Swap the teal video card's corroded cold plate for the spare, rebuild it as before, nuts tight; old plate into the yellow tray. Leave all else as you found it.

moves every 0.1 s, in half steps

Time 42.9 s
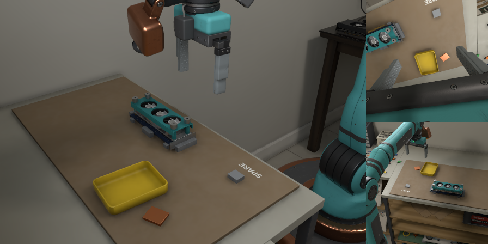C531 R512569410500600500553500415110

R502498501
E510507
E535525
E564546
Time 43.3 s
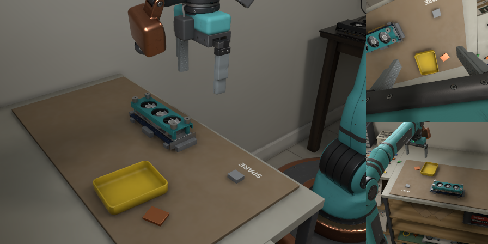C531 R512569410500600500553500415110

E583560
E581558
E557541
hold
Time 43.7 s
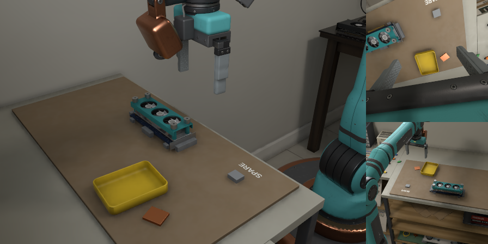C531 R512569410500600500553500415110

hold
hold
hold
hold
hold
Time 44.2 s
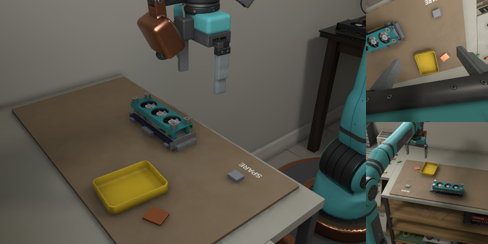C531 R512569410500600500553500415110

R500498504500526500460
R496498510500558500460
R491498523500596500460
R487498534500624500460
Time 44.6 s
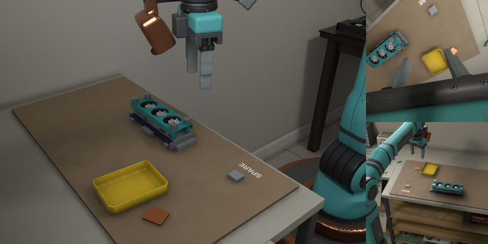C531 R511569412500600500520500402056

R479498548500642500461
R474498558500650500500
R467506568502652500500
R464520575503652501500
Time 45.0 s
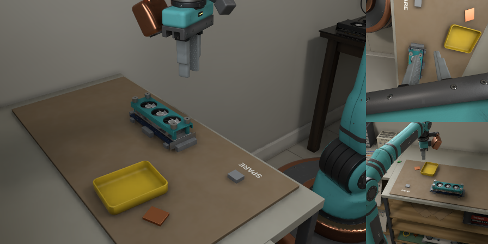C531 R506569421501600500440500420027

R465554574503652501500
R468586568501650501500
R474614560500650500500
R478626551500650500500
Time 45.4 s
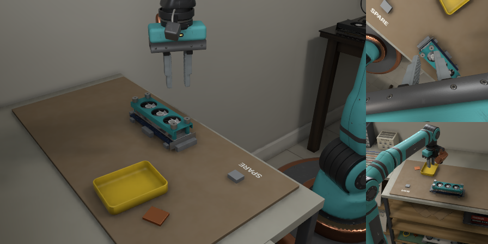C531 R501584432500600500400500494027

R483622542502648500500
R486606533502642500500
R492578523502612499500
R494552514500580500500
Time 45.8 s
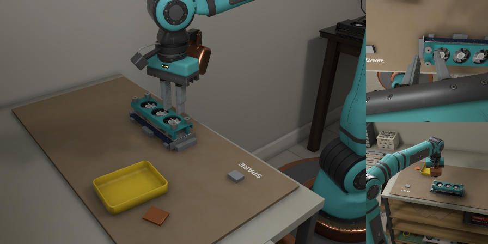C531 R498601438500600500423500564027

R498528507500544500500
hold
hold
R503498500
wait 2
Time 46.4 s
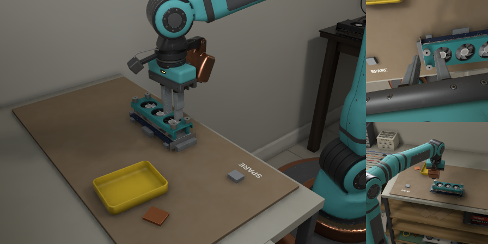C531 R498604438500600500433500574027

hold
hold
R504496501
hold
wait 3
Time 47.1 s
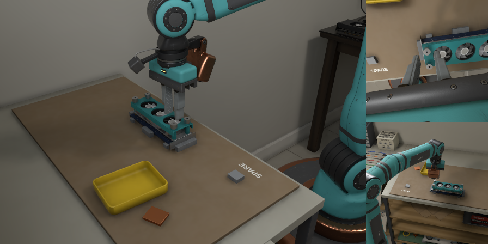C531 R498604438500600500433500574027

R501508499
R501520499
R501532499
R503538500
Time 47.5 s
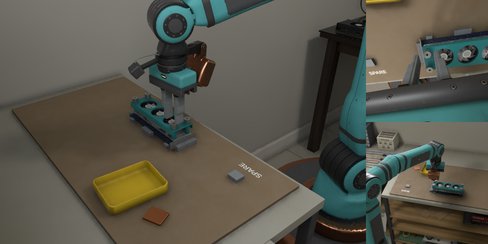C531 R498607438501600500433500574027

R503534500
R501524501
R501512501
hold
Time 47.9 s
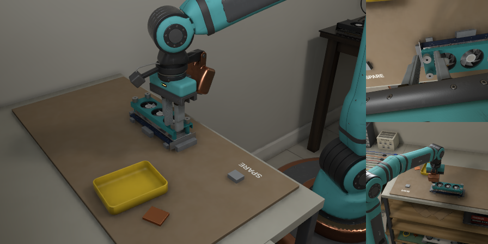C531 R498612438501600500433500574027

hold
hold
R503498500501454501473
R503498500500408503500
R501498499499372501500
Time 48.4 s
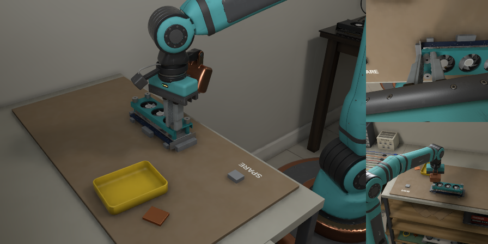C531 R498612438500600500424500566015

R502498499500362500500
R502498499500358500500
R502498500500356500500
R502498500500356500500
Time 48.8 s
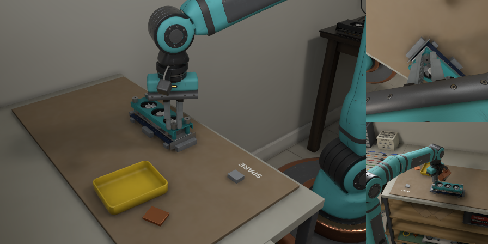C531 R498612438500600500402500483014

R502498498500358500500
R503498499500358500500
R503498499500358500500
R503498500500356500500
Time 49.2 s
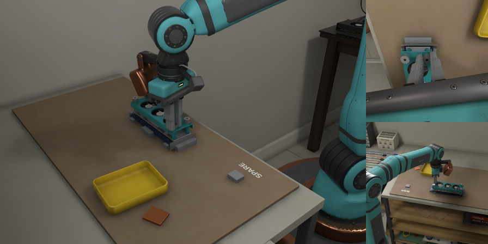C531 R498612438500600500445500416014

R503498501500356500500
R503498501500356500500
R504498499500358500500
R504498500498358500500
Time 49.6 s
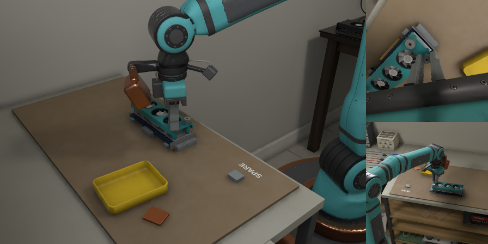C531 R498612438500600500524500403014

R504498501498358500500
R504498502500358500500
R502498501500356500500
R503498500500356500500
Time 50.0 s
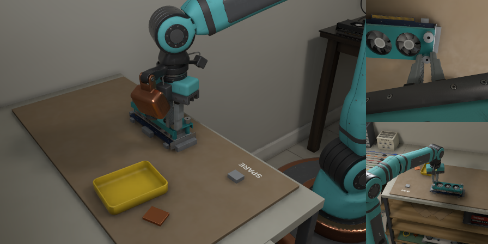C531 R498612438500600500587500451014

R503498501500356500500
R503498501500358500500
R502498500500358500500
R500498500500358500500
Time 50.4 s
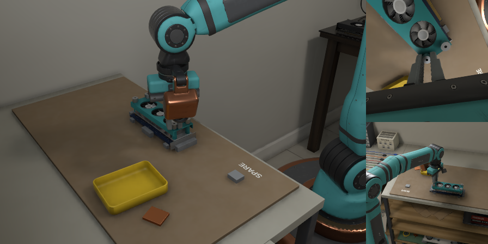C531 R498612438500600500598500521014

R500498500500358500500
R500498500500356500500
R502498501500364500500
R501498502500402500500
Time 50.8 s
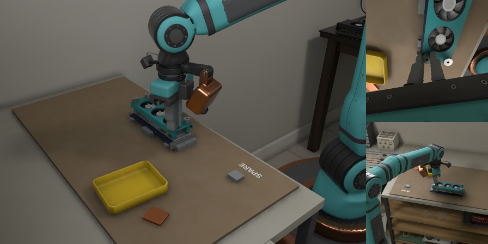C531 R498612438500600500543500590014

hold
hold
hold
R502498500500498500500
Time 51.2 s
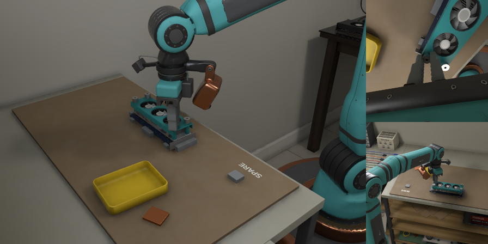C531 R498612438500600500521500598014

hold
hold
hold
R502498500500546500510
R502498502500592500508
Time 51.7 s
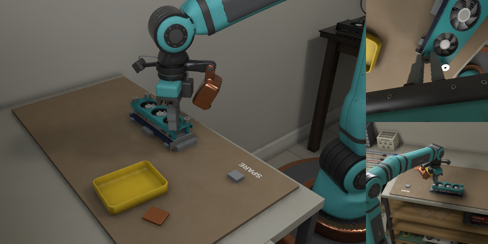C531 R498612438500600500525500597015

R502498501500628500500
R503498501500638500500
R502496499500642500500
R501496499500642500500
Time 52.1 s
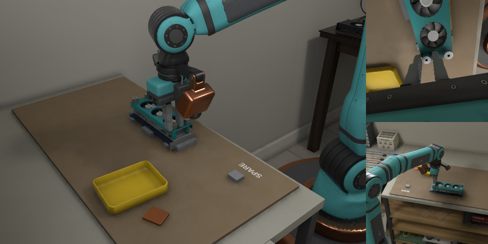C531 R498612438500600500579500562022

R502498501500642500500
R502498501500642500500
R502498500500644500500
R502498500500644500500
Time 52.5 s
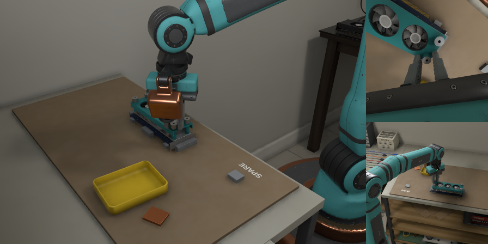C531 R498612438500600500597500475022

R502498499500642500500
R503498501500642500500
R503498500501642502500
R502498501502644501500
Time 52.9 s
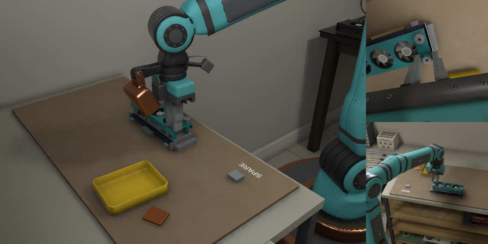C531 R498612438500600499556499417022

R502496501502644501500
R502496501500642500500
R502498500500642500500
R502498500500642500500
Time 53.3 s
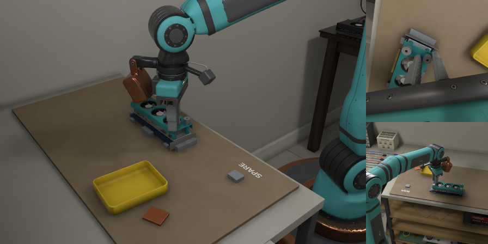C531 R498611438500600500478500403022

R502498499500644500500
R502498499500644500500
R501498499500642500500
R503498500500642500500
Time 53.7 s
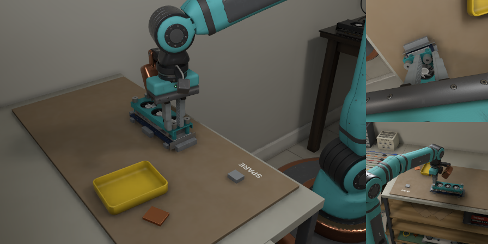C531 R498612438500600500409500459022

R502498501500642500500
R502496500500644500500
R502496500500644500500
R502498500500636500500
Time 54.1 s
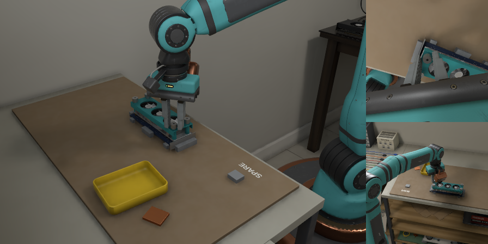C531 R498612438499600500404500529022

R502498499500596500500
R501498502500552500500
hold
R501498501
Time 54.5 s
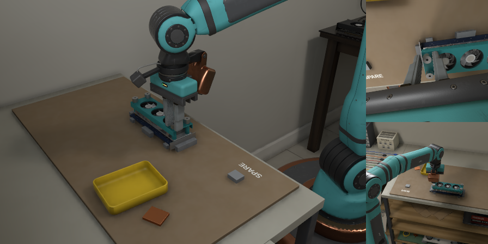C531 R498611438499600500432499573022

hold
hold
R503498500501454499478
R503498500501410499500
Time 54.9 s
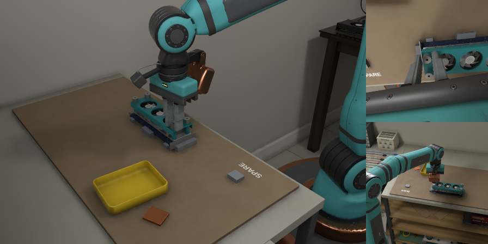C531 R498612438500600500429500570021

R501498499500374500500
R502498499500362500500
R502498499500358500500
R502498500500356500500
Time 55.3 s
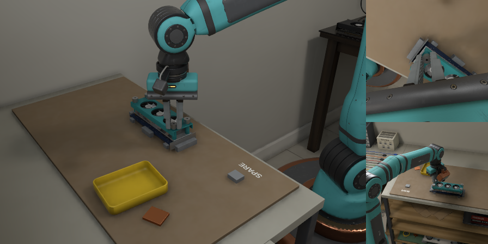C531 R498612438500600500400500493015

R502498500500356500500
R502496500500356500500
R503496499500358500500
R503496499500358500500
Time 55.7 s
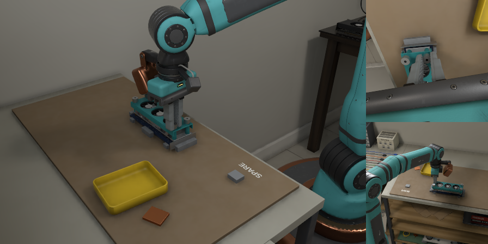C531 R498612438500600500430500429015

R503496500500358500500
R503498501500356500500
R504498500500356500500
R504498501500358500500
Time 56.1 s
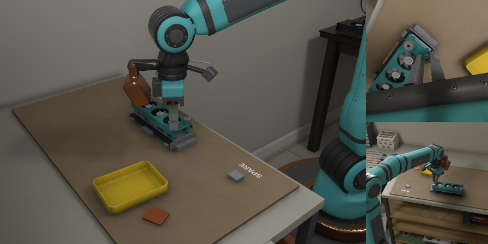C531 R498611438500600500514500401015

R504498500500358500500
R502498500500358500500
R502498501500356500500
R502498501500356500500
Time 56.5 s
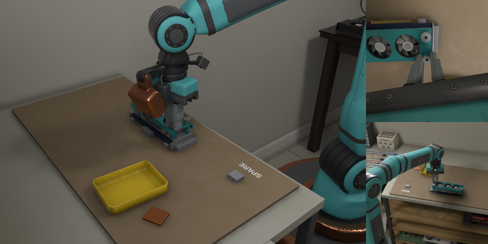C531 R498611438500600500582500443015

R501498502500358500500
R503496501500358500500
R503496501500358500500
R502496500500356500500
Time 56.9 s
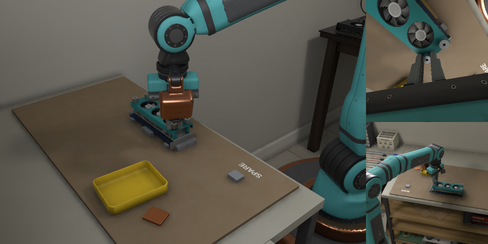C531 R498611438500600500598500521015

R502496500500356500500
R500498500500356500500
R502498501500358500500
R501498501500366500500
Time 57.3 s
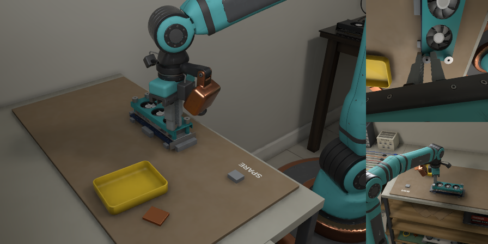C531 R498611438500600500551500586015

R501498502500404500500
R500498500500446500500
hold
R502498500
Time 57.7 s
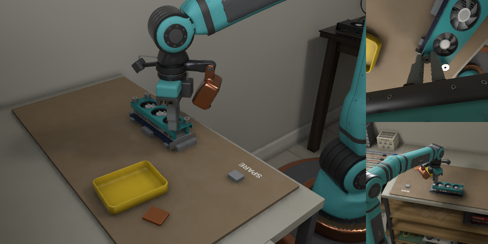C531 R498611438500600500521500598015

hold
hold
R502498502500546500510
R502498502500592500507
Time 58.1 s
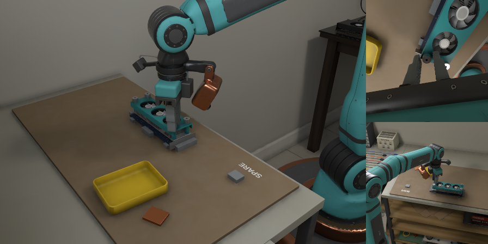C531 R498611438500600500532500595024

R502496499500628500500
R502496499501638502500
R502498499501642502500
R503498500500642500500
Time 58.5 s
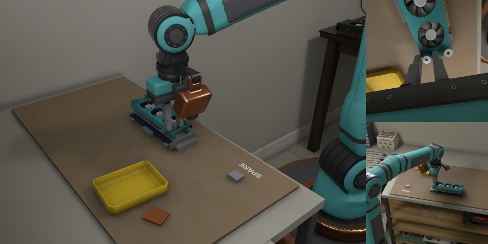C531 R498611438500600501590500544022

R502498501499642502500
R502498501499642502500
R502498500500644502500
R502498500500644500500
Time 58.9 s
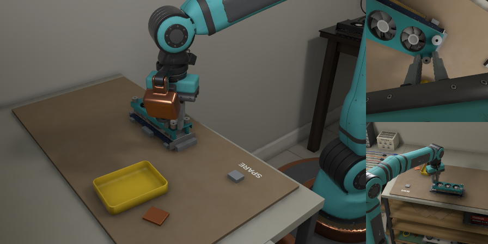C531 R498611438500600500594500465022

R502498499500644500500
R503496501500642500500
R503496500500642500500
R503496500499642502500
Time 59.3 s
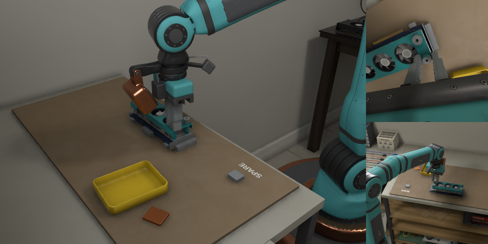C531 R498611438500600500538500408022

R502498501499642502500
R502498501502642501500
R502498500502644500500
R502498500500644500500
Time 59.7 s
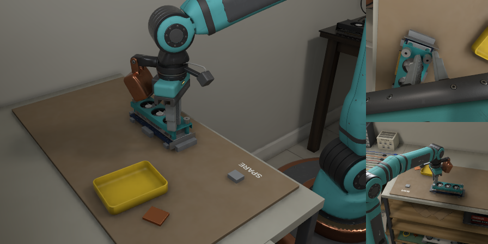C531 R498611438500600500458500409022

R502498499500644500500
R503498501500642500500
R500498500500642500500
R500498500500642500500
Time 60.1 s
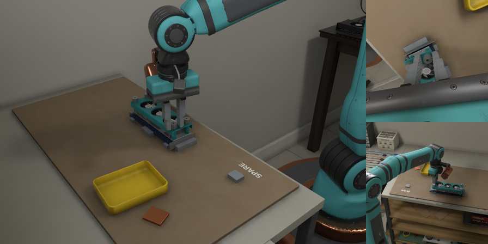C531 R498611438500600500405500469022

R502498501500642500500
R502498500500642500500
R502498500500644500500
R502498500500636500500
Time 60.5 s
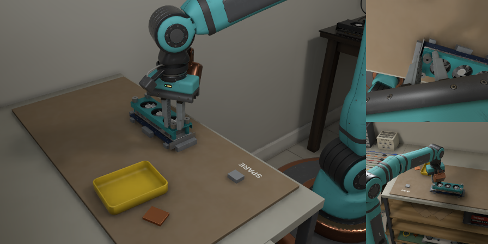C531 R498611438500600500412500548022

R502498499500598500500
hold
hold
hold
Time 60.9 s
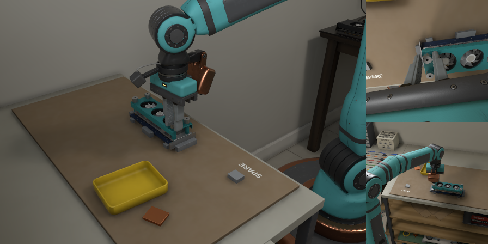C531 R498612438500600500432500574022

hold
R503498500500500500500
hold
R503498500500476500478
R501496501500432500500
R501496501500392500500
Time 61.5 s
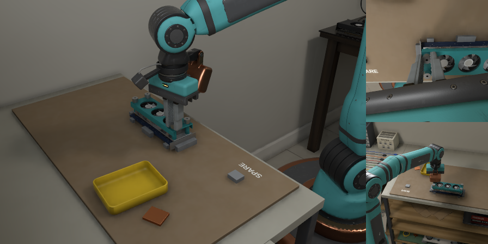C531 R498612438500600500419500558015

R503496500500368500500
R503496501500360500500
R502496499500358500500
R502496500500358500500
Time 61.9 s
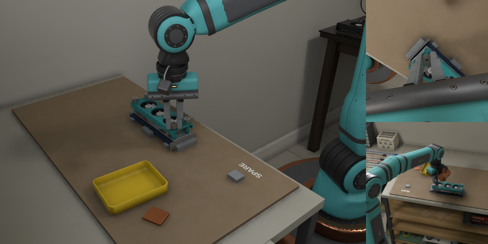C531 R498612438500600500401500483015

R502496500500358500500
R502496501500356500500
R503496499500356500500
R503496500500356500500
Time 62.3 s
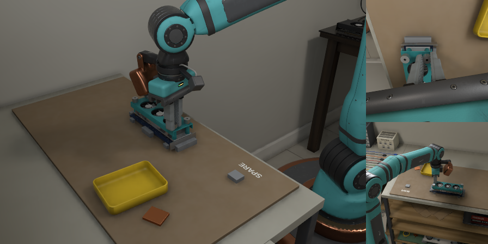C531 R498611438500600500437500422015

R503496500500358500500
R503496501500358500500
R504496501500358500500
R502496500500356500500
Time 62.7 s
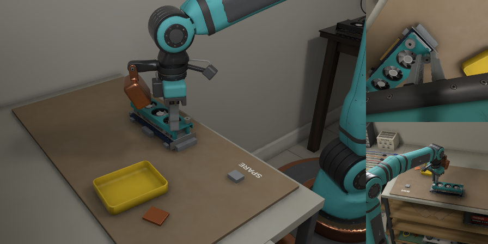C531 R498611438500600500514500401015

R502496500500356500500
R502496501500356500500
R502496501500358500500
R503496500500358500500
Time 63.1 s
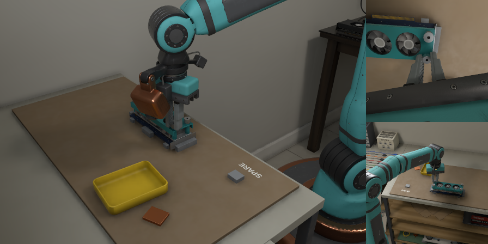C531 R498611438500600500587500452015

R503496501500358500500
R503496501500358500500
R502496500500358500500
R502496500500356500500
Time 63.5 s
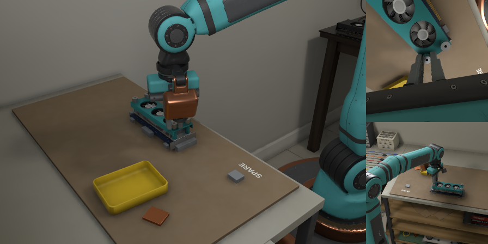C531 R498611438500600500595500531015

R502496500500356500500
R502496501500356500500
R502496501500358500500
R500496500500382500500
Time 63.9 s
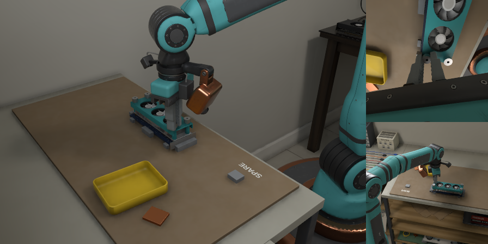C531 R498611438500600500543500590015

R500496500500426500500
R500496500500466500500
hold
hold
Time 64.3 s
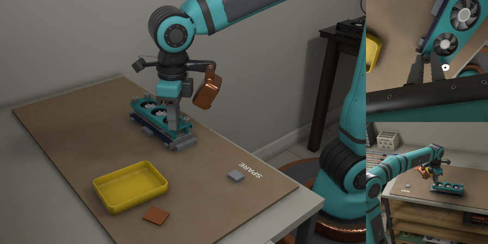C531 R498611438500600500521500598015

hold
R502496500500546500510
R502496500500590500507
R502498501500626500500
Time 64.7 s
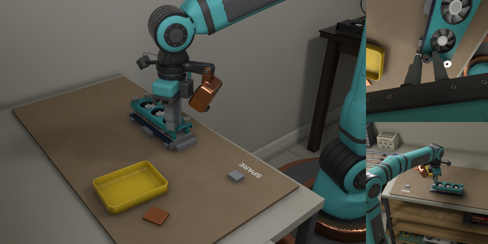C531 R498611438500600500540500592022

R503500501500638500500
R503498501500642500500
R503498500500644500500
R503498499499644502500
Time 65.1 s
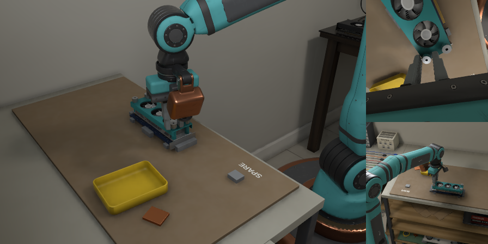C531 R498611438500600500594500535022

R502498501499644502500
R502498500500642502500
R502498500500642500500
R502498499500642500500
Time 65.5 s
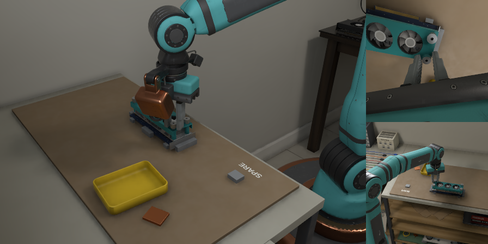C531 R498611438500600500589500455022

R502498499500644500500
R503496500500644500500
R502496501500642500500
R502498501500642500500
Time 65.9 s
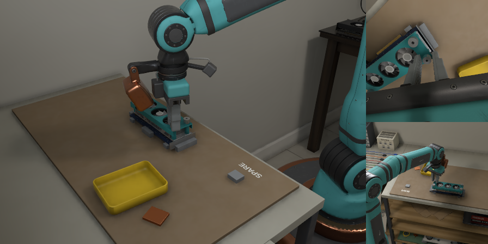C531 R498611438500600500518500402022

R502498501499642502500
R502498500502644502500
R502496500502644500500
R502498499500642500500
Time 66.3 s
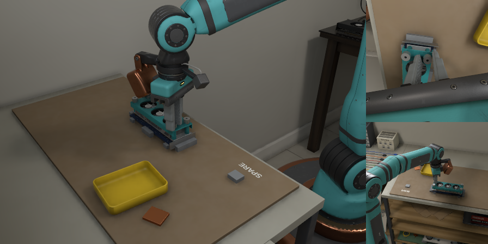C531 R498611438500600500449500414022

R502498499500642500500
R503498500500642500500
R503498500500644500500
R502498501500644500500
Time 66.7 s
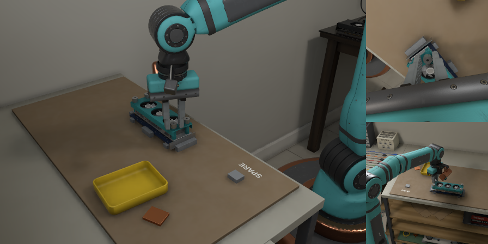C531 R498611438500600500401500489022

R502498500500642500500
R502498500500642500500
R502498500500636500500
R502498499500598500500
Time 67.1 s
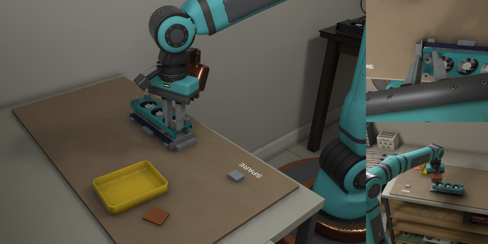C531 R498611438500600500417500556022

hold
hold
R501496501500504500500
hold
hold
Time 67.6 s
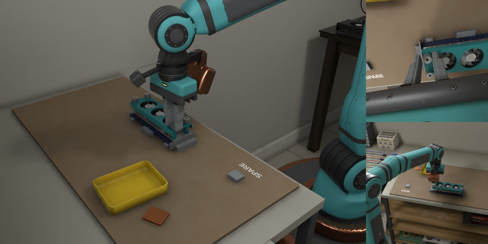C531 R498611438500600500433500574022

R503498500500454500478
R503498500500410500500
R503498500500374500500
R502498499500362500500
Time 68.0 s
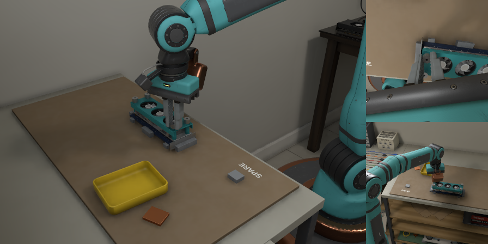C531 R498611438500600500414500551014

R502498499500358500500
R502498500500356500500
R502498500500356500500
R502498500500356500500
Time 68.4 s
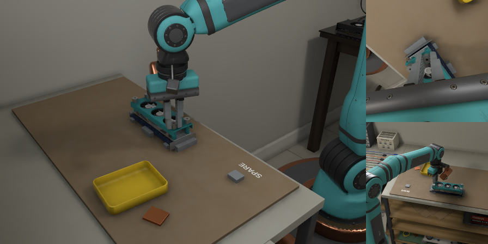C531 R498611438500600500407500463014

R503498499500358500500
R503498499500358500500
R503498500500358500500
R504498499500356500500
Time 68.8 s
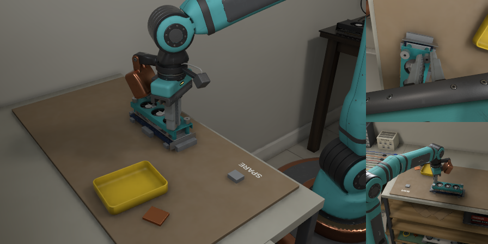C531 R498611438500600500463500407014

R504498500500356500500
R504498501500356500500
R504498500500358500500
R504498501500358500500
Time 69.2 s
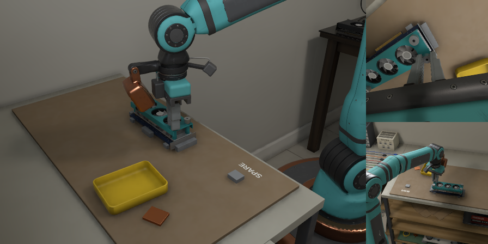C531 R498611438500600500534500406014

R502498501500358500500
R502498501500358500500
R503498500500358500500
R503498501500356500500
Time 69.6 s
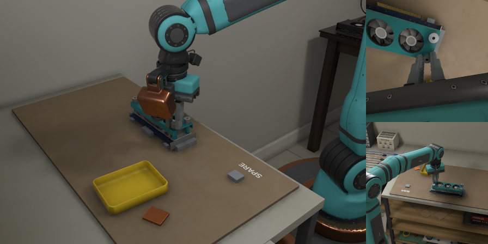C531 R498611438499600500595500470014

R503498501500356500500
R502498500500356500500
R500496500502358500500
R500494500502358501500
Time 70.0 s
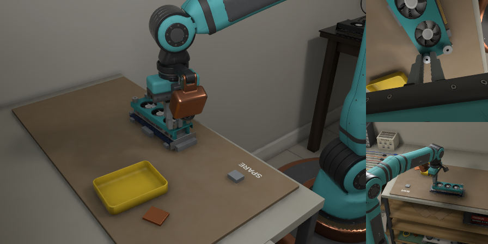C531 R498611438500600500591501540014

R502494501500358500500
R502494501500364500500
R501494502500402500500
hold
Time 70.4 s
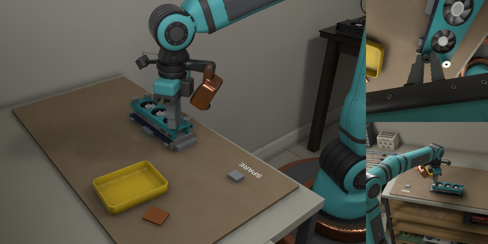C531 R498611438500600499535501594014

hold
R502498500
hold
hold
R502482500
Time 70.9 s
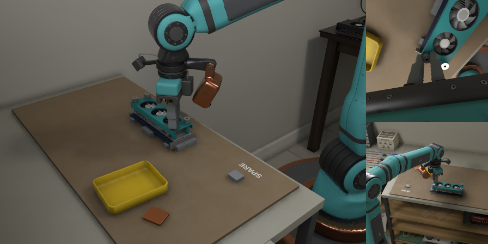C531 R498610438500600500521500598014

R500468500500504500500
R493464497500532500500
R482474492500564500500
R463486485500598500500
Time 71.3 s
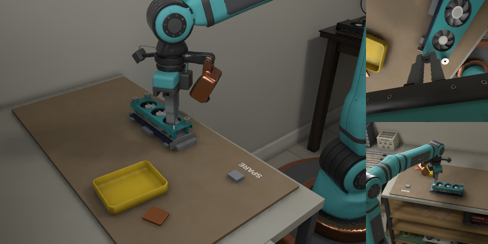C531 R497606438500600500536500593014

R448494477500620500500
R432498472500632500500
R418498466500636500500
R413498464500638500500
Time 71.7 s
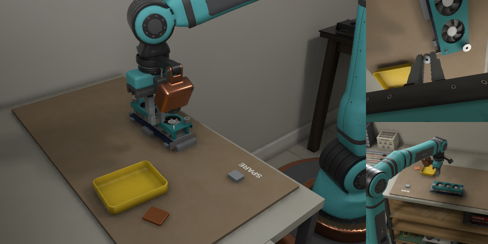C531 R486605434500600500588500547014

R415498464499638502500
R422498468499640502500
R434498472500640502500
R445506478500634502500
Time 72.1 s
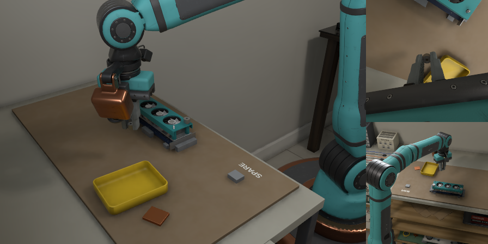C531 R473605428500600500595500470014

R461526483501616502500
R474550489501590502500
R488570494500554500500
R497578497500526500500
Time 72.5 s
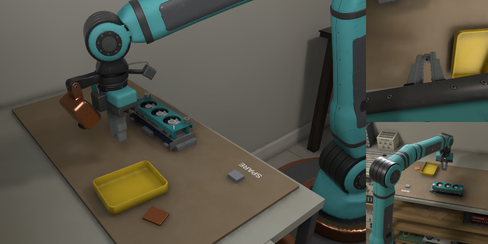C531 R467612426500600500564500423014

R501570498
R503556500
R503538500
R503524500
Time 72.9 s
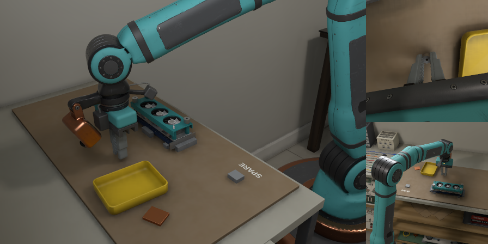C531 R467623425500600500561500421014

hold
hold
hold
R500500500500500500513
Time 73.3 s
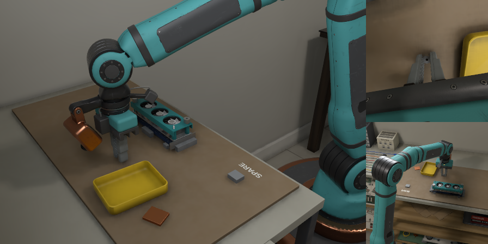C531 R467625426500600500561500421014

hold
hold
R503496500
R503488500
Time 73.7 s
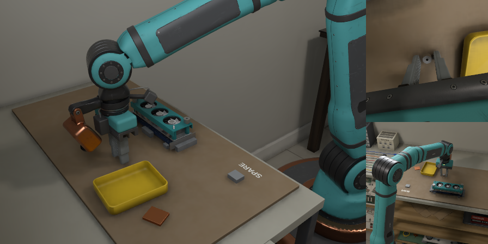C531 R467625426500600500561500421027

R503466500
R503438500
R503410500500502500500
R504402505500516500500
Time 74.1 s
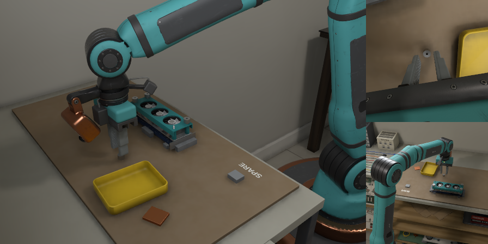C531 R467617425500600500561500421027

R505418514500548500500
R509444529500586500500
R514472549500618500500
R518488570500638500500
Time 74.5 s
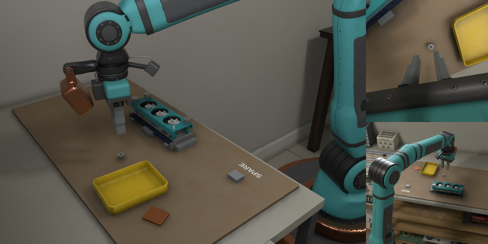C531 R468606429500600500526500403027

R522496589500648500500
R524496602502652500500
R527496607502652500500
R528498609502652499500
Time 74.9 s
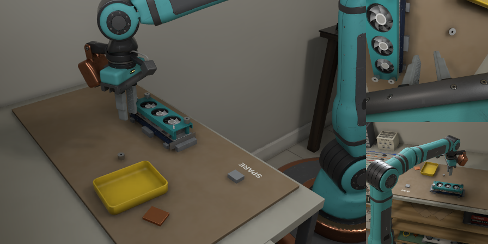C531 R471606445500600500444500417027

R526498610503652501500
R527498608503652500500
R525498606502652501500
R524498599500652500500
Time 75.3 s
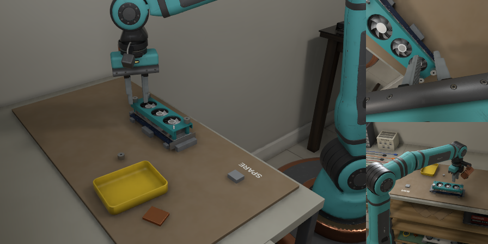C531 R475606461500600500402500479027

R523498587500652500500
R518498570502648498500
R515498554502640499500
R511498540502618499500
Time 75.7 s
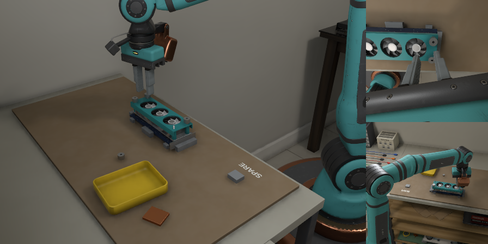C531 R478606476500600500427500568027

R509498524500582500500
R506498512500546500500
R504498505500520500500
hold
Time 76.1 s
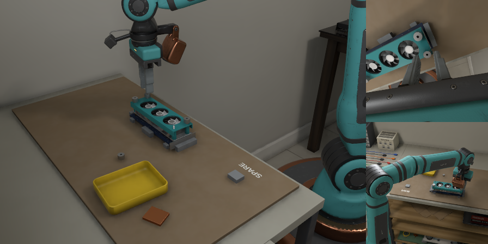C531 R479606479500600500457500590027

hold
hold
R503506499
R503516499
R503526499
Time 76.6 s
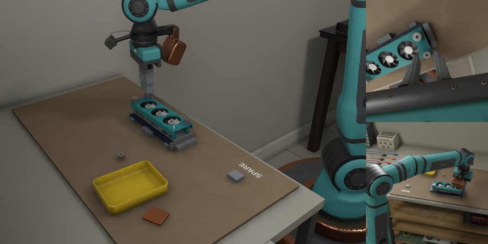C531 R479607479500600500457500590027

R502528501
R500520500
R503510499
R503502499
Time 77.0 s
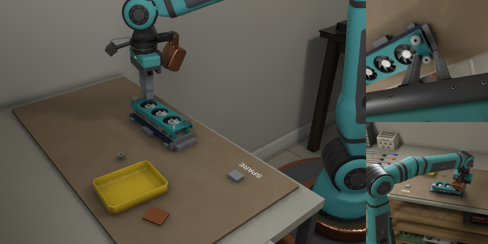C531 R479611479500600500457500590027

hold
hold
R503498499500456500473
R503498499500410500500
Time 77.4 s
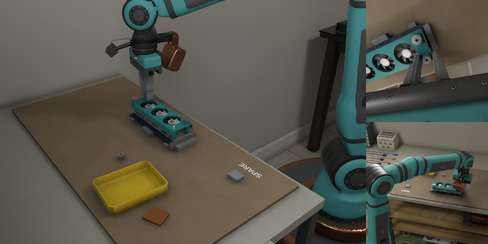C531 R479612479500600500447500585015

R503498499500374500500
R503498500502360501500
R501498499501358501500
R502498499500356500500
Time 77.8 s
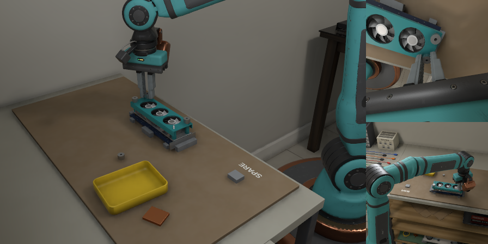C531 R479612479500600500403500523015

R502496499500358500500
R502496500500358500500
R502496500500358500500
R502496499500356500500
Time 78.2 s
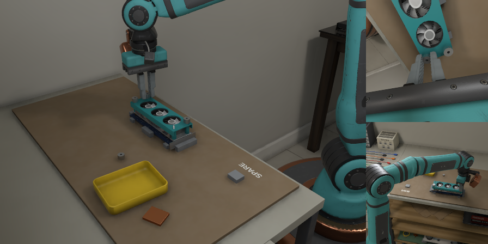C531 R479612479500600500411500454015

R503496499500356500500
R503496500500356500500
R503496500498358501500
R502496499498358501500
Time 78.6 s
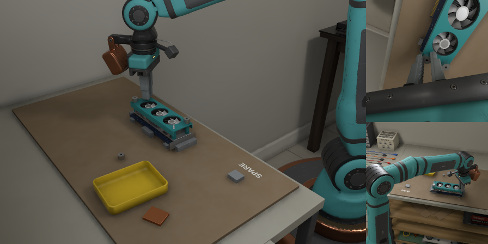C531 R479612479500600500484500401015

R502496499500358500500
R502496500500358500500
R502498498500356500500
R503498499500356500500
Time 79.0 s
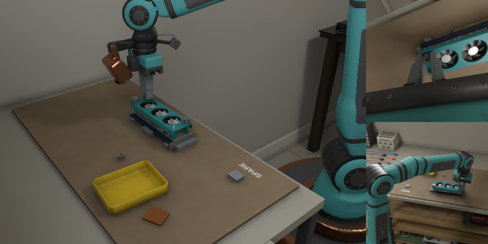C531 R479612479500600500561500421015

R503496499500356500500
R503496500500358500500
R503496501500358500500
R502496499500358500500
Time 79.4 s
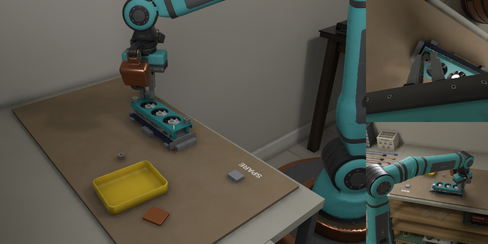C531 R479612479500600500600500491015

R502496500500358500500
R502496500500356500500
R502496500500356500500
R503496499500364500500
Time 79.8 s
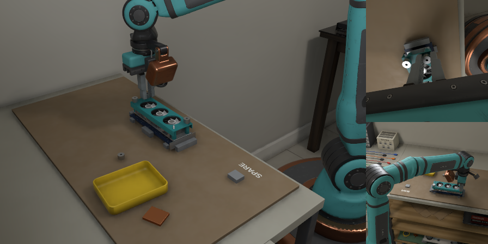C531 R479612479500600500581500559015

R503496500500404500500
R503496500500448500500
R502496499500480500500
hold
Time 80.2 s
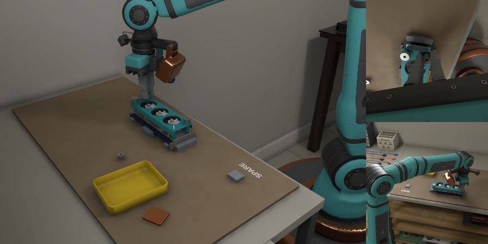C531 R479612479500600500549500587015

hold
hold
R503496501500546500510
R503498501500592500507
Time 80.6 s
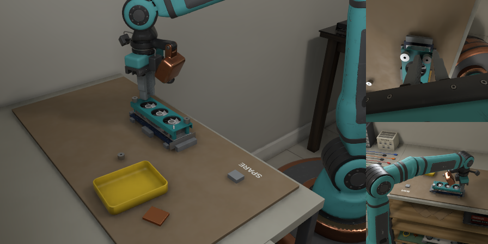C531 R479612479500600500559500581025

R503498501500628500500
R502498499500638500500
R501498498500642500500
R503496499500642500500
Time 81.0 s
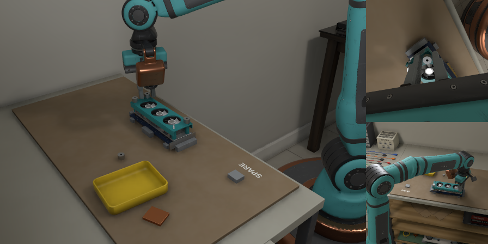C531 R479612479500600500599500516022

R504498499500644500500
R504496500500642500500
R502498500500642500500
R502496499501642502500
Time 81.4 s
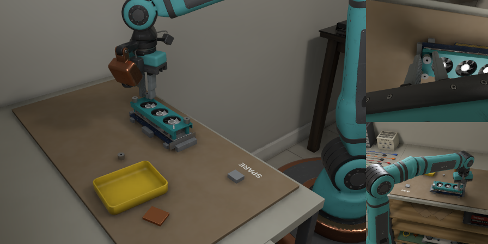C531 R479612479501600500579499439022

R502498499501644502500
R503496500501644501500
R503498499500644500500
R503498499500642500500
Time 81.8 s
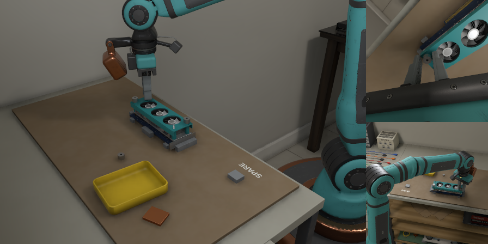C531 R479612479500600500508500400022

R502498498500642500500
R502496500500642500500
R502496500500642500500
R502496499500642500500
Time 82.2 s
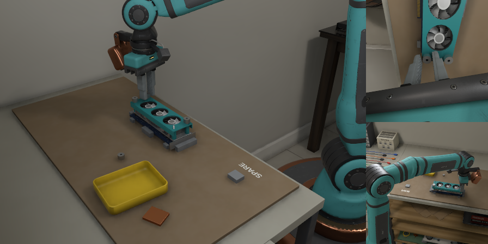C531 R479612479500600499433500426022

R502498499503644500500
R503498500503644500500
R503498499502644501500
R503498499500642500500
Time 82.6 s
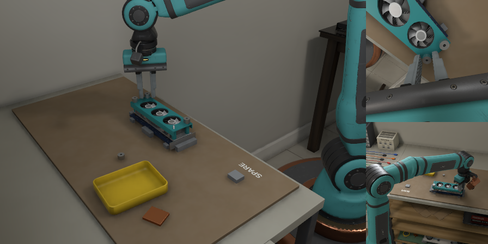C531 R479612479500600500400500499022

R502496500500642500500
R502496500500642500500
R502496499500642500500
R504498498500636500500
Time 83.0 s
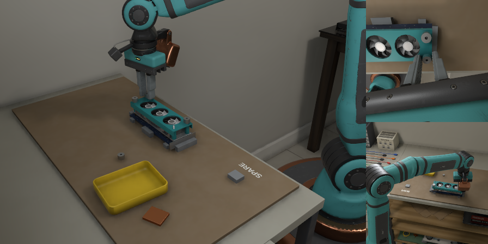C531 R479611479500600500430500572022

R503498500500598500500
R503498500500554500500
hold
hold
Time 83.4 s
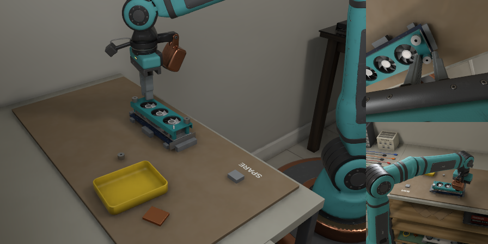C531 R479612479500600500458500591022

hold
hold
R503498499500454500478
R503498499500408500500
R503498499500372500500
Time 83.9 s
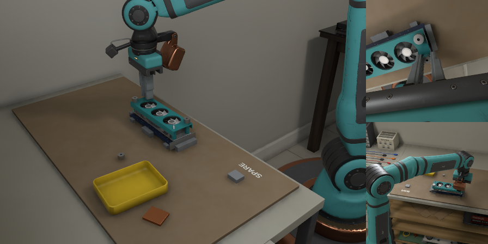C531 R479612479500600500440500580015

R503498500500362500500
R503498500500358500500
R503498501500358500500
R502498499500358500500
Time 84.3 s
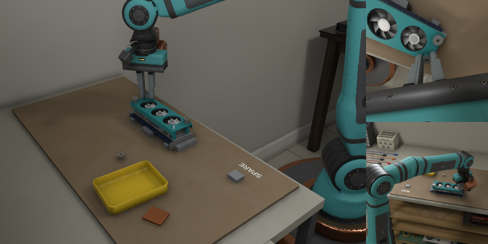C531 R479612479500600500401500513015

R502496500500358500500
R502496500500356500500
R502496499500356500500
R503496499500356500500
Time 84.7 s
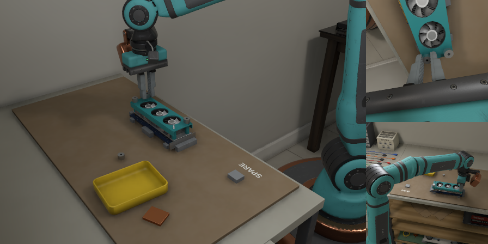C531 R479612479500600500423500436015

R503496500500358500500
R503498500500358500500
R502498499500358500500
R502498499500356500500
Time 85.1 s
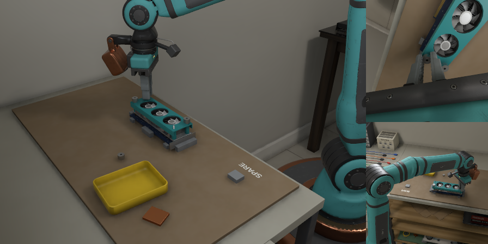C531 R479612479500600500494500400015

R502498500500356500500
R502498500500356500500
R503498499500358500500
R503498499500358500500
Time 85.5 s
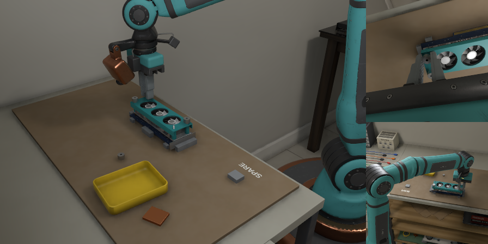C531 R479612479500600500561500421015

R503496500500358500500
R503496501500358500500
R502496499500356500500
R502496500500356500500
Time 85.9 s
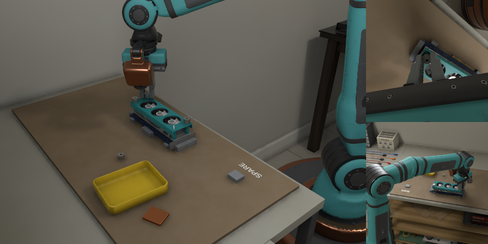C531 R479611479500600500600500491015

R502496500500356500500
R502496500500358500500
R503498499500366500500
R503498500500404500500
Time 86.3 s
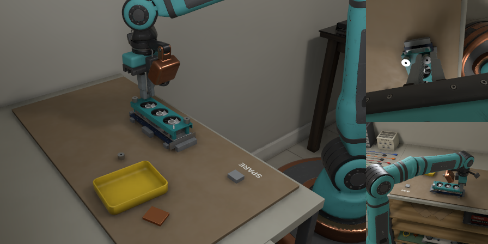C531 R479611479500600500568500573015

R503498500500446500500
hold
hold
hold
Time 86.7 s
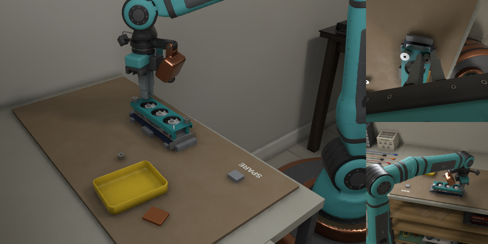C531 R479611479500600500549500587015

hold
R502498499500546500510
R502498499500592500507
R502498499500628500500
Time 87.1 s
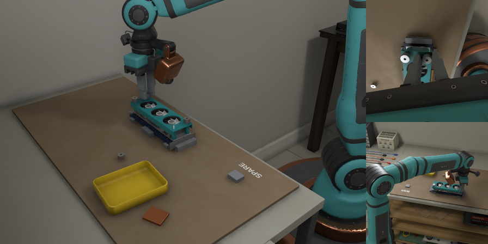C531 R479612479500600500566500575022

R503496500500638500500
R503496500500642500500
R503496499500642500500
R502498499500642500500
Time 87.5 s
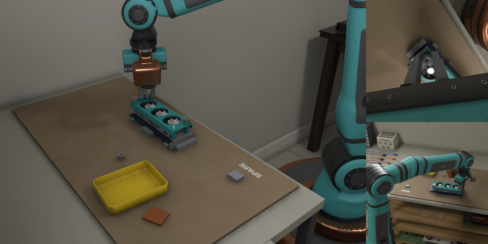C531 R479611479500600500599500516022

R502498500500642500500
R504498499500644500500
R504496499501644502500
R503496498501644502500
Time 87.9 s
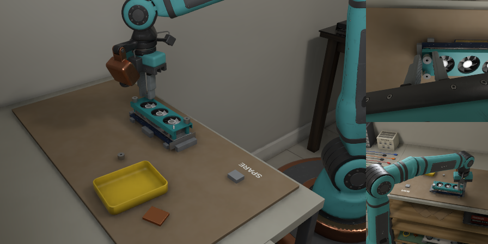C531 R479612479500600499572499430022

R503496500501642501500
R502498501500642500500
R502498501500642500500
R502498498500642500500
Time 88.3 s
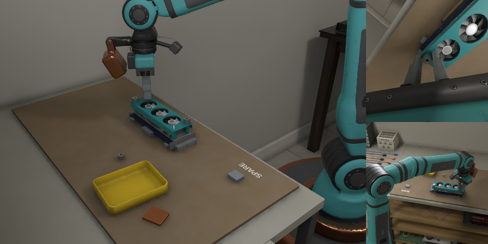C531 R479612479500600500498500400022

R502496498502642500500
R502496500502644500500
R502496499500644500500
R503498500500644500500
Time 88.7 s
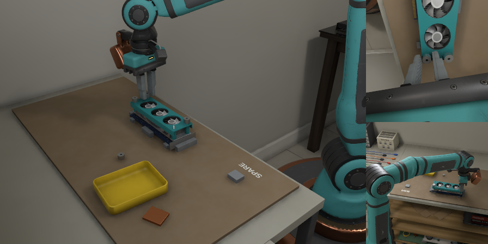C531 R479611479500600500426500433022

R503498500500642500500
R503498499500642500500
R503498499500642500500
R502496498502642500500
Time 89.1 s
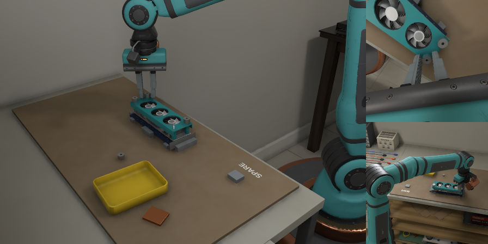C531 R479612479500600500400500509022

R502496500502642500500
R502496499500644500500
R503498501500636500500
R503498500500598500500
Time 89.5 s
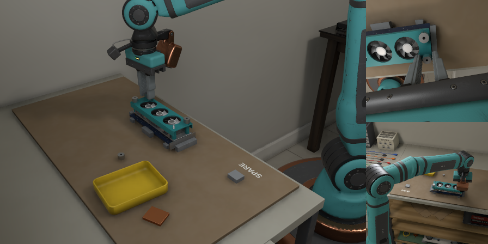C531 R479611479500600500431500572022

hold
R503498499500520500500
hold
hold
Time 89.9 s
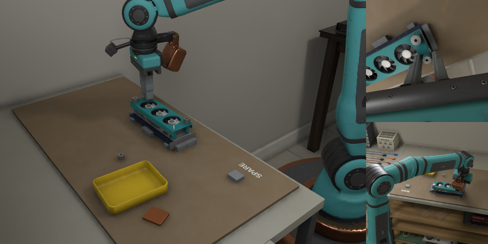C531 R479612479500600500458500591022

hold
R503496499500454500478
R503496499500408500500
R503496499500372500500
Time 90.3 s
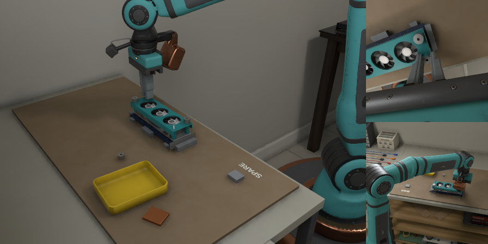C531 R479611479500600500448500585014

R503496500500360500500
R501498499500358500500
R502498499500358500500
R502496499500358500500
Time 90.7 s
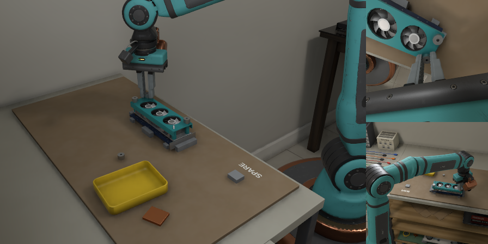C531 R479611479500600500401500513014

R502496500500356500500
R502496498500356500500
R502496499500356500500
R503496499500358500500
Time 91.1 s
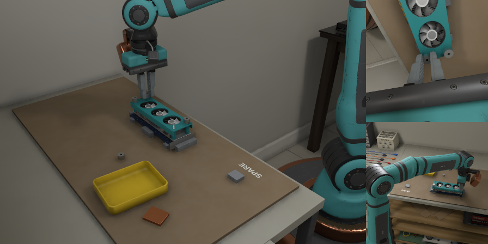C531 R479611479500600500417500444014

R503496500500358500500
R503496500500358500500
R504496500499358498500
R504496499499356498500
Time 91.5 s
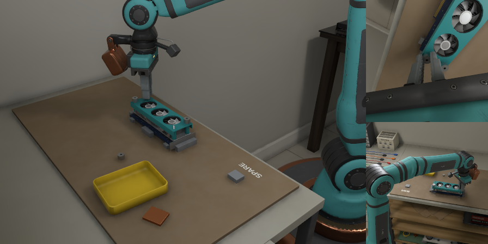C531 R479611479500600500484500401014

R502496500500356500500
R502496500500356500500
R503498499500358500500
R503496499500358500500
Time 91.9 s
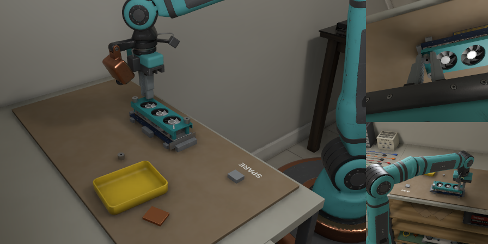C531 R479611479500600500569500428014

R503496500500358500500
R503496501500358500500
R503496501500356500500
R502496500500356500500
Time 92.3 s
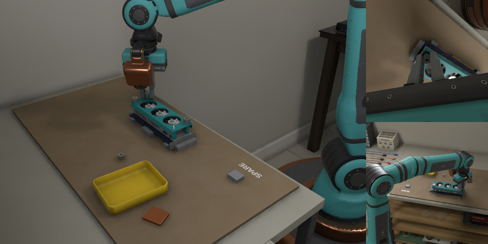C531 R479611479500600500600500491014

R502496500500356500500
R502496500500358500500
R502496501500366500500
R502496501500404500500
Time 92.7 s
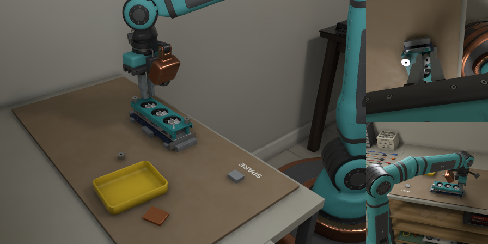C531 R479611479500600500568500573014

R501496499500446500500
hold
hold
hold
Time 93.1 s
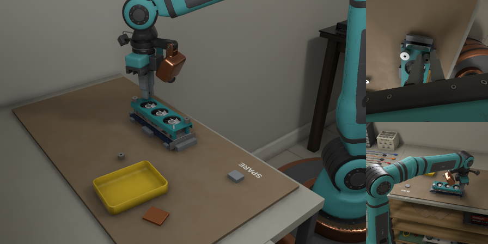C531 R479611479500600500549500587014

hold
R502498499500546500510
R502498499500592500508
R503498501500628500500
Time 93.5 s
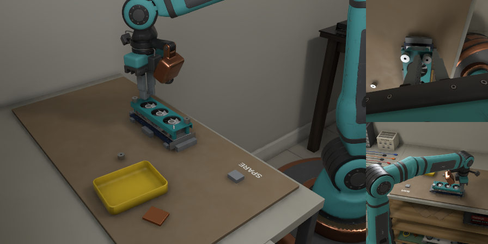C531 R479611479500600500565500576022

R503496500500638500500
R503496500500642500500
R503496499502642501500
R502498501502644501500
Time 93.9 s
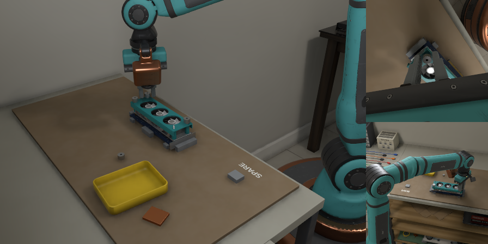C531 R479611479500600500600500506022

R502498500500642502500
R502498500500642502500
R502498499501642502500
R502496499500644500500
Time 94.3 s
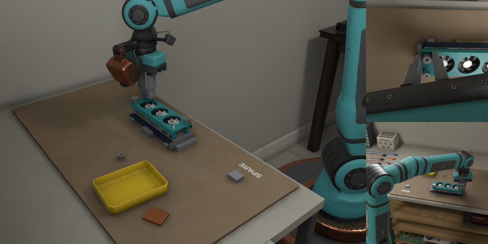C531 R479611479500600500572500431022

R503496500500644500500
R503496499500644500500
R504498500502642501500
R502498498502642500500
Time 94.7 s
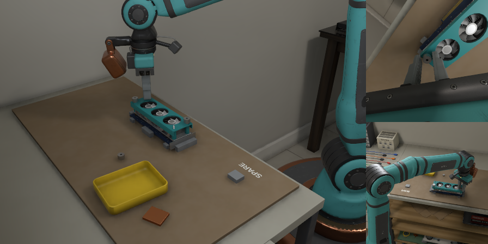C531 R479611479501600500498500400022

R502498500502642502500
R502498500500642502500
R502496499501642502500
R503496498500642500500
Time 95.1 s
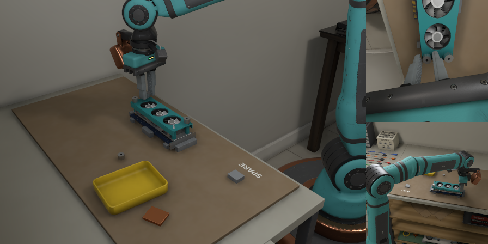C531 R479611479500600500433500426022

R503496500500644500500
R503498499500644500500
R502498501500644500500
R502498498500642500500
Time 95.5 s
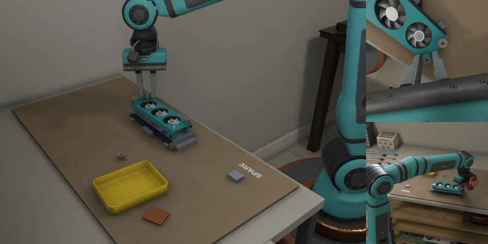C531 R479611479500600500400500509022

R502498500500642500500
R502498499500642500500
R502496499500636500500
R503496500500598500500
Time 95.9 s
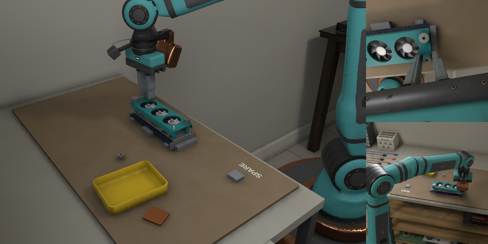C531 R479611479500600500438500578022

hold
R503498499
R503498499
hold
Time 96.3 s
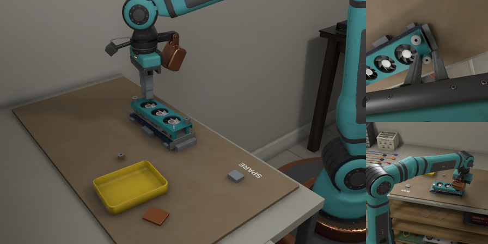C531 R479611479500600500457500590022

R503498499500500500500
hold
R503496499500476500478
R503496499500432500500
R503496499500392500500
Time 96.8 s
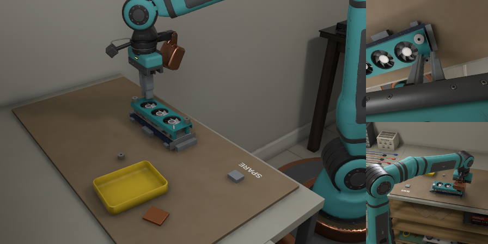C531 R479611479500600500440500580015

R503496499500368500500
R503496500500360500500
R503496500500358500500
R502496499500358500500
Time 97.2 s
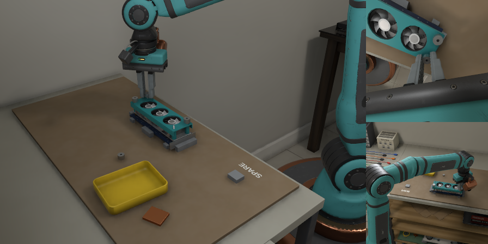C531 R479611479500600500401500513014

R502496500500358500500
R502496500500356500500
R502496500500356500500
R503496499500356500500
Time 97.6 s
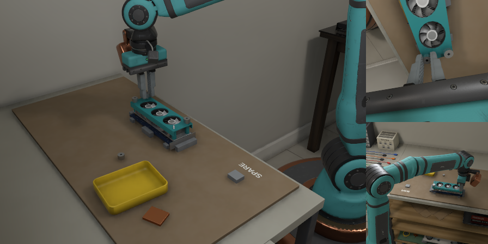C531 R479611479500600500423500436014

R503496499500358500500
R503496500500358500500
R503496501500358500500
R502496499500356500500
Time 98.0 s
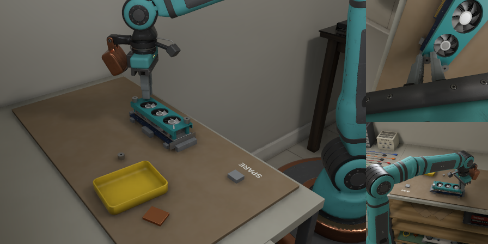C531 R479611479500600500484500401014

R502496500500356500500
R502496500500356500500
R502496500500358500500
R503496499500358500500
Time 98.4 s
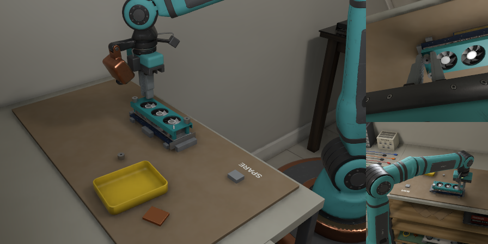C531 R479611479500600500562501421014

R503496500498358499500
R503498500499358498500
R502498499499358498500
R502496499500356500500
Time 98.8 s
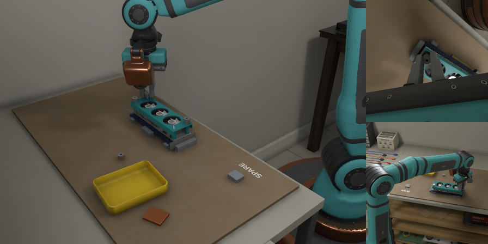C531 R479611479500600500600500501014

R502494500500356500500
R502494500500356500500
R503494499500358500500
R503494499500382500500
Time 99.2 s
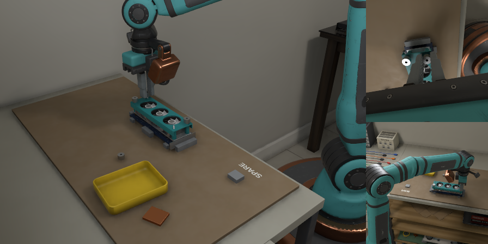C531 R479611479500600500567500574014

R503494500500426500500
R503496500500466500500
hold
hold
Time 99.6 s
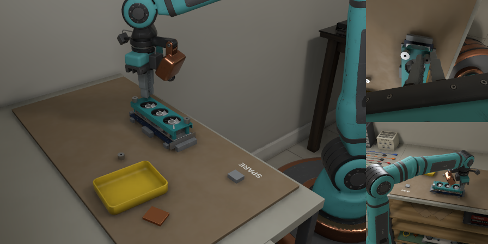C531 R479610479500600500549500587014

hold
R502480499
R503466496500504500500
R502464487500518500500
R499474473500538500500
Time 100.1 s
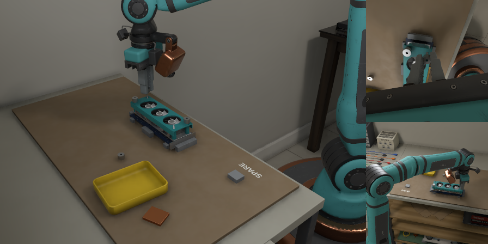C531 R479607479500600500551500586014

R496486446500570500500
R492494421500596500500
R489496397501612502500
R487498385500616500500
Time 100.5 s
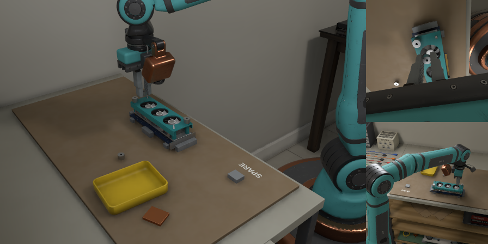C531 R478606470501600500580499560014

R485496377499618502500
R485498375499618502500
R485498374500620502500
R488498379498622502500
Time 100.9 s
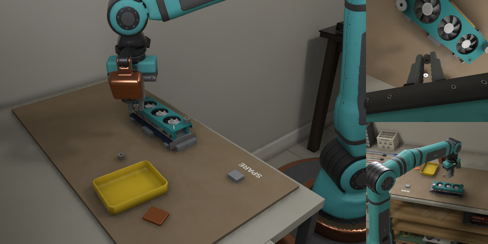C531 R475606448500600501599500488014

R489496393498626502500
R492506412498618501500
R493526438498590501500
R497548462498558501500
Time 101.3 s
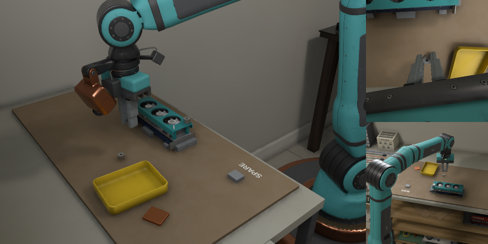C531 R473607432500600500571500430014

R500568483
R502576494500512500500
R504572498
R503558500
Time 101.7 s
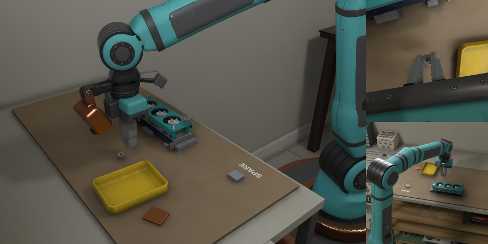C531 R472619430500600500561500421014

R503540500
R503524500
hold
hold
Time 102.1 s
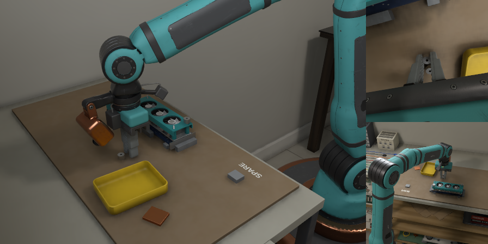C531 R472624430500600500561500421014

hold
hold
R502498501500500500513
hold
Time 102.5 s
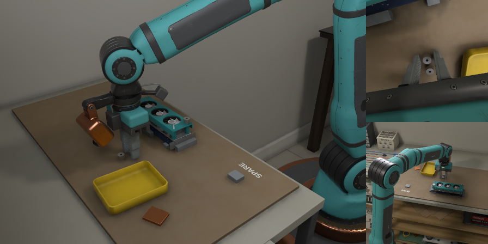C531 R472625430500600500561500421027

hold
hold
R501488498
R501468498
R503440500
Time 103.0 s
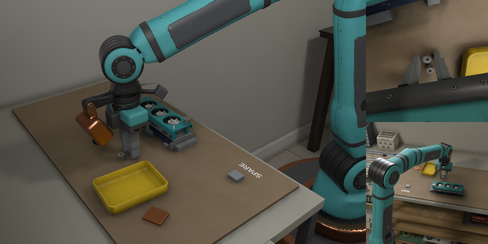C531 R472623430500600500561500421027

R503410500500504500500
R506400502500520500500
R514416505500558500500
R525444510500594500500
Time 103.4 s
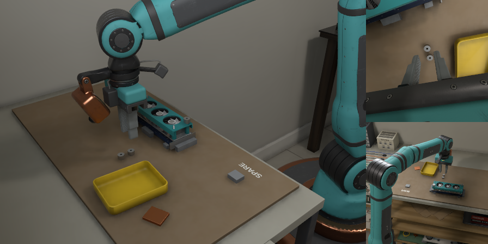C531 R473609430500600500552500415027

R537472516500622500500
R548486520500636500500
R562494526502642500500
R571498530502644500500
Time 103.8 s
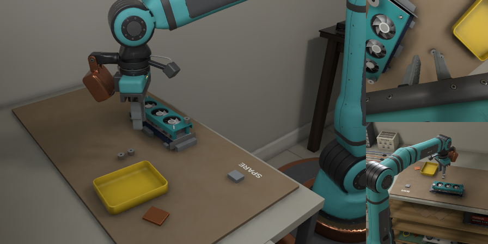C531 R480606433500600500482500402027

R580498534502644500500
R581498534500644500500
R579498534500644500500
R573498531500644500500
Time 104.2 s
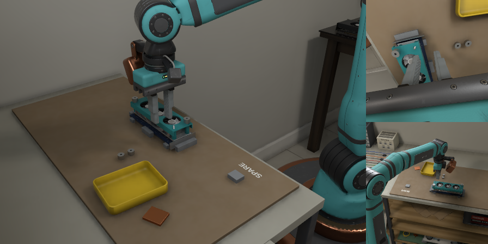C531 R493606439500600500415500447027

R566498527500644500500
R558498523501644498500
R548498519500644498500
R537500516500640498500
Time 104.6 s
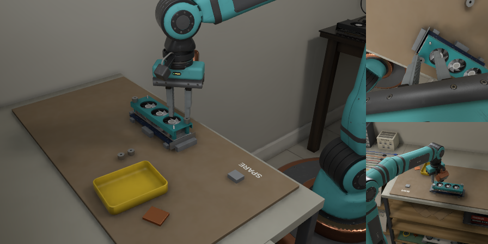C531 R502606443500600500404500527027

R526498511500616500500
R518498509500584500500
R511498504500548500500
R507498502500524500500
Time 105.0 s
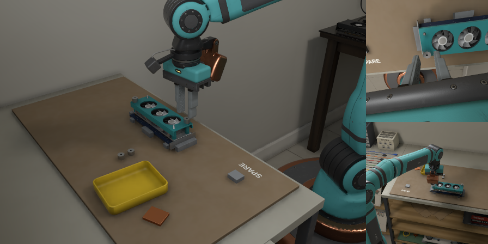C531 R506606444500600500432500574027

hold
hold
hold
R502508501501498498500
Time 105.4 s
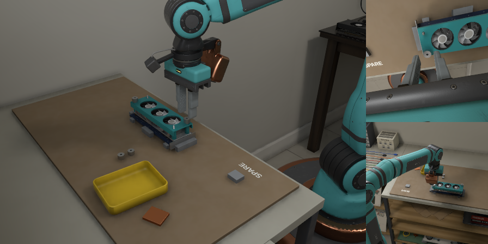C531 R506606444500600500435500576027

R500518500
R500528500
R500528500
R502520501
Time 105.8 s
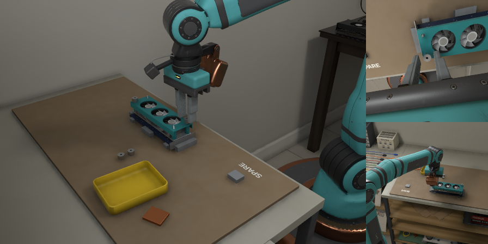C531 R506610444501600500435500576027

hold
hold
R503500500
hold
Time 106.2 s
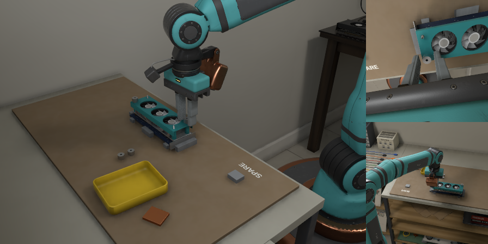C531 R506612445501600500435500576027

hold
R502498501500454500473
R502496501499408502500
R501496501499374501500
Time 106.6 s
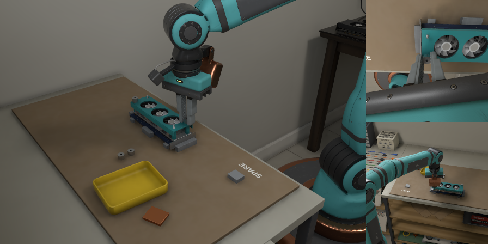C531 R506612445500600500421500561015

R502496499500362500500
R502498499500358500500
R502498499500356500500
R502496500500356500500
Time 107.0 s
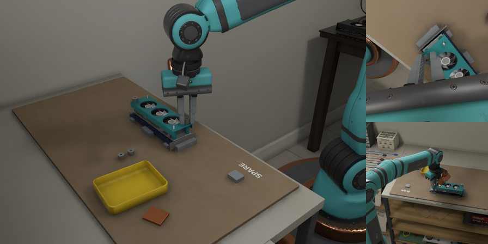C531 R506612444500600500403500475014

R502496500500358500500
R502496501499358502500
R502496501499358502500
R501496501499356501500
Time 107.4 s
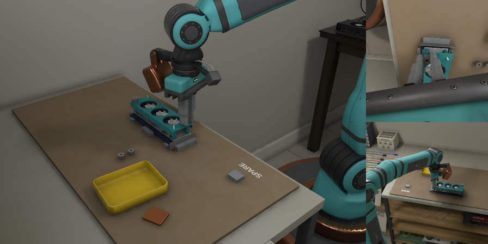C531 R506612444500600500452500412014

R501496502500356500500
R502496499500356500500
R502496500500358500500
R502496500500358500500
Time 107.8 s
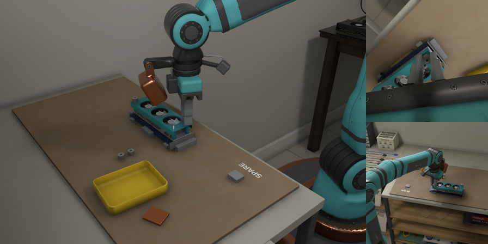C531 R506612444500600500521500402014

R502496500500358500500
R502496501500358500500
R502496501500356500500
R503496500500356500500
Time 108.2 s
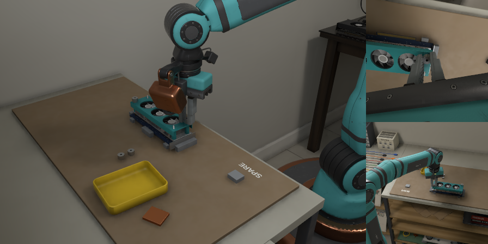C531 R506612444500600500591500458014

R503496501500356500500
R502496499500358500500
R502496500500358500500
R502496500500358500500
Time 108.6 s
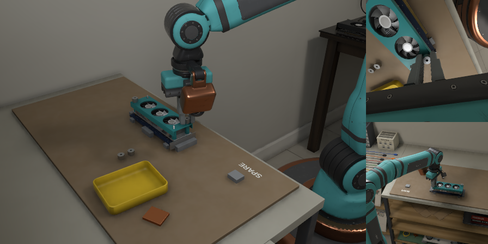C531 R506612444500600500593500538014

R502496501500356500500
R502496501500356500500
R502496501500364500500
R500496500500404500500
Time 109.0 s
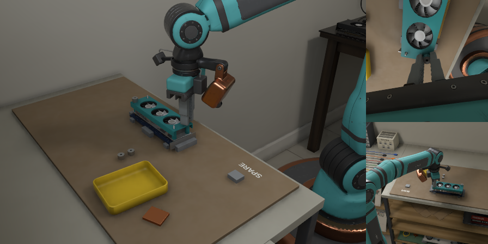C531 R506612445500600500538500593014

R502498499500448500500
hold
R502498499500494500500
hold
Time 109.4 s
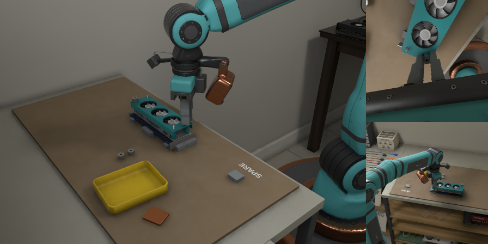C531 R506612444500600500524500597014

hold
hold
R502496501500546500510
R502496501500592500508
R502498501500628500500
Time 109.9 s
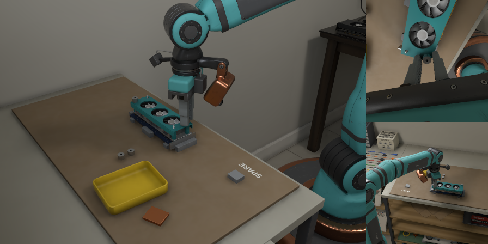C531 R506612445500600500543500590022

R502498499500638500500
R502498499500642500500
R503498500500642500500
R502498501500642500500
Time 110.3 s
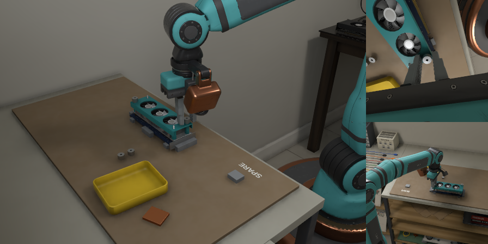C531 R506612444500600500591500542022

R502498501500642500500
R502498500500644500500
R502498500500644500500
R502498499500644500500
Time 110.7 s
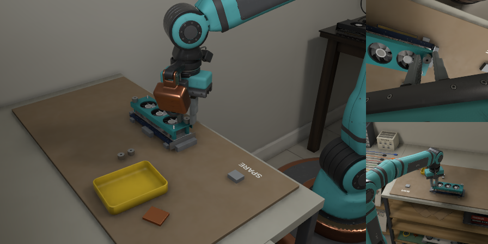C531 R506612444500600500588500453022

R503498501501642502500
R503498500501642502500
R502498501502642501500
R502496501500642500500
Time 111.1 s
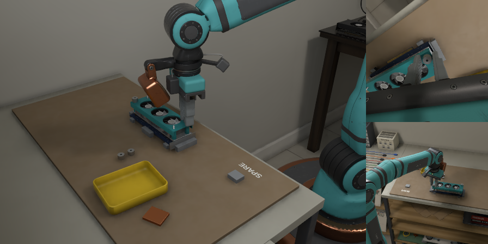C531 R506612445500600500535500406022

R500496500500642500500
R502498500500644500500
R502498500500644500500
R502498499500644500500
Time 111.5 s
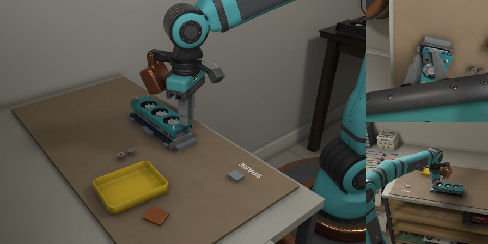C531 R506612445500600500447500415022

R503498501501642502500
R503498500501642501500
R503498499500642500500
R502498501500642500500
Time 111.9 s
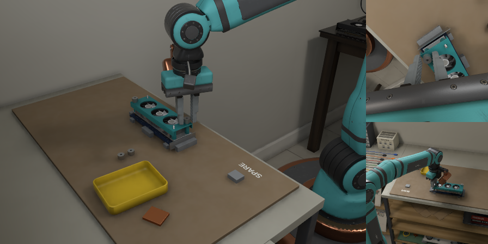C531 R506612445500600500402500481022

R500498500500642498500
R502498500500644498500
R502498500500636500500
R503498501500598500500
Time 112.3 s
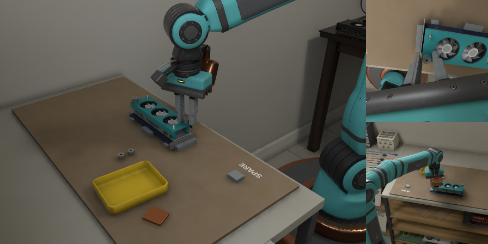C531 R506612444500600500419500559022

hold
R500496500500520500500
hold
hold
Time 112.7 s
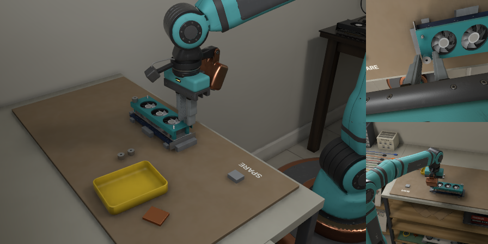C531 R506611445500600500435500576022

R503498500
hold
R503498500500474500478
R503498500500432500500
R501498501500390500500
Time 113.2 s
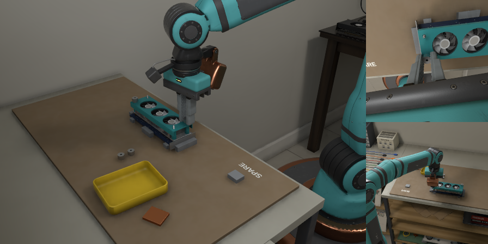C531 R506612444500600500430500571015

R501498501500368500500
R503498501500360500500
R503498501500358500500
R502498500500356500500
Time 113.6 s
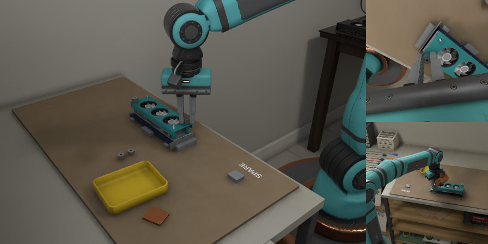C531 R506611444500600500400500496014

R502498500500356500500
R502498500500358500500
R502498501500358500500
R502498501500358500500
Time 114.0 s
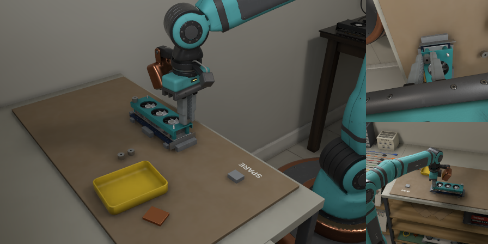C531 R506611444500600500428500431014

R503498500500356500500
R502498499500356500500
R502498499500358500500
R502498500500358500500
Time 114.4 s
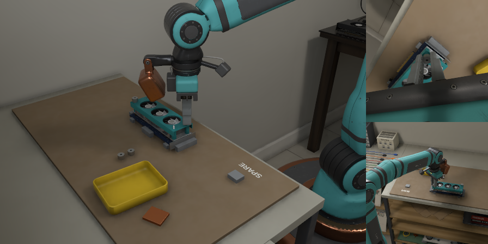C531 R506611444500600500511500401014

R502498500500358500500
R502498501500356500500
R502498501498356499500
R501498501499356499500
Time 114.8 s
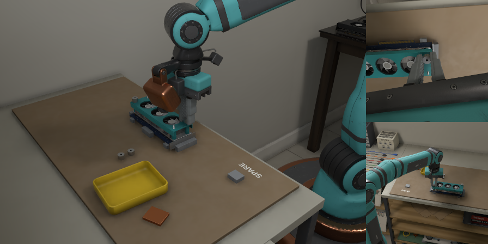C531 R506611444500600500580500441014

R503498500500358500500
R502498499500358500500
R502498500500358500500
R502498500500358500500
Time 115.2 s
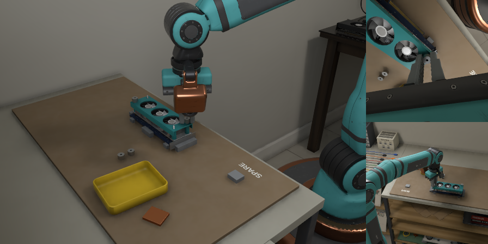C531 R506611444500600500598500518014

R502498500500356500500
R502498501500356500500
R502498501500356500500
R503498500500382500500
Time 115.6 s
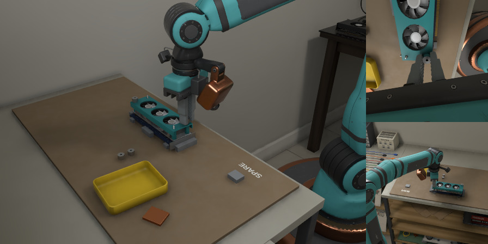C531 R506611444500600500554500584014

R503498501500426500500
hold
hold
R502498500
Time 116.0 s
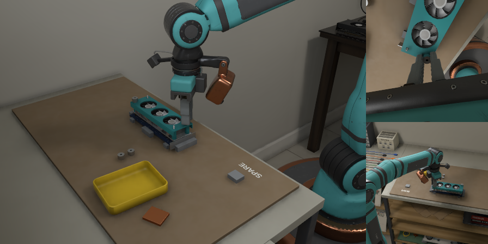C531 R506611445500600500524500597014

hold
R502498500500506500510
R502498500500544500508
R502498500500590500500
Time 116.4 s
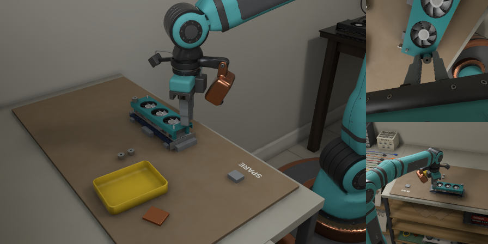C531 R506611444500600500536500593022

R502498499500624500500
R501498502500638500500
R501498502500642500500
R501498501500642500500
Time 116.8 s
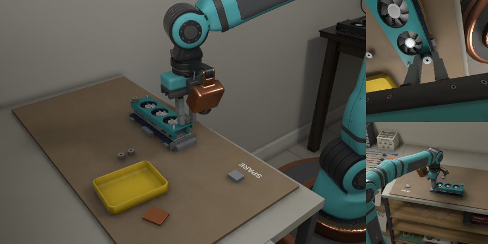C531 R506611445500600500591500542022

R503498499500642500500
R502498501500642500500
R502498500500644500500
R502498500500644502500
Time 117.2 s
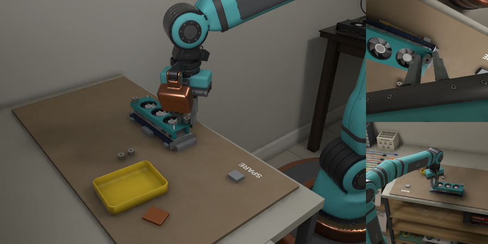C531 R506612445501600500592499462022

R502498499501642502500
R503496501501642502500
R503496500500642500500
R502496501500644500500
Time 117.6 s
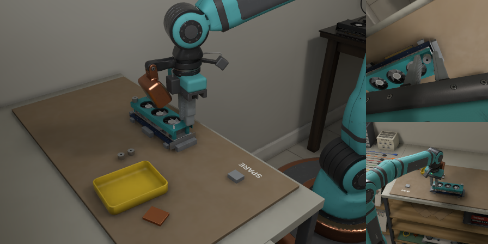C531 R506611445500600500545500411022

R502498501500644500500
R502498501500642500500
R502498500500642500500
R502498500502642500500
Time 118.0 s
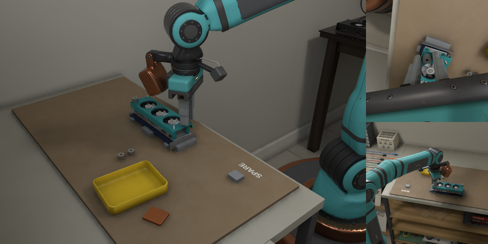C531 R506611445500600500456500410022

R502498499502642499500
R502498499501642502500
R503498500501644501500
R502498501500644500500
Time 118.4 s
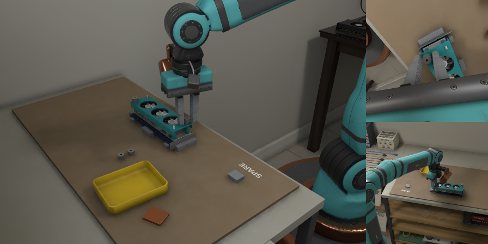C531 R506611445500600500404500471022

R502498501500644500500
R500498500500642500500
R502498500500642500500
R502498500500634500500
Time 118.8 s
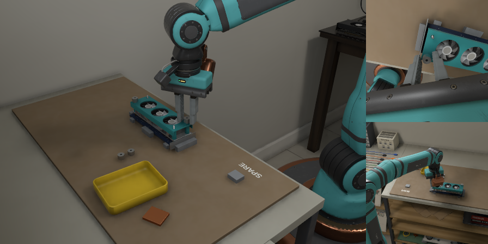C531 R506611445500600500414500550022

R502498499500598500500
hold
R501498501500520500500
R501498501
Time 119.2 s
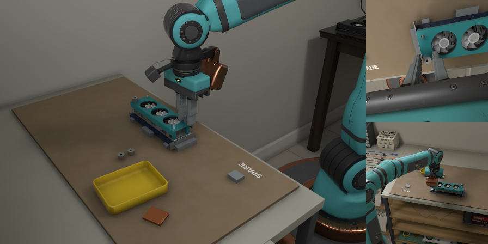C531 R506611444500600500434500575022

hold
hold
R503498500500454500478
R503498500500408500500
R503498500500372500500
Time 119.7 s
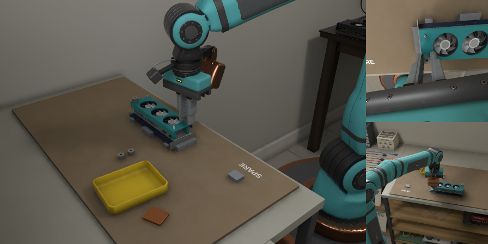C531 R506612445500600500426500568015

R503498500500362500500
R502498499500358500500
R502498499500358500500
R502498500500356500500
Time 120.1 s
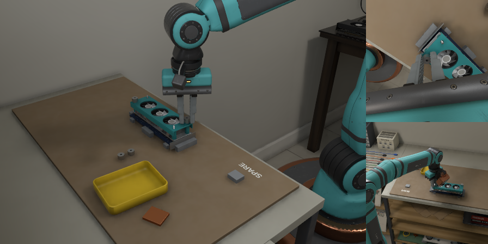C531 R506612444500600500401500486015

R502498500500356500500
R502498501500356500500
R502498501500358500500
R501498501500358500500
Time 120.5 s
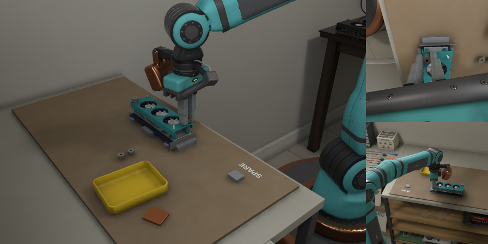C531 R506611444500600500443500418015

R501498502500358500500
R500498500500358500500
R502498500500358500500
R502498500500356500500
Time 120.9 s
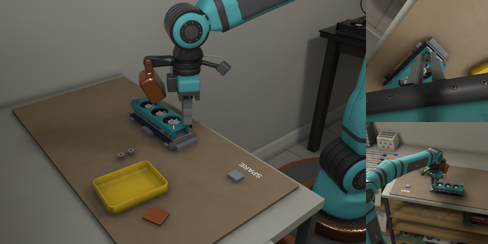C531 R506611444500600500511500401015

R502498500500356500500
R502498501500356500500
R502498501500358500500
R503498500500358500500
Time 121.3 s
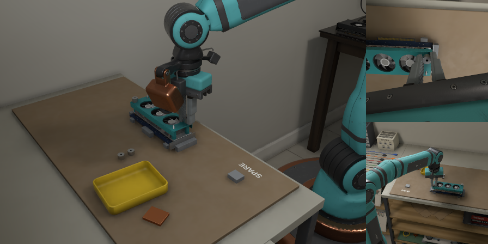C531 R506611444500600500586500449015

R503498501500358500500
R502498499500356500500
R502498500500356500500
R502498500500356500500
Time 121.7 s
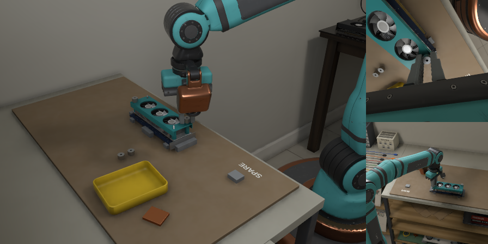C531 R506611445500600500596500528015

R502498501500358500500
R502498501500358500500
R503498500500366500500
R503498500500402500500
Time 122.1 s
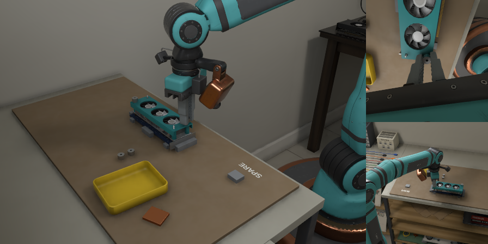C531 R506611445500600500546500589015

R502498499500446500500
hold
hold
hold
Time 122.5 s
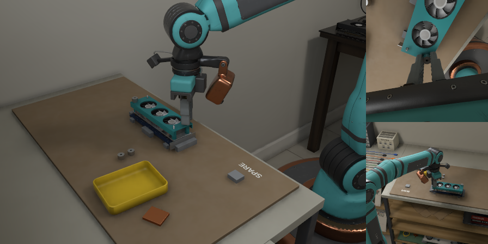C531 R506611444500600500524500597015

hold
R502498500500546500510
R502498500500592500507
R502498501500628500500
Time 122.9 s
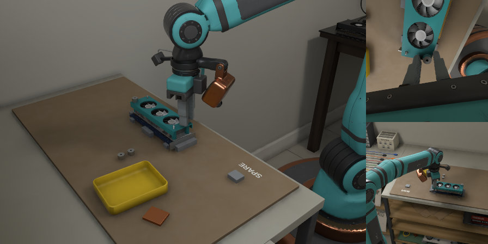C531 R506611444500600500551500586025

R503498501500638500500
R501496502500642500500
R501496501500642500500
R502498501500642500500
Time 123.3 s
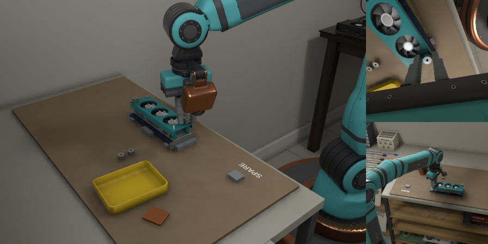C531 R506611445500600500597500522022

R502498501500642500500
R502498500500644502500
R502498500500644502500
R502498499501642502500
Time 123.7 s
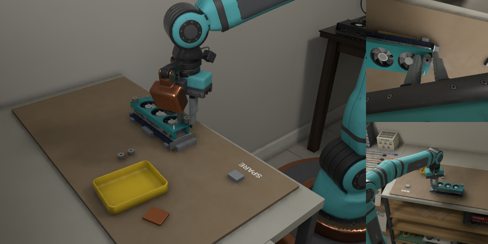C531 R506611445500600500583500444022

R502498499500642500500
R503498500500642500500
R503498500500644500500
R502498501502644501500
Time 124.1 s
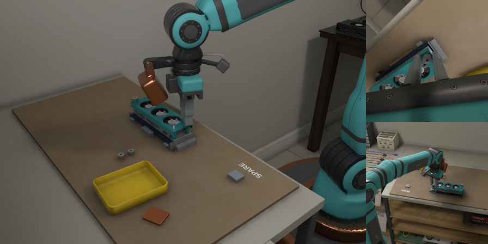C531 R506611444500600500515500401022

R502496501502642501500
R502496500500642500500
R502498500500642500500
R502498499500644500500
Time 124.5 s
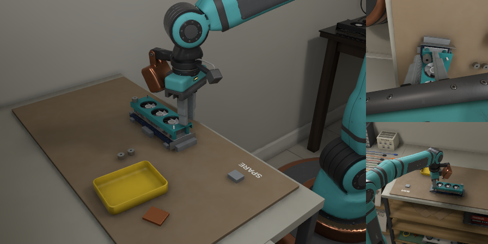C531 R506611445500600500438500421022

R503498501500644500500
R503498500501642501500
R502498501502642501500
R502498501500642500500
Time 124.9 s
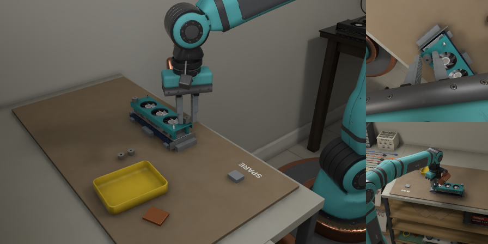C531 R506611445500600500400500491022

R500498500500642500500
R502498500500644500500
R502498500500636500500
R502498499500598500500
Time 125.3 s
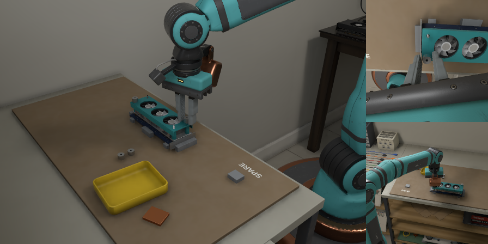C531 R506611445500600500424500565022

hold
hold
hold
hold
R502498501500500500500
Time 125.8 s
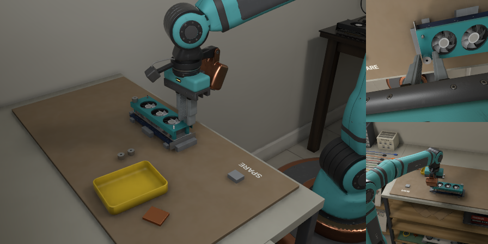C531 R506611444500600500434500576022

R502498501500476500478
R502498501500432500500
R503496500500392500500
R503496500500368500500
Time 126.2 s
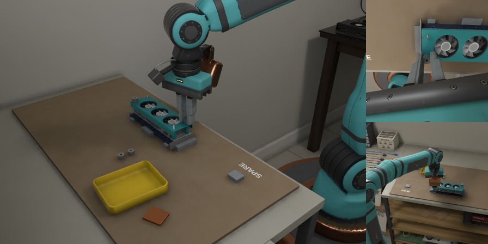C531 R506611444500600500415500553014

R503496501500360500500
R503498501500358500500
R502496500500358500500
R502496500500358500500
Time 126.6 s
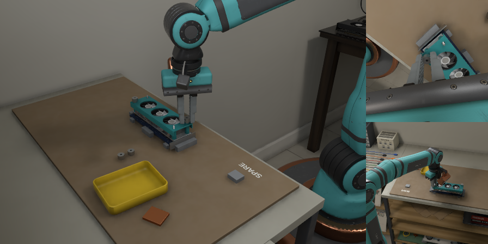C531 R506611444500600500403500476014

R502496500500356500500
R502496501500356500500
R502496501500356500500
R501496502500358500500
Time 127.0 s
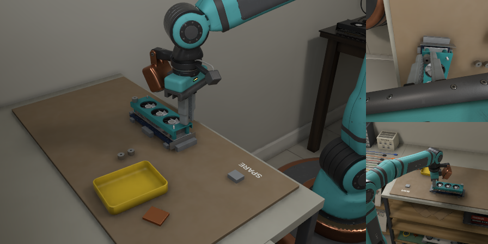C531 R506611444500600501452500412014

R503496501500358500500
R502496499500358500500
R502496500500356500500
R502498500500356500500
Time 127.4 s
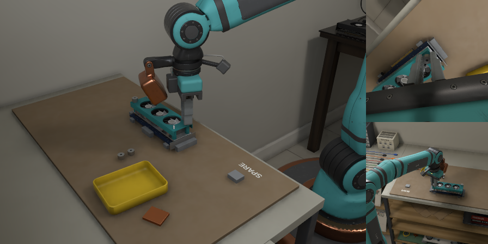C531 R506611445500600501521501402014

R502498501500356500500
R502498501500358500500
R501496501500358500500
R503496500500358500500
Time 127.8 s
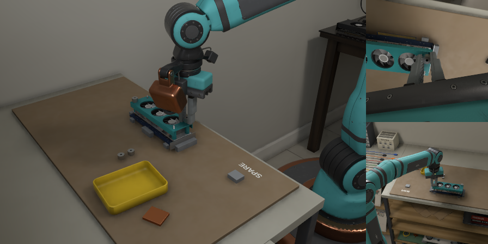C531 R506611445499600500591501458014

R502496499499358498500
R502498500500358498500
R500498500500356498500
R502496500500356500500
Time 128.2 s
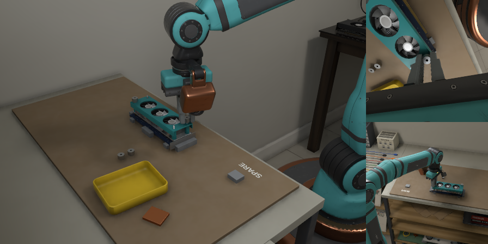C531 R506611444500600500593500538014

R502494501500356500500
R502494501500358500500
R501494501500382500500
R503496501500426500500
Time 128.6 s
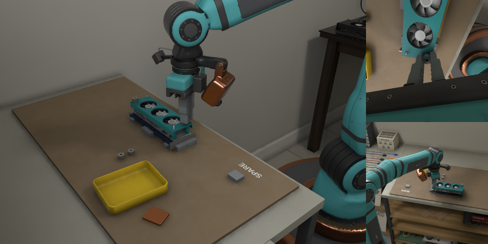C531 R506611445500600500545500589014

hold
hold
R502498500
hold
R502494500
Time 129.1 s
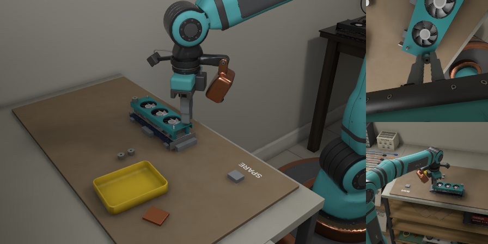C531 R506611445500600500524500597014

R502482500
R500468500500504500500
R493466498500530500500
R484474494500564500500
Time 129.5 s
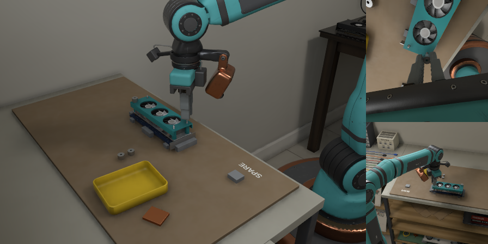C531 R506607444500600500528500596014

R467486487500600500500
R451494481500622500500
R435498476501634502500
R423498472501638502500
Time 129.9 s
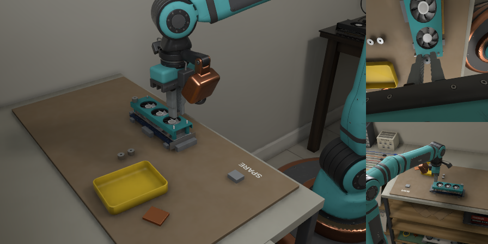C531 R498605442501600500579500561014

R419498470502640501500
R421498470499640502500
R430498473499642502500
R443498479500642502500
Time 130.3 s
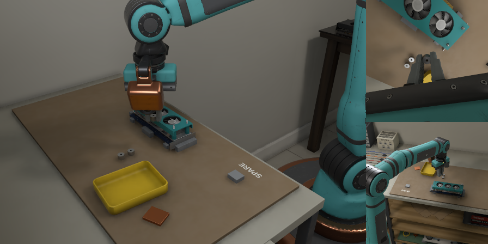C531 R485606437500600500599500485014

R455510482500632502500
R468532488501612502500
R480556491499580503500
R492574497500546500500
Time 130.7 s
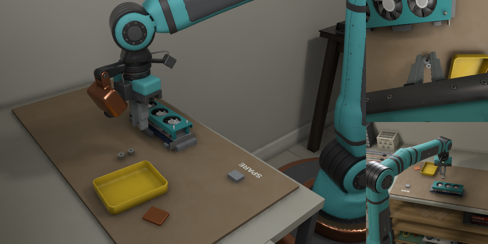C531 R479609435500600500572500430014

R499576499
R501568498
R503552500
R503536500
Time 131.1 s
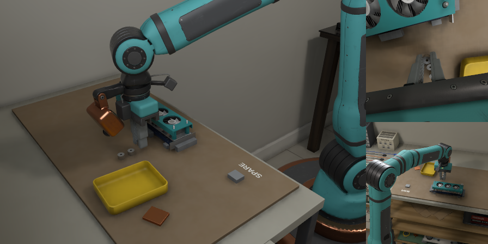C531 R478621434500600500561500421014

R503520500
hold
hold
hold
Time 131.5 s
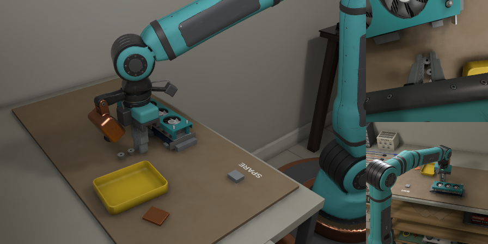C531 R478625434500600500562500421014

R503498500499500502513
hold
hold
R502498501500500500500
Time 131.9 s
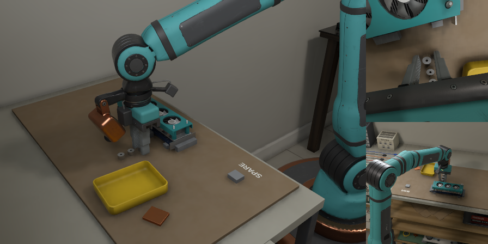C531 R478625434500600500562500421027

R502494501
R502474501
R503448500500502500500
R502416501500512500500
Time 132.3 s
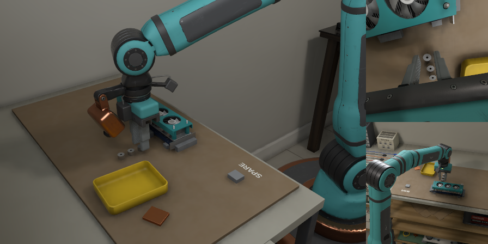C531 R478620434500600500561500421027

R501400506500528500500
R498412516500566500500
R496436527500606500500
R494466543500634500500
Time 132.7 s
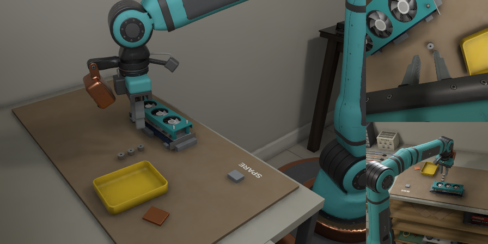C531 R477607437500600500525500403027

R492484557500646500500
R489494571502650500500
R487496581502652500500
R488498587502652499500
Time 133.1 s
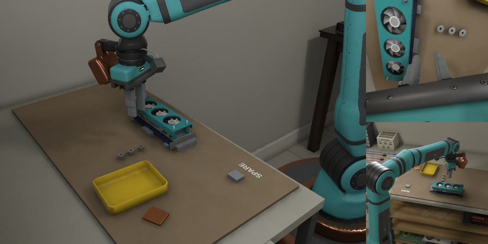C531 R475606449500600500443500418027

R487498589500652500500
R488498587500652500500
R487498582502652501500
R490498572503652499500
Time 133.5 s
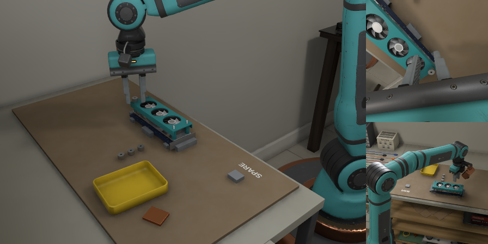C531 R473606461500600499402500480027

R490498561502652498500
R493498550500652500500
R495498540500646500500
R498498528500622500500
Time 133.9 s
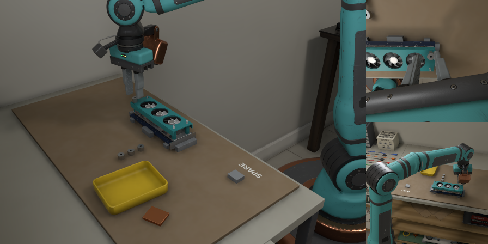C531 R471606471500600499428500570027

R499498518502592499500
R501498508501554498500
hold
R502496501500508500500
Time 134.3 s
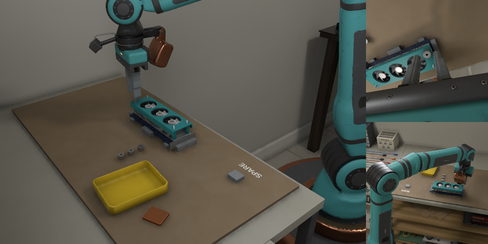C531 R471606473501600500453500588027

hold
hold
hold
R503508499
R503518499
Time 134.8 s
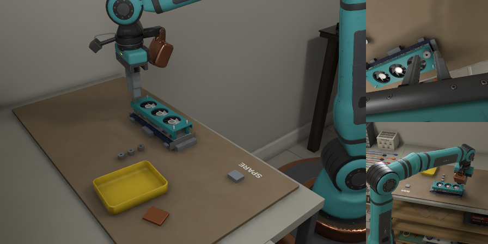C531 R471607473500600500454500589027

R503528499
R503528499
R503520499
hold
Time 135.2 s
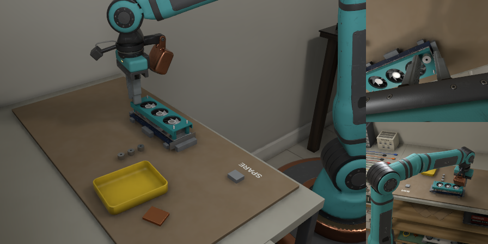C531 R471612473501600500454500589027

hold
hold
hold
R503498499499454502473
R503498499499408502500
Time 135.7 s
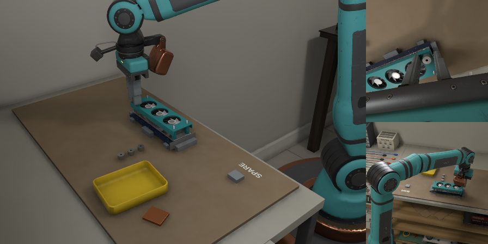C531 R471612473500600500450500586023

R503498499500372500500
R503496500502362501500
R502496499501358502500
R502496499500358500500
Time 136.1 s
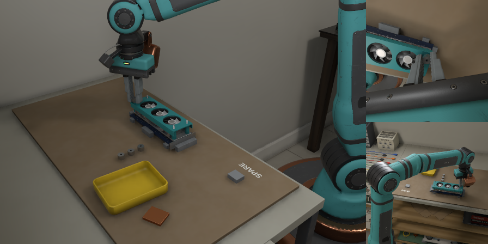C531 R471612473500600500408500538015

R502496499500356500500
R502496500500356500500
R502496500500356500500
R503496499500358500500
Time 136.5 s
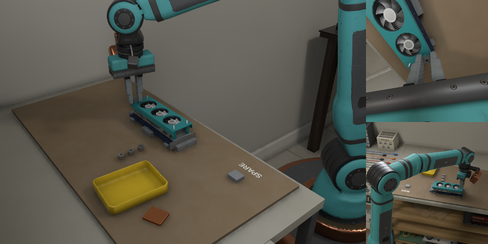C531 R471612473500600500414500449015

R503496499499358502500
R503496500499358501500
R502496499500358500500
R502496499500358500500
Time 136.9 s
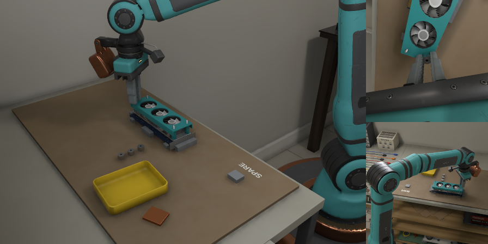C531 R471612473500600500478500402015

R502496500500356500500
R502496500498356500500
R502496500498356500500
R503496499500358500500
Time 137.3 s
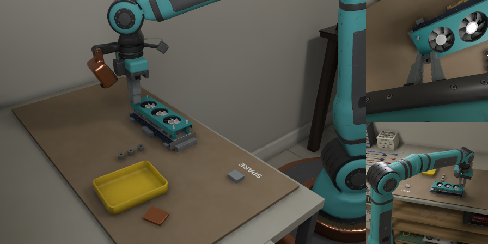C531 R471612473500600500548500412015

R503496499500358500500
R503496500500358500500
R502496499500358500500
R502496499500356500500
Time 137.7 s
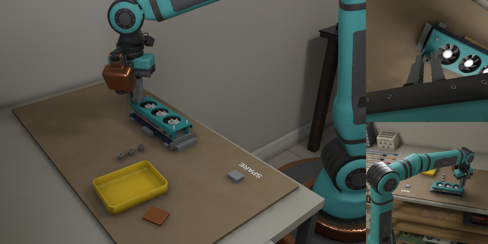C531 R471612473500600500599500485015

R502496500500356500500
R502496500500356500500
R502496501500358500500
R502496501500366500500
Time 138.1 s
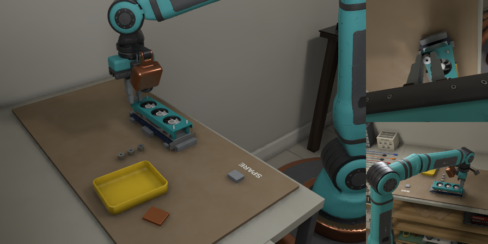C531 R471612473500600500578500562015

R503496500500402500500
hold
hold
hold
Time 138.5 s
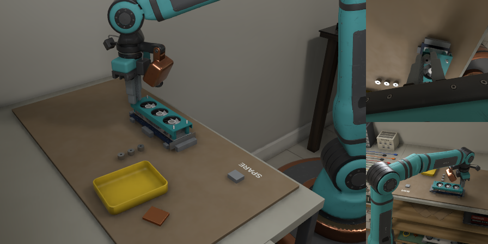C531 R471612473500600500546500589015

hold
hold
R502496499500546500510
R502496499500590500507
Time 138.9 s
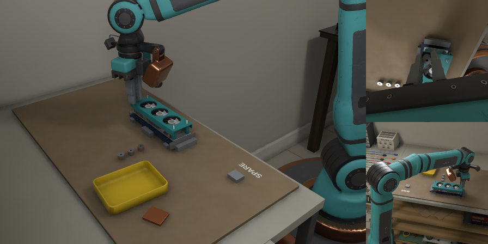C531 R471612473500600500555500583023

R502496499500626500500
R503498500500638500500
R503498500500642500500
R503498499500644500500
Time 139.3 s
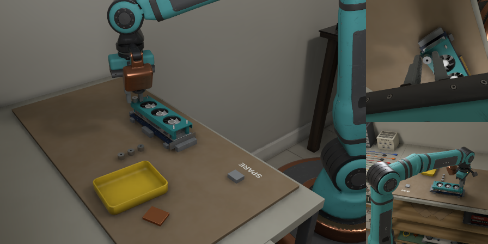C531 R471612473500600500598500520022

R503498499500644500500
R502498500500642500500
R502498500500642500500
R502496499500642500500
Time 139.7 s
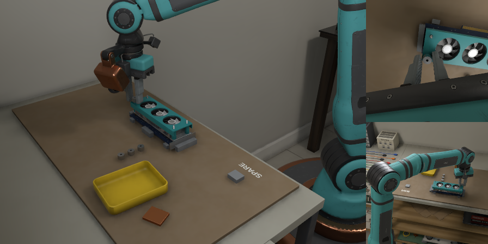C531 R471612473501600500582499442022

R502496499501644502500
R503496500501644502500
R503498500502642501500
R503498499500642500500
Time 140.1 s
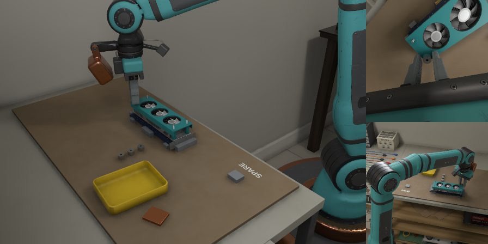C531 R471612473500600500513500401022

R502498499500642500500
R502496500500644500500
R504496499500644500500
R504496499500642500500
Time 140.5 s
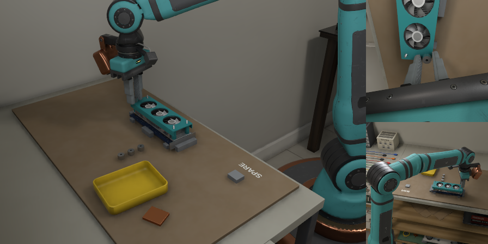C531 R471612473500600499436500423022

R502498499500642500500
R503498500503642500500
R502498501503644499500
R503498499500642500500
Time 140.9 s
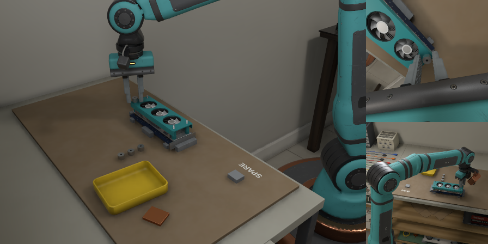C531 R471612473500600500400500494022

R502496498500642500500
R502496500500642500500
R502496500500644500500
R502498499500636500500
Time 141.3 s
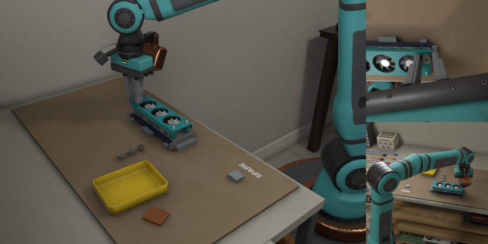C531 R471612473500600500427500569022

R503498500500598500500
R503498500
hold
hold
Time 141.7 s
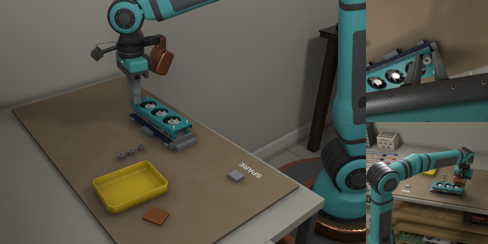C531 R471612473500600500453500588022

hold
R503496499500500500500
hold
R503496499500476500478
R503498499500432500500
R503498499500392500500
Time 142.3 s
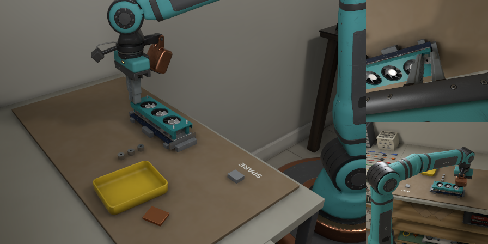C531 R471612473500600500436500577015

R503498500500368500500
R503498500500360500500
R502498499500358500500
R502498499500358500500
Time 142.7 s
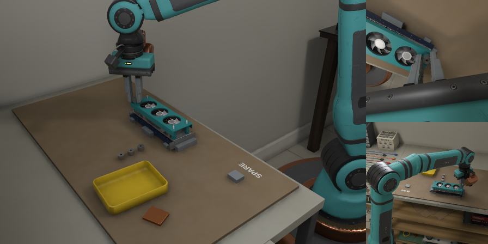C531 R471612473500600500400500509015

R502498500500358500500
R502498500500356500500
R502498500500356500500
R503498499500356500500
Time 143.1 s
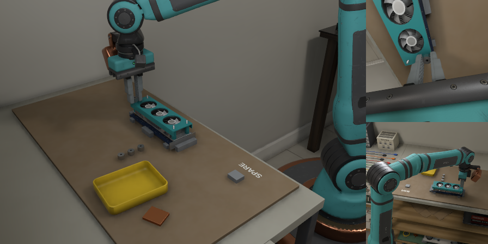C531 R471612473500600500426500433015

R503498500500358500500
R503498500500358500500
R502498499500358500500
R502498499500356500500
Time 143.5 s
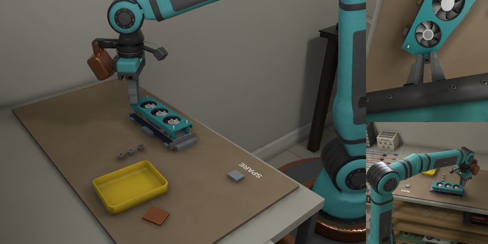C531 R471612473500600500498500400015

R502498500500356500500
R502498500500358500500
R502498501500358500500
R503498499500358500500
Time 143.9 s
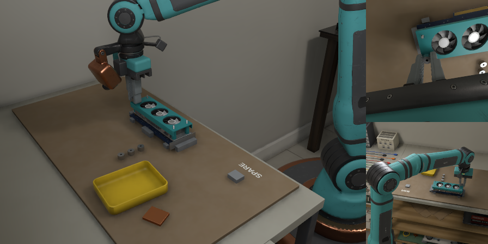C531 R471612473500600500572500431015

R503498500500356500500
R502498499500356500500
R502498499500356500500
R502498500500358500500
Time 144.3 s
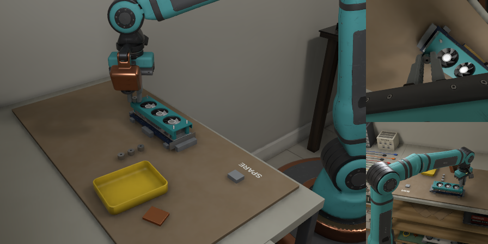C531 R471612473500600500600500506015

R502498500500358500500
R502498500500358500500
R502498501500358500500
R503498499500382500500
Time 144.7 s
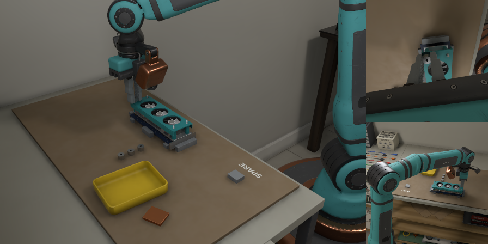C531 R471611473500600500572500570015

R503498500500424500500
hold
hold
hold
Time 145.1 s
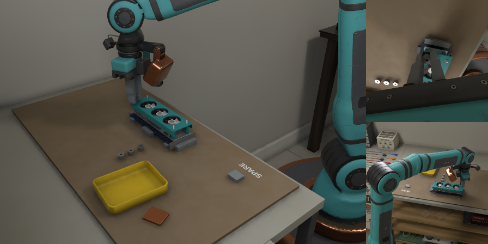C531 R471611473500600500545500589015

hold
R502498499500546500510
R502498499500592500507
R502498499500628500500
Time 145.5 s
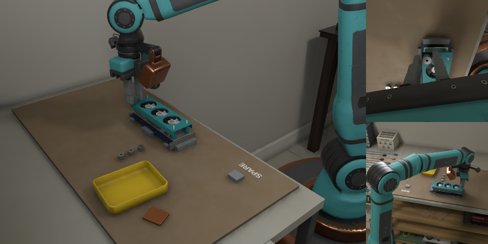C531 R471612473500600500569500572022

R503496500500638500500
R503496500500642500500
R503496499500642500500
R503498499500644500500
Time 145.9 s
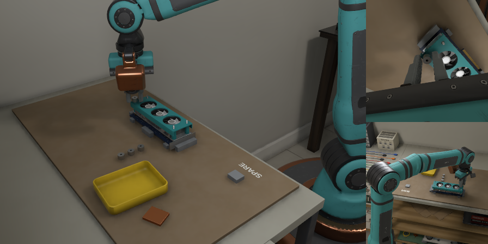C531 R471612473500600500600500510022

R502498500500642500500
R502498500500642500500
R502496499500642500500
R503496498500644500500
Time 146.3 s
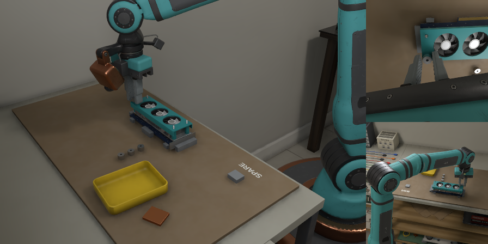C531 R471612473500600500568499427022

R503496500501644502500
R503498500502644501500
R503498499502642501500
R502498499500642500500
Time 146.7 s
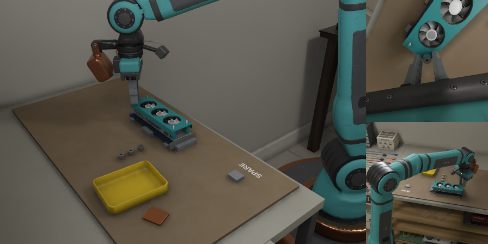C531 R471612473500600500493500400022

R502496500500642500500
R502496500500644500500
R502496499500644500500
R502498499500642500500
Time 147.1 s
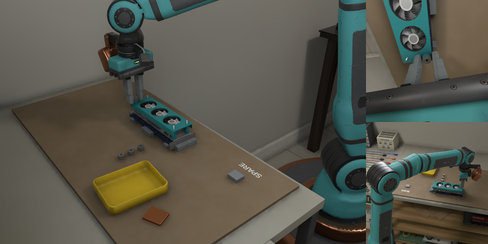C531 R471611473500600500422500438022

R503498500500642500500
R503498499500642500500
R503496499500644500500
R502496498500644500500
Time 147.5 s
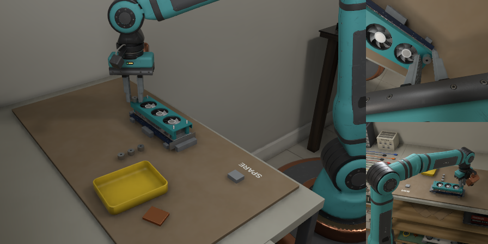C531 R471612473500600500401500515022

R502496500500642498500
R502498500500642498500
R503498501500636500500
R503498500500598500500
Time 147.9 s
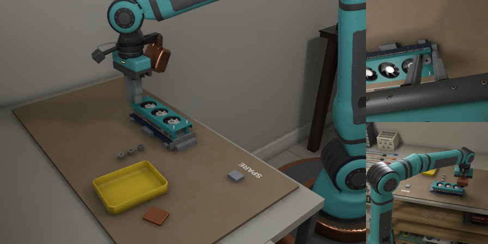C531 R471612473500600500441500581022

R503496500500554500500
hold
hold
hold
hold
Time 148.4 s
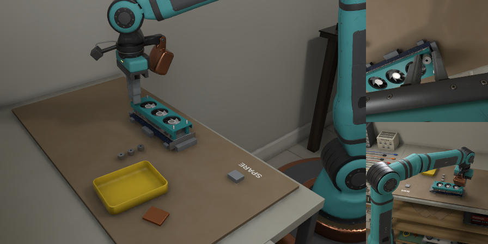C531 R471611473500600500454500589022

R503498499500454500478
R503498499500408500500
R503498499500372500500
R503498500502360501500
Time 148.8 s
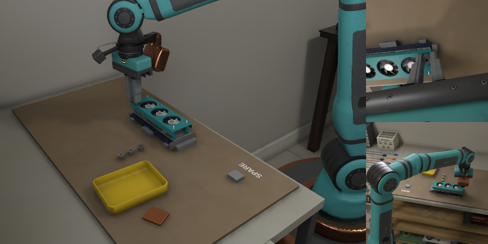C531 R471611473500600500423500564014

R503498500501358502500
R502498499501358502500
R502496499500358500500
R502496500500358500500
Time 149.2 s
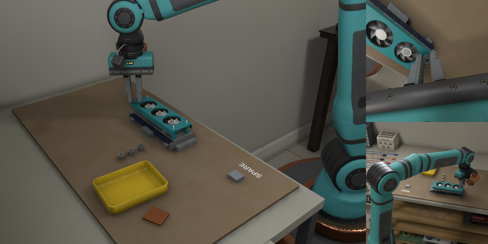C531 R471611473500600500401500488014

R502496500500356502500
R502496501499356502500
R503496499499356502500
R503496500499358501500
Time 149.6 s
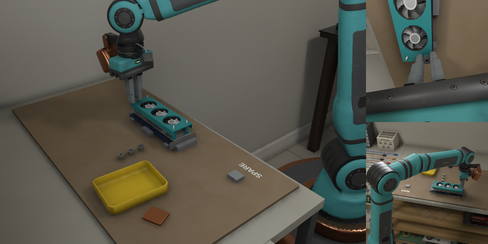C531 R471611473500600500441500419014

R502496499498358501500
R502498499500358500500
R502498500500358500500
R502498500500358500500
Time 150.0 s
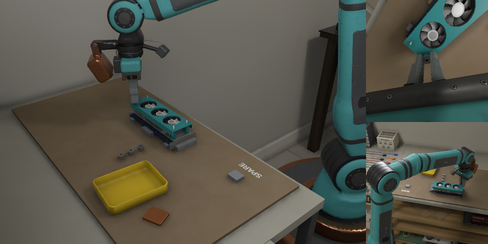C531 R471611473500600500519500402014

R502498500500356500500
R503498499500356500500
R503496499500356500500
R501496499500358500500
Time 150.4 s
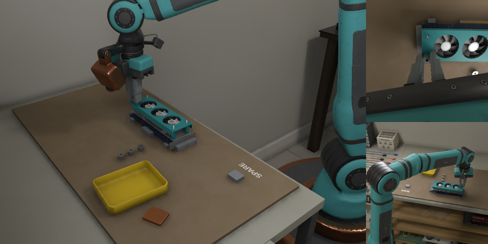C531 R471611473500600500579500438014

R502496499500358500500
R502496499500358500500
R502496500500356500500
R502496500500356500500
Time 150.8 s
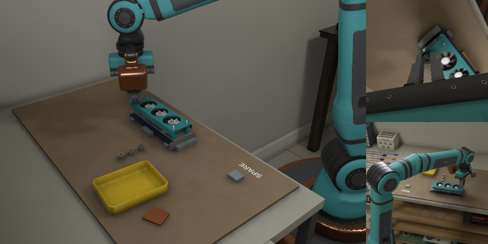C531 R471611473500600500597500525014

R502496499500356500500
R503496499500366500500
R503498500500404500500
R503498500500446500500
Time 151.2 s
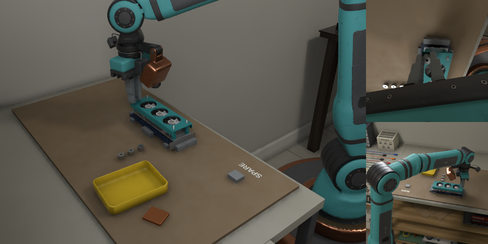C531 R471611473500600500558500581014

hold
hold
hold
hold
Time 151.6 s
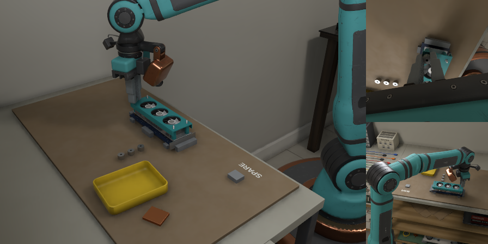C531 R471611473500600500545500589014

R502498499500546500510
R502498499500592500508
R502496499500628500500
R502496499500640500500
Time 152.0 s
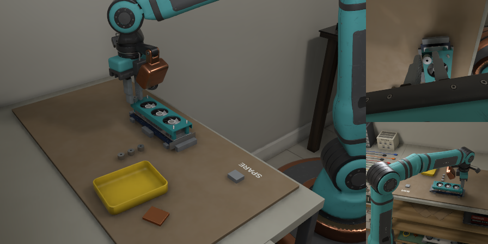C531 R471611473500600500576500565022

R503496500500642500500
R503498499500642500500
R504498499500642500500
R504496498500642500500
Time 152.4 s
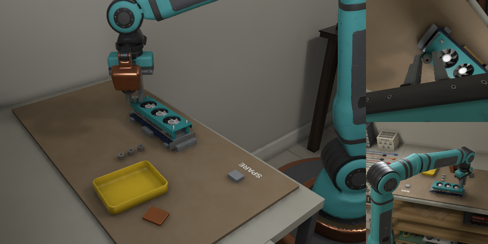C531 R471611473500600500599500489022

R502496500500644500500
R502496499501644502500
R502498499501642502500
R503498500501642501500
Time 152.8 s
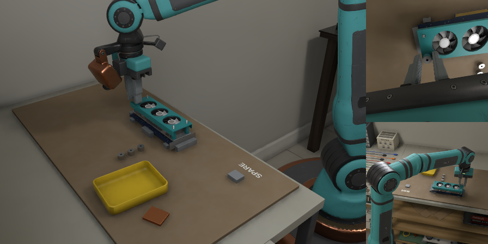C531 R471611473500600500560500420022

R503498500500642500500
R503498499500644500500
R502496499500642500500
R502496500500642500500
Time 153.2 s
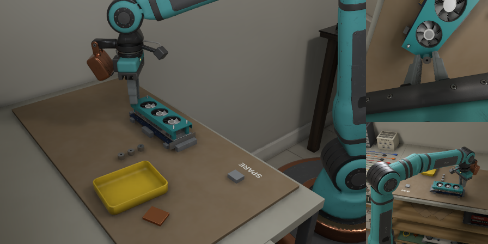C531 R471611473500600500482500402022

R502496500500642502500
R502498499501644502500
R502498499500644500500
R503498500500642500500
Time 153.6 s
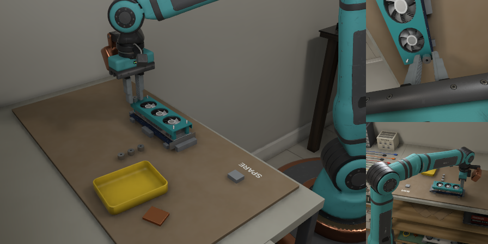C531 R471611473499600500416499446022

R503498499501642498500
R503496499501642498500
R502496498500644500500
R502496500500644500500
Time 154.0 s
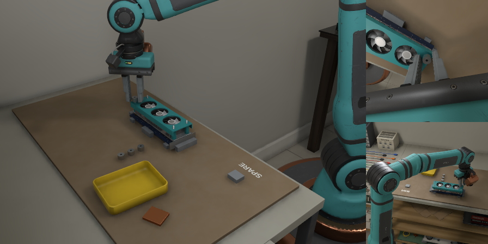C531 R471611473500600500403500524022

R502498500500642500500
R503498501500634500500
R503498500500596500500
R503496500500554500500
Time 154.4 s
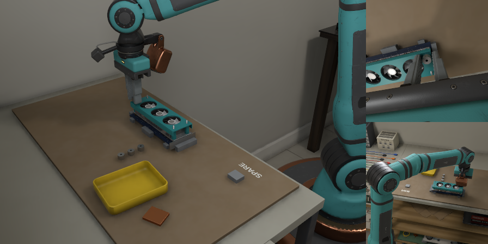C531 R471611473500600500446500584022

hold
hold
R503498499
hold
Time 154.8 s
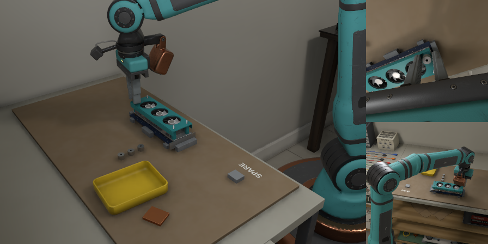C531 R471611473500600500454500589022

R503498499500474500478
R503498499500432500500
R503498499500392500500
R503498500500368500500
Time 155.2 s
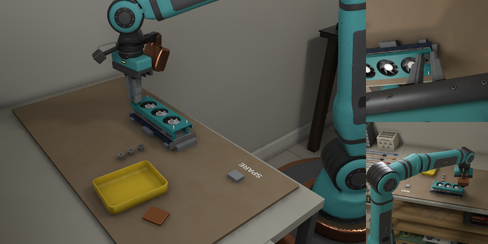C531 R471611473500600500423500564015

R503498500500360500500
R502498499500358500500
R502498499500356500500
R502496500500356500500
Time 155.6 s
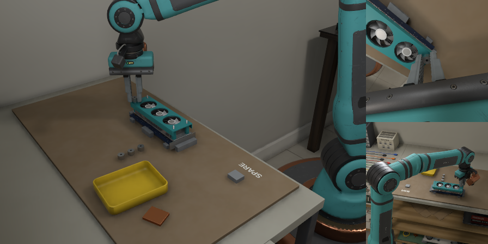C531 R471611473500600500400500498015

R502496500500356500500
R502496500500358500500
R503496499499358502500
R503496500499358502500
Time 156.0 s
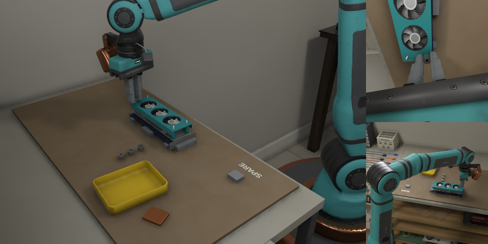C531 R471611473500600500433500426015

R501496499500358500500
R502496499500356500500
R502496499500356500500
R502498500498356500500
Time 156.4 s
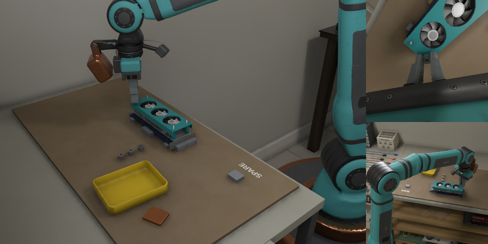C531 R471611473500600500509500400015

R502498500498358500500
R502498499500358500500
R503496499500358500500
R503496500500358500500
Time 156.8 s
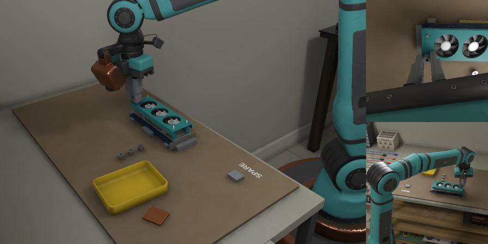C531 R471611473500600500585500447015

R503496500500358500500
R502498499500356500500
R502496499500356500500
R502496500500356500500
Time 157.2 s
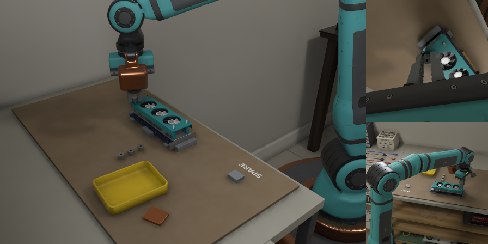C531 R471611473500600500597500526015

R502494500500358500500
R503492499500358500500
R503492499500382500500
R503494500500426500500
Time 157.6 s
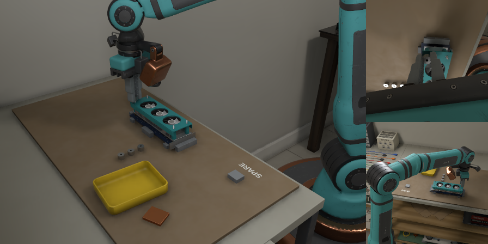C531 R471610473500600500553500585015

R503496500500466500500
R502498499
hold
hold
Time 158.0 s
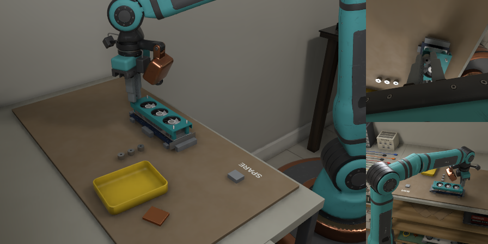C531 R471610473500600500545500589015

R502482499
R504468498500502500500
R505464493500518500500
R508474485500538500500
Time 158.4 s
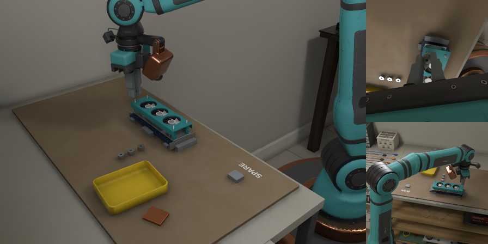C531 R471606473500600500550500587015

R515486465500572500500
R522492444500600500500
R530496424500618500500
R535496411500622500500
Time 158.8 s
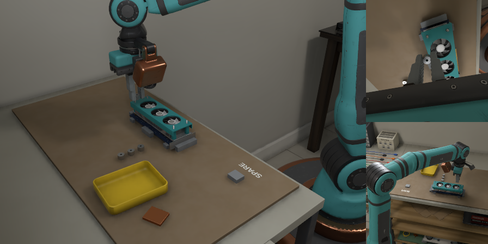C531 R474606463500600500588500548015

R537496405500624500500
R537498405500624500500
R536498408498626500500
R532498418498628502500
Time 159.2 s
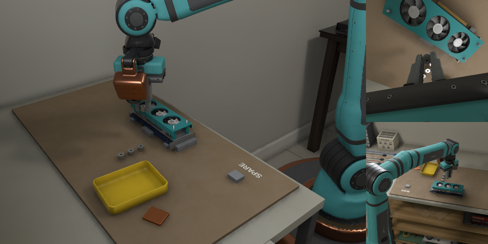C531 R480606448500600500598500478015

R527496430498628502500
R523510446500612500500
R517532464500586500500
R511556479500554500500
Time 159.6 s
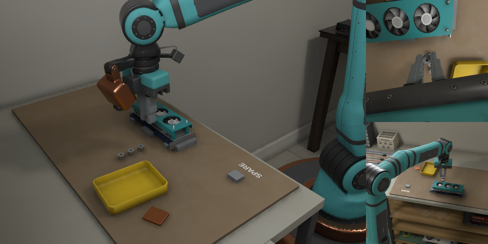C531 R483609439500600500568500427015

R506574489
R504574495
R501568498500504500500
R502552501
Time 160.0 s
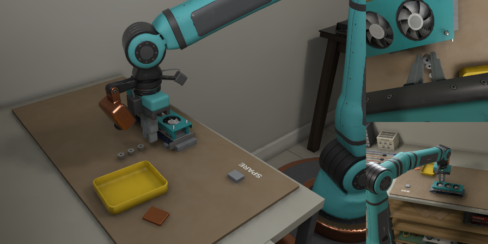C531 R483620438500600500562500422015

R502536501
R503520500
hold
hold
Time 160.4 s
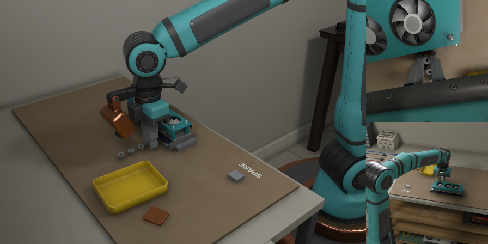C531 R483625438500600500562500421015

R503498500500500500540
R502498501500500500540
R502498501500500500540
R502496501499500502530
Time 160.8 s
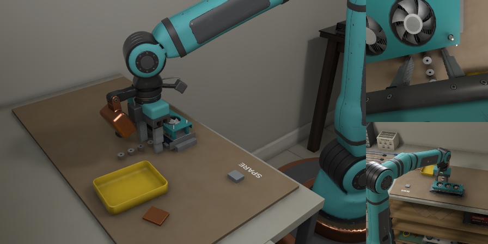C531 R483625438500600500562500421067

hold
hold
R501498498
R501484498
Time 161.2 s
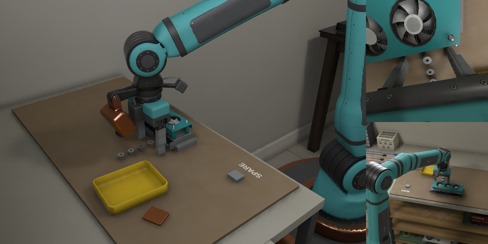C531 R483625438500600500562500421076

R501460498
R503430502500506500500
R505404507500518500500
R507406521500550500500
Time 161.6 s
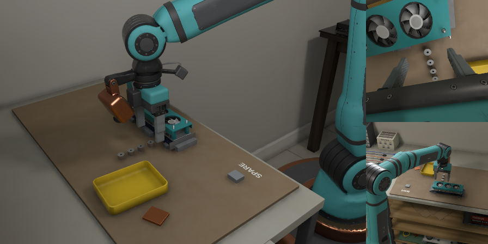C531 R484613439500600500557500418076

R512426538500592500500
R515456559500624500500
R520480577501644498500
R522492579500648498500
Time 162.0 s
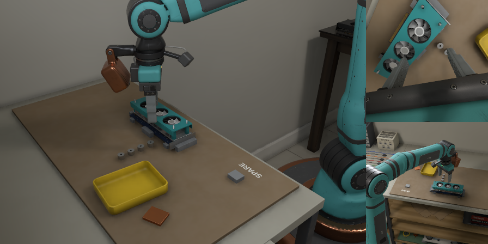C531 R486606449500600499492499400076

R520496573502650500500
R517498556502632500500
R512498538502604499500
R509498523500568500500
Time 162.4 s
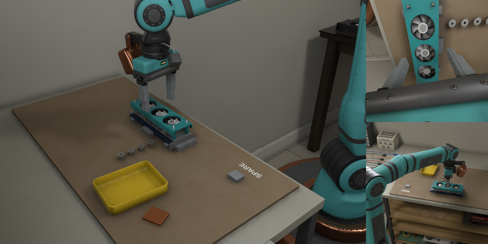C531 R488606458500600500428500431076

R505498512
hold
hold
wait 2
R503508500502500501500
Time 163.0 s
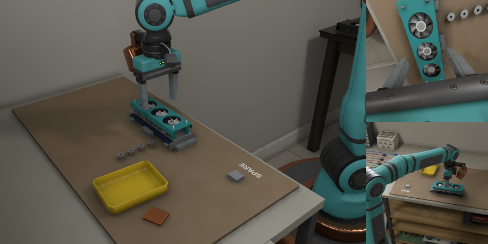C531 R488606459500600500421500438076

R502520501502502501500
R502534501
R500542500
R501536498
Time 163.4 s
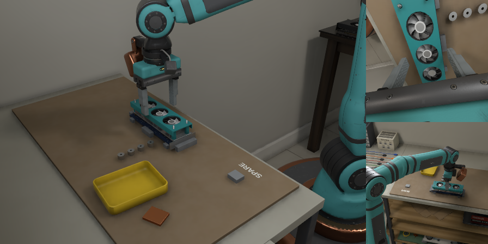C531 R488611459500600500421500439076

R503526500
R503514500
hold
hold
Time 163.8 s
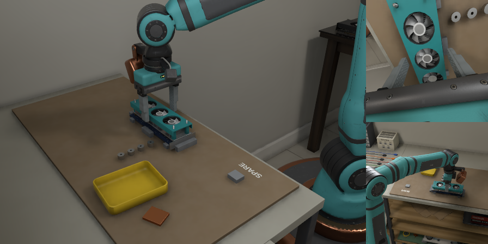C531 R488615459500600500421500439076

hold
hold
R501496498500500500460
R503496500500500500460
R503496500500500500460
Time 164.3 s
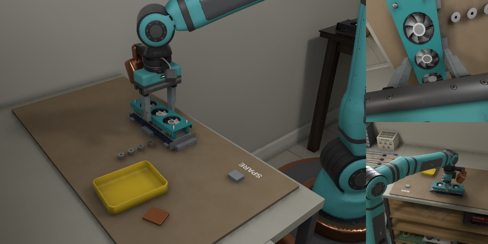C531 R488615459500600500421500439059

R503498500500500500490
R503486500500500500490
R501464498500500500490
R503442500
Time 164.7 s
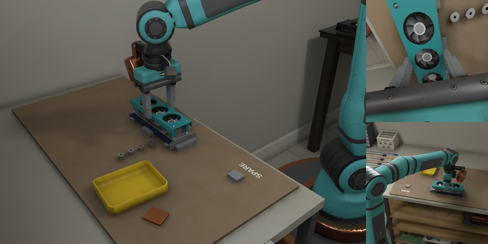C531 R488612459500600500421500439059

R503430500
R498438496
R487458490
R462480473
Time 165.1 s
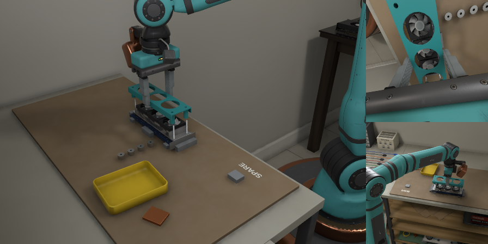C531 R487603458500600500421500439059

R428492449
R395498426
R370498410
R362498403
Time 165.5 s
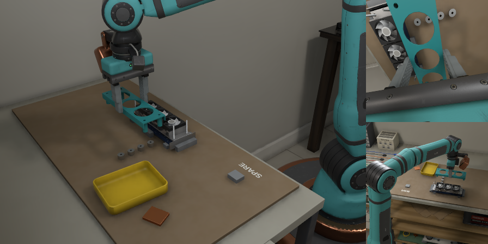C531 R470603446500600501421501439059

R362498403
R378498413
R401498431
R434506451
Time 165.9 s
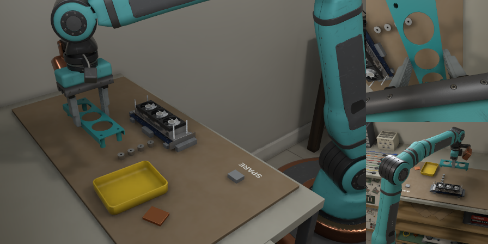C531 R451603433501600501421501439059

R462520473
R483542487
R495564494
R500574497
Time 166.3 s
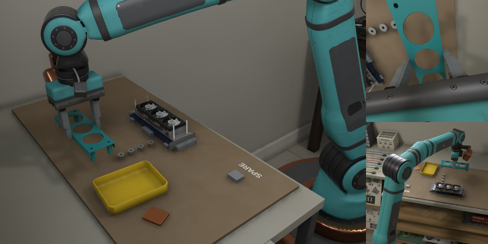C531 R446611430500600500421500439059

R503568500
R504554501
R504536501
R503520500
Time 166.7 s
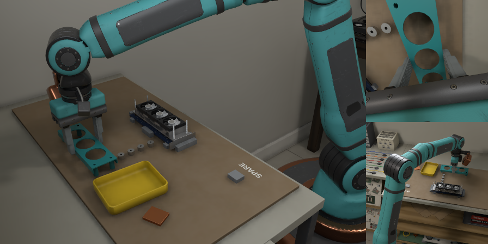C531 R446620430500600500421500439059

hold
hold
hold
R503498500500500500517
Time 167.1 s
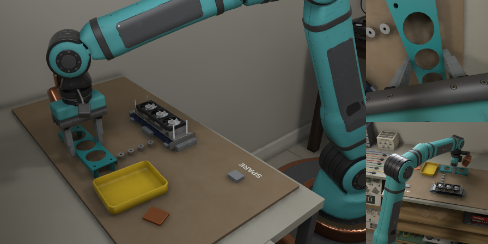C531 R446621430500600500421500439061

hold
hold
hold
R501486498
R501462498
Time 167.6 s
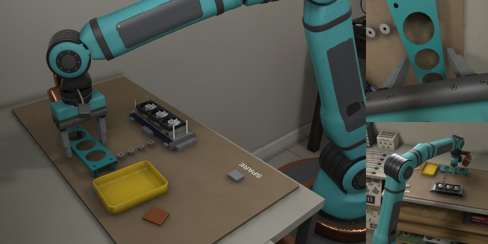C531 R446621430500600500421500439076

R506438502
R512422507
R536430523
R567450544
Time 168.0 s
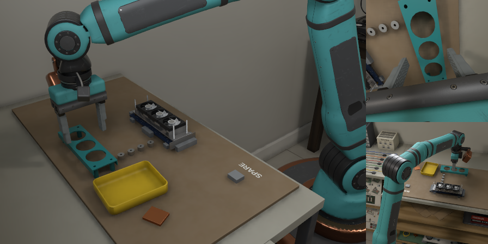C531 R448610431500600500421500439076

R603474567
R629488585
R642496595
R643500596
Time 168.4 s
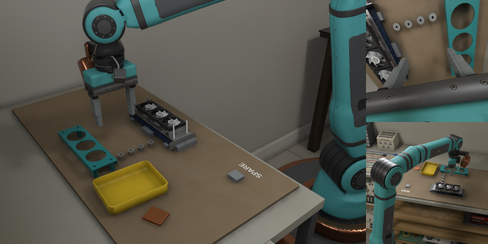C531 R466607444500600500421500439076

R631502589
R611504573
R581504552
R550504531
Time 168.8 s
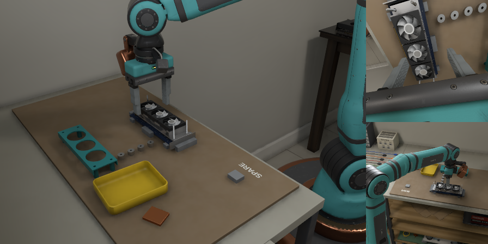C531 R485608457499600500421499439076

R526502515
R511500506
hold
hold
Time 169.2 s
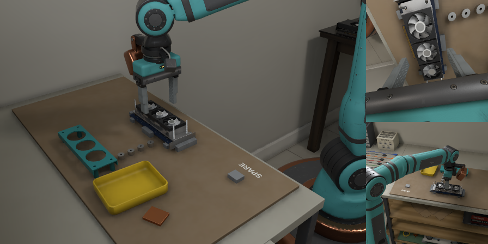C531 R488609459500600500421500439076

hold
R503510500
R503526500
R503542500
R503550500
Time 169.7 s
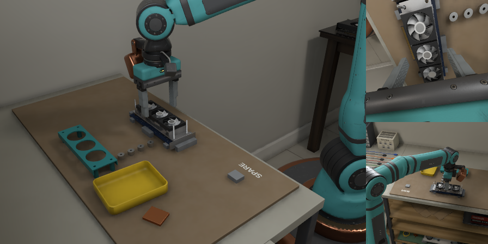C531 R488612459500600500421500439076

R503544500
R503532500
R503518500
hold
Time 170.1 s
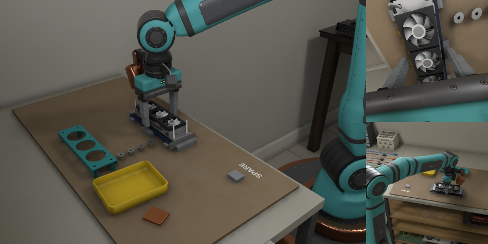C531 R488619459500600500421500439076

hold
hold
R500496500500500500460
R500496500500500500460
R500498500500500500460
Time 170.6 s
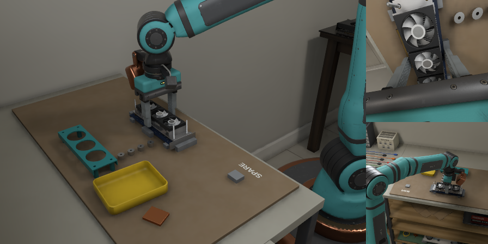C531 R488619459500600500421500439066

R503498500500500500460
R503496500500500500490
R503484500500500500490
R503468500500500500490
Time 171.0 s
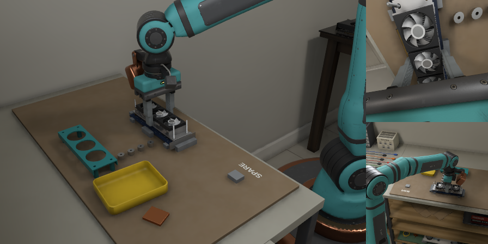C531 R488618459500600500421500439053

R503444500
R503432500
R501434498
R497448498
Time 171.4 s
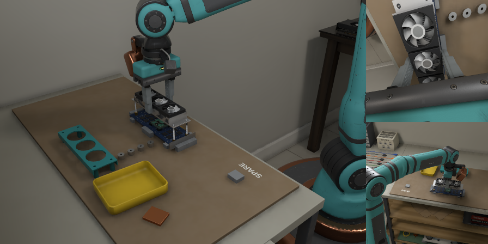C531 R488609459500600500421500439053

R482470497
R461484495
R429494491
R404496487
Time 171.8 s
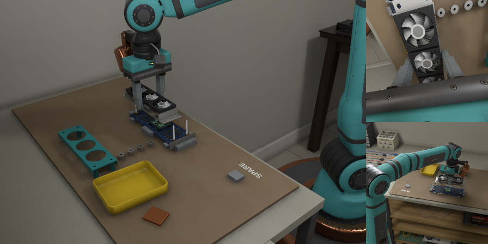C531 R481606458500600500421500439053

R389498483
R388498484
R403498485
R420500489
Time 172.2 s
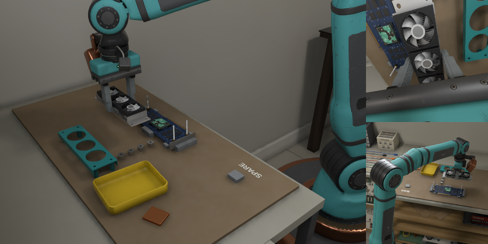C531 R462607455501600500421501439053

R446512491
R466532494
R485554496
R494568498
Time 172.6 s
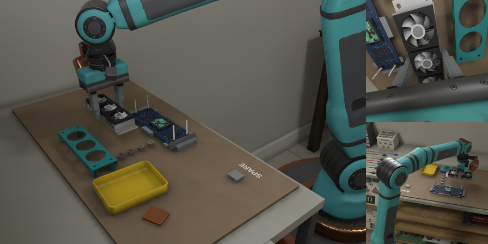C531 R456613454500600500421500439053

R501568498
R503558500
R503542500
R503526500
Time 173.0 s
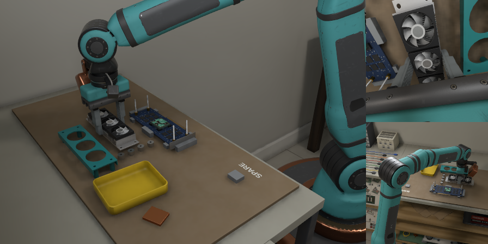C531 R456623454500600500421500439053

R503512500
hold
hold
hold
R503500500500500500523
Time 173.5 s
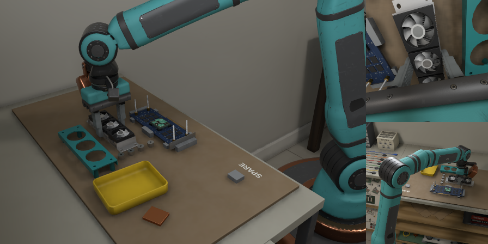C531 R456624454500600500421500439053

hold
hold
hold
R501484498
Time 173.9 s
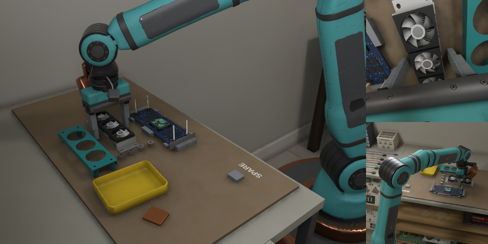C531 R456624454500600500421500439076

R501460498
R503432500
R507408501
R525410504
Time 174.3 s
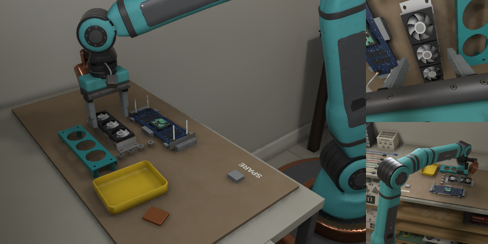C531 R457614454500600500421500439076

R558432507
R596460513
R633480517
R642494519
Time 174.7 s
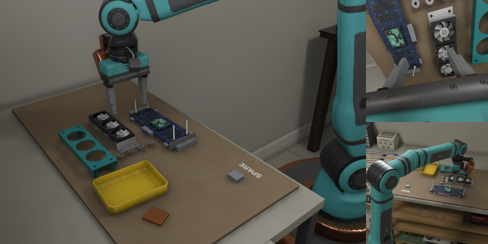C531 R472607457500600500421500439076

R629502516
R596512513
R559522508
R530522503
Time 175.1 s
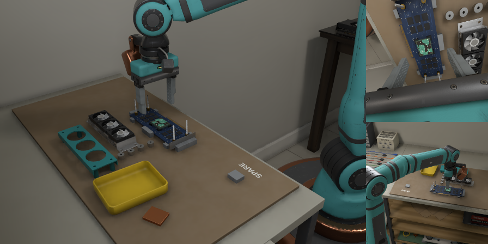C531 R487609459500600500421500439076

hold
hold
hold
hold
R503512500500500500472
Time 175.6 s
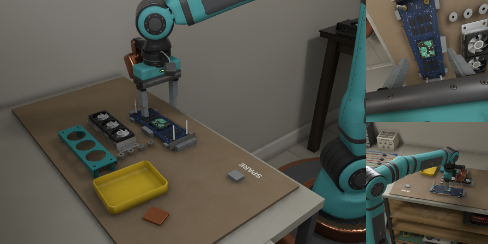C531 R488611459500600500421500439076

R503526500
R503542500
R502548501
R503542500
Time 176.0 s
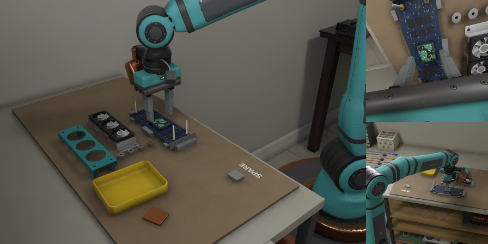C531 R488617459500600500421500439048

R503530500
R503516500
hold
hold
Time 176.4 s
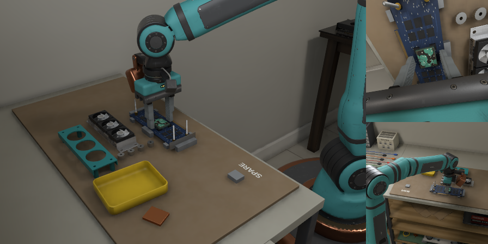C531 R488621459500600500421500439048

hold
hold
R503496500500500500460
R503496500500500500460
R503496500500500500460
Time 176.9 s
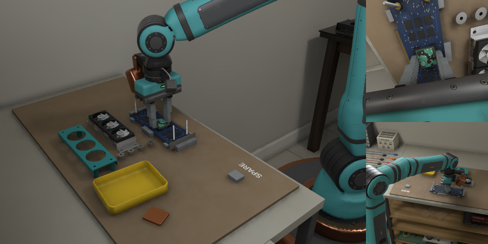C531 R488621459500600500421500439033

R503498500502500501490
R503484500502500501490
R503462500500500500490
R501438496
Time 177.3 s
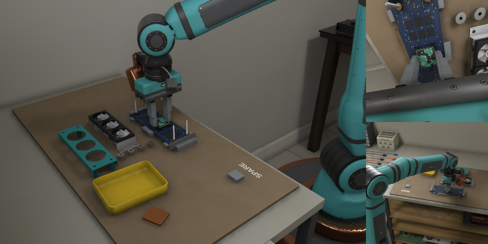C531 R488620459500600501421500439033

R499422489
R493428459
R486448421
R479472380
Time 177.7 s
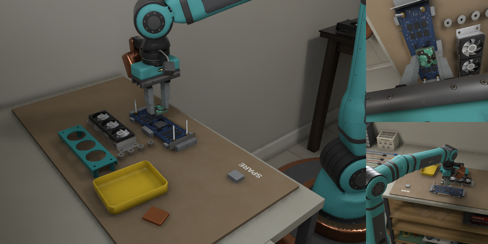C531 R487608453500600500421500439033

R472488350
R469496331
R469498324
R471498326
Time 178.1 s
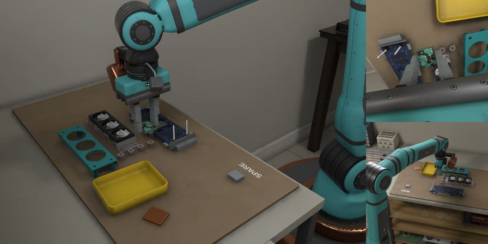C531 R482607428501600501421501439033

R472498334
R476508358
R479526390
R488540427
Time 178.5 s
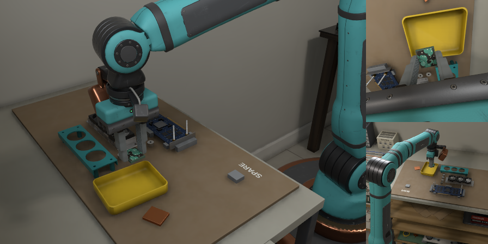C531 R477609403501600501421501439033

R492542461499500502500
R499532484
R501518496
hold
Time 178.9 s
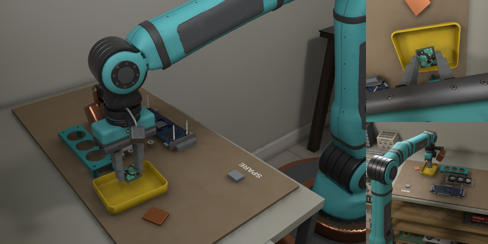C531 R476615398500600500421500439033

hold
hold
hold
R500510500
R501522498
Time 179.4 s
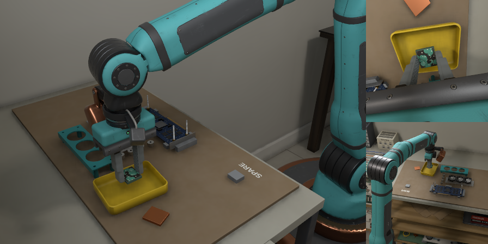C531 R476616398500600500421500439033

R501536498
R501540498
R502534501
R502522501
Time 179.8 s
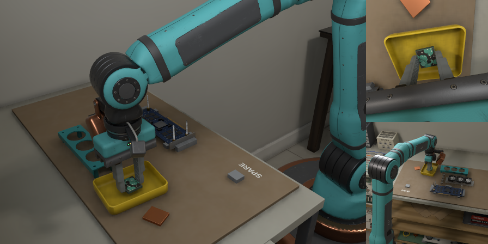C531 R476622398500600500421500439033

R502510501
hold
hold
hold
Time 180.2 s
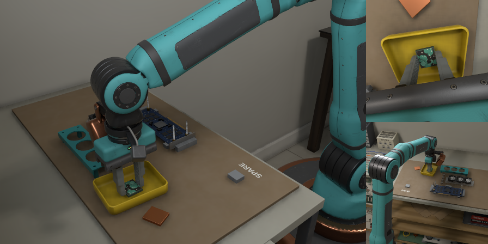C531 R476624398500600500421500439033

R502498501500500500515
hold
hold
hold
R503486500
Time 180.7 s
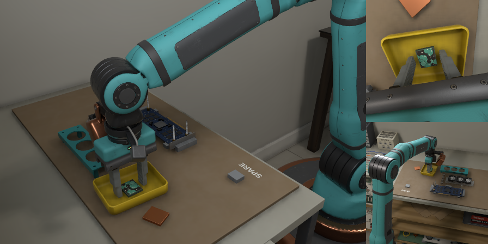C531 R476624398500600500421500439048

R503462500
R503434500
R503410500
R511412486500492500500
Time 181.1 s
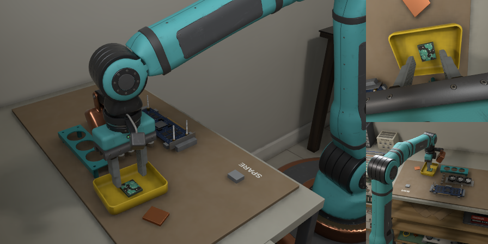C531 R476616398500600500421500439048

R527436465500478500500
R547464438500460500500
R567484415500446500500
R569504411500444500500
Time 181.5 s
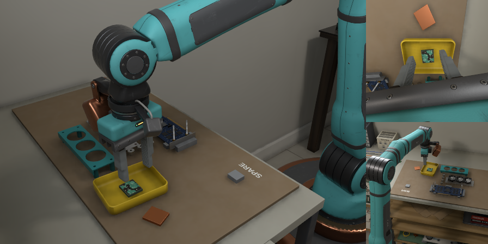C531 R482608389500600501433500425048

R560530426499452499500
R538548451499468498500
R521550474
R508536491498494501500
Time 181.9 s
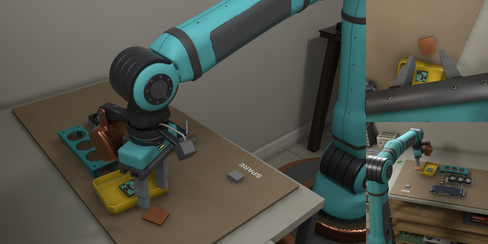C531 R490613380500600501451501413048

R504518500498498501500
hold
hold
hold
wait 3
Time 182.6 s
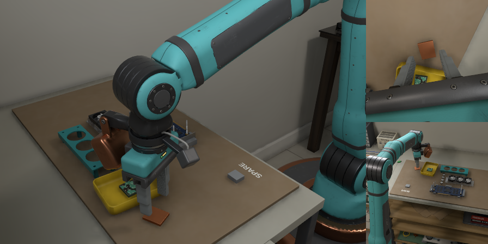C531 R490616379500600500452500412048

R499498503
hold
hold
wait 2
R502508499
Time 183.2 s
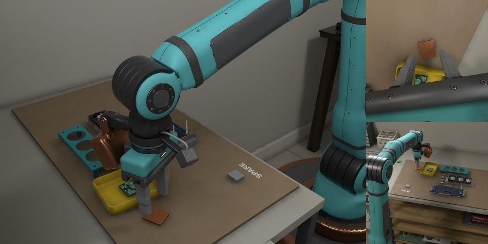C531 R490616379500600500452500412048

R504520498
R504534498
R503540501
R503536501
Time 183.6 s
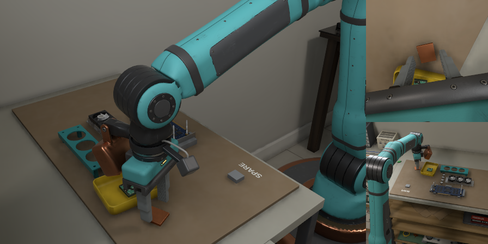C531 R490621379500600500452500412048

R501526502
hold
hold
hold
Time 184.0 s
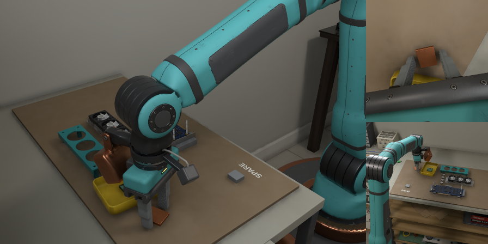C531 R490625379500600500452500412048

hold
R503498501500500500460
R503498501500500500460
R503498501500500500460
hold
R500486500
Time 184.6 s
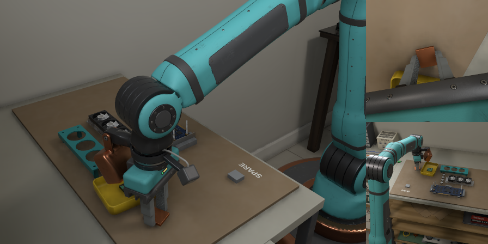C531 R491625379500600500452500412033

R500464500
R500434500
R501408502
R502406512
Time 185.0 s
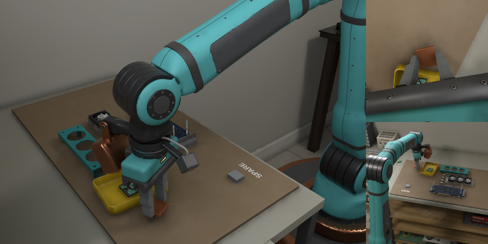C531 R490619379500600500452500412033

R502428533500502500500
R500456571500508500500
R498480613500514500500
R496490649500520500500
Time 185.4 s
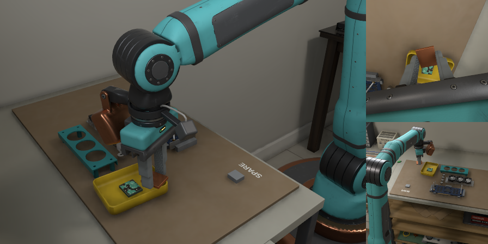C531 R490607388500600500449500414033

R498496670500526500500
R497496679500530500500
R496498682503534501500
R497498682503534500500
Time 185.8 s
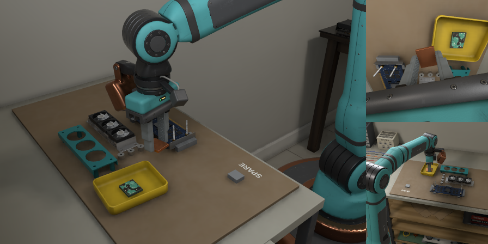C531 R489607416500600499436499423033

R496498683503530500500
R497498674501526501500
R498498661501520501500
R500506633503516500500
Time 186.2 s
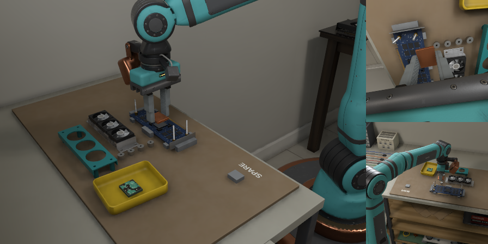C531 R489607445500600499425499434033

R498524599503512500500
R500538562
R499540533
R502530514
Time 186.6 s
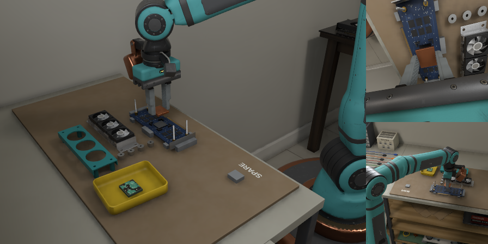C531 R488611458500600500421500438033

R503518502
R503506500
hold
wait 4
R504496498
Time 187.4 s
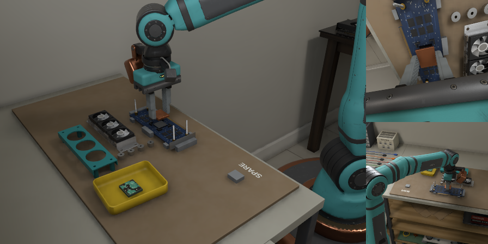C531 R488615459500600500421500438033

hold
hold
hold
hold
R502506501506502499500
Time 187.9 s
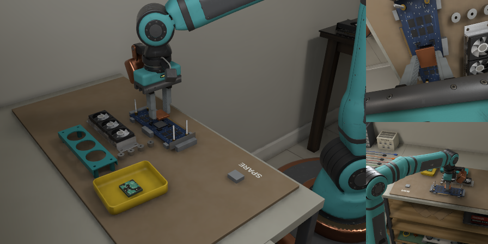C531 R488615459500600500421500438033

R500516503511502499500
R500524503514500498500
R502524501513500500500
R502520501510500500500
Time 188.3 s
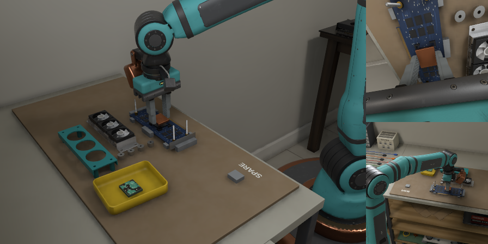C531 R488619459501600507421505439033

R503514500
R503508500
R503504500500500500500
R502500497
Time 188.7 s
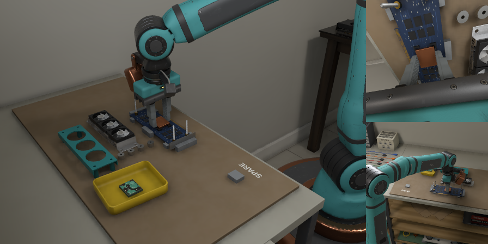C531 R488621459501600509421506439033

R502498494
R502498494494500501500
R501500496490500503500
R500500500486500502500
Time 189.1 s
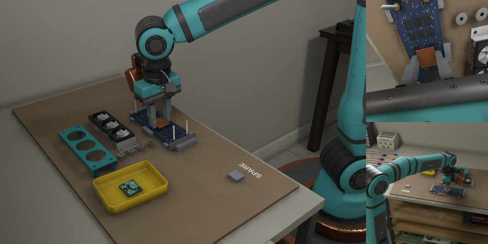C531 R488621459501600505421504439033

R502500501486500502500
R502500501
hold
R503500500499500502500
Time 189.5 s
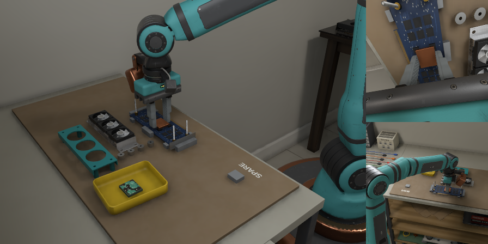C531 R488621459500600500421500439033

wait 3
R503500500500500500540
R503500500500500500540
R503500500500500500540
R503500500500500500540
R501500498500500500540
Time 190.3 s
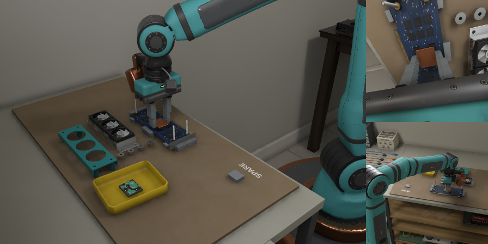C531 R488621459500600500421500439033

R501500498500500500540
R502498501500500500522
R502496501
R503484500
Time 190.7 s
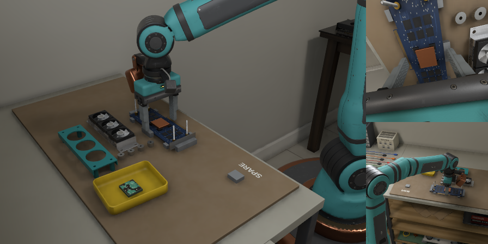C531 R488622459500600500421500439076

R503462500
R498438499
R490420497
R462428493
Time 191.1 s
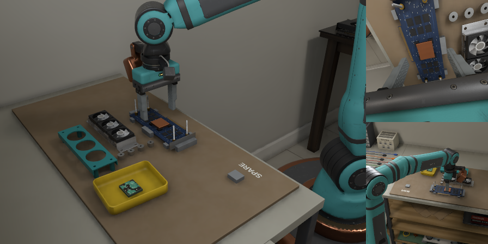C531 R487612458500600500421500439076

R423450488
R385474485
R363490480
R369502482
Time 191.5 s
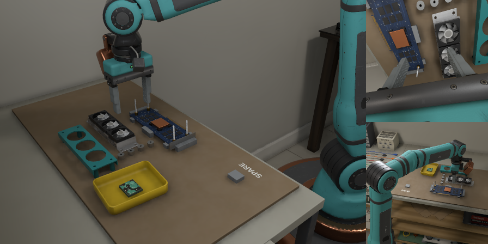C531 R472607456500600500421500439076

R395518485
R430528489
R462534493
R485526496
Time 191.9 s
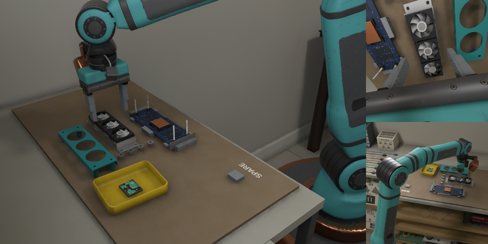C531 R457612454501600500421501439076

R498516499
hold
hold
hold
R501512498
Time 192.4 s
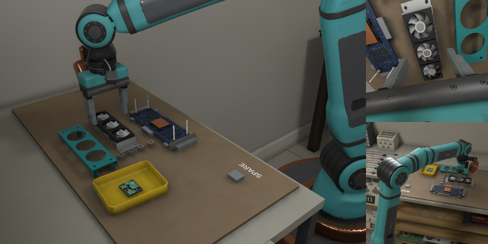C531 R456614454500600500421500439076

R501526498
R503542500
R503550500
R503544500
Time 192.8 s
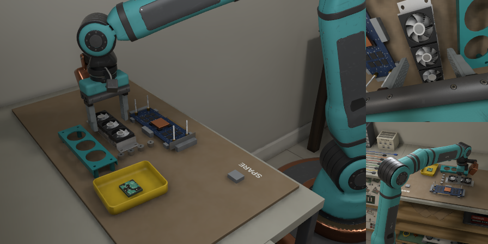C531 R456620454500600500421500439076

R503532500
R503516500
R503506500
hold
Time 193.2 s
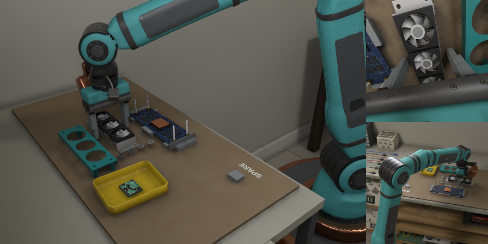C531 R456624454500600500421500439076

hold
hold
R503498500499500502460
R503498500499500502460
R503496500500500500460
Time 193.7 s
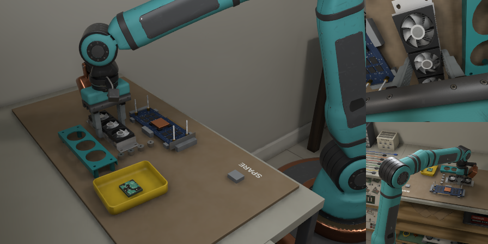C531 R456624454500600500421500439054

R503496500500500500490
R503488500500500500490
R503476500500500500490
R501452498
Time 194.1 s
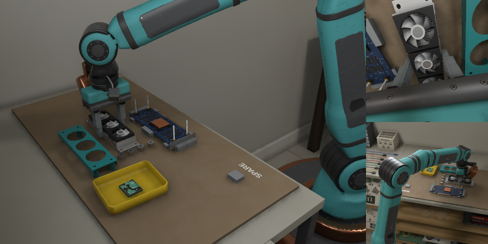C531 R456623454500600500421500439053

R501426498
R504412501
R512416501
R529436505
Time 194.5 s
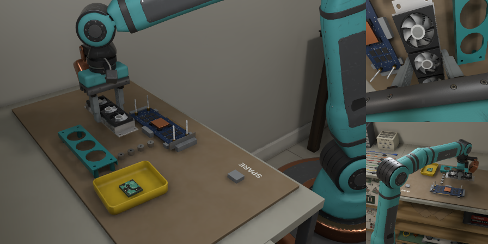C531 R457613454500600500421500439053

R554458506
R583478511
R609488513
R619494516
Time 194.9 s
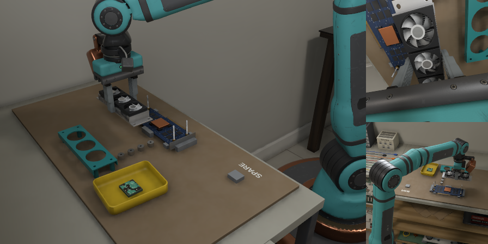C531 R468607456500600500421500439053

R615496515
R596498513
R574500509
R551500506
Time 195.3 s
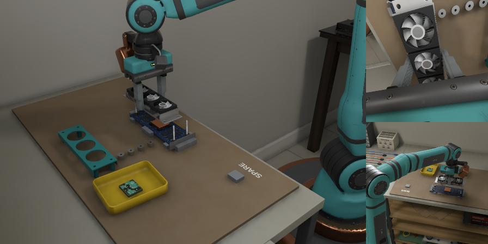C531 R485607458500600500421500439053

R530500503
hold
hold
hold
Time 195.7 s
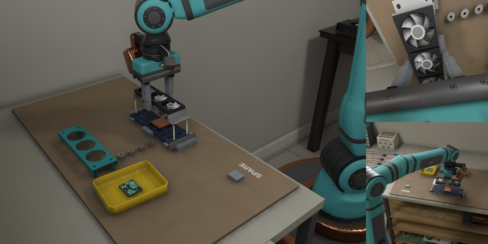C531 R488608459500600500421500439053

hold
R503498500
R504502501
R504506501
R503508500
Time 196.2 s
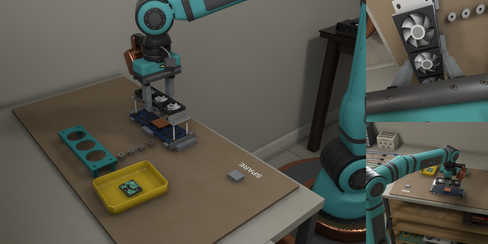C531 R488608459500600500421500439053

R503508500
R503508500
hold
hold
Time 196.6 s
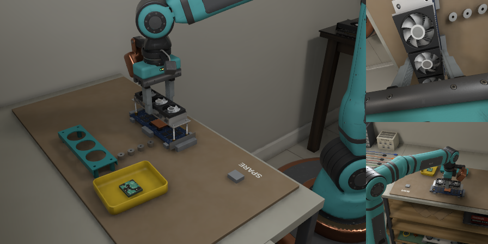C531 R488610459500600500421500439053

hold
hold
R501510498
R501524498
R501538498
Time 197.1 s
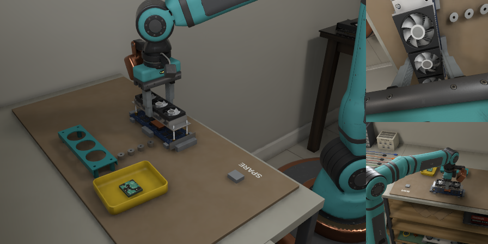C531 R488613459500600500421500439053

R503540500
R503532500
R503522500
hold
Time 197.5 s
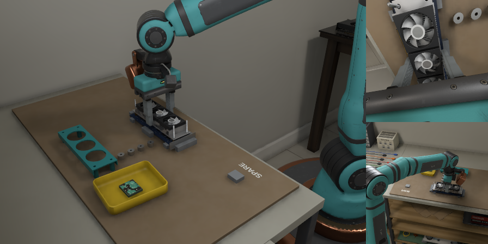C531 R488619459500600500421500439053

R503502500
hold
hold
R502498501502500501523
hold
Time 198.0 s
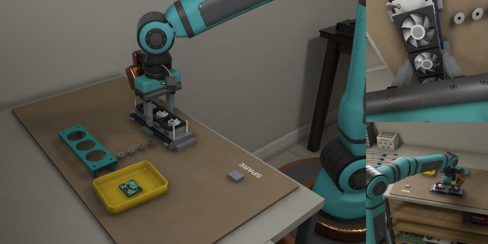C531 R488619459500600500421500439057

hold
hold
R501494498
R501474498
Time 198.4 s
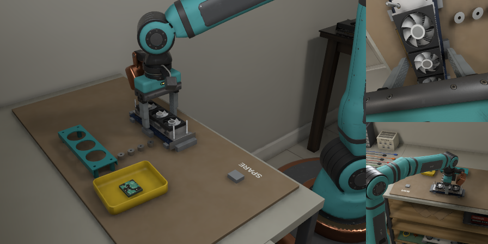C531 R488619459500600500421500439076

R503452500
R503434500
R498432496
R478448483
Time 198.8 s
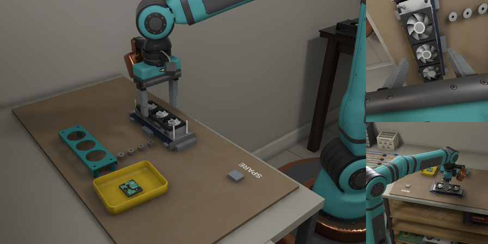C531 R488611459500600500421500439076

R451470465
R412488440
R383496419
R364498405
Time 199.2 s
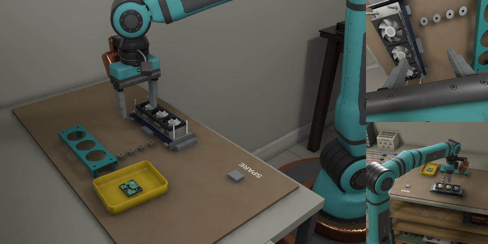C531 R473607449500600501421500439076

R359498401
R369498408
R386500419
R417504441
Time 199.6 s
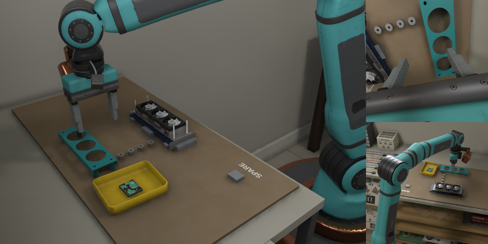C531 R454607435500600501421501439076

R445510460
R473518479
R490522490
R498520496
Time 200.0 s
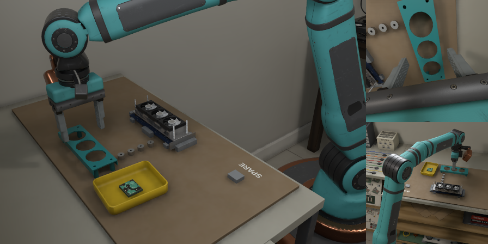C531 R446611430500600501421500439076

hold
hold
hold
hold
R503508500
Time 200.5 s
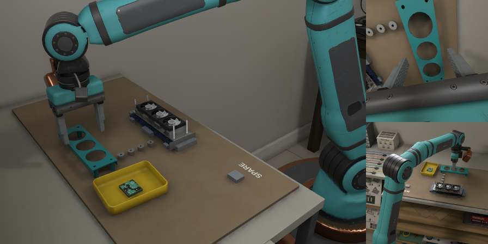C531 R446612430500600500421500439076

R503520500
R503536500
R503542500
R503538500
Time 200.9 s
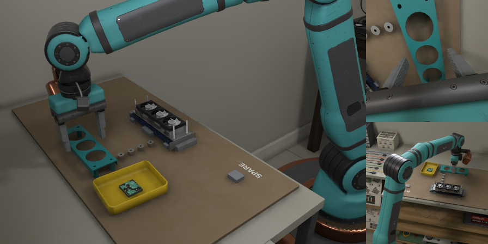C531 R446617430500600500421500439076

R503526500
R501512498499500502500
hold
R503500500
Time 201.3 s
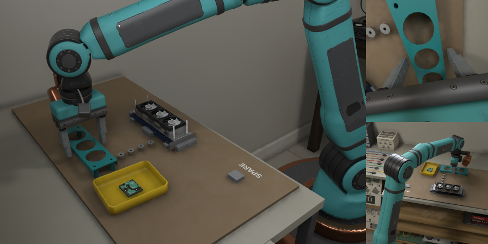C531 R446621430499600500421500439076

hold
hold
hold
R503496500500500500460
R503496500500500500460
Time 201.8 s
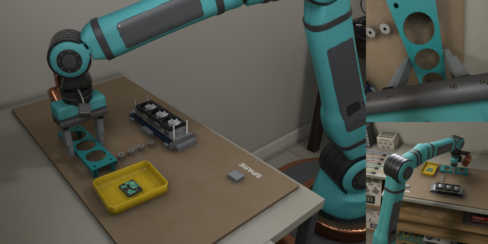C531 R446621430499600500421499439059

R501496498500500500460
R501498498500500500490
R503484500500500500490
R503462500500500500490
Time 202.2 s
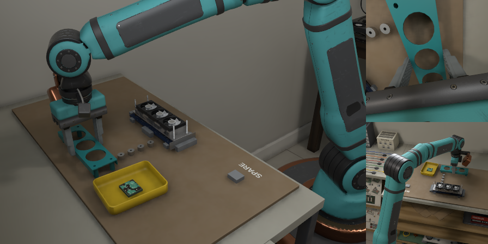C531 R446620430500600500421500439059

R503432500
R503408500
R509408505
R523428513
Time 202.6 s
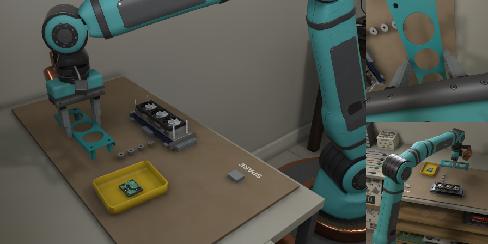C531 R447607430500600500421500439059

R551458532
R587480557
R618490579
R640494593
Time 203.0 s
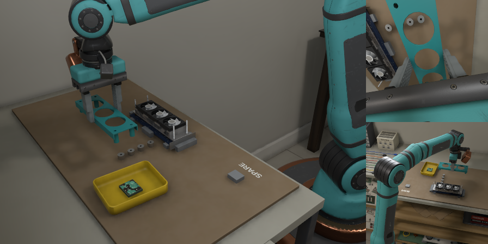C531 R458603438500600500421499439059

R643496596
R639498592
R620500580
R594502562
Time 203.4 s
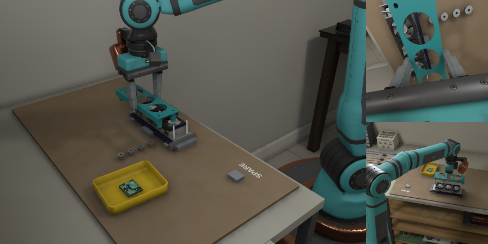C531 R480603453499600499421499439059

R564502542
R536500523
hold
hold
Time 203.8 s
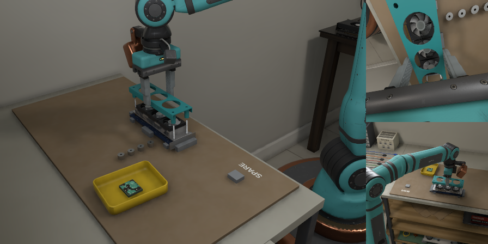C531 R488604459500600500421500439059

R503498500
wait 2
R503500500
R501504498
R501508498
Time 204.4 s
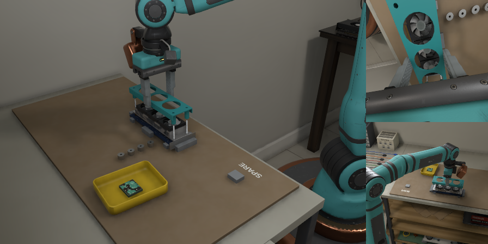C531 R488605459500600500421500439059

R500512500
R502512501
R503510500
hold
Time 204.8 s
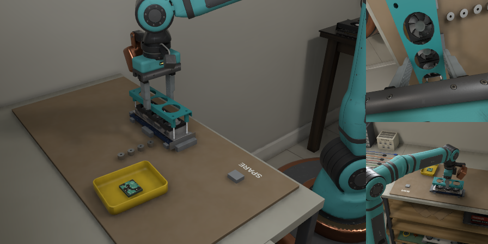C531 R488607459500600500421500439059

R503500500
hold
hold
R503510500
R503524500
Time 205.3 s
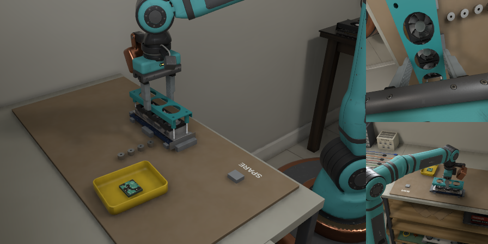C531 R488608459500600500421500439059

R503536500
R503538500
R503530500
R503522500
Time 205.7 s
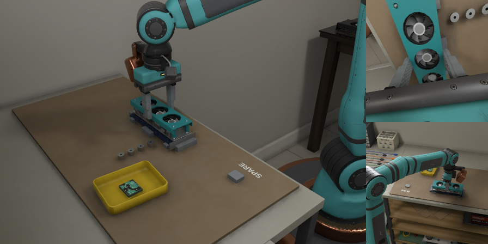C531 R488614459500600500421500439059

hold
hold
hold
R500500500500500500517
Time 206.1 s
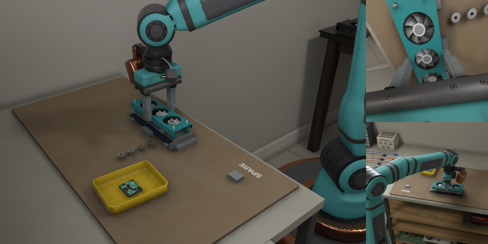C531 R488615459499600500421499439060

hold
hold
R503496500
R503492500
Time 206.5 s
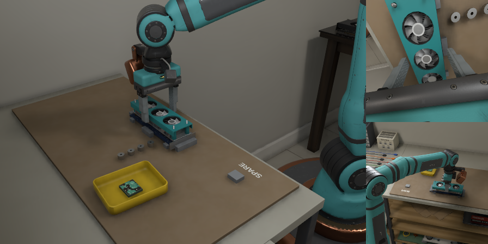C531 R488615459500600500421500439076

R503476500
R503458500
R503448500500498500500
R501448496500488500500
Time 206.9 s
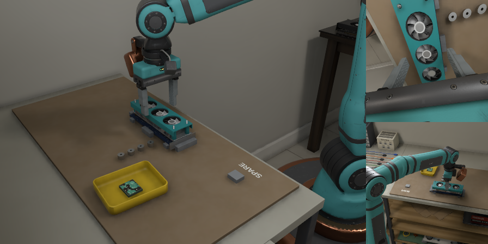C531 R488609459500600500421500438076

R499464484500458500500
R495480468500420500500
R492492447500388500500
R487498430500366500500
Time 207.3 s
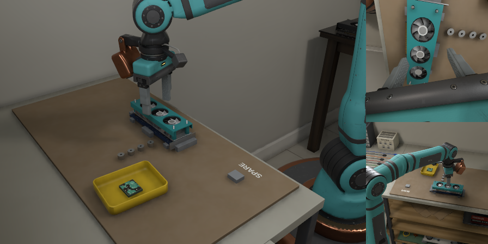C531 R487606454500600500448500414076

R484498423500358500500
R483498425500354500500
R487504437498364500500
R491514451498380500500
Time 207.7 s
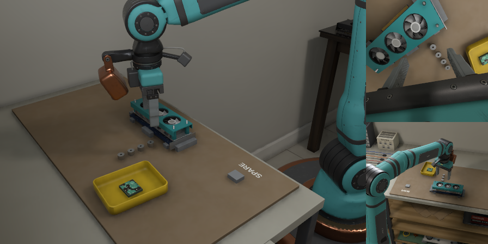C531 R484607441500600500535500406076

R496538470498416499500
R499558484500452500500
R502562494500480500500
R502548497
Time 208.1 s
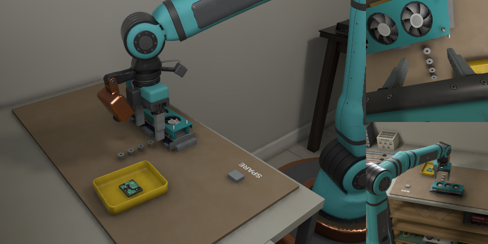C531 R483616438500600500561500421076

R503526500499498502500
R503512500
hold
hold
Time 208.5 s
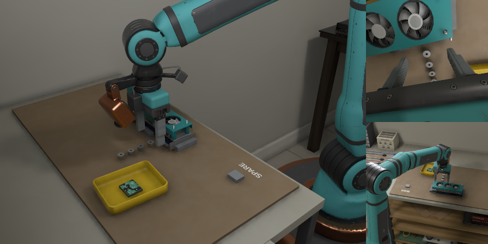C531 R484618438500600500561500421076

hold
R500506500500500500460
R500514500500500500460
R500526500500500500465
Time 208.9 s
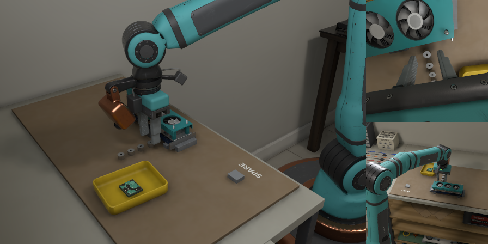C531 R483620438500600500561500421029

R502530501
R503526500
R503518500
R503510500
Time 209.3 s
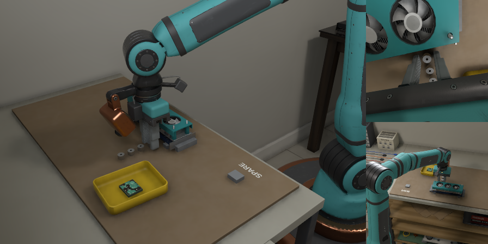C531 R483624438500600500561500421027

hold
hold
hold
R503496500500500500474
hold
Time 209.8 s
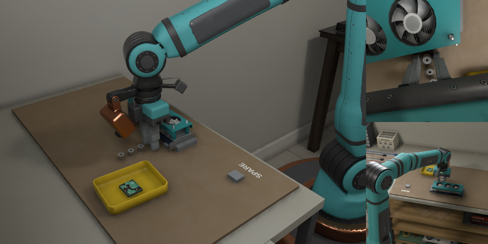C531 R483625438500600500561500421027

hold
hold
R500494500
R500474500
R502448501
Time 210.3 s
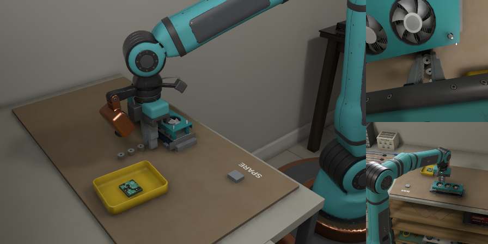C531 R483624438500600500561500421014

R503416500
R502400504500492500500
R496412515500460500500
R490438533500426500500
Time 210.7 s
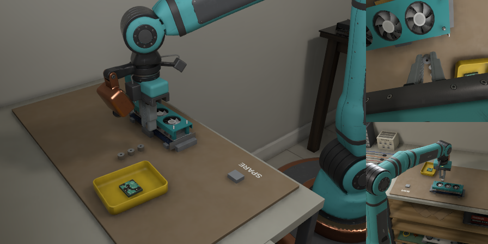C531 R483610439500600500566500425014

R484468555500398500500
R476484572500386500500
R472494585500380500500
R469498594500378500500
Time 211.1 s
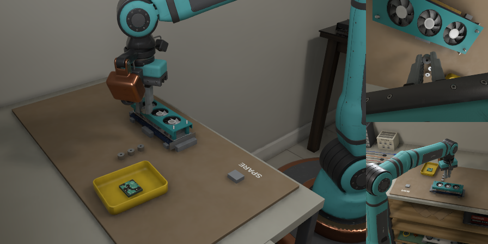C531 R479606449500600499597500476014

R466498597500376500500
R470498592502376502500
R472500583502374502500
R479502571502376501500
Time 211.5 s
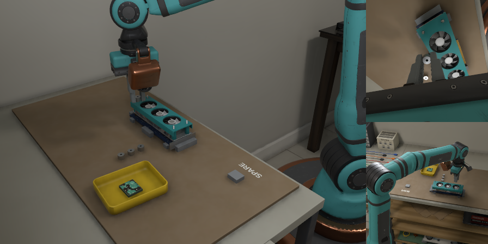C531 R474606463500600499593500537014

R481502558502380501500
R487500540502406501500
R493498522500440500500
R498498508500470500500
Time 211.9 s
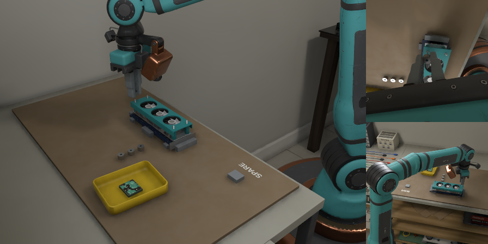C531 R471607473500600500550500587014

hold
hold
R503498501
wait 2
R502504499
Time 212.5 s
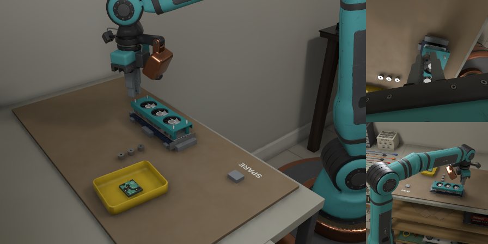C531 R471607473500600500545500589014

R502512499
R502522499
R504524500
R504518500
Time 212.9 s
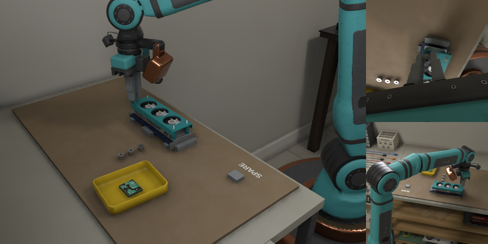C531 R471610473500600500545500589014

hold
hold
hold
R502498499502546499500
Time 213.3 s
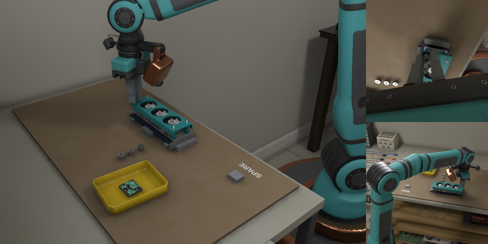C531 R471611473500600500545500589014

R502498499502590499500
R502498499500626500500
R502498499501638502500
R503498500502642501500
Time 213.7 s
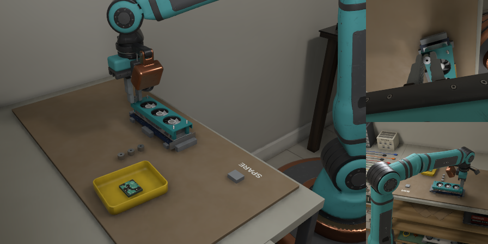C531 R471611473501600500587499549014

R503498499500644500500
R503498499500644500500
R502498500500642500500
R502498500500642502500
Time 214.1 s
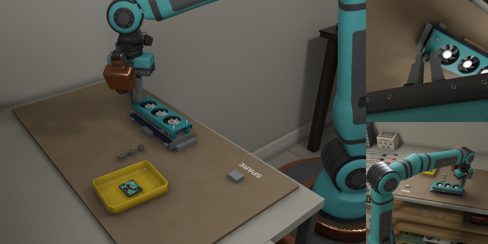C531 R471611473501600500595499469014

R502498499501642502500
R502498499501644502500
R501498499500644500500
R503498500500642500500
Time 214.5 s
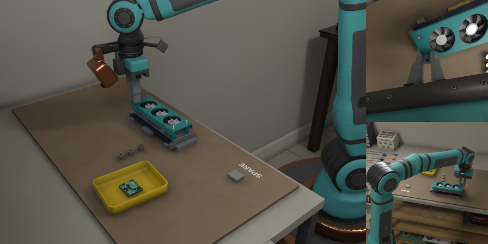C531 R471611473500600500542500409014

R503498499500642500500
R502498499500642500500
R502498500500644500500
R502498500500644500500
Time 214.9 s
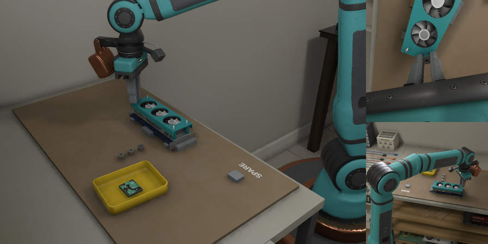C531 R471611473500600499463500407014

R502498499500644500500
R502498499500642500500
R503498500500642500500
R503498499500642500500
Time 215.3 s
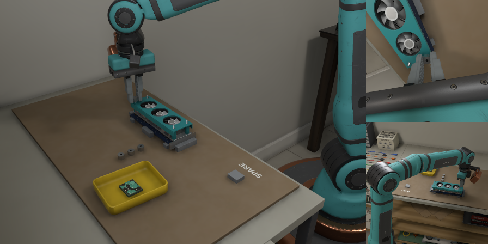C531 R471612473500600500407499464014

R503498499500642500500
R502498498500642500500
R502498500500644500500
R502498500500644500500
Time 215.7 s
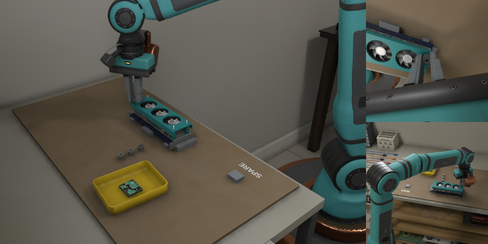C531 R471612473499600500410499544014

R502498499500636500500
R502498499500598500500
hold
hold
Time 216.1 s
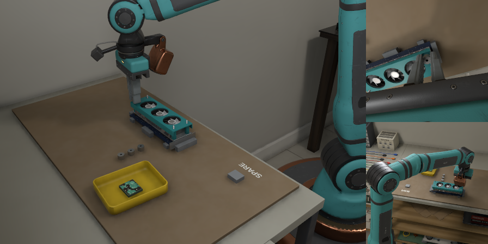C531 R471612473500600500450499587014

hold
hold
hold
R503498499500456500510
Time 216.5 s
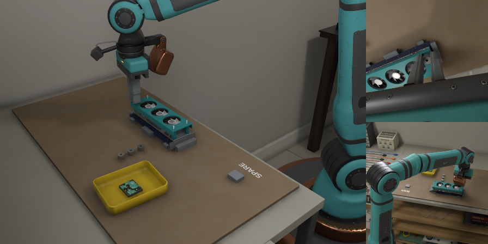C531 R471612473500600500454499589014

R503498499500410500508
R503498499500372500500
R503498500500360500500
R503498500500358500500
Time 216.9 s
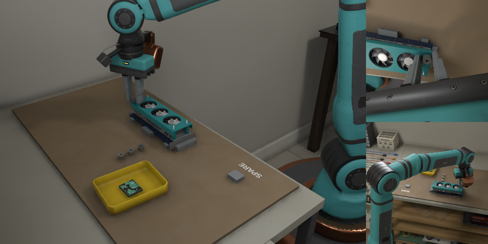C531 R471612473500600500408500538022

R502498499500358500500
R502496499500358500500
R502496500500358500500
R504496500500356500500
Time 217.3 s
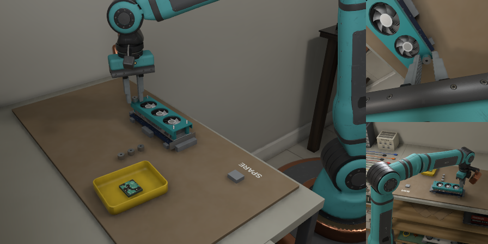C531 R471612473500600500409500459022

R504496499499356502500
R503496499499356502500
R503496500499358501500
R502498499500358500500
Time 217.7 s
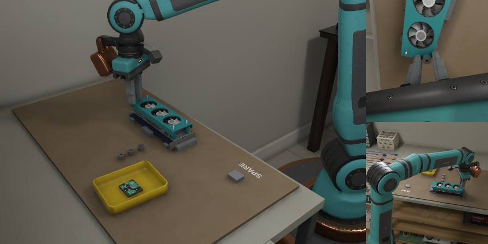C531 R471612473500600500459500409022

R502498499500358500500
R502498500500358500500
R502496500500358500500
R504496501500358500500
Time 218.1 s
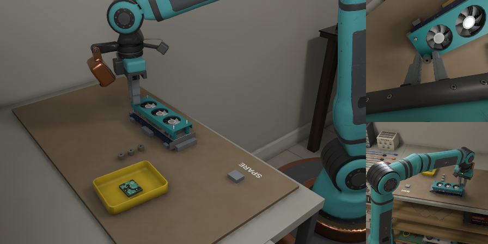C531 R471612473500600500547500412022

R503498499500356500500
R503498499500356500500
R501498499500356500500
R503498501500358500500
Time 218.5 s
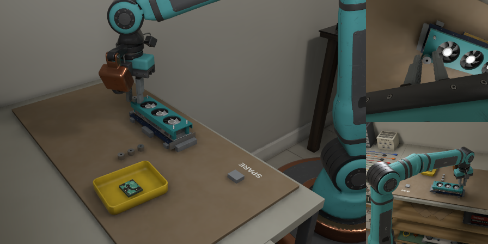C531 R471612473500600501597500475022

R502496499500358500500
R502496500500358498500
R502496500500358498500
R502498499500356500500
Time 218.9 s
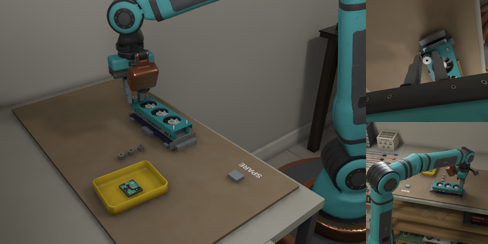C531 R471612473500600501590500544022

R503498499500364500500
R503496500500402500500
hold
hold
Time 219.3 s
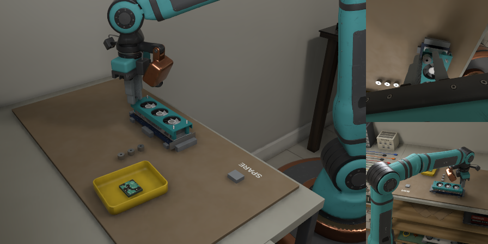C531 R471612473500600500546500589022

R502498499500496500500
hold
hold
R504496500500546500478
R504496500500590500500
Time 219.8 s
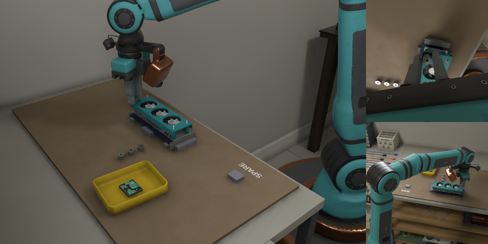C531 R471612473500600500550500587018

R503496501500626500500
R502496499500638500500
R501496498500642500500
R503496499500644500500
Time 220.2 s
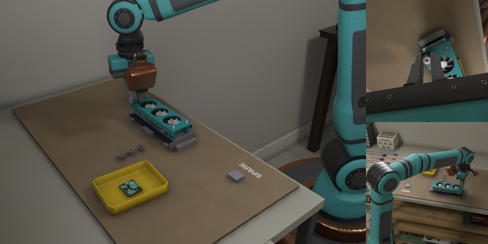C531 R471612473500600500592500539015

R503498499500644500500
R502498500500644500500
R502498500500642500500
R502498499500642500500
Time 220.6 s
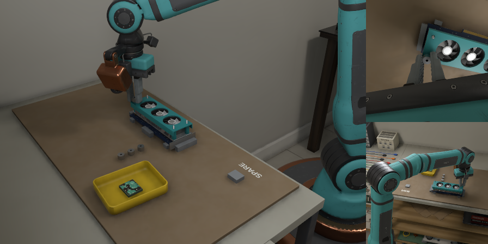C531 R471612473500600500587500450015

R502498499501642502500
R503498500501644501500
R503498500500644500500
R503496499500642500500
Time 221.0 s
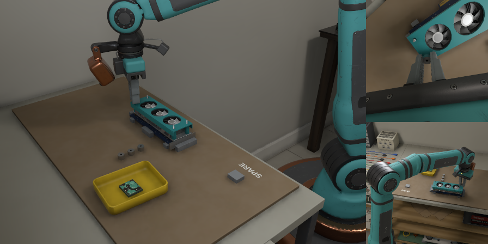C531 R471612473500600500533500405015

R502496499500642500500
R502496500502642500500
R502496500502644500500
R502496499500638500500
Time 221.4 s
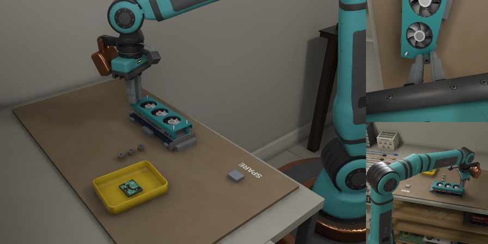C531 R471612473500600500444500417015

R502496499500612500500
R503496500500582500500
R503498500500560500500
R503498499500552500500
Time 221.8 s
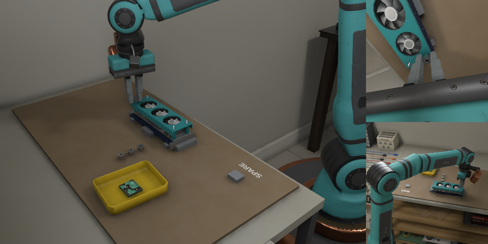C531 R471612473500600500409500459015

R503498499500548500500
R503498499500552500500
R502498499500578500500
R502498498500606500500
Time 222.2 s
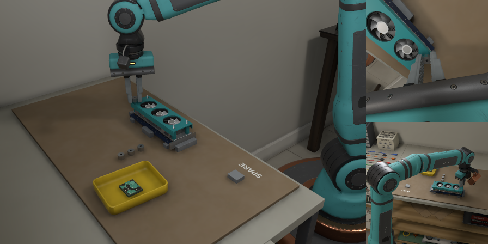C531 R471612473500600500401500484015

R502498500500630500500
R502498500500638500500
R502498499500642500500
R502498499500636500500
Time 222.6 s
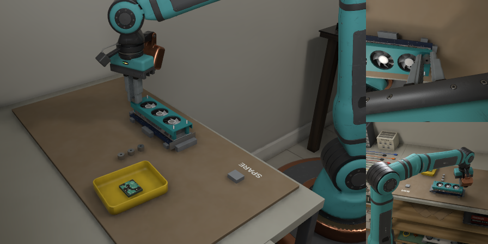C531 R471612473500600500421500561015

R503498500500598500500
hold
R503496499
hold
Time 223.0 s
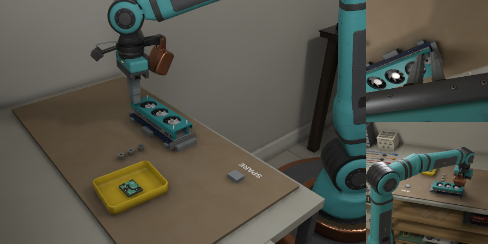C531 R471612473500600500453500588015

R503496499500502500500
hold
hold
hold
R503496499500454500510
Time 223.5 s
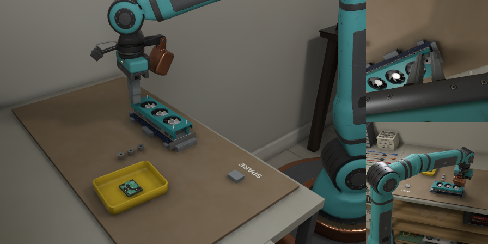C531 R471612473500600500453500588016

R503496499500408500508
R503498499500372500500
R503498500500362500500
R503498500500358500500
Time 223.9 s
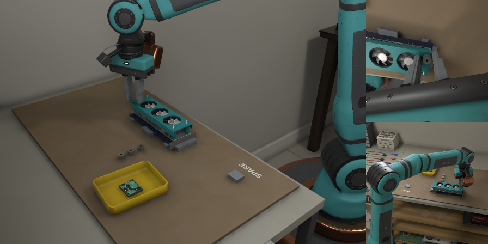C531 R471612473500600500408500538023

R502498499500358500500
R502498499500358500500
R502498500500358500500
R502496500500356500500
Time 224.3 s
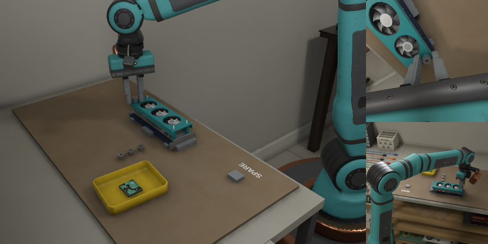C531 R471612473500600500405500469023

R503496499499356502500
R503496499499356502500
R504498498499358501500
R503498500500358500500
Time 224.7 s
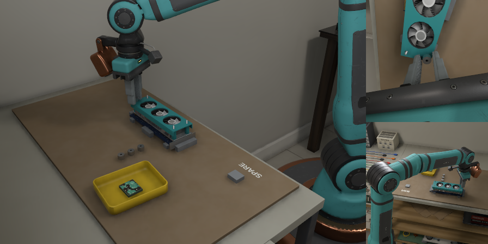C531 R471612473500600500468500405023

R502498499500358500500
R502496500500358500500
R502496500500358500500
R504496501500356500500
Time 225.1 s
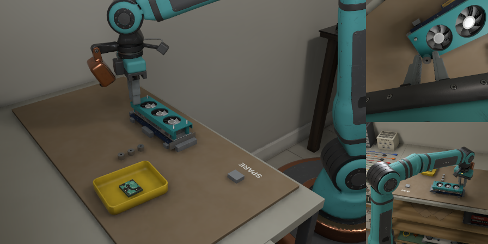C531 R471612473500600500538500408023

R503498499500356500500
R503498499500356500500
R501498499500358500500
R503496501499358498500
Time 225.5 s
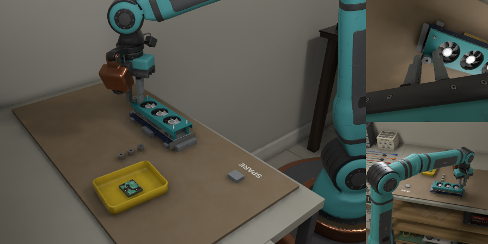C531 R471612473500600501594500465023

R502496499499358498500
R502496500500358500500
R502498500500358500500
R502498499500356500500
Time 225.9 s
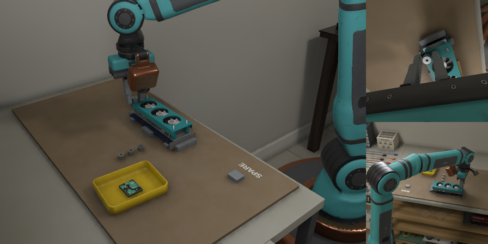C531 R471612473500600501585500553023

R503498499500364500500
R503498500500402500500
hold
hold
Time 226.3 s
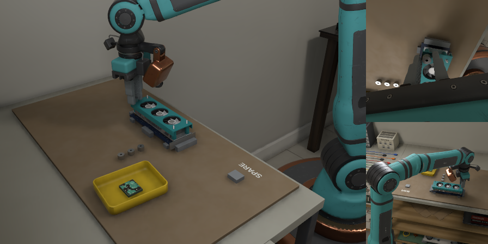C531 R471612473500600500546500589023

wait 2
R502496499500500500500
hold
R502496499500524500478
R502498499500568500500
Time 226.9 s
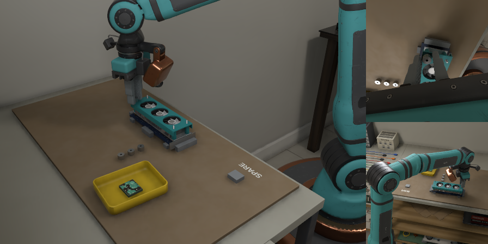C531 R471612473500600500548500588015

R502498499500608500500
R502498499500632500500
R503498500500640500500
R503498499500642500500
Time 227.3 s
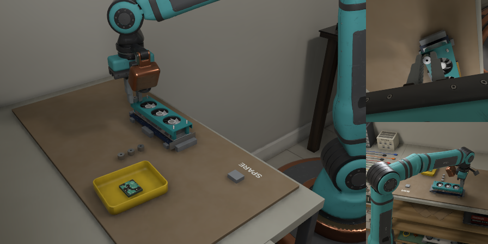C531 R471612473500600500592500539015

R503498499500642500500
R502498498500642500500
R502498500500644500500
R502498500500644500500
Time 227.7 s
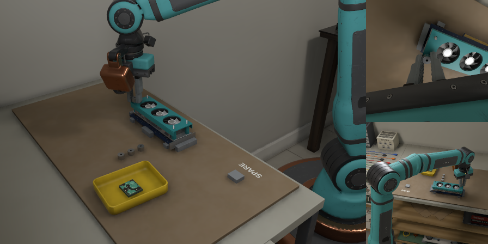C531 R471612473500600500591500460015

R502498499500644500500
R503498500500642500500
R503498500501642501500
R503498499502642501500
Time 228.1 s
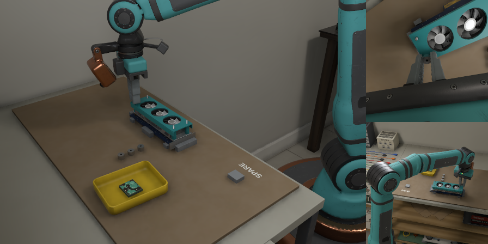C531 R471612473500600500542500409015

R503498499500644500500
R502498498500644500500
R502498500500642500500
R502498499500642500500
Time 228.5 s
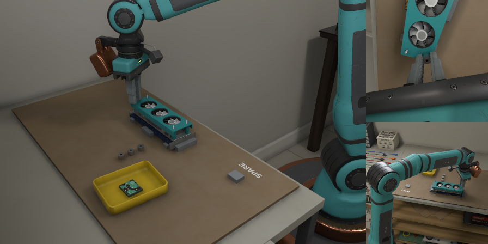C531 R471612473500600500453500412015

R502498499500642500500
R503498500500644500500
R503498500500644500500
R503498499500644500500
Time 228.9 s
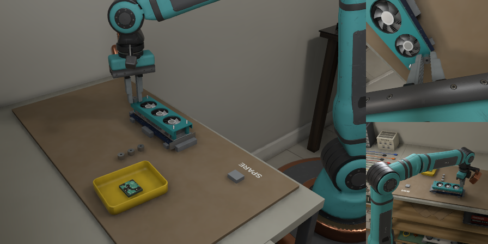C531 R471612473500600500403500474015

R502498499500642500500
R502498498500642500500
R502498500500642500500
R502498499500642500500
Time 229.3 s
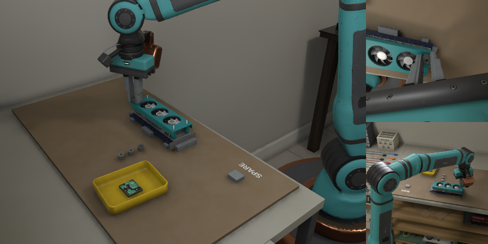C531 R471612473500600500415500553015

R502498499500618500500
R503498500500576500500
R503498500
hold
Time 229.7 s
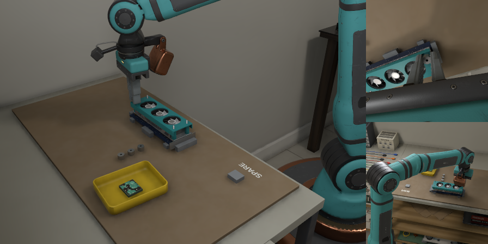C531 R471612473500600500452500588015

hold
hold
R503498499500454500510
R503498499500408500507
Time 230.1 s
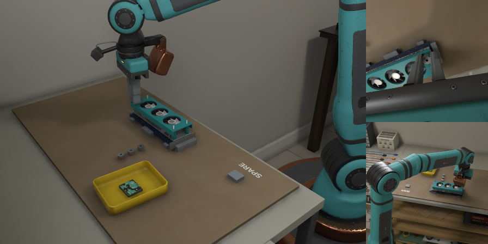C531 R471612473500600500450500587018

R503498499500372500500
R503496500500362500500
R503496500500358500500
R502496499500358500500
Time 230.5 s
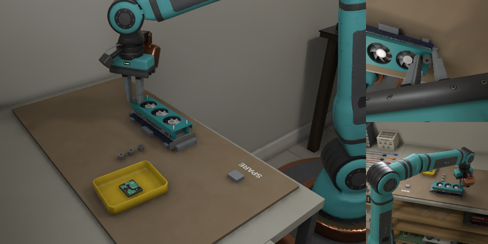C531 R471612473500600500404500529022

R502498499500356500500
R502498500500356500500
R502496500500356502500
R503496499499358502500
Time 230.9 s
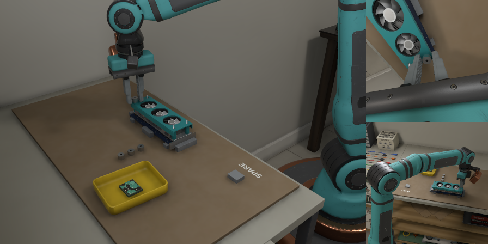C531 R471612473500600500414500449022

R503496499499358502500
R504498498500358500500
R503498500500358500500
R502498499500358500500
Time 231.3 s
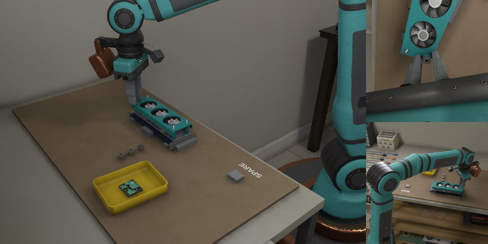C531 R471612473500600500468500405022

R502496500500356500500
R502496500500356500500
R502496500500356500500
R503498499499358502500
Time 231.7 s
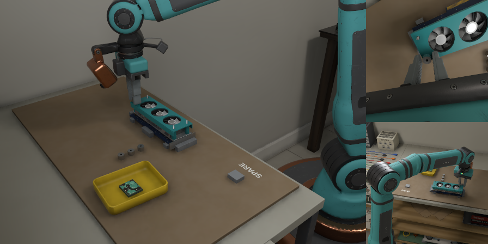C531 R471612473500600500557500418022

R503498499499358502500
R504496499500358500500
R503496501500358500500
R502496499499356498500
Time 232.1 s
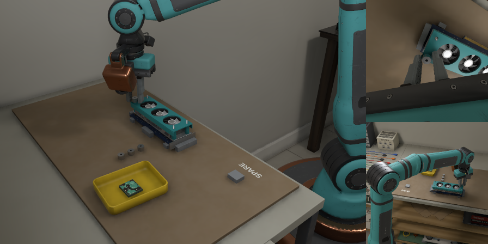C531 R471612473500600500599500485022

R502498500500356498500
R502498500500356500500
R502498499500358500500
R503496499500366500500
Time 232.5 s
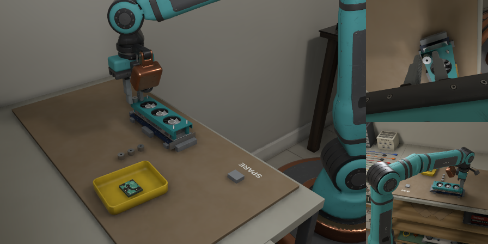C531 R471612473500600500578500562022

R503496500500404500500
R502498499500446500500
hold
R502498499
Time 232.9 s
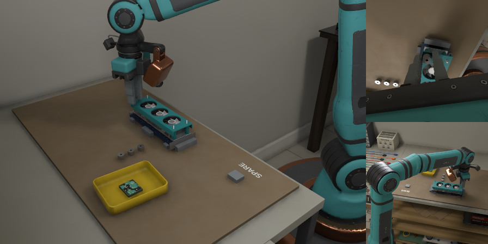C531 R471612473500600500546500589022

hold
hold
R503496501500546500478
R503496501500592500500
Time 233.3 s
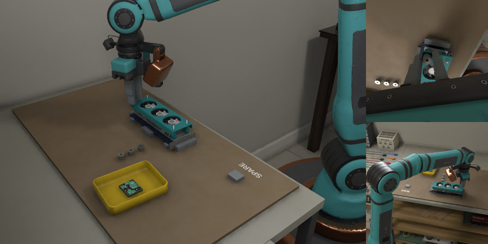C531 R471612473500600500549500587022

R503496501500628500500
R503498500500640500500
R503498500500642500500
R503498499500642500500
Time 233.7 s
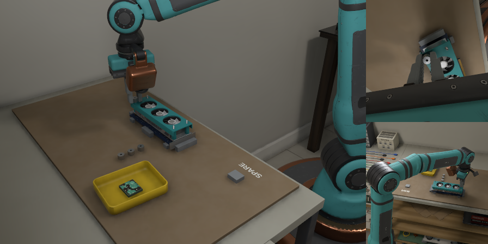C531 R471612473500600500596500530014

R503496499500642500500
R502496498500642500500
R502496500500644500500
R502496499500644500500
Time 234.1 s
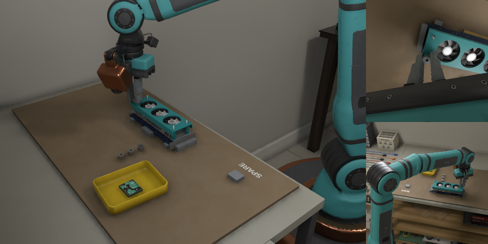C531 R471612473500600500587500451014

R502496499500644500500
R503496500500642500500
R503498500500642500500
R503498499500638500500
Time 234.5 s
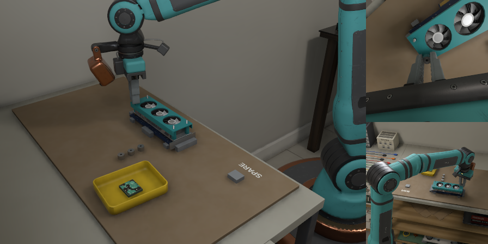C531 R471612473500600500523500403014

R502498499500620500500
R502498500500600500500
R502498500500584500500
R502498499500576500500
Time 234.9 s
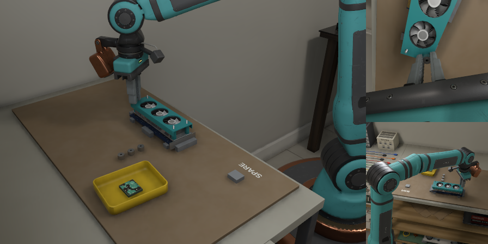C531 R471612473500600500467500406014

R502498499500574500500
R502498499500570500500
R502498499500558500500
R503498500500542500500
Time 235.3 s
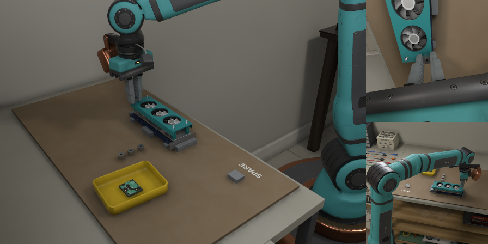C531 R471612473500600500431500427014

R503498500500530500500
R503498500500526500500
R503498500500526500500
R503498500500500500500
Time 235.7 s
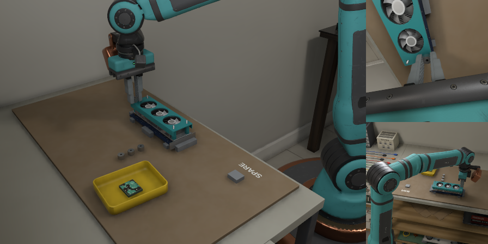C531 R471612473500600500418500442014

hold
hold
hold
hold
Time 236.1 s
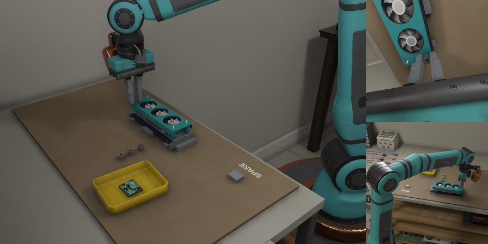C531 R471612473500600500420500440014

R503498500500498500513
hold
hold
hold
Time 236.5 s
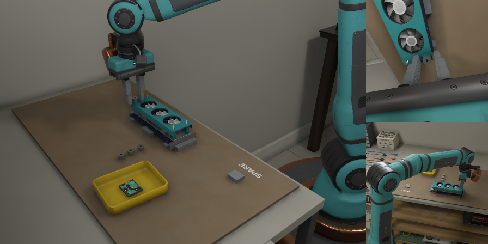C531 R471612473500600500420500440027

R503496500
R503484500
R503466500
R502460494500492500500
R504466485500478500500
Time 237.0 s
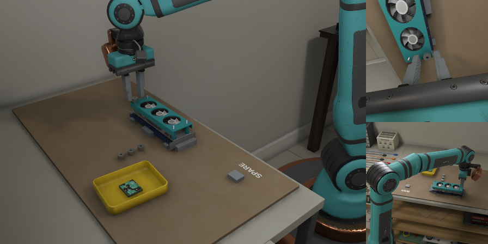C531 R471609473500600500420500439027

R509480456500444500500
R515490422500406500500
R523494384500374503500
R528496357498356501500
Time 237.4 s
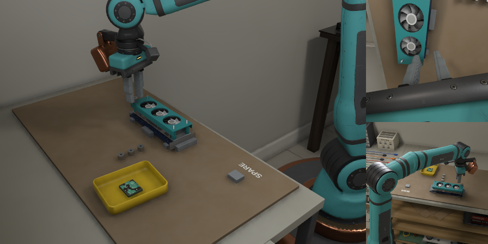C531 R473606462500600500455500411027

R529496353498350501500
R528498362500350500500
R522502391500370500500
R518508422498396500500
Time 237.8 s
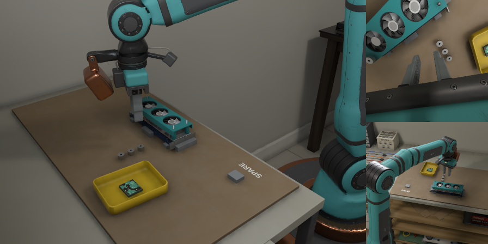C531 R477606440500600501536501407027

R512528453498432499500
R507554479
R503564492
R501556498
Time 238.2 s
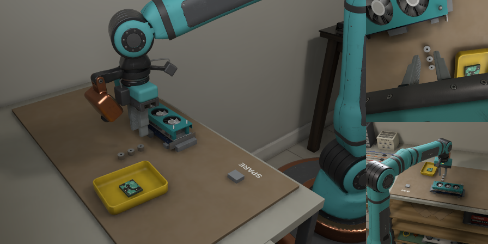C531 R478613434500600500562500422027

R503534500
hold
hold
hold
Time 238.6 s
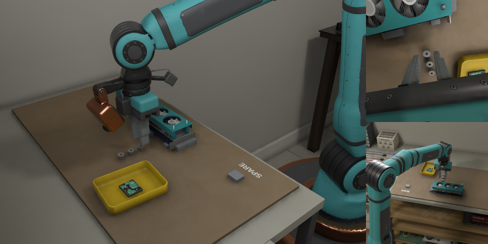C531 R478618434500600500562500422027

R500508500
R500516500
R502526501
R503530500
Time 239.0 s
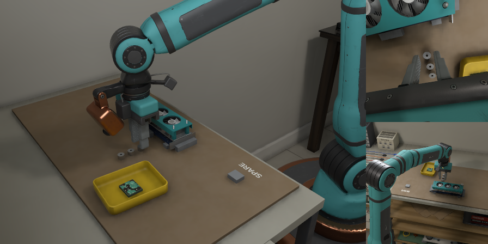C531 R478620434500600500562500422027

R503526500
R503518500
R503510500
hold
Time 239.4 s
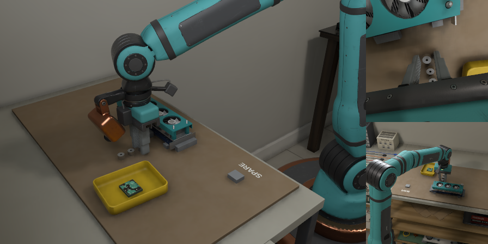C531 R478625434500600500562500422027

hold
hold
hold
R502496501500500500473
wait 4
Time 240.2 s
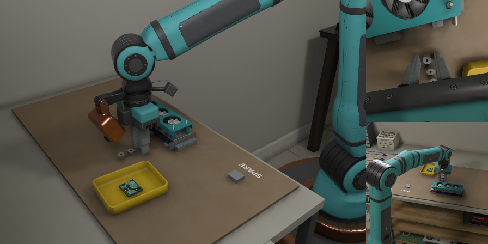C531 R478625434500600500562500422027

hold
hold
hold
R501486498
R501464498
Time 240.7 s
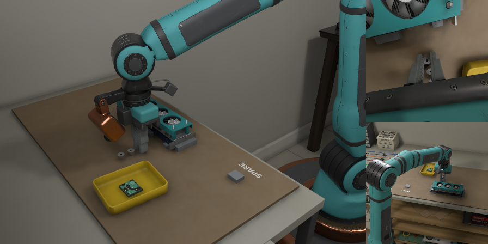C531 R478624434500600500562500422014

R503432500499496502500
R504404501499490502500
R515402504500464500500
R525424508500424500500
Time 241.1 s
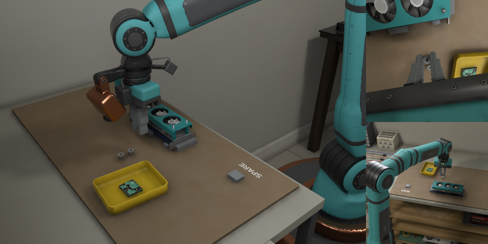C531 R478612434500600499567500426014

R542454513500390500500
R558476521500372500500
R572490526500366500500
R582496531500362500500
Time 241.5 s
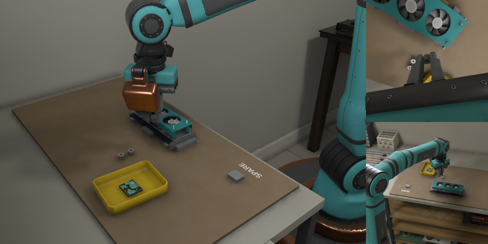C531 R488606438500600500600500493014

R584498530500362500500
R579500528500362500500
R570500525500362500500
R557502519501364498500
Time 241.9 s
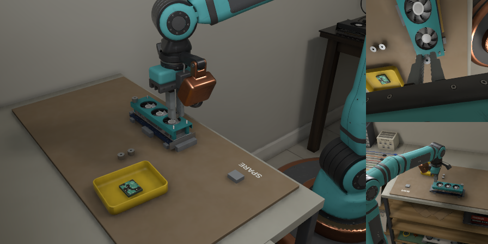C531 R499606442500600499581501559014

R545502516501368498500
R532500511501396499500
R521500508500428500500
R510498504500462500500
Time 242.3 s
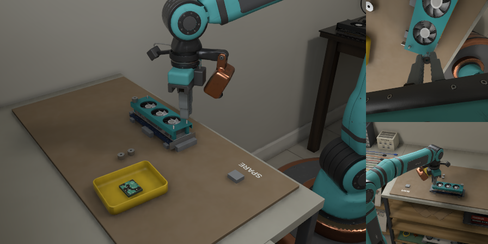C531 R505607444501600500530500595014

R505498503
hold
hold
hold
R502508500
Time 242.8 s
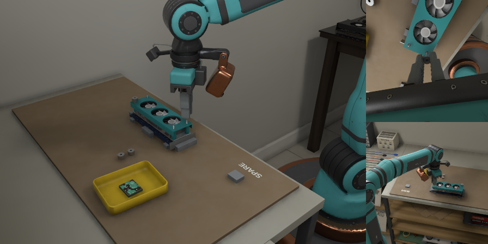C531 R506607444501600500523500597014

R500518500500502502500
R500524500
R500522502
R502514501
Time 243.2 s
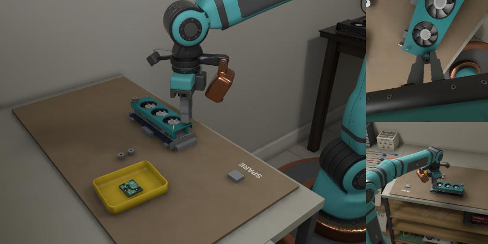C531 R506611444500600500524500597014

hold
hold
hold
R500500500500544500500
R500500502500590500500
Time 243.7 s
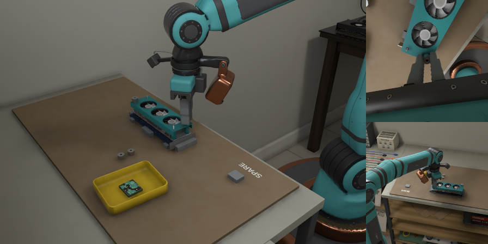C531 R506611444500600500525500597014

R502500501500626500500
R501500502500640500500
R501500502500644500500
R503500503500644500500
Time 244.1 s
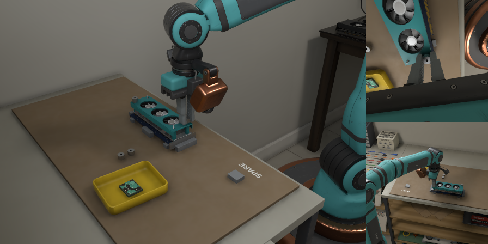C531 R506611444500600500586500551014

R503500502500644500500
R504500501500644500500
R504500501500644500500
R504500502500644500500
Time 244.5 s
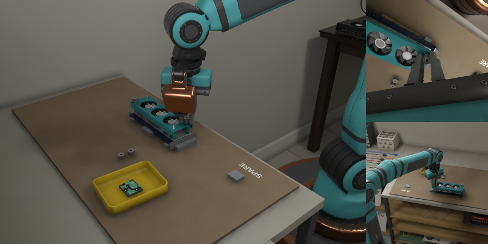C531 R506611445500600500596500472014

R504500501500644500500
R503500501500644500500
R503500500500644500500
R503500500500644500500
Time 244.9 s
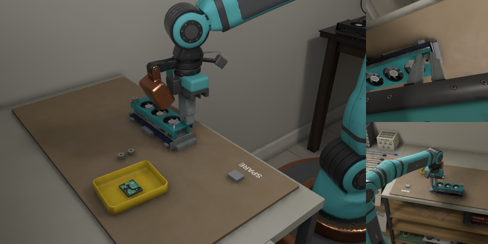C531 R506611445500600500545500411014

R503500499500646500500
R502500499500646500500
R502500498500644500500
R502500498500644500500
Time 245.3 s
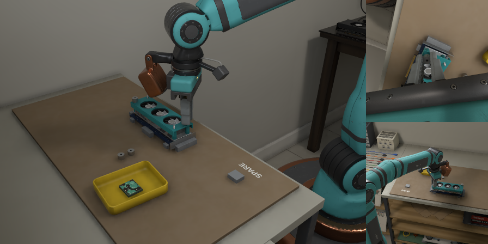C531 R506611445500600500475500403014

R501500497500644500500
R501500497500644500500
R501500499500644500500
R501500498500644500500
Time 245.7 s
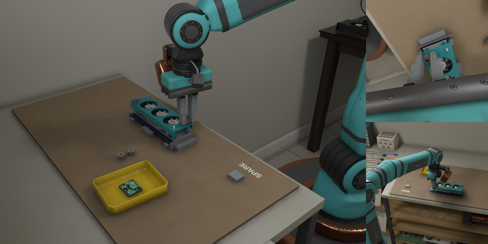C531 R506611444500600500408500461014

R501500498500644500500
R500500498500644500500
R500500500500644500500
R500500500500638500500
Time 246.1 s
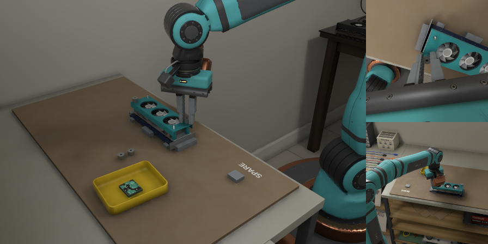C531 R506611444500600500405500531014

R500500500500600500500
hold
hold
R500500500500506500500
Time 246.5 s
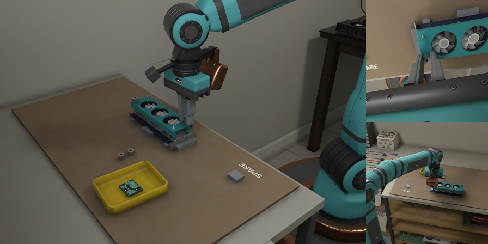C531 R506611444500600500434500575014

hold
hold
R502498501
hold
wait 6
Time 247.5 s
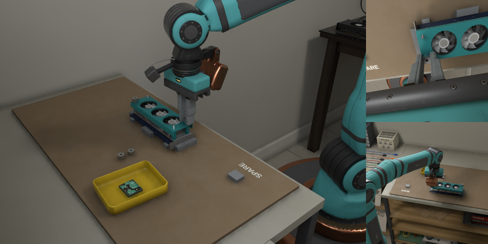C531 R506611444500600500435500576014

R500498500500454500510
R500500500500410500508
R500500500500374500500
R502500499500362500500
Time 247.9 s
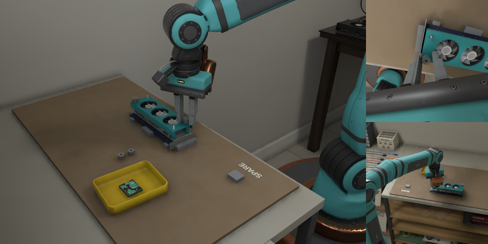C531 R505612444500600500407500536022

R502498499500358500500
R502496499500356500500
R502496500498356500500
R504498501498358500500
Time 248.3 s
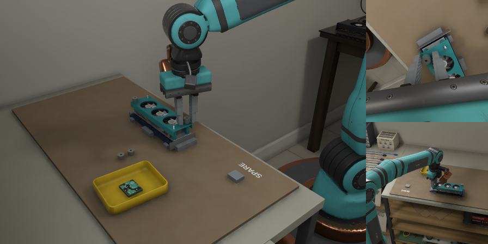C531 R505612444501600500410500456022

R504498501499358502500
R503498502499358502500
R501498501499356501500
R503498500500356500500
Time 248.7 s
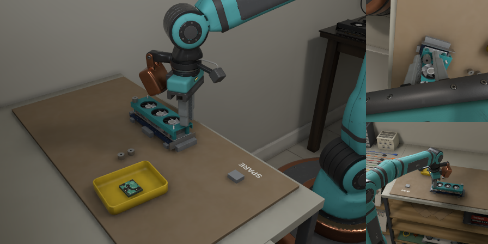C531 R506612444500600500471500404022

R503498501500358500500
R502496502500358500500
R502496500500358500500
R502498500500356500500
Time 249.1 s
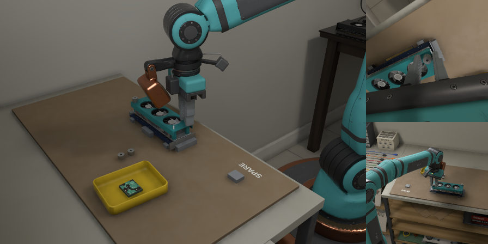C531 R506612444500600500550500413022

R502498501500356500500
R502498501498358499500
R503496500497358500500
R503498501498358501500
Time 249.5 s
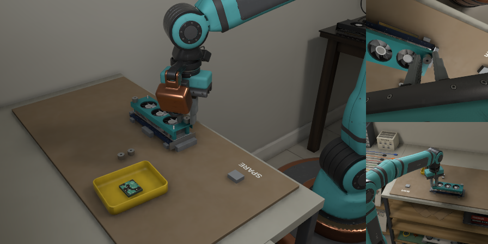C531 R506612444500600500597500477022

R502498499500356500500
R502498500500356500500
R500498500500358500500
R502498501500358500500
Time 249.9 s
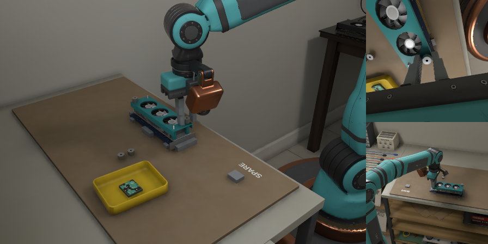C531 R506612444500600500583500556022

R502498501500358500500
R503498500500364500500
R503498500500402500500
hold
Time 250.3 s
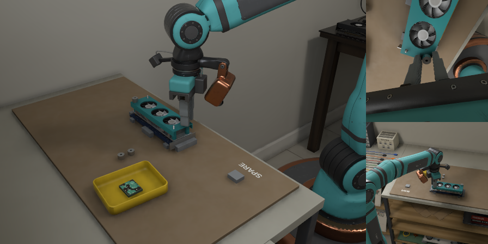C531 R506612444500600500528500596022

hold
R500496500
hold
R500498500500500500500
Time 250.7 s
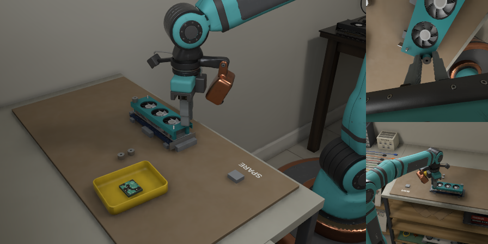C531 R506612444500600500524500597022

R502498500
R502498501500524500478
R502498501500568500500
R502498501500608500500
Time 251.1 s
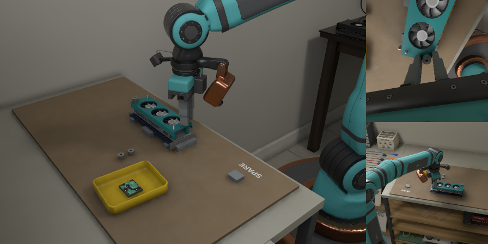C531 R506612445500600500543500590022

R502498499500632500500
R502498499500640500500
R503498500500642500500
R503498500500642500500
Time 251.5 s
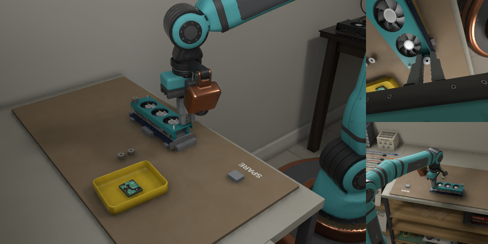C531 R506612444500600500595500532014

R502498501500642500500
R502498500500642500500
R502498500500644500500
R502498500500644502500
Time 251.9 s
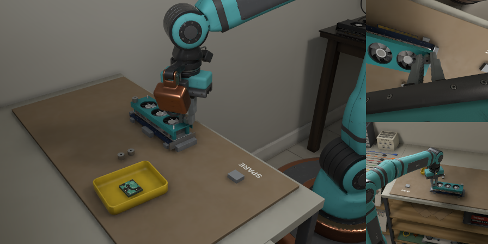C531 R506612444500600500588500453014

R502498499501644502500
R503498501500642500500
R501498501500642500500
R502498501500642500500
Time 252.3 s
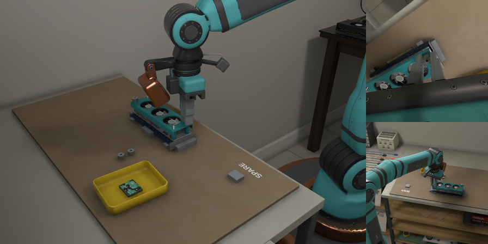C531 R506612444500600500526500403014

R502498501500644500500
R502498500500644500500
R502498500500642500500
R500498500500642500500
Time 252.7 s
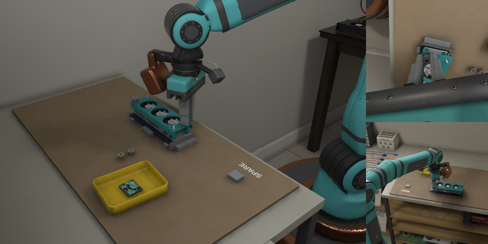C531 R506612444500600500447500415014

R501498502500642500500
R501498502500644500500
R502498501500644500500
R502498501500644500500
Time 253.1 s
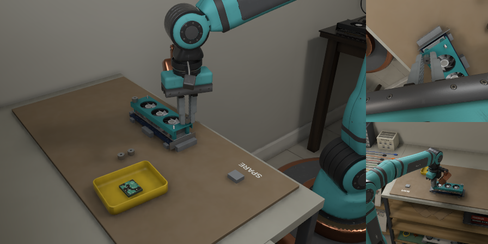C531 R506612444500600500404500472014

R502498501500642500500
R502498500500642500500
R502498500500642500500
R502498499500618500500
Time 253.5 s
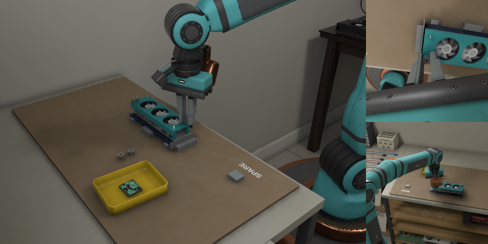C531 R506612444500600500419500559014

R503498501500576500500
hold
hold
hold
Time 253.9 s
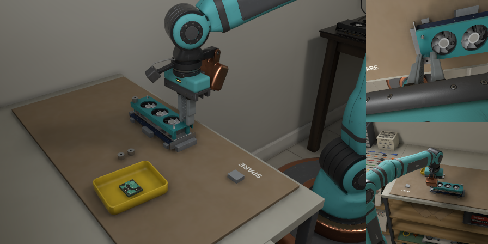C531 R506612444500600500435500576014

hold
R503498500500454500510
R503498500500408500508
R501498499500372500500
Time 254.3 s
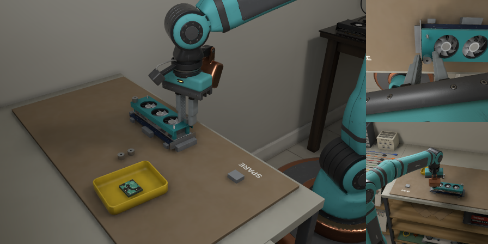C531 R506612444500600500415500553022

R500498500500362500500
R500498500500358500500
R502498501500358500500
R502496500500356500500
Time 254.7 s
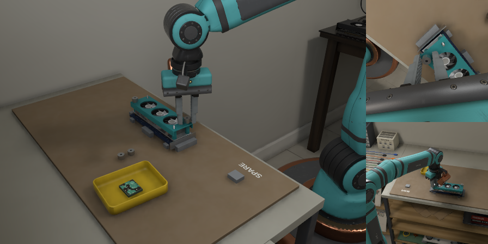C531 R506612444500600500403500476022

R502496500500358500500
R502498501500358500500
R502498501500358500500
R503498500500356500500
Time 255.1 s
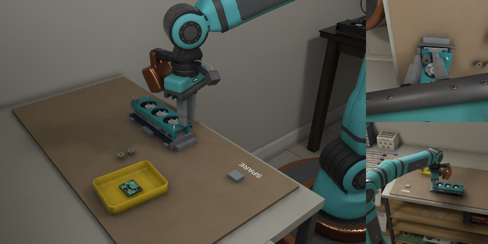C531 R506612444500600500443500418022

R503498500498356501500
R503498501498356501500
R502498502498358500500
R502498500500358500500
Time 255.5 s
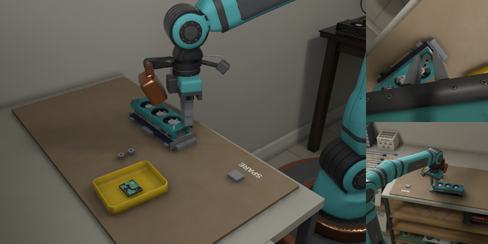C531 R506612445500600500531500405022

R502498500500358500500
R503498499500358500500
R502498501500356500500
R500498500499356501500
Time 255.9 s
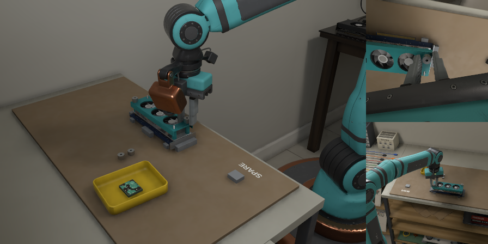C531 R506612444500600500591500458022

R500498500498356501500
R502496499500358500500
R502496500500358500500
R502496500500358500500
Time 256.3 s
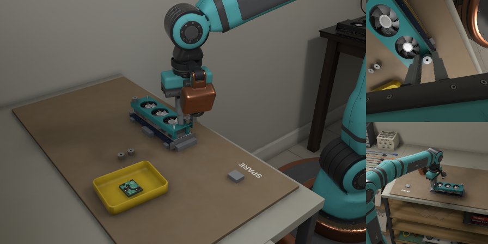C531 R506612444500600500593500538022

R502498501500358500500
R502498501500358500500
R503498500500364500500
R503498500500402500500
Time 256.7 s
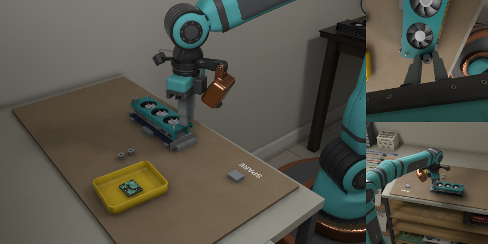C531 R506612444500600500546500589022

R503498501500446500500
hold
hold
hold
hold
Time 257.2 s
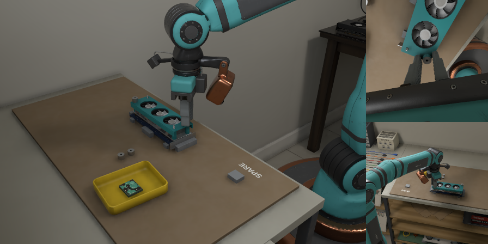C531 R506612445500600500524500597022

R500498500500546500478
R500498500500592500500
R502498499500628500500
R502498499500638500500
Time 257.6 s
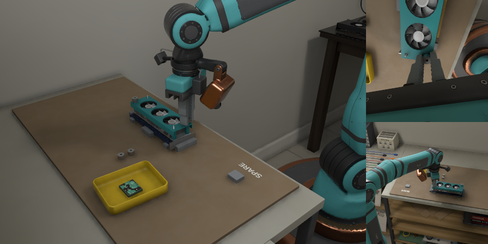C531 R506612444500600500559500581015

R503498500500642500500
R503498500500642500500
R502498501500642500500
R502498501500642500500
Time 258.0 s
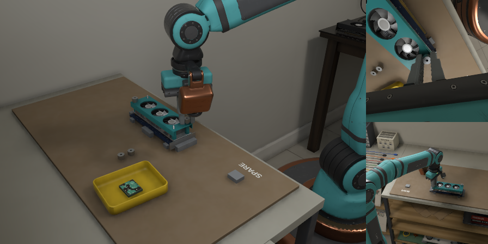C531 R506612444500600500597500522014

R502498500500644500500
R502498500500644500500
R502498499500644500500
R503498501500642500500
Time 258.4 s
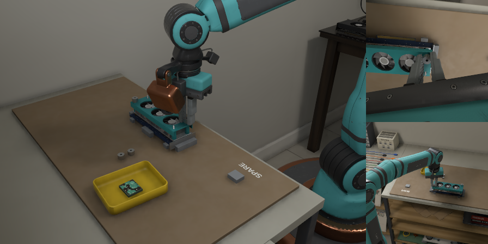C531 R506612444500600500576500436014

R503498500500642500500
R503498500500642500500
R502498501500644500500
R502498501500644500500
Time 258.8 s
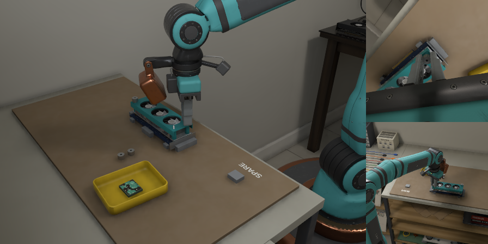C531 R506612444500600500505500400014

R502498500500644500500
R502498500500642500500
R502498499500642500500
R502498499500642500500
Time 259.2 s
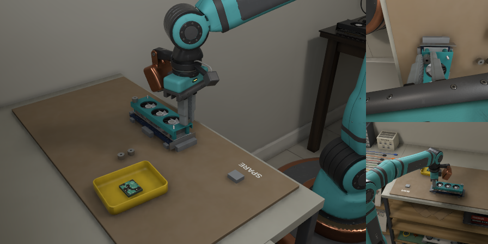C531 R506612444500600500431500428014

R503498500500642500500
R503498499500642500500
R502498501500644500500
R502498500500644500500
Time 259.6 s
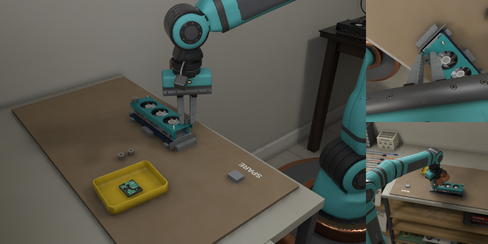C531 R506612444500600500400500491014

R502498500500644500500
R502498500500636500500
R502498499500596500500
R503498500500552500500
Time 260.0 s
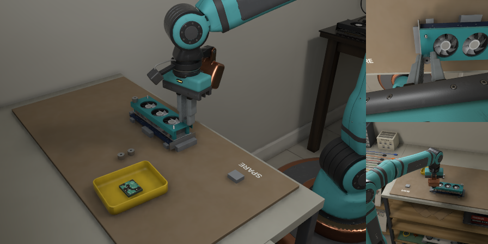C531 R506612444500600500424500566014

hold
R503498500500506500500
hold
hold
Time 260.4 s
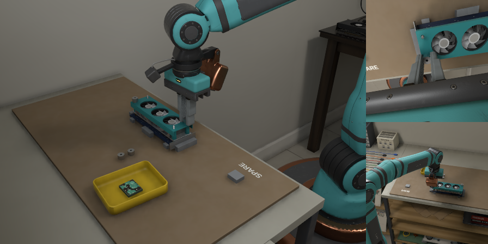C531 R506612444500600500435500576014

hold
R502498501500454500510
R502498501500408500508
R501498501500372500500
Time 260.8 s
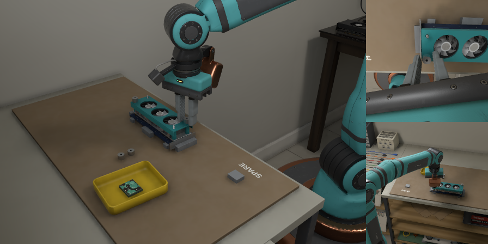C531 R506612445500600500415500553022

R502498499500362500500
R502498499500358500500
R502498499500358500500
R502496500500358502500
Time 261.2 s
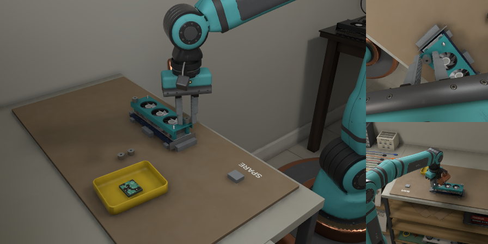C531 R506612444500600500403500476022

R502496500500358502500
R502496501499358502500
R502498501500356500500
R503498500500356500500
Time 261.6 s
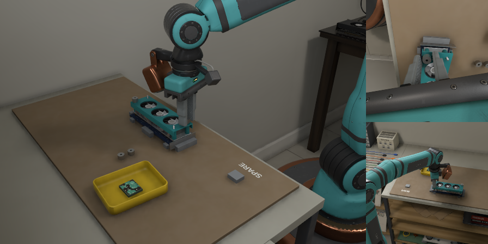C531 R506612444500600500443500418022

R503498500500356500500
R502498499498358501500
R502498500498358500500
R502498500500358500500
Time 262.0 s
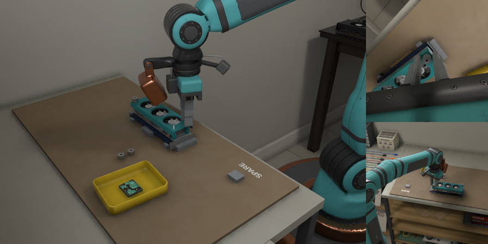C531 R506612444500600500531500405022

R502498500500358500500
R502498501500358500500
R502498501500358500500
R501498501500356500500
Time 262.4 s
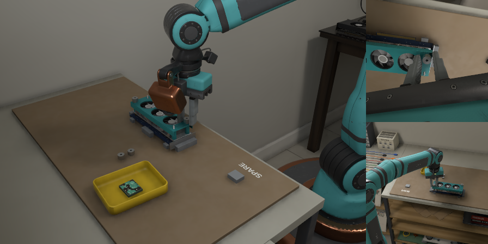C531 R506612444500600500591500458022

R503498501500356500500
R502496499500356500500
R502496500500358500500
R502496500500358500500
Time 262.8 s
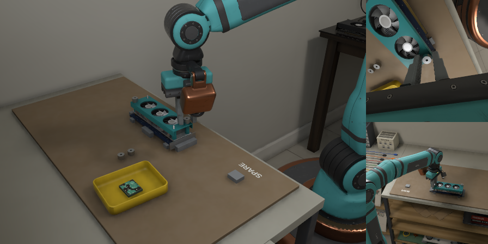C531 R506612444500600500593500538022

R502498501500358500500
R502498501500358500500
R500498500500364500500
R500498500500402500500
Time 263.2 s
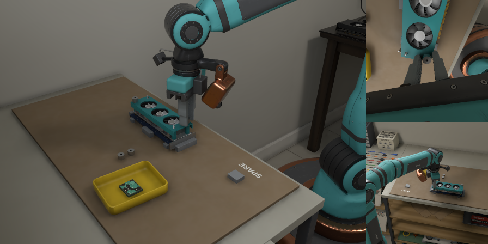C531 R506612444500600500538500593022

hold
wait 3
R502498501500500500500
hold
hold
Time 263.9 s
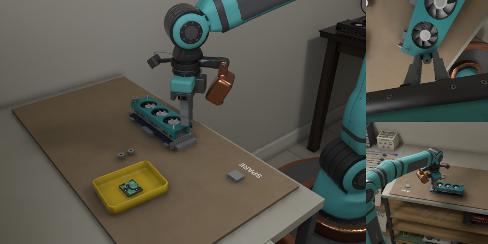C531 R506612444500600500524500597022

R502498500500544500478
R502498500500590500500
R502498499500628500500
R502498499500640500500
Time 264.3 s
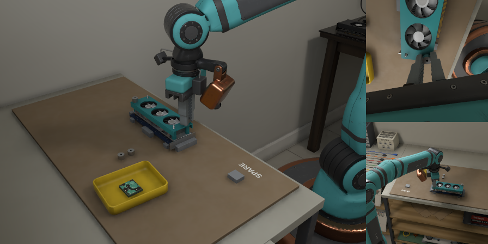C531 R506612445500600500559500581015

R503498500500642500500
R503498500500642500500
R503498499500642500500
R502496501500642500500
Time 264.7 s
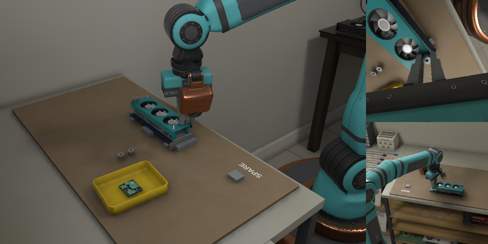C531 R506612444500600500598500522015

R502496500498644500500
R502496500498644500500
R502498499500644500500
R502496499500642500500
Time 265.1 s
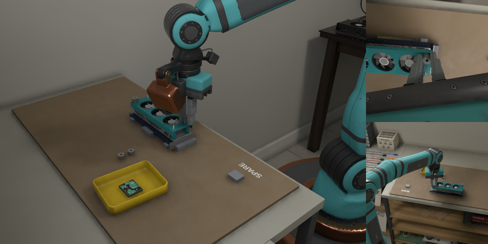C531 R506612444500600500583500444015

R503498500500642500500
R502498501500638500500
R502498501500620500500
R500498500500600500500
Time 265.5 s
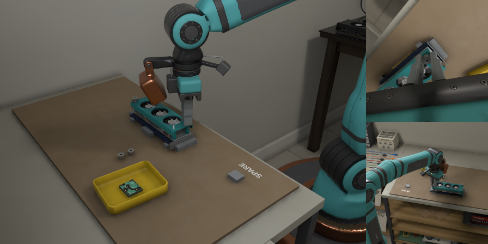C531 R506612444500600500508500400015

R502498500500584500500
R502498500500576500500
R502498500500574500500
R502498499500572500500
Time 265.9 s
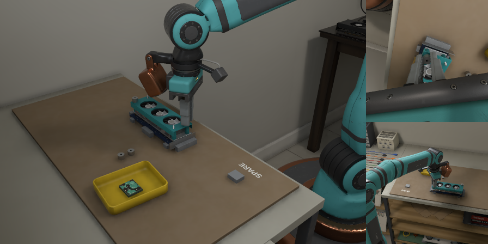C531 R506612444500600500463500407015

R503498501500572500500
R503498501500570500500
R501498502500558500500
R501498502500542500500
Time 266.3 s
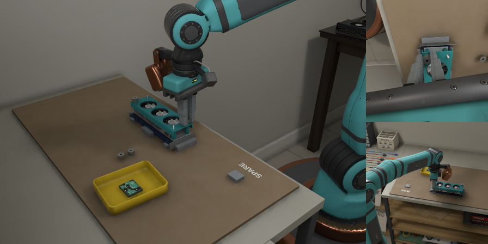C531 R506612444500600500430500429015

R501498501500532500500
R503498500500526500500
R503498500500526500500
R503498500500524500500
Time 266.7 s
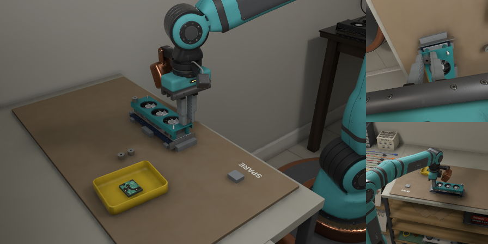C531 R506612444500600500419500441015

R502498501500524500500
R502498501500524500500
R502498501500524500500
R502498501500524500500
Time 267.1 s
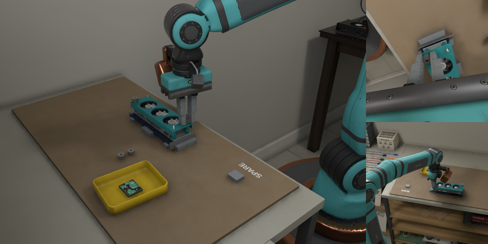C531 R506612444500600500412500452014

R502498501500524500500
R502498501500528500500
R502498501500540500500
R503498499500554500500
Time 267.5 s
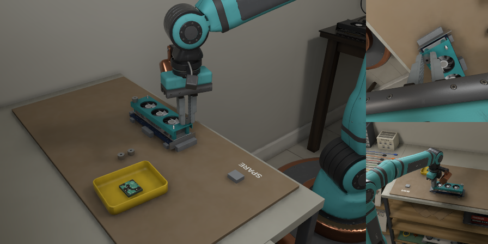C531 R506612445500600500405500468014

R503496499500552500500
R502498500500494500500
hold
hold
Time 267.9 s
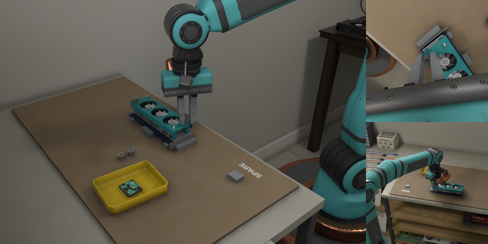C531 R506612445500600500403500477014

hold
hold
R502498501500498500513
hold
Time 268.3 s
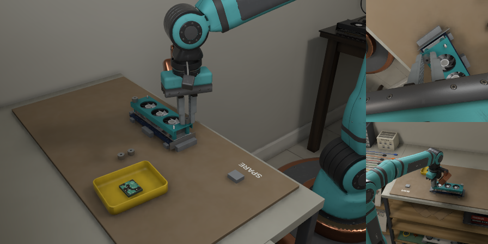C531 R506612445500600500404500473018

hold
hold
R502496501
R502482501
R500466500500496500500
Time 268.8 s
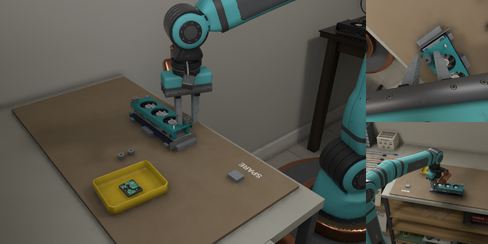C531 R506611445500600500404500473027

R491462495499472502500
R476468489500440500500
R450482478500404500500
R429492467500378500500
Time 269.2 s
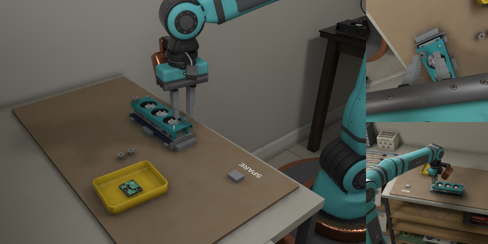C531 R502606443500600500415500448027

R408498458500364500500
R397498453499358501500
R395498453498356501500
R405498456498356501500
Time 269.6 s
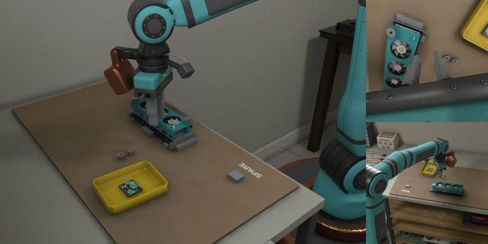C531 R486606436501600500477500403027

R420502463499362502500
R437506471500370502500
R457526480500398502500
R476552489500434500500
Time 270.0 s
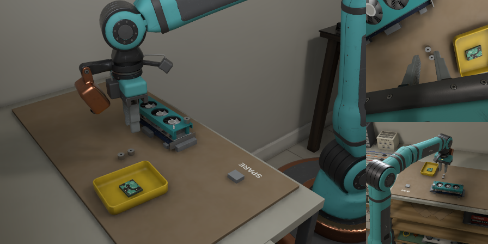C531 R474608430500600500550500413027

R490564494500466500500
R498558499
R501536498
R503516500499500502500
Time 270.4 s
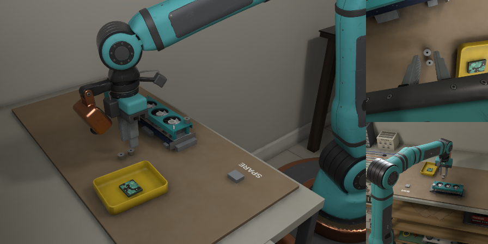C531 R472617430501600500562500422027

hold
hold
hold
R503506500
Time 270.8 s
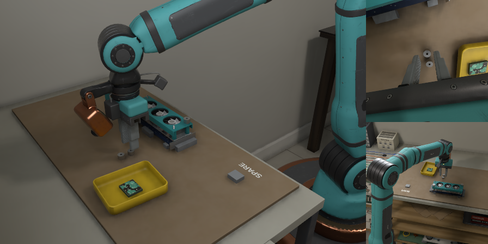C531 R472618430500600500562500421027

R503514500
R503524500
R500530500
R500526500
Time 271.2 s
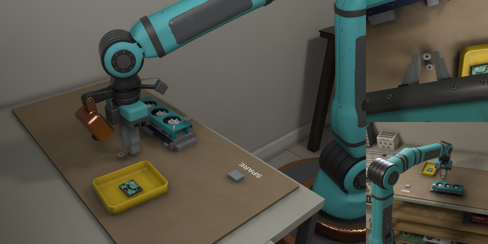C531 R472622430500600500562500421027

R503520500
R503510500
hold
hold
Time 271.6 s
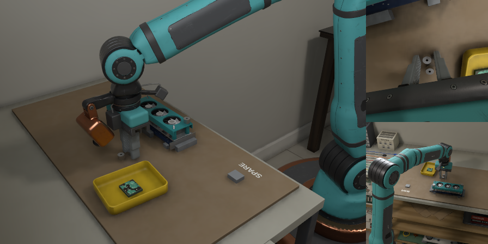C531 R472625430500600500562500421027

hold
R503496500500500500473
hold
hold
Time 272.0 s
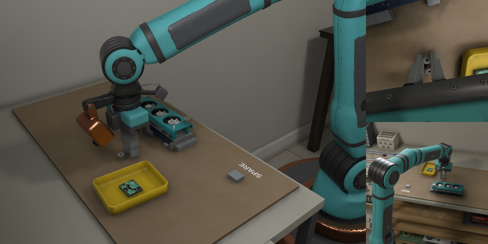C531 R473625430500600500562500421015

hold
R500494500
R500476500
R502452501
R503420500
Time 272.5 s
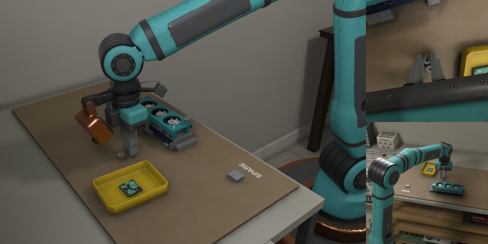C531 R472623430500600500562500421015

R503400502500496500500
R503410515500474500500
R505434535500446500500
R511466564500416500500
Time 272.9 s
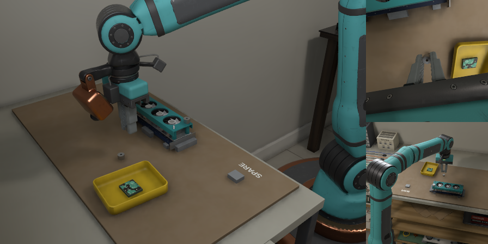C531 R473608432500600500571500430015

R515482592500396500500
R518492612500384500500
R519496622500382500500
R518500625502380499500
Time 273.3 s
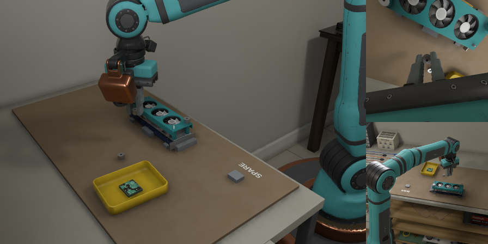C531 R475606448500600499599500484015

R518500625502380500500
R519500622502380500500
R516500613502380500500
R514500599502376501500
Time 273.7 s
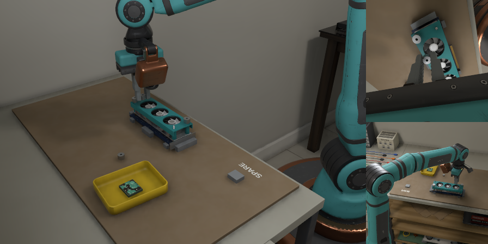C531 R477606466500600499590500543015

R511500576502394501500
R511500549500422500500
R506500526500456500500
hold
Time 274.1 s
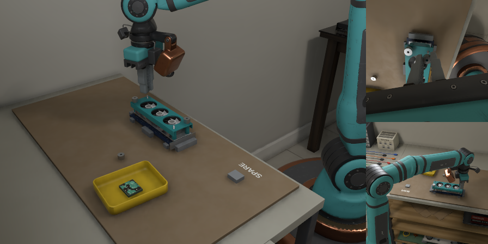C531 R479607479500600500551500586015

hold
hold
hold
R503506498
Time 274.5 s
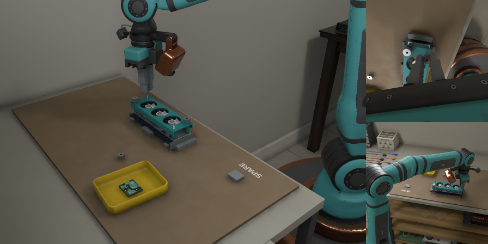C531 R479607479500600500549500587015

R503516498
R502522499
R502522499
R502514499
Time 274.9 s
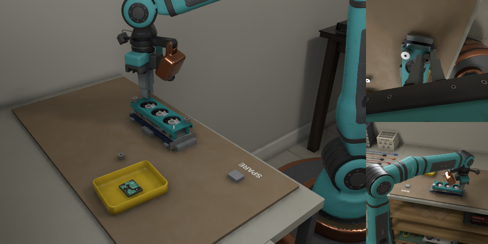C531 R479611479500600500549500587015

hold
hold
hold
R502498499500546500500
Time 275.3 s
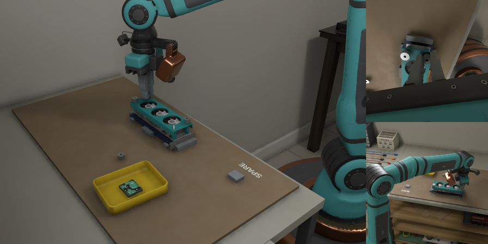C531 R479611479500600500549500587014

R502498499502592499500
R502498499502626499500
R503498500500638500500
R503498500502642501500
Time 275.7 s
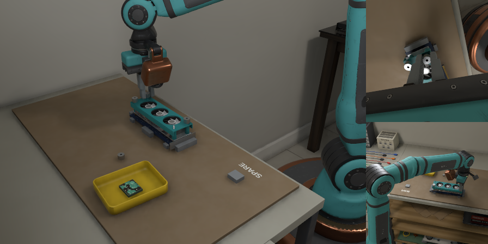C531 R479611479501600500593499536014

R503498499502642501500
R502498499500642500500
R502498498500642500500
R502498500500644502500
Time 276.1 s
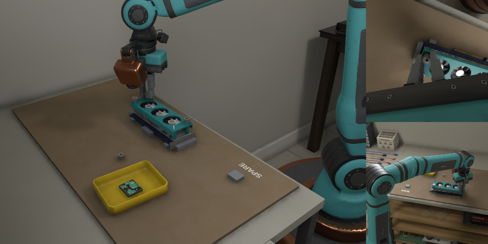C531 R479611479501600500590499456014

R502498499501644502500
R503498501500644500500
R503498500500642500500
R503498499500642500500
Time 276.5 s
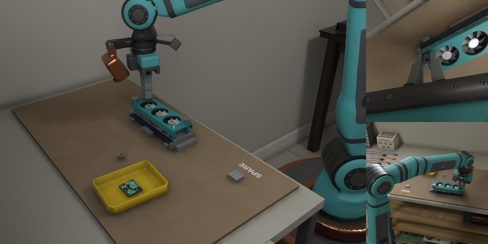C531 R479611479500600499529499404014

R503498499500642500500
R502498498500642500500
R502498500500644500500
R504498499500644500500
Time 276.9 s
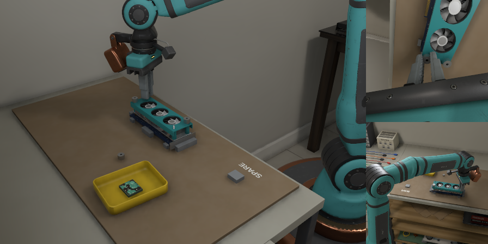C531 R479611479500600499459499409014

R502498499500644500500
R502498499502642499500
R503498500501642499500
R503498499500642500500
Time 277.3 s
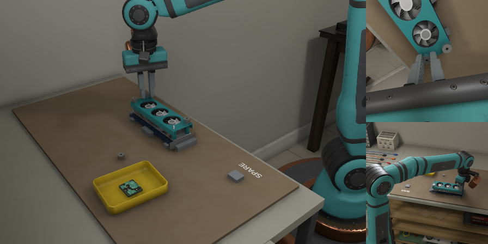C531 R479611479500600500405500468014

R503498499500642500500
R502498498500642500500
R502498498500644500500
R502498499500644500500
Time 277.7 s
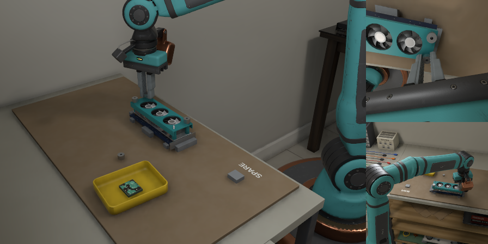C531 R479611479500600500417500556014

R502498499500636500500
R502498499500598500500
hold
hold
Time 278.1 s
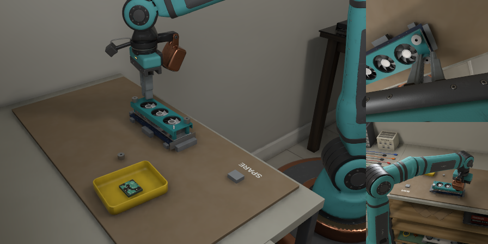C531 R479611479500600500456500590014

hold
hold
hold
R503498499500454500510
R503498499500408500508
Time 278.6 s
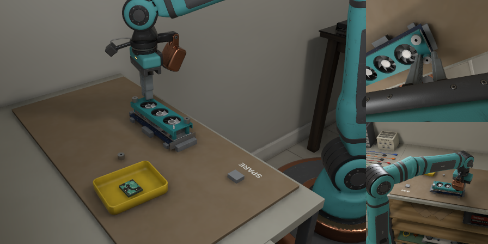C531 R479612479500600500453500588024

R503498499500372500500
R503498500500360500500
R503498500500358500500
R502496499500358500500
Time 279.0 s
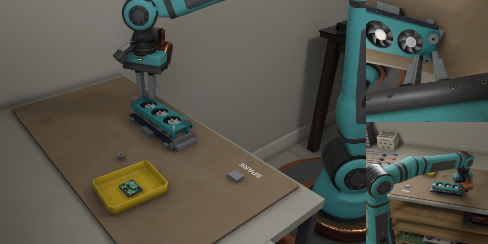C531 R479612479500600500409500542022

R502496499498358501500
R502496500498358500500
R502498500500356502500
R502498499499356502500
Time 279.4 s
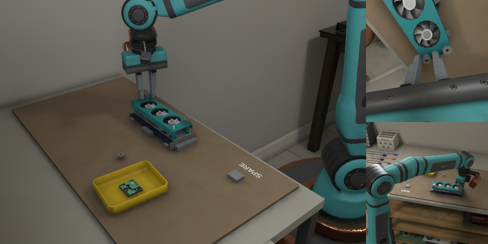C531 R479612479500600500412500453022

R503498499499356502500
R503496500500358500500
R503496500500358500500
R504496500500358500500
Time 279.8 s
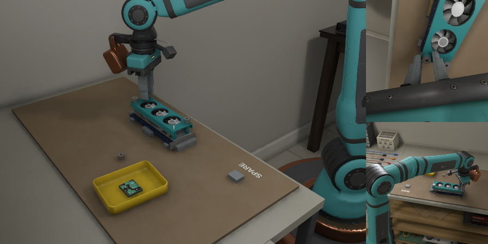C531 R479612479500600500474500403022

R504498499500358500500
R502498500500358500500
R502498500500356502500
R502496501499356502500
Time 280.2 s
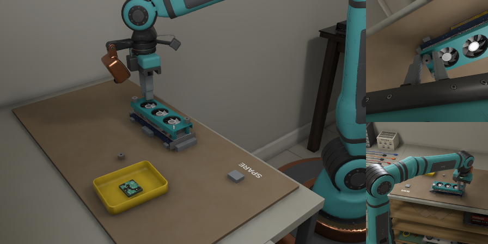C531 R479612479500600500553500415022

R503496499500356500500
R503496500500358500500
R502498499499358498500
R502498499499358498500
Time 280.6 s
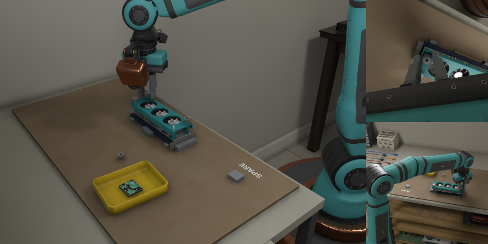C531 R479612479500600500598500481022

R502498500500358500500
R502498500500356500500
R502496500500356500500
R503496499500364500500
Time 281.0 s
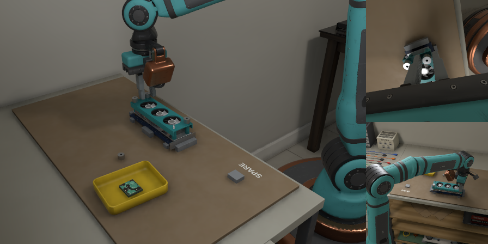C531 R479612479500600500586500551022

R503496500500404500500
R503498500500448500500
R502498499
R502498499
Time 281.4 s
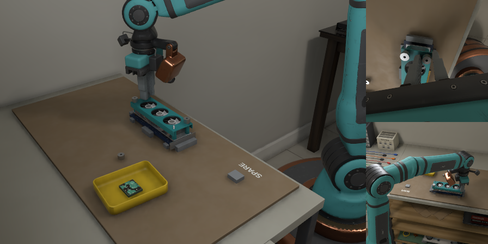C531 R479612479500600500550500587022

hold
R502496499500500500500
hold
R502498499500524500478
R504498500500568500500
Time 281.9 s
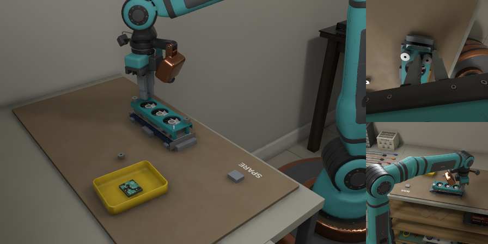C531 R479611479500600500551500586022

R504498500500608500500
R503498500500632500500
R503498500500640500500
R503498499500642500500
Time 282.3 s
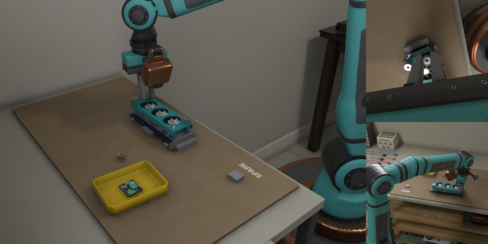C531 R479612479500600500589500545014

R503498499500644500500
R502498498500642500500
R502498498500642500500
R502498500500642500500
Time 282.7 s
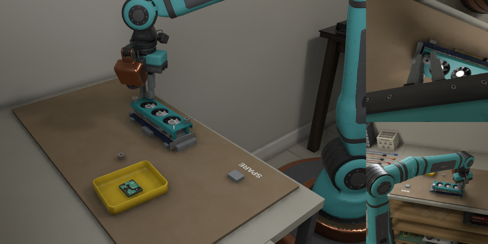C531 R479612479500600500590500456014

R502498499500644500500
R502498499500644500500
R501498498502644501500
R503498499502642501500
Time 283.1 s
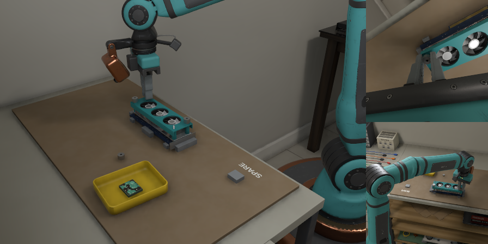C531 R479612479500600500529499404014

R502498499502642501500
R502498500500642500500
R502498500500644500500
R502498499500644500500
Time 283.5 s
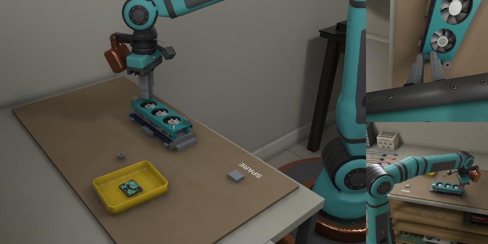C531 R479612479500600499450500413014

R502498499502644499500
R501498499501642499500
R503498500500642500500
R502498501500642500500
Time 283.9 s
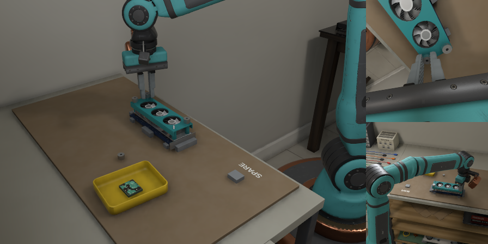C531 R479612479500600500403500477014

R502498500500642500500
R502498500502642500500
R502498500502644500500
R502498499500644500500
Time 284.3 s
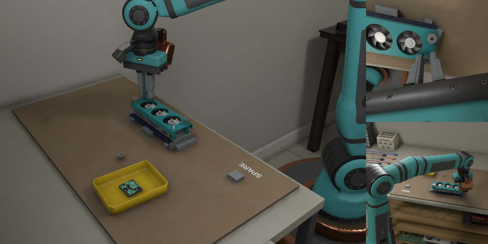C531 R479612479500600500412500547014

R503498501500618500500
R503498500500574500500
R503498499500534500500
hold
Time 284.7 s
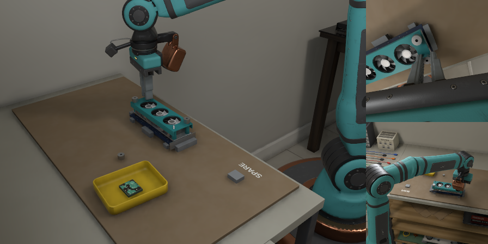C531 R479612479500600500456500590014

hold
hold
R503498499500454500510
R503498499500408500508
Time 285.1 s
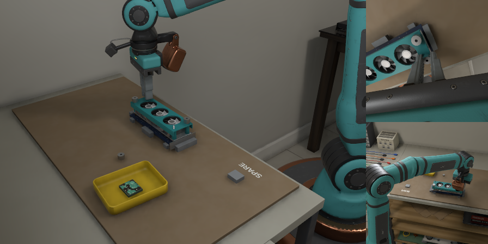C531 R479612479500600500453500588014

R503498499500374500500
R503496500500362500500
R503496500500358500500
R502496499500356500500
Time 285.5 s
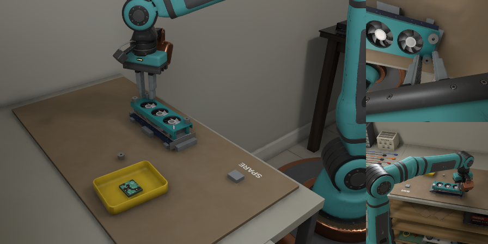C531 R479612479500600500405500532022

R502498499500358500500
R502498500500358500500
R504498500500358500500
R504496499499356502500
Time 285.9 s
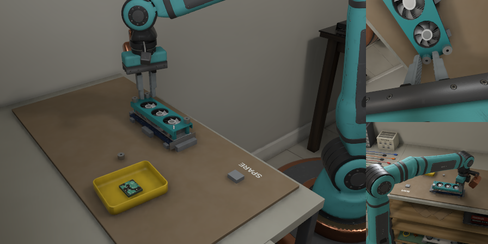C531 R479612479501600500412501453022

R503496499499356502500
R503496500499358502500
R502498499500358500500
R502498499500358500500
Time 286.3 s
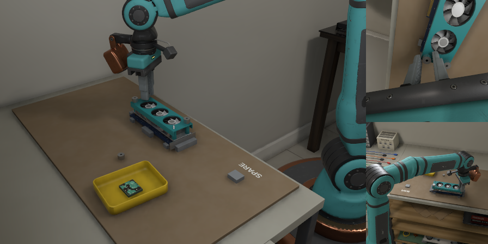C531 R479612479500600500465500406022

R502498499500356500500
R502496500500356500500
R504496501500358500500
R503496499500358500500
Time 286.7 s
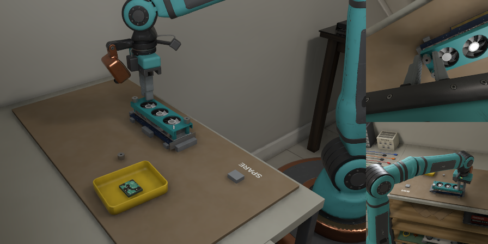C531 R479612479500600500545500410022

R503498499498358499500
R503498500499356499500
R503498501500358500500
R502498499500358500500
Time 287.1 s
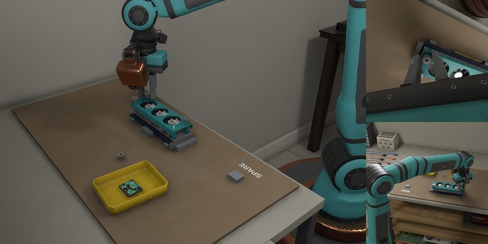C531 R479612479500600500598500481022

R502496500500358500500
R502498500500356500500
R502496500500356500500
R503498499500364500500
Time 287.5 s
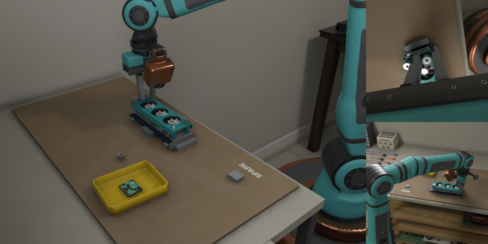C531 R479612479500600500581500559022

R503496500500402500500
hold
hold
R502498499
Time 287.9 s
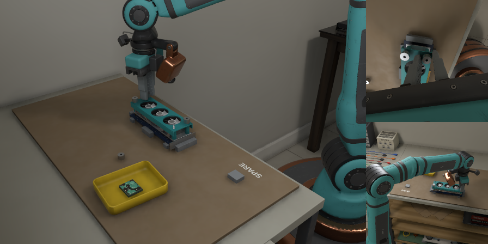C531 R479612479500600500549500587022

hold
hold
R502496499500546500478
R502496499500590500500
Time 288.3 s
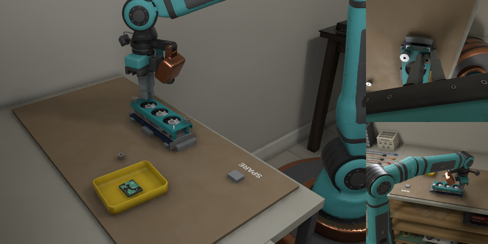C531 R479612479500600500553500585015

R502496499500626500500
R503496500500638500500
R503496500500642500500
R503496499500644500500
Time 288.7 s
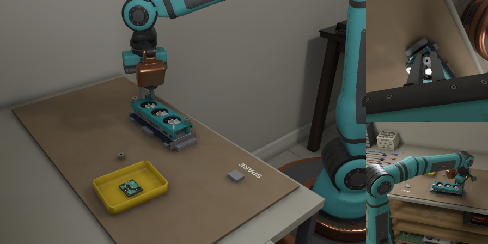C531 R479612479500600500596500526015

R502496499500644500500
R502498500500644500500
R504498499500642500500
R504498499500642500500
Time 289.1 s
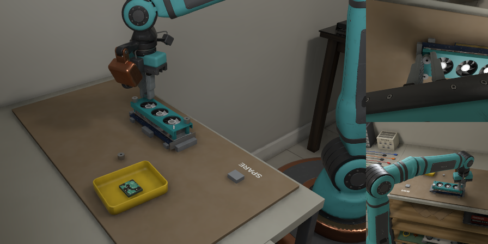C531 R479612479500600500579500439015

R503496501500642500500
R503496500500644500500
R503496499500644500500
R503496499500644500500
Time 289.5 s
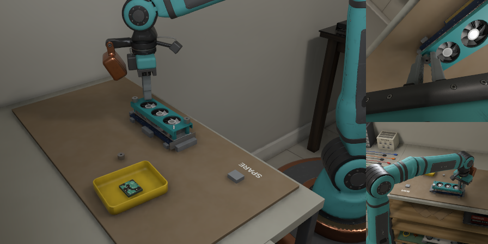C531 R479612479500600500509500400015

R502496498500642500500
R502496500500642500500
R502496500500642500500
R502496499500642500500
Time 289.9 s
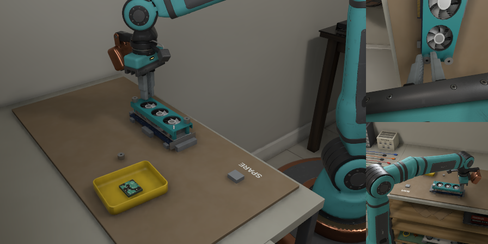C531 R479612479500600500441500419015

R502496499500642500500
R503498500500644500500
R503498499500644500500
R503496499500644500500
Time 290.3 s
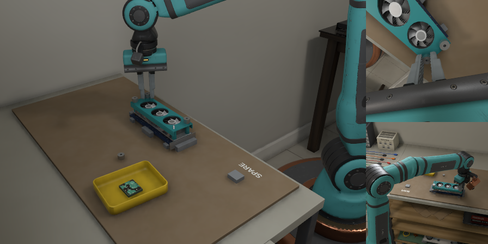C531 R479612479500600500401500488015

R502496498500642500500
R502496500500642500500
R502496499500642500500
R502496499500636500500
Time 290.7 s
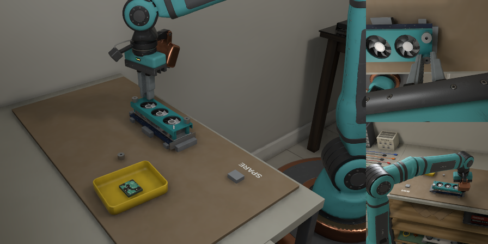C531 R479612479500600500430500571015

R503496500500598500500
R503496500500554500500
hold
hold
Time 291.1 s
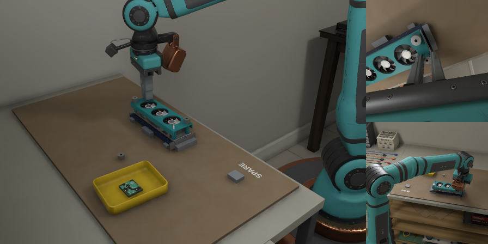C531 R479612479500600500457500590015

hold
hold
R503496499500454500510
R503496499500408500507
R503498499500372500500
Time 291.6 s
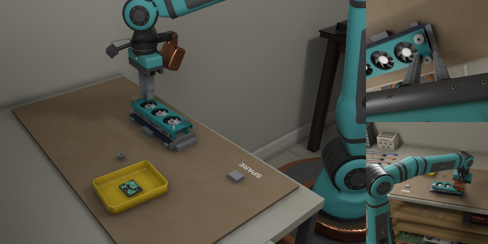C531 R479612479500600500440500580022

R503498500500362500500
R503498500500358500500
R502498499500358500500
R502498499500358500500
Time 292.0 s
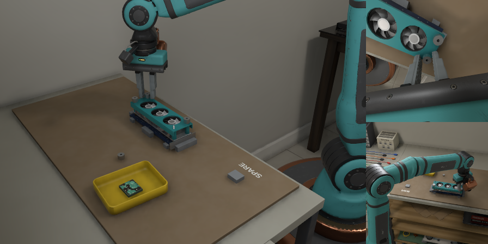C531 R479612479500600500403500522022

R502498500500358500500
R504496498500358500500
R502496499500356500500
R503496499499356502500
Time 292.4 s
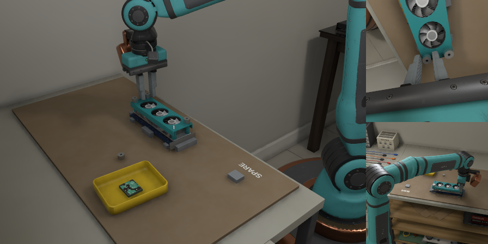C531 R479612479501600500417500444022

R503496500499356502500
R503498500498358501500
R503498501500358500500
R502498499500358500500
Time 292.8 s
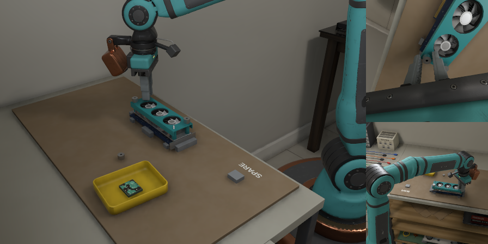C531 R479612479500600500495500400022

R502496500500358500500
R502496498500358500500
R503496499500358500500
R503498499500356500500
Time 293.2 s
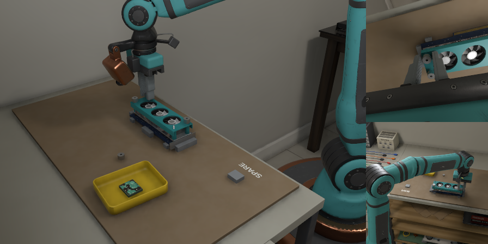C531 R479612479500600500569500428022

R503498500500356500500
R503498501500358500500
R502498499500358500500
R502496500498358500500
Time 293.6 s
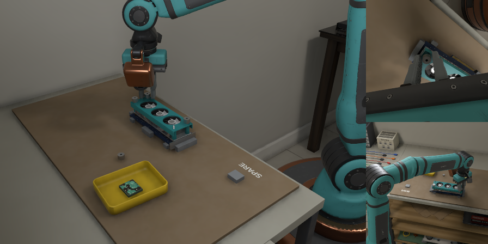C531 R479612479500600501600500491022

R502496500498356498500
R502496500500356500500
R503498499500364500500
R503498500500404500500
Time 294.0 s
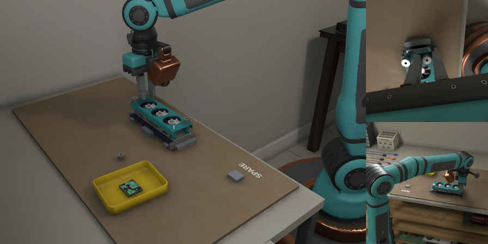C531 R479612479500600500574500567022

R503498500500448500500
hold
hold
hold
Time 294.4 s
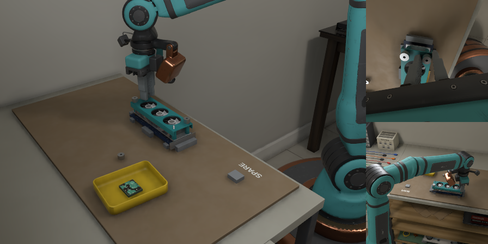C531 R479612479500600500549500587022

hold
R502496499500546500478
R502496499500590500500
R502496499500626500500
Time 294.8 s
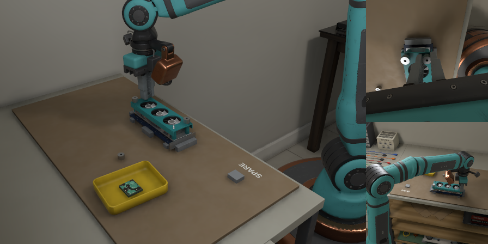C531 R479612479500600500565500576015

R502498499500638500500
R503498500500642500500
R503498499500644500500
R502498499500644500500
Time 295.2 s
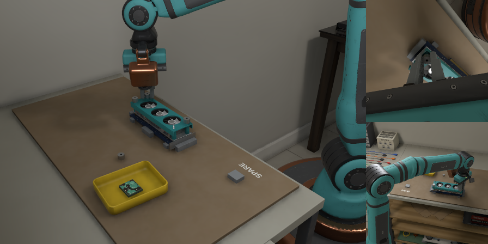C531 R479612479500600500600500495015

R502496498500642500500
R502496500500642500500
R504496499500642500500
R503496498500644500500
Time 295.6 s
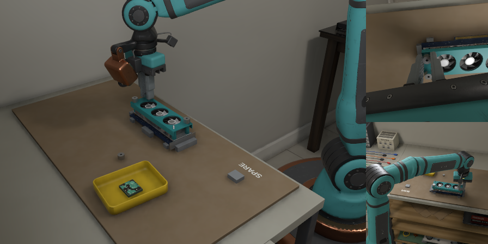C531 R479612479500600500565500424015

R503496500500644500500
R503498499500644500500
R503498499500638500500
R502498498500620500500
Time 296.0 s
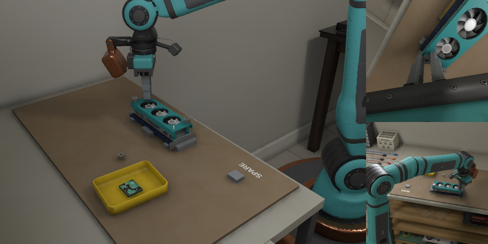C531 R479612479500600500490500401015

R502498500500598500500
R502498500500582500500
R502498499500576500500
R502498499500574500500
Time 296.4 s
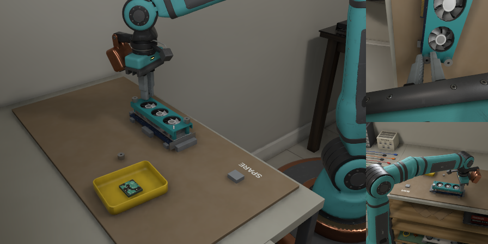C531 R479612479500600500449500414014

R502498499500574500500
R502496499500572500500
R503496500500570500500
R503496500500558500500
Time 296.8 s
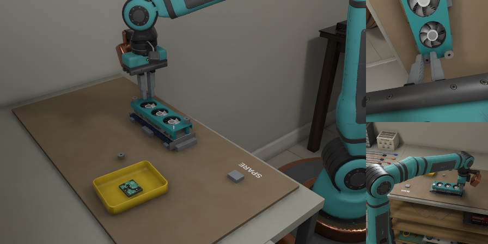C531 R479612479500600500418500442014

R503496500500544500500
R503496499500532500500
R503496499500526500500
R503498499500494500500
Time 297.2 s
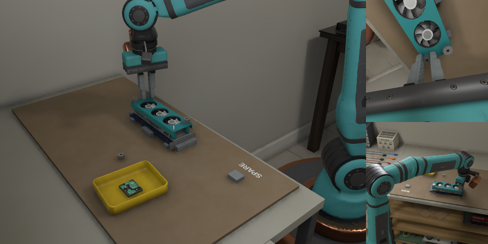C531 R479612479500600500407500462014

hold
hold
hold
hold
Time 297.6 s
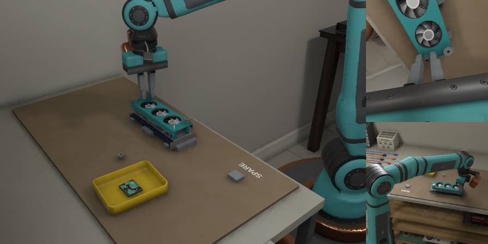C531 R479612479500600500410500457014

R503498499500498500513
hold
hold
R502496501
R502490501
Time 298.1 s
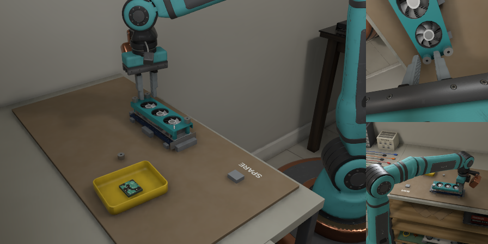C531 R479612479500600500410500456027

R503474499
R501462489500488500500
R497462470500462500500
R487474437499430502500
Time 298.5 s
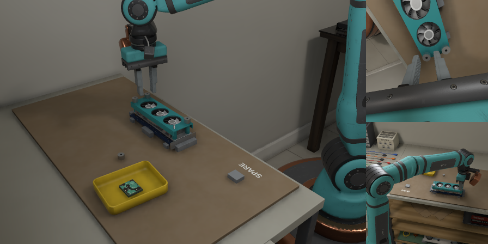C531 R479608478500600500412500453027

R478486395499396502500
R471494357499374502500
R467496335500362500500
R465498328500358500500
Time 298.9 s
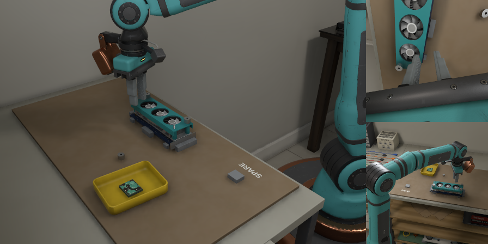C531 R474606458500600500461500408027

R466498332498356501500
R470500347498362500500
R476504376498378502500
R485520411498402502500
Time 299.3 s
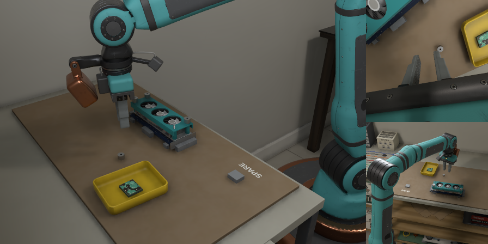C531 R469606435500600500530500405027

R491544449497438501500
R496562475498468499500
R499560492
R500544497
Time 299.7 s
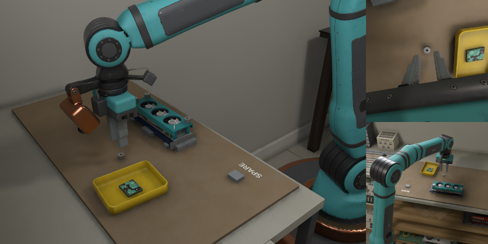C531 R467615426500600500562500422027

R503522500
hold
hold
hold
R503506500
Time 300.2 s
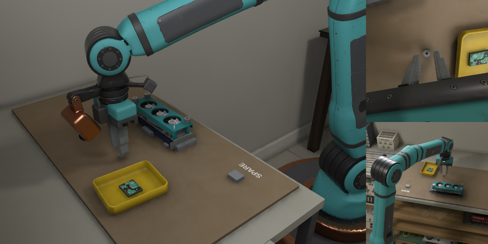C531 R467618425500600500562499422027

R504516501
R504526501
R502530501
R502526501
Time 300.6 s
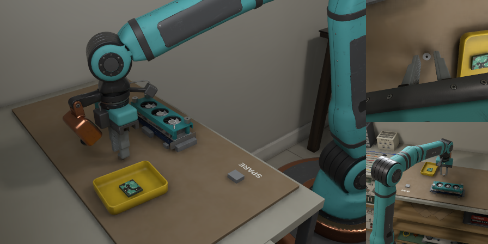C531 R467622426501600500562499422027

R502520501500500503500
R503510500
hold
hold
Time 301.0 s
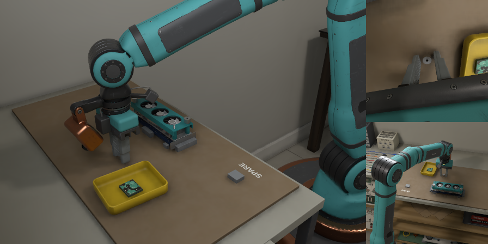C531 R467625426500600500562500422027

hold
R503498500500500500473
hold
hold
hold
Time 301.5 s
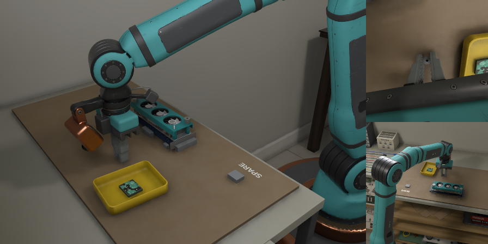C531 R467625426500600500562500422014

R500492500
R500472500
R502448501
R503416500500498500500
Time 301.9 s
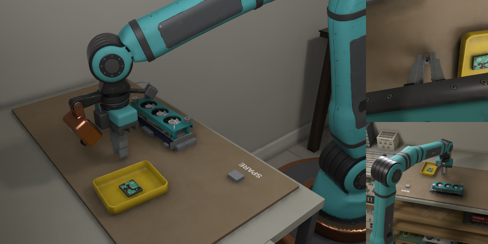C531 R467620426500600500562500422014

R507400501500488500500
R518412507500452500500
R532436511500414500500
R550466520500384500500
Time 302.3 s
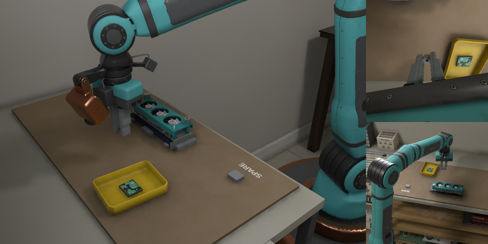C531 R469608426499600500578500437014

R567484526500370500500
R582494532500364500500
R592498537500362500500
R591498538500360498500
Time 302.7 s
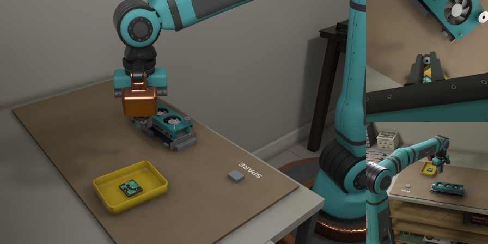C531 R483606432499600499598501518014

R585500535500360498500
R573500529501360498500
R562502524500360500500
R549500519500372500500
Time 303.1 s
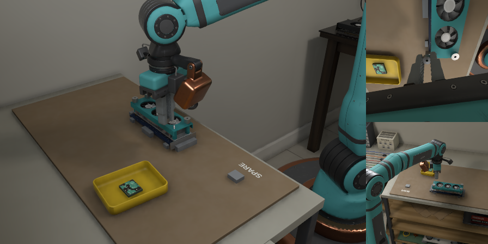C531 R495607437500600499555501583014

R534500513500400500500
R520500507502436499500
R510498503502466499500
hold
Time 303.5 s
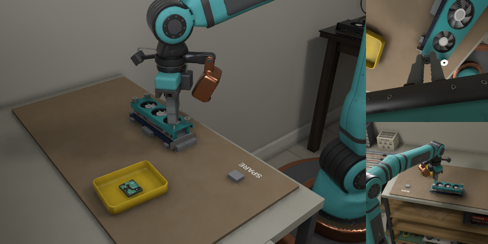C531 R498607438501600500521500598014

R504496501
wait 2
R502498500
hold
R502502500
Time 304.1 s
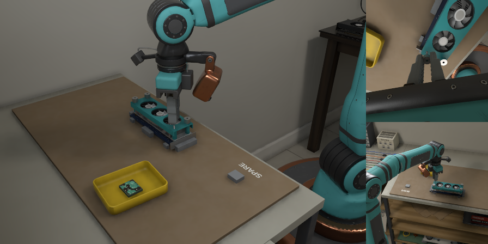C531 R498607438501600500520500598014

R500508500500502502500
R500516502
R500524502
R502524502
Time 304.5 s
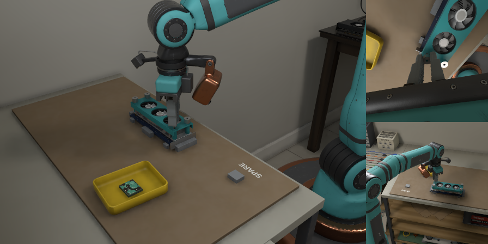C531 R498609438500600500521500598014

hold
hold
R502500500
hold
hold
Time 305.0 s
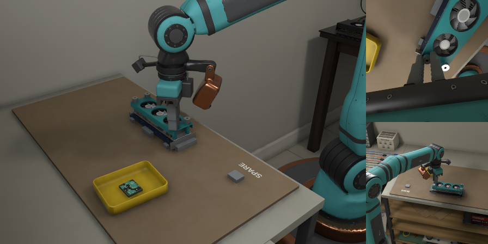C531 R498611438500600500521500598014

R502498500500546500500
R502498500500592500500
R502498499500626500500
R503498501500638500500
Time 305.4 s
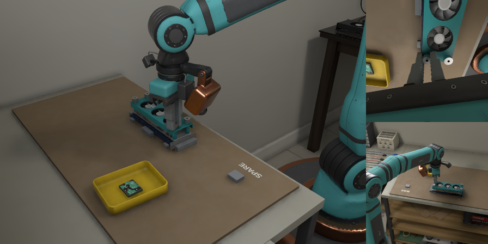C531 R498611438500600500557500582014

R503498500500642500500
R503498500500642500500
R502498501500642500500
R502498501500642500500
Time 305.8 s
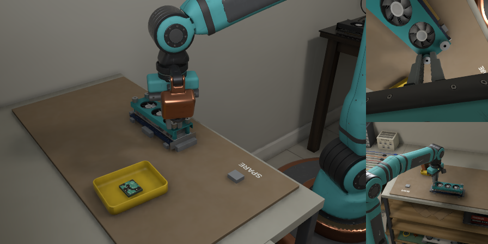C531 R498611438500600500600500505014

R502498500500642500500
R502498500500642500500
R502498499500642500500
R503498501500642500500
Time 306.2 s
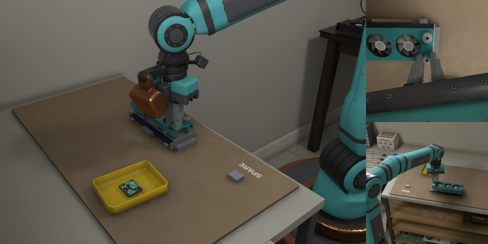C531 R498611438500600500579500438014

R503498500500644500500
R503498500501644498500
R503498499501644498500
R502498499500642500500
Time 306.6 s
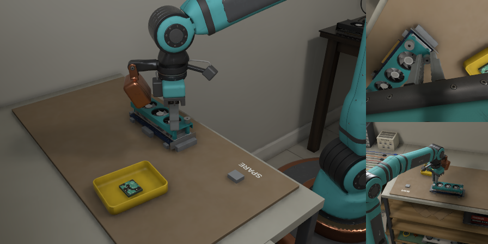C531 R498611438500600500498500400014

R502498500502642500500
R502498500502642500500
R502498499502642499500
R502498499502642499500
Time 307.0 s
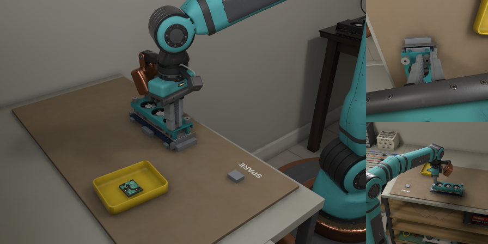C531 R498612438500600500426500433014

R501498499500644500500
R503498500500644500500
R502498501500644500500
R502498500500642500500
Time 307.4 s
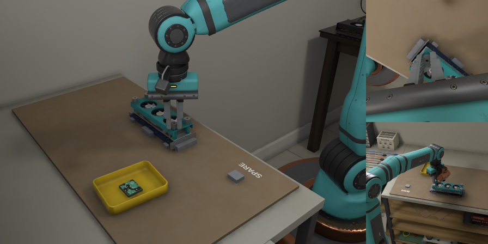C531 R498612438500600500400500509014

R502498500500642498500
R502498500500634498500
R502498499500598500500
R502498499499554498500
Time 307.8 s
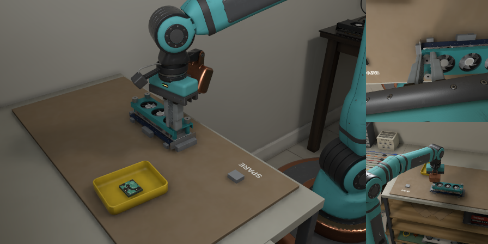C531 R498612438500600500429500570014

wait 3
R503498500500500500500
hold
hold
R503498500500456500510
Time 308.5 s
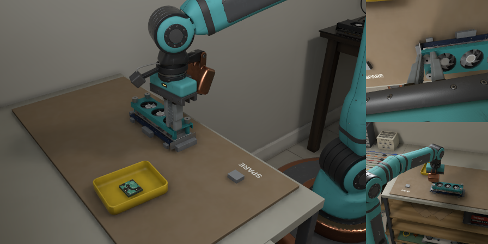C531 R498612438500600500432500573014

R503498500500410500508
R503498500500374500500
R501498502500362500500
R501498502500358500500
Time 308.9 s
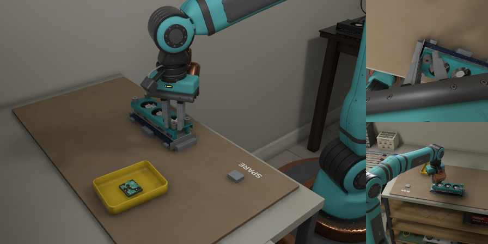C531 R498612438500600500403501524022

R502498500500358500500
R502498500500356502500
R502498500500356502500
R502498501499356502500
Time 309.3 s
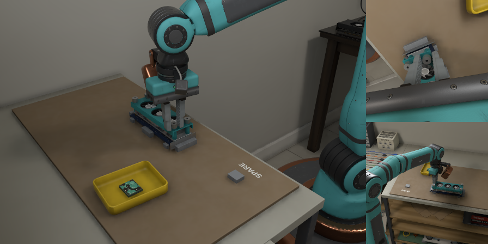C531 R498612438500600500411500454022

R502498501500358500500
R503498500500358500500
R503496501500358500500
R503496501500358500500
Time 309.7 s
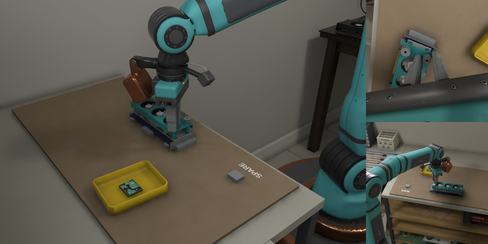C531 R498612438500600500483500401022

R502496500500358500500
R502498500498356500500
R502498500498356500500
R502498501498356499500
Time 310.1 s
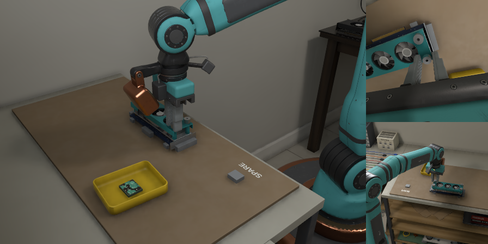C531 R498612438500600500561500421022

R502498501500358500500
R503498500500358500500
R503498501500358500500
R502498499500358500500
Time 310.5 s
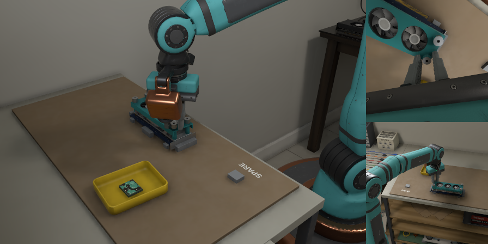C531 R498612438500600500600500490022

R502498500500358500500
R502498500500356500500
R502496501500356500500
R502496501500356500500
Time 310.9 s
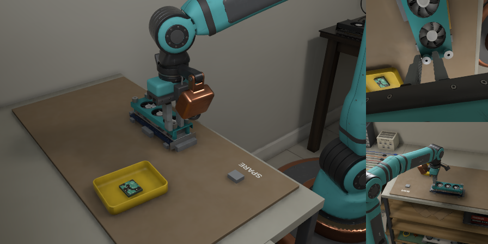C531 R498612438500600500575500566022

R500496500500366500500
R502498499500404500500
R502498499500448500500
R502498499500480500500
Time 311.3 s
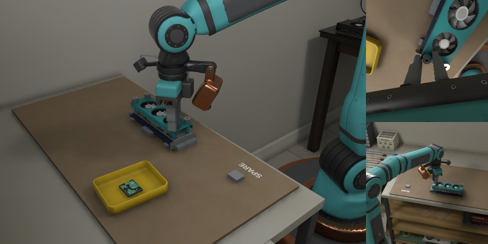C531 R498612438500600500526500597022

hold
hold
hold
R502498502500546500478
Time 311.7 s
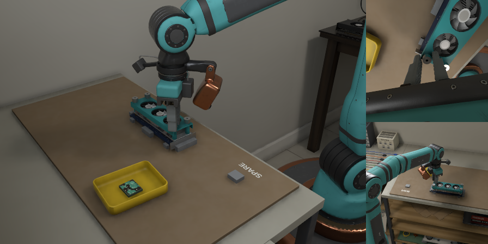C531 R498612438500600500521500598022

R502498502500592500500
R502498501500628500500
R503498501500638500500
R503498501500642500500
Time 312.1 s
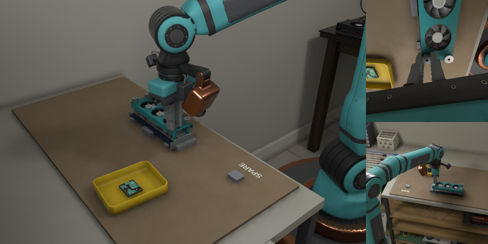C531 R498612438500600500565500576015

R503498500500642500500
R502498501500644500500
R502498501500642500500
R502498500500642500500
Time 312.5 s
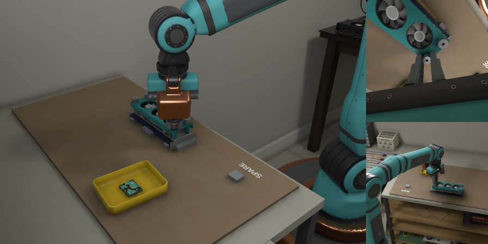C531 R498612438500600500600500505015

R502498500500642500500
R502498499500644500500
R503498501500644500500
R503498500500644500500
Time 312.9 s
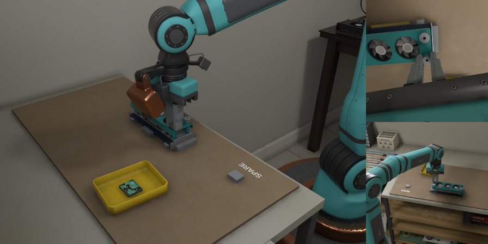C531 R498612438500600500564500423015

R503498500500642500500
R502498501500642500500
R502498501500642500500
R502498500500644500500
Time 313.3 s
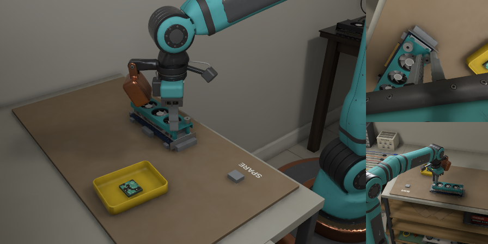C531 R498612438500600500488500401015

R502498500500644500500
R502498499500644500500
R503498501500642500500
R503498500500642500500
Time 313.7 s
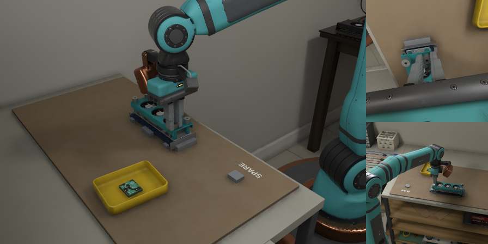C531 R498612438500600500419500442015

R503498500500642500500
R502498501500642500500
R502498500500644500500
R502498500500644500500
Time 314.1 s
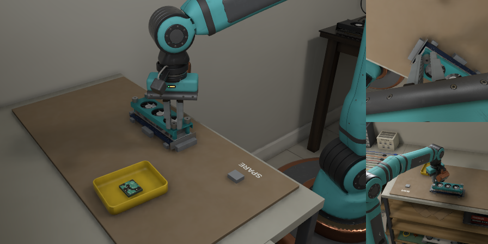C531 R498612438500600500402500519015

R502498500500636500500
R502498499500596500500
R502498499500552500500
R503498500500520500500
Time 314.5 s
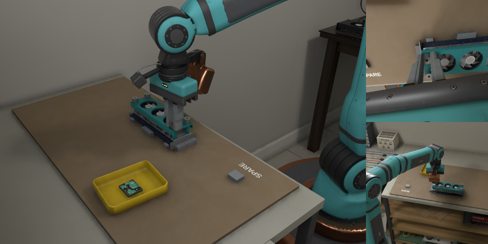C531 R498612438500600500429500571015

hold
hold
hold
R503498500500454500510
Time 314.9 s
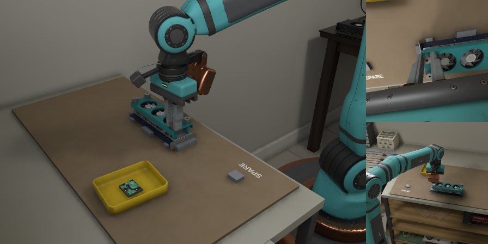C531 R498612438500600500433500574015

R503498500500408500507
R500498500500372500500
R500498500500362500500
R500498500500358500500
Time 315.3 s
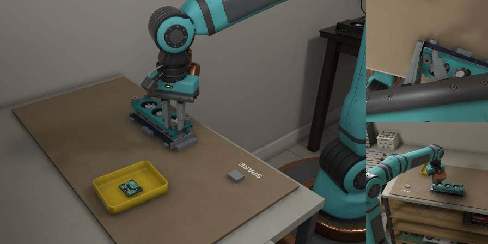C531 R498612438500600500403500523022

R502498501500358500500
R504496500500356502500
R504496501500358502500
R503496499499358502500
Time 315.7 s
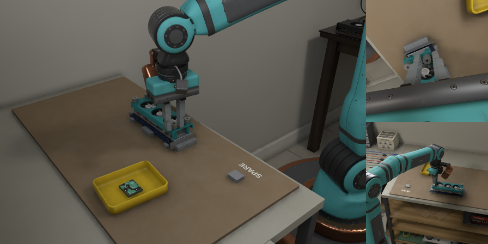C531 R498612438500600500417500445022

R502498501500358500500
R500498500500356500500
R501498502500356500500
R502498499500356500500
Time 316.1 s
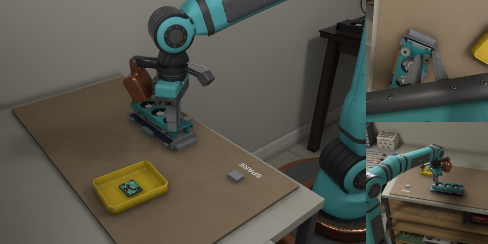C531 R498612438500600500483500401022

R502498500500358500500
R502498500500358500500
R502498500498358501500
R502498501497358501500
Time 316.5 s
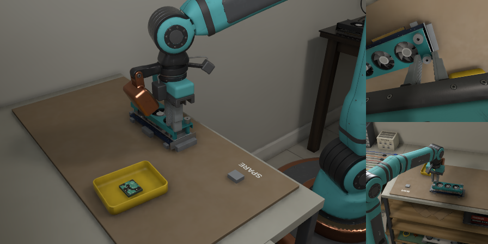C531 R498612438500600500561500421022

R503498500500356500500
R503498500500356500500
R503498501500356500500
R503496501500358500500
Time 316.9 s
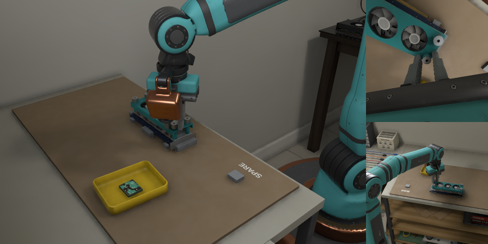C531 R498612438500600500600500491022

R502496500500358500500
R500498500500358500500
R500498500500358500500
R502498501500358500500
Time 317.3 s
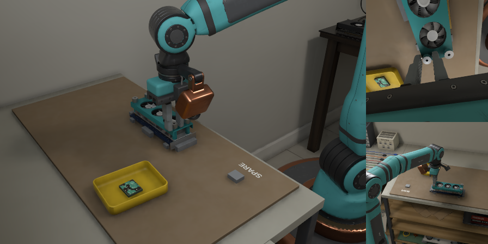C531 R498612438500600500575500566022

R503498500500364500500
R503498500500402500500
R502498499500446500500
hold
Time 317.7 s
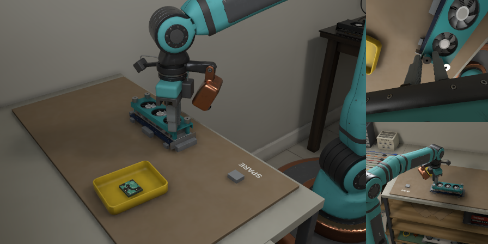C531 R498612438500600500525500597022

hold
hold
hold
R502498502500546500478
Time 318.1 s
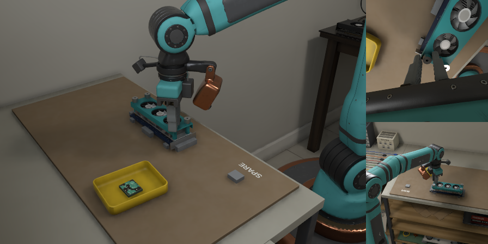C531 R498612438500600500522500598022

R502498502500592500500
R502498501500628500500
R503498501500638500500
R503498501500642500500
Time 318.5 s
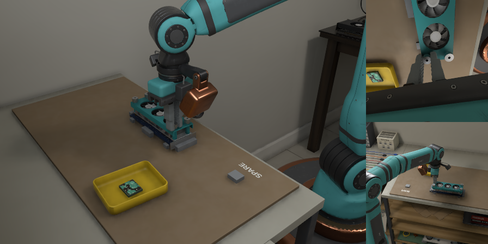C531 R498612438500600500579500562015

R501498501500642500500
R502498501500642500500
R502498501500642500500
R502498500500644500500
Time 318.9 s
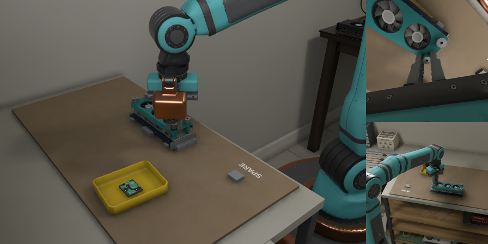C531 R498612438500600500600500495015

R502498500500644500500
R502498499500644500500
R503498501500642500500
R503498500500642500500
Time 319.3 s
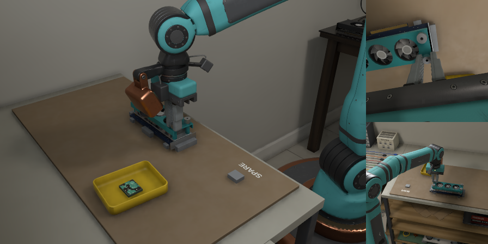C531 R498612438500600500556500417015

R502498501500642500500
R502498501500644500500
R502498501500644500500
R502498500500642500500
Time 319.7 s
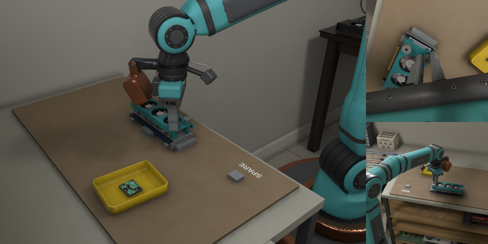C531 R498612438500600500477500403015

R502498500500642500500
R502498499500642500500
R503498501500644500500
R503498500500644500500
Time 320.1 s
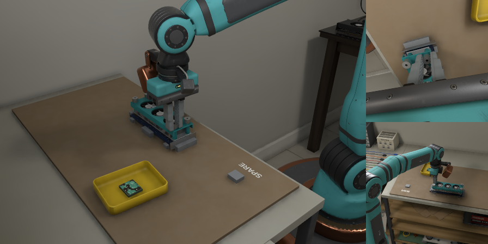C531 R498612438500600500419500441015

R503498500500644500500
R502498501500642500500
R502498500500642500500
R502498500500642500500
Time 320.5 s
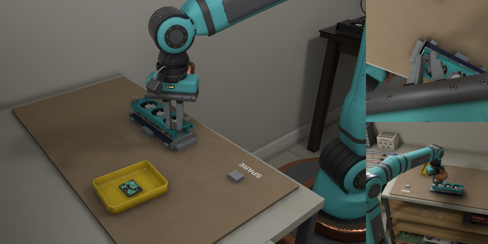C531 R498612438500600500404500529015

R502498500500636500500
R502498499500598500500
hold
hold
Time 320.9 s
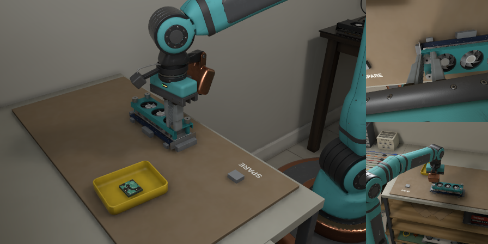C531 R498612438500600500432500573015

hold
R501498501500502500500
hold
hold
R503498500500454500510
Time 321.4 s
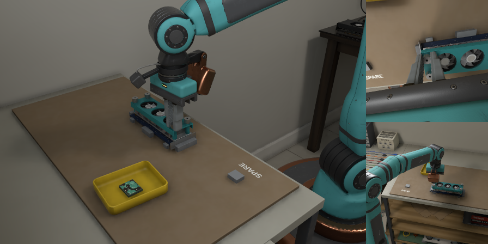C531 R498612438500600500432500573015

R503498500500408500507
R503498500500372500500
R500498500500362500500
R500498500500358500500
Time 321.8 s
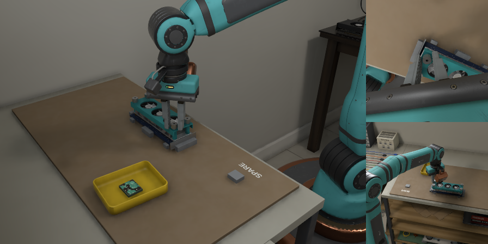C531 R498612438500600500401500513022

R502496500500358502500
R502496500500358502500
R504496501500358502500
R502498501500356500500
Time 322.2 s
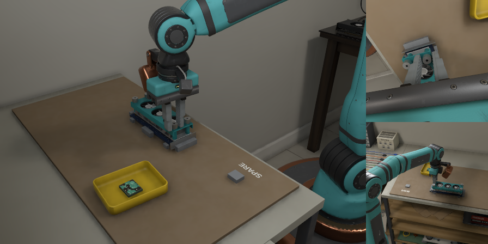C531 R498612438500600500422500437022

R502498501500356500500
R503498500500356500500
R503498501498358501500
R502498499498358501500
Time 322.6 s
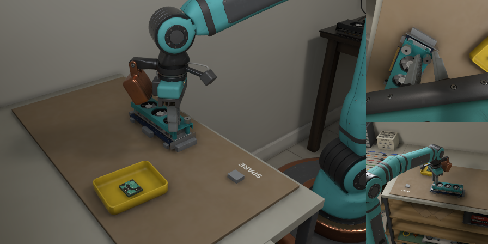C531 R498612438500600500484500401022

R502498500500358500500
R502498500500358500500
R502498500500358500500
R502496501500356500500
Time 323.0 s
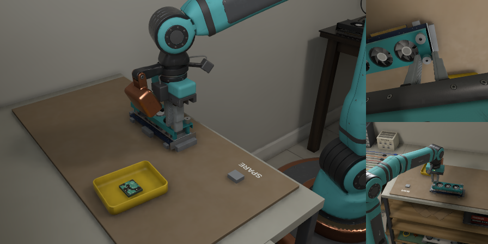C531 R498612438500600500568500427022

R502496501500356500500
R501496502500356500500
R502498499500358500500
R502498499500358500500
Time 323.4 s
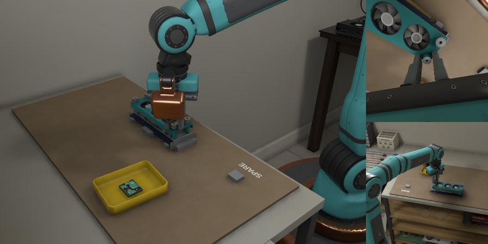C531 R498612438500600500600500490022

R502498500500358500500
R502498500500358500500
R502498501500358500500
R502498501500356500500
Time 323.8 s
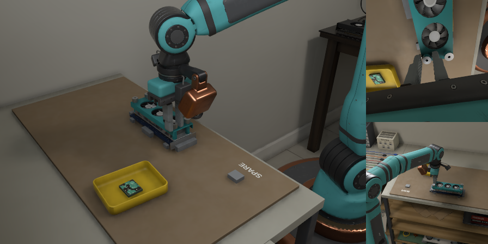C531 R498612438500600500568500573022

R502498501500364500500
R502498499500402500500
R502498499
hold
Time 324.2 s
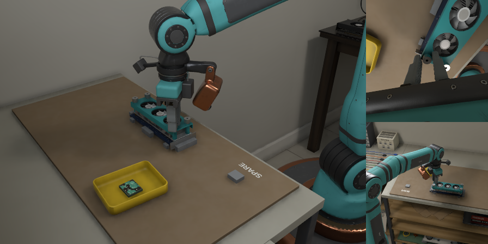C531 R498612438500600500523500597022

hold
R502496502500498500500
hold
hold
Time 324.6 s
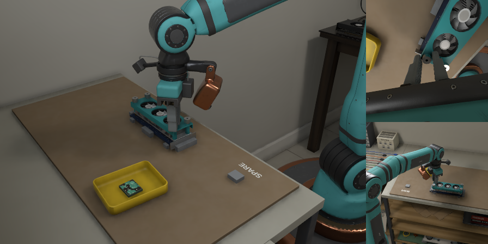C531 R498612438500600500521500598022

R502498500
R502498500500526500478
R502498500500568500500
R502498500500610500500
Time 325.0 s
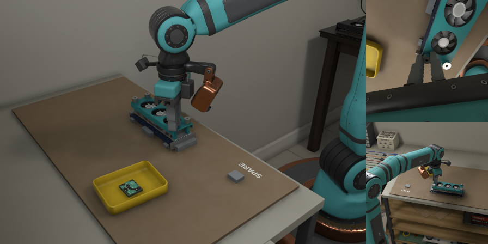C531 R498612438500600500541500591014

R502498499500632500500
R502498499500640500500
R501498502500642500500
R502498501500642500500
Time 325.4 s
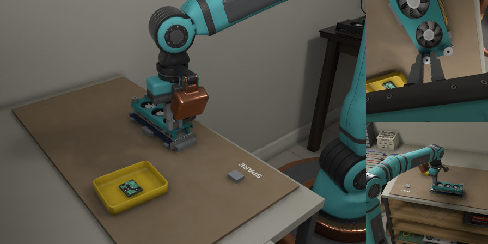C531 R498612438500600500594500535014

R502498501500644500500
R502498501500644500500
R502498500500644500500
R502498500500642500500
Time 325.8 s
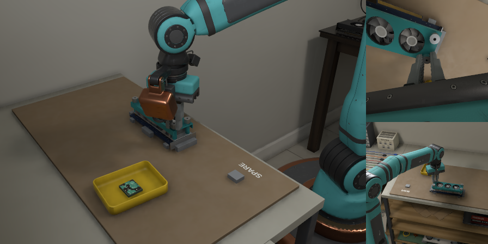C531 R498612438500600500589500455014

R503498501500642500500
R503498501500642500500
R503498500500642500500
R503498499500632500500
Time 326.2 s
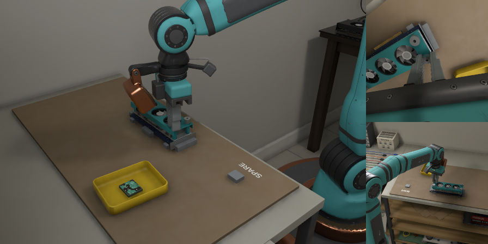C531 R498612438500600500538500408014

R502498501500610500500
R502498500500590500500
R502498500500578500500
R502498500500574500500
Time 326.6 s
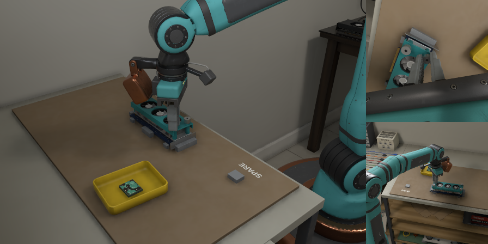C531 R498612438500600500476500403014

R502498500500574500500
R502498499500572500500
R502498499500572500500
R503498501500564500500
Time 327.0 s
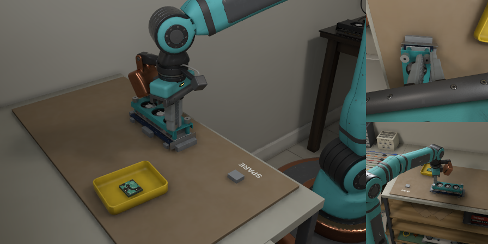C531 R498612438500600500439500421014

R503498501500552500500
R503498500500492500500
hold
hold
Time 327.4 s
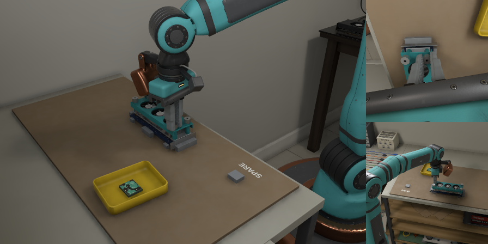C531 R498612438500600500436500423014

hold
hold
R500498500500498500513
hold
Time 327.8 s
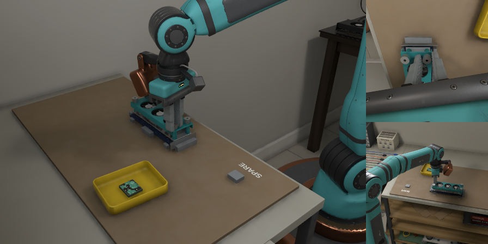C531 R498612438500600500438500422020

hold
hold
R503496500
R503488500
R503476500
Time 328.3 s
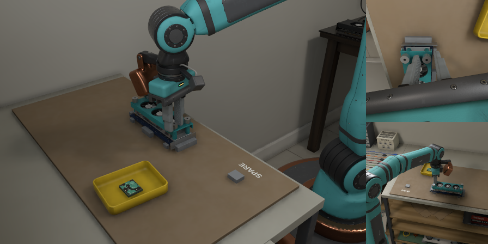C531 R498611438500600500438500421027

R503462500
R503456500
R503464500
hold
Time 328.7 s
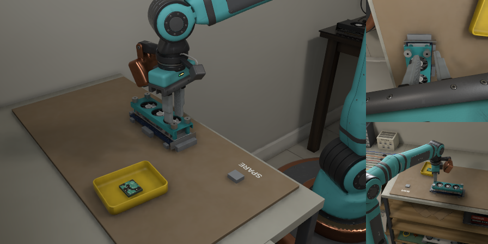C531 R498605438500600500438500421027

hold
hold
hold
R503474500500500500540
R501448502500494500540
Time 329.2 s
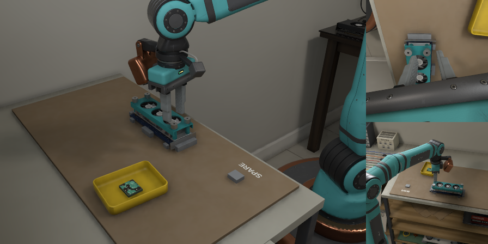C531 R498604438500600500438500421037

R498412507501468502540
R494394515501434502540
R490404527500402500537
R486430536500382500500
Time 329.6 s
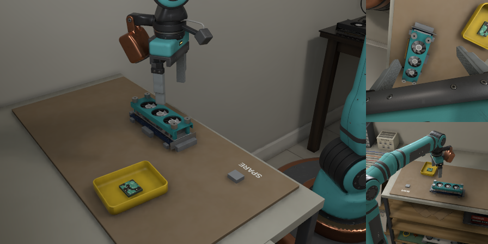C531 R497589440500600500464500407110

R483460541500372500500
R483480538500366500500
R488490532500378500500
R491496525500400500500
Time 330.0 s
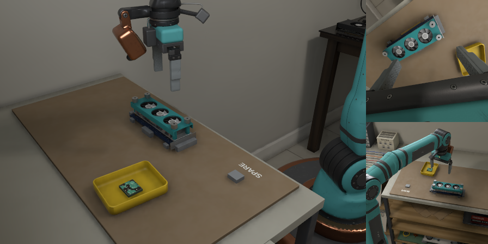C531 R494584447500600500543500410110

R496496516500432500500
R498498508500462500500
hold
R502498501
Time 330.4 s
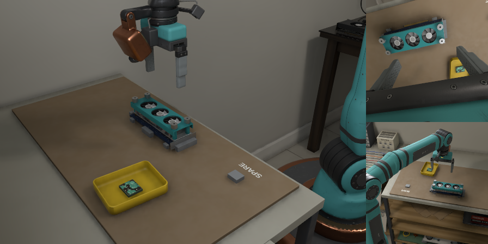C531 R493584448500600500563500422110

hold
hold
hold
hold
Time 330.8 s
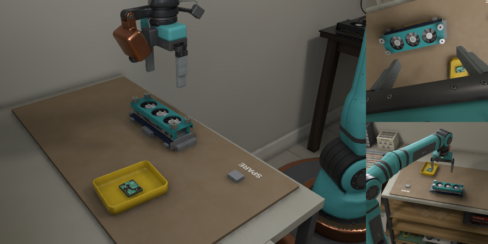C531 R493584449500600500563500422110

hold
hold
hold
hold
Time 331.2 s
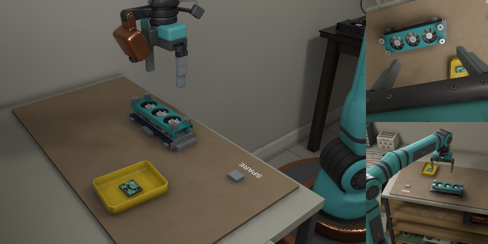C531 R493584449500600500563500422110

done
